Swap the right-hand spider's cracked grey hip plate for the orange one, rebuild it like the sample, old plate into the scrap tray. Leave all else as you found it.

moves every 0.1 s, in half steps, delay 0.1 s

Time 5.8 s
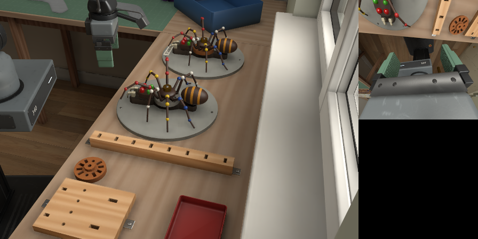C538 R456615466500600500502500400094e379533475

hold
B501500496
B505500485
B509500468
B513499453
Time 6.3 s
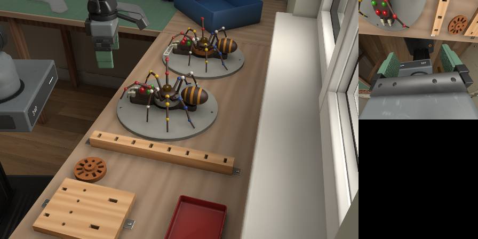C538 R457615462500600500498500400094e381533474

R500500497 B517499440
B520499433
B522499428
B522498426
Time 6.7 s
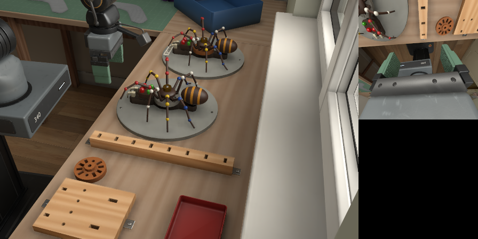C538 R461615441500600500480500402094e388533468

B521498427
B520499433
B517499443
R500500500 B514499454
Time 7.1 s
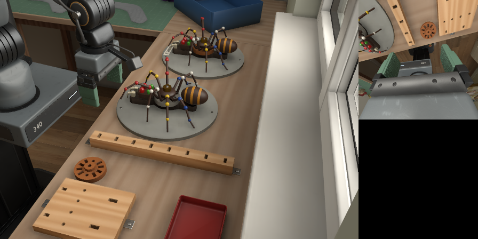C538 R460615419500600500461500408094e393533460

B510499467
B505500484
R500500503
hold
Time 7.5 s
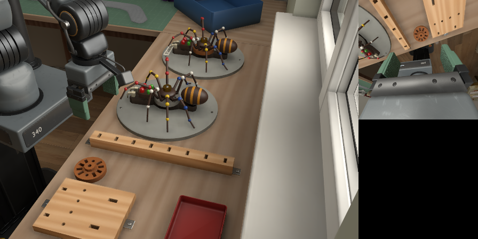C538 R458615412500600500455500411094e395533457

R501500502
hold
hold
R501500504500500500460
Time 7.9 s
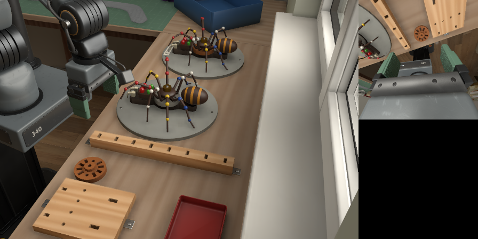C538 R459615413500600500455500411094e395533457

R509504519500494500460
R517508538500488500460
R527514561500482500460
R536518577500476500460
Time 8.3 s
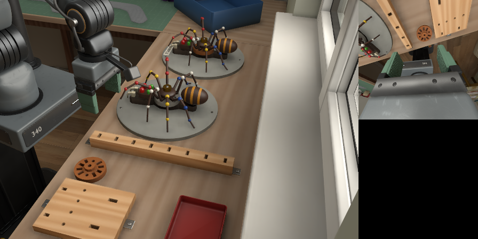C538 R462617420500600500462500407071e395533458

R541520589500474500466
R542522593500472500500
R542522593500472500500
R544522592502472499500
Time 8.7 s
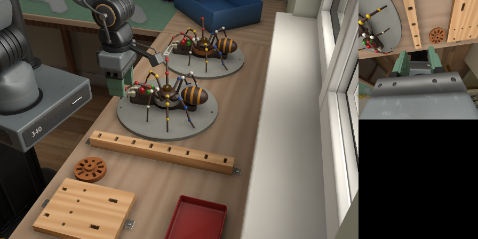C538 R471621439500600499481499402037e399534461

R544522592502472499500
R542522593502472499500
R542522593500472500500
R542522591501474502500
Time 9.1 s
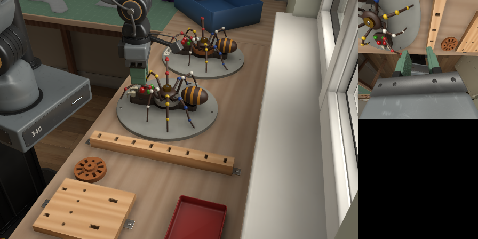C538 R480626458500600499501499400037e406536464

R544522592503472500500
R544522592502472499500
R541522592500472500500
R538522586500474500500
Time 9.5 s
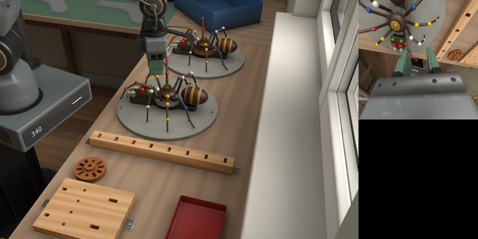C538 R489630478500600499521499402037e416540469

R532518567502480499500
R525512550502486499500
R514506528502492499500
R505502512
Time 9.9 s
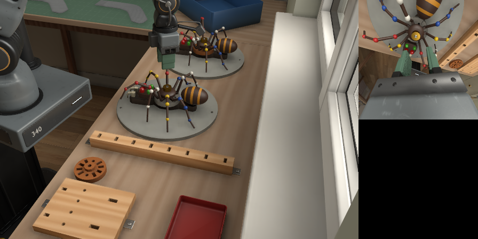C538 R494633489500600500532500405037e422543474

hold
hold
hold
R500506500500514500500
R500514500500528500500
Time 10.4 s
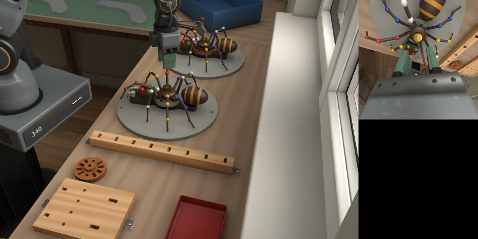C538 R494633489500600500532500405037e422543474

R500518500500536500500
R500518500500536500500
R500518500500538500500
R500518503500538500500
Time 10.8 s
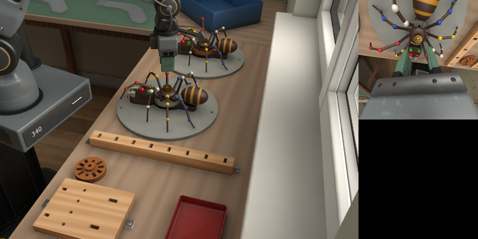C538 R494637489500600500506500400037e424544474

R498516501500536500500
R498516501500536500500
R500518500500538500500
R500520500500538500500
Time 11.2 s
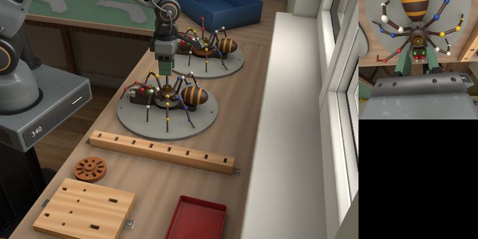C538 R494640490500600500479500402037e425545475

R500520500500536500500
R498522501500536500500
R498528501500538500500
R498534501500536500500
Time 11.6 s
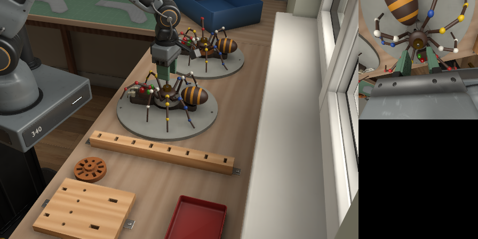C538 R494645490500600500453500412037e428547475

R500542500500528500500
R500544500500518500500
R500530500502510499500
R500512500
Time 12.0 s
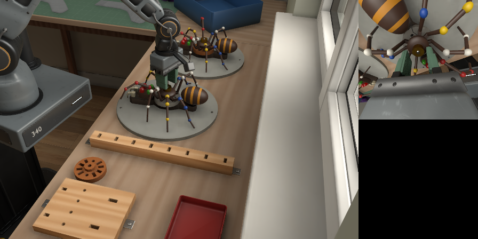C538 R494654490499600500438499422037e432550476

R500502500500500500500
hold
hold
hold
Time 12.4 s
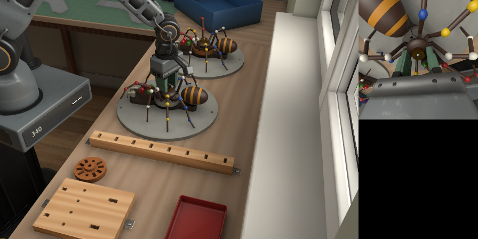C538 R494654490500600500437500422037e432550476

R500504500
R500510500500500500463
hold
hold
hold
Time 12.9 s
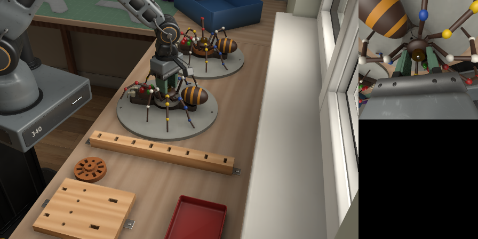C538 R494656490500600500437500422035e432551476

hold
hold
R500500500500492500500
R500500500500456500500
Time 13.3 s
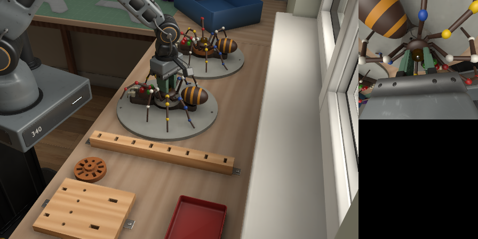C538 R494656490500600500438500422025e432550476

R500500500500416500500
R501500502500396500500
R501500502500392500500
R501500502500392500500
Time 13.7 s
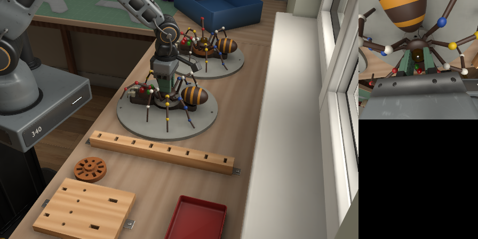C538 R494656490500600500492500400025e432550476

R501500502500392500500
R501500504500392500500
R501500504500392500500
R501500504500392500500
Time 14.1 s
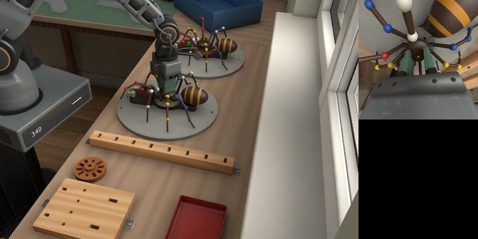C538 R494656489500600500565500424025e432550476

R500500506500392500500
R500500506500390500500
R498500507500392500500
R498500507500392500500
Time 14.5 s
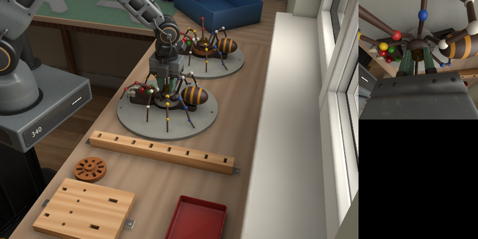C538 R494656489500600500600500492025e432550476

R498500507500392500500
R497500508500392500500
R495500507500392503500
R495500507500392503500
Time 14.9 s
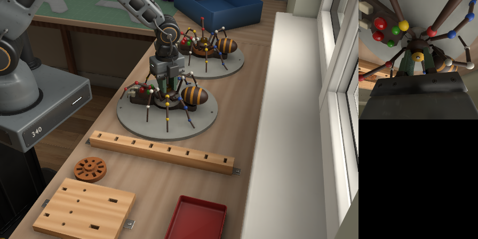C538 R494656489501600500576500565025e432550476

R495500507501400502510
R494500505501436502509
R494500505500474503500
hold
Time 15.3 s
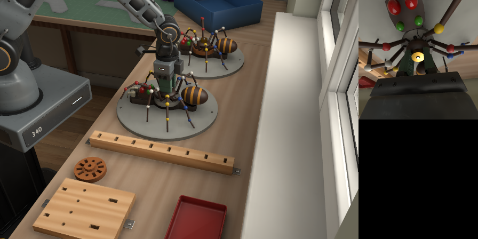C538 R495656490501600500528500596025e432550476

hold
R499500498500502500500
R500500497500508500500
R500500497500544500500
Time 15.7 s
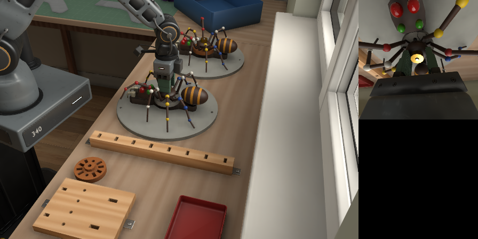C538 R494656490500600500528500596034e432550476

R502500499500584500500
R500500500500604500500
R498500501500606500500
R498500501500606500500
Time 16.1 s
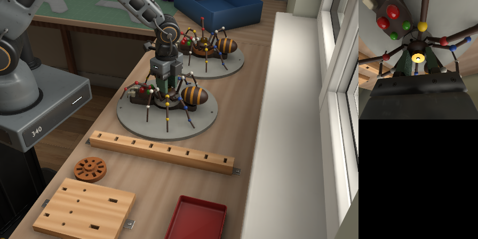C538 R494656490500600500577500564034e432550476

R500500500500608500500
R500500500500608500500
R500500500499608498500
R500500500499608498500
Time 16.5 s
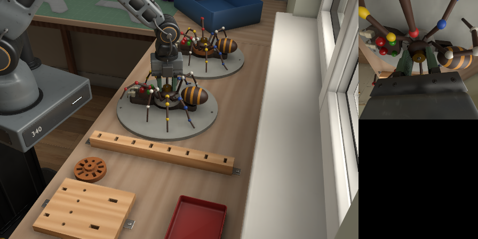C538 R494656490500600500600500491034e432550476

R500500500500608500500
R500500500500608500500
R500500500500608500500
R500500500500606500500
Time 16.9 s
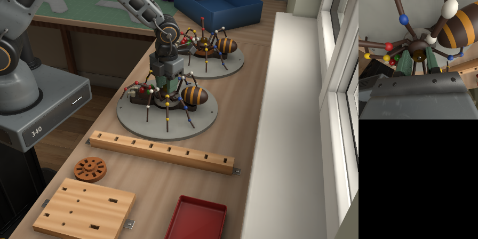C538 R494656490500600500564500423034e432550476

R500500500500608500500
R500500500500608500500
R500500500500608500500
R500500500500608500500
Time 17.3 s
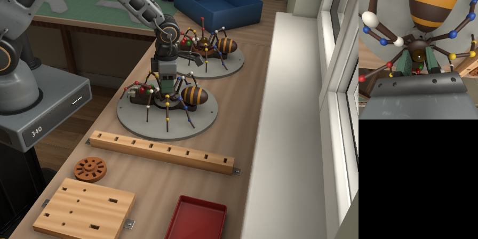C538 R494656490500600500491500400034e432551476

R500500500500608500500
R500500500499608498500
R500500500499608498500
R500498500502608499500
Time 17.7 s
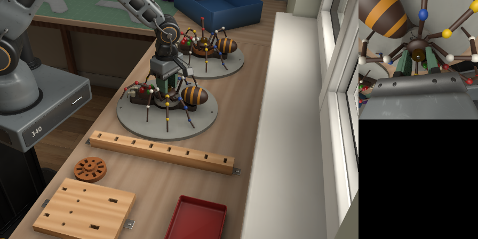C538 R494656490500600499423499436034e432551476

R500498500502608499500
R499500498500608500500
R500500500500606500500
R500500500500608500500
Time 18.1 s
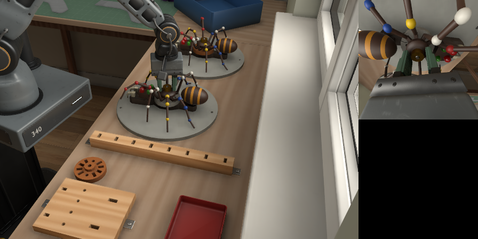C538 R494656490500600500400500509034e432550476

R500500500500608500500
R500500500500608500500
R500500500500602500500
R500500500500564500500
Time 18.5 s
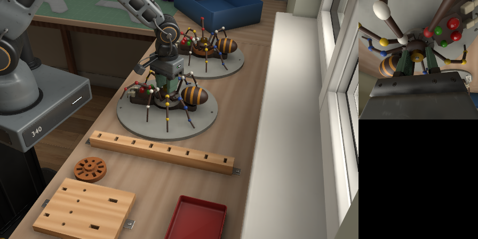C538 R494656490500600500436500577034e432550476

hold
R500500500500504500500
hold
hold
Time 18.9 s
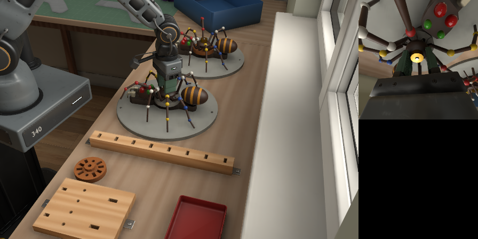C538 R494656490500600500452500588034e432550476

R502502499
R502502496500498500489
hold
R500500500
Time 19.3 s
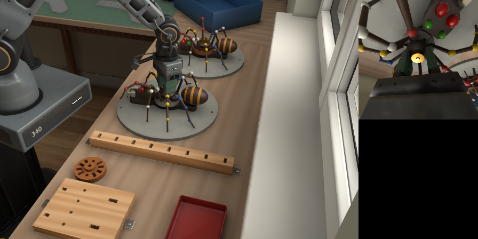C538 R494656490500600500451500587034e433551476

hold
hold
hold
R500500500500494500496
R500500500500458500500
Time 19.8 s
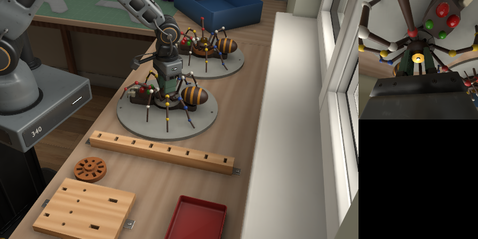C538 R494656490500600500450500587025e433551476

R500500500500416500500
R500500500500396500500
R500500500500394500500
R498500501500392500500
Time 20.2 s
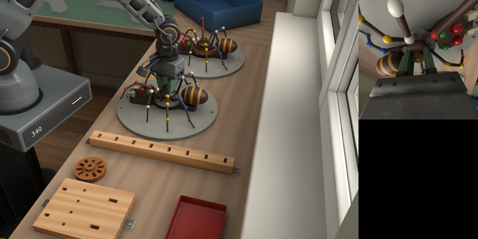C538 R494656490500600500407500537025e433551476

R498500501500392500500
R498500501500392500500
R498500501500392500500
R498500501500392500500
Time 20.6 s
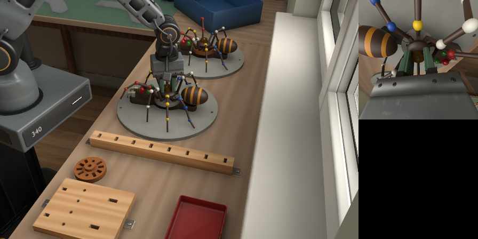C538 R494656490500600500408500460025e433551476

R498500501500392500500
R498500501500392500500
R498500501500392500500
R498500501500392500500
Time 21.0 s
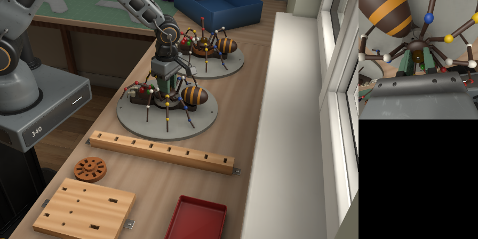C538 R494656490500600500463500407025e432551476

R498500501500392500500
R498500501500392500500
R498500501500392500500
R498500501498392501500
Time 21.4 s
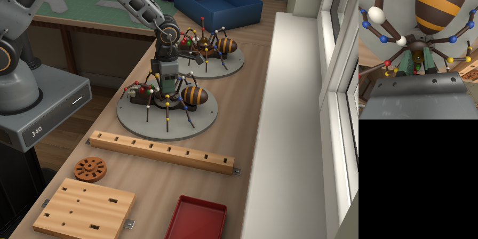C538 R494656490500600500540500408025e432550476

R498500501498392501500
R498500501500392500500
R498500501500392500500
R498500501500392500500
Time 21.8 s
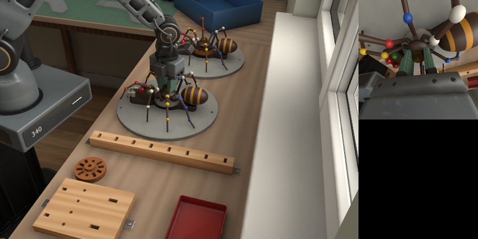C538 R494656490500600500593500464025e432550476

R500500500500392500500
R500500500500392500500
R500500500500392500500
R500500500500392500500
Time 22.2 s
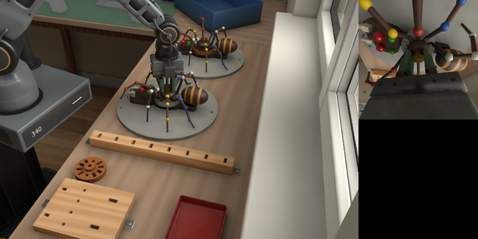C538 R494656490500600500591500541025e432550476

R500500500500394500500
R500500500500392500500
R500500500500398500510
R500500500500436500509
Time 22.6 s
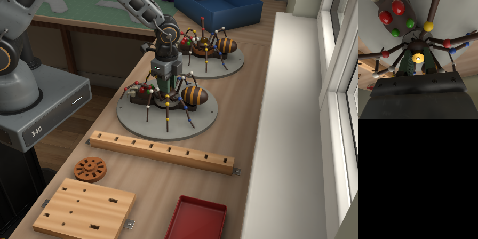C538 R494656490500600500538500593025e432550476

R500500500500476500500
hold
hold
hold
R500500500500508500500
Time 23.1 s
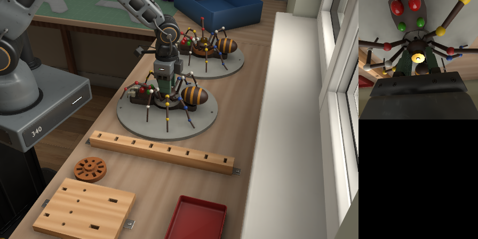C538 R494656490500600500528500596034e432550476

R500500500500544500500
R500500500500582500500
R500500500500602500500
R500500500500608500500
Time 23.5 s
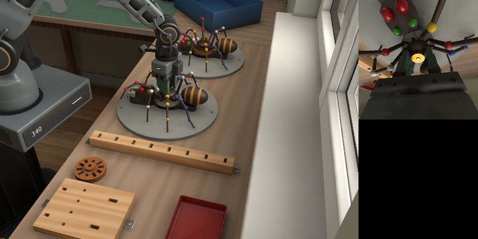C538 R494656490500600500563500578034e432550476

R500500500500608500500
R500500500500608500500
R500500500500608500500
R500500500500606500500
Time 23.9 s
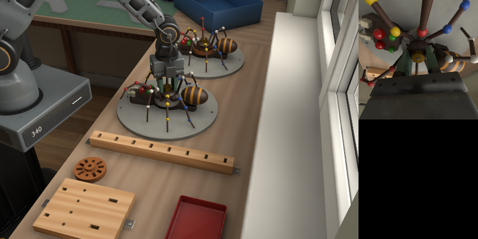C538 R494656490500600500600500510034e432550476

R500500500500608500500
R500500500500610500500
R500500500500608500500
R500500500500606500500
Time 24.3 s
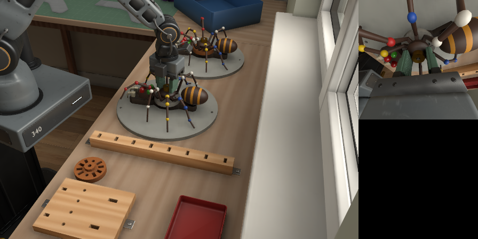C538 R494656490500600500577500436034e433551476

R500500500500606500500
R500500500500608500500
R500500500500608500500
R500500500500606500500
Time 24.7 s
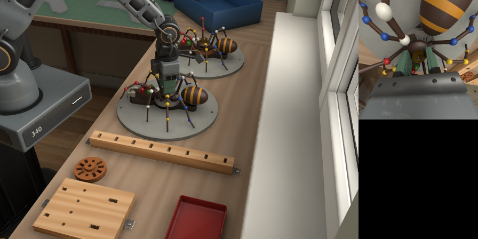C538 R494656490500600500510500401034e433551476

R500500500500608500500
R500500500500608500500
R499498498502608499500
R499498498502608499500
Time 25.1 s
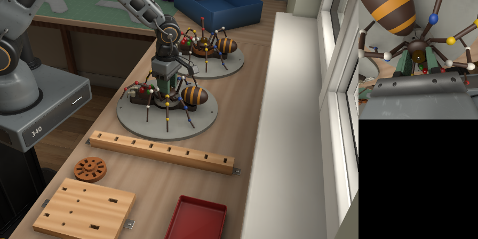C538 R494656490500600500437500422034e433551476

R500500500500608500500
R500502500500608500500
R500500500500608500500
R500498500500608500500
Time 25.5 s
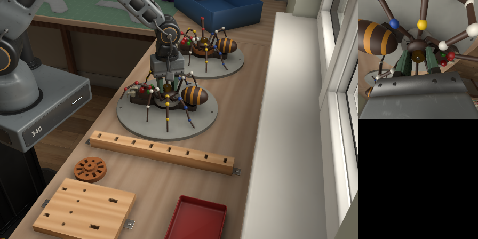C538 R494656490500600500401500490034e433551476

R500500500500606500500
R500500500500606500500
R500500500500608500500
R500500500500602500500
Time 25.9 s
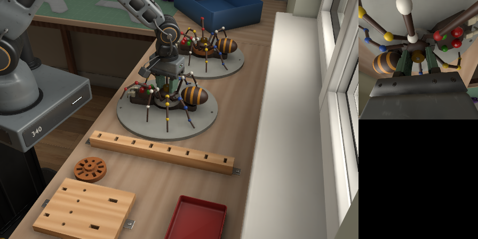C538 R494656490500600500422500563034e433551476

R500500500500564500500
hold
hold
hold
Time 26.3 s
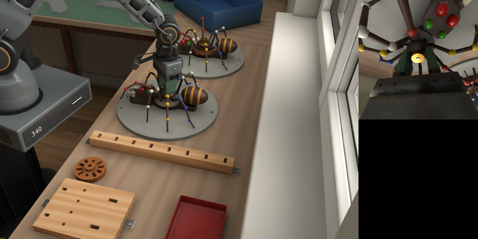C538 R494656490500600500452500588034e433551476

R500500500500500500489
hold
hold
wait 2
R498500501500500500496
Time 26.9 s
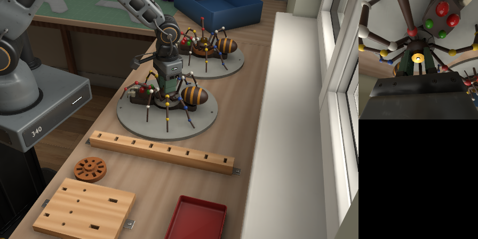C538 R494656490500600500452500588025e433551476

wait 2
R498500501500476500500
R498500501500434500500
R498500501500404500500
R500500500500392500500
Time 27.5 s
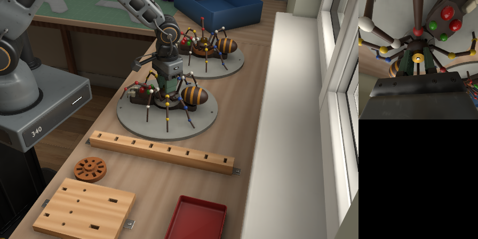C538 R494656490500600500428500569025e433551476

R500500500500392500500
R500500500500392500500
R500500500500392500500
R500500500500392500500
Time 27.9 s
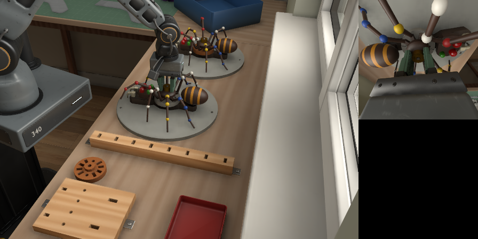C538 R494656490500600500400500498025e433551476

R500500500500392500500
R500500500500392500500
R500500500500392500500
R500500500500394500500
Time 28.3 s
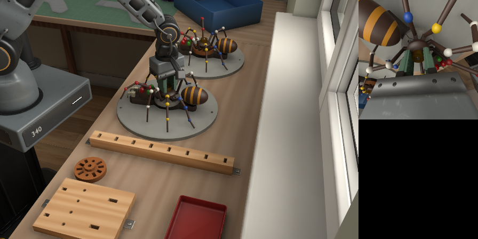C538 R494656490500600500431500428025e432550476

R500500500500394500500
R500500500500392500500
R500500500500392500500
R500500500500390500500
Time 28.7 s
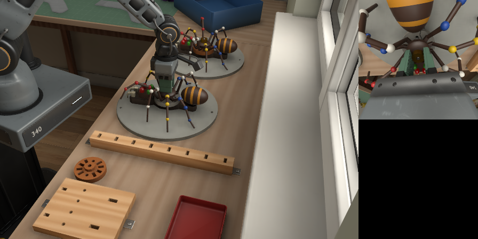C538 R494656490500600500502500400025e432550476

R500500500500392500500
R501500502500392500500
R501500502500392500500
R501500502500392500500
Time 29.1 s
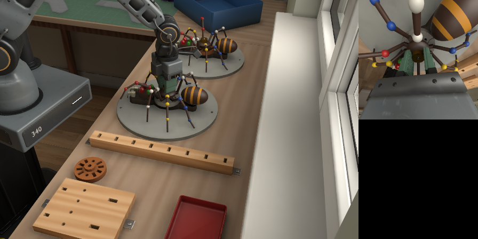C538 R494656490500600500572500431025e432550476

R500500503500392500500
R500500503500392500500
R498500501500392500500
R498500501500394500500
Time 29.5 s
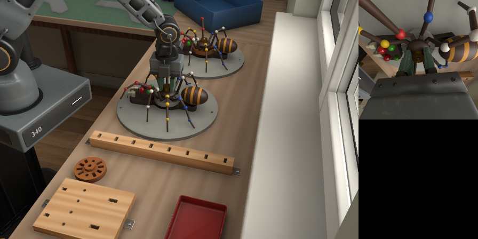C538 R494656490500600500600500502025e432550476

R498500501500392500500
R498500501500390500500
R498500501500392500500
R498500501500394500500
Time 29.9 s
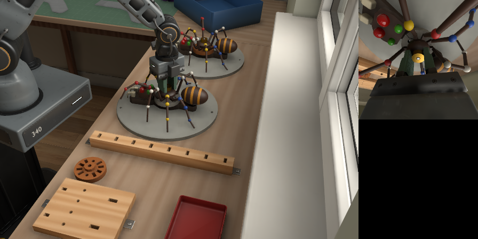C538 R494655490500600500569500572025e432550476

R498500501500416500510
R498500501500458500509
hold
hold
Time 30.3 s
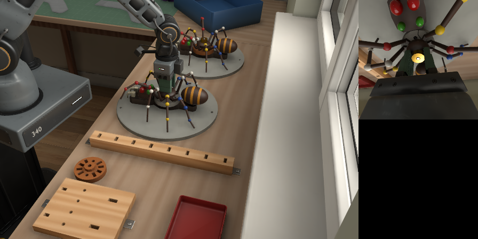C538 R494656490500600500528500596035e432550476

R500500500500524500500
R500500500500566500500
R500500500500596500500
R500500500500604500500
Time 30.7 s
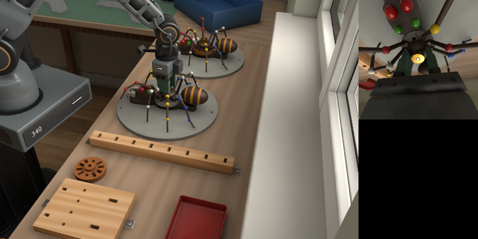C538 R494656490500600500556500583034e432550476

R500500500500608500500
R500500500500608500500
R500500500500608500500
R500500500500608500500
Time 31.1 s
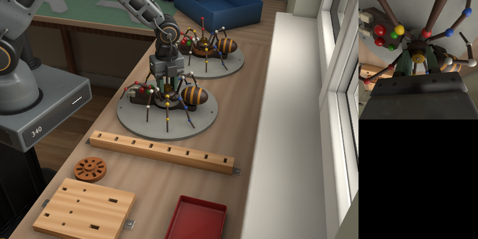C538 R494656490500600500598500520034e432550476

R500500500500606500500
R500500500500606500500
R499500498500608500500
R499500498500608500500
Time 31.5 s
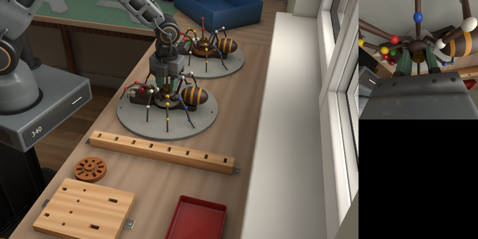C538 R494656490500600500584500445034e432550476

R500498500500610500500
R500498500500610500500
R500500500500608500500
R500500500500608500500
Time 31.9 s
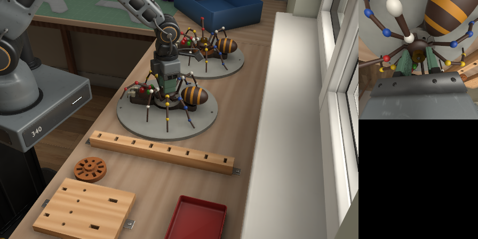C538 R494655490500600500520500402034e432550476

R500500500500608500500
R500500500500608500500
R500500500500608500500
R500500500500606500500
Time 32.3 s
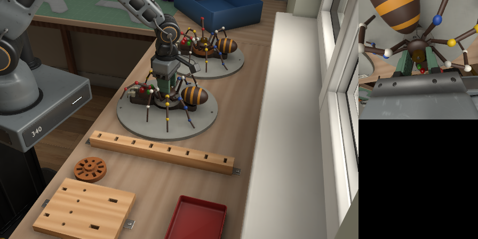C538 R494655490500600500445500417034e432550476

R500500500500606500500
R500500500500608500500
R500500500499608498500
R500500500499608498500
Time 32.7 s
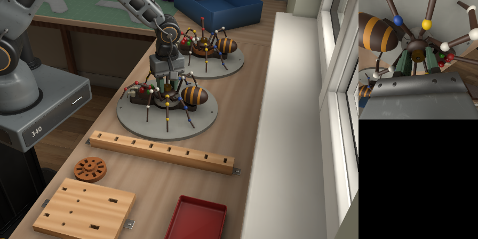C538 R494656490499600500402499480034e432551476

R500500500502608499500
R500500500502608499500
R499500498500608500500
R500500500500606500500
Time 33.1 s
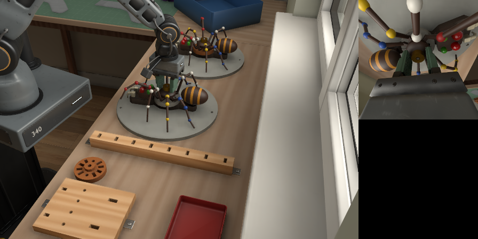C538 R494656490500600500416500555034e432550476

R500500500500586500500
R500500500500542500500
hold
hold
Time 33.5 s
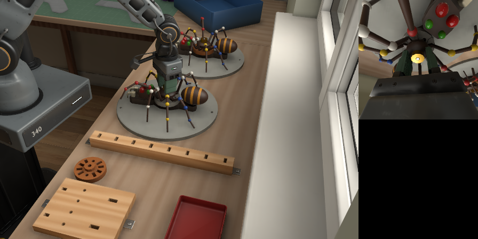C538 R494656490500600500452500588034e432550476

R500500500500500500489
hold
hold
hold
R498498501
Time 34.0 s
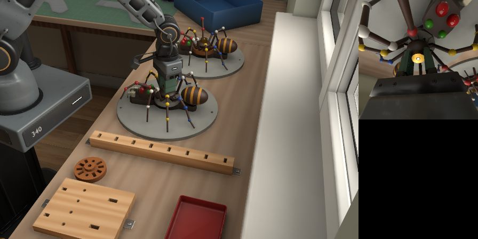C538 R494656490500600500452500588025e432550476

R498498501500500500496
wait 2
R500498500500492500500
R500498500500456500500
R498498501500416500500
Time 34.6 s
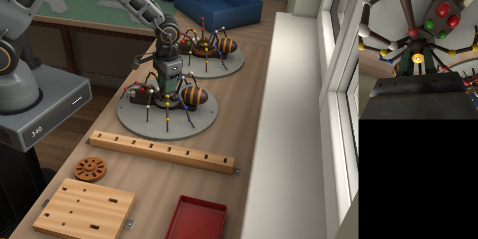C538 R494656490500600500441500581025e432550476

R498498501500398500500
R498498501500394500500
R498498501500392500500
R500498500500392500500
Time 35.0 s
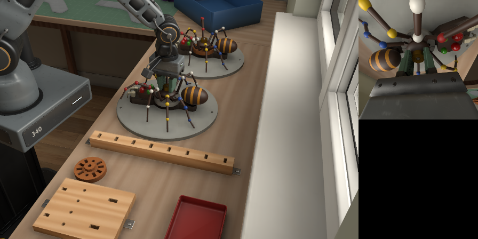C538 R494656490500600500402500518025e432550476

R500498500500392500500
R500498500500390500500
R500498500500392500500
R500498500500394500500
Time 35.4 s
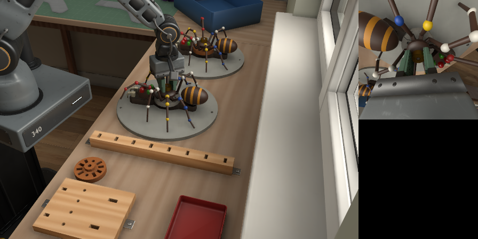C538 R494656490500600500418500443025e432550476

R500498500500392500500
R500498500500392500500
R500498500500392500500
R500498500500392500500
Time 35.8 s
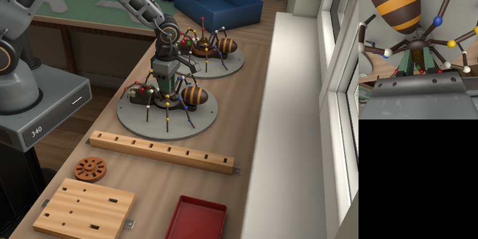C538 R494655490500600500483500401025e432550476

R500498500500392500500
R500498500500392500500
R500498500500394500500
R500498500500392500500
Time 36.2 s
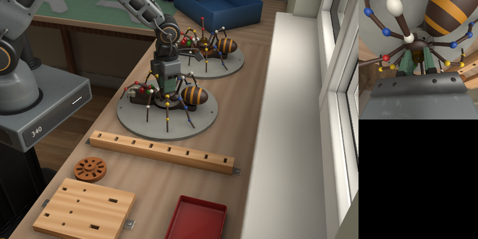C538 R494655490500600500557500418025e432550476

R498498501500392500500
R498498501500392500500
R498498501500392500500
R498498501500392500500
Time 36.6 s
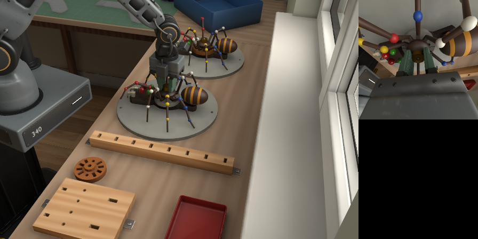C538 R494655490500600500598500482025e432550476

R498498501500392500500
R498498501500392500500
R498498501500392500500
R498498501500392500500
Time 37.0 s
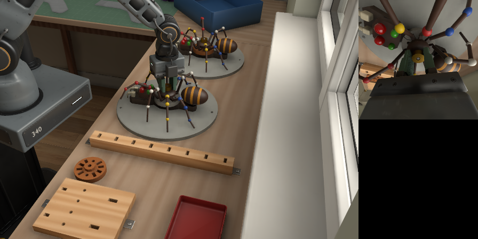C538 R494655490500600500582500557025e432550476

R498498501500390500500
R498498501500398500510
R498498501500436500509
R498498501500476500500
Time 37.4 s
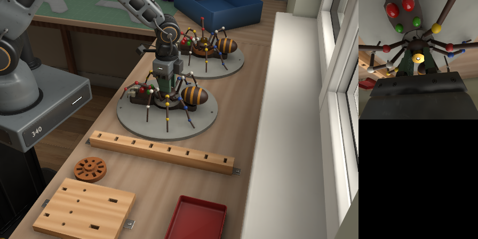C538 R494655490500600500530500596025e432550476

hold
hold
hold
hold
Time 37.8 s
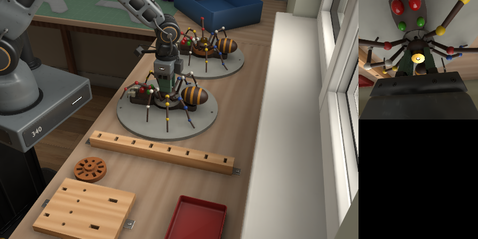C538 R494655490500600500527500596034e432550476

hold
R500500500500508500500
R500500500500544500500
R500500500500582500500
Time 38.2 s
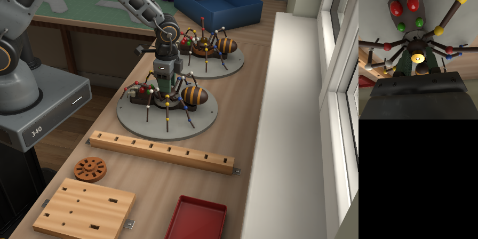C538 R494655490500600500540500592034e432550476

R499500498500602500500
R499500498500608500500
R500500500500608500500
R500500500500608500500
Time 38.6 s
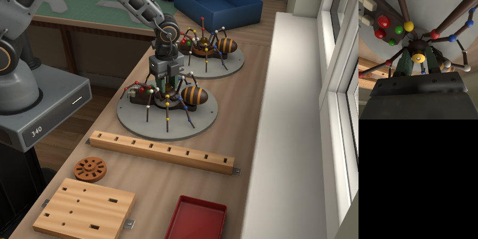C538 R494655490500600500592500539034e432550476

R500500500500608500500
R500500500500608500500
R500500500500608500500
R500500500500608500500
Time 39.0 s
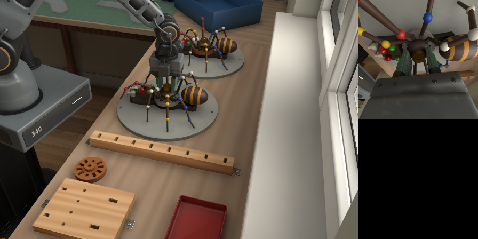C538 R494655490500600500593500462034e432550476

R500500500500608500500
R500500500500606500500
R500500500500608500500
R500500500500608500500
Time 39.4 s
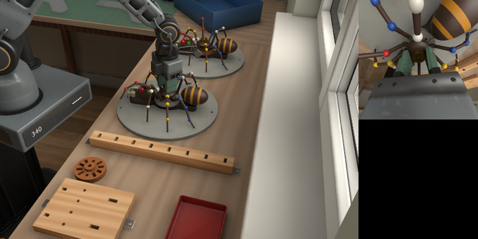C538 R494655490500600500539500408034e432550476

R500500500500608500500
R500500500500608500500
R500500500500608500500
R500500500500608500500
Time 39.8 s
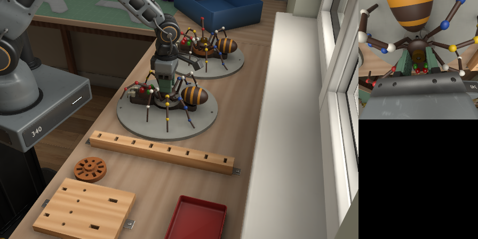C538 R494655490500600500462500408034e432550476

R500500500500606500500
R500500500500608500500
R500500500500606500500
R499500498499608498500
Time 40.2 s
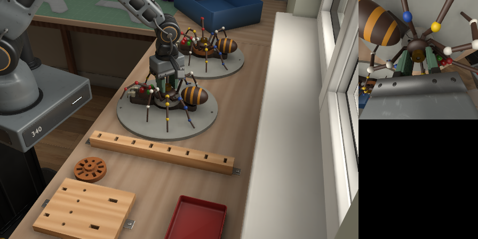C538 R494655490500600500408500461034e432550476

R499498498499608498500
R500498500500608500500
R500500500500608500500
R502500499500608500500
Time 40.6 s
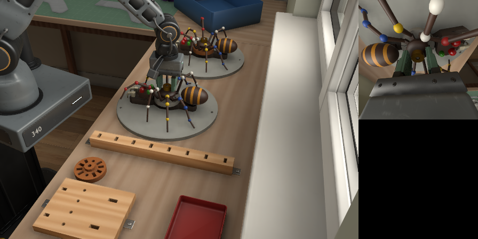C538 R494655490500600500407500538034e432550476

R500500500500608500500
R500500500500600500500
R500500500500564500500
R500500500500524500500
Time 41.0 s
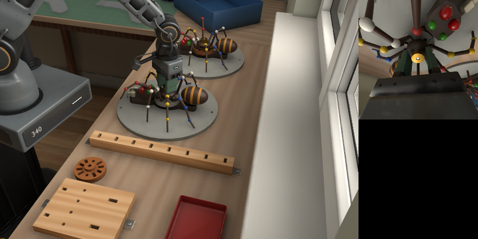C538 R494655490499600500450500587034e432550476

hold
hold
R500500500499500498489
hold
hold
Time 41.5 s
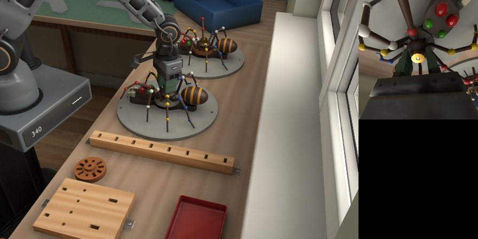C538 R494655490500600500452500588034e432550476

hold
hold
hold
hold
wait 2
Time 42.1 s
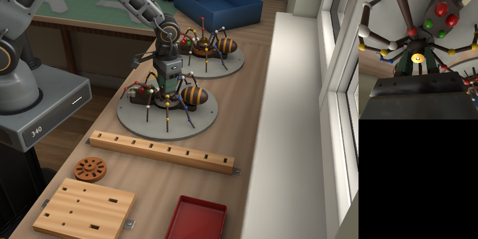C538 R494655490500600499452501588026e432550476

R498500501500500500496
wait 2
R500500500501492502500
R500500500501456502500
R500500500500416500500
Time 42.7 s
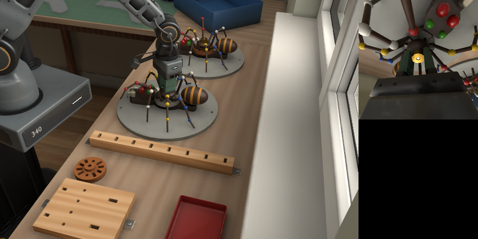C538 R494655490500600500441500581025e432550476

R498500501500396500500
R498500501501392502500
R498500501501390502500
R498500501500390500500
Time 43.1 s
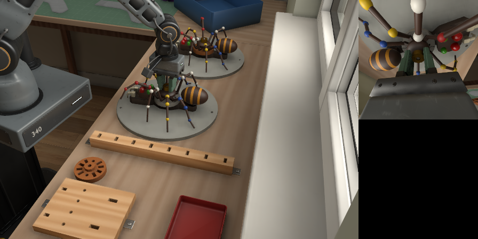C538 R494655490500600500401500517025e432550476

R500500500500392500500
R500500500501390502500
R500500500500390500500
R500500500500390500500
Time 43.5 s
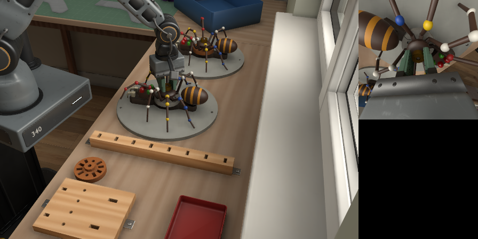C538 R494655490500600500419500441025e432550476

R498500501498392501500
R498500501498390501500
R500500500500390500500
R500500500500392500500
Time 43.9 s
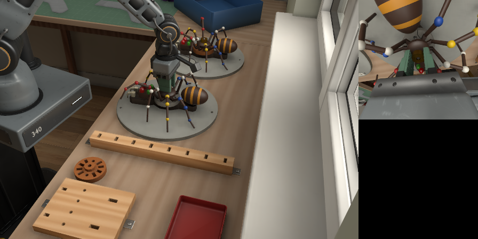C538 R494655490500600500485500401025e432550476

R500500500498390501500
R500500500498390501500
R498500501500390500500
R498500501500390500500
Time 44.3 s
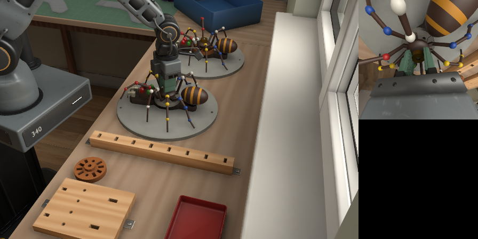C538 R494655490500600500560500420025e432550476

R498500501500392500500
R498500501500392500500
R498500501500392500500
R498500501500390500500
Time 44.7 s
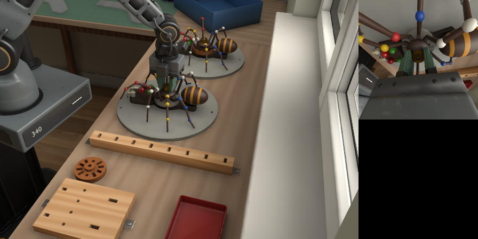C538 R494655490500600500599500486025e432550476

R498500501500390500500
R498500501500392500500
R498500501500392500500
R498500501500390500500
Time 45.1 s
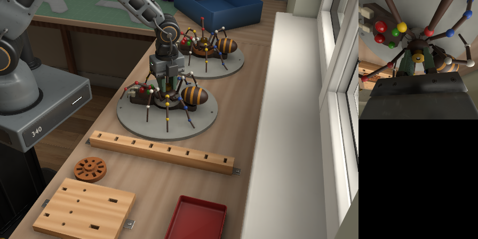C538 R494655490500600500579500561025e432550476

R498500501500390500500
R498500501500398500500
R500498500500436500500
R500496500500476500500
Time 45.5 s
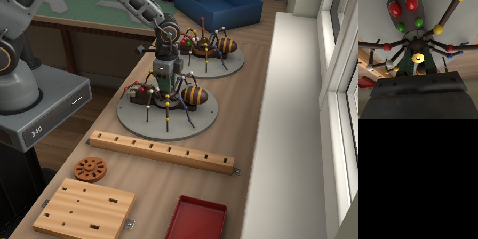C538 R494655490500600500524500597025e432550476

R500494500
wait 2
R500500500
R500496500
R500480500
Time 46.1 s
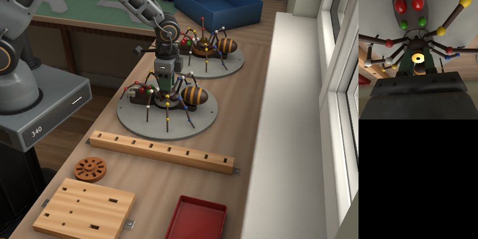C538 R494654490500600500523500597025e432550476

R500460500
R498440504500504500500
R496430511500508500500
R491436526500520500500
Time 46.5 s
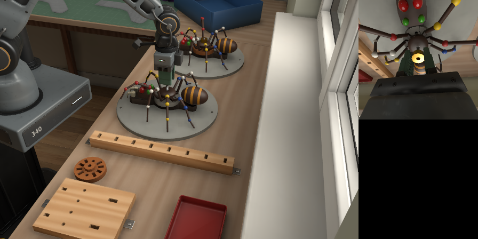C538 R494645490500600500524500597025e426546475

R485450540500530500500
R481472546498536501500
R481488546500536500500
R480502547500536500500
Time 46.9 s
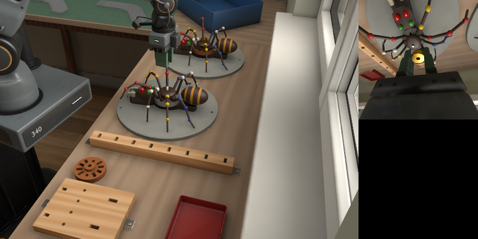C538 R491636499500600499545500589025e421543478

R480508547501536502500
R481512548501538502500
R483512547500538500500
R481512546500536500500
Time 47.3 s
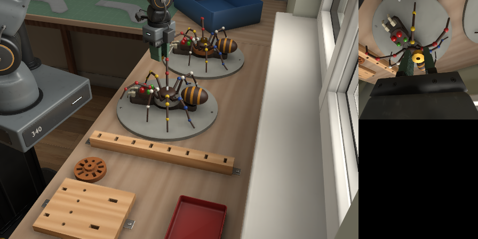C538 R487638509500600500567500574025e421544482

R480512547500536500500
R481512548502538499500
R481512548502538499500
R483516547500538500500
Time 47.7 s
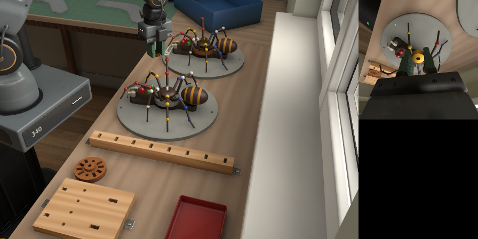C538 R483640519500600500585500553025e421545486

R481518546500536500500
R481524546500536500500
R480530547500538500500
R481540548501538502500
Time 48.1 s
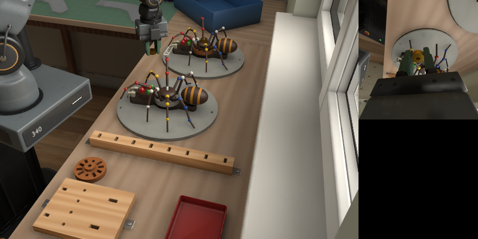C538 R479645528500600499596500528025e422547492

R481548546503536500500
R483558541502532499500
R485568534500528500500
R490572525500520500500
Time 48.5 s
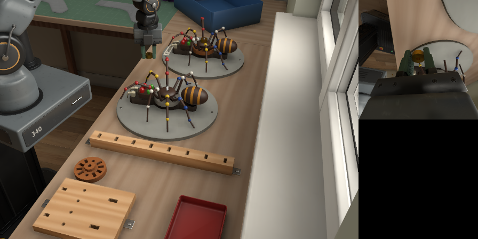C538 R475656538500600500600500503025e425554499

R493568514500512500500
R495558507500506500500
R498548504
R498530501502502499500
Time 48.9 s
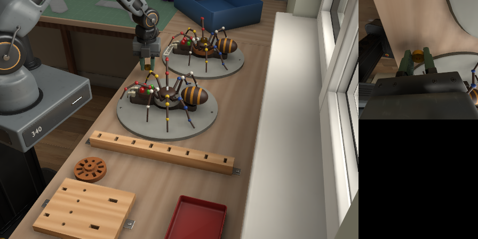C538 R474670541500600499600500495025e430560504

R500512500
hold
hold
hold
R499502498
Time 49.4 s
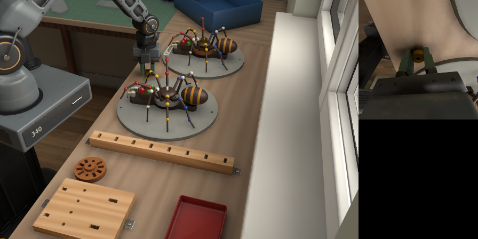C538 R474673541500600500600500494025e430561504

R499506498
R500510500
R500512500
R500512500
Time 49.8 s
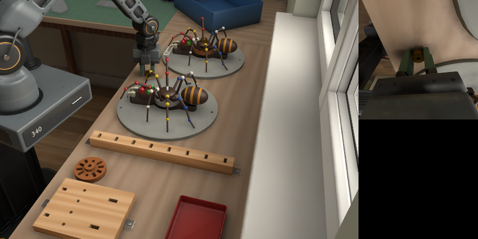C538 R474674541500600500600500494025e431562505

R500500500
hold
hold
hold
hold
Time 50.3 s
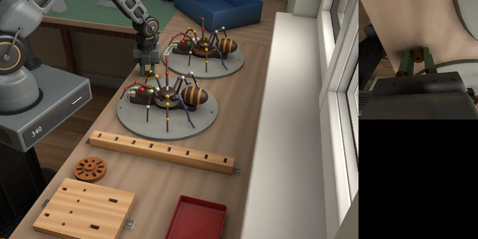C538 R474674541500600500600500494025e431562505

hold
R500500500500500500510
R500500500500500500509
hold
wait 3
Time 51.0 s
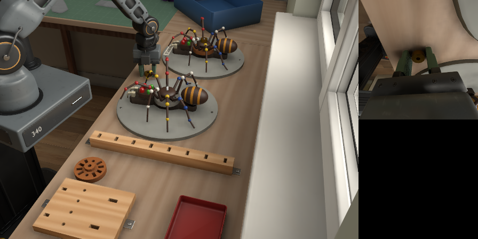C538 R474674541500600500600500494034e431562505

R500496500
R499478498
R500454497500500500529
R505426490
R510406481500502500500
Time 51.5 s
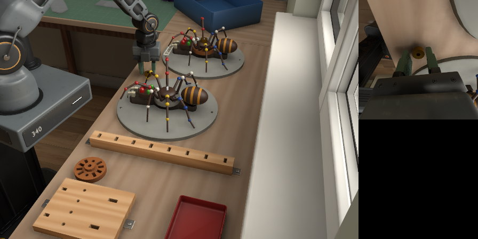C538 R474668541500600500600500494036e428557502

R517400464500504500500
R522406449498506501500
R527418434498508501500
R531428423500508500500
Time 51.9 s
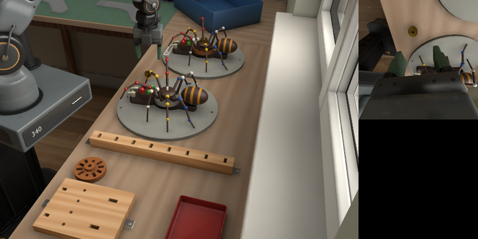C538 R478648532500600500600500491063e422547491

R535442413500510500500
R537454406498510501500
R539468402498510501500
R539480402500512500500
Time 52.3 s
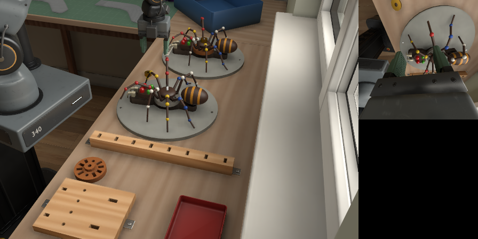C538 R485636513500600500599500484063e420543481

R536504407500512500500
R532530418499508498500
R524556439497506500500
R517570459
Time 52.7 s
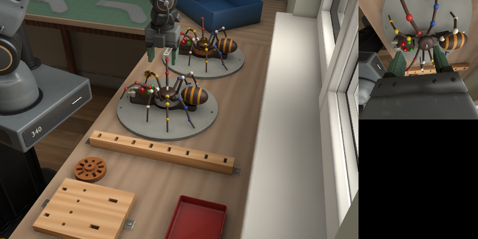C538 R492639495500600500597500477063e425545476

R510574475500504500500
R505570485
R502562493
R500552497
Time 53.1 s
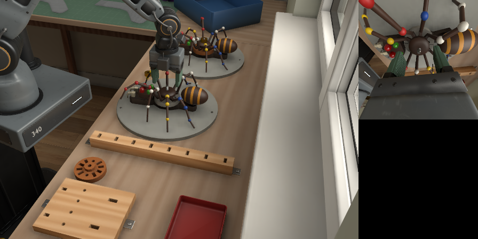C538 R494654490499600500597501475063e432550476

R499534498
R500514500
R500502500
hold
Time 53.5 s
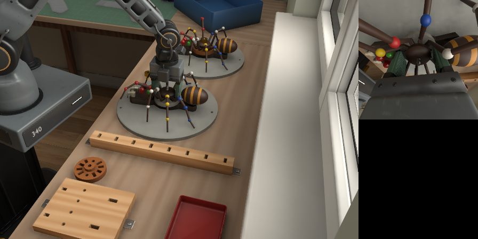C538 R494660490500600500597500475063e434552477

hold
R500500500500500500487
hold
hold
hold
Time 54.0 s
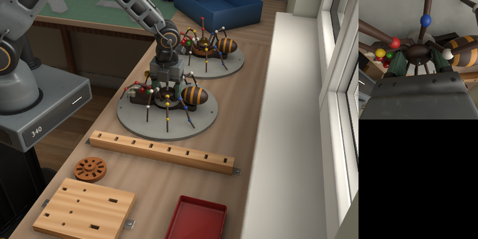C538 R494660490500600500597500475054e435552477

hold
hold
R500492500500500500496
R500474500
R500456500
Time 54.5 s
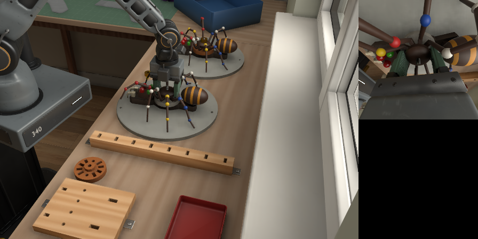C538 R494657490500600500597500475053e433551476

R500448500
R506446495
R518446487
R536460471
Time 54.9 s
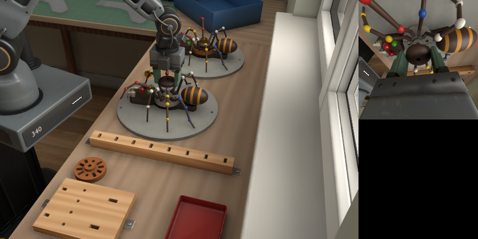C538 R496646489500600500597500475053e429548475

R560490453
R575516440
R581526434
R579524436
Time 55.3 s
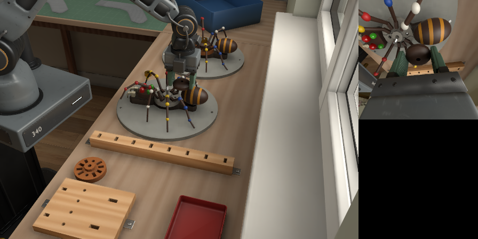C538 R510647477499600500597501475053e438555470

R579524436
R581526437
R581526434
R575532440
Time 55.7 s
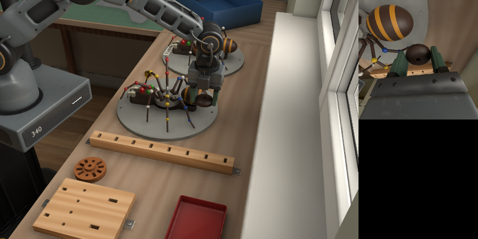C538 R527652464499600500597501475053e450569464

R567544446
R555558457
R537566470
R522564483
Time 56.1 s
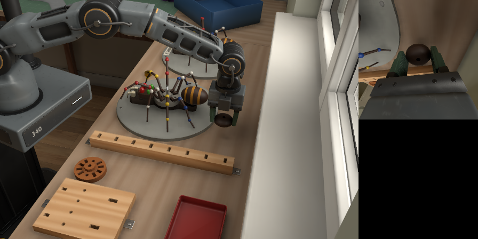C538 R539663454499600500597501475053e458588460

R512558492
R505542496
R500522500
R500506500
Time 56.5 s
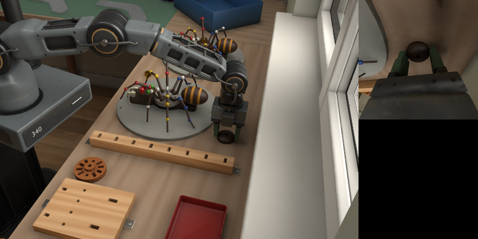C538 R540672453500600500597500475049e460596459

hold
R500500500500500500512
hold
hold
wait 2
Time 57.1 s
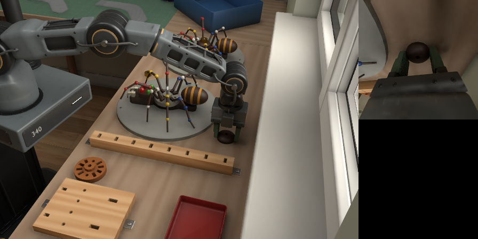C538 R540672453500600500597500475056e460596459

hold
hold
R500484500
R498462501500502500500
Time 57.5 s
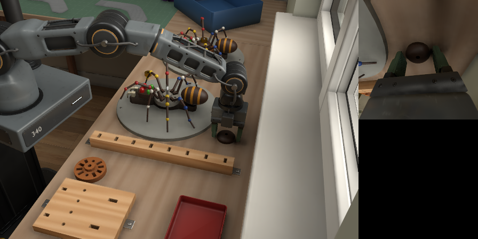C538 R540671453500600500597500475061e460596459

R492436512500506500500
R483420526500514500460
R473420542500524500500
R462434554500532500500
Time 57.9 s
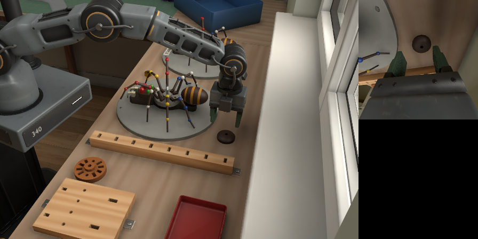C538 R537656458500600500594500465061e456582462

R456452562500534500500
R455464566500536500500
R456472565501538502500
R456474565501538502500
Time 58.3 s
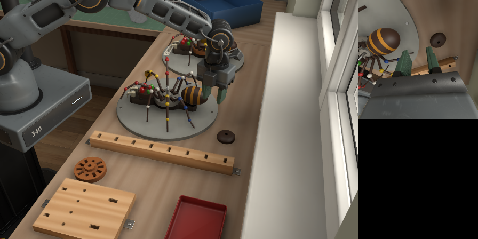C538 R527648472500600500581500442027e449568468

R456474562500536500500
R455474564500536500500
R455476564501536502500
R456478565501536502500
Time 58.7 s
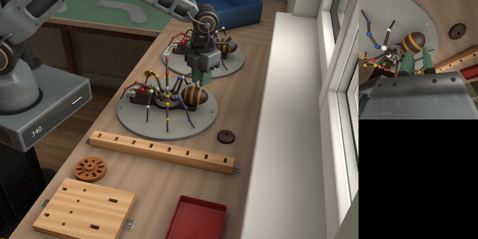C538 R518643485500600500563500422021e442559474

R458496561500534500500
R462520554500532500500
R475540538501522502500
R487546519501512502500
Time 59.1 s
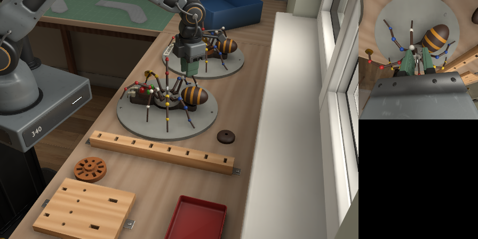C538 R510645496500600500545500411021e438556479

R494536505
R498518501
hold
R502500499
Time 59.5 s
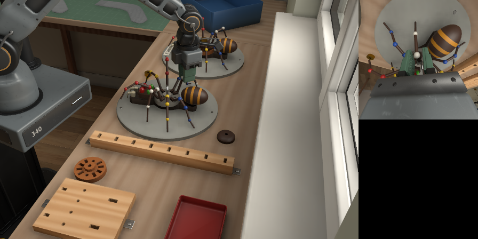C538 R510650497500600500543500410021e440558479

hold
hold
hold
R502498499500502500479
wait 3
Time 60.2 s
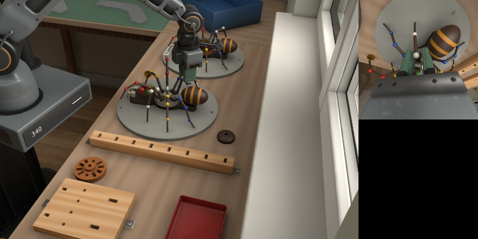C538 R510650497500600500542500409014e440558479

hold
hold
hold
R500498500500500497500
R501496502502500493500
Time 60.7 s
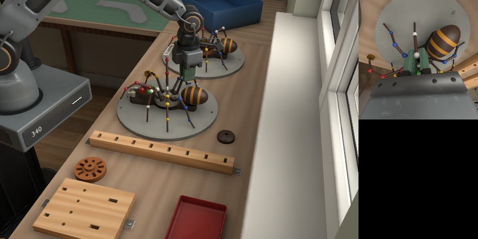C538 R510650497500600500542500409011e439558479

R504496502503500492500
R507496502505500493500
R508492503503500495500
R508488503
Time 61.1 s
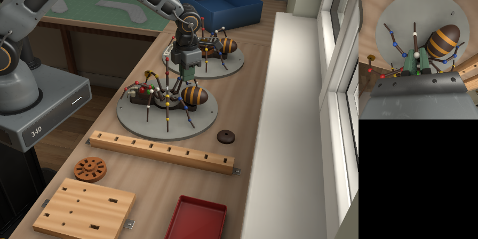C538 R510650497503600502542500409011e439557479

R505486503
R505484503
R505484503
R505484503
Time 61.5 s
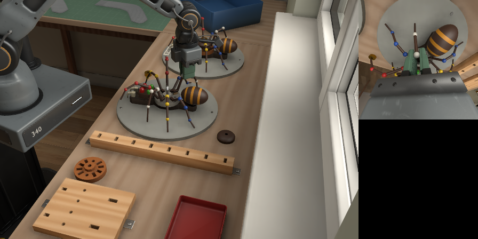C538 R510647497504600502542500409011e438556479

R506484500
R502488499
R500490500
R500494500
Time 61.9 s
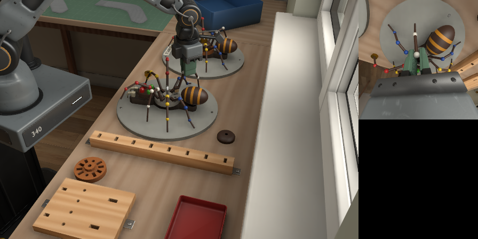C538 R511645497505600503542500409011e437555478

hold
hold
hold
R500476500
R500452497500498500500
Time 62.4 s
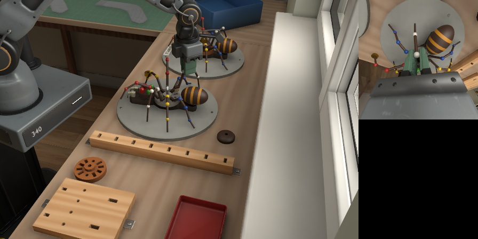C538 R511644497505600502542500409011e436554478

R500426484500494500500
R501416467498488501500
R504428444498478501500
R503456425498468501500
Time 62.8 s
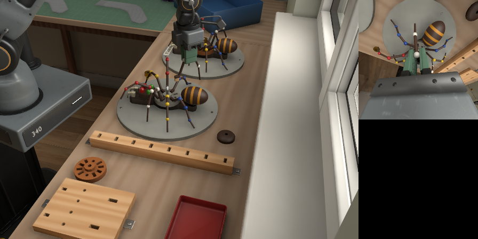C538 R511628493505600502548500412011e431549475

R504488414497464503500
R503510412497462503500
R502526411497462503500
R502534411498462501500
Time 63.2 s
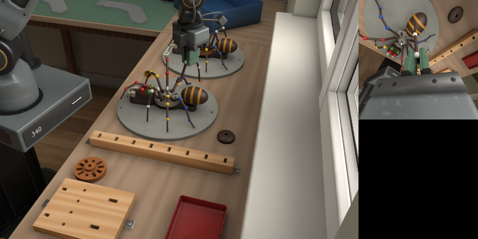C538 R512627475503600502569500428011e432549468

R503536412498464501500
R504536411498464501500
R504536411497462500500
R503538412497462500500
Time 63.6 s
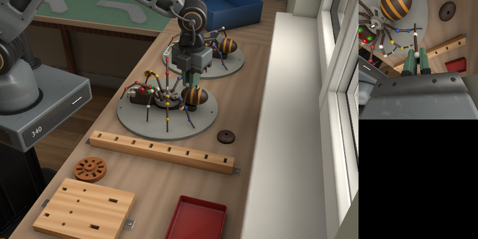C538 R512634456501600502586500449011e435552460

R501540414498464501500
R502544421498468501500
R501548446498476501500
R500546473498488501500
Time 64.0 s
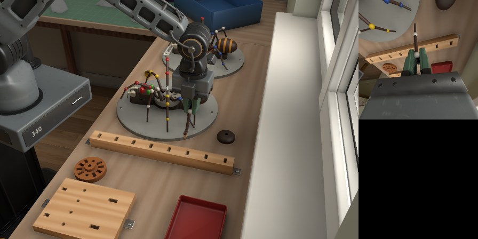C538 R513643439500600501596500472011e439557453

R499530493
R502512499
hold
hold
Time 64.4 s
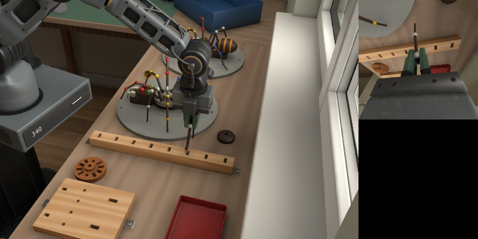C538 R513649437500600501597500475011e441559453

hold
R500502503502500499500
R501508504503500497500
R503510503505502496500
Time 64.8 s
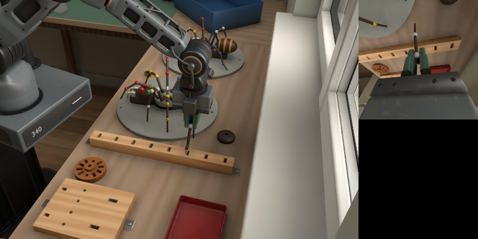C538 R513649438500600502597500475011e441559453

R503512500
R500512500502500499500
R500512500
R500510500502500499500
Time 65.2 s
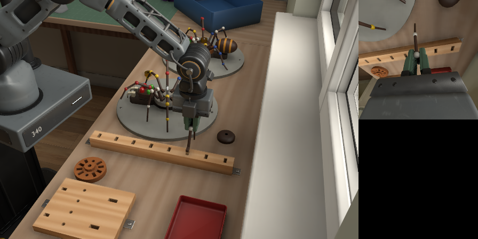C538 R513652438502600503597499474011e442560452

R500510500
R500512500
hold
R500504500
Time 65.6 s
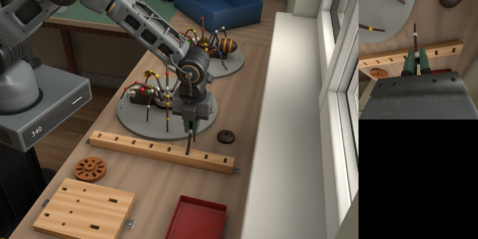C538 R513654438502600503597499474011e442560452

hold
hold
R500500500
hold
hold
hold
R500500500500500500510
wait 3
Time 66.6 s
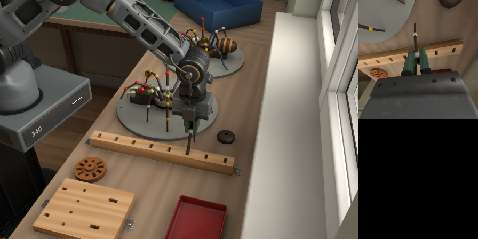C538 R513654438502600503597499474016e442560452

hold
hold
R500496500
R500480500
R498460501
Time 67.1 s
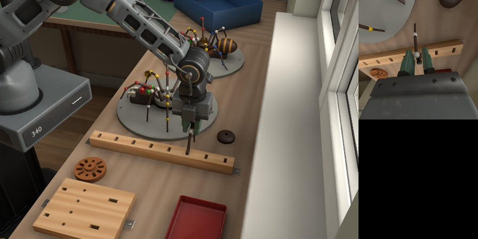C538 R513653438502600504597499474021e442560452

R495442518497498500500
R489438539496494501500
R483456568490490501500
R474484589487490501500
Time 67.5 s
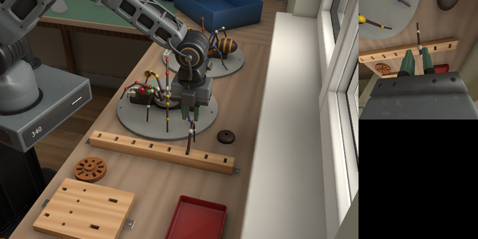C538 R512641443502600501597498477021e436553457

R471498600487488501500
R471500600487488501500
R472498599486488502500
R472498602486488502500
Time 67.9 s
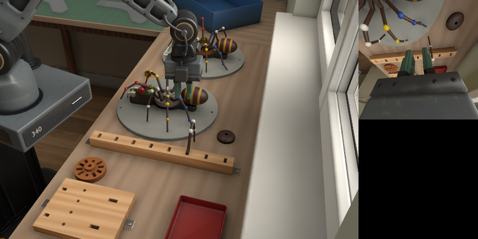C538 R506641464502600491599497485021e432549468

R471498600487488503500
R471498597487488503500
R472498599487488503500
R472500602487488503500
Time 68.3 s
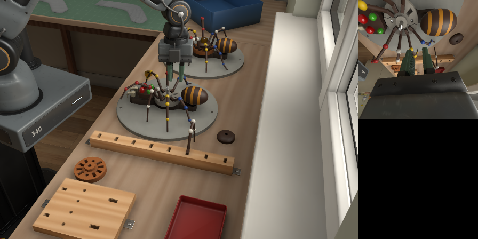C538 R500640485501598481600497495021e429548478

R471502600487488503500
R471506592487488503500
R480528565491492502500
R491550535496496501500
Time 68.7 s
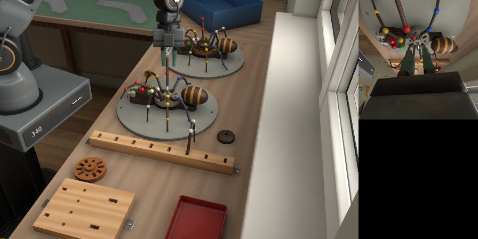C538 R494641505502596471600499503021e429551488

R496558511
R497548503
R499528498
R502512499
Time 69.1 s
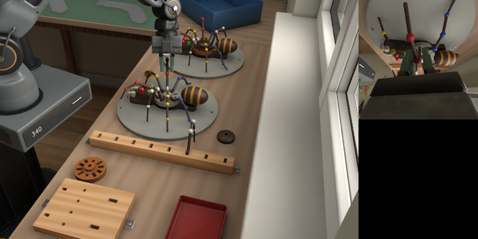C538 R493652508501595470600500504021e432555491

R502504499
hold
hold
hold
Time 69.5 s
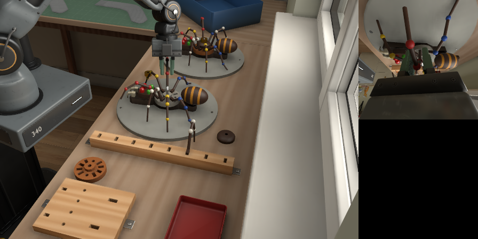C538 R493653507501595470600500504021e433555491

R500500500497498500500
R500500500494498500480
hold
hold
R502500499
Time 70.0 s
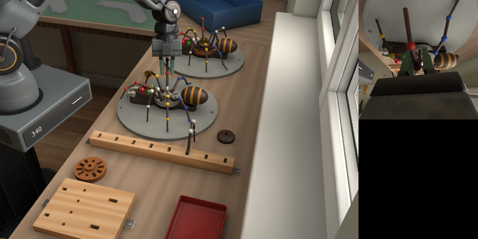C538 R493653508502595468600500505016e433556492

hold
hold
hold
R501498502504500499500
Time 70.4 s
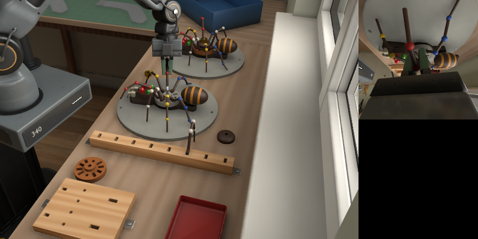C538 R493653507501595468600500505010e433556492

R501496504508500501500
R500494506511498501500
R501494507513498499500
R499490508
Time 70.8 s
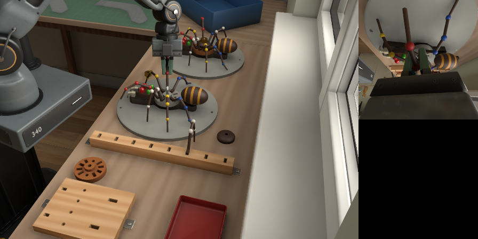C538 R493652507501596473600501505010e432555490

R501488510
R502486511
R502484511
R501482513
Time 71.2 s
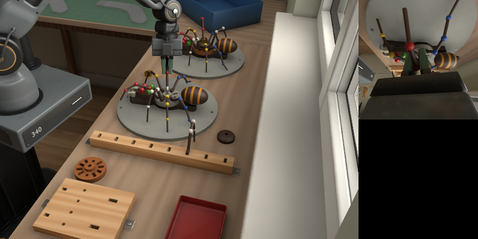C538 R493651507500596473600501505010e432554490

R501480513
R501480510
R501480510
R501488502
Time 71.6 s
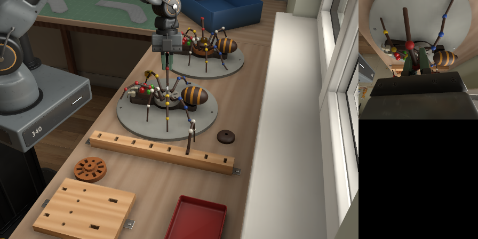C538 R493647509502597475600500505010e430552489

R502494499
R500498497
hold
hold
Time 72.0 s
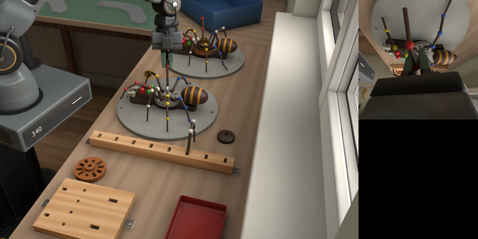C538 R493646508501597476600500505010e430552489

hold
R499476498
R496450495500502500500
R487428476500504500500
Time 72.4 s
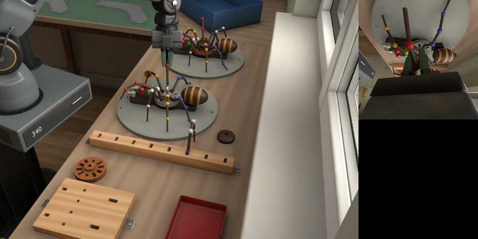C538 R493642508501597476600500505010e428550488

R476424454498508501500
R464442428498512501500
R453468410497514500500
R449488399496514501500
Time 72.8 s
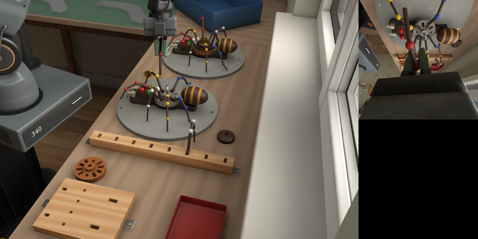C538 R486630494499597475600500497010e418542479

R449496399496514501500
R447500400497516500500
R447500400497516500500
R446504399496514501500
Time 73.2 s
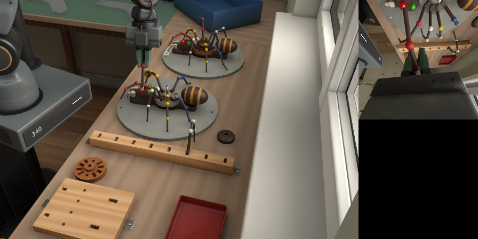C538 R475630473497596473599500486010e407536471

R450514403496514501500
R456532416497514500500
R462550429497510500500
R473564451498506501500
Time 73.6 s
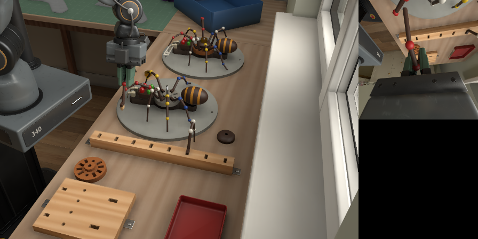C538 R465636455494596472597499477010e403535466

R484570469498504501500
R491564484
R496554493
R499532498
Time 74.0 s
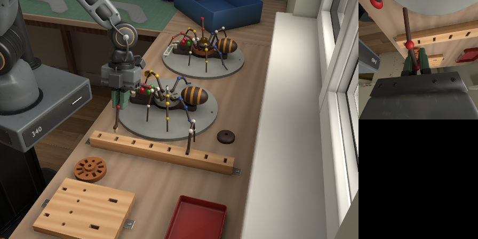C538 R463649451493596471597500476010e412538465

R500512500
R500502500
hold
hold
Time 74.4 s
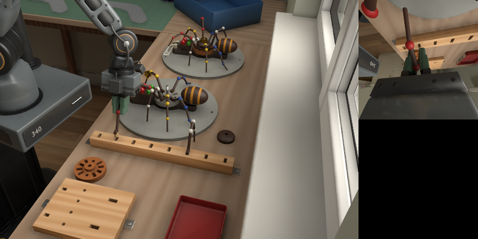C538 R463651451493596471597500476010e413538465

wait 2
R500504500
R499510498501502502500
R499512498
R500512500501500502500
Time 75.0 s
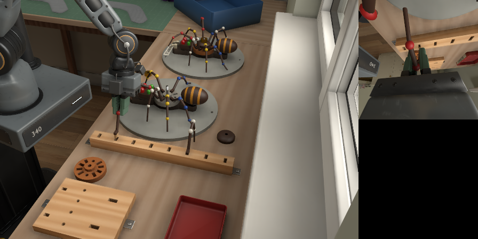C538 R463652451492596472597500475010e415539465

R500512500
R500512500
R499510498
R499510498
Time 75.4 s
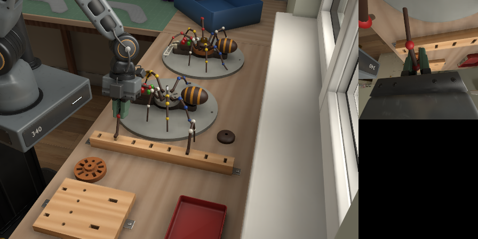C538 R463655451492596472597501475010e417540465

R499512498
R500512500
R500508500
R500504500500500500500
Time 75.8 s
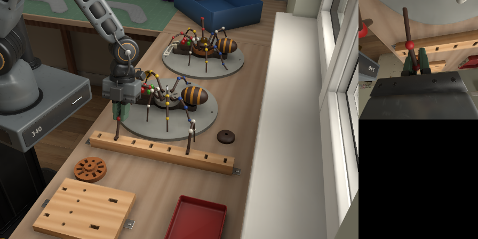C538 R463656451492596472597501475010e418540465

R500500500
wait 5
R500500500500500500512
hold
hold
hold
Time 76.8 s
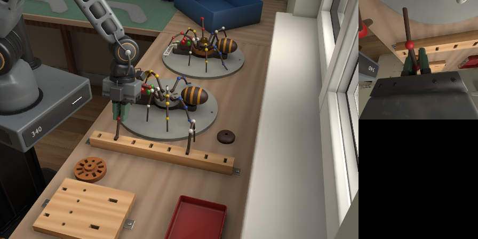C538 R463656451492596472597501475010e418540465

hold
hold
R500498500
R500480500
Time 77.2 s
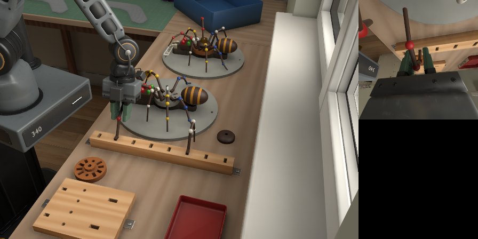C538 R463656451492596472597501475022e418540465

R502456499
R503428500
R505410506
R523426533504504499500
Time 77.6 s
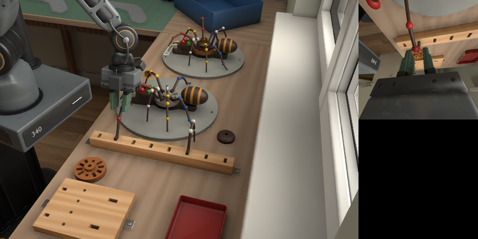C538 R463643451492596473597501475022e407536465

R546456561509510495500
R563490581510512494500
R564510588512512495500
R565522589512514495500
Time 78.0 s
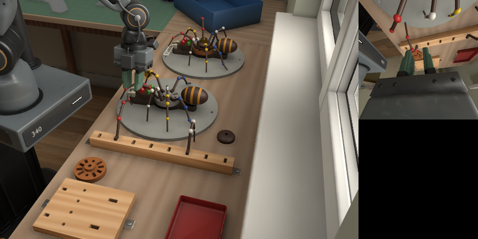C538 R474638466494598480595499468022e412538469

R565524589513514494500
R565522589513514494500
R565522589513514494500
R567522588513514494500
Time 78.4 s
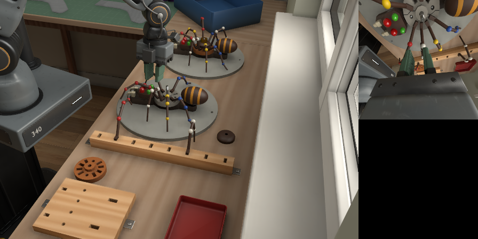C538 R488642485496599489591499458022e424544475

R568522589513512494500
R565524589512512495500
R561528585512512495500
R546542561509510495500
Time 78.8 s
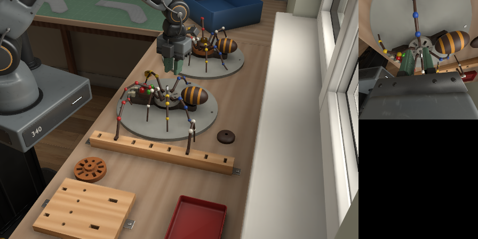C538 R502647503499600497587500450022e434553482

R526558536506506498500
R512562514
R503554503
R500534500
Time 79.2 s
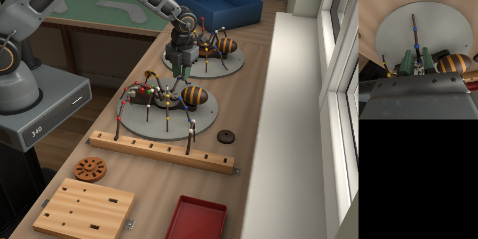C538 R505658508499600500585500448022e440561485

R499514498
hold
hold
R500500500
hold
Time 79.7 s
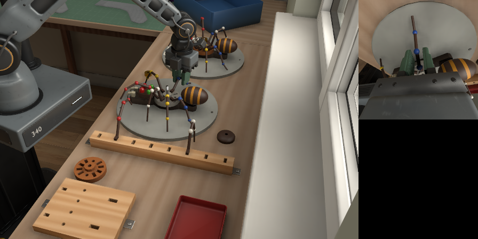C538 R505660508500600500585500448022e441562485

hold
hold
hold
R500500500502500499478
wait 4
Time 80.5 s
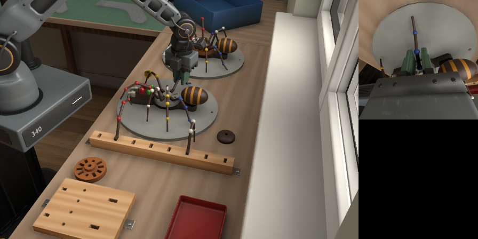C538 R505660508500600500585500448012e441561485

hold
R500498500
R501498502502500499500
R503496503503500497500
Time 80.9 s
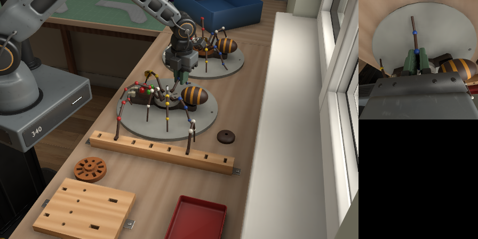C538 R505660508500600501585500448011e441561485

R504494505506500498500
R504494507506500498500
R505492509505500496500
R505488509
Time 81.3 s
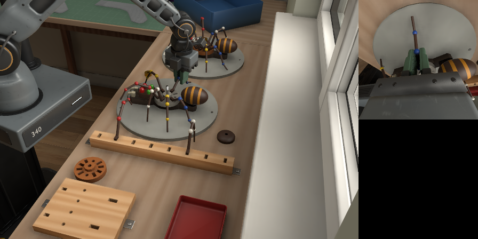C538 R505660508501600503585500448010e440561485

R505486509
R505484509
R505480509
R505480509
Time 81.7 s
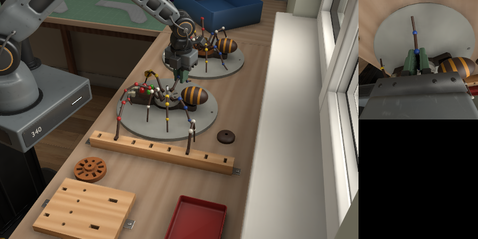C538 R505658508502600503585500448010e440560484

R505478509
R506480510
R502486506
R500494497
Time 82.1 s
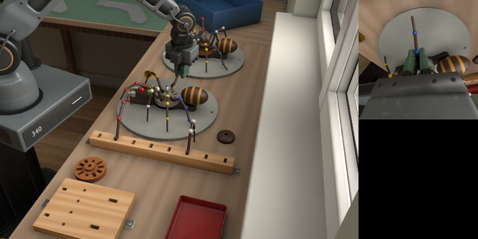C538 R506654510503600504585500448010e439558485

hold
hold
hold
R499476498500502500500
R499450496500504500500
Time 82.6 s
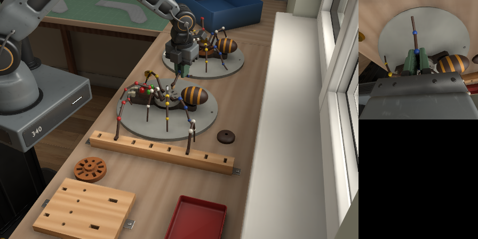C538 R506654509502600504585500448010e438557484

R494426487500512500500
R490420477500522503500
R486430469500530503500
R484450464500536503500
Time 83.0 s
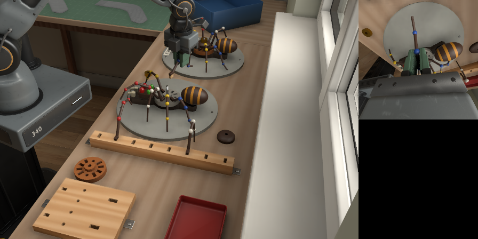C538 R505639506502600504579501438010e431550480

R483472459500538503500
R483484459501538502500
R483492459500538500500
R483498459498538501500
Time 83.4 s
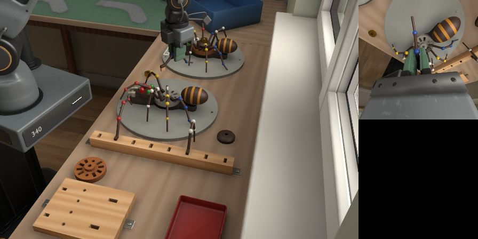C538 R501633497502600504559502419010e426546476

R483504459500538503500
R483506459501538502500
R483508459501538502500
R483510459498538501500
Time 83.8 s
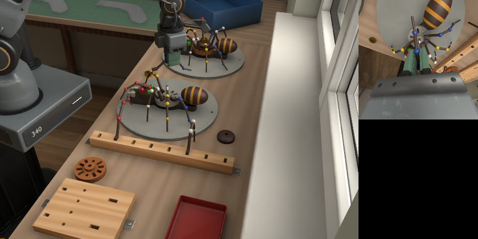C538 R497634489502600503534503406010e423544473

R484512461498538501500
R484514461501536502500
R483512459501536502500
R483512459498538501500
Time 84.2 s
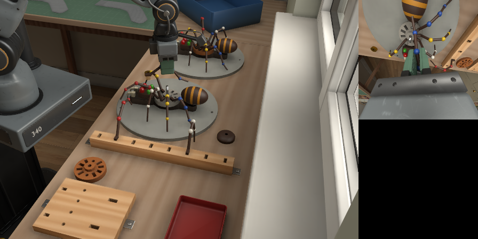C538 R494637480502600503507503400010e422542470

R483512459498538501500
R483514459501538502500
R483512459501538502500
R481512461498538501500
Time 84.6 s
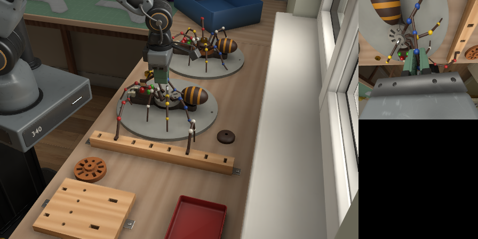C538 R490639472502600503479503402010e420541467

R483512459498538501500
R483512459500538500500
R483512459500536500500
R484512461500538500500
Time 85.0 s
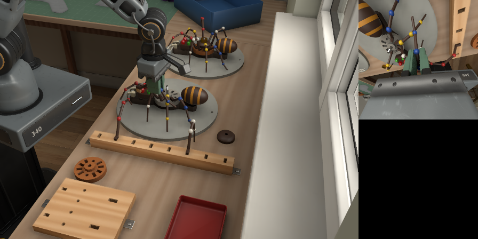C538 R486642463502600502452503412010e419541464

R483512459500538503500
R483512459500538503500
R481514461500538500500
R481514461500538500500
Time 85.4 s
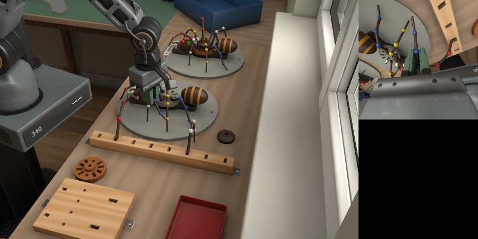C538 R483645455501600502430502429010e418541461

R483512459500538500500
R483512459498538501500
R483512459498538501500
R483512459500538500500
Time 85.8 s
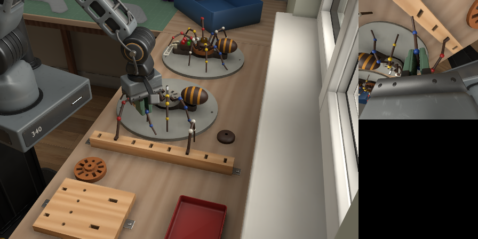C538 R479647446501600501413502451010e418541458

R483512459500538500500
R481512461498538501500
R483514459498538501500
R483514459500536500500
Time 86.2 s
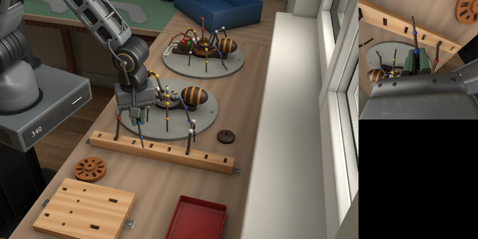C538 R475650438501600501403501477010e418541454

R483514459500538500500
R481512461500538500500
R484512461498538501500
R484514461498536501500
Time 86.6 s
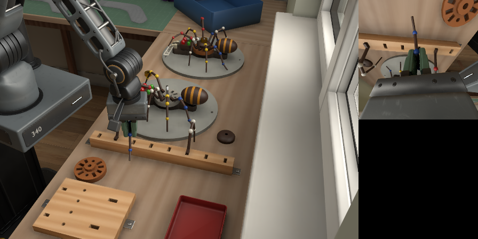C538 R471653429501600501400501505010e418542450

R486524469500528500500
R489532478500520500500
R495524488500512500500
R499510496
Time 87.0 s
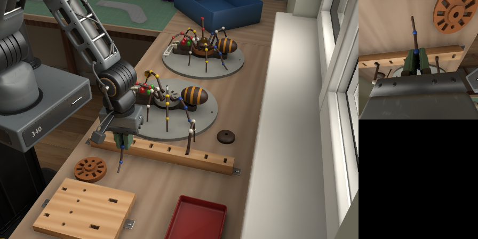C538 R469658423501600500403501524010e420544447

hold
hold
hold
R501502502
R501508502498502501500
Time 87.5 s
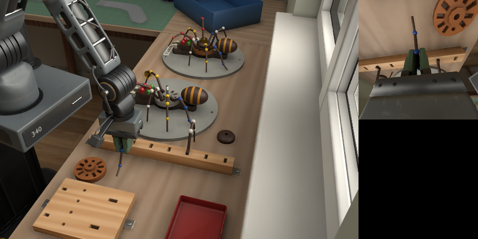C538 R469659423501600500403501525010e421544447

R501512502
R500512500
R500510500
R500510500
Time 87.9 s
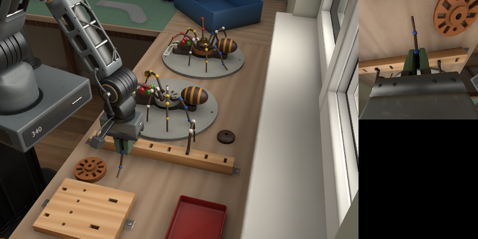C538 R469661423500600500403500526010e422545446

R500512500498502501500
R500512500
R500512500
R500510500
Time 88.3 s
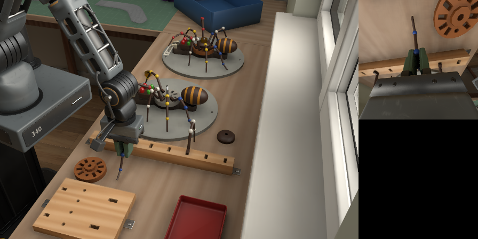C538 R469664423500600499404500526011e424547445

hold
hold
R500500500500500500500
hold
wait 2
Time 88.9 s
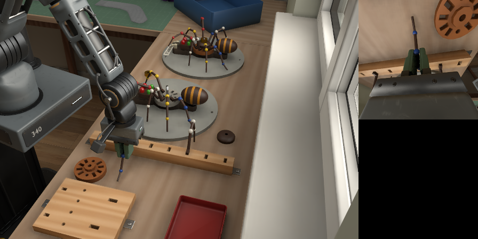C538 R469664423500600499404500526010e424547445

R500500500500500500510
hold
hold
hold
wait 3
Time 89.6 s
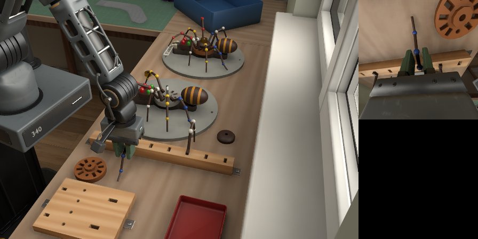C538 R469664423500600499404500526020e424547445

R500484500
R500460500
R503446521500508497500
R507442550502522493500
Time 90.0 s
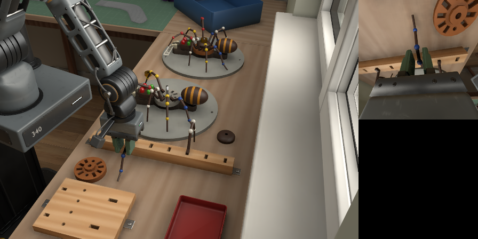C538 R469657425501600499404501528020e420543448

R511450573505532490500
R513458584508536491500
R514462589509536489500
R514464589511536491500
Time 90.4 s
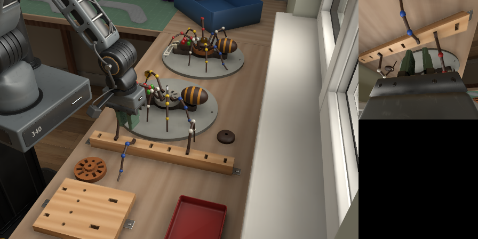C538 R472648441508600503414506551020e411538457

R514464589512536489500
R514464589512536489500
R514464589513538491500
R515464590513538491500
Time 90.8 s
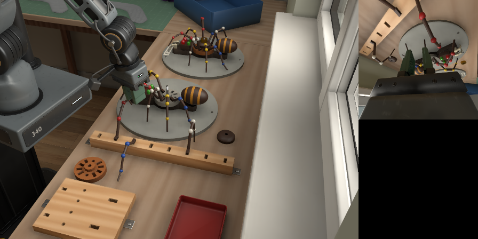C538 R475640460517598507431506572020e404535463

R515466590513536491500
R514470589515534492500
R511494576515530492500
R510530557512524495500
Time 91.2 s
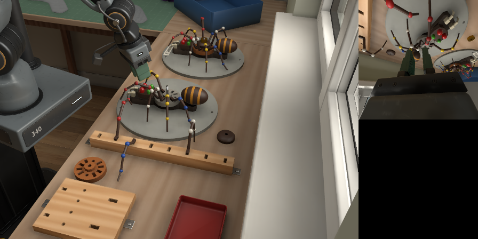C538 R477635478525596511452502587020e400534467

R506556532507514496500
R502564514
R498562501
R499556498
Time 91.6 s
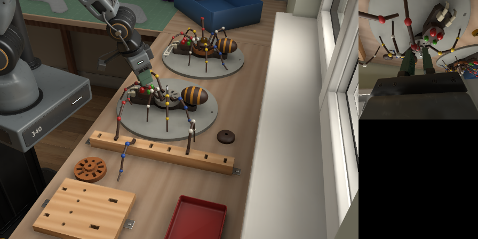C538 R478647482527595513457500590020e409537469

R500540500
R500518500
hold
hold
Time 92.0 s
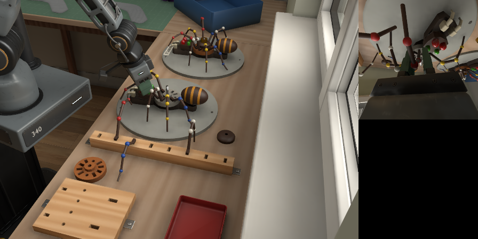C538 R478653482527595513457500590020e414538469

hold
R498506501503502495500
R497510497506506489480
hold
R499502496500502497500
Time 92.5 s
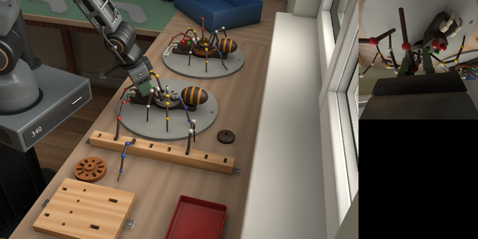C538 R478654482532594515459499591020e414539469

hold
hold
hold
hold
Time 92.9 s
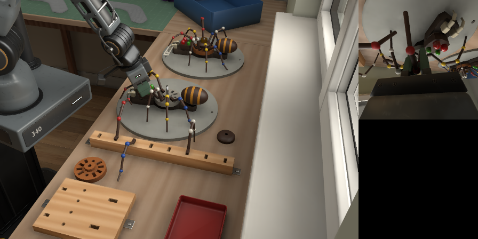C538 R478654482532594514459500591011e414538469

R498496501500500506500
R498494501496500511500
R497494500493500514500
R496494498493500514500
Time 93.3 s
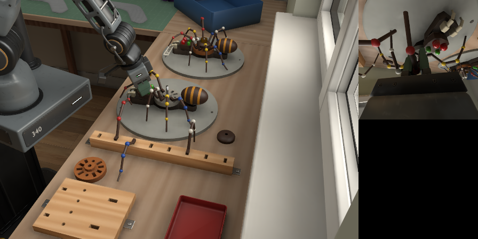C538 R478653482528595513459500591010e414539469

R493492495495500510500
R492492497
R490490495
R490486495
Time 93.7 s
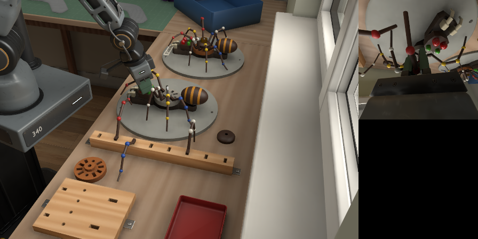C538 R478652482524596511459500591010e414538469

R490484495498500504500
R490484495
R492484497
R496484498
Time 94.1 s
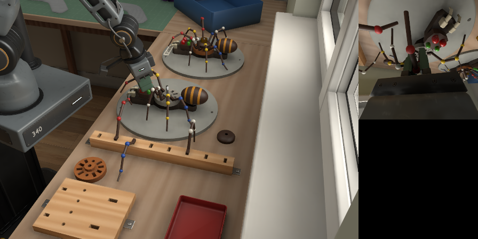C538 R477649482523597510459500591010e411537469

R501490502
hold
R500498500
hold
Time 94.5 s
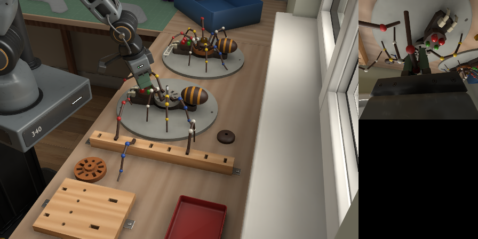C538 R477647482523597510459500591010e410537469

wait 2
R500476500
R502448499
R502416493500498500500
R505406485500494500500
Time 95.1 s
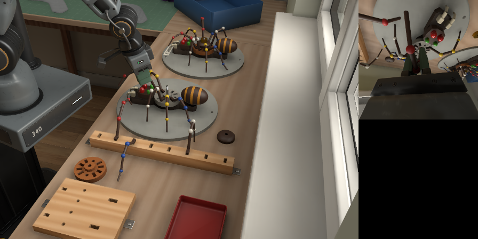C538 R477640481523597510459500591010e403535468

R513436457498482501500
R522480428500470503500
R527514410500462503500
R529528408500462500500
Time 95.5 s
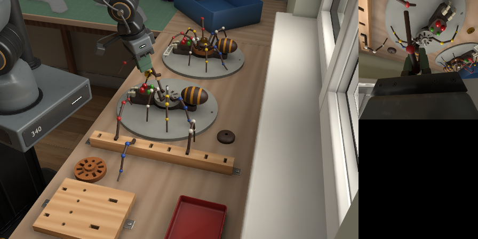C538 R481630471520597514445500584010e402535464

R526534408500462500500
R527534410502462499500
R526534408502460499500
R526532408500460497500
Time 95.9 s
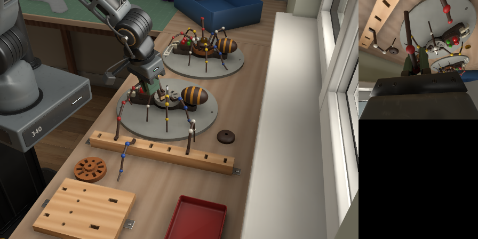C538 R486636452515597520424499565010e414539457

R527532410502462496500
R527532410503462497500
R526534408503460497500
R524534415502462496500
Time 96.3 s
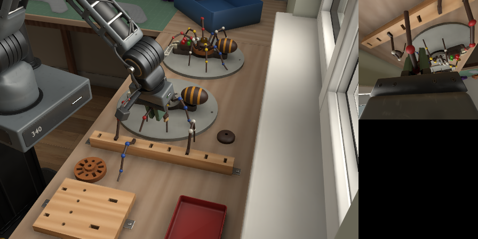C538 R492643432511596525409499541010e425547446

R517538437502474496500
R511538464500486497500
R505526485502494499500
R502510496
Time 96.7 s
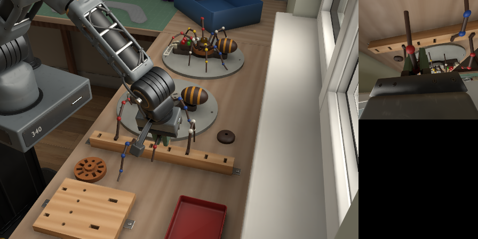C538 R495651421508596528403501525010e431554439

R500502500
hold
hold
R500502500499498498500
R500506500
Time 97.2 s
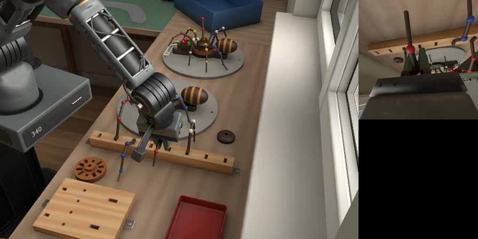C538 R495652420509595529403501525010e431555439

R500510500499498498500
R502512499499498498500
R502512499
R500512500
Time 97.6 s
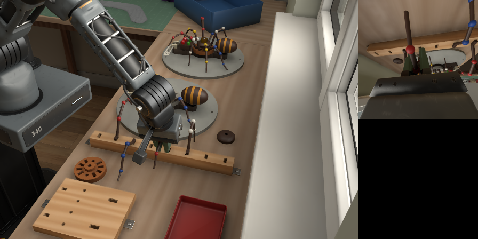C538 R496654420509596528403503523010e432556438

R500512500
R500512500
R500510500
R500510500
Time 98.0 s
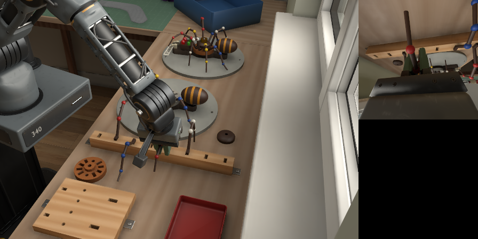C538 R496656420509596528403503523010e433557438

R498510501
R500508500497500500500
hold
R500500500500500500500
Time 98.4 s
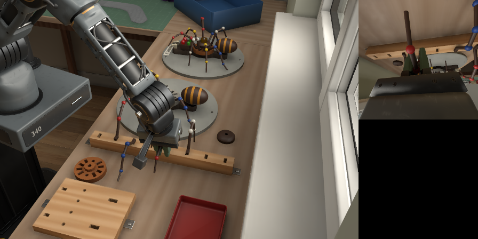C538 R496657420510596528403503523010e433557438

R500500500500500500500
hold
hold
hold
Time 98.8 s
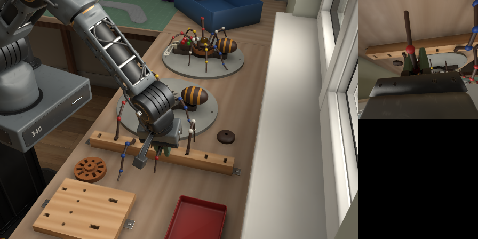C538 R496657420510596528403503523010e433557438

hold
R500500500498500501512
hold
hold
hold
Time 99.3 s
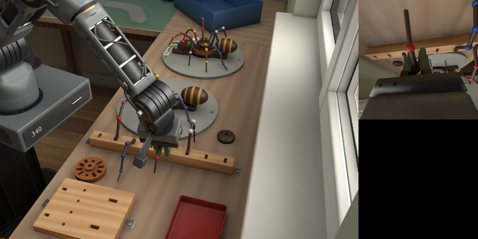C538 R496657420509596527403503523021e433557438

hold
hold
R500492500
R501474502
R502450509499496498500
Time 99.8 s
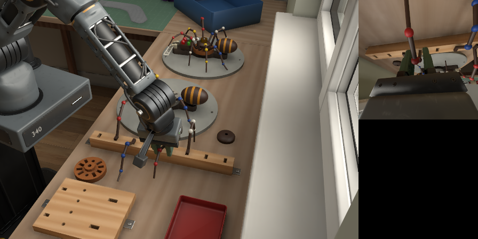C538 R496655420509596527403503523022e432556439

R507432526496488498500
R510430545492480497500
R513448560489472496500
R514470570487468498500
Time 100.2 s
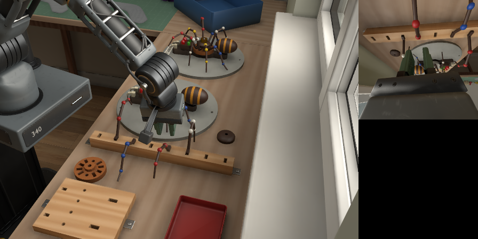C538 R497642429508597523401506510022e428549446

R516486573487468498500
R516494573486468496500
R515498572487466498500
R514500573489466499500
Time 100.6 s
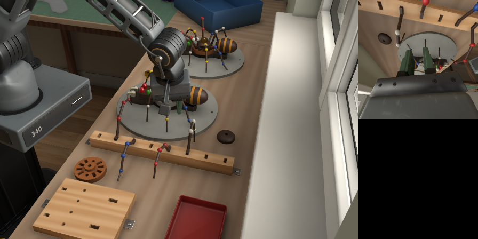C538 R501640444505599515401507485022e428547454

R515500575489466499500
R515502572487466501500
R515510572487466501500
R515524569489468502500
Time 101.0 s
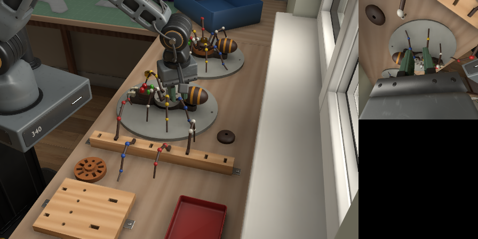C538 R504641460502600506408504460022e431548462

R513540566491470502500
R511556555493474501500
R508564536496482501500
R504562520497490500500
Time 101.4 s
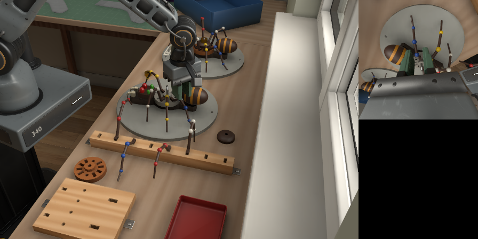C538 R506651471500600500417500444022e437554468

R501556510
R498542504500498500500
R500524500
R500508500500500500500
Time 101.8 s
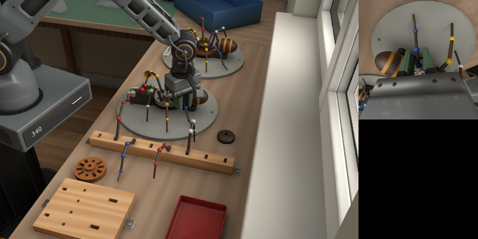C538 R507660473500600500419500442022e441558469

hold
R500500500
hold
hold
hold
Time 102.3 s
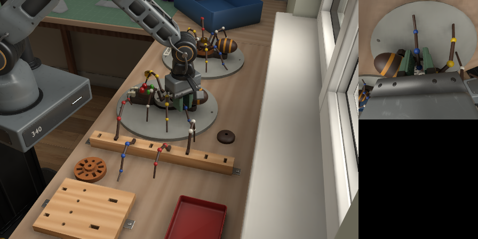C538 R507661473500600500419500442022e441558469

R502498499500502500500
R502498499500504500478
R502498499500504500500
hold
hold
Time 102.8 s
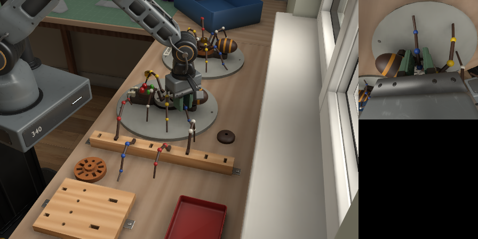C538 R507660472500600500417500444016e441558469

hold
hold
hold
R500498497497500497500
R503496495495500497500
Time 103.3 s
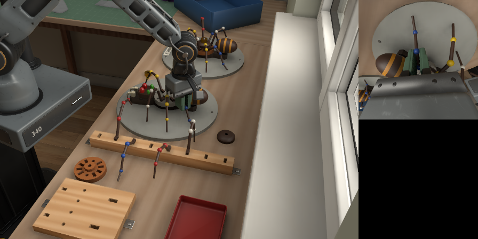C538 R507660472500600499417500444011e441558469

R503494495495500497500
R505494493495500497500
R505490493
R505488493
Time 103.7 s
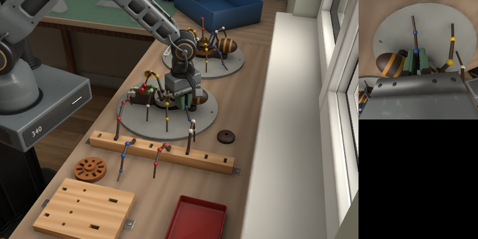C538 R507659472502600497417500444010e441557469

R505486490497498497500
R505484490
R505482490
R506480492
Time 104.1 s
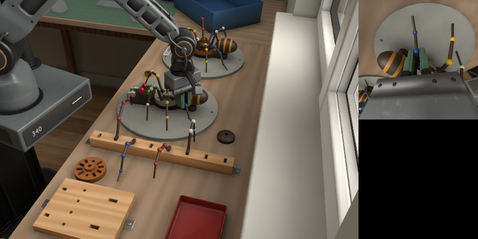C538 R507658472502600496417500444011e440556469

R508480491
R508478491
R503486495
R500494503
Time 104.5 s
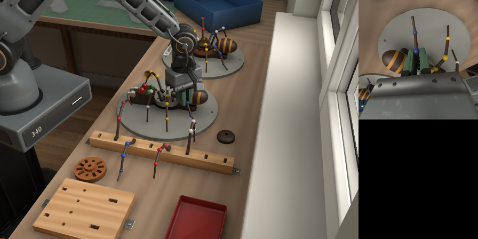C538 R508654471503600496417500444011e439555469

hold
R500498503
hold
hold
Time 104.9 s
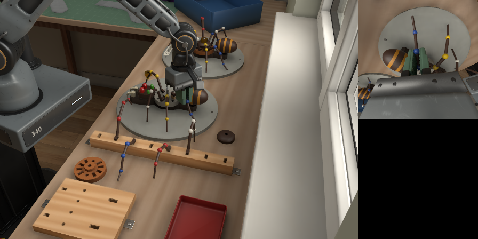C538 R508654471503600496417500444011e438555469

R502480499
R503456495500502500500
R507432481500506500500
R512424465500512500500
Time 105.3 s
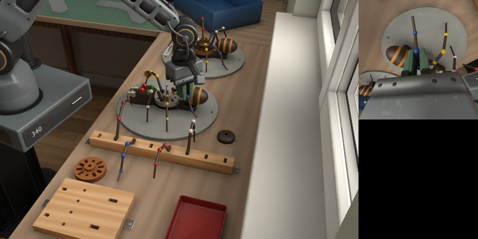C538 R508646470503600495417500445011e435552468

R522442441502522499500
R531470420503532500500
R536502407503536500500
R536522407502534499500
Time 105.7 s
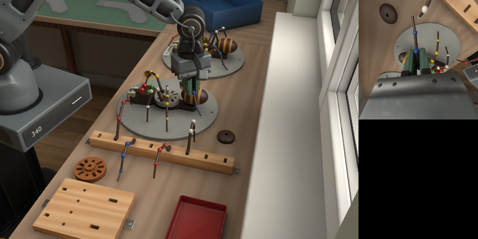C538 R514638455502600497407501463011e437553462

R535532406502534499500
R536534407502536499500
R534534409502536499500
R534534409502534499500
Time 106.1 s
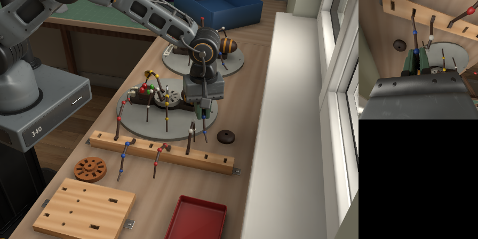C538 R521645435502600498401502488011e444563452

R534532409502534499500
R536534407502534499500
R536534410502534499500
R531532417502532499500
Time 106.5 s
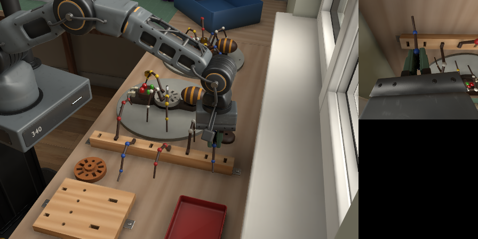C538 R529652416502600499401502513011e451579442

R522536441499524498500
R512536468499512498500
R505524490
R502510499
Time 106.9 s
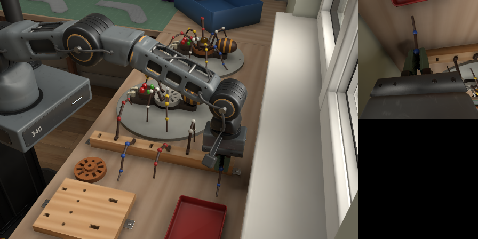C538 R532659407502600499403502525011e454591438

R500502500500500500500
hold
hold
hold
hold
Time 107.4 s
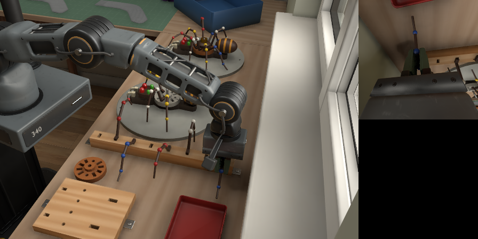C538 R532659407502600499403502525011e454591438

R502502499500502500500
R502506499501502502500
R502510499501502502500
R500512500
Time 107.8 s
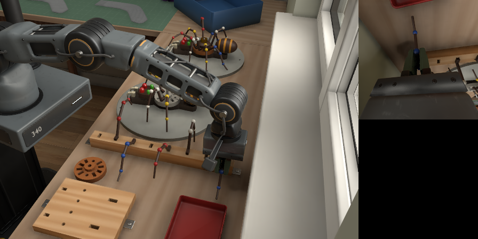C538 R532660407501600499403502526011e455593437

R500512500498500501500
R500512500
R500512500
R500510500499500498500
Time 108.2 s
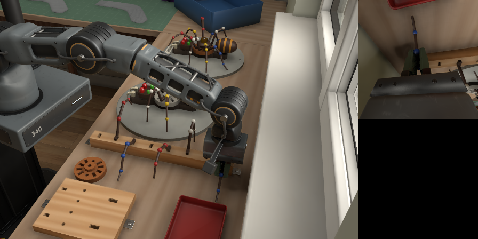C538 R532663407501600499403501526011e455595437

R500508500
hold
hold
R500502500500500500510
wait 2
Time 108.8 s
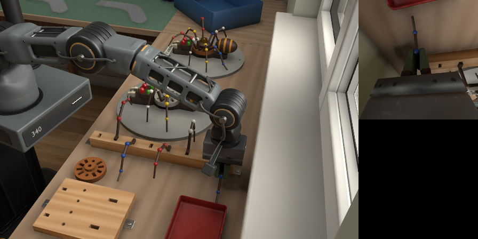C538 R532663407502600499403502526011e455595437

R500502500498500501500
hold
hold
R500488500
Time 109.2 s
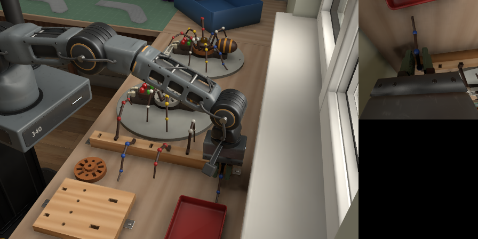C538 R532664407501600498403502526021e455595438

R498468501
R495442510
R487420522500498500500
R477416541500494500503
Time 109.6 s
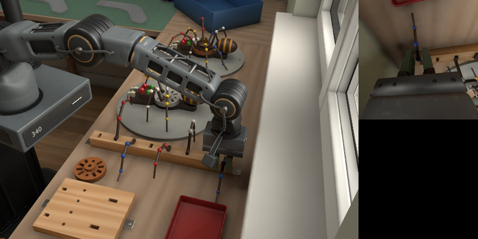C538 R531653409501600498403502525021e453586439

R462434563501490502500
R451458580501488502500
R444480591501488502500
R444496594501488502500
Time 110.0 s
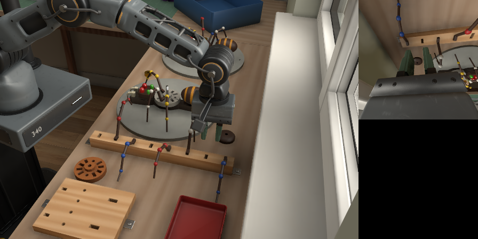C538 R522643425501600498402502517024e445565448

R444504594501486502500
R441504594501486502500
R441504594501486502500
R444506594501488502500
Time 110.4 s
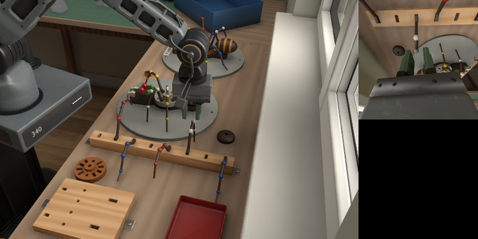C538 R510644445501600499400501507024e436554457

R444506594501488502500
R444510591501488502500
R449520585501488502500
R460534567501490502500
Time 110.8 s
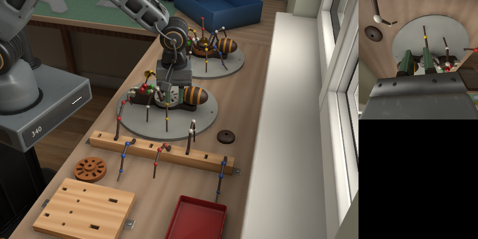C538 R498647464500600499400500499024e430548465

R476544540501494502500
R491542514
R498524504
R500508500
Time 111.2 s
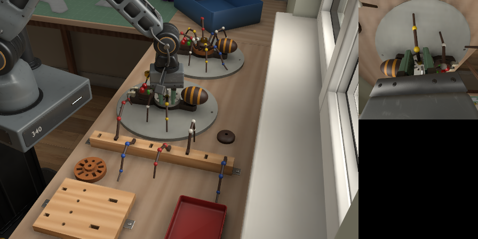C538 R495654470500600500400500496024e432549467

hold
hold
hold
R500500500500502500500
R499500498500504500476
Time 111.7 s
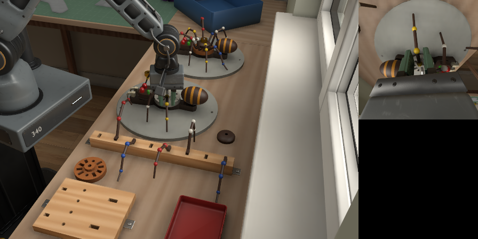C538 R495654469500600500400500496024e432549467

hold
hold
hold
hold
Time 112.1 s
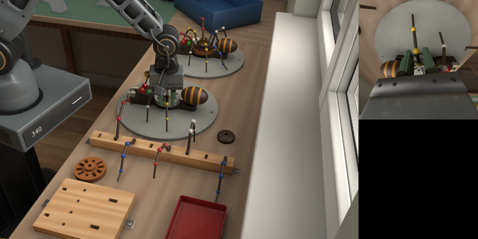C538 R495654469500600500400500498015e432549467

hold
hold
R500498497497500500500
R502496496494500500500
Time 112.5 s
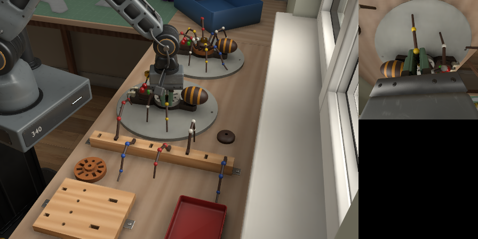C538 R495654469500600499400500498010e432549467

R500494494493500498500
R501494492493500498500
R501492492
R501488492
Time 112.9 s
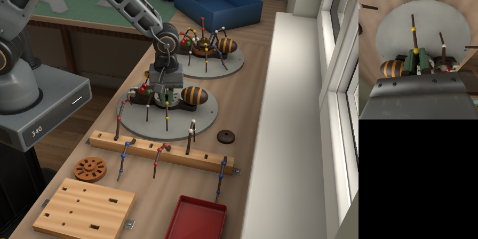C538 R495654469500600497400500497010e431549468

R502486490496502501500
R502484490
R502484490
R501484492
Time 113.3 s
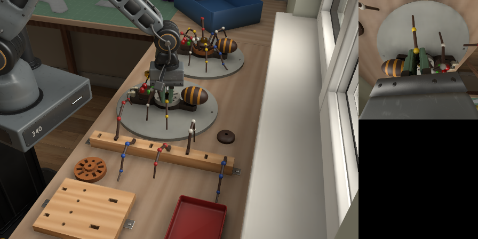C538 R495652469499600496400499498011e431548468

R499482493
R500486500
R501490502
hold
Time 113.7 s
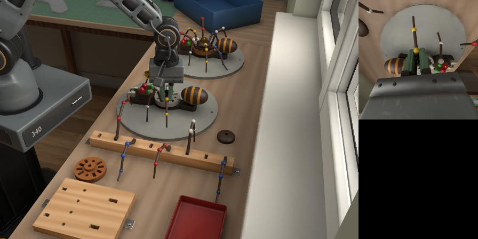C538 R495649468500600495400500499010e429547467

R500498500
hold
hold
R496484490
R495472476500502500500
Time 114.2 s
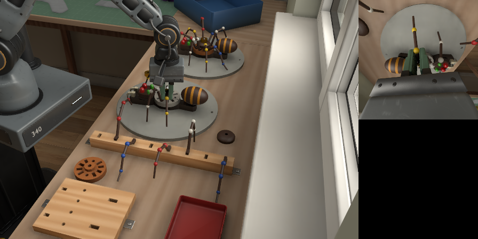C538 R495648468500600495400500498010e428546467

R487480445502508499500
R478500418503514500500
R474508400503516500500
R473510399503516500500
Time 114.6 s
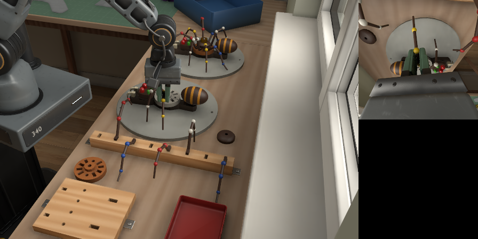C538 R491645455500600496400500505010e425544461

R471510397503518500500
R473510399503518500500
R474510400503516500500
R475512408501514502500
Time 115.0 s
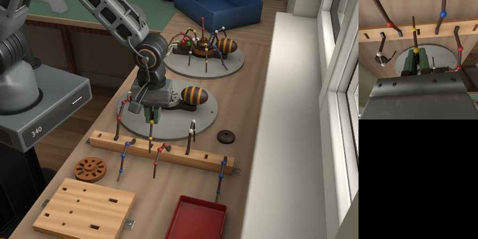C538 R486647434500600499402500518010e423545452

R480520432500510500500
R490528461500506500500
R497522484
R499510496
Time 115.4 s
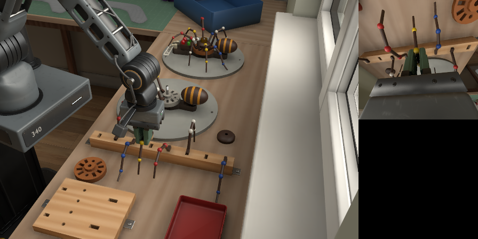C538 R482652421499600500403499524010e425547447

R500502500
hold
hold
R498502501497502500500
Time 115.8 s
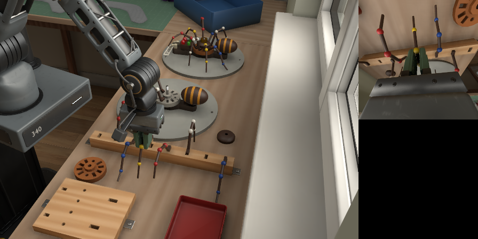C538 R482653421499600500403499524010e425547447

R497506500491502502500
R499510498490502504500
R500512500
R498512501498500501500
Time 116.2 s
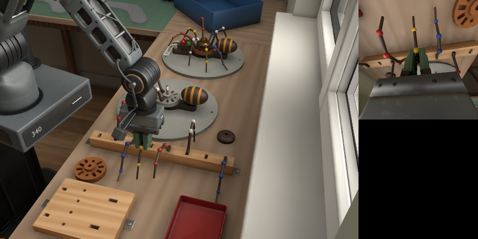C538 R482654421498600495403499526010e426548447

R498512501
R500512500
R500512500
R500512500
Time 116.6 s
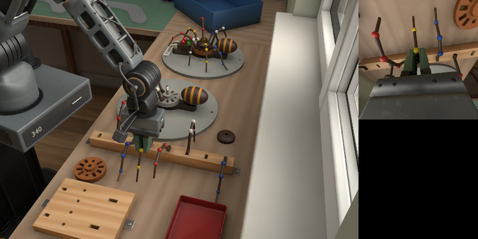C538 R482657421497600495403499525010e428549447

hold
hold
R500500500
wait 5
R500500500498500501513
hold
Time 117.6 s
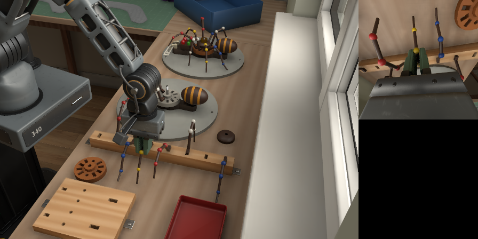C538 R482658421497600495403499526010e428549447

hold
hold
hold
hold
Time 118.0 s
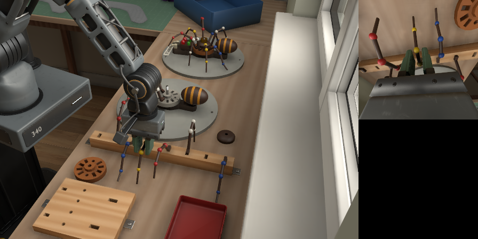C538 R482658421497600494403498526023e428549447

R500490503
R501470507500502500500
R503452524502504499500
R505450560502510499500
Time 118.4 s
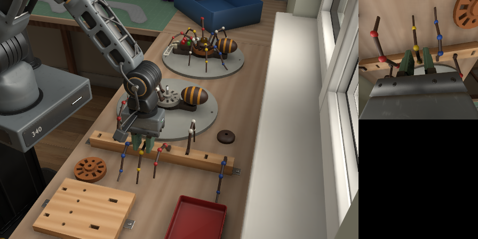C538 R482654422497600494404499526023e425546449

R505456591503514497497
R506462607503516497500
R506464609503516497500
R507464611504518499500
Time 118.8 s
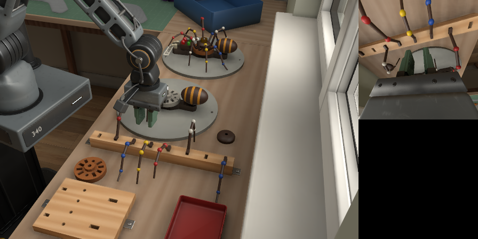C538 R483645441498600496407500536023e420541458

R508468613504518499500
R508474613504518499500
R506490607503516497500
R503524585504514499500
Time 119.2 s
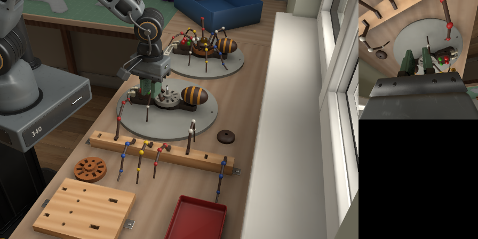C538 R485639465499600498412500547020e417540466

R503552558504510499500
R504560529
R501548510
R500528503
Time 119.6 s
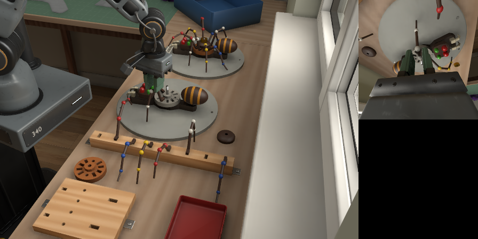C538 R485648475500600500415500552020e423543469

hold
R500502500
hold
hold
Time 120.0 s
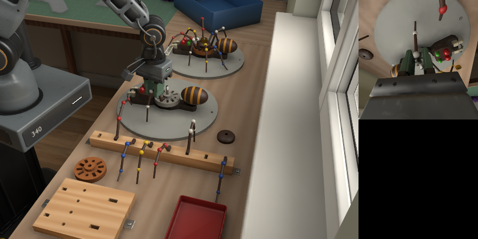C538 R485651475500600500415500552020e424544469

hold
R499500498
R499500498500502500480
R499500498
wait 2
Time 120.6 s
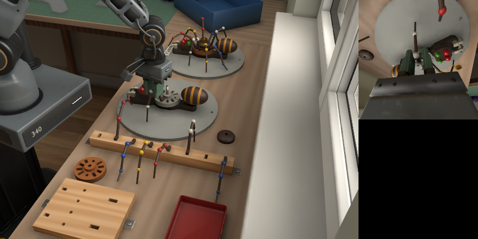C538 R485651475500600500415500553013e424544469

hold
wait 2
R500498497497500503500
R499496496493500504500
R498496494491500505500
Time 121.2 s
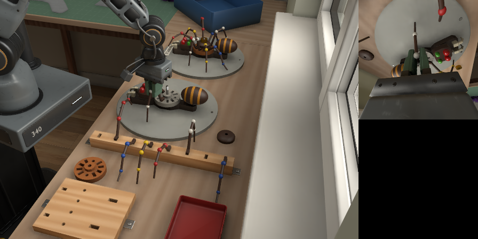C538 R485650475499600499415500553011e424544469

R496494493491500505500
R496492493
R495490494
R495488494
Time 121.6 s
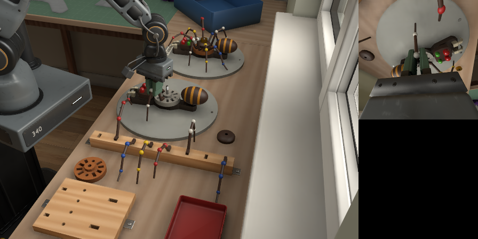C538 R485650475497600496415500553011e424544470

R498488494
R498486494
R497486497
R497484497
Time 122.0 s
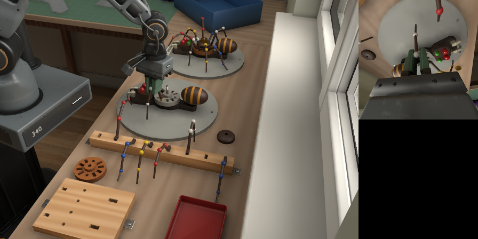C538 R485647474497600495415500553011e423543470

R500486500
R502490499
hold
R500498500
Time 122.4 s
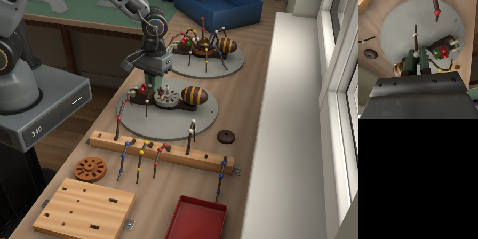C538 R485645474496600494415500553010e421542469

hold
hold
hold
R497484497500492500500
R493468495500482500500
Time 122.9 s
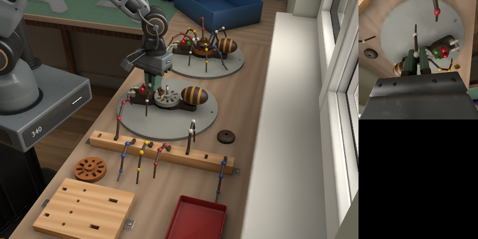C538 R484643474497600494414500551010e421542469

R489468494501472502500
R489480494503466503500
R488488492503462503500
R486490491501462502500
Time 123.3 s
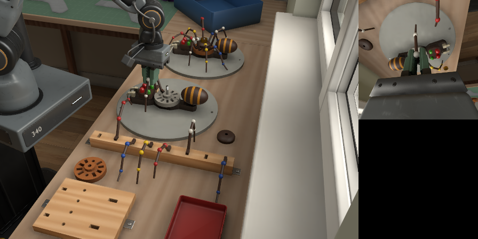C538 R482638473497600495405498530010e416539468

R486488491501462502500
R488488492501462502500
R486490493503460503500
R485490492501462502500
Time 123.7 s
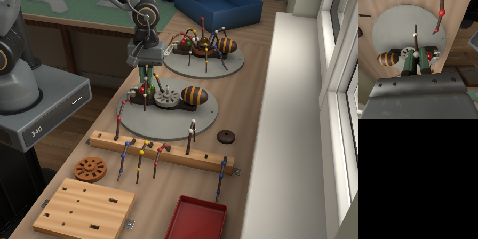C538 R479636471497600495400497501010e412538468

R486490491501462502500
R488490492501462502500
R488490492501462502500
R488490492501462502500
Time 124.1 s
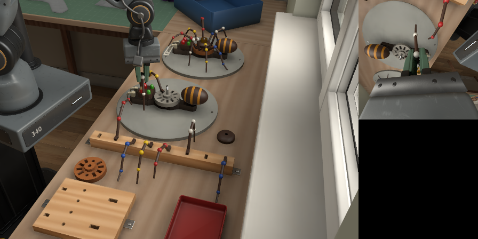C538 R476634469497600496404496474010e409536467

R486490491503462500500
R485490492503462500500
R488490492501460502500
R488490492501460502500
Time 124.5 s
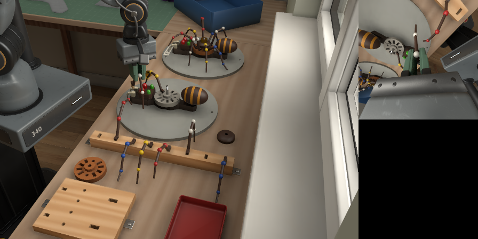C538 R473632468498600497415497447010e405535466

R486490491501462502500
R485488492501462502500
R486490493501462502500
R488490492501462502500
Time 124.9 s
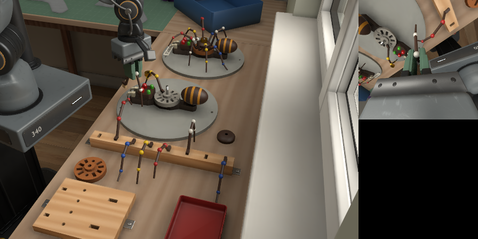C538 R471630466498600497433497425010e401534466

R486490491501462502500
R486490491501460502500
R488490492501460502500
R488490492500462500500
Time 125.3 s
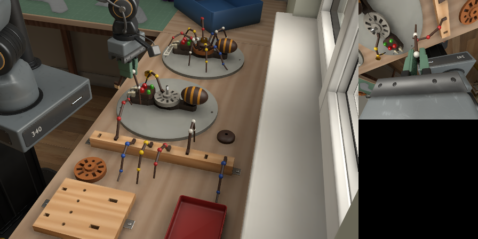C538 R468628464498600498457497410010e398533465

R486490493500462500500
R485490492501462502500
R486492491501462502500
R488492492503462500500
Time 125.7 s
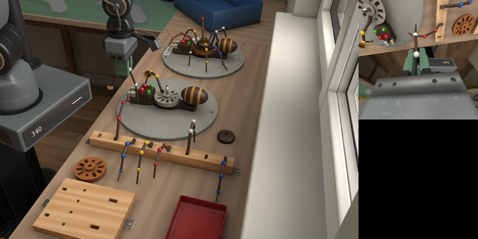C538 R465626462499600498484498401010e394533465

R488492492502462499500
R486494491500462500500
R486494491500460500500
R485496492501460502500
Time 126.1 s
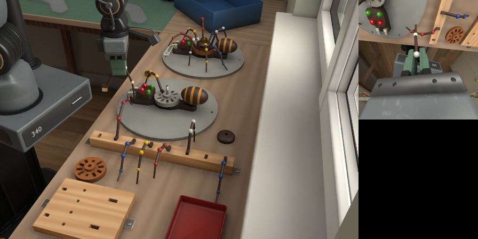C538 R462625461500600499513499401010e390532465

R486496493501462502500
R488496492500462500500
R488498492500462500500
R486500491500462500500
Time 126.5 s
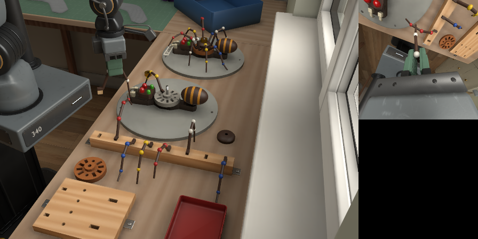C538 R459624459500600499540499408010e387532465

R486502491500462500500
R486504491502460499500
R486506493503460500500
R486508493501462502500
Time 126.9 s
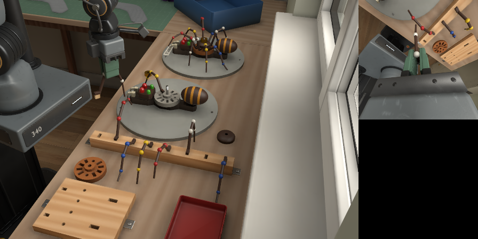C538 R456625457500600500565500424010e384532465

R488510492500462500500
R486514491500462500500
R485520492500462500500
R488526492500462500500
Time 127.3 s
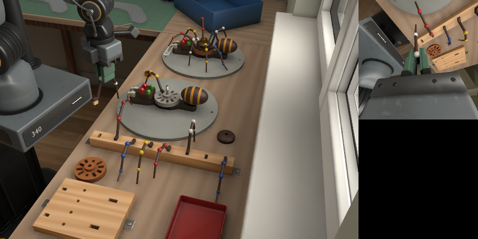C538 R453628456500600500583500445010e384532465

R486536491502460499500
R486546491502462499500
R488560495500468500500
R492566497500476500500
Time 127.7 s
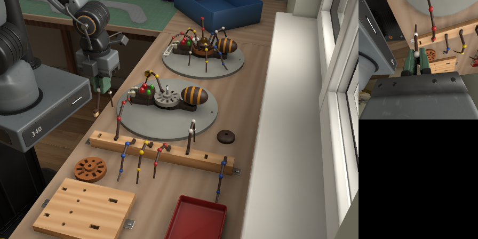C538 R451638454500600501595500469010e388532464

R495562497499486498500
R497552497499494498500
R499532498
R500514500
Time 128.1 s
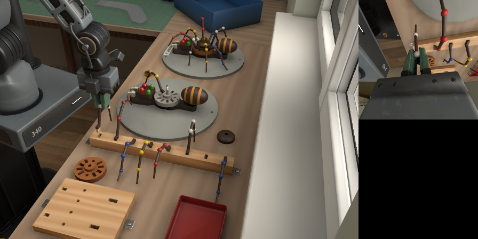C538 R450649454501600500597500475010e397534463

hold
hold
hold
R500502500506500500500
R497506500513500499500
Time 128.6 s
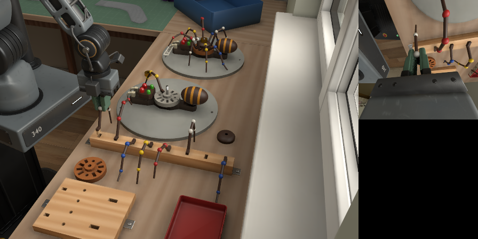C538 R450649454501600501597499475010e398534463

R499510498513500497500
R499510498
R500510500503500500500
R500512500
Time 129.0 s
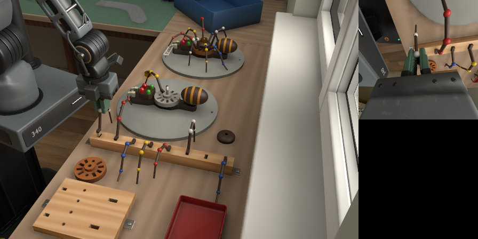C538 R450651454502600508597500475010e400534461

R500512500
R499512498502500499500
R499510498
R500508497
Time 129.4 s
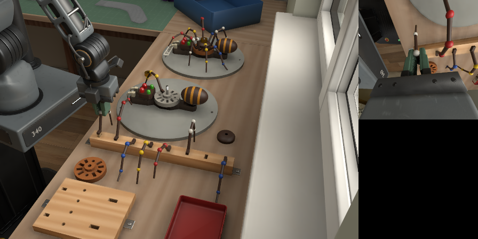C538 R450653454502600509597500475010e402535461

hold
hold
hold
R500500500498500501511
hold
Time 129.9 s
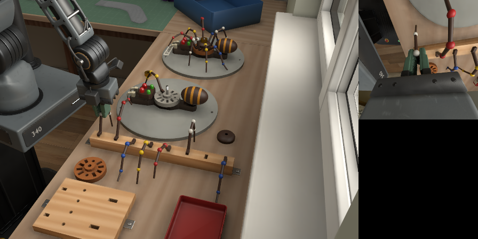C538 R450654454502600509597500475010e403535460

hold
hold
hold
hold
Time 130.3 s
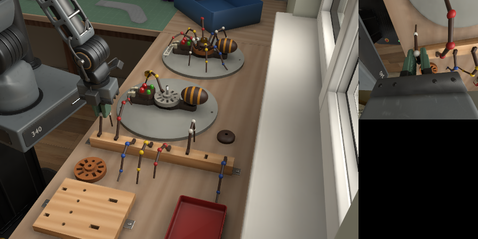C538 R450654454502600509597500475021e403535460

R500490500
R501468502
R509448513499492498500
R523436536497482497500
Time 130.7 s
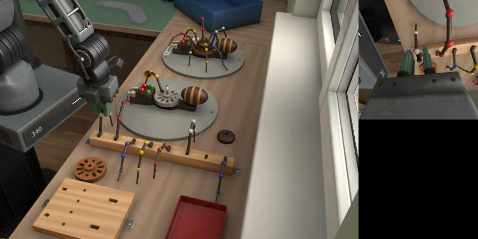C538 R450650454502600509597500476021e397533462

R536446559496474498500
R545468572497468500500
R547488578497464500500
R549494580497462500500
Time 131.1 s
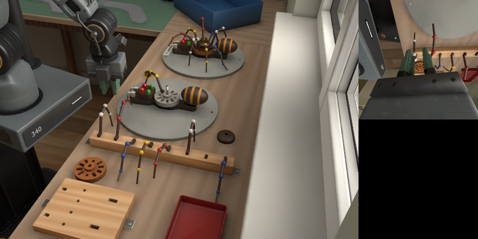C538 R458640466502600506600499496021e397533465

R548496583496462498500
R550498581497462500500
R550498581497462500500
R550498581497462500500
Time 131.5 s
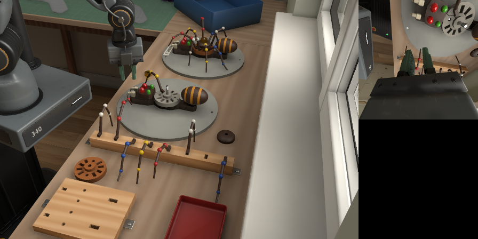C538 R468639483500600503597499523021e406536470

R548504583497462500500
R549514580497462500500
R542530569499466498500
R531552553500474500500
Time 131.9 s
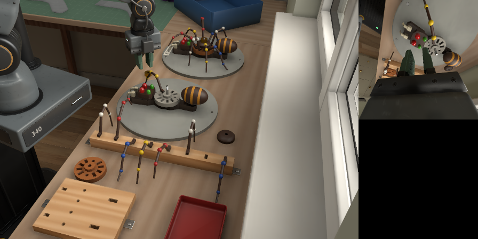C538 R478640500500600500587500549021e417541478

R519564534500484500500
R510560515
R504544505500498500500
R500524500
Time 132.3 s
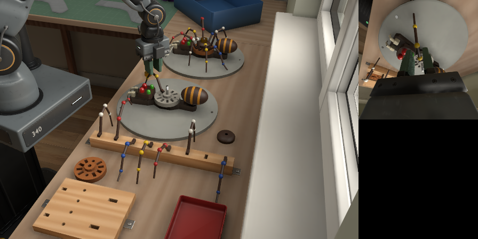C538 R482652507500600500582500558021e425547483

R500508500
R499502498
hold
hold
hold
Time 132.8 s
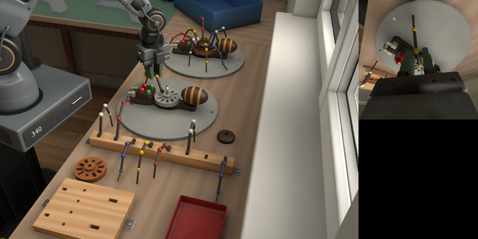C538 R482654507500600500582500558021e426547483

R500500497
R500502497500502500479
hold
hold
hold
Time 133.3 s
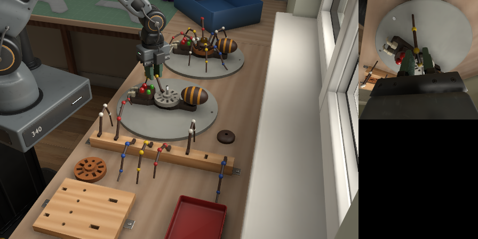C538 R482655506500600500582500557016e426547483

hold
hold
hold
R498498501503500500500
R497496503505500503500
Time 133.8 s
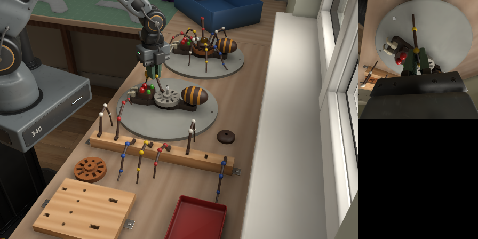C538 R482655506500600501582500557010e426547483

R497494503507500505500
R495494504507500505500
R495492507
R495488507503500503500
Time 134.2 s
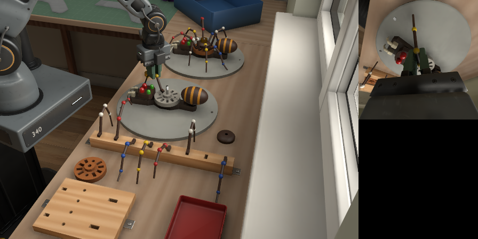C538 R482654506498600504582500557010e426547482

R495486507
R495486507
R495484507
R495484507
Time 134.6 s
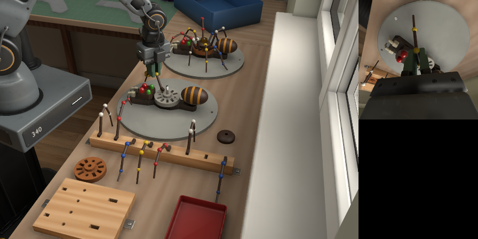C538 R482652506497600504582500557011e425546482

R497482505
R500484500
R502490499
R500494500
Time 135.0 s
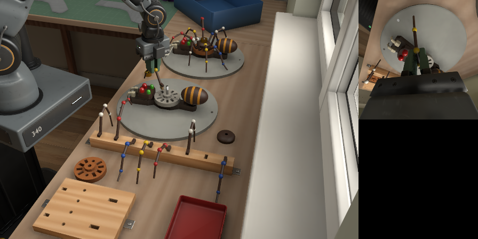C538 R482649507497600505582500557010e423545481

R500498500
hold
R500500497
hold
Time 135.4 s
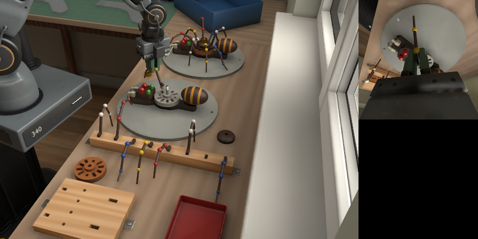C538 R482648507497600505582500557010e423545481

R500500500
hold
R500486500
R502462496500502500500
R513444481500508500500
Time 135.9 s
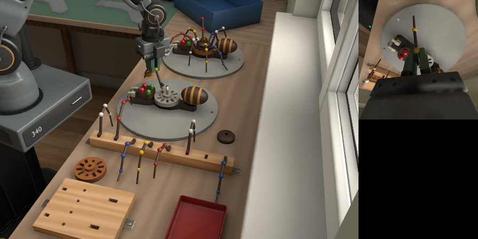C538 R482646507497600505582500557010e422544480

R530436455498516501500
R547448429498524501500
R557470413497530500500
R562490403497534500500
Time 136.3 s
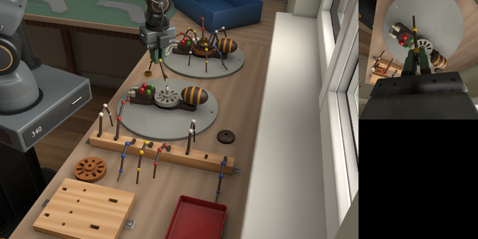C538 R489635496497600505589501546010e421543474

R563496402497534500500
R563496402496534498500
R563496402496534498500
R563496402496534498500
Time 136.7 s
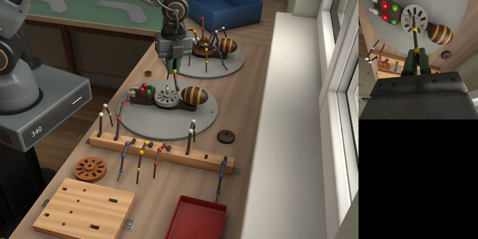C538 R502633476498600503598501522010e429547468

R563496402499534498500
R563498402499534498500
R562502403496534498500
R560516410496532498500
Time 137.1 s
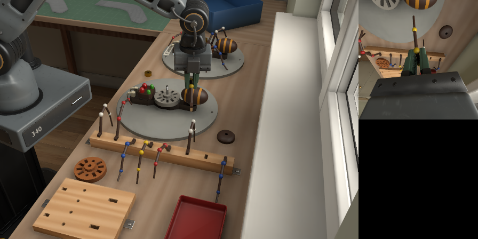C538 R515633455499600502600501497010e438555460

R551536421499528498500
R541556437499522498500
R527568461499514498500
R516570478499508498500
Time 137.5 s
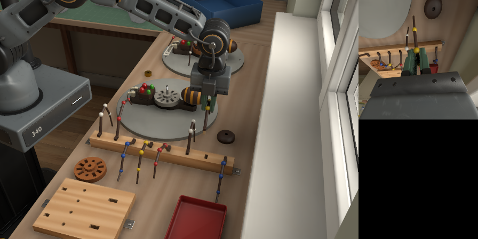C538 R525641439500600501598500478010e447567453

R508564491499504498500
R500546497
R498522501
R500506500
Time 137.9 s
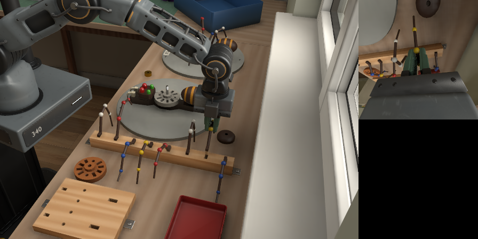C538 R527653437500600500597500476010e450571452

hold
hold
R498500501
hold
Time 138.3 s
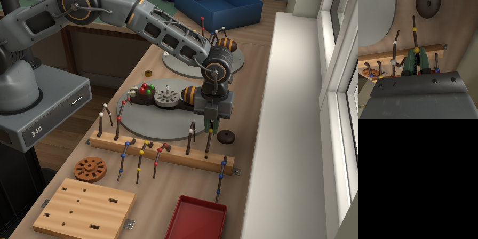C538 R526653438500600500597500476010e450571452

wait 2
R500502500503500500500
R498506501507502499500
R497508500509502498500
R499510498
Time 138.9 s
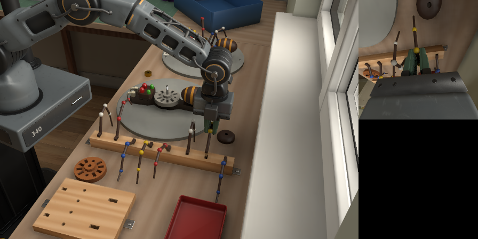C538 R526654438501600503597500475010e450572451

R500510500503500500500
R500512500
R500512500
R500514500
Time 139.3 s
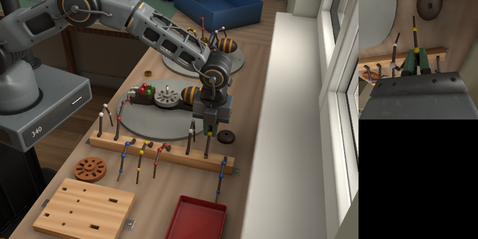C538 R526656438501600505597500475010e450573451

R500512500
hold
hold
R500504500502500499513
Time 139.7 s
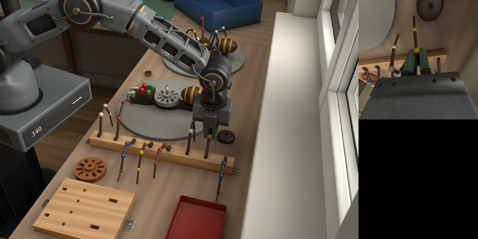C538 R526658438501600505597500475010e451573451

hold
hold
hold
hold
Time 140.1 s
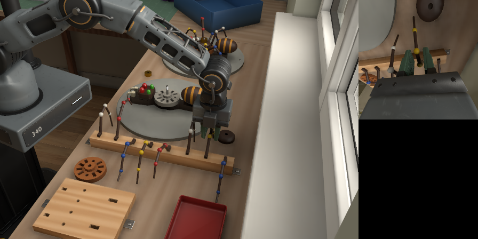C538 R526658438502600506597500475023e451573451

hold
R500488500
R498468501500498500500
R494444508500494500521
R487424522500488500500
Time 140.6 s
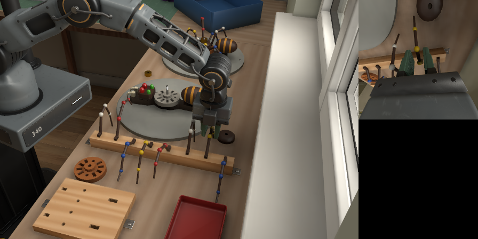C538 R526654438501600506597500476023e449570451

R478422538498482501500
R467440556497472500500
R457468567497466500500
R456488571497462500500
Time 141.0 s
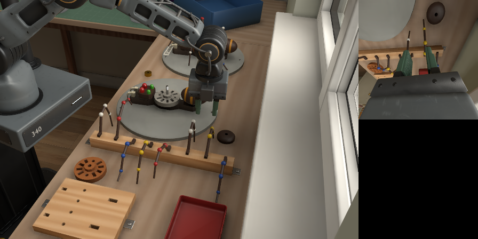C538 R520640447501600505600499492041e441559457

R457502569499462498500
R457510572499462498500
R455512574497464500500
R456514571497464500500
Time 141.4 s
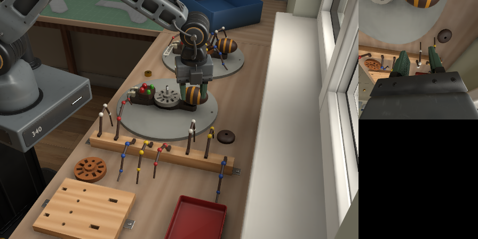C538 R511641462501600503598498519044e435552464

R454514572498464501500
R454512572498462501500
R458520571498464501500
R459534568498464501500
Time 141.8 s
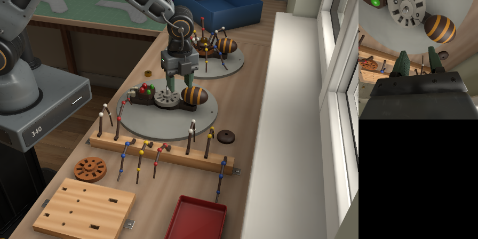C538 R502644478500600501589499545044e431549471

R464548559500470500500
R472560543500478500500
R483564529500486500500
R491558514
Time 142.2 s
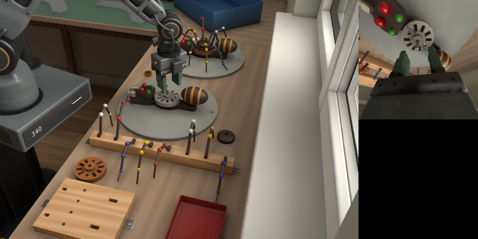C538 R495655489500600500579500562044e433551476

R495544504500498500500
R500522500
hold
R500500500
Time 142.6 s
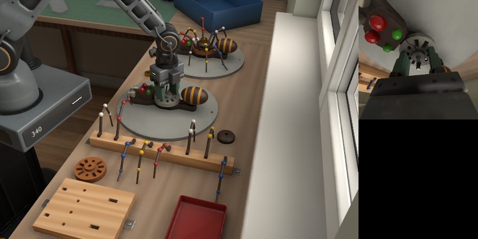C538 R494662490500600500577500563044e436554477

hold
hold
R500500500500500500476
hold
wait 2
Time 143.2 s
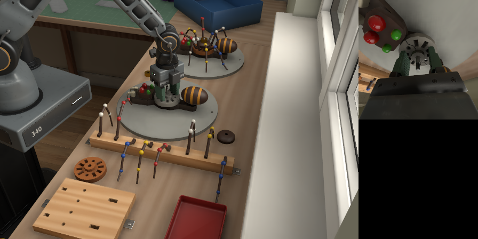C538 R494662490500600500577500563036e436554477

hold
hold
R500498500
R500482500
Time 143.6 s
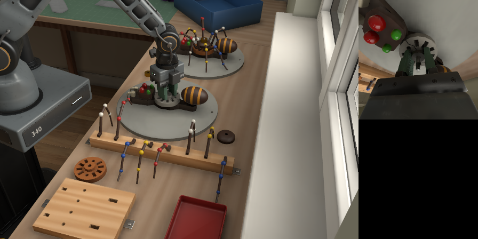C538 R494662490500600500577500563027e436554477

R500460500500500500490
R500446500
R500442500
R502440499
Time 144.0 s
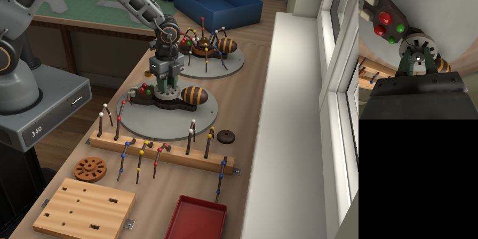C538 R494652490500600500577500563027e431549476

R502440496500502500500
R508454467500508500500
R514472432500516500500
R518488405500522500500
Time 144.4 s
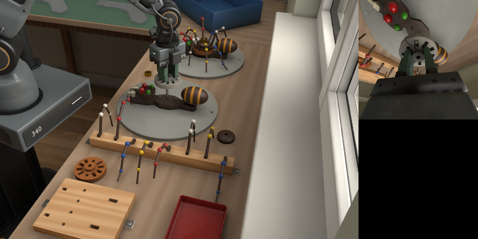C538 R496643483500600500581500559027e427546472

R520496395500526500500
R522500388500526500500
R522500388498526501500
R522500388498526501500
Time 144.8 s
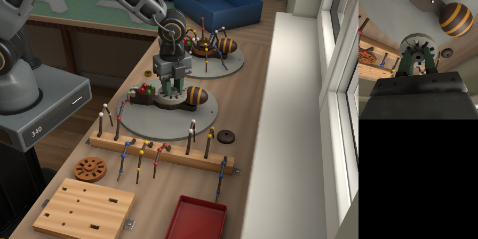C538 R500642460500600501590500543027e429547463

R523500390499526498500
R523500390499526498500
R521500391499526498500
R521500391500526500500
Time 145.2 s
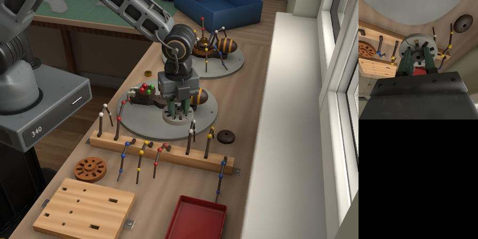C538 R505642437500600501597500524027e433551453

R520500389498526501500
R521500391498526501500
R523500390499528498500
R523500390499528498500
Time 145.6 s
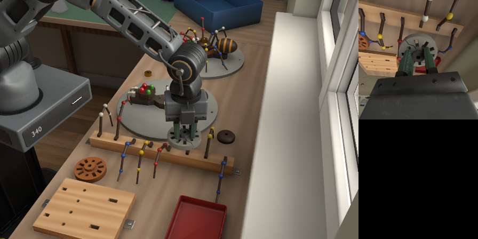C538 R509642413500600501600500505027e438559443

R521500391500526500500
R521506391500526500500
R520514392499526498500
R519532403499522498500
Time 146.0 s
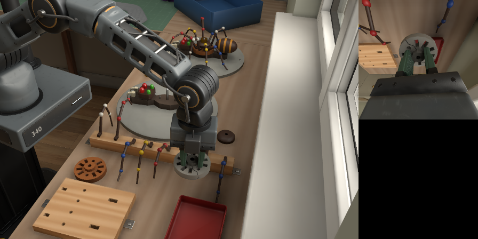C538 R514643390500600501599500486027e443573431

R516548422499518498500
R511564445498514501500
R508570467498508501500
R504566483499504498500
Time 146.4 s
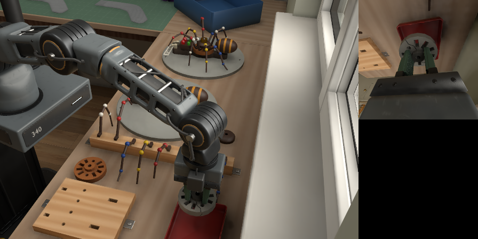C538 R516655378499600500597501475027e447592423

R502556493
R502532499
R500514500500500500500
R500502500
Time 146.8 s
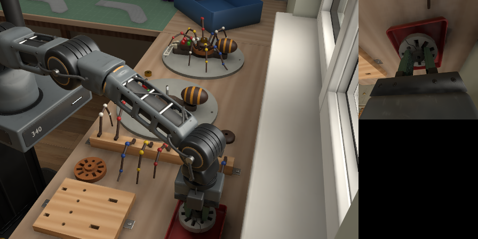C538 R516663377500600500597500475027e447596422

hold
hold
hold
R500504500
R500510500
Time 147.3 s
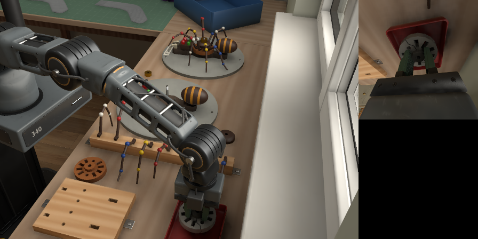C538 R516664377500600500597500475027e447597422

R500512500
R500510500
R500510500
R500512500
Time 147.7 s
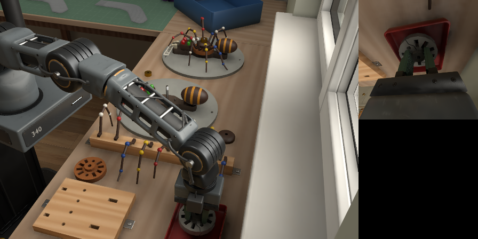C538 R516666377500600500597500475027e448598422

R500512500
R500510500
R500510500
R500512500
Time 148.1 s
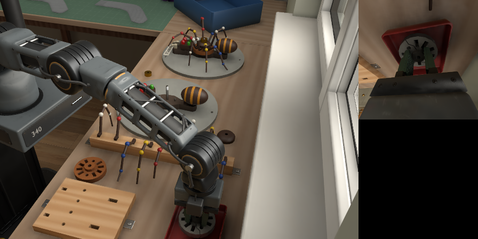C538 R516669376500600500597500475027e448599422

R500512500
R500512500
R500500500
hold
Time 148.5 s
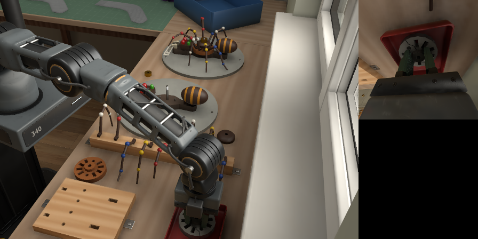C538 R516669376500600500597500475027e448600422

hold
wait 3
R500500500500500500511
hold
hold
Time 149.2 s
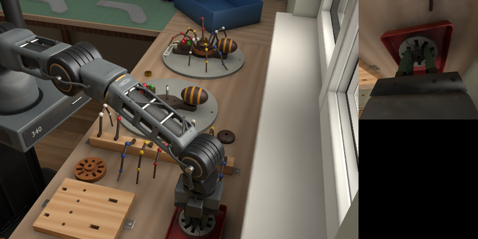C538 R516669377500600500597500475030e448600422

hold
hold
hold
R498488501
R498466501
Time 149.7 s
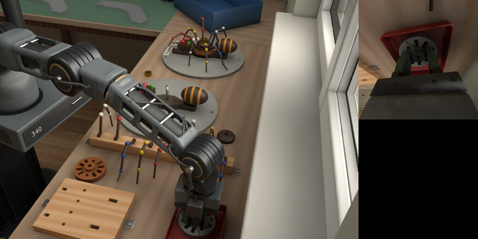C538 R516669377500600500597500475038e448599422

R488442508500504500506
R465430520500508500500
R440434534500512500500
R418462546500516500500
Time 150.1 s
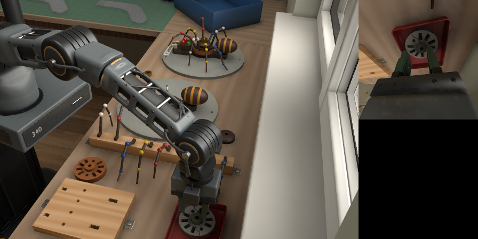C538 R511657379500600500596499471042e443579425

R403492553501520502500
R397506556501520502500
R398510557501520502500
R398512557501520502500
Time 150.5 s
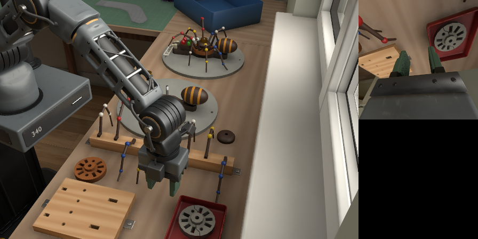C538 R491655391501600500591499458044e431559432

R400512556501520502500
R399512554501520502500
R400512556501520502500
R400512556501520502500
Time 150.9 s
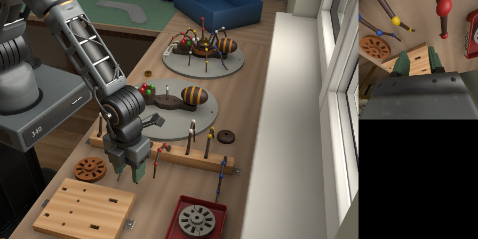C538 R470658402500600500584500445044e421547438

R400514556501520502500
R403516553500520500500
R419524544498516501500
R450536528500510503500
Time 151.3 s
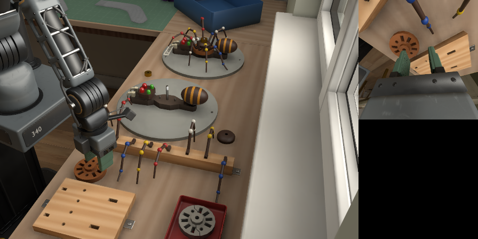C538 R450661414501600500575499434044e412541443

R478538514
R493524504
R498508501500500500500
R502502499
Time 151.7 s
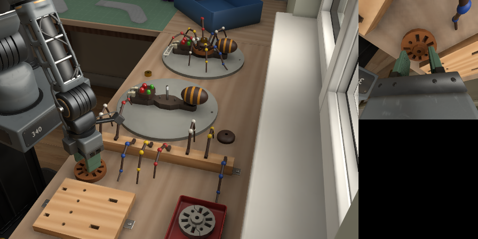C538 R445667417500600500573500431044e415543441

hold
hold
hold
R503508500
R504516502
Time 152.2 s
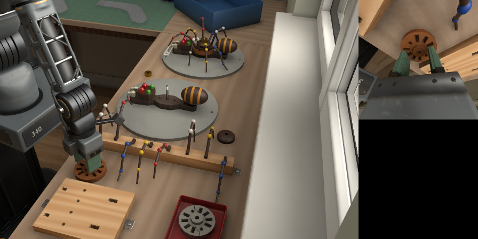C538 R445668416500600500573500431044e415543440

R504518502
R503514500
hold
hold
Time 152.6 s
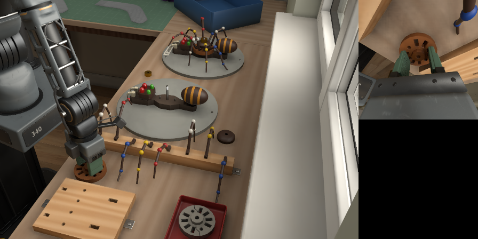C538 R446671417500600500573500431044e418545439

hold
R500500500500500500476
hold
hold
hold
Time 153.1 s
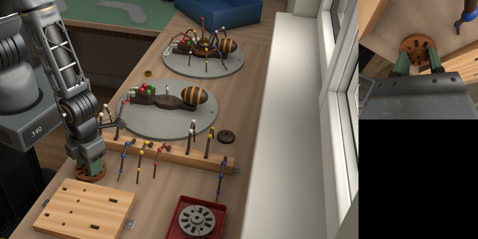C538 R446671417500600500573500431042e418545439

hold
hold
hold
hold
R500488500
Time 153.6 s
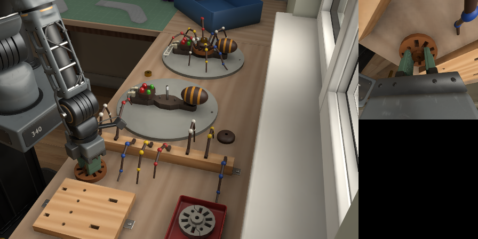C538 R446671417500600500573500431027e418545439

R500466500500500500490
R503440503500498500500
R507416508500494500500
R517404522500488500500
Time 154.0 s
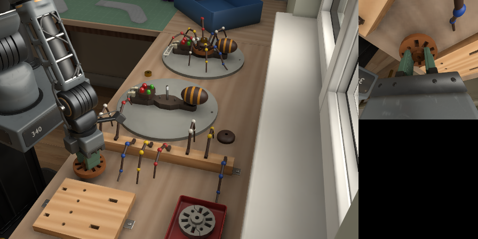C538 R446662417500600500573500432027e410540445

R527402540500478500500
R536420556501468502500
R544442565503462500500
R547464568503462500500
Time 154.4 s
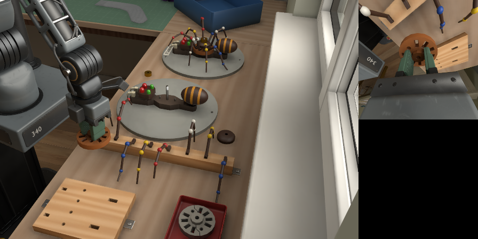C538 R452644426500600500584500446027e400535456

R548478570502460499500
R548486573500460500500
R548492573500460500500
R548494573502460499500
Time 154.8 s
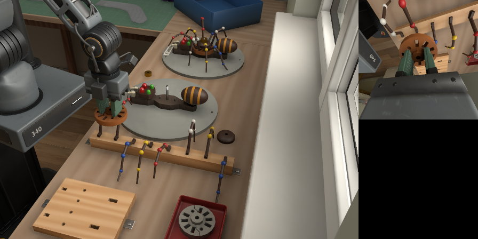C538 R462639441500600499596500472027e402535460

R546496571502460499500
R546496571501460502500
R546496571501460502500
R548494570502460499500
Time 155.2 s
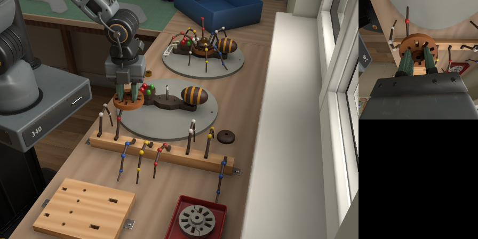C538 R472638456499600500600501501027e407536463

R546494571502460499500
R546494571502460499500
R546496571500460500500
R545496570500462500500
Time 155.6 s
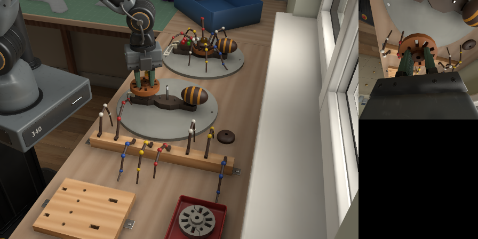C538 R482636471500600500595500531027e414539467

R545496570502462499500
R545508567502462499500
R540532561502466499500
R530548546500474500500
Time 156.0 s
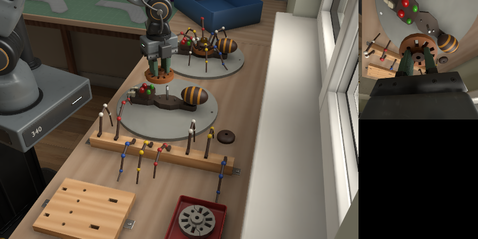C538 R491637485500600500583500556027e423543473

R515554524500486500500
R504542507
R500524500
hold
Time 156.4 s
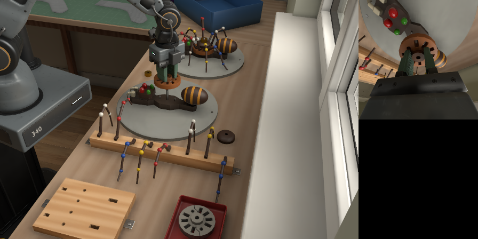C538 R494647490500600500578500563027e428547475

R500502500
hold
R500500500
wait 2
R500500500
R498504501
R498508501
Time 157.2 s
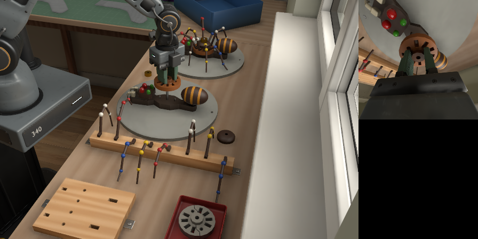C538 R494648490500600500578500563027e429547475

R499510498
R499510498
R500512500
R500512500
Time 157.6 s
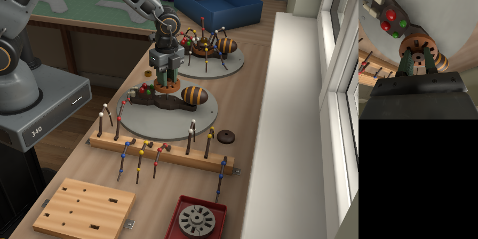C538 R494650490500600500578500563027e430548476

R500510500
R500510500
R500512500
R500512500
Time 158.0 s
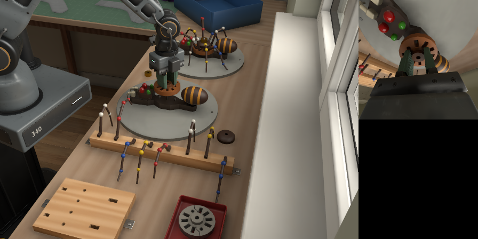C538 R494652490500600500578500563027e431549476

R500512500
R500510500
R500510500
R500512500
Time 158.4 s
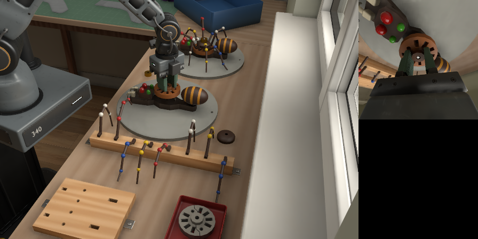C538 R494655490500600500578500563027e432550476

R500512500
R500512500
R500510500
R500512500
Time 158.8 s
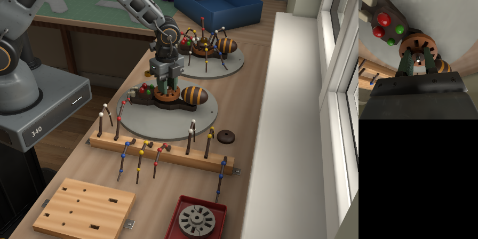C538 R494657490500600500578500563027e433551476

R500512500
R500512500
R499510498
R500510500
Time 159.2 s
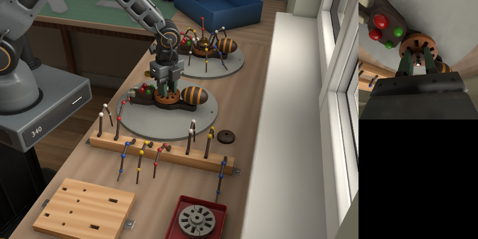C538 R494660490500600500578500563027e435552477

R500512500
R500512500
R500512500502498499500
R498510501
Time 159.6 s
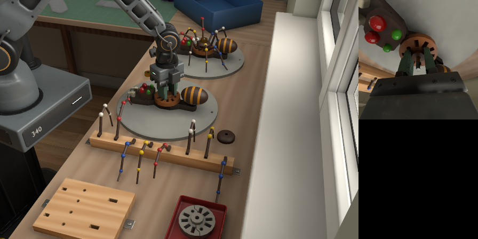C538 R494662490500600500577500563027e436553477

R498506501500500500500
R500500500
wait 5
R500500500500500500511
hold
hold
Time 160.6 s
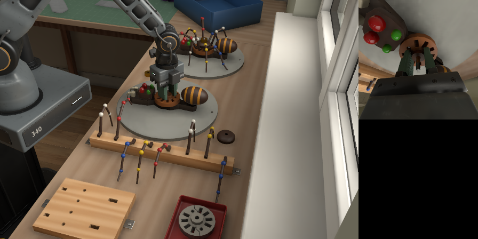C538 R494662490500600500577500563027e436553477

hold
hold
R497482500
R496458498500502500500
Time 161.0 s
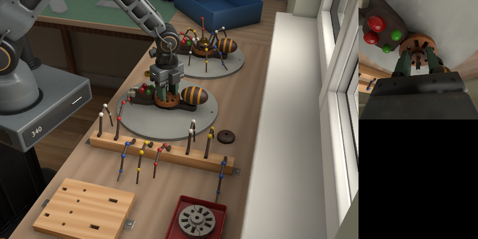C538 R494662490500600500577500563038e435553477

R488432489500508500500
R475414477500516500483
R460418463500526500500
R445442452500534500500
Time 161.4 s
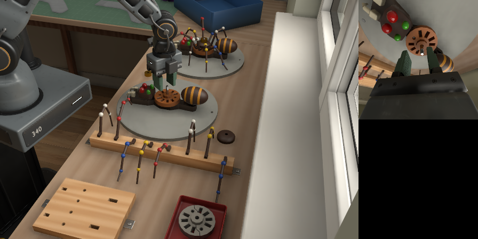C538 R490647487501600500582499557038e424544473

R438468448500538500500
R436484445500538503500
R434494446500540503500
R434500446498540501500
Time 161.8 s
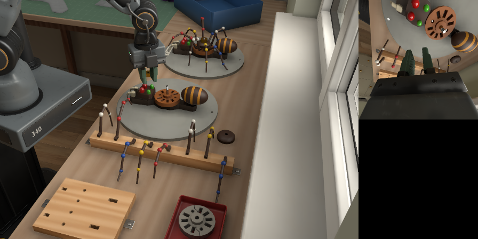C538 R477641476500600500595500532021e411537468

R434502446500540500500
R437502446500538500500
R436502445500540500500
R436504445498538501500
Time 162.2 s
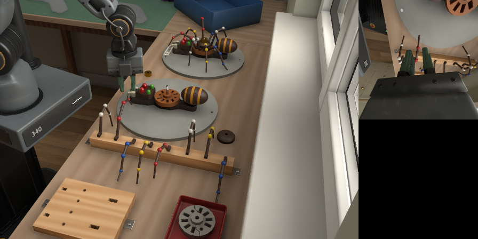C538 R463641464501600501600499504021e400534465

R440520449498536501500
R446542454500532503500
R464554471501522502500
R481556485500512500500
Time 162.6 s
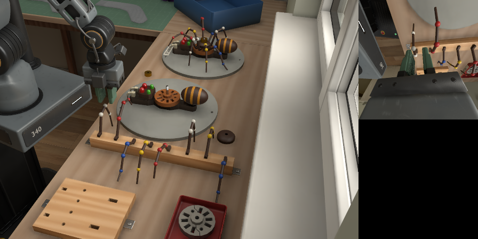C538 R451647454500600501598500478021e398534463

R493538495
R499518498
hold
hold
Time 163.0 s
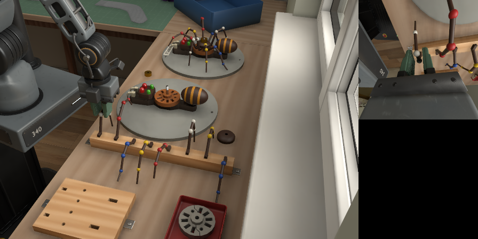C538 R450654453500600501597500475021e403535462

hold
R501502502
R501506502498502501479
hold
hold
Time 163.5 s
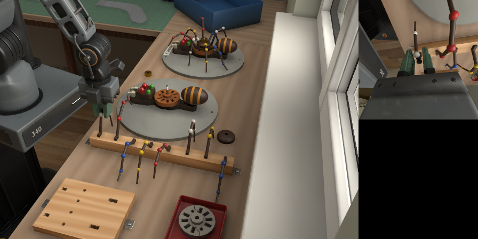C538 R450655453499600500597500475021e404535462

hold
hold
hold
R500496500
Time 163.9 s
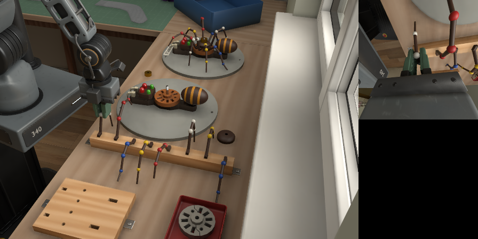C538 R450655453500600500597500475011e404535462

R500478500
R500456500
R500434500502504499500
R504424502500508500500
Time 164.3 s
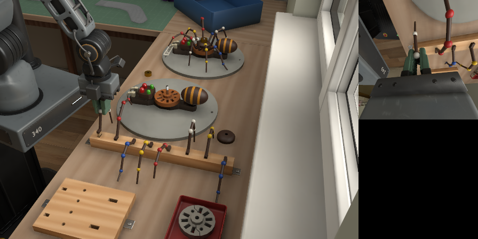C538 R450648453500600500597500474011e395533463

R508420503500520500500
R512424508500530500500
R512440508500538500500
R515456508500540500500
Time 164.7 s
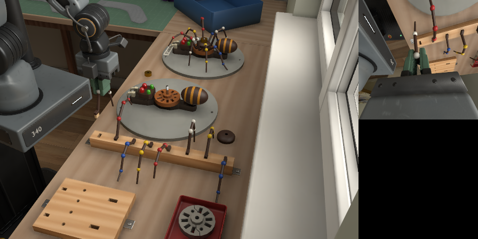C538 R452632455500600500591500459011e384532465

R515470508500540500500
R515478508501538502500
R515484508500538500500
R515488508500540500500
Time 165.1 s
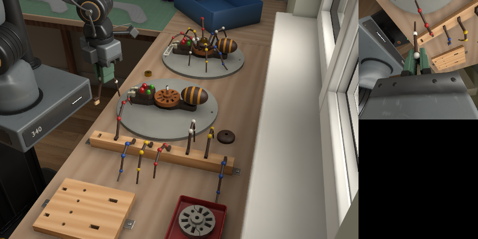C538 R455626456500600500575500434011e384532465

R514492509500540500500
R514494509500540500500
R515496508500538500500
R514498509500538500500
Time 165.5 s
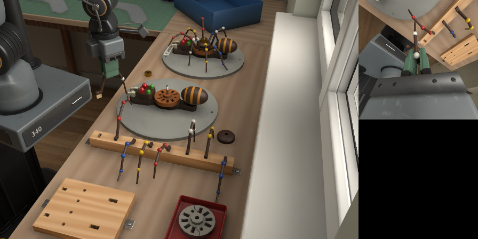C538 R458624458500600500553500415011e386532465

R514498509500538500500
R515500508500540500500
R515502508500540500500
R515504508499540498500
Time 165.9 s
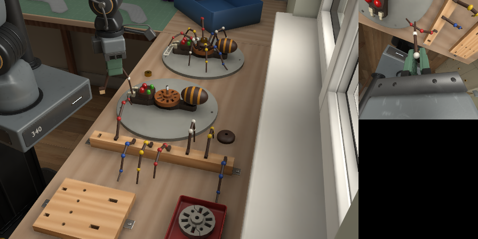C538 R461624460500600500527500404011e389532465

R514504509499540498500
R512504508500538500500
R512506508500538500500
R515506508500540500500
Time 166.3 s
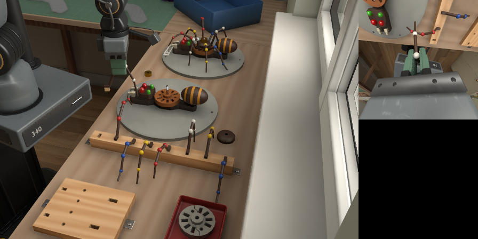C538 R464625462500600499498499400011e392533465

R515506508500540500500
R514508509500538500500
R514510509499538498500
R515508508500540497500
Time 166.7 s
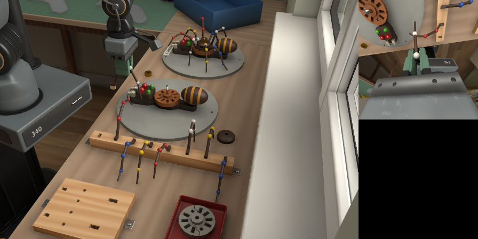C538 R467626464499600499470499405011e396533465

R514508507502540499500
R512510508500540500500
R514510509500538500500
R514510509499538498500
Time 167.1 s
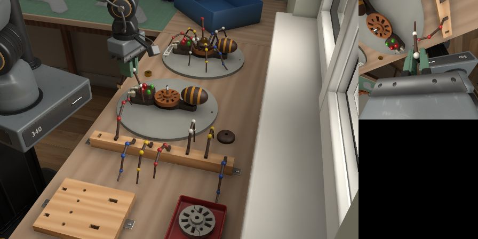C538 R470628465500600499443499418011e399534465

R514510509499540498500
R514510509500540500500
R515510508500538500500
R515508508500538500500
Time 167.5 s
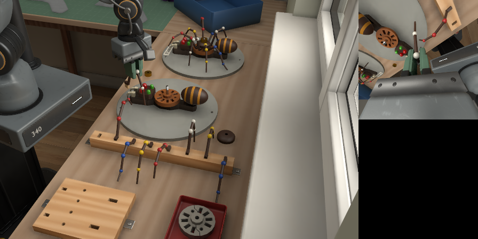C538 R472631467499600499422499437011e403535466

R514508509500540497500
R514510509500540497500
R512510508500538500500
R514510507500540500500
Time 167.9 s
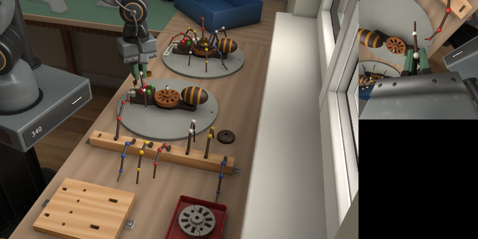C538 R476632469500600499407500462011e407536466

R515508508500540500500
R514508509500538500500
R514510509499538498500
R514510509499540498500
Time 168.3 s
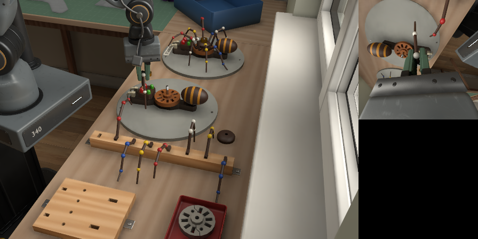C538 R479634471499600499401499490011e410537467

R514510509502540499500
R515510508502538499500
R514510507499538498500
R512512508499540498500
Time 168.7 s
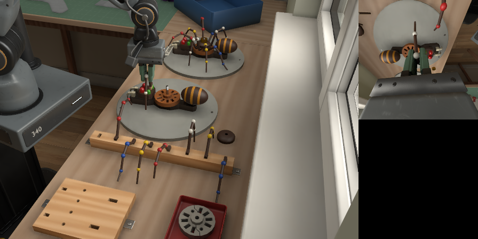C538 R482637473500600499402500519011e414538468

R514516509500540500500
R514522509500538500500
R511532506500532500500
R507538505500522497500
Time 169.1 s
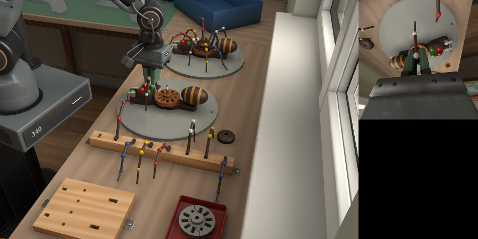C538 R484641475499600498411500546011e419541469

R504528502500512497500
R501512502500504500500
R500502500
hold
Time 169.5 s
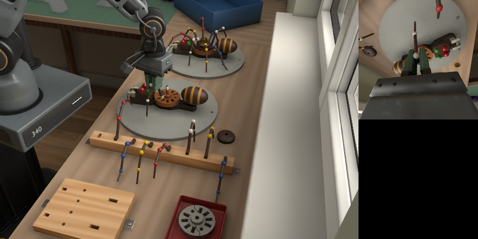C538 R485645475500600498415501553011e421542469

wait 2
R500502500
R500508500503500500500
R501510502506500500500
R500512500
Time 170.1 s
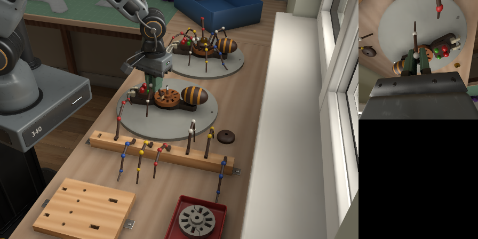C538 R485646475500600499415500552011e422542469

R500512500
R498512501
R500510500
R500512500498500501500
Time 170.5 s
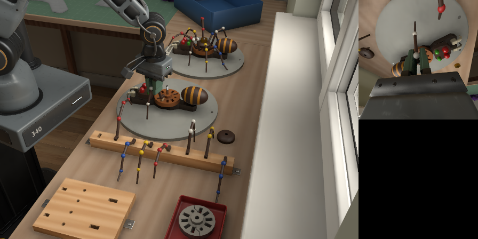C538 R485649475500600501415499552011e423543469

R500512500497500503500
R501512502
R501512502496500501500
R498514501
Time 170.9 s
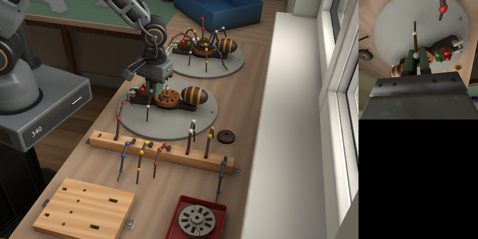C538 R485651475499600499415499552011e425544470

hold
R500514500
R500514500497500503500
hold
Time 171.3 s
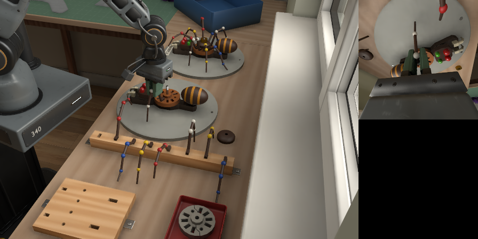C538 R485651475499600499415500552011e425544470

R503502500500500500500
hold
hold
R500502500
R500500500
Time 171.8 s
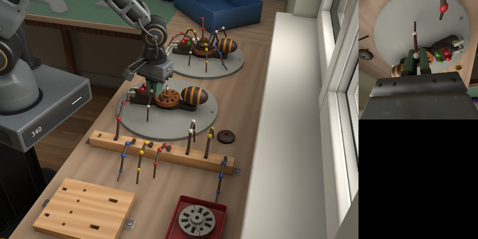C538 R486651475499600499415500552011e425544470

hold
hold
hold
R500500500500500500510
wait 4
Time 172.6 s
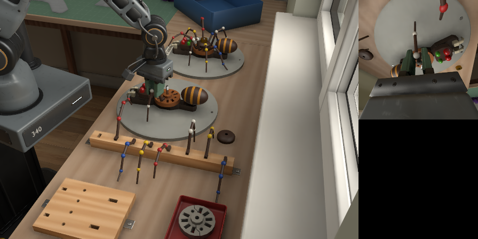C538 R486651476499600499415500552021e425544470

R500492500498500501500
R499478498
R499456490498498501500
R499432474498496501500
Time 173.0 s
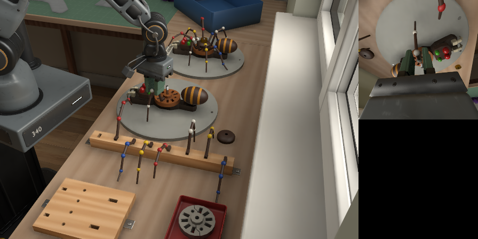C538 R485646475498600498415500552021e422543469

R498436449500492500503
R495460422502488499500
R494494405503486500500
R494518402501486502500
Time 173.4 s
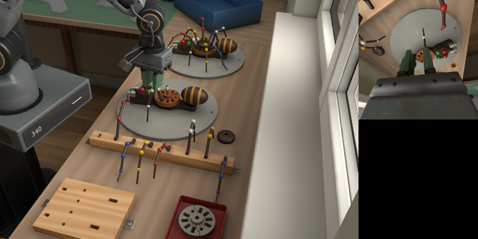C538 R484637460499600499411499545024e416540464

R494530405500484500500
R494536405500484500500
R492536403502486499500
R494538402502486499500
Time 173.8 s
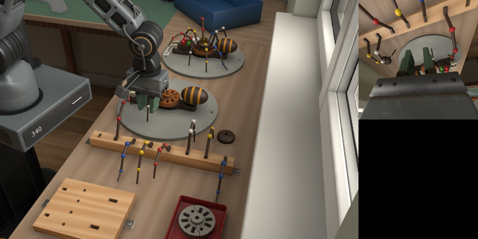C538 R483644440499600500406499535024e420542456

R496540408499486498500
R494544415499486498500
R496546437500490500500
R497546466
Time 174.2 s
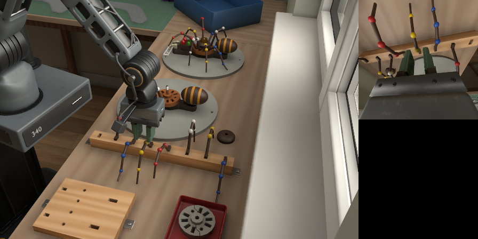C538 R482653422499600500403499526024e425547447

R501534489499498498500
R500516497
hold
R500502500
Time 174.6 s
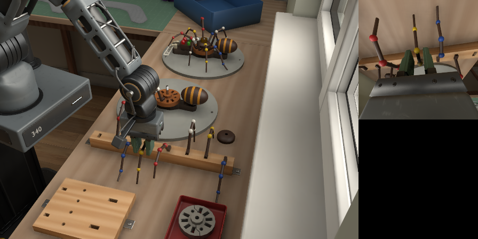C538 R482658421500600500403500525024e427549445

hold
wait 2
R500502503
R500502503500500500476
hold
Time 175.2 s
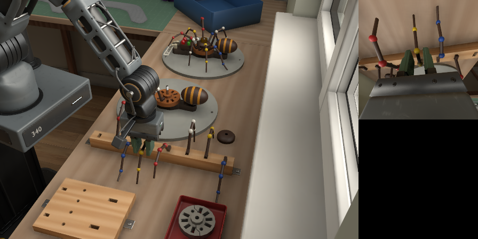C538 R482658421500600500403500525024e428549445

hold
hold
hold
hold
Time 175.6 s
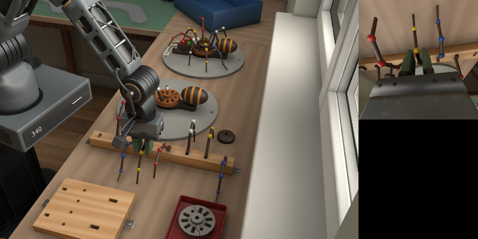C538 R482658421500600500403500525012e428549445

hold
hold
R500498500
R500482500
R501462502
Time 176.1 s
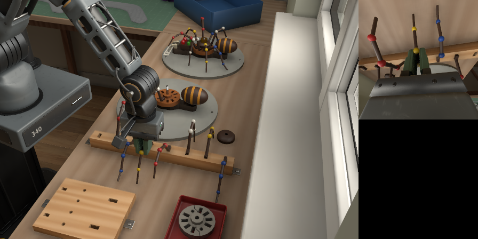C538 R482657421500600500403500525010e427548446

R502446509501498502500
R507442523501496502500
R516458555498490501500
R523482587498484501500
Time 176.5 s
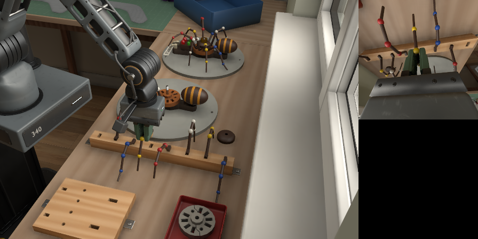C538 R484646427500600500402500522010e422544450

R527496604500482503500
R527498604501482502500
R529498603500482500500
R529498603500482500500
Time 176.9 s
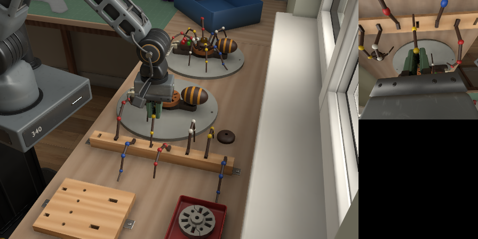C538 R489646449498600499400499509010e425544459

R527500601501482502500
R524502594501484502500
R517512568501488502500
R512524540500492500500
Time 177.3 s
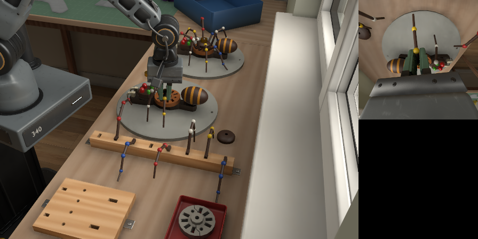C538 R494646467497600498400497497010e428546466

R505522514
R501510504
hold
hold
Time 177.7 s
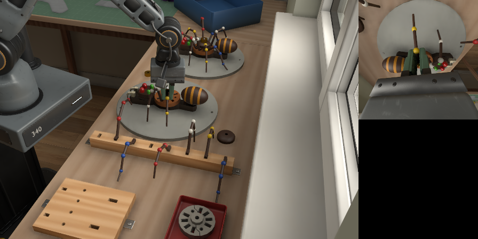C538 R495649470498600498400498496010e430548467

hold
R500502500
R501508502500500497500
R501510502500500494500
R500512500
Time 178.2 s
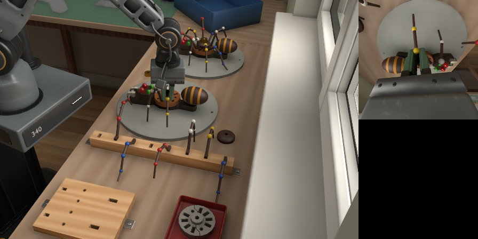C538 R495651470499600499400499496010e430548467

R500510500
R500512500
R500512500
R500512500497500500500
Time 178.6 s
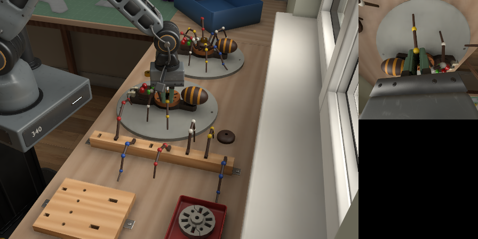C538 R495653470500600499400500496010e431549467

R500512500494500500500
R500512500492500499500
R499512498492500499500
R500516500492500499500
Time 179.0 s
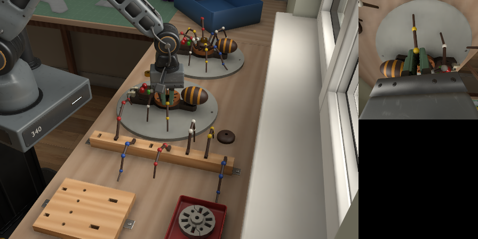C538 R495654470501600495400501496011e432549468

R500516500
hold
R498514501496500501500
hold
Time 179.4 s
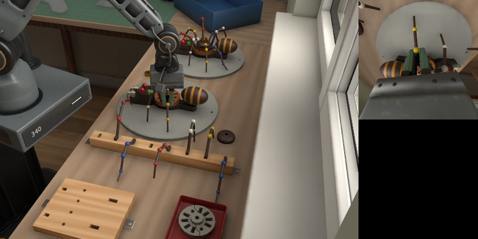C538 R495655469501600493400501496010e432549468

hold
R501500502500500500500
hold
hold
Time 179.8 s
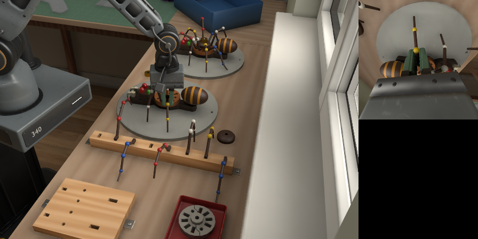C538 R495655469501600493400501496010e432549469

R500502500
R500500500
hold
hold
hold
R500500500500500500513
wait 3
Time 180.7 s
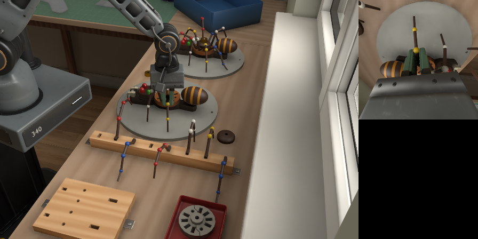C538 R495655469501600493400501496013e432549469

hold
hold
hold
R499488498498500501500
R499472496
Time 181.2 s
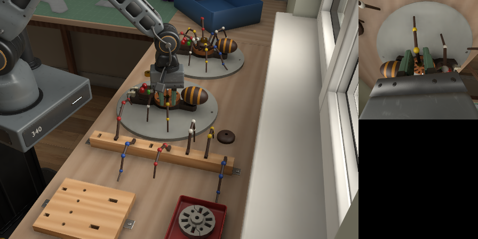C538 R495655469501600493400501496023e432549469

R499466469506506500500
R500474428516512497500
R501482398523518496500
R501486392523518496500
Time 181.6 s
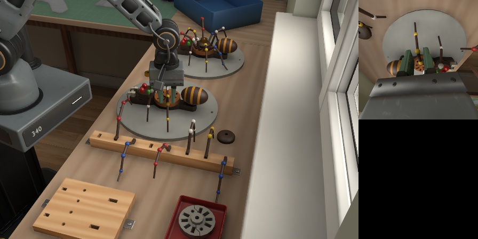C538 R495649460502600500400502502023e428547461

R500486394523518499500
R500488394523518499500
R500488391523520499500
R500490394523518499500
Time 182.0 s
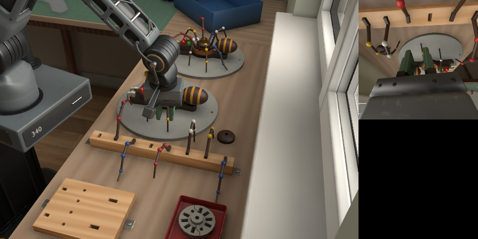C538 R495646437505598517401502516023e428548449

R499508413518514500500
R499538445513510499500
R500554473
R499554490501502502500
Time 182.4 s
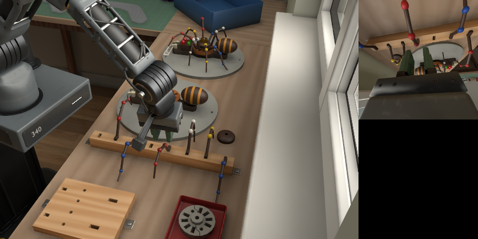C538 R495650421507596528403500525023e431555439

R499538498
R501520502500500500500
hold
hold
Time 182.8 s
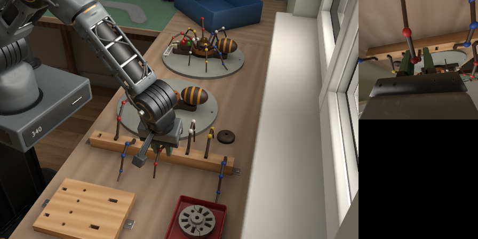C538 R495656421507596529403500525023e434557438

R498500501
hold
hold
R499500496513500497500
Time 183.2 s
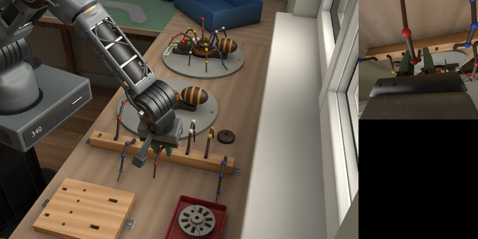C538 R495656421507596529403500525023e434557438

R498502491523498493477
R499502490519498494500
hold
hold
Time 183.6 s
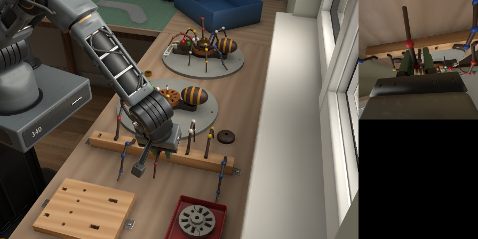C538 R495656419510591540403500524015e434559434

hold
hold
R498500501498500501500
R501496504487500503500
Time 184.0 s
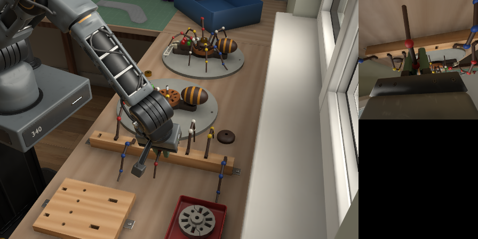C538 R495656420510591539403500524010e434559434

R501488507477500507500
R501472507481500506500
R498456504
R495446515498506501500
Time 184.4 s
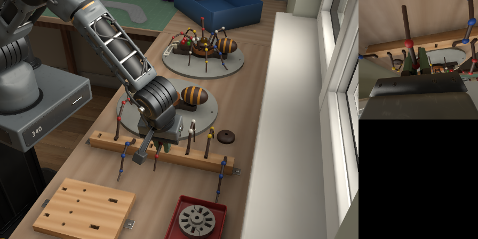C538 R495651421507596529403500525010e432555439

R492444536498516501500
R485450561497526500500
R478458581497532500500
R474462592498536501500
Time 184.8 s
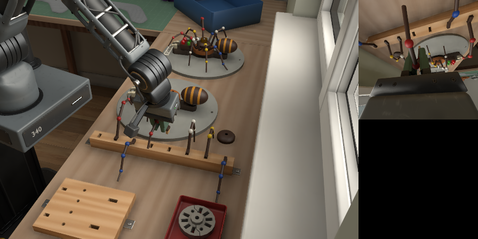C538 R492641432511596525409500541010e423545448

R475464593498538501500
R476464591500538500500
R476462591500536500500
R476464591500536500500
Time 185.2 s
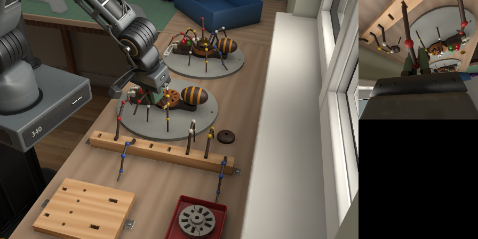C538 R487633452517596520423500564010e411538458

R476466591502538499500
R474476589502538499500
R474490589503538497500
R478518581503534497500
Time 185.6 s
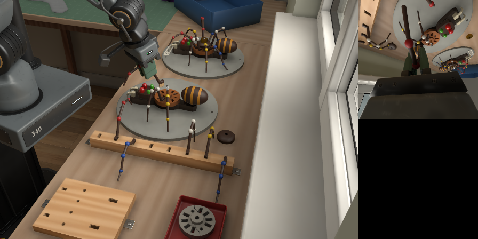C538 R481628471523596515443501582010e400534465

R481544570503528497500
R487562549503518500500
R493568528503512500500
R496564511
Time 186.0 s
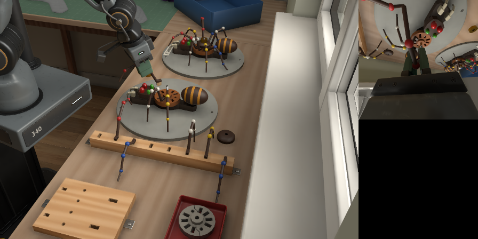C538 R478640482526596513456500590010e404535468

R497552503
R497532500
R500514500
hold
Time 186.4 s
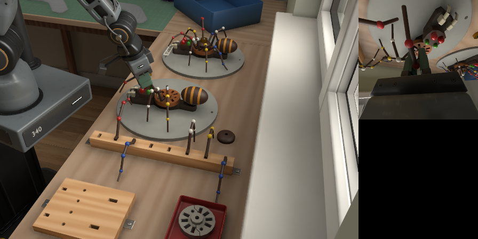C538 R478648482526596513457500590010e410537469

R500500500
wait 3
R500502500499500498500
R500506500499500496500
R500510500
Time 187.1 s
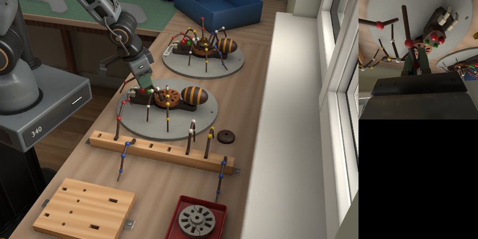C538 R478648482527595512457500590010e410537469

R502512499
R500512500
R500512500
R500512500
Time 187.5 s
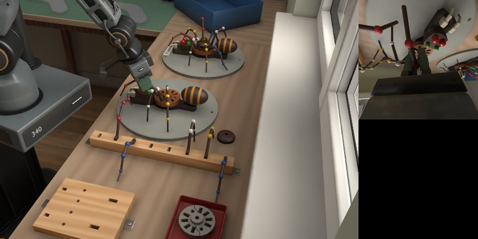C538 R478650482528595512457501590010e412538469

R500512500498498501500
R501512502
R501512502500500503500
R501512502
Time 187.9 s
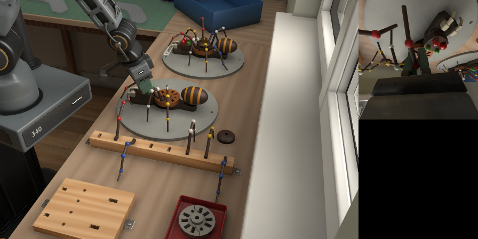C538 R478652482528595512456501590010e414538469

R503516500498500504500
hold
hold
R503502500500500500500
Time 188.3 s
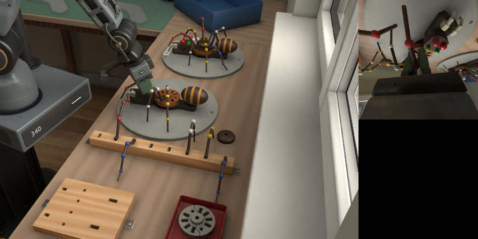C538 R479652482527595512456501590010e414539469

hold
hold
hold
R500500500
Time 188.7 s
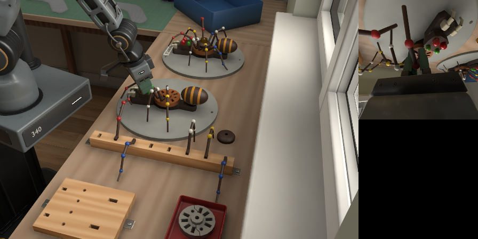C538 R479652482527595512456501590010e414539469

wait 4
R500500500500500500512
hold
hold
hold
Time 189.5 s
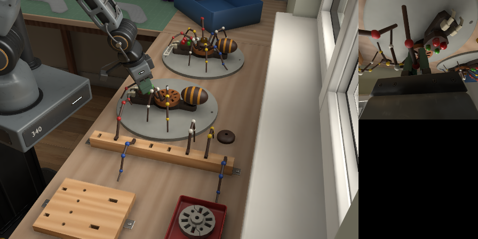C538 R479652482527595512456501590010e414538469

hold
hold
R500494500498500501500
R501480502
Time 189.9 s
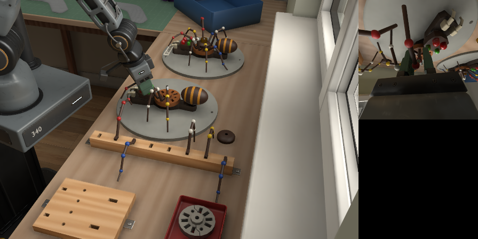C538 R479652482527596512456501590022e413538469

R503456500500500503500
R500428497
R498418480497492503500
R493438453493482504500
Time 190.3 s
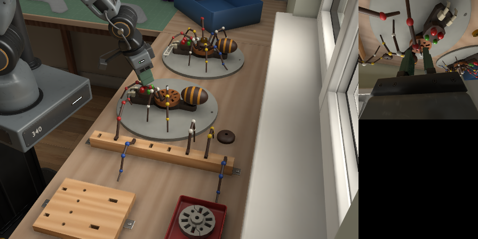C538 R478639481525596511455501589022e404535468

R490472431490472506500
R488502420488468508500
R487518416488466508500
R487524416488466508500
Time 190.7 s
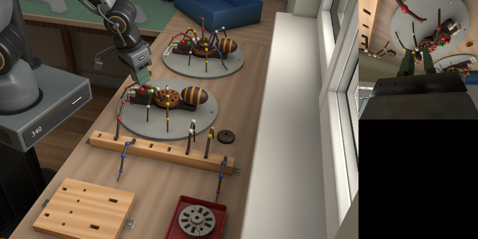C538 R476637465519598509436505577022e402535464

R486522417488466508500
R486522417488464508500
R487522416489464509500
R487524416491466511500
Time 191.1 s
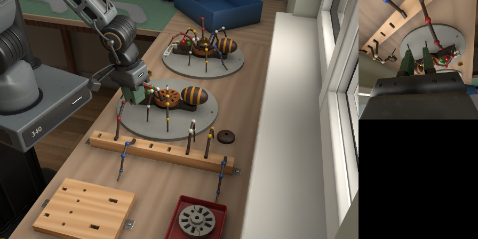C538 R473642448511599505418506557022e407536460

R487522416492466509500
R486522417492466509500
R487528421492468509500
R489544430494470508500
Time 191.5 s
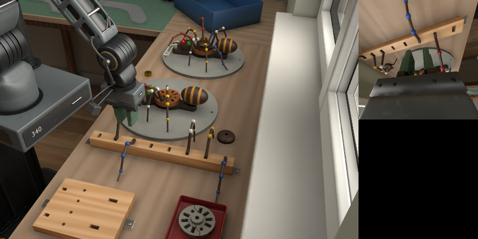C538 R470646430503600502407502536022e412539453

R491556447495478507500
R496560474497490503500
R499560493498496501500
R500554500
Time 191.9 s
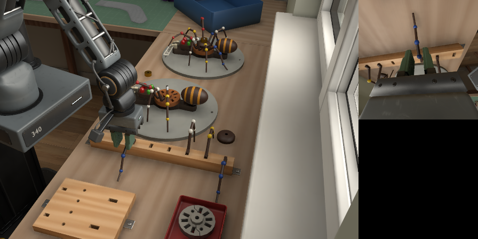C538 R469659423500600500403500525022e421544447

R500540500
R498522501
hold
hold
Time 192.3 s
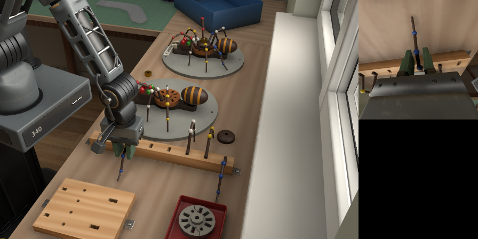C538 R469664423500600500403500525022e424547445

R500500500
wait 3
R501498502
R501496502500502500478
hold
R500498500
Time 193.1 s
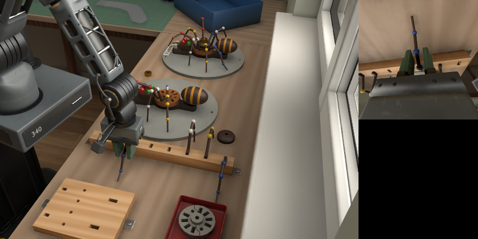C538 R469664424500600500403500526022e424547445

hold
hold
hold
R500496500
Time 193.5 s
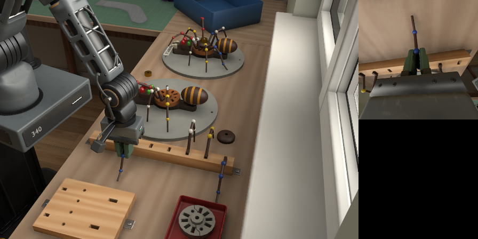C538 R469664424500600500403500526011e424547445

R500478500
R503460503500498500500
R513450515500492500500
R525450531500484500500
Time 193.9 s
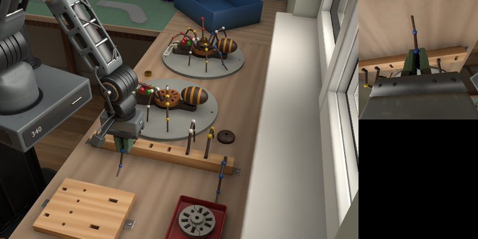C538 R470657425500600500403500524011e420544448

R541460552500472500500
R554470567500464500500
R557476575500462500500
R559478576502462499500
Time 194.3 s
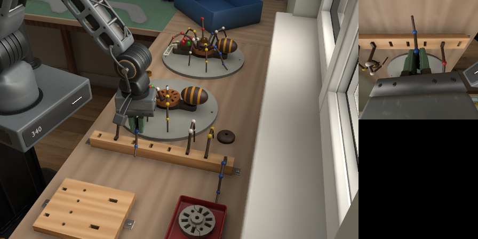C538 R480650438500600499400500501011e421543455

R556476576502462499500
R559476576502460499500
R559478576502460499500
R559480576503462500500
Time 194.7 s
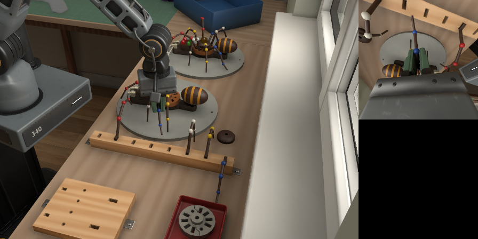C538 R493645454501600500404501472011e425545461

R556486576503462500500
R555496572502462499500
R547524563499468498500
R535550546500476500500
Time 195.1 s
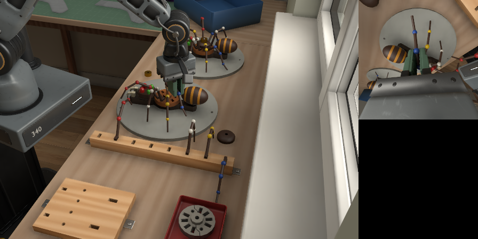C538 R504644469500600501415501448011e433550467

R520560525502486499500
R509554511502494499500
R501532502
R500514500
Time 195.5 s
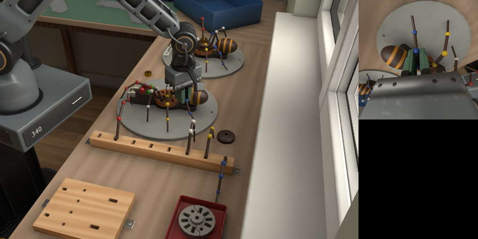C538 R507655472500600501418501442011e439555468

hold
hold
R499500498
hold
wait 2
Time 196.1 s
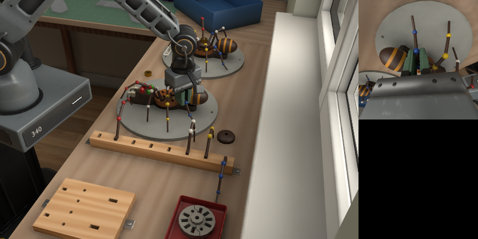C538 R507655472501600501418501442011e439555468

R500502500
R500504500498500501500
R500508500
R500510500
R499512498
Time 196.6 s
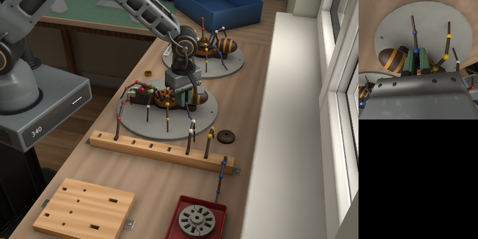C538 R507657472500600500418500442011e440556468

R499512498
R502512499497500497500
R502512499493500495500
R500512500493500495500
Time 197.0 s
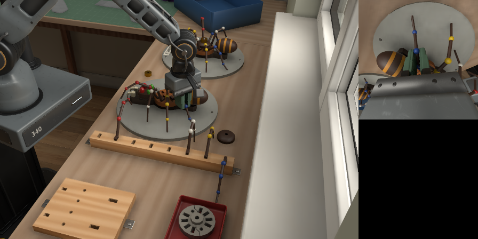C538 R507659472501600499418500442011e441557469

R502512499493500495500
R502514499493500495500
R502516499493500495500
R499514498495500497500
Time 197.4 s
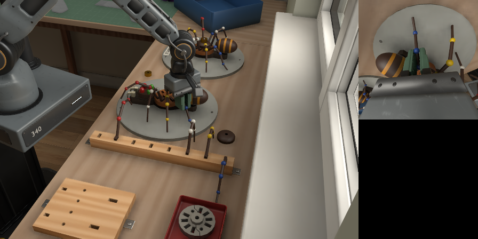C538 R507660472504600496418501443011e441557469

hold
hold
R502500499500500500500
hold
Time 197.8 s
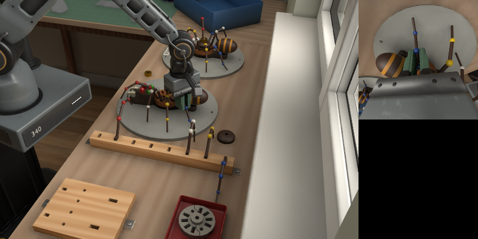C538 R507660472504600495418501443011e440557469

hold
hold
R500500500500500500510
hold
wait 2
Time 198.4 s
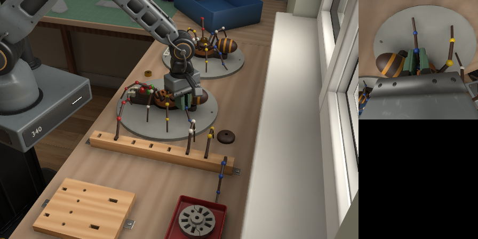C538 R507660472504600495418501443012e440557469

hold
hold
hold
R502488499497500500500
R500472494496502498500
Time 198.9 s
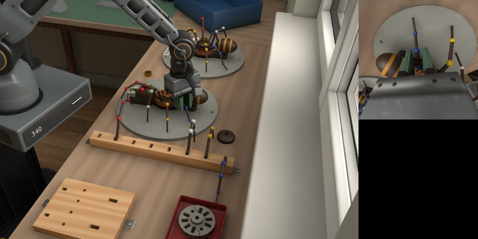C538 R507659472504600495418501443021e440557470

R509450476499510498500
R517436453503518500500
R530442428503528500500
R536464410503534500500
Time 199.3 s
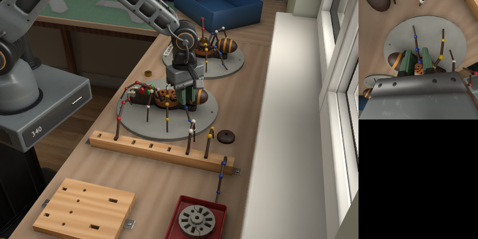C538 R511648463504600495412501453021e437554465

R538480403504536502500
R539484402504536502500
R539482402503538500500
R539484402503538500500
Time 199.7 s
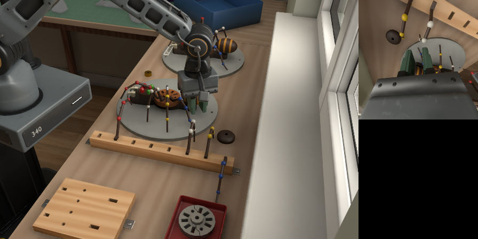C538 R519643442502600497402502478021e442559456

R539486402503538500500
R539488405503538500500
R537502406501536502500
R534518409501534502500
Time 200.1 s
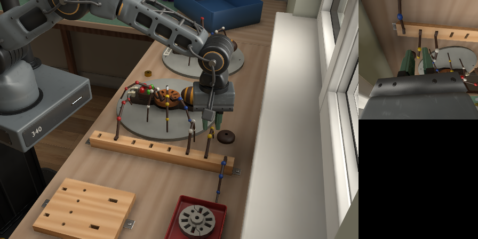C538 R527641422501600499400501506021e448571446

R531540423501530502500
R525556441502522499500
R517566461500514500500
R510568475500510500500
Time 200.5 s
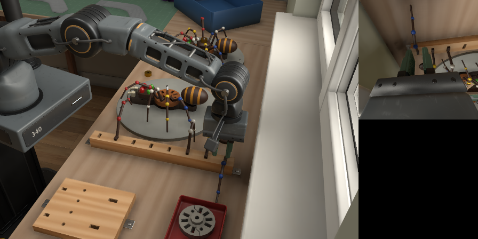C538 R532652409500600500403500523021e454590438

R505564488
R502554496
R502534499499500498500
R500516500
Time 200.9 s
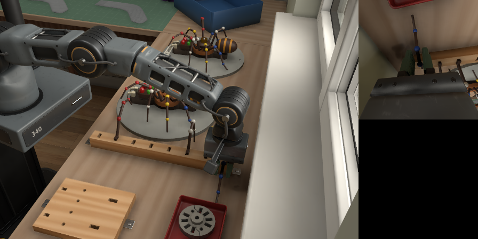C538 R533663407499600500403499525021e455598437

hold
hold
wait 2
R498498501500498500479
hold
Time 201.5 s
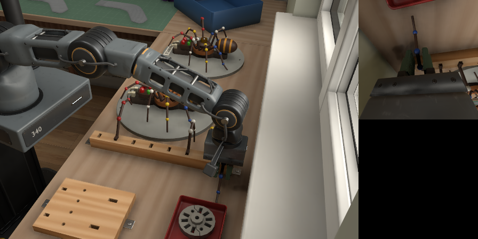C538 R533664407500600500403500525021e455597437

hold
hold
hold
hold
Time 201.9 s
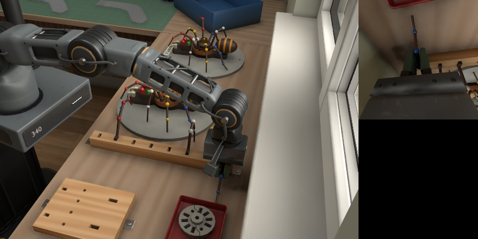C538 R532663407500600500403500525011e455597437

R499496498
R500480500
R500458500
R498438504500496500500
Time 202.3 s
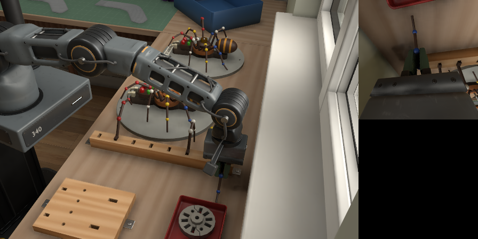C538 R532661407500600500403500525011e455595437

R496430511500490500500
R494438527500480500500
R490452540501468502500
R488468547501462502500
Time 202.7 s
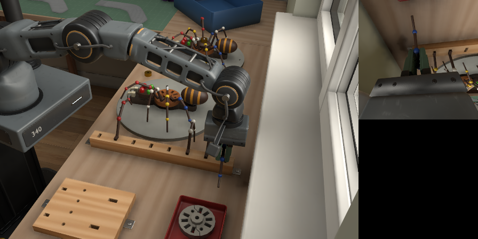C538 R531648411500600500401500514011e453584440

R488482547500462500500
R487492549500462500500
R486496547500462500500
R487496546500462500500
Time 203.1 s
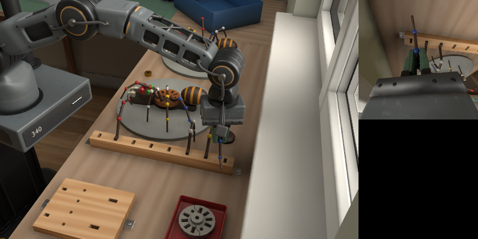C538 R529644421500600500401500486011e450574446

R487496546501462502500
R488496547501462502500
R488498547500462500500
R488496547500462500500
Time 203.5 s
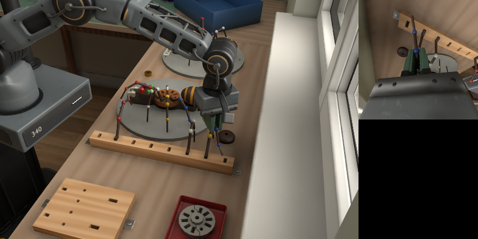C538 R526643431500600500409500459011e448568451

R486496547500462500500
R487496549501462502500
R487498546501462502500
R488498547500462500500
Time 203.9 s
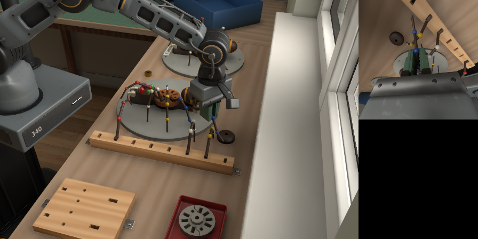C538 R523643441500600500424500435011e445564455

R487496546502462499500
R486496547500462500500
R488496547500462500500
R488496547501462502500
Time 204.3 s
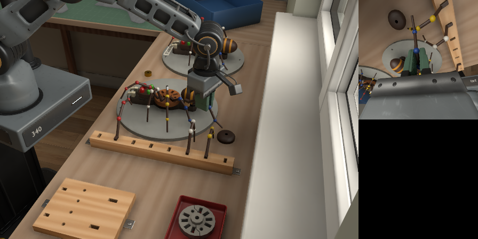C538 R521642451500600500445500416011e443560460

R488496547501462502500
R487496546500462500500
R486498547500462500500
R487496549500462500500
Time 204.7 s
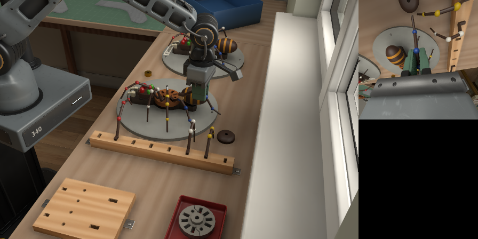C538 R518642461500600500471500404011e441557464

R487498549500462500500
R488496547500462500500
R487496546501462502500
R487496546501462502500
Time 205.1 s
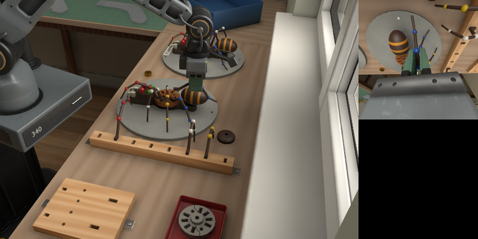C538 R515641472500600500499500400011e439556468

R487498546500462500500
R487498549502462499500
R488496547502462499500
R488496547500462500500
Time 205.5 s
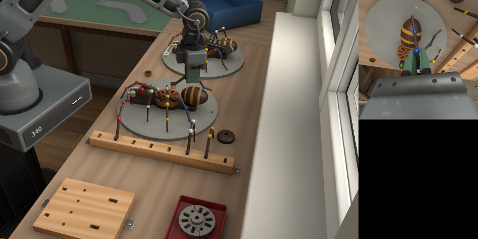C538 R513640482500600500527500404011e437554472

R486496547500462500500
R486498547500462500500
R487498546500462500500
R488500547500462500500
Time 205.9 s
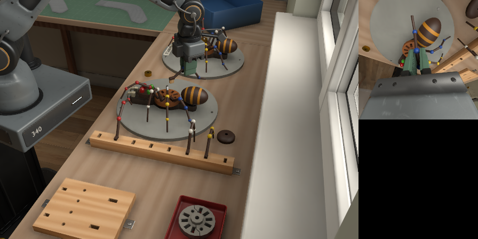C538 R510640492500600500553500415011e436553477

R488502547500462500500
R488510547501462502500
R487522546501464502500
R489540542500466500500
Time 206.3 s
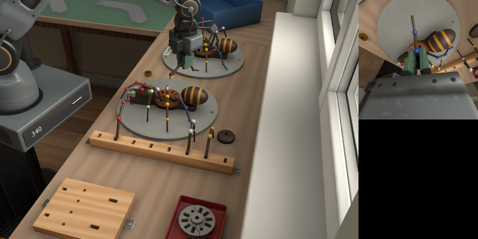C538 R507641502500600500574500433011e435554481

R489556536500470500500
R493558522500482500500
R495552510500492500500
R498532501
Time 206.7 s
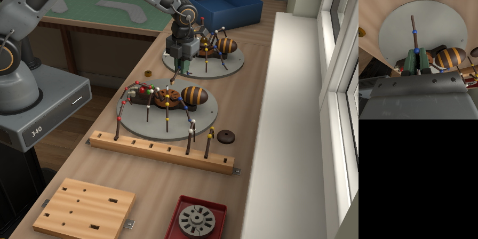C538 R506652508500600500585500447011e439559485

R500514500
hold
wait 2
R500502500502500499500
R500506497503500497500
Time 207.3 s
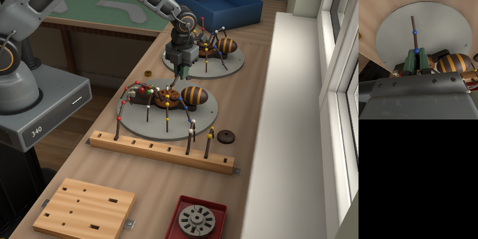C538 R505655508500600500585500447010e439559485

R500510497505500496500
R502512499
R500512500
R500512500
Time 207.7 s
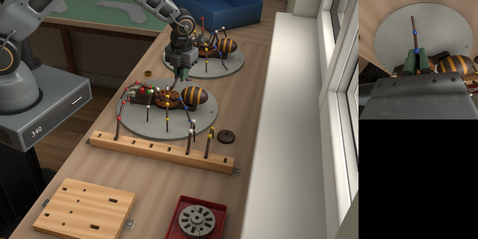C538 R506657508502600502585500447010e440560485

R500510500503500500500
R500512500506500498500
R500512500506500495500
R501512502506500495500
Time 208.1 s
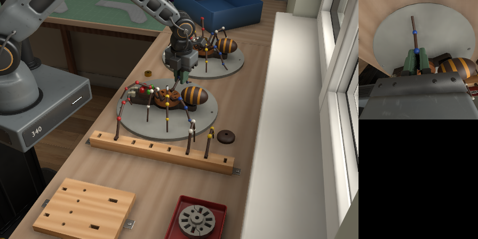C538 R505660508503600505585500447010e440560484

R501514502507500496500
R503518503509500495500
R501520502509500495500
hold
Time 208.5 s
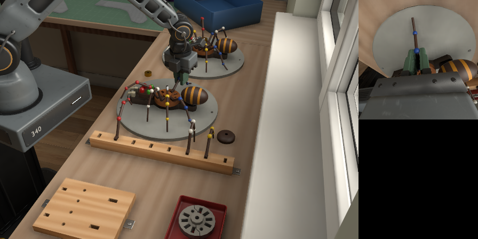C538 R506660508506600508585499447011e440559484

hold
R503502500500500500500
hold
hold
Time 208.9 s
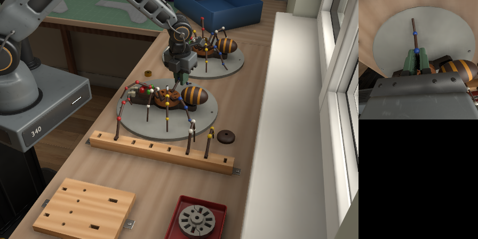C538 R506660508506599508585499447010e440559483

hold
R500500500
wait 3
R500500500500500500511
hold
hold
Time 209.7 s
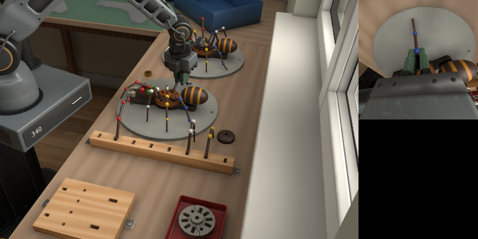C538 R506660508506599508585499447010e440559483

hold
hold
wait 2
R500490500503500500500
R498476501
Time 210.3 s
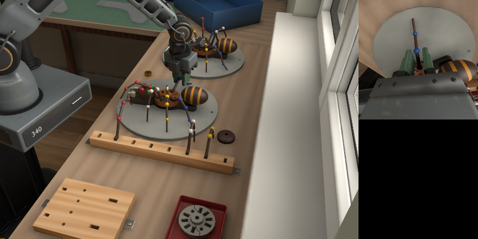C538 R506660508506599508585499447021e439559483

R499448493
R501424483500498500500
R506432452498494501500
R510460420496490501500
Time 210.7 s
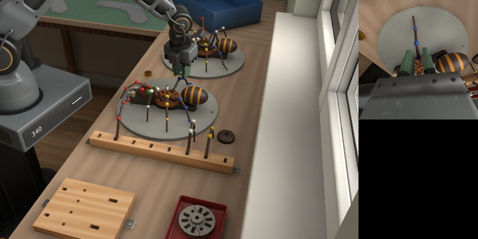C538 R506648506506599510585500448021e435553480

R512482399494488502500
R511488394496486501500
R511492394496486501500
R510494396494488502500
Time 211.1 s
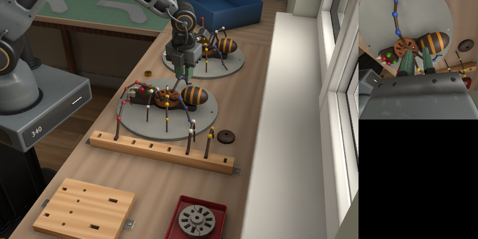C538 R508644485505600507590499456021e435552471

R511494394494488502500
R511494392494488502500
R511494394494488502500
R511494397494488502500
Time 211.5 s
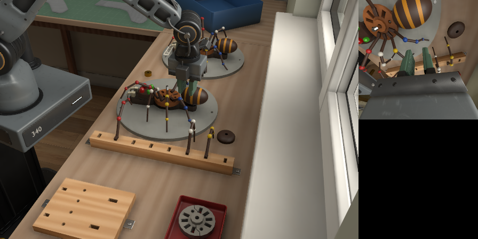C538 R511643462502600504593499464021e436553462

R511494394494488502500
R511498397496488501500
R508520424497490503500
R504544456498494501500
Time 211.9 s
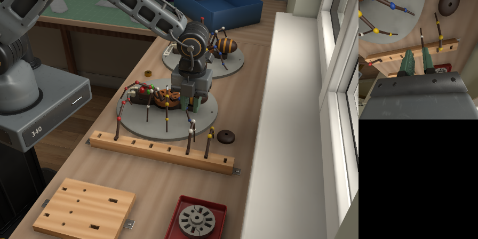C538 R513642441501600501596500473021e439556454

R501556483
R499550496
R498534501
hold
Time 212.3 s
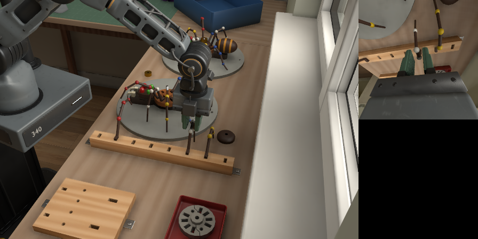C538 R513653437500600500597500475021e442561452

R501504502
hold
hold
hold
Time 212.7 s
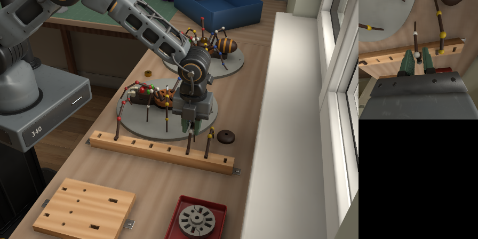C538 R513654437500600500597500475021e443561452

hold
R501502502500500500479
hold
hold
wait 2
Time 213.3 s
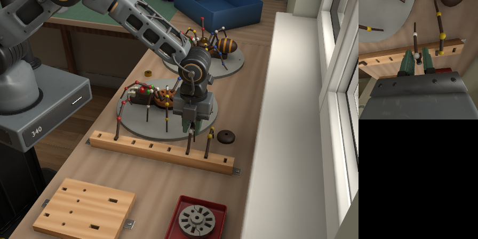C538 R513654438500600500597500475015e443561453

hold
R500496500
R500480500
R500458500
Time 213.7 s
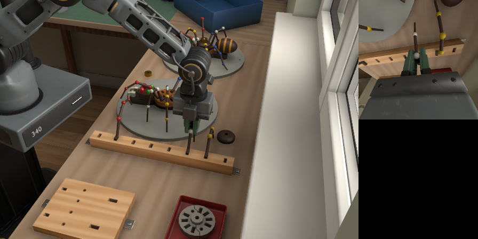C538 R513653438500600500597500475011e442560453

R500436503
R499424511500504500500
R498420537498516501500
R497422561500526500500
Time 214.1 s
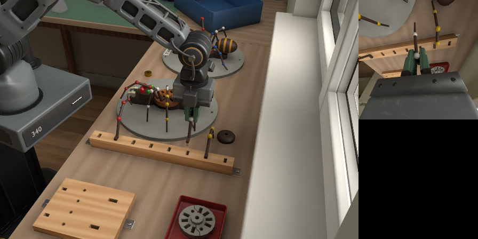C538 R513640439500600500596500472011e437554455

R496444581500532500500
R496466589500538500500
R494482593501540502500
R493486592503538500500
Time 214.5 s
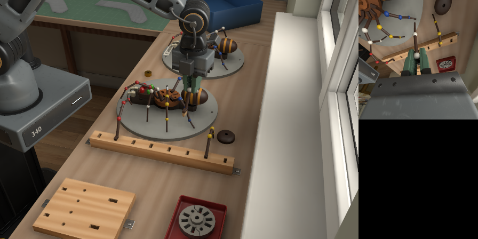C538 R512629457500600499586499449011e433550463

R494488593502538499500
R495488592500540500500
R495494592500540500500
R495500592502538499500
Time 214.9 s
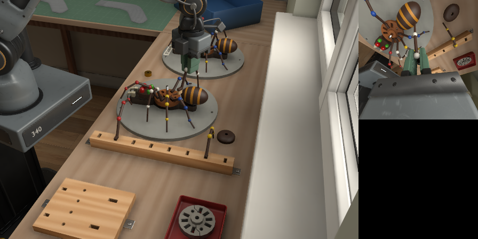C538 R511627476500600500568500427011e432549470

R494518587502536499500
R495538579502534499500
R495558558501526502500
R496568535501516502500
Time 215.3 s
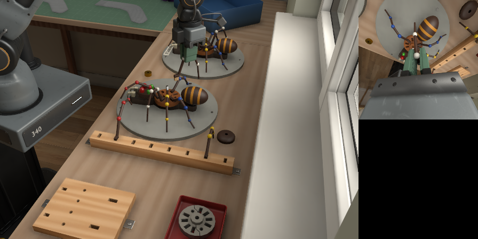C538 R510632494501600500548499412011e434552477

R497566518
R499554508502502499500
R498530501
R500512500
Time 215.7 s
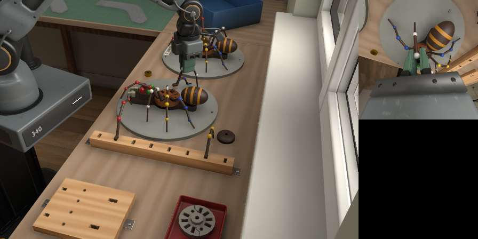C538 R510645497501600501543500410011e437556479

hold
hold
hold
R500502497499502498500
R502506499497504500500
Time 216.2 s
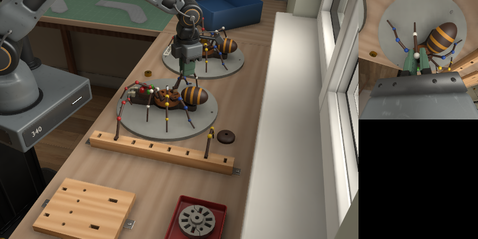C538 R510645497501600501543500410011e438556479

R502510499496504498500
R502512499
R500512500
R500512500
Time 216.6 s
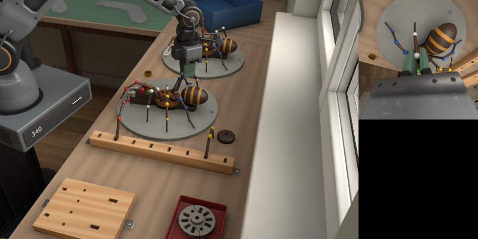C538 R510647497502600499541498409011e438557479

R500512500
R499512498502500499500
R499512498502500496500
R499512498
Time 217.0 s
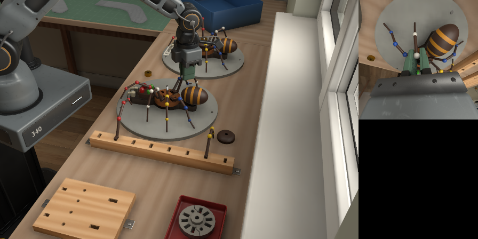C538 R510650497502600499541498409011e439557479

R500512500502500496500
R500516500
hold
hold
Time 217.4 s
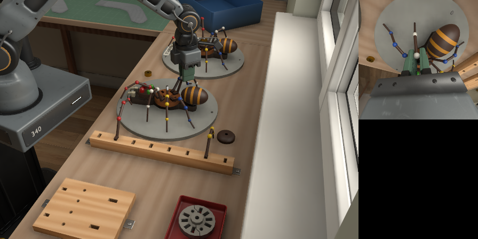C538 R510650497504600499541498409011e439557479

R503502500500500500500
hold
R500500500
R500500500
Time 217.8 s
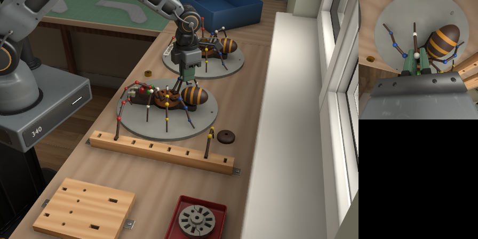C538 R510650497503600499541498409011e439557479

hold
hold
R500500500500500500510
hold
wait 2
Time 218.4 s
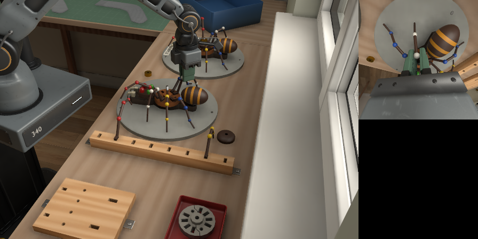C538 R510650497503600499541498409011e439557479

hold
hold
R500494500502500499500
R500478500
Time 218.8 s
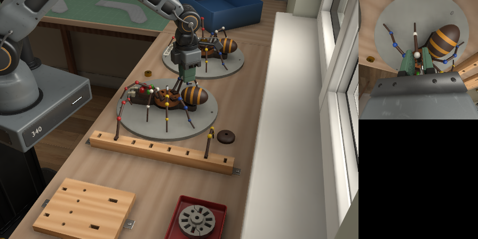C538 R510650497504600500541498409021e438557479

R499456493500496497500
R504432480500492497500
R510438460500484500503
R520472435500472503500
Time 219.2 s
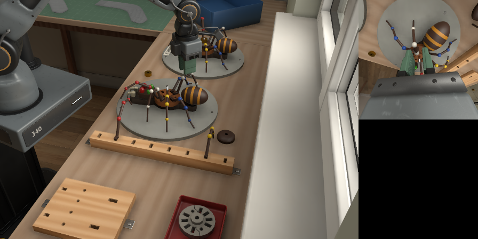C538 R511638493505600500547498412021e434552476

R524508418498464504500
R524524409497462503500
R526524411498462501500
R526524411498462501500
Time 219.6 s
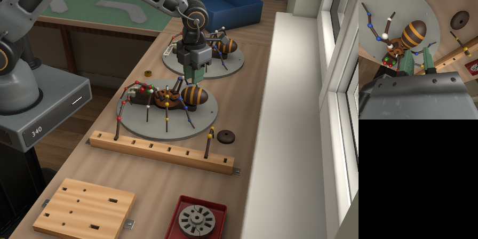C538 R516641475503600500569498427024e439555469

R526524411498462501500
R523524411498462501500
R523524411498462501500
R524524412498462501500
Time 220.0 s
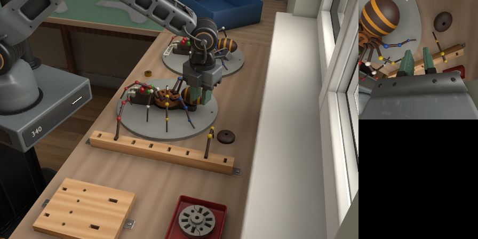C538 R521646456502600500586499449024e444561461

R524524412498462501500
R524526415498462501500
R519532430498470501500
R511542461498484501500
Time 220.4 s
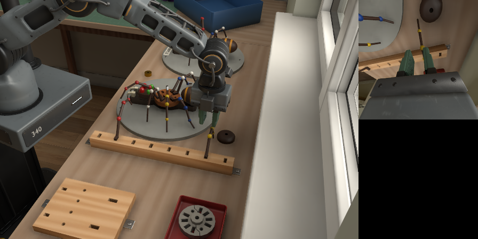C538 R526652439500600500596500473024e449570453

R504540489500494500500
R500524500
hold
R500502500
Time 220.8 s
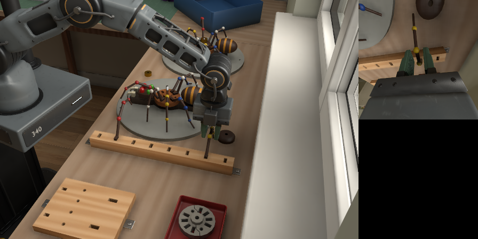C538 R526658437500600500597500476024e451573452

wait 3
R498500501500502500500
R500500503500502500476
hold
hold
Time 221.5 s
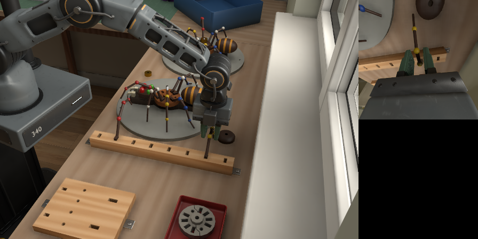C538 R526658438500600500597500475024e451573452

hold
hold
hold
hold
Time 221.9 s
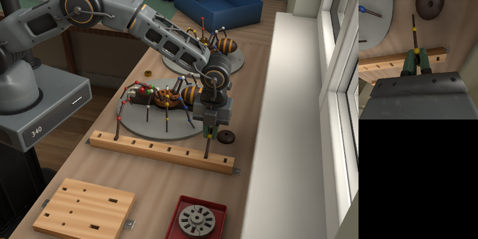C538 R526658438500600500597500475011e451573452

hold
R500496500
R500480500
R500458500
R500440503
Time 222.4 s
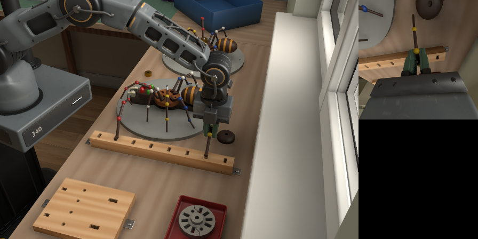C538 R526654438500600500597500475010e450571452

R495428510500496500500
R481424530500488500500
R467426553498482501500
R454448572500474503500
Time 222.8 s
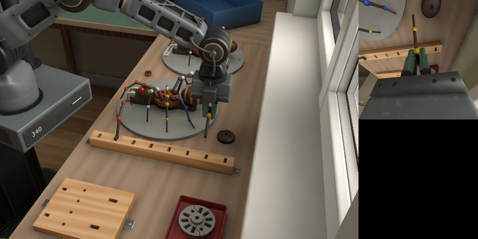C538 R523638444501600500598499482010e444562456

R445472586501468502500
R442490591501466502500
R440494592500466500500
R442496591500468500500
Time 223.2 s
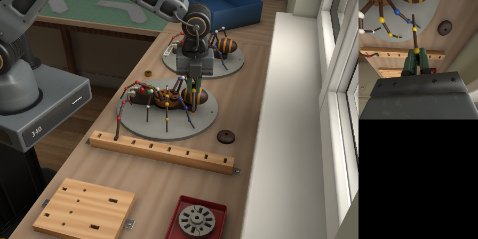C538 R511635462500600499600500506010e434551464

R440496592501468502500
R440496592501466502500
R442496591501466502500
R442494591500466500500
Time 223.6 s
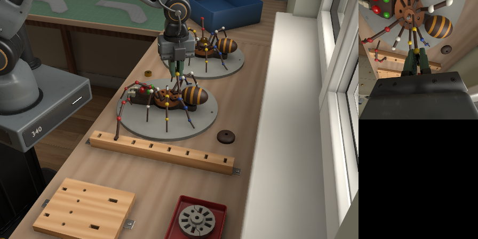C538 R498634482500600500595500530010e425544471

R441498594501466502500
R443508590501468502500
R448522583501470502500
R459542563500478500500
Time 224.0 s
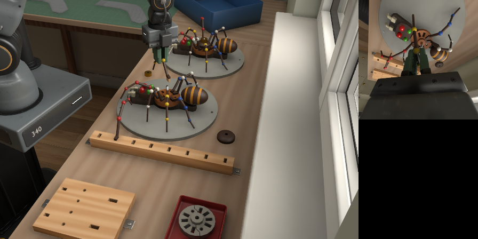C538 R486636501500600500586501552010e419542477

R473558542500486500500
R486562520501492502500
R494552508
R498532501
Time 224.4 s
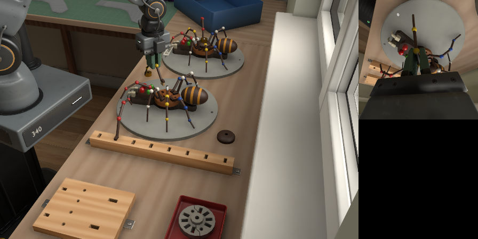C538 R482647506499600500582501558010e423545482

R500514500
hold
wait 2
R500502500
R502506499
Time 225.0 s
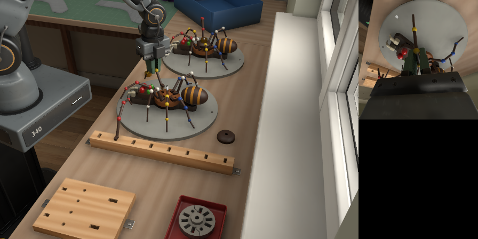C538 R482649507499600500582501557010e423545482

R502510499
R502512499500502500500
R500512500
R500512500
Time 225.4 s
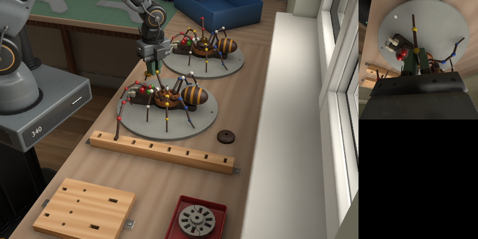C538 R482651506499600500582501557010e425546482

R500512500
R500512500503500500500
R500512500504500502500
R500512500505500503500
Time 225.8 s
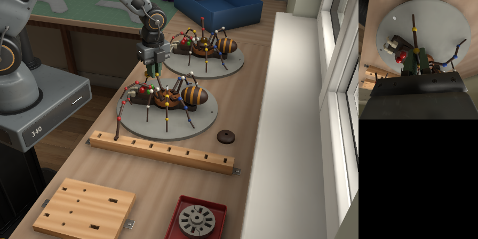C538 R483654506499600501582500557010e426547483

R500512500507500505500
R498516501507500505500
R498518501507500505500
R499516498
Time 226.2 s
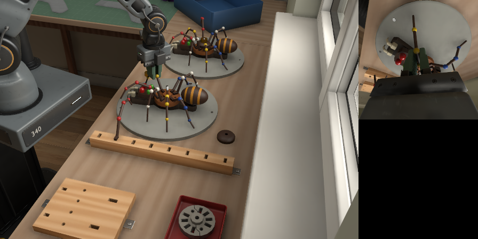C538 R483655507498600504583500556011e427548482

hold
R499516498
hold
R503500500500500500500
hold
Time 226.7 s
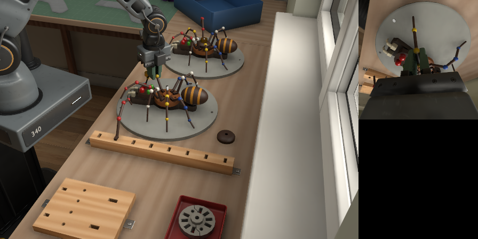C538 R483655507498600505583499556010e427548482

hold
hold
R500502500500500500513
hold
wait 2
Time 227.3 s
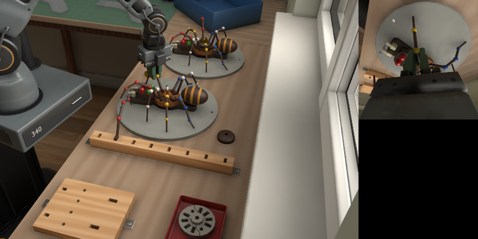C538 R483655507497600505583500556010e427548482

hold
R500500500
R499494498
R497480497503500503500
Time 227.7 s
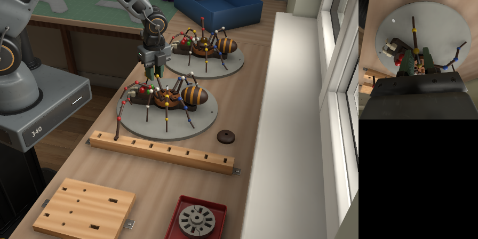C538 R483655507497600505583500556023e427548482

R495458491501502504500
R493430477497508503500
R487414461491518502500
R478424439487526501500
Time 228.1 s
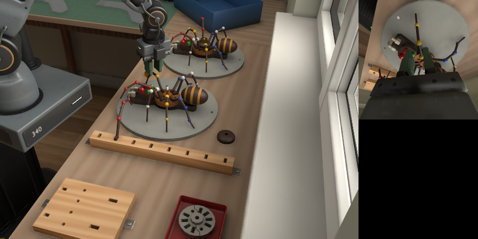C538 R481644503496600504585502553023e419542478

R474446425484532500500
R471468419483536502500
R471480419483536502500
R471490419483536499500
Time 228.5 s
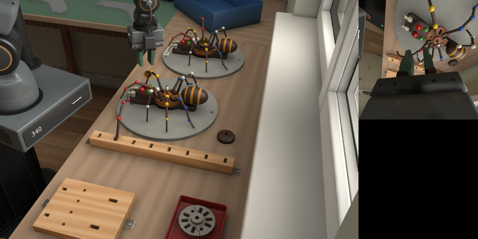C538 R476634488495600494595507531023e410537472

R472494416482536497500
R472498416482536497500
R473504417483536496500
R470514417482536495500
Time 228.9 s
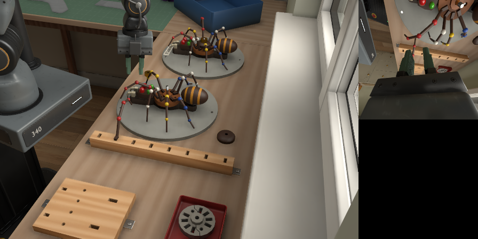C538 R470632470494598484600507504023e404535468

R471530422482534495500
R476550430485530495500
R481564445488524495500
R487572461492516497500
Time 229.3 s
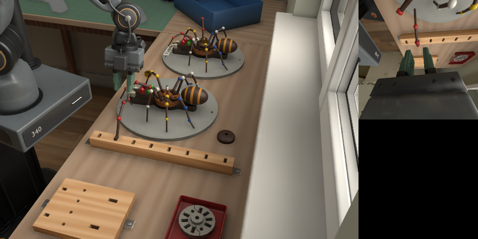C538 R464640455493596474598502480023e407536466

R492570478496508498500
R495566488497504500500
R497552497
R500528500
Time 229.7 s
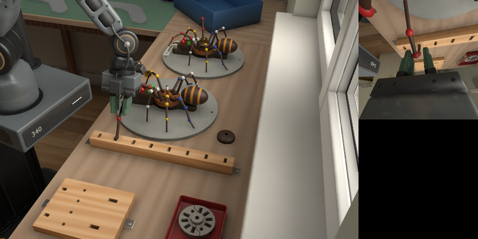C538 R463654451492596472597501474023e417540465

R500510500
hold
hold
hold
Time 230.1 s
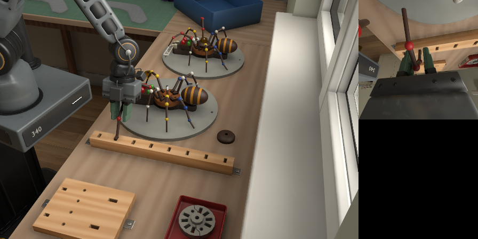C538 R463656451492596472597500474023e418540465

R500502500497500500500
R500504500494500500477
R500504500496500501500
hold
hold
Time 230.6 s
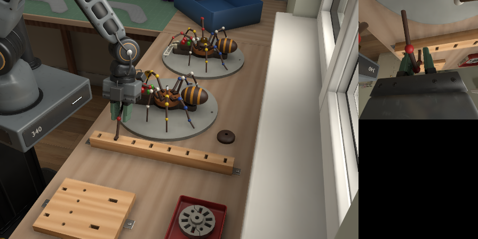C538 R463657451492595469597500474021e419541466

hold
hold
hold
R500498500502500499500
R499492498504500499500
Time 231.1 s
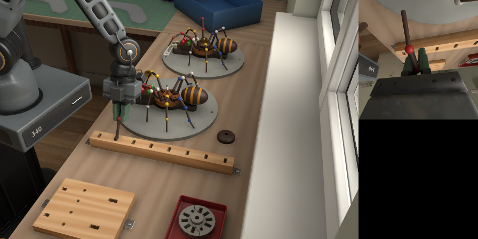C538 R463657451492595469597500474010e419541465

R499476498504500499500
R500458500
R501442502
R505430506
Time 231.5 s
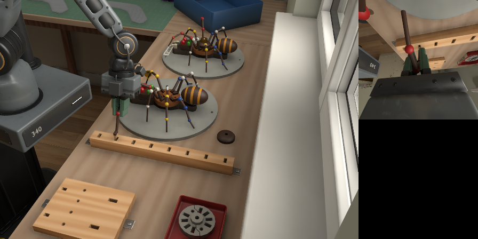C538 R463649451493595471597500474010e412538465

R513418521500496500500
R521416540500494500500
R533432562501492502500
R543456579501488502500
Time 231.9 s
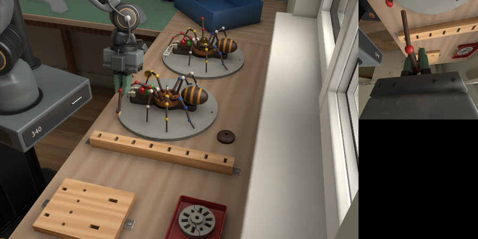C538 R467633458494596471598500478010e403535467

R549480590500486500500
R551496594500486500500
R551504594501486502500
R552506596501486502500
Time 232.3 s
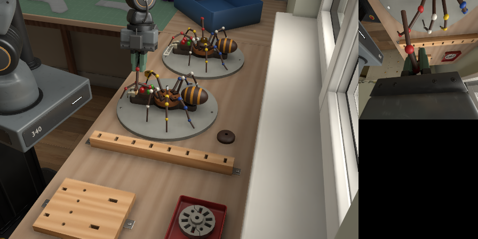C538 R477630478496595471599501488010e411538473

R552506598500484500500
R549508595500486500500
R548518588502486499500
R544534581502488499500
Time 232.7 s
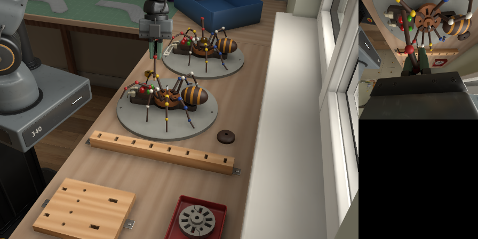C538 R488631497499595470600501499010e421544482

R534552563500490500500
R523564541500494500500
R511562519502496499500
R505552506
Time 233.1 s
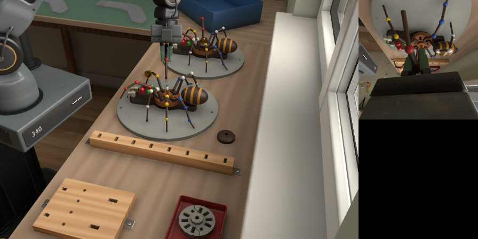C538 R493643507500595470600501504010e429552489

R501532502
R500514500
hold
hold
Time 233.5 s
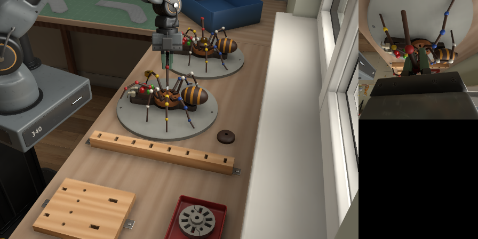C538 R493647508501596471600501504010e431553490

hold
R500502497
R502508499499504498500
R502512499
R502512499500504497500
R500510497
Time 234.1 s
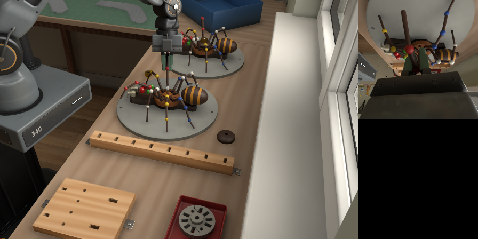C538 R494649507501595470600500502010e432554490

R502510499
R500512500
R500512500
R499512498
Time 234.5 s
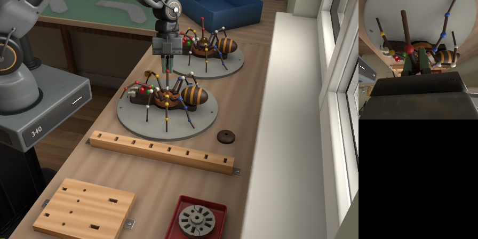C538 R494651507501595470600499501010e433555491

R500512497503500500500
R500512497
R500512497503500500500
R500516497503500500500
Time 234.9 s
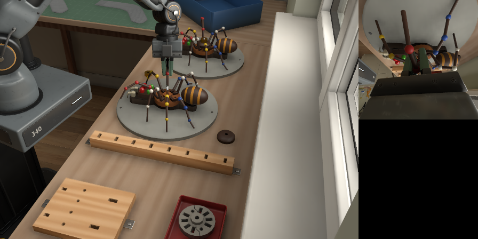C538 R494653507501596471600499501010e433556491

hold
hold
R502500499500500500500
hold
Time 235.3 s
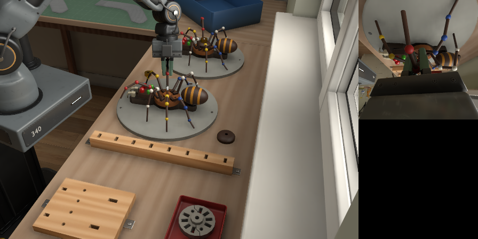C538 R494653507502596470600499501010e433556491

hold
hold
R500500500
R500500500500500500500
hold
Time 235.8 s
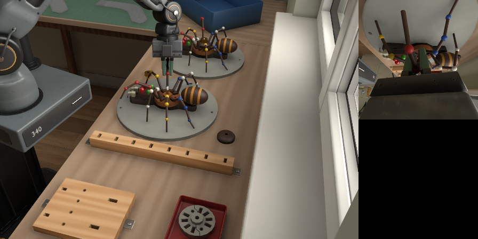C538 R494653507501596471600499501010e433556491

hold
hold
R500500500500500500512
hold
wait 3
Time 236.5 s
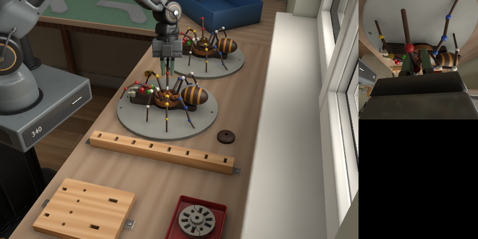C538 R494653507501596471600499501022e433556491

hold
R502494499503500500500
R500482497
R503458492503500500540
R511430485503502500500
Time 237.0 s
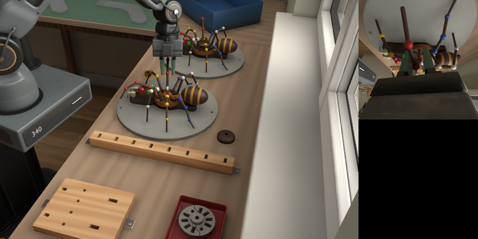C538 R494651507501596472600499501022e431554489

R525422470504504499500
R543440449509508498500
R557472434511512498500
R563504426511512498500
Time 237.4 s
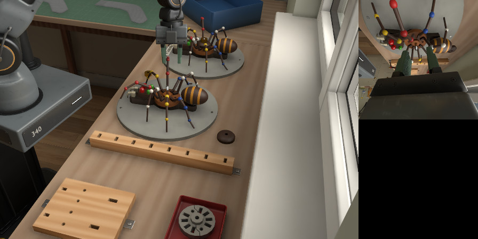C538 R500637499501597477600498497046e431551482

R563528426509512498500
R563540426509512498500
R561544427511512498500
R560544426511512498500
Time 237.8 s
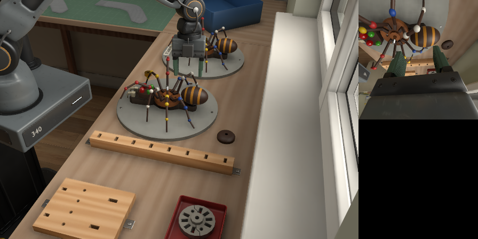C538 R514643483500599484599498488062e441558475

R560544426510512499500
R560544429510512499500
R560544429511512498500
R561544427510512496500
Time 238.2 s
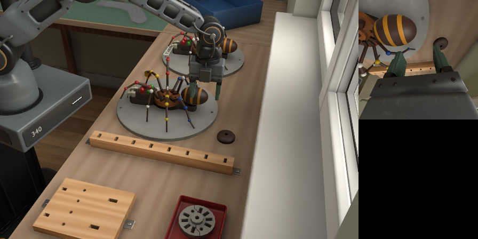C538 R527652468500600492598499479062e451571467

R557548431509512498500
R549558441508510501500
R537562457506508500500
R520558477
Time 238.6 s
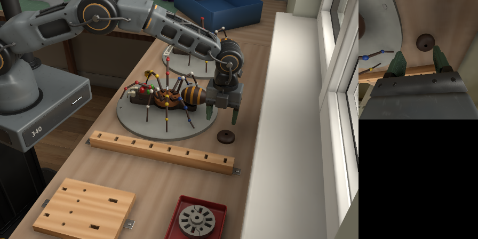C538 R538663454499600499596500471062e459589460

R508540493
R502522499502500499500
hold
R500502500
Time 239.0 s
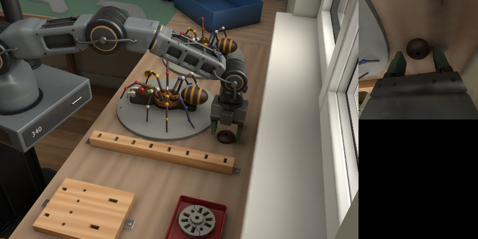C538 R540670452500600500595500470062e460594459

hold
hold
hold
R501508504
R502518506
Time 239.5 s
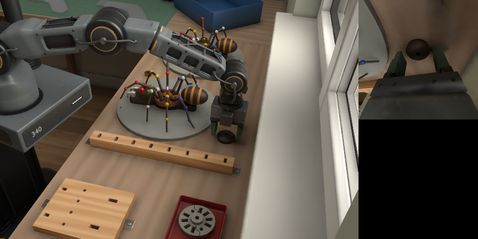C538 R540670452500600500595500470062e460595459

R502522506
R501516502
hold
R500502500
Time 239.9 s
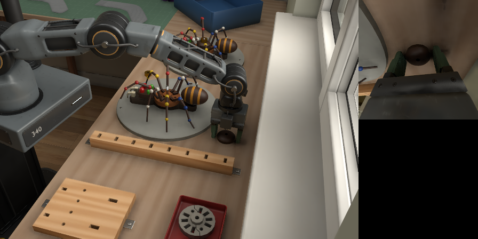C538 R540674453500600500595500470062e460597459

R500500500500500500488
hold
hold
hold
hold
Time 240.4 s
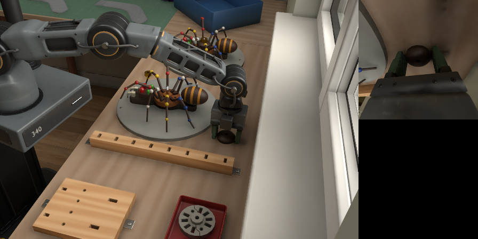C538 R540674453500600500595500470054e460598459

hold
R500496500
R500478500500500500496
R498456501
R491432508
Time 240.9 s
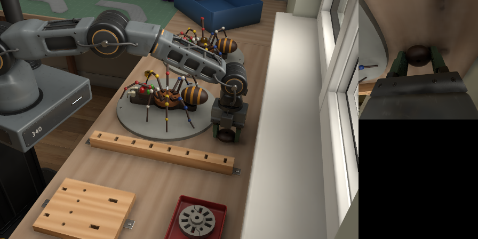C538 R540670454500600500595500470053e460594459

R482418516
R461420531
R442434546
R427454559
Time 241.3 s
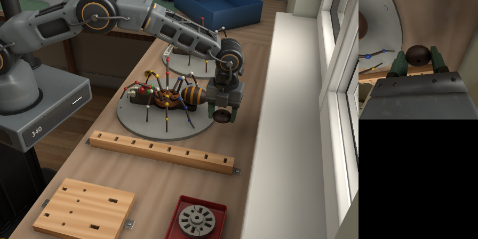C538 R532654460501600500595500470053e453575463

R418470564
R415478567
R415480567
R416480565
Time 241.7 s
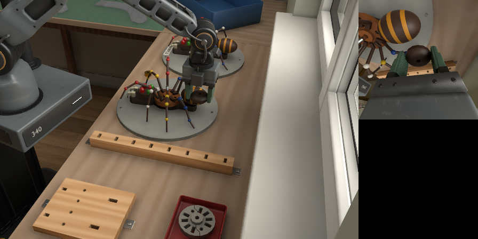C538 R515649473501600500595499470053e441558469

R418482567
R419484566
R424492562
R445512543
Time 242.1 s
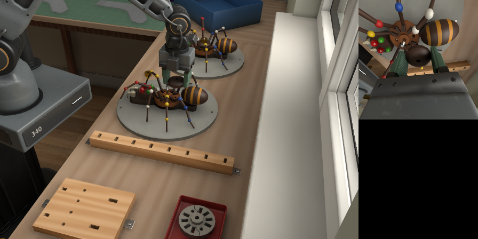C538 R498646487500600500595500470053e430548474

R473530521
R492528507
R498514501
hold
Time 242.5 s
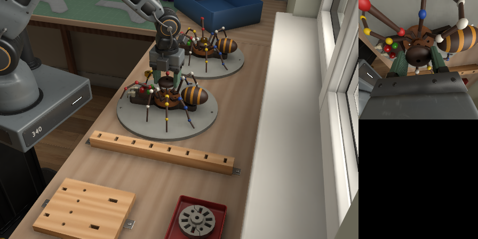C538 R494651490500600500595500470053e430548476

hold
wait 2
R500502500
R499504498
R499506498
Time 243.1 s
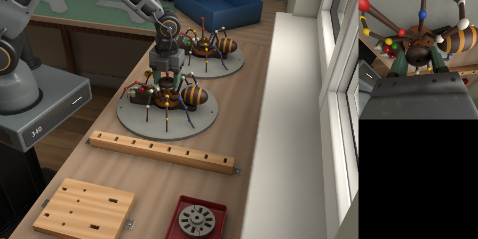C538 R494651490500600500595500470053e430549476

R499510498
R500512500
R500512500
R500512500
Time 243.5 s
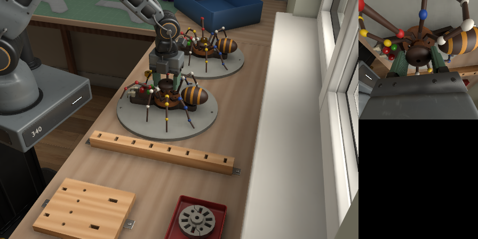C538 R494653490500600500595500470053e431549476

R500516500
R500522500
R500524500
R503500500
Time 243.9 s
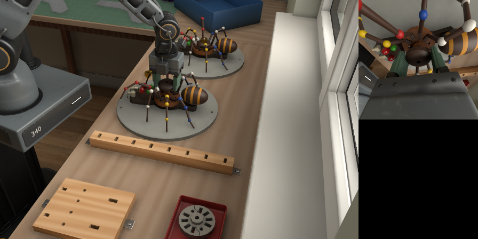C538 R494654490501600500595499470054e432550476

R499490498
hold
hold
hold
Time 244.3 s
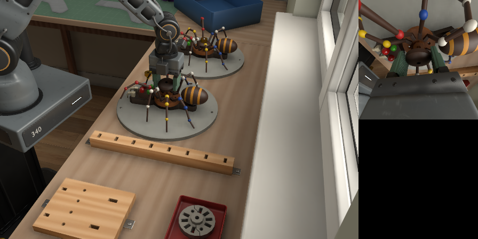C538 R494654490500600500595500470053e431550476

hold
hold
R501502502
hold
R500502503
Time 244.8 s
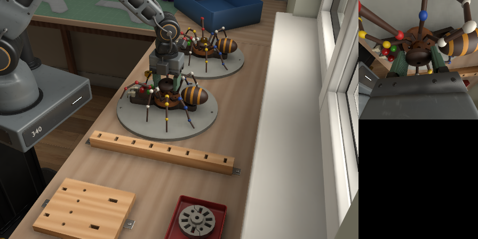C538 R494654490500600500595500470053e432550476

R498502501
R497500500
R496500498
R497500497
R496500495
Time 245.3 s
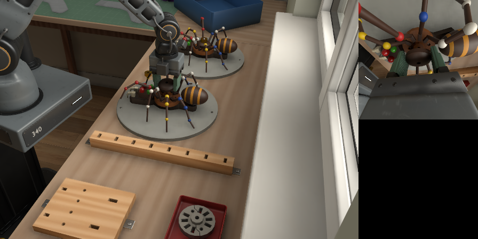C538 R494654490500600500595500470053e431550476

R499500496
hold
R500500497
R502500499
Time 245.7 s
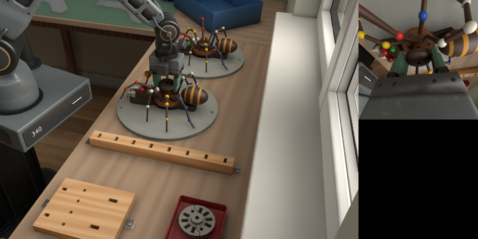C538 R494654490500600500595500470053e432550476

R501500502
hold
R498500501
R497502500
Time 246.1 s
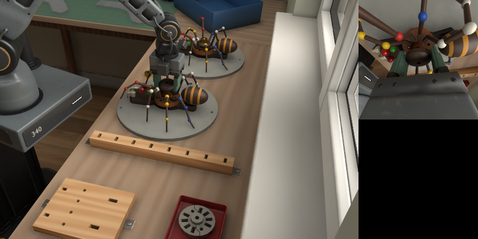C538 R494654490500600500595500470053e432550476

R499506498
R499510498
R499512498
R497514497
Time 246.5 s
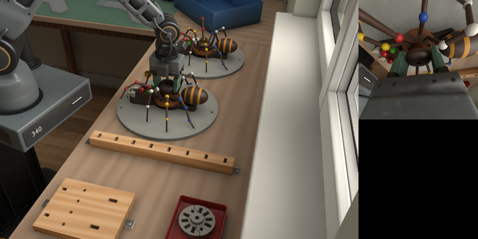C538 R494655490500600500595500470053e432550476

R497514497
R497518497
R497524497
R497524497
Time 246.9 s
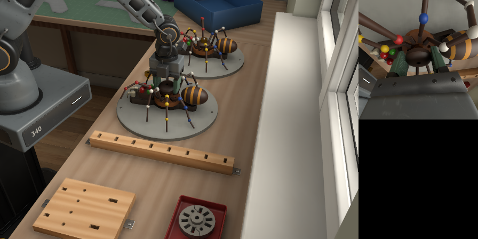C538 R494657490501600500595499470054e433551476

R499500498
hold
hold
hold
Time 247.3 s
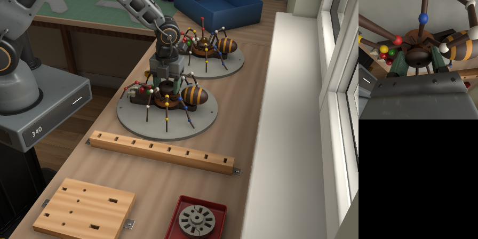C538 R494657490500600500595500470053e433551476

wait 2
R499500498
hold
R497502500
R496502498
R493502498
hold
R492502494
R493502492
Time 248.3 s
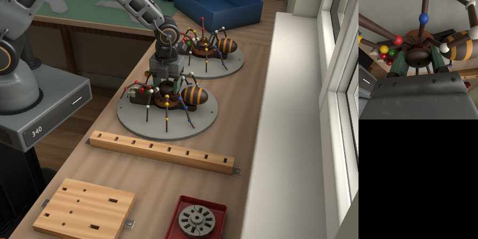C538 R494657490501600500595499470053e433551476

R495502491
R496502493
R499502493
R499502496
R500502497
R499502498
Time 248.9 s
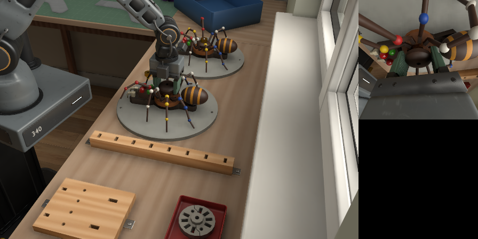C538 R494657490500600500595500470053e433551476

R497502500
R497502497
R496504495
R496508495
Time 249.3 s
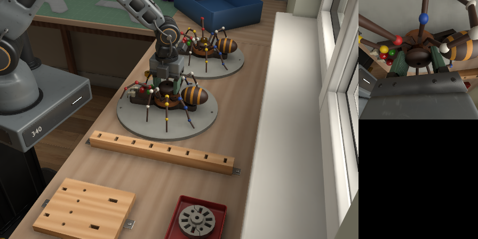C538 R494657490500600500595500470053e433551476

R496514495
R496518495
R496522495
R502500499500500500500
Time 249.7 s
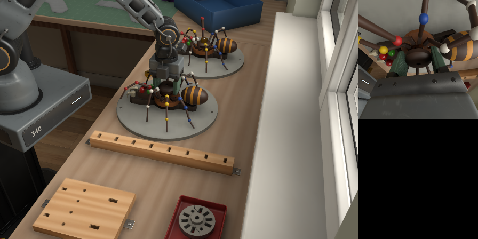C538 R494658490501600500595499470054e433551476

hold
R500492500
hold
hold
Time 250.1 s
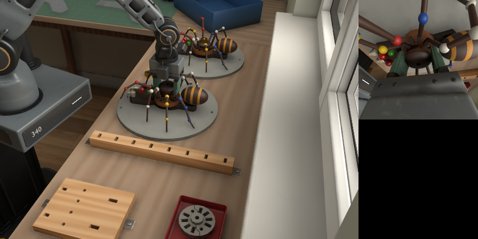C538 R494657490501600500595499470053e433551476

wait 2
R500502500
R498504501
R497504500
R497502500
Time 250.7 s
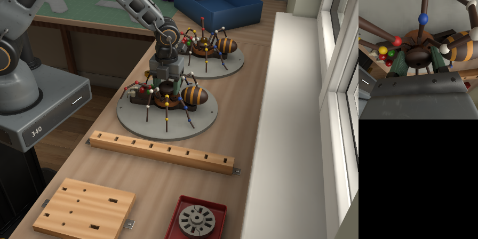C538 R494658490501600500595499470053e433551476

R497500500
hold
R496500498
hold
R497500497
hold
R500500497
hold
R500500500
hold
R498502501
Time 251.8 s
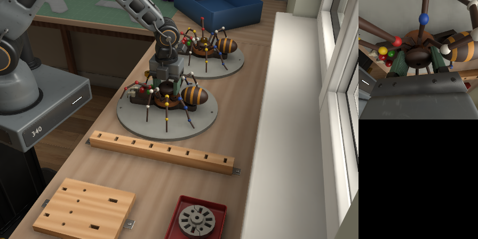C538 R494658490501600500595499470053e433551476

R499502498
R499506498
R499512498
R499516498
R497516500
R496518498
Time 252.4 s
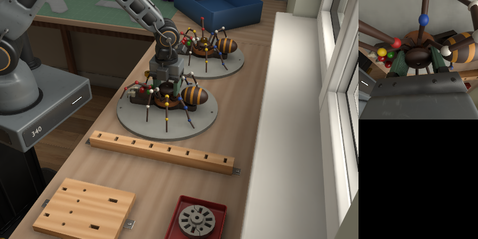C538 R494658490502600500595499470053e434552476

R496522498
R500500500500500500500
R499500498
hold
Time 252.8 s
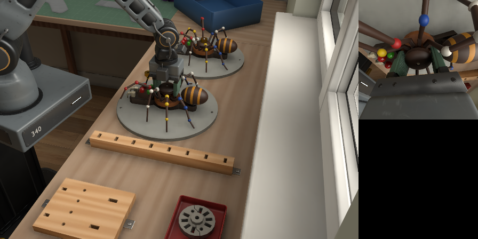C538 R494659490502600500595498470053e433551476

hold
R500498500
hold
R498498501500500503500
R498500501
R498504504
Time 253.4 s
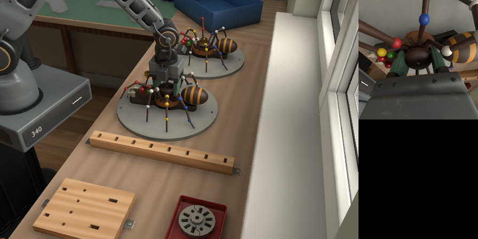C538 R494659490501600500595499470053e434552476

R497504503
R493502501
R493502498
R493502495
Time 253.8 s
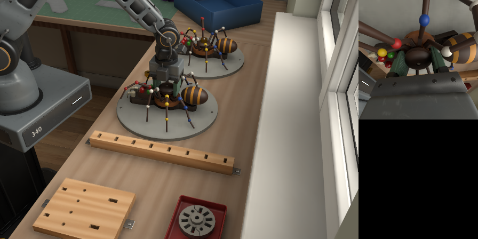C538 R494659490501600500595499470053e434551476

R495502494
R499502493
R500502494
R503502497
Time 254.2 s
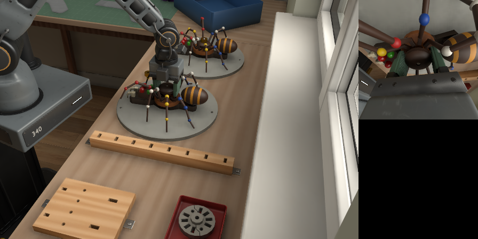C538 R494659490501600500595499470053e434552476

R503502500
R501502504
R500500506
R495500504
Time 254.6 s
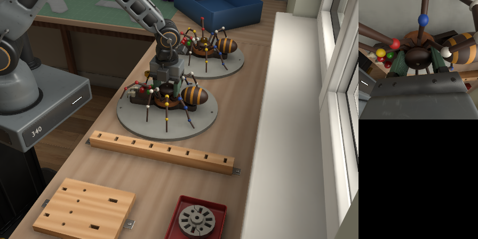C538 R494659490500600500595500470053e434552477

R496500501
R499502498
R497504497
R499506498
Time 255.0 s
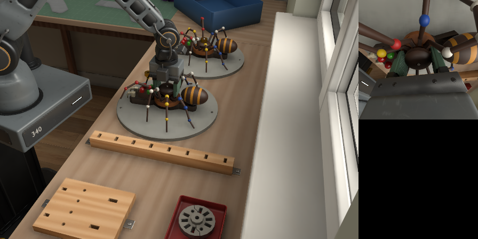C538 R494659490501600500595499470053e434552476

R499506498
R499506498
R497506500
hold
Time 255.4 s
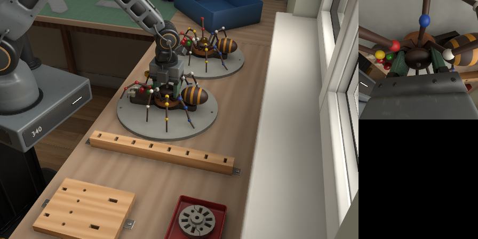C538 R494660490501600500595499470053e435552477

R497500500500500500500
R497496500
hold
hold
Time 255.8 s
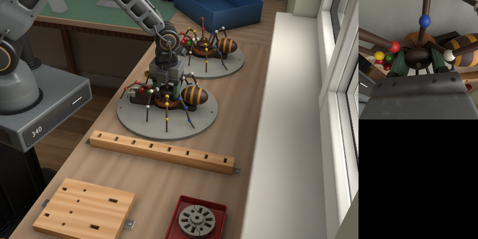C538 R494661490501600500595499470053e435552477

hold
R500500500
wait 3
R500498500500500500510
R500498500500500500508
hold
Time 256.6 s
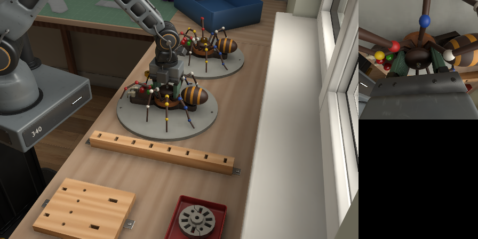C538 R494660490501600500595499470053e435552477

hold
hold
hold
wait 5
R497476500
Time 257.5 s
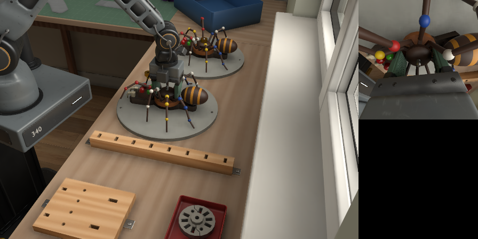C538 R494660490501600500595499470061e435552477

R497448503
R493422514
R490410528500500500476
R481414551
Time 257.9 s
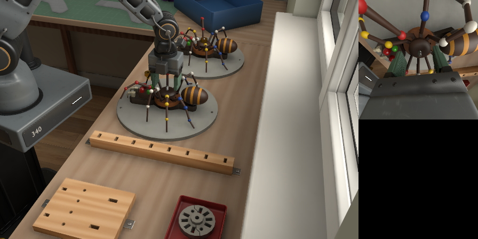C538 R493649492501600500595499470061e427546476

R473428572
R466456588
R461478598
R459498602
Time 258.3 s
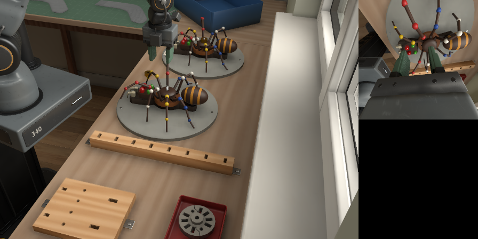C538 R487636507501600500595499470037e419543481

R459512602
R462532597
R466548586
R473560569
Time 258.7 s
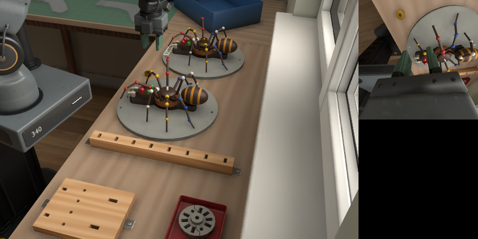C538 R479639528501600500595499470037e419546490

R479568555
R486574539
R490576528
R493574517
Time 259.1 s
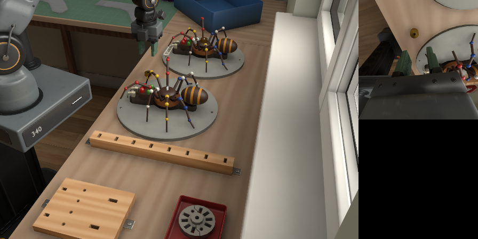C538 R475654539501600500595499470037e424552499

R495572510
R498562504
R500550503
R498530501
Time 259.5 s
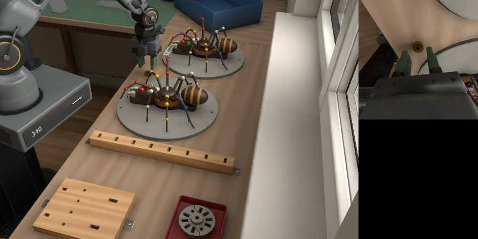C538 R474668541501600500595499470037e429559503

R498512501
R500502500
hold
hold
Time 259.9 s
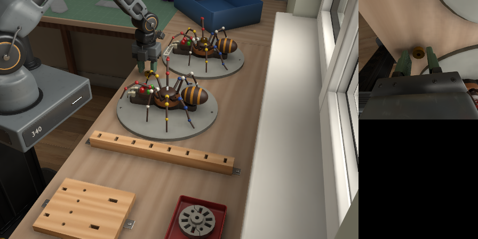C538 R474671541501600500595499470037e429560504

hold
R499510498
R499522498500500500486
R500518497
R502506499
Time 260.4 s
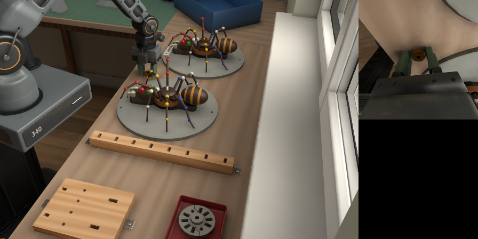C538 R474674541501600500595499470034e430562505

hold
hold
R500500500500500500494
R500496500
R500480500
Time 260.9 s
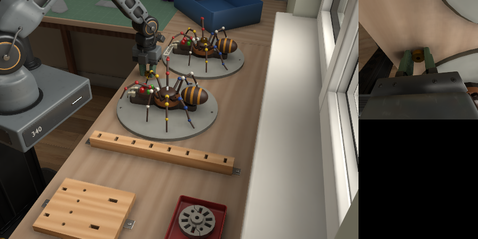C538 R474674541501600500595499470027e430562505

R499456498
R500432494
R505412488
R513404473
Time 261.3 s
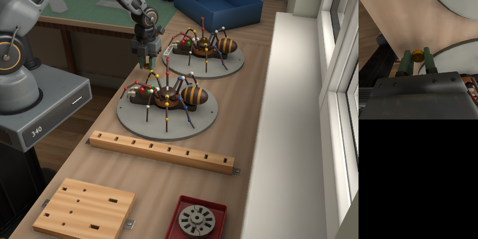C538 R474661540501600501595499470027e426555500

R519406454
R526420435
R531436423
R536452410
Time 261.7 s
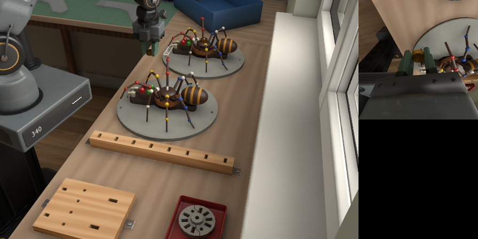C538 R479644527501600501595499470027e421546489

R538466403
R539474402
R541480401
R539492402
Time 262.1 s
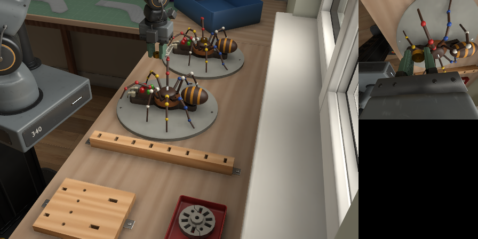C538 R487638507501600501595500470027e421543480

R537506406
R529532427
R519554452
R510560475
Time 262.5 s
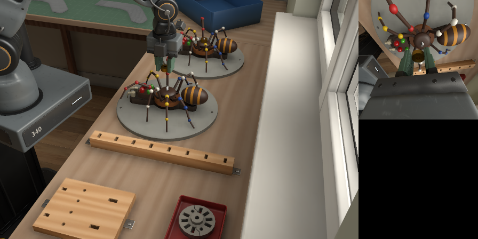C538 R493643491501600501595500470027e426546475

R505550490
R500532497
hold
R500502500
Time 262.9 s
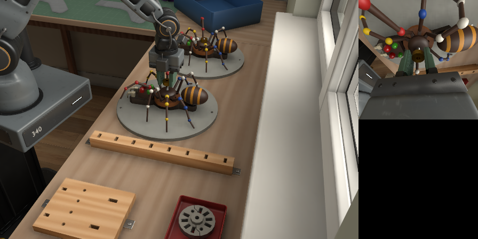C538 R494651490501600500595499470027e430548475

hold
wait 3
R500502500
R500506500
R500510500500500503500
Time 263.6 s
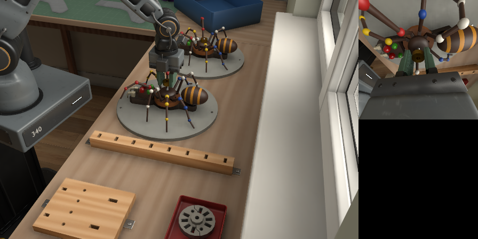C538 R494651490501600500595499470027e430549476

R498510501
R500512500500500500500
R500512500
R500512500
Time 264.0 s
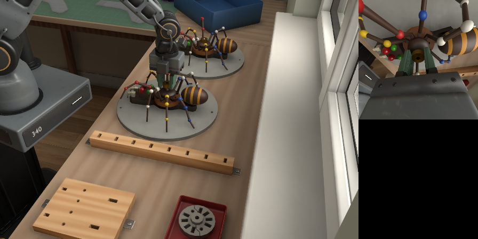C538 R494654490500600500595500470027e432550476

R500510500
R498510501
hold
R500500500
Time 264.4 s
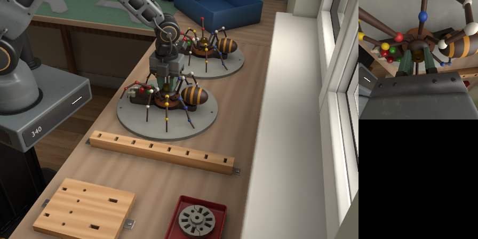C538 R494655490501600500595500470026e432550476

hold
hold
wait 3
R498498501500544500500
R498498501500586500500
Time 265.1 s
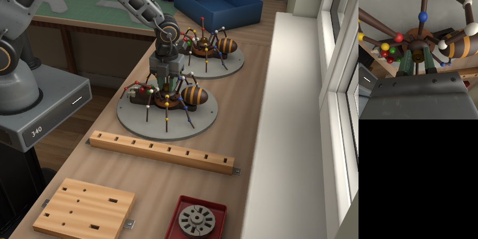C538 R494655490500600500594500467025e432550476

R498498501501606502500
R498498501501608502500
R498498501500608500500
R498498501500608500500
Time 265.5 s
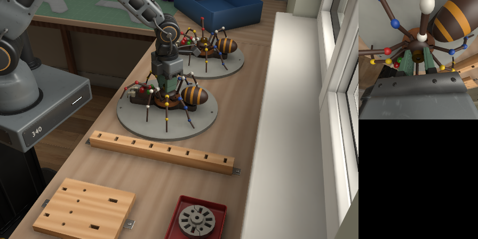C538 R494655490500600500546500411025e432550476

R498498501501608502500
R498498501501606502500
R498498501500608500500
R498498501500608500500
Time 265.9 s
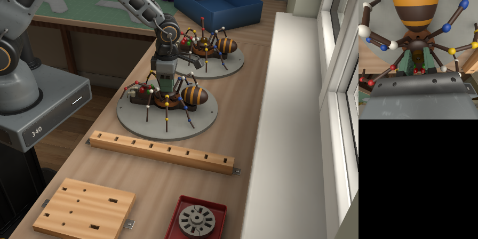C538 R494655490500600500471500404025e432550476

R498498501500608500500
R498498501500606500500
R498498501502606499500
R498498501502608499500
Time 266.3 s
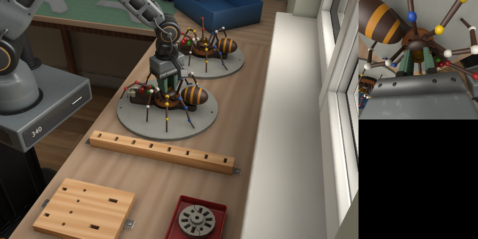C538 R494655490500600500412500453025e432550476

R498498501500610500500
R498498501500608500500
R500498503502606499500
R500498503500606500500
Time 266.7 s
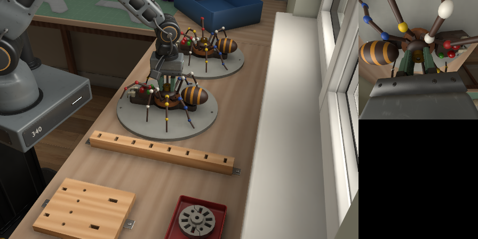C538 R494655490500600500404500529025e432550476

R500498503500608500500
R500500503502602499510
R500500503502564499509
R500500503500524500500
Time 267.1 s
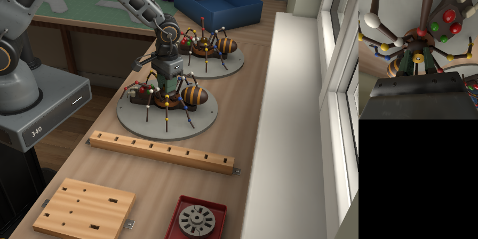C538 R494655490500600500448500586025e432550476

R500500500500504500500
R499500498500494500500
R500498500500456500500
R500498500500416500500
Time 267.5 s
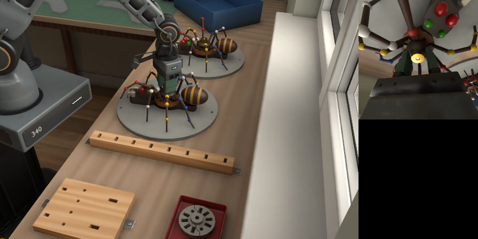C538 R494655490500600500448500585034e432550476

R500500500500396500500
R500500500500394500500
R500500500500394500500
R500500500500392500500
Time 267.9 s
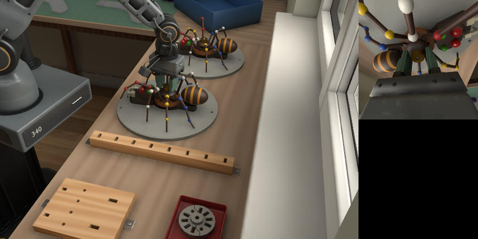C538 R494655490500600500404500528034e432550476

R499500498500392500500
R500500500500392500500
R500500500500392500500
R500500500500392500500
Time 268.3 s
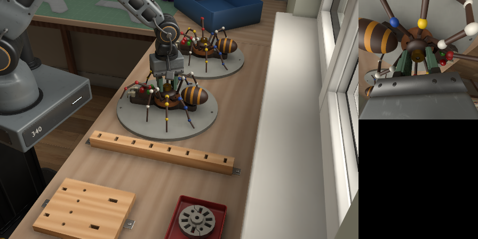C538 R494655490500600500412500452034e432550476

R500500500500392500500
R500500500500394500500
R500500500500392500500
R500500500500392500500
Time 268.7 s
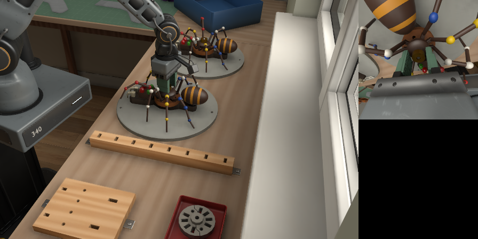C538 R494655490500600500472500404034e432550476

R500500500500392500500
R500500500500392500500
R500500500500390500500
R499500498500392500500
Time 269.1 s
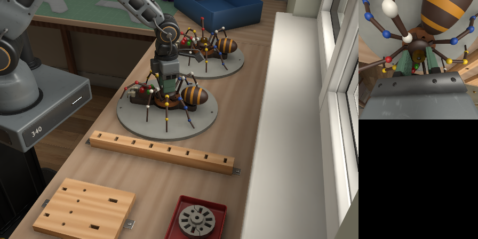C538 R494655490500600501549500413034e432550476

R499500498500392500500
R500498500499392498500
R502498499499392498500
R500500500500392500500
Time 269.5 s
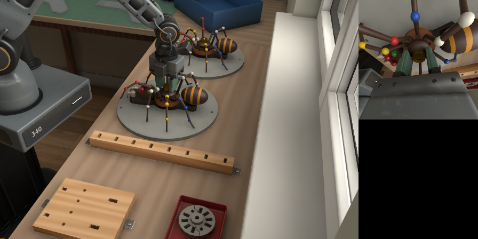C538 R494655490500600500596500473034e432550476

R500500500500394500500
R500500500500392500500
R500500500500392500500
R500500500500392500500
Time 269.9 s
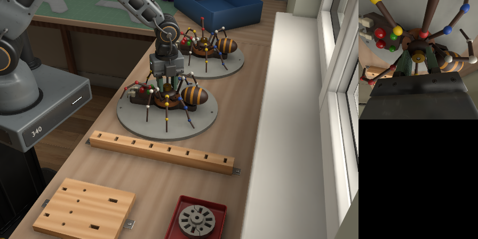C538 R494655490500600500587500549034e432550476

R500500500500394500500
R500500500500400500500
R500500500500436500500
hold
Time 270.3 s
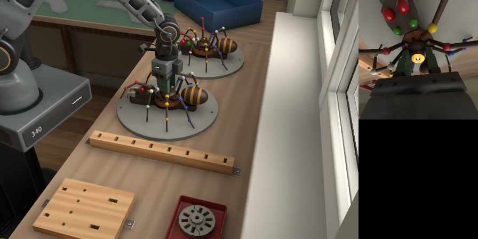C538 R494655490500600500532500595034e432550476

hold
R500500500500500500500
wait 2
R500500500500500500489
hold
R499500498
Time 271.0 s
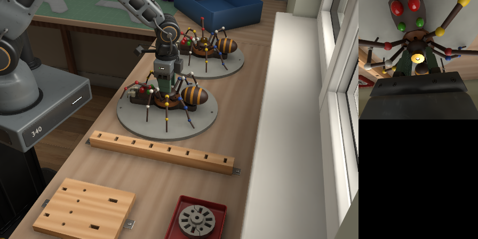C538 R494655490500600500528500596034e432550476

hold
hold
R500500500500500500496
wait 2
R500500500500508500500
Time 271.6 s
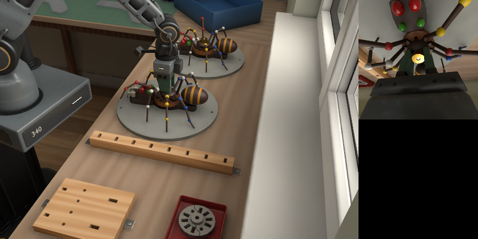C538 R494655490500600500528500596025e432550476

R500500500500544500500
R500500500500584500500
R500500500500604500500
R500500500500606500500
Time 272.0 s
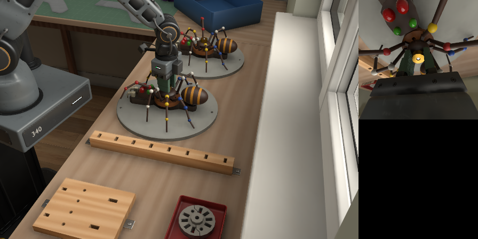C538 R494655490500600500564500577025e432550476

R500500500500606500500
R500500500500608500500
R500500500500608500500
R499500498500608500500
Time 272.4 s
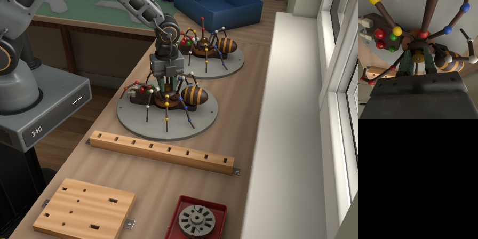C538 R494655490500600500599500510025e432550476

R499500498500610500500
R499500498500608500500
R499500498500608500500
R497500500500608500500
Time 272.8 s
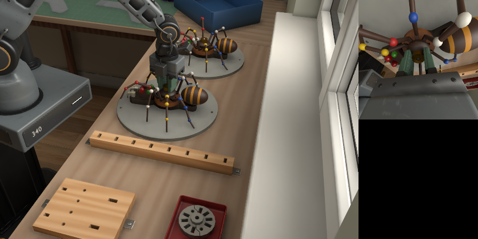C538 R494655490500600500577500437025e432550476

R497500500500608500500
R497500500500608500500
R497500500500608500500
R497500500500608500500
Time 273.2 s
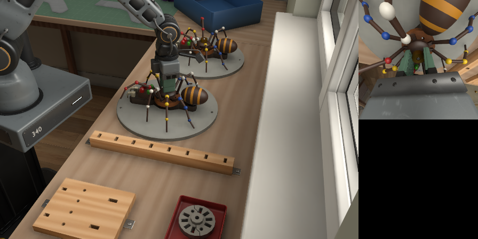C538 R494655490500600500510500400025e432550476

R497500500500608500500
R497500500500608500500
R497500503500606500500
R497500503500608500500
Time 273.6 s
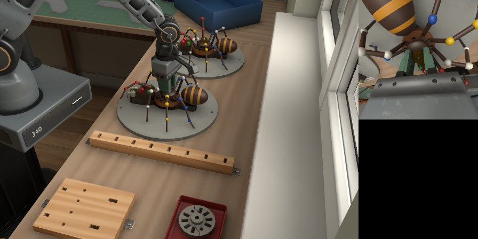C538 R494655490500600500437500423025e432550476

R497500503500608500500
R498500501502610499500
R498500501502608499500
R498500501500606500500
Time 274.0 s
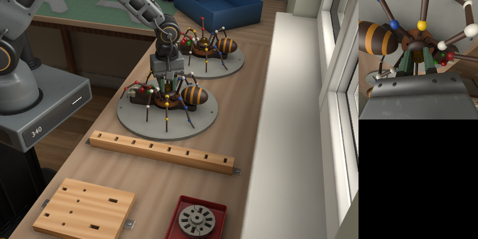C538 R494655489500600500400500491025e432550476

R500500503500606500500
R500500503502608499500
R500500503502608499500
R500500503500600500510
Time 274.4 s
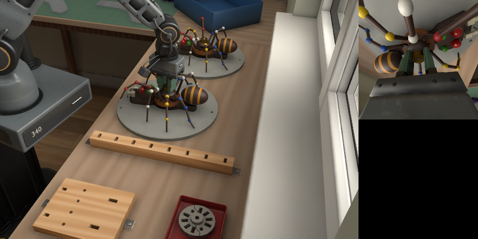C538 R494655490500600500423500564025e432550476

R500500503500564500509
hold
hold
R500498500500492500500
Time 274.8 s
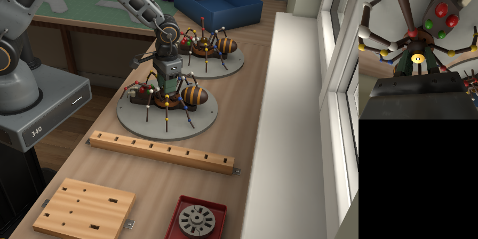C538 R494655490500600500452500588034e432550476

R500498500500456500500
R500500500500418500500
R500500500500398500500
R500500500500392500500
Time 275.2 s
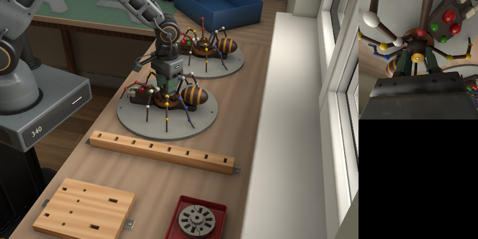C538 R494655490500600500422500562034e432550476

R500500500500392500500
R500500500500392500500
R500500500500392500500
R500500500500392500500
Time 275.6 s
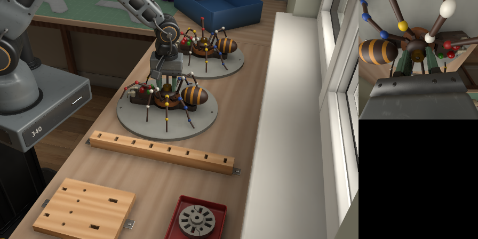C538 R494655490500600500401500488034e432550476

R500500500500394500500
R500500497500392500500
R500500497500392500500
R500500500500392500500
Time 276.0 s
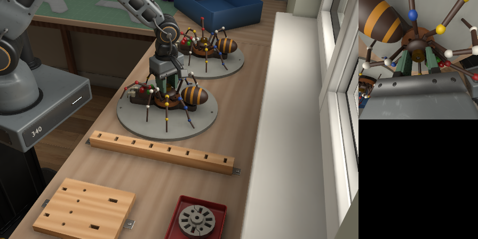C538 R494655490500600500438500422034e432550476

R500500500500394500500
R500500500500392500500
R500500500500392500500
R500500500500392500500
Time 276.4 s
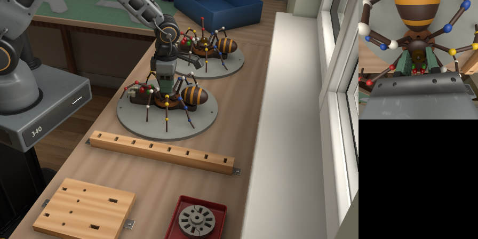C538 R494655490500600501511500401034e432550476

R500500500500390500500
R500500500500392500500
R500500500500392500500
R500500500499392498500
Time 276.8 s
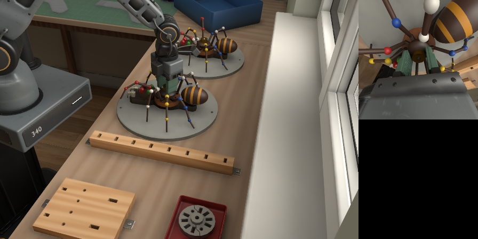C538 R494655490500600501578500438034e432550476

R500500500499392498500
R500498500500394500500
R500498500500392500500
R500500500500392500500
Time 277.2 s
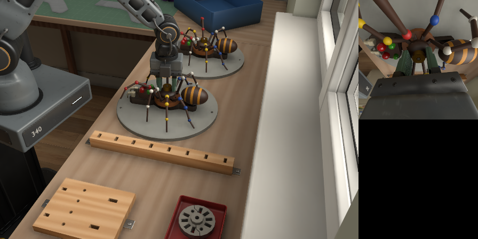C538 R494655490500600501599500511034e432550476

R500500500500392500500
R500500500500394500500
R499500498500392500500
R499500498500398500500
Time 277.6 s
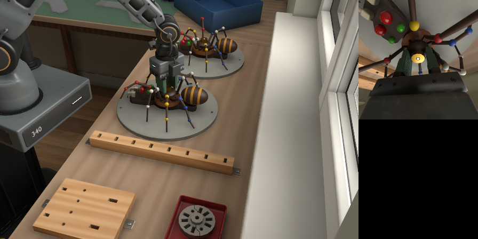C538 R494655490500600501562500578034e432550476

R500500500500436500500
R500500500500476500500
R500500500
hold
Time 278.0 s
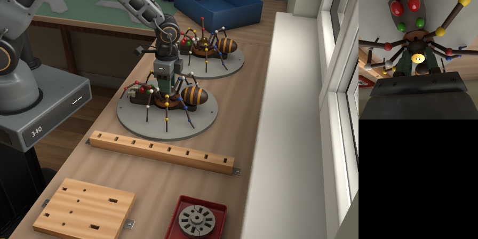C538 R494655490500600500528500596034e432550476

R500500500500502500489
hold
hold
hold
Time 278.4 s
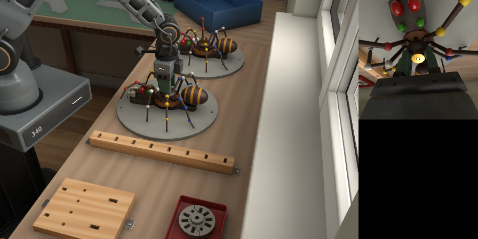C538 R494655490500600500528500596034e432550476

hold
hold
R500500500500500500496
hold
R500500500500506500500
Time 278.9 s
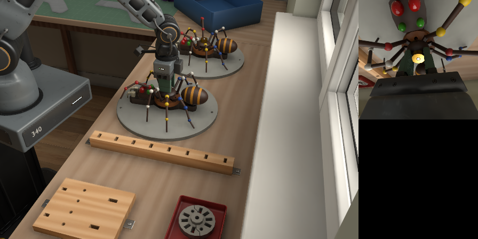C538 R494655490500600500528500596025e432550476

R500500500500544500500
R500500500500584500500
R500500500500604500500
R500500500500606500500
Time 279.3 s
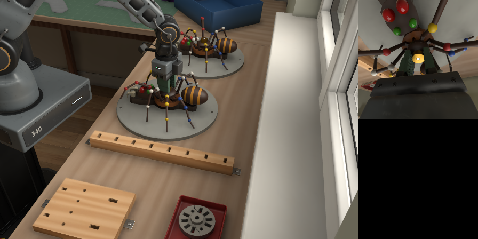C538 R494655490500600500564500577025e432550476

R500500500500606500500
R500500500500610500500
R500500500500608500500
R499500498500606500500
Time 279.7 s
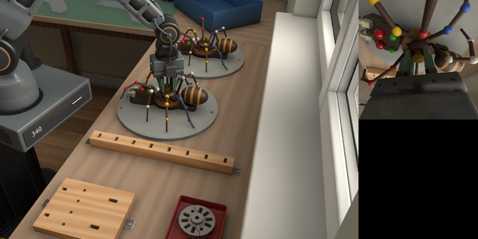C538 R494655490500600501600500509025e432550476

R499500498500606500500
R499500498500610500500
R499500498500608500500
R497500500500608500500
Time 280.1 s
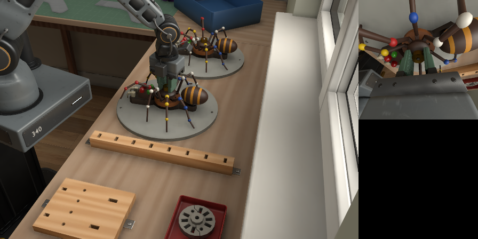C538 R494655490500600501577500436025e432550476

R497500500500608500500
R497500500500608500500
R497500500501608502500
R497500500501608502500
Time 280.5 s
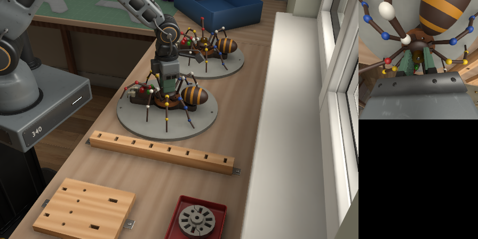C538 R494656490501600500510500400025e432550476

R497500500500608500500
R497500500500608500500
R497500503501608502500
R497500503501608502500
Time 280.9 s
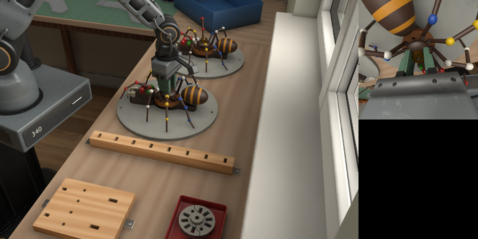C538 R494656490500600500437500422025e432550476

R497500503500608500500
R498500501500608500500
R498500501503610500500
R498500501502608499500
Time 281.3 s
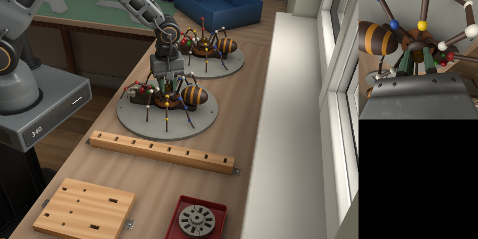C538 R494656489500600500401500490025e432550476

R500500503500608500500
R500500503500608500500
R500500503500608500500
R500500503500600500510
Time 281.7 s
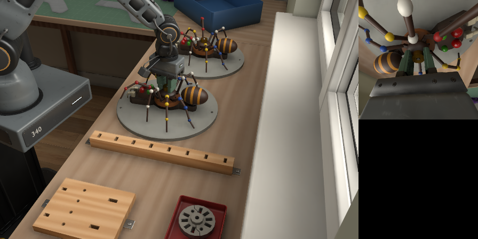C538 R494656490500600500423500563025e432550476

R500500503500564500509
R500500503500524500500
hold
R500500500500492500500
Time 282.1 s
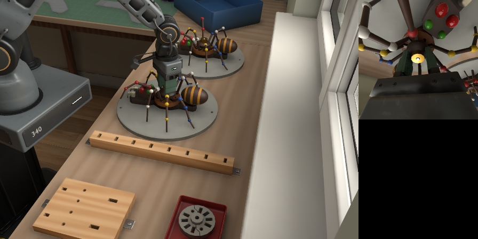C538 R494656490500600500452500588035e432550476

R502500499500456500500
R500500500500416500500
R500498500500396500500
R500498500500392500500
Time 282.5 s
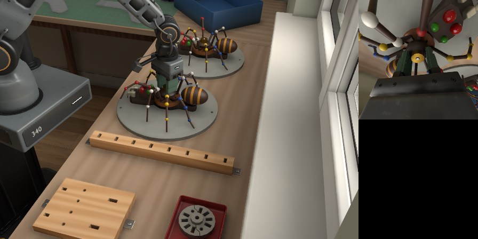C538 R494656490500600500422500562034e432550476

R500500500500392500500
R500500500500392500500
R499500498500392500500
R499500498500392500500
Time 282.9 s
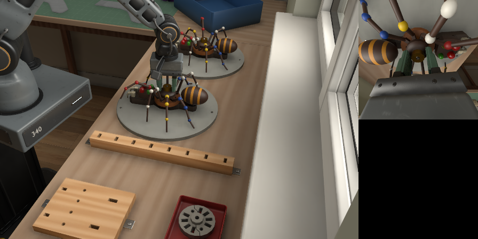C538 R494656490500600500401500489034e432550476

R500500500500392500500
R500500500500392500500
R500500500500392500500
R500500500500394500500
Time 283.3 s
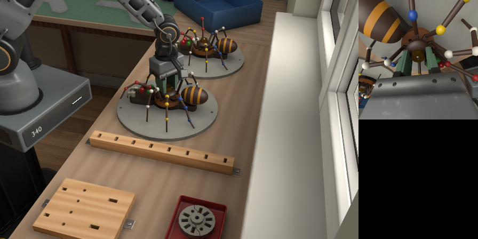C538 R494656490500600500438500422034e432550476

R500500500500392500500
R500500500500392500500
R500500500500394500500
R500500500500392500500
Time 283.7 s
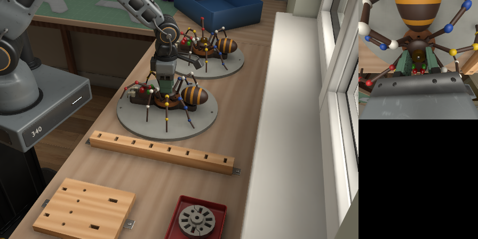C538 R494656490500600501512500401034e432550476

R502500499500392500500
R502500499500392500500
R500500500500392500500
R500500500499394498500
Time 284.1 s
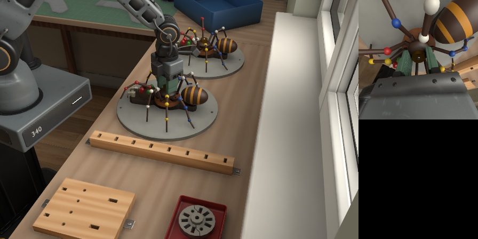C538 R494656490500600501579500438034e432550476

R500500500499394498500
R499500498500392500500
R499500498500392500500
R500500500500392500500
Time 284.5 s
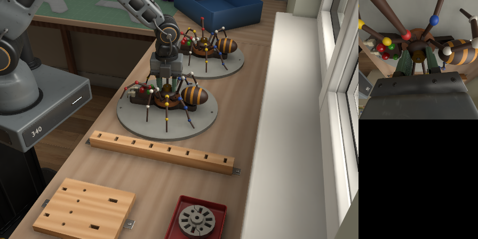C538 R494656490500600501599500512034e432550476

R500498500500392500500
R500500500500392500500
R500500500499392498500
R500500500499400498500
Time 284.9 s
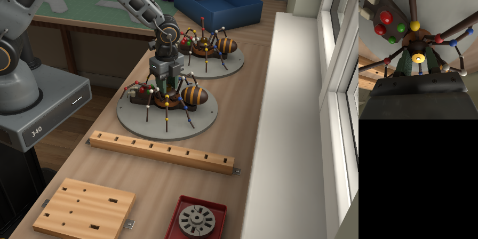C538 R494656490500600501562500578034e432550476

R500498500500436500500
R500500500500476500500
R500500500
hold
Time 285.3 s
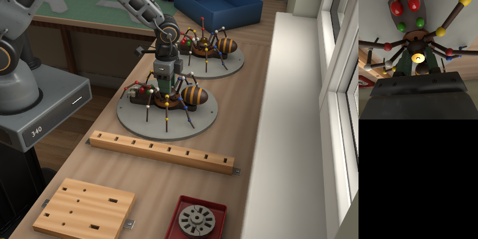C538 R494656490500600500528500596034e432550476

R500500500500500500489
hold
hold
hold
hold
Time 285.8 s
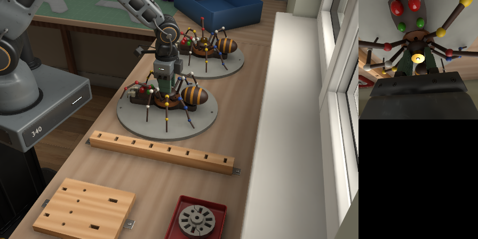C538 R494656490500600500528500596026e432550476

R500500500500502500496
hold
hold
R500500500500506500500
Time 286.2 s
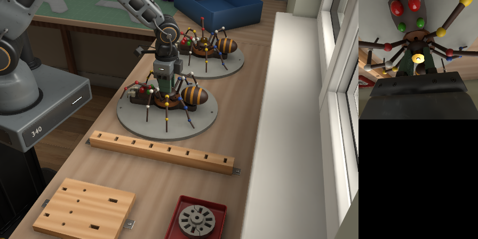C538 R494656490500600500529500596025e432550476

R500500500500542500500
R500500500500582500500
R500500500500604500500
R500500500500608500500
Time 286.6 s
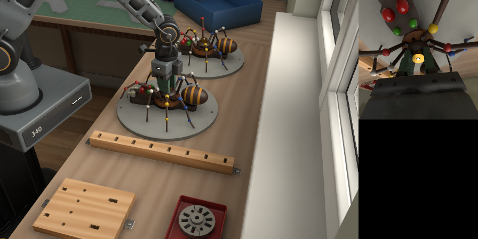C538 R494656490500600500563500577025e432550476

R500500500500608500500
R500500500500608500500
R500500500502608499500
R500500500502606499500
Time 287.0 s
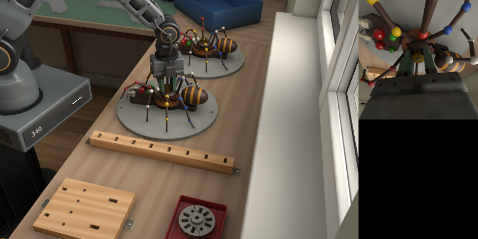C538 R494656490500600500600500510025e432551476

R500500500500608500500
R499500498500610500500
R497500500500608500500
R497500500500608500500
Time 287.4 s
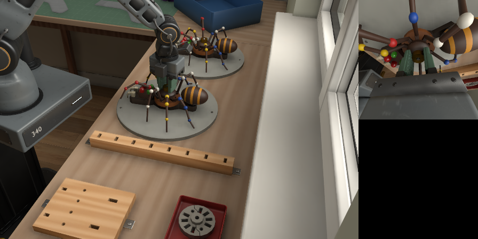C538 R494656490500600500577500436025e432551476

R497500500500606500500
R497500500500606500500
R497500500500608500500
R497500500500608500500
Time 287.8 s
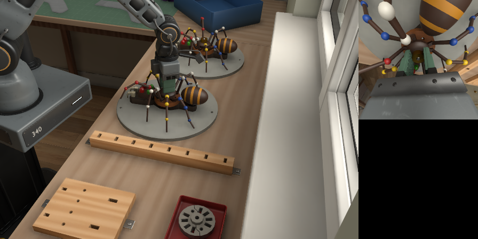C538 R494656490500600500510500401025e433551476

R497500500500608500500
R498500501500608500500
R498500501500608500500
R498500501500608500500
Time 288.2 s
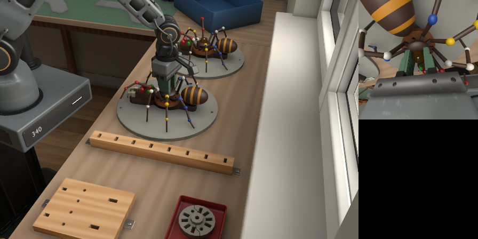C538 R494656490500600500437500423025e433551476

R498500501502608499500
R498500501502608499500
R498500501500608500500
R498500501500610500500
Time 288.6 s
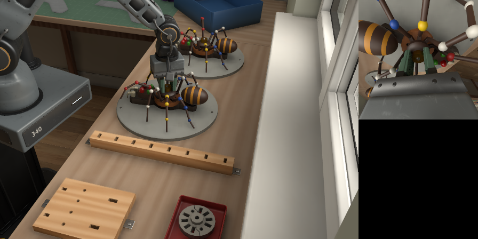C538 R494656490500600500401500490025e433551476

R498500501500608500500
R498500501500608500500
R500500503500608500500
R500500503500602500510
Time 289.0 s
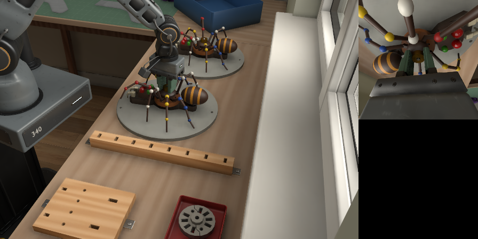C538 R494656490500600500423500563025e433551476

R500500503500564500509
R500500503500526500500
hold
R500500500
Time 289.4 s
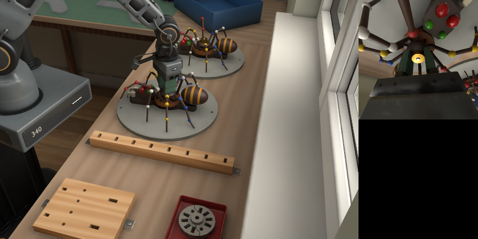C538 R494656490500600500453500588035e433551476

hold
R500498500500492500500
R500498500500456500500
R500500500500416500500
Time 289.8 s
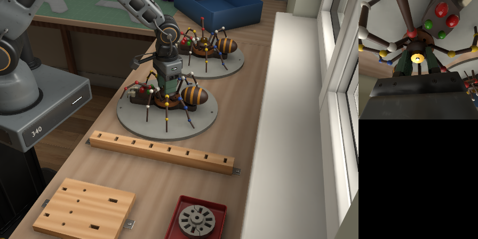C538 R494656490500600500448500585034e433551476

R500500500500396500500
R500500500500394500500
R500500500500394500500
R499500498500392500500
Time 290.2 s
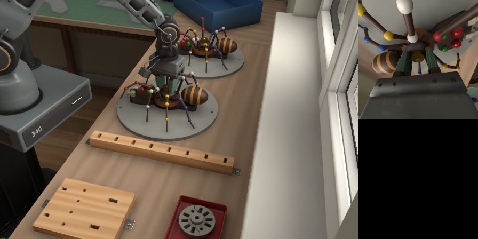C538 R494656490500600500404500528034e433551476

R500500500500390500500
R500500500500392500500
R500500500500394500500
R500500500500392500500
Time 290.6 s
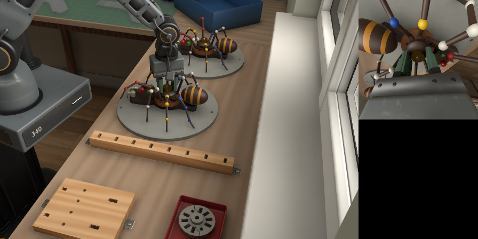C538 R494656490500600500413500451034e432550476

R500500500500392500500
R500500500500394500500
R500500500500392500500
R500500497500392500500
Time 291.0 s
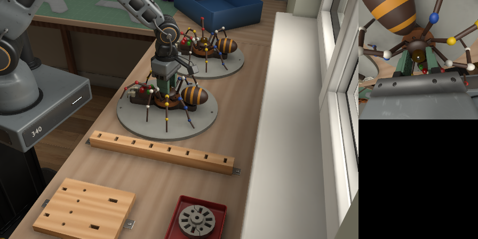C538 R494656490500600500472500404034e432550476

R500500497500392500500
R500500500500392500500
R500500500500392500500
R500500500500392500500
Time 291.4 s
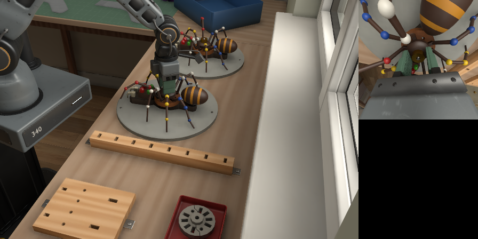C538 R494656490500600501549500413034e432550476

R500500500500392500500
R500500500500392500500
R500500500499392498500
R500500500499394498500
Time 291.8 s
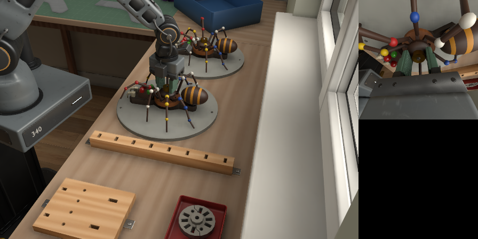C538 R494656490500600501596500473034e433551476

R500498500500392500500
R500498500500392500500
R500500500500392500500
R500500500500394500500
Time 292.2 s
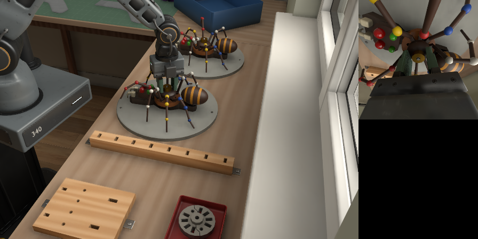C538 R494656490500600501587500549034e432550476

R500500500500392500500
R500500500500400500500
R500500500500436500500
R500500500500474500500
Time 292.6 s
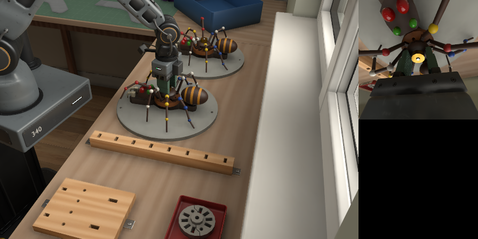C538 R494656490500600500533500595034e433551476

hold
hold
R500500500500502500486
hold
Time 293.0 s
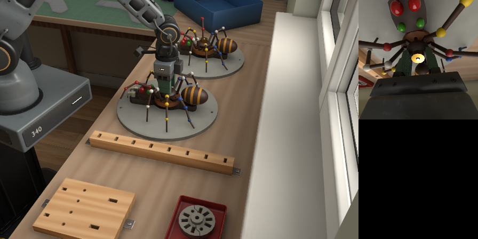C538 R494656490500600500528500596034e433551476

hold
hold
hold
hold
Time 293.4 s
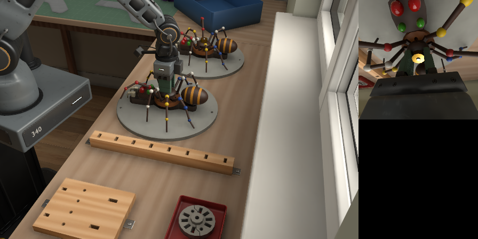C538 R494656490500600500528500596025e433551476

R500500500500508500500
R500500500500544500493
R500500500500584500500
R500500500500604500504
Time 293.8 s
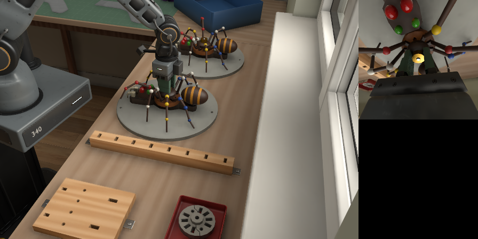C538 R494656490500600500556500583025e433551476

R500500500500610500500
R500500500500610500500
R500500500500610500500
R500500500500610500500
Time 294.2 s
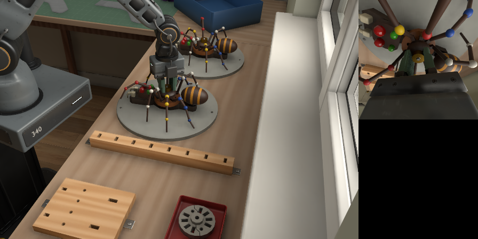C538 R494656490500600501598500518025e433551476

R500500500500608500500
R499500498500610500500
R499500498500610500500
R497500500500610500500
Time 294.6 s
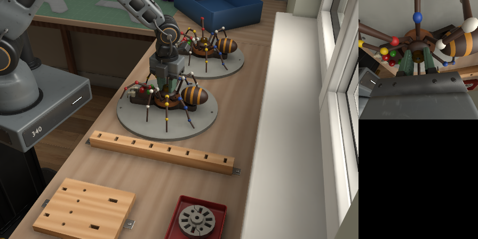C538 R494656490500600500581500442025e433551476

R497500500500608500500
R497500500500608500500
R497500500500610500500
R497500500500610500500
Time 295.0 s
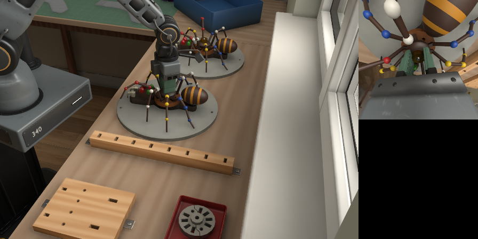C538 R494656490500600500516500401025e433551476

R497500500500608500500
R497500500500610500500
R498500501501610502500
R498500501500608500500
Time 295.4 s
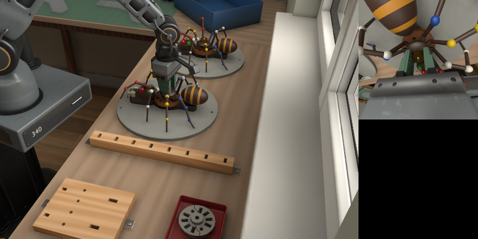C538 R494656490500600500441500420025e433551476

R498500501500610500500
R498500501500610500500
R498500501500606500500
R498500501502578499500
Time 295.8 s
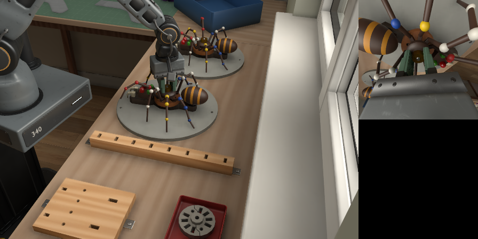C538 R494656490500600500401500485025e433551476

R498500501502548499500
R498500501500534500500
R498500501500530500500
R498500501500522500500
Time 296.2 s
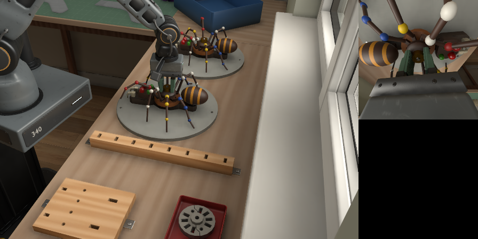C538 R494656490500600500401500514025e433551476

R498500501500516500500
R500500500500494500500
hold
hold
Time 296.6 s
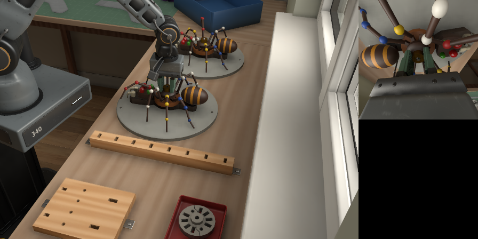C538 R494656490500600500401500516025e433551476

hold
hold
R500500500500498500512
hold
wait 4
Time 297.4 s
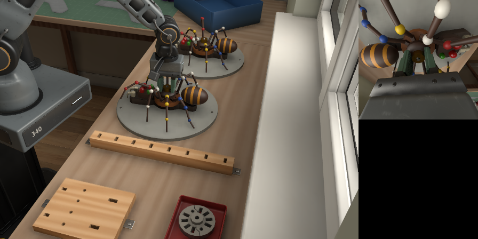C538 R494656490500600500401500515037e433551476

R500490500
R500472500
R500448500
R500426500
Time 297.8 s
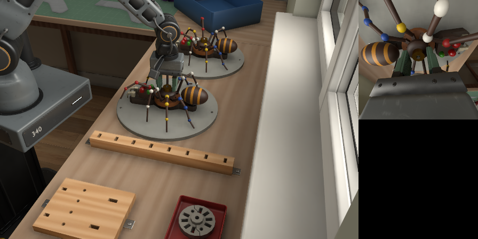C538 R494652490500600500401500515037e430548475

R490412498
R476408494
R457420490
R443438486
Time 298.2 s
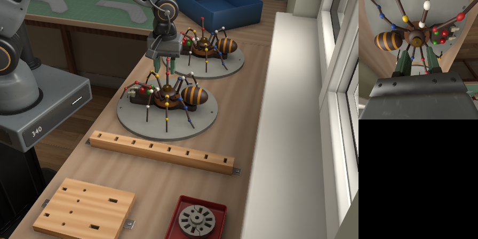C538 R491634489500600500401500515037e418541473

R443460486
R457474490
R473488494
R489496496
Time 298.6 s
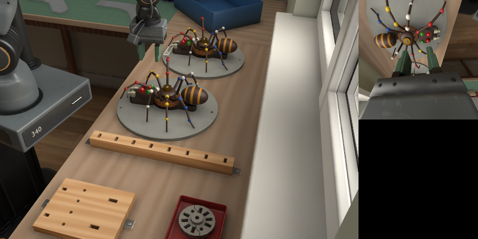C538 R480626486500600500401500515037e408536471

hold
hold
hold
hold
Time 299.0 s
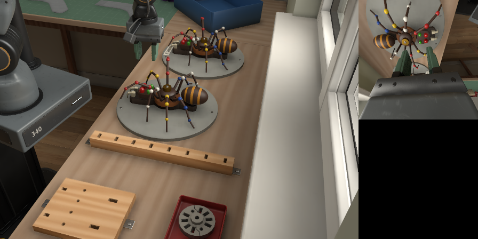C538 R479626486500600500401500515037e407536470

hold
hold
hold
hold
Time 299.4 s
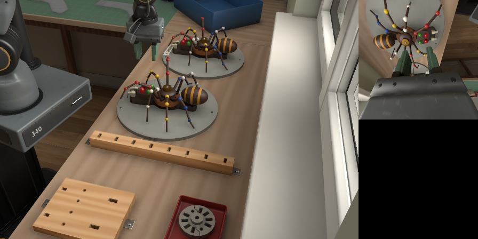C538 R479626486500600500401500515037e407536470

hold
hold
hold
hold
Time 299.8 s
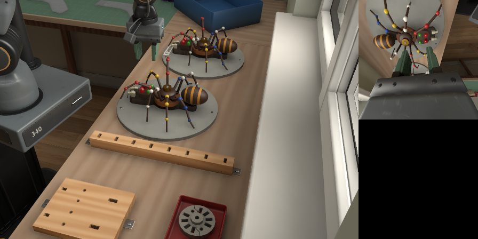C538 R479626486500600500401500515037e407536470

done
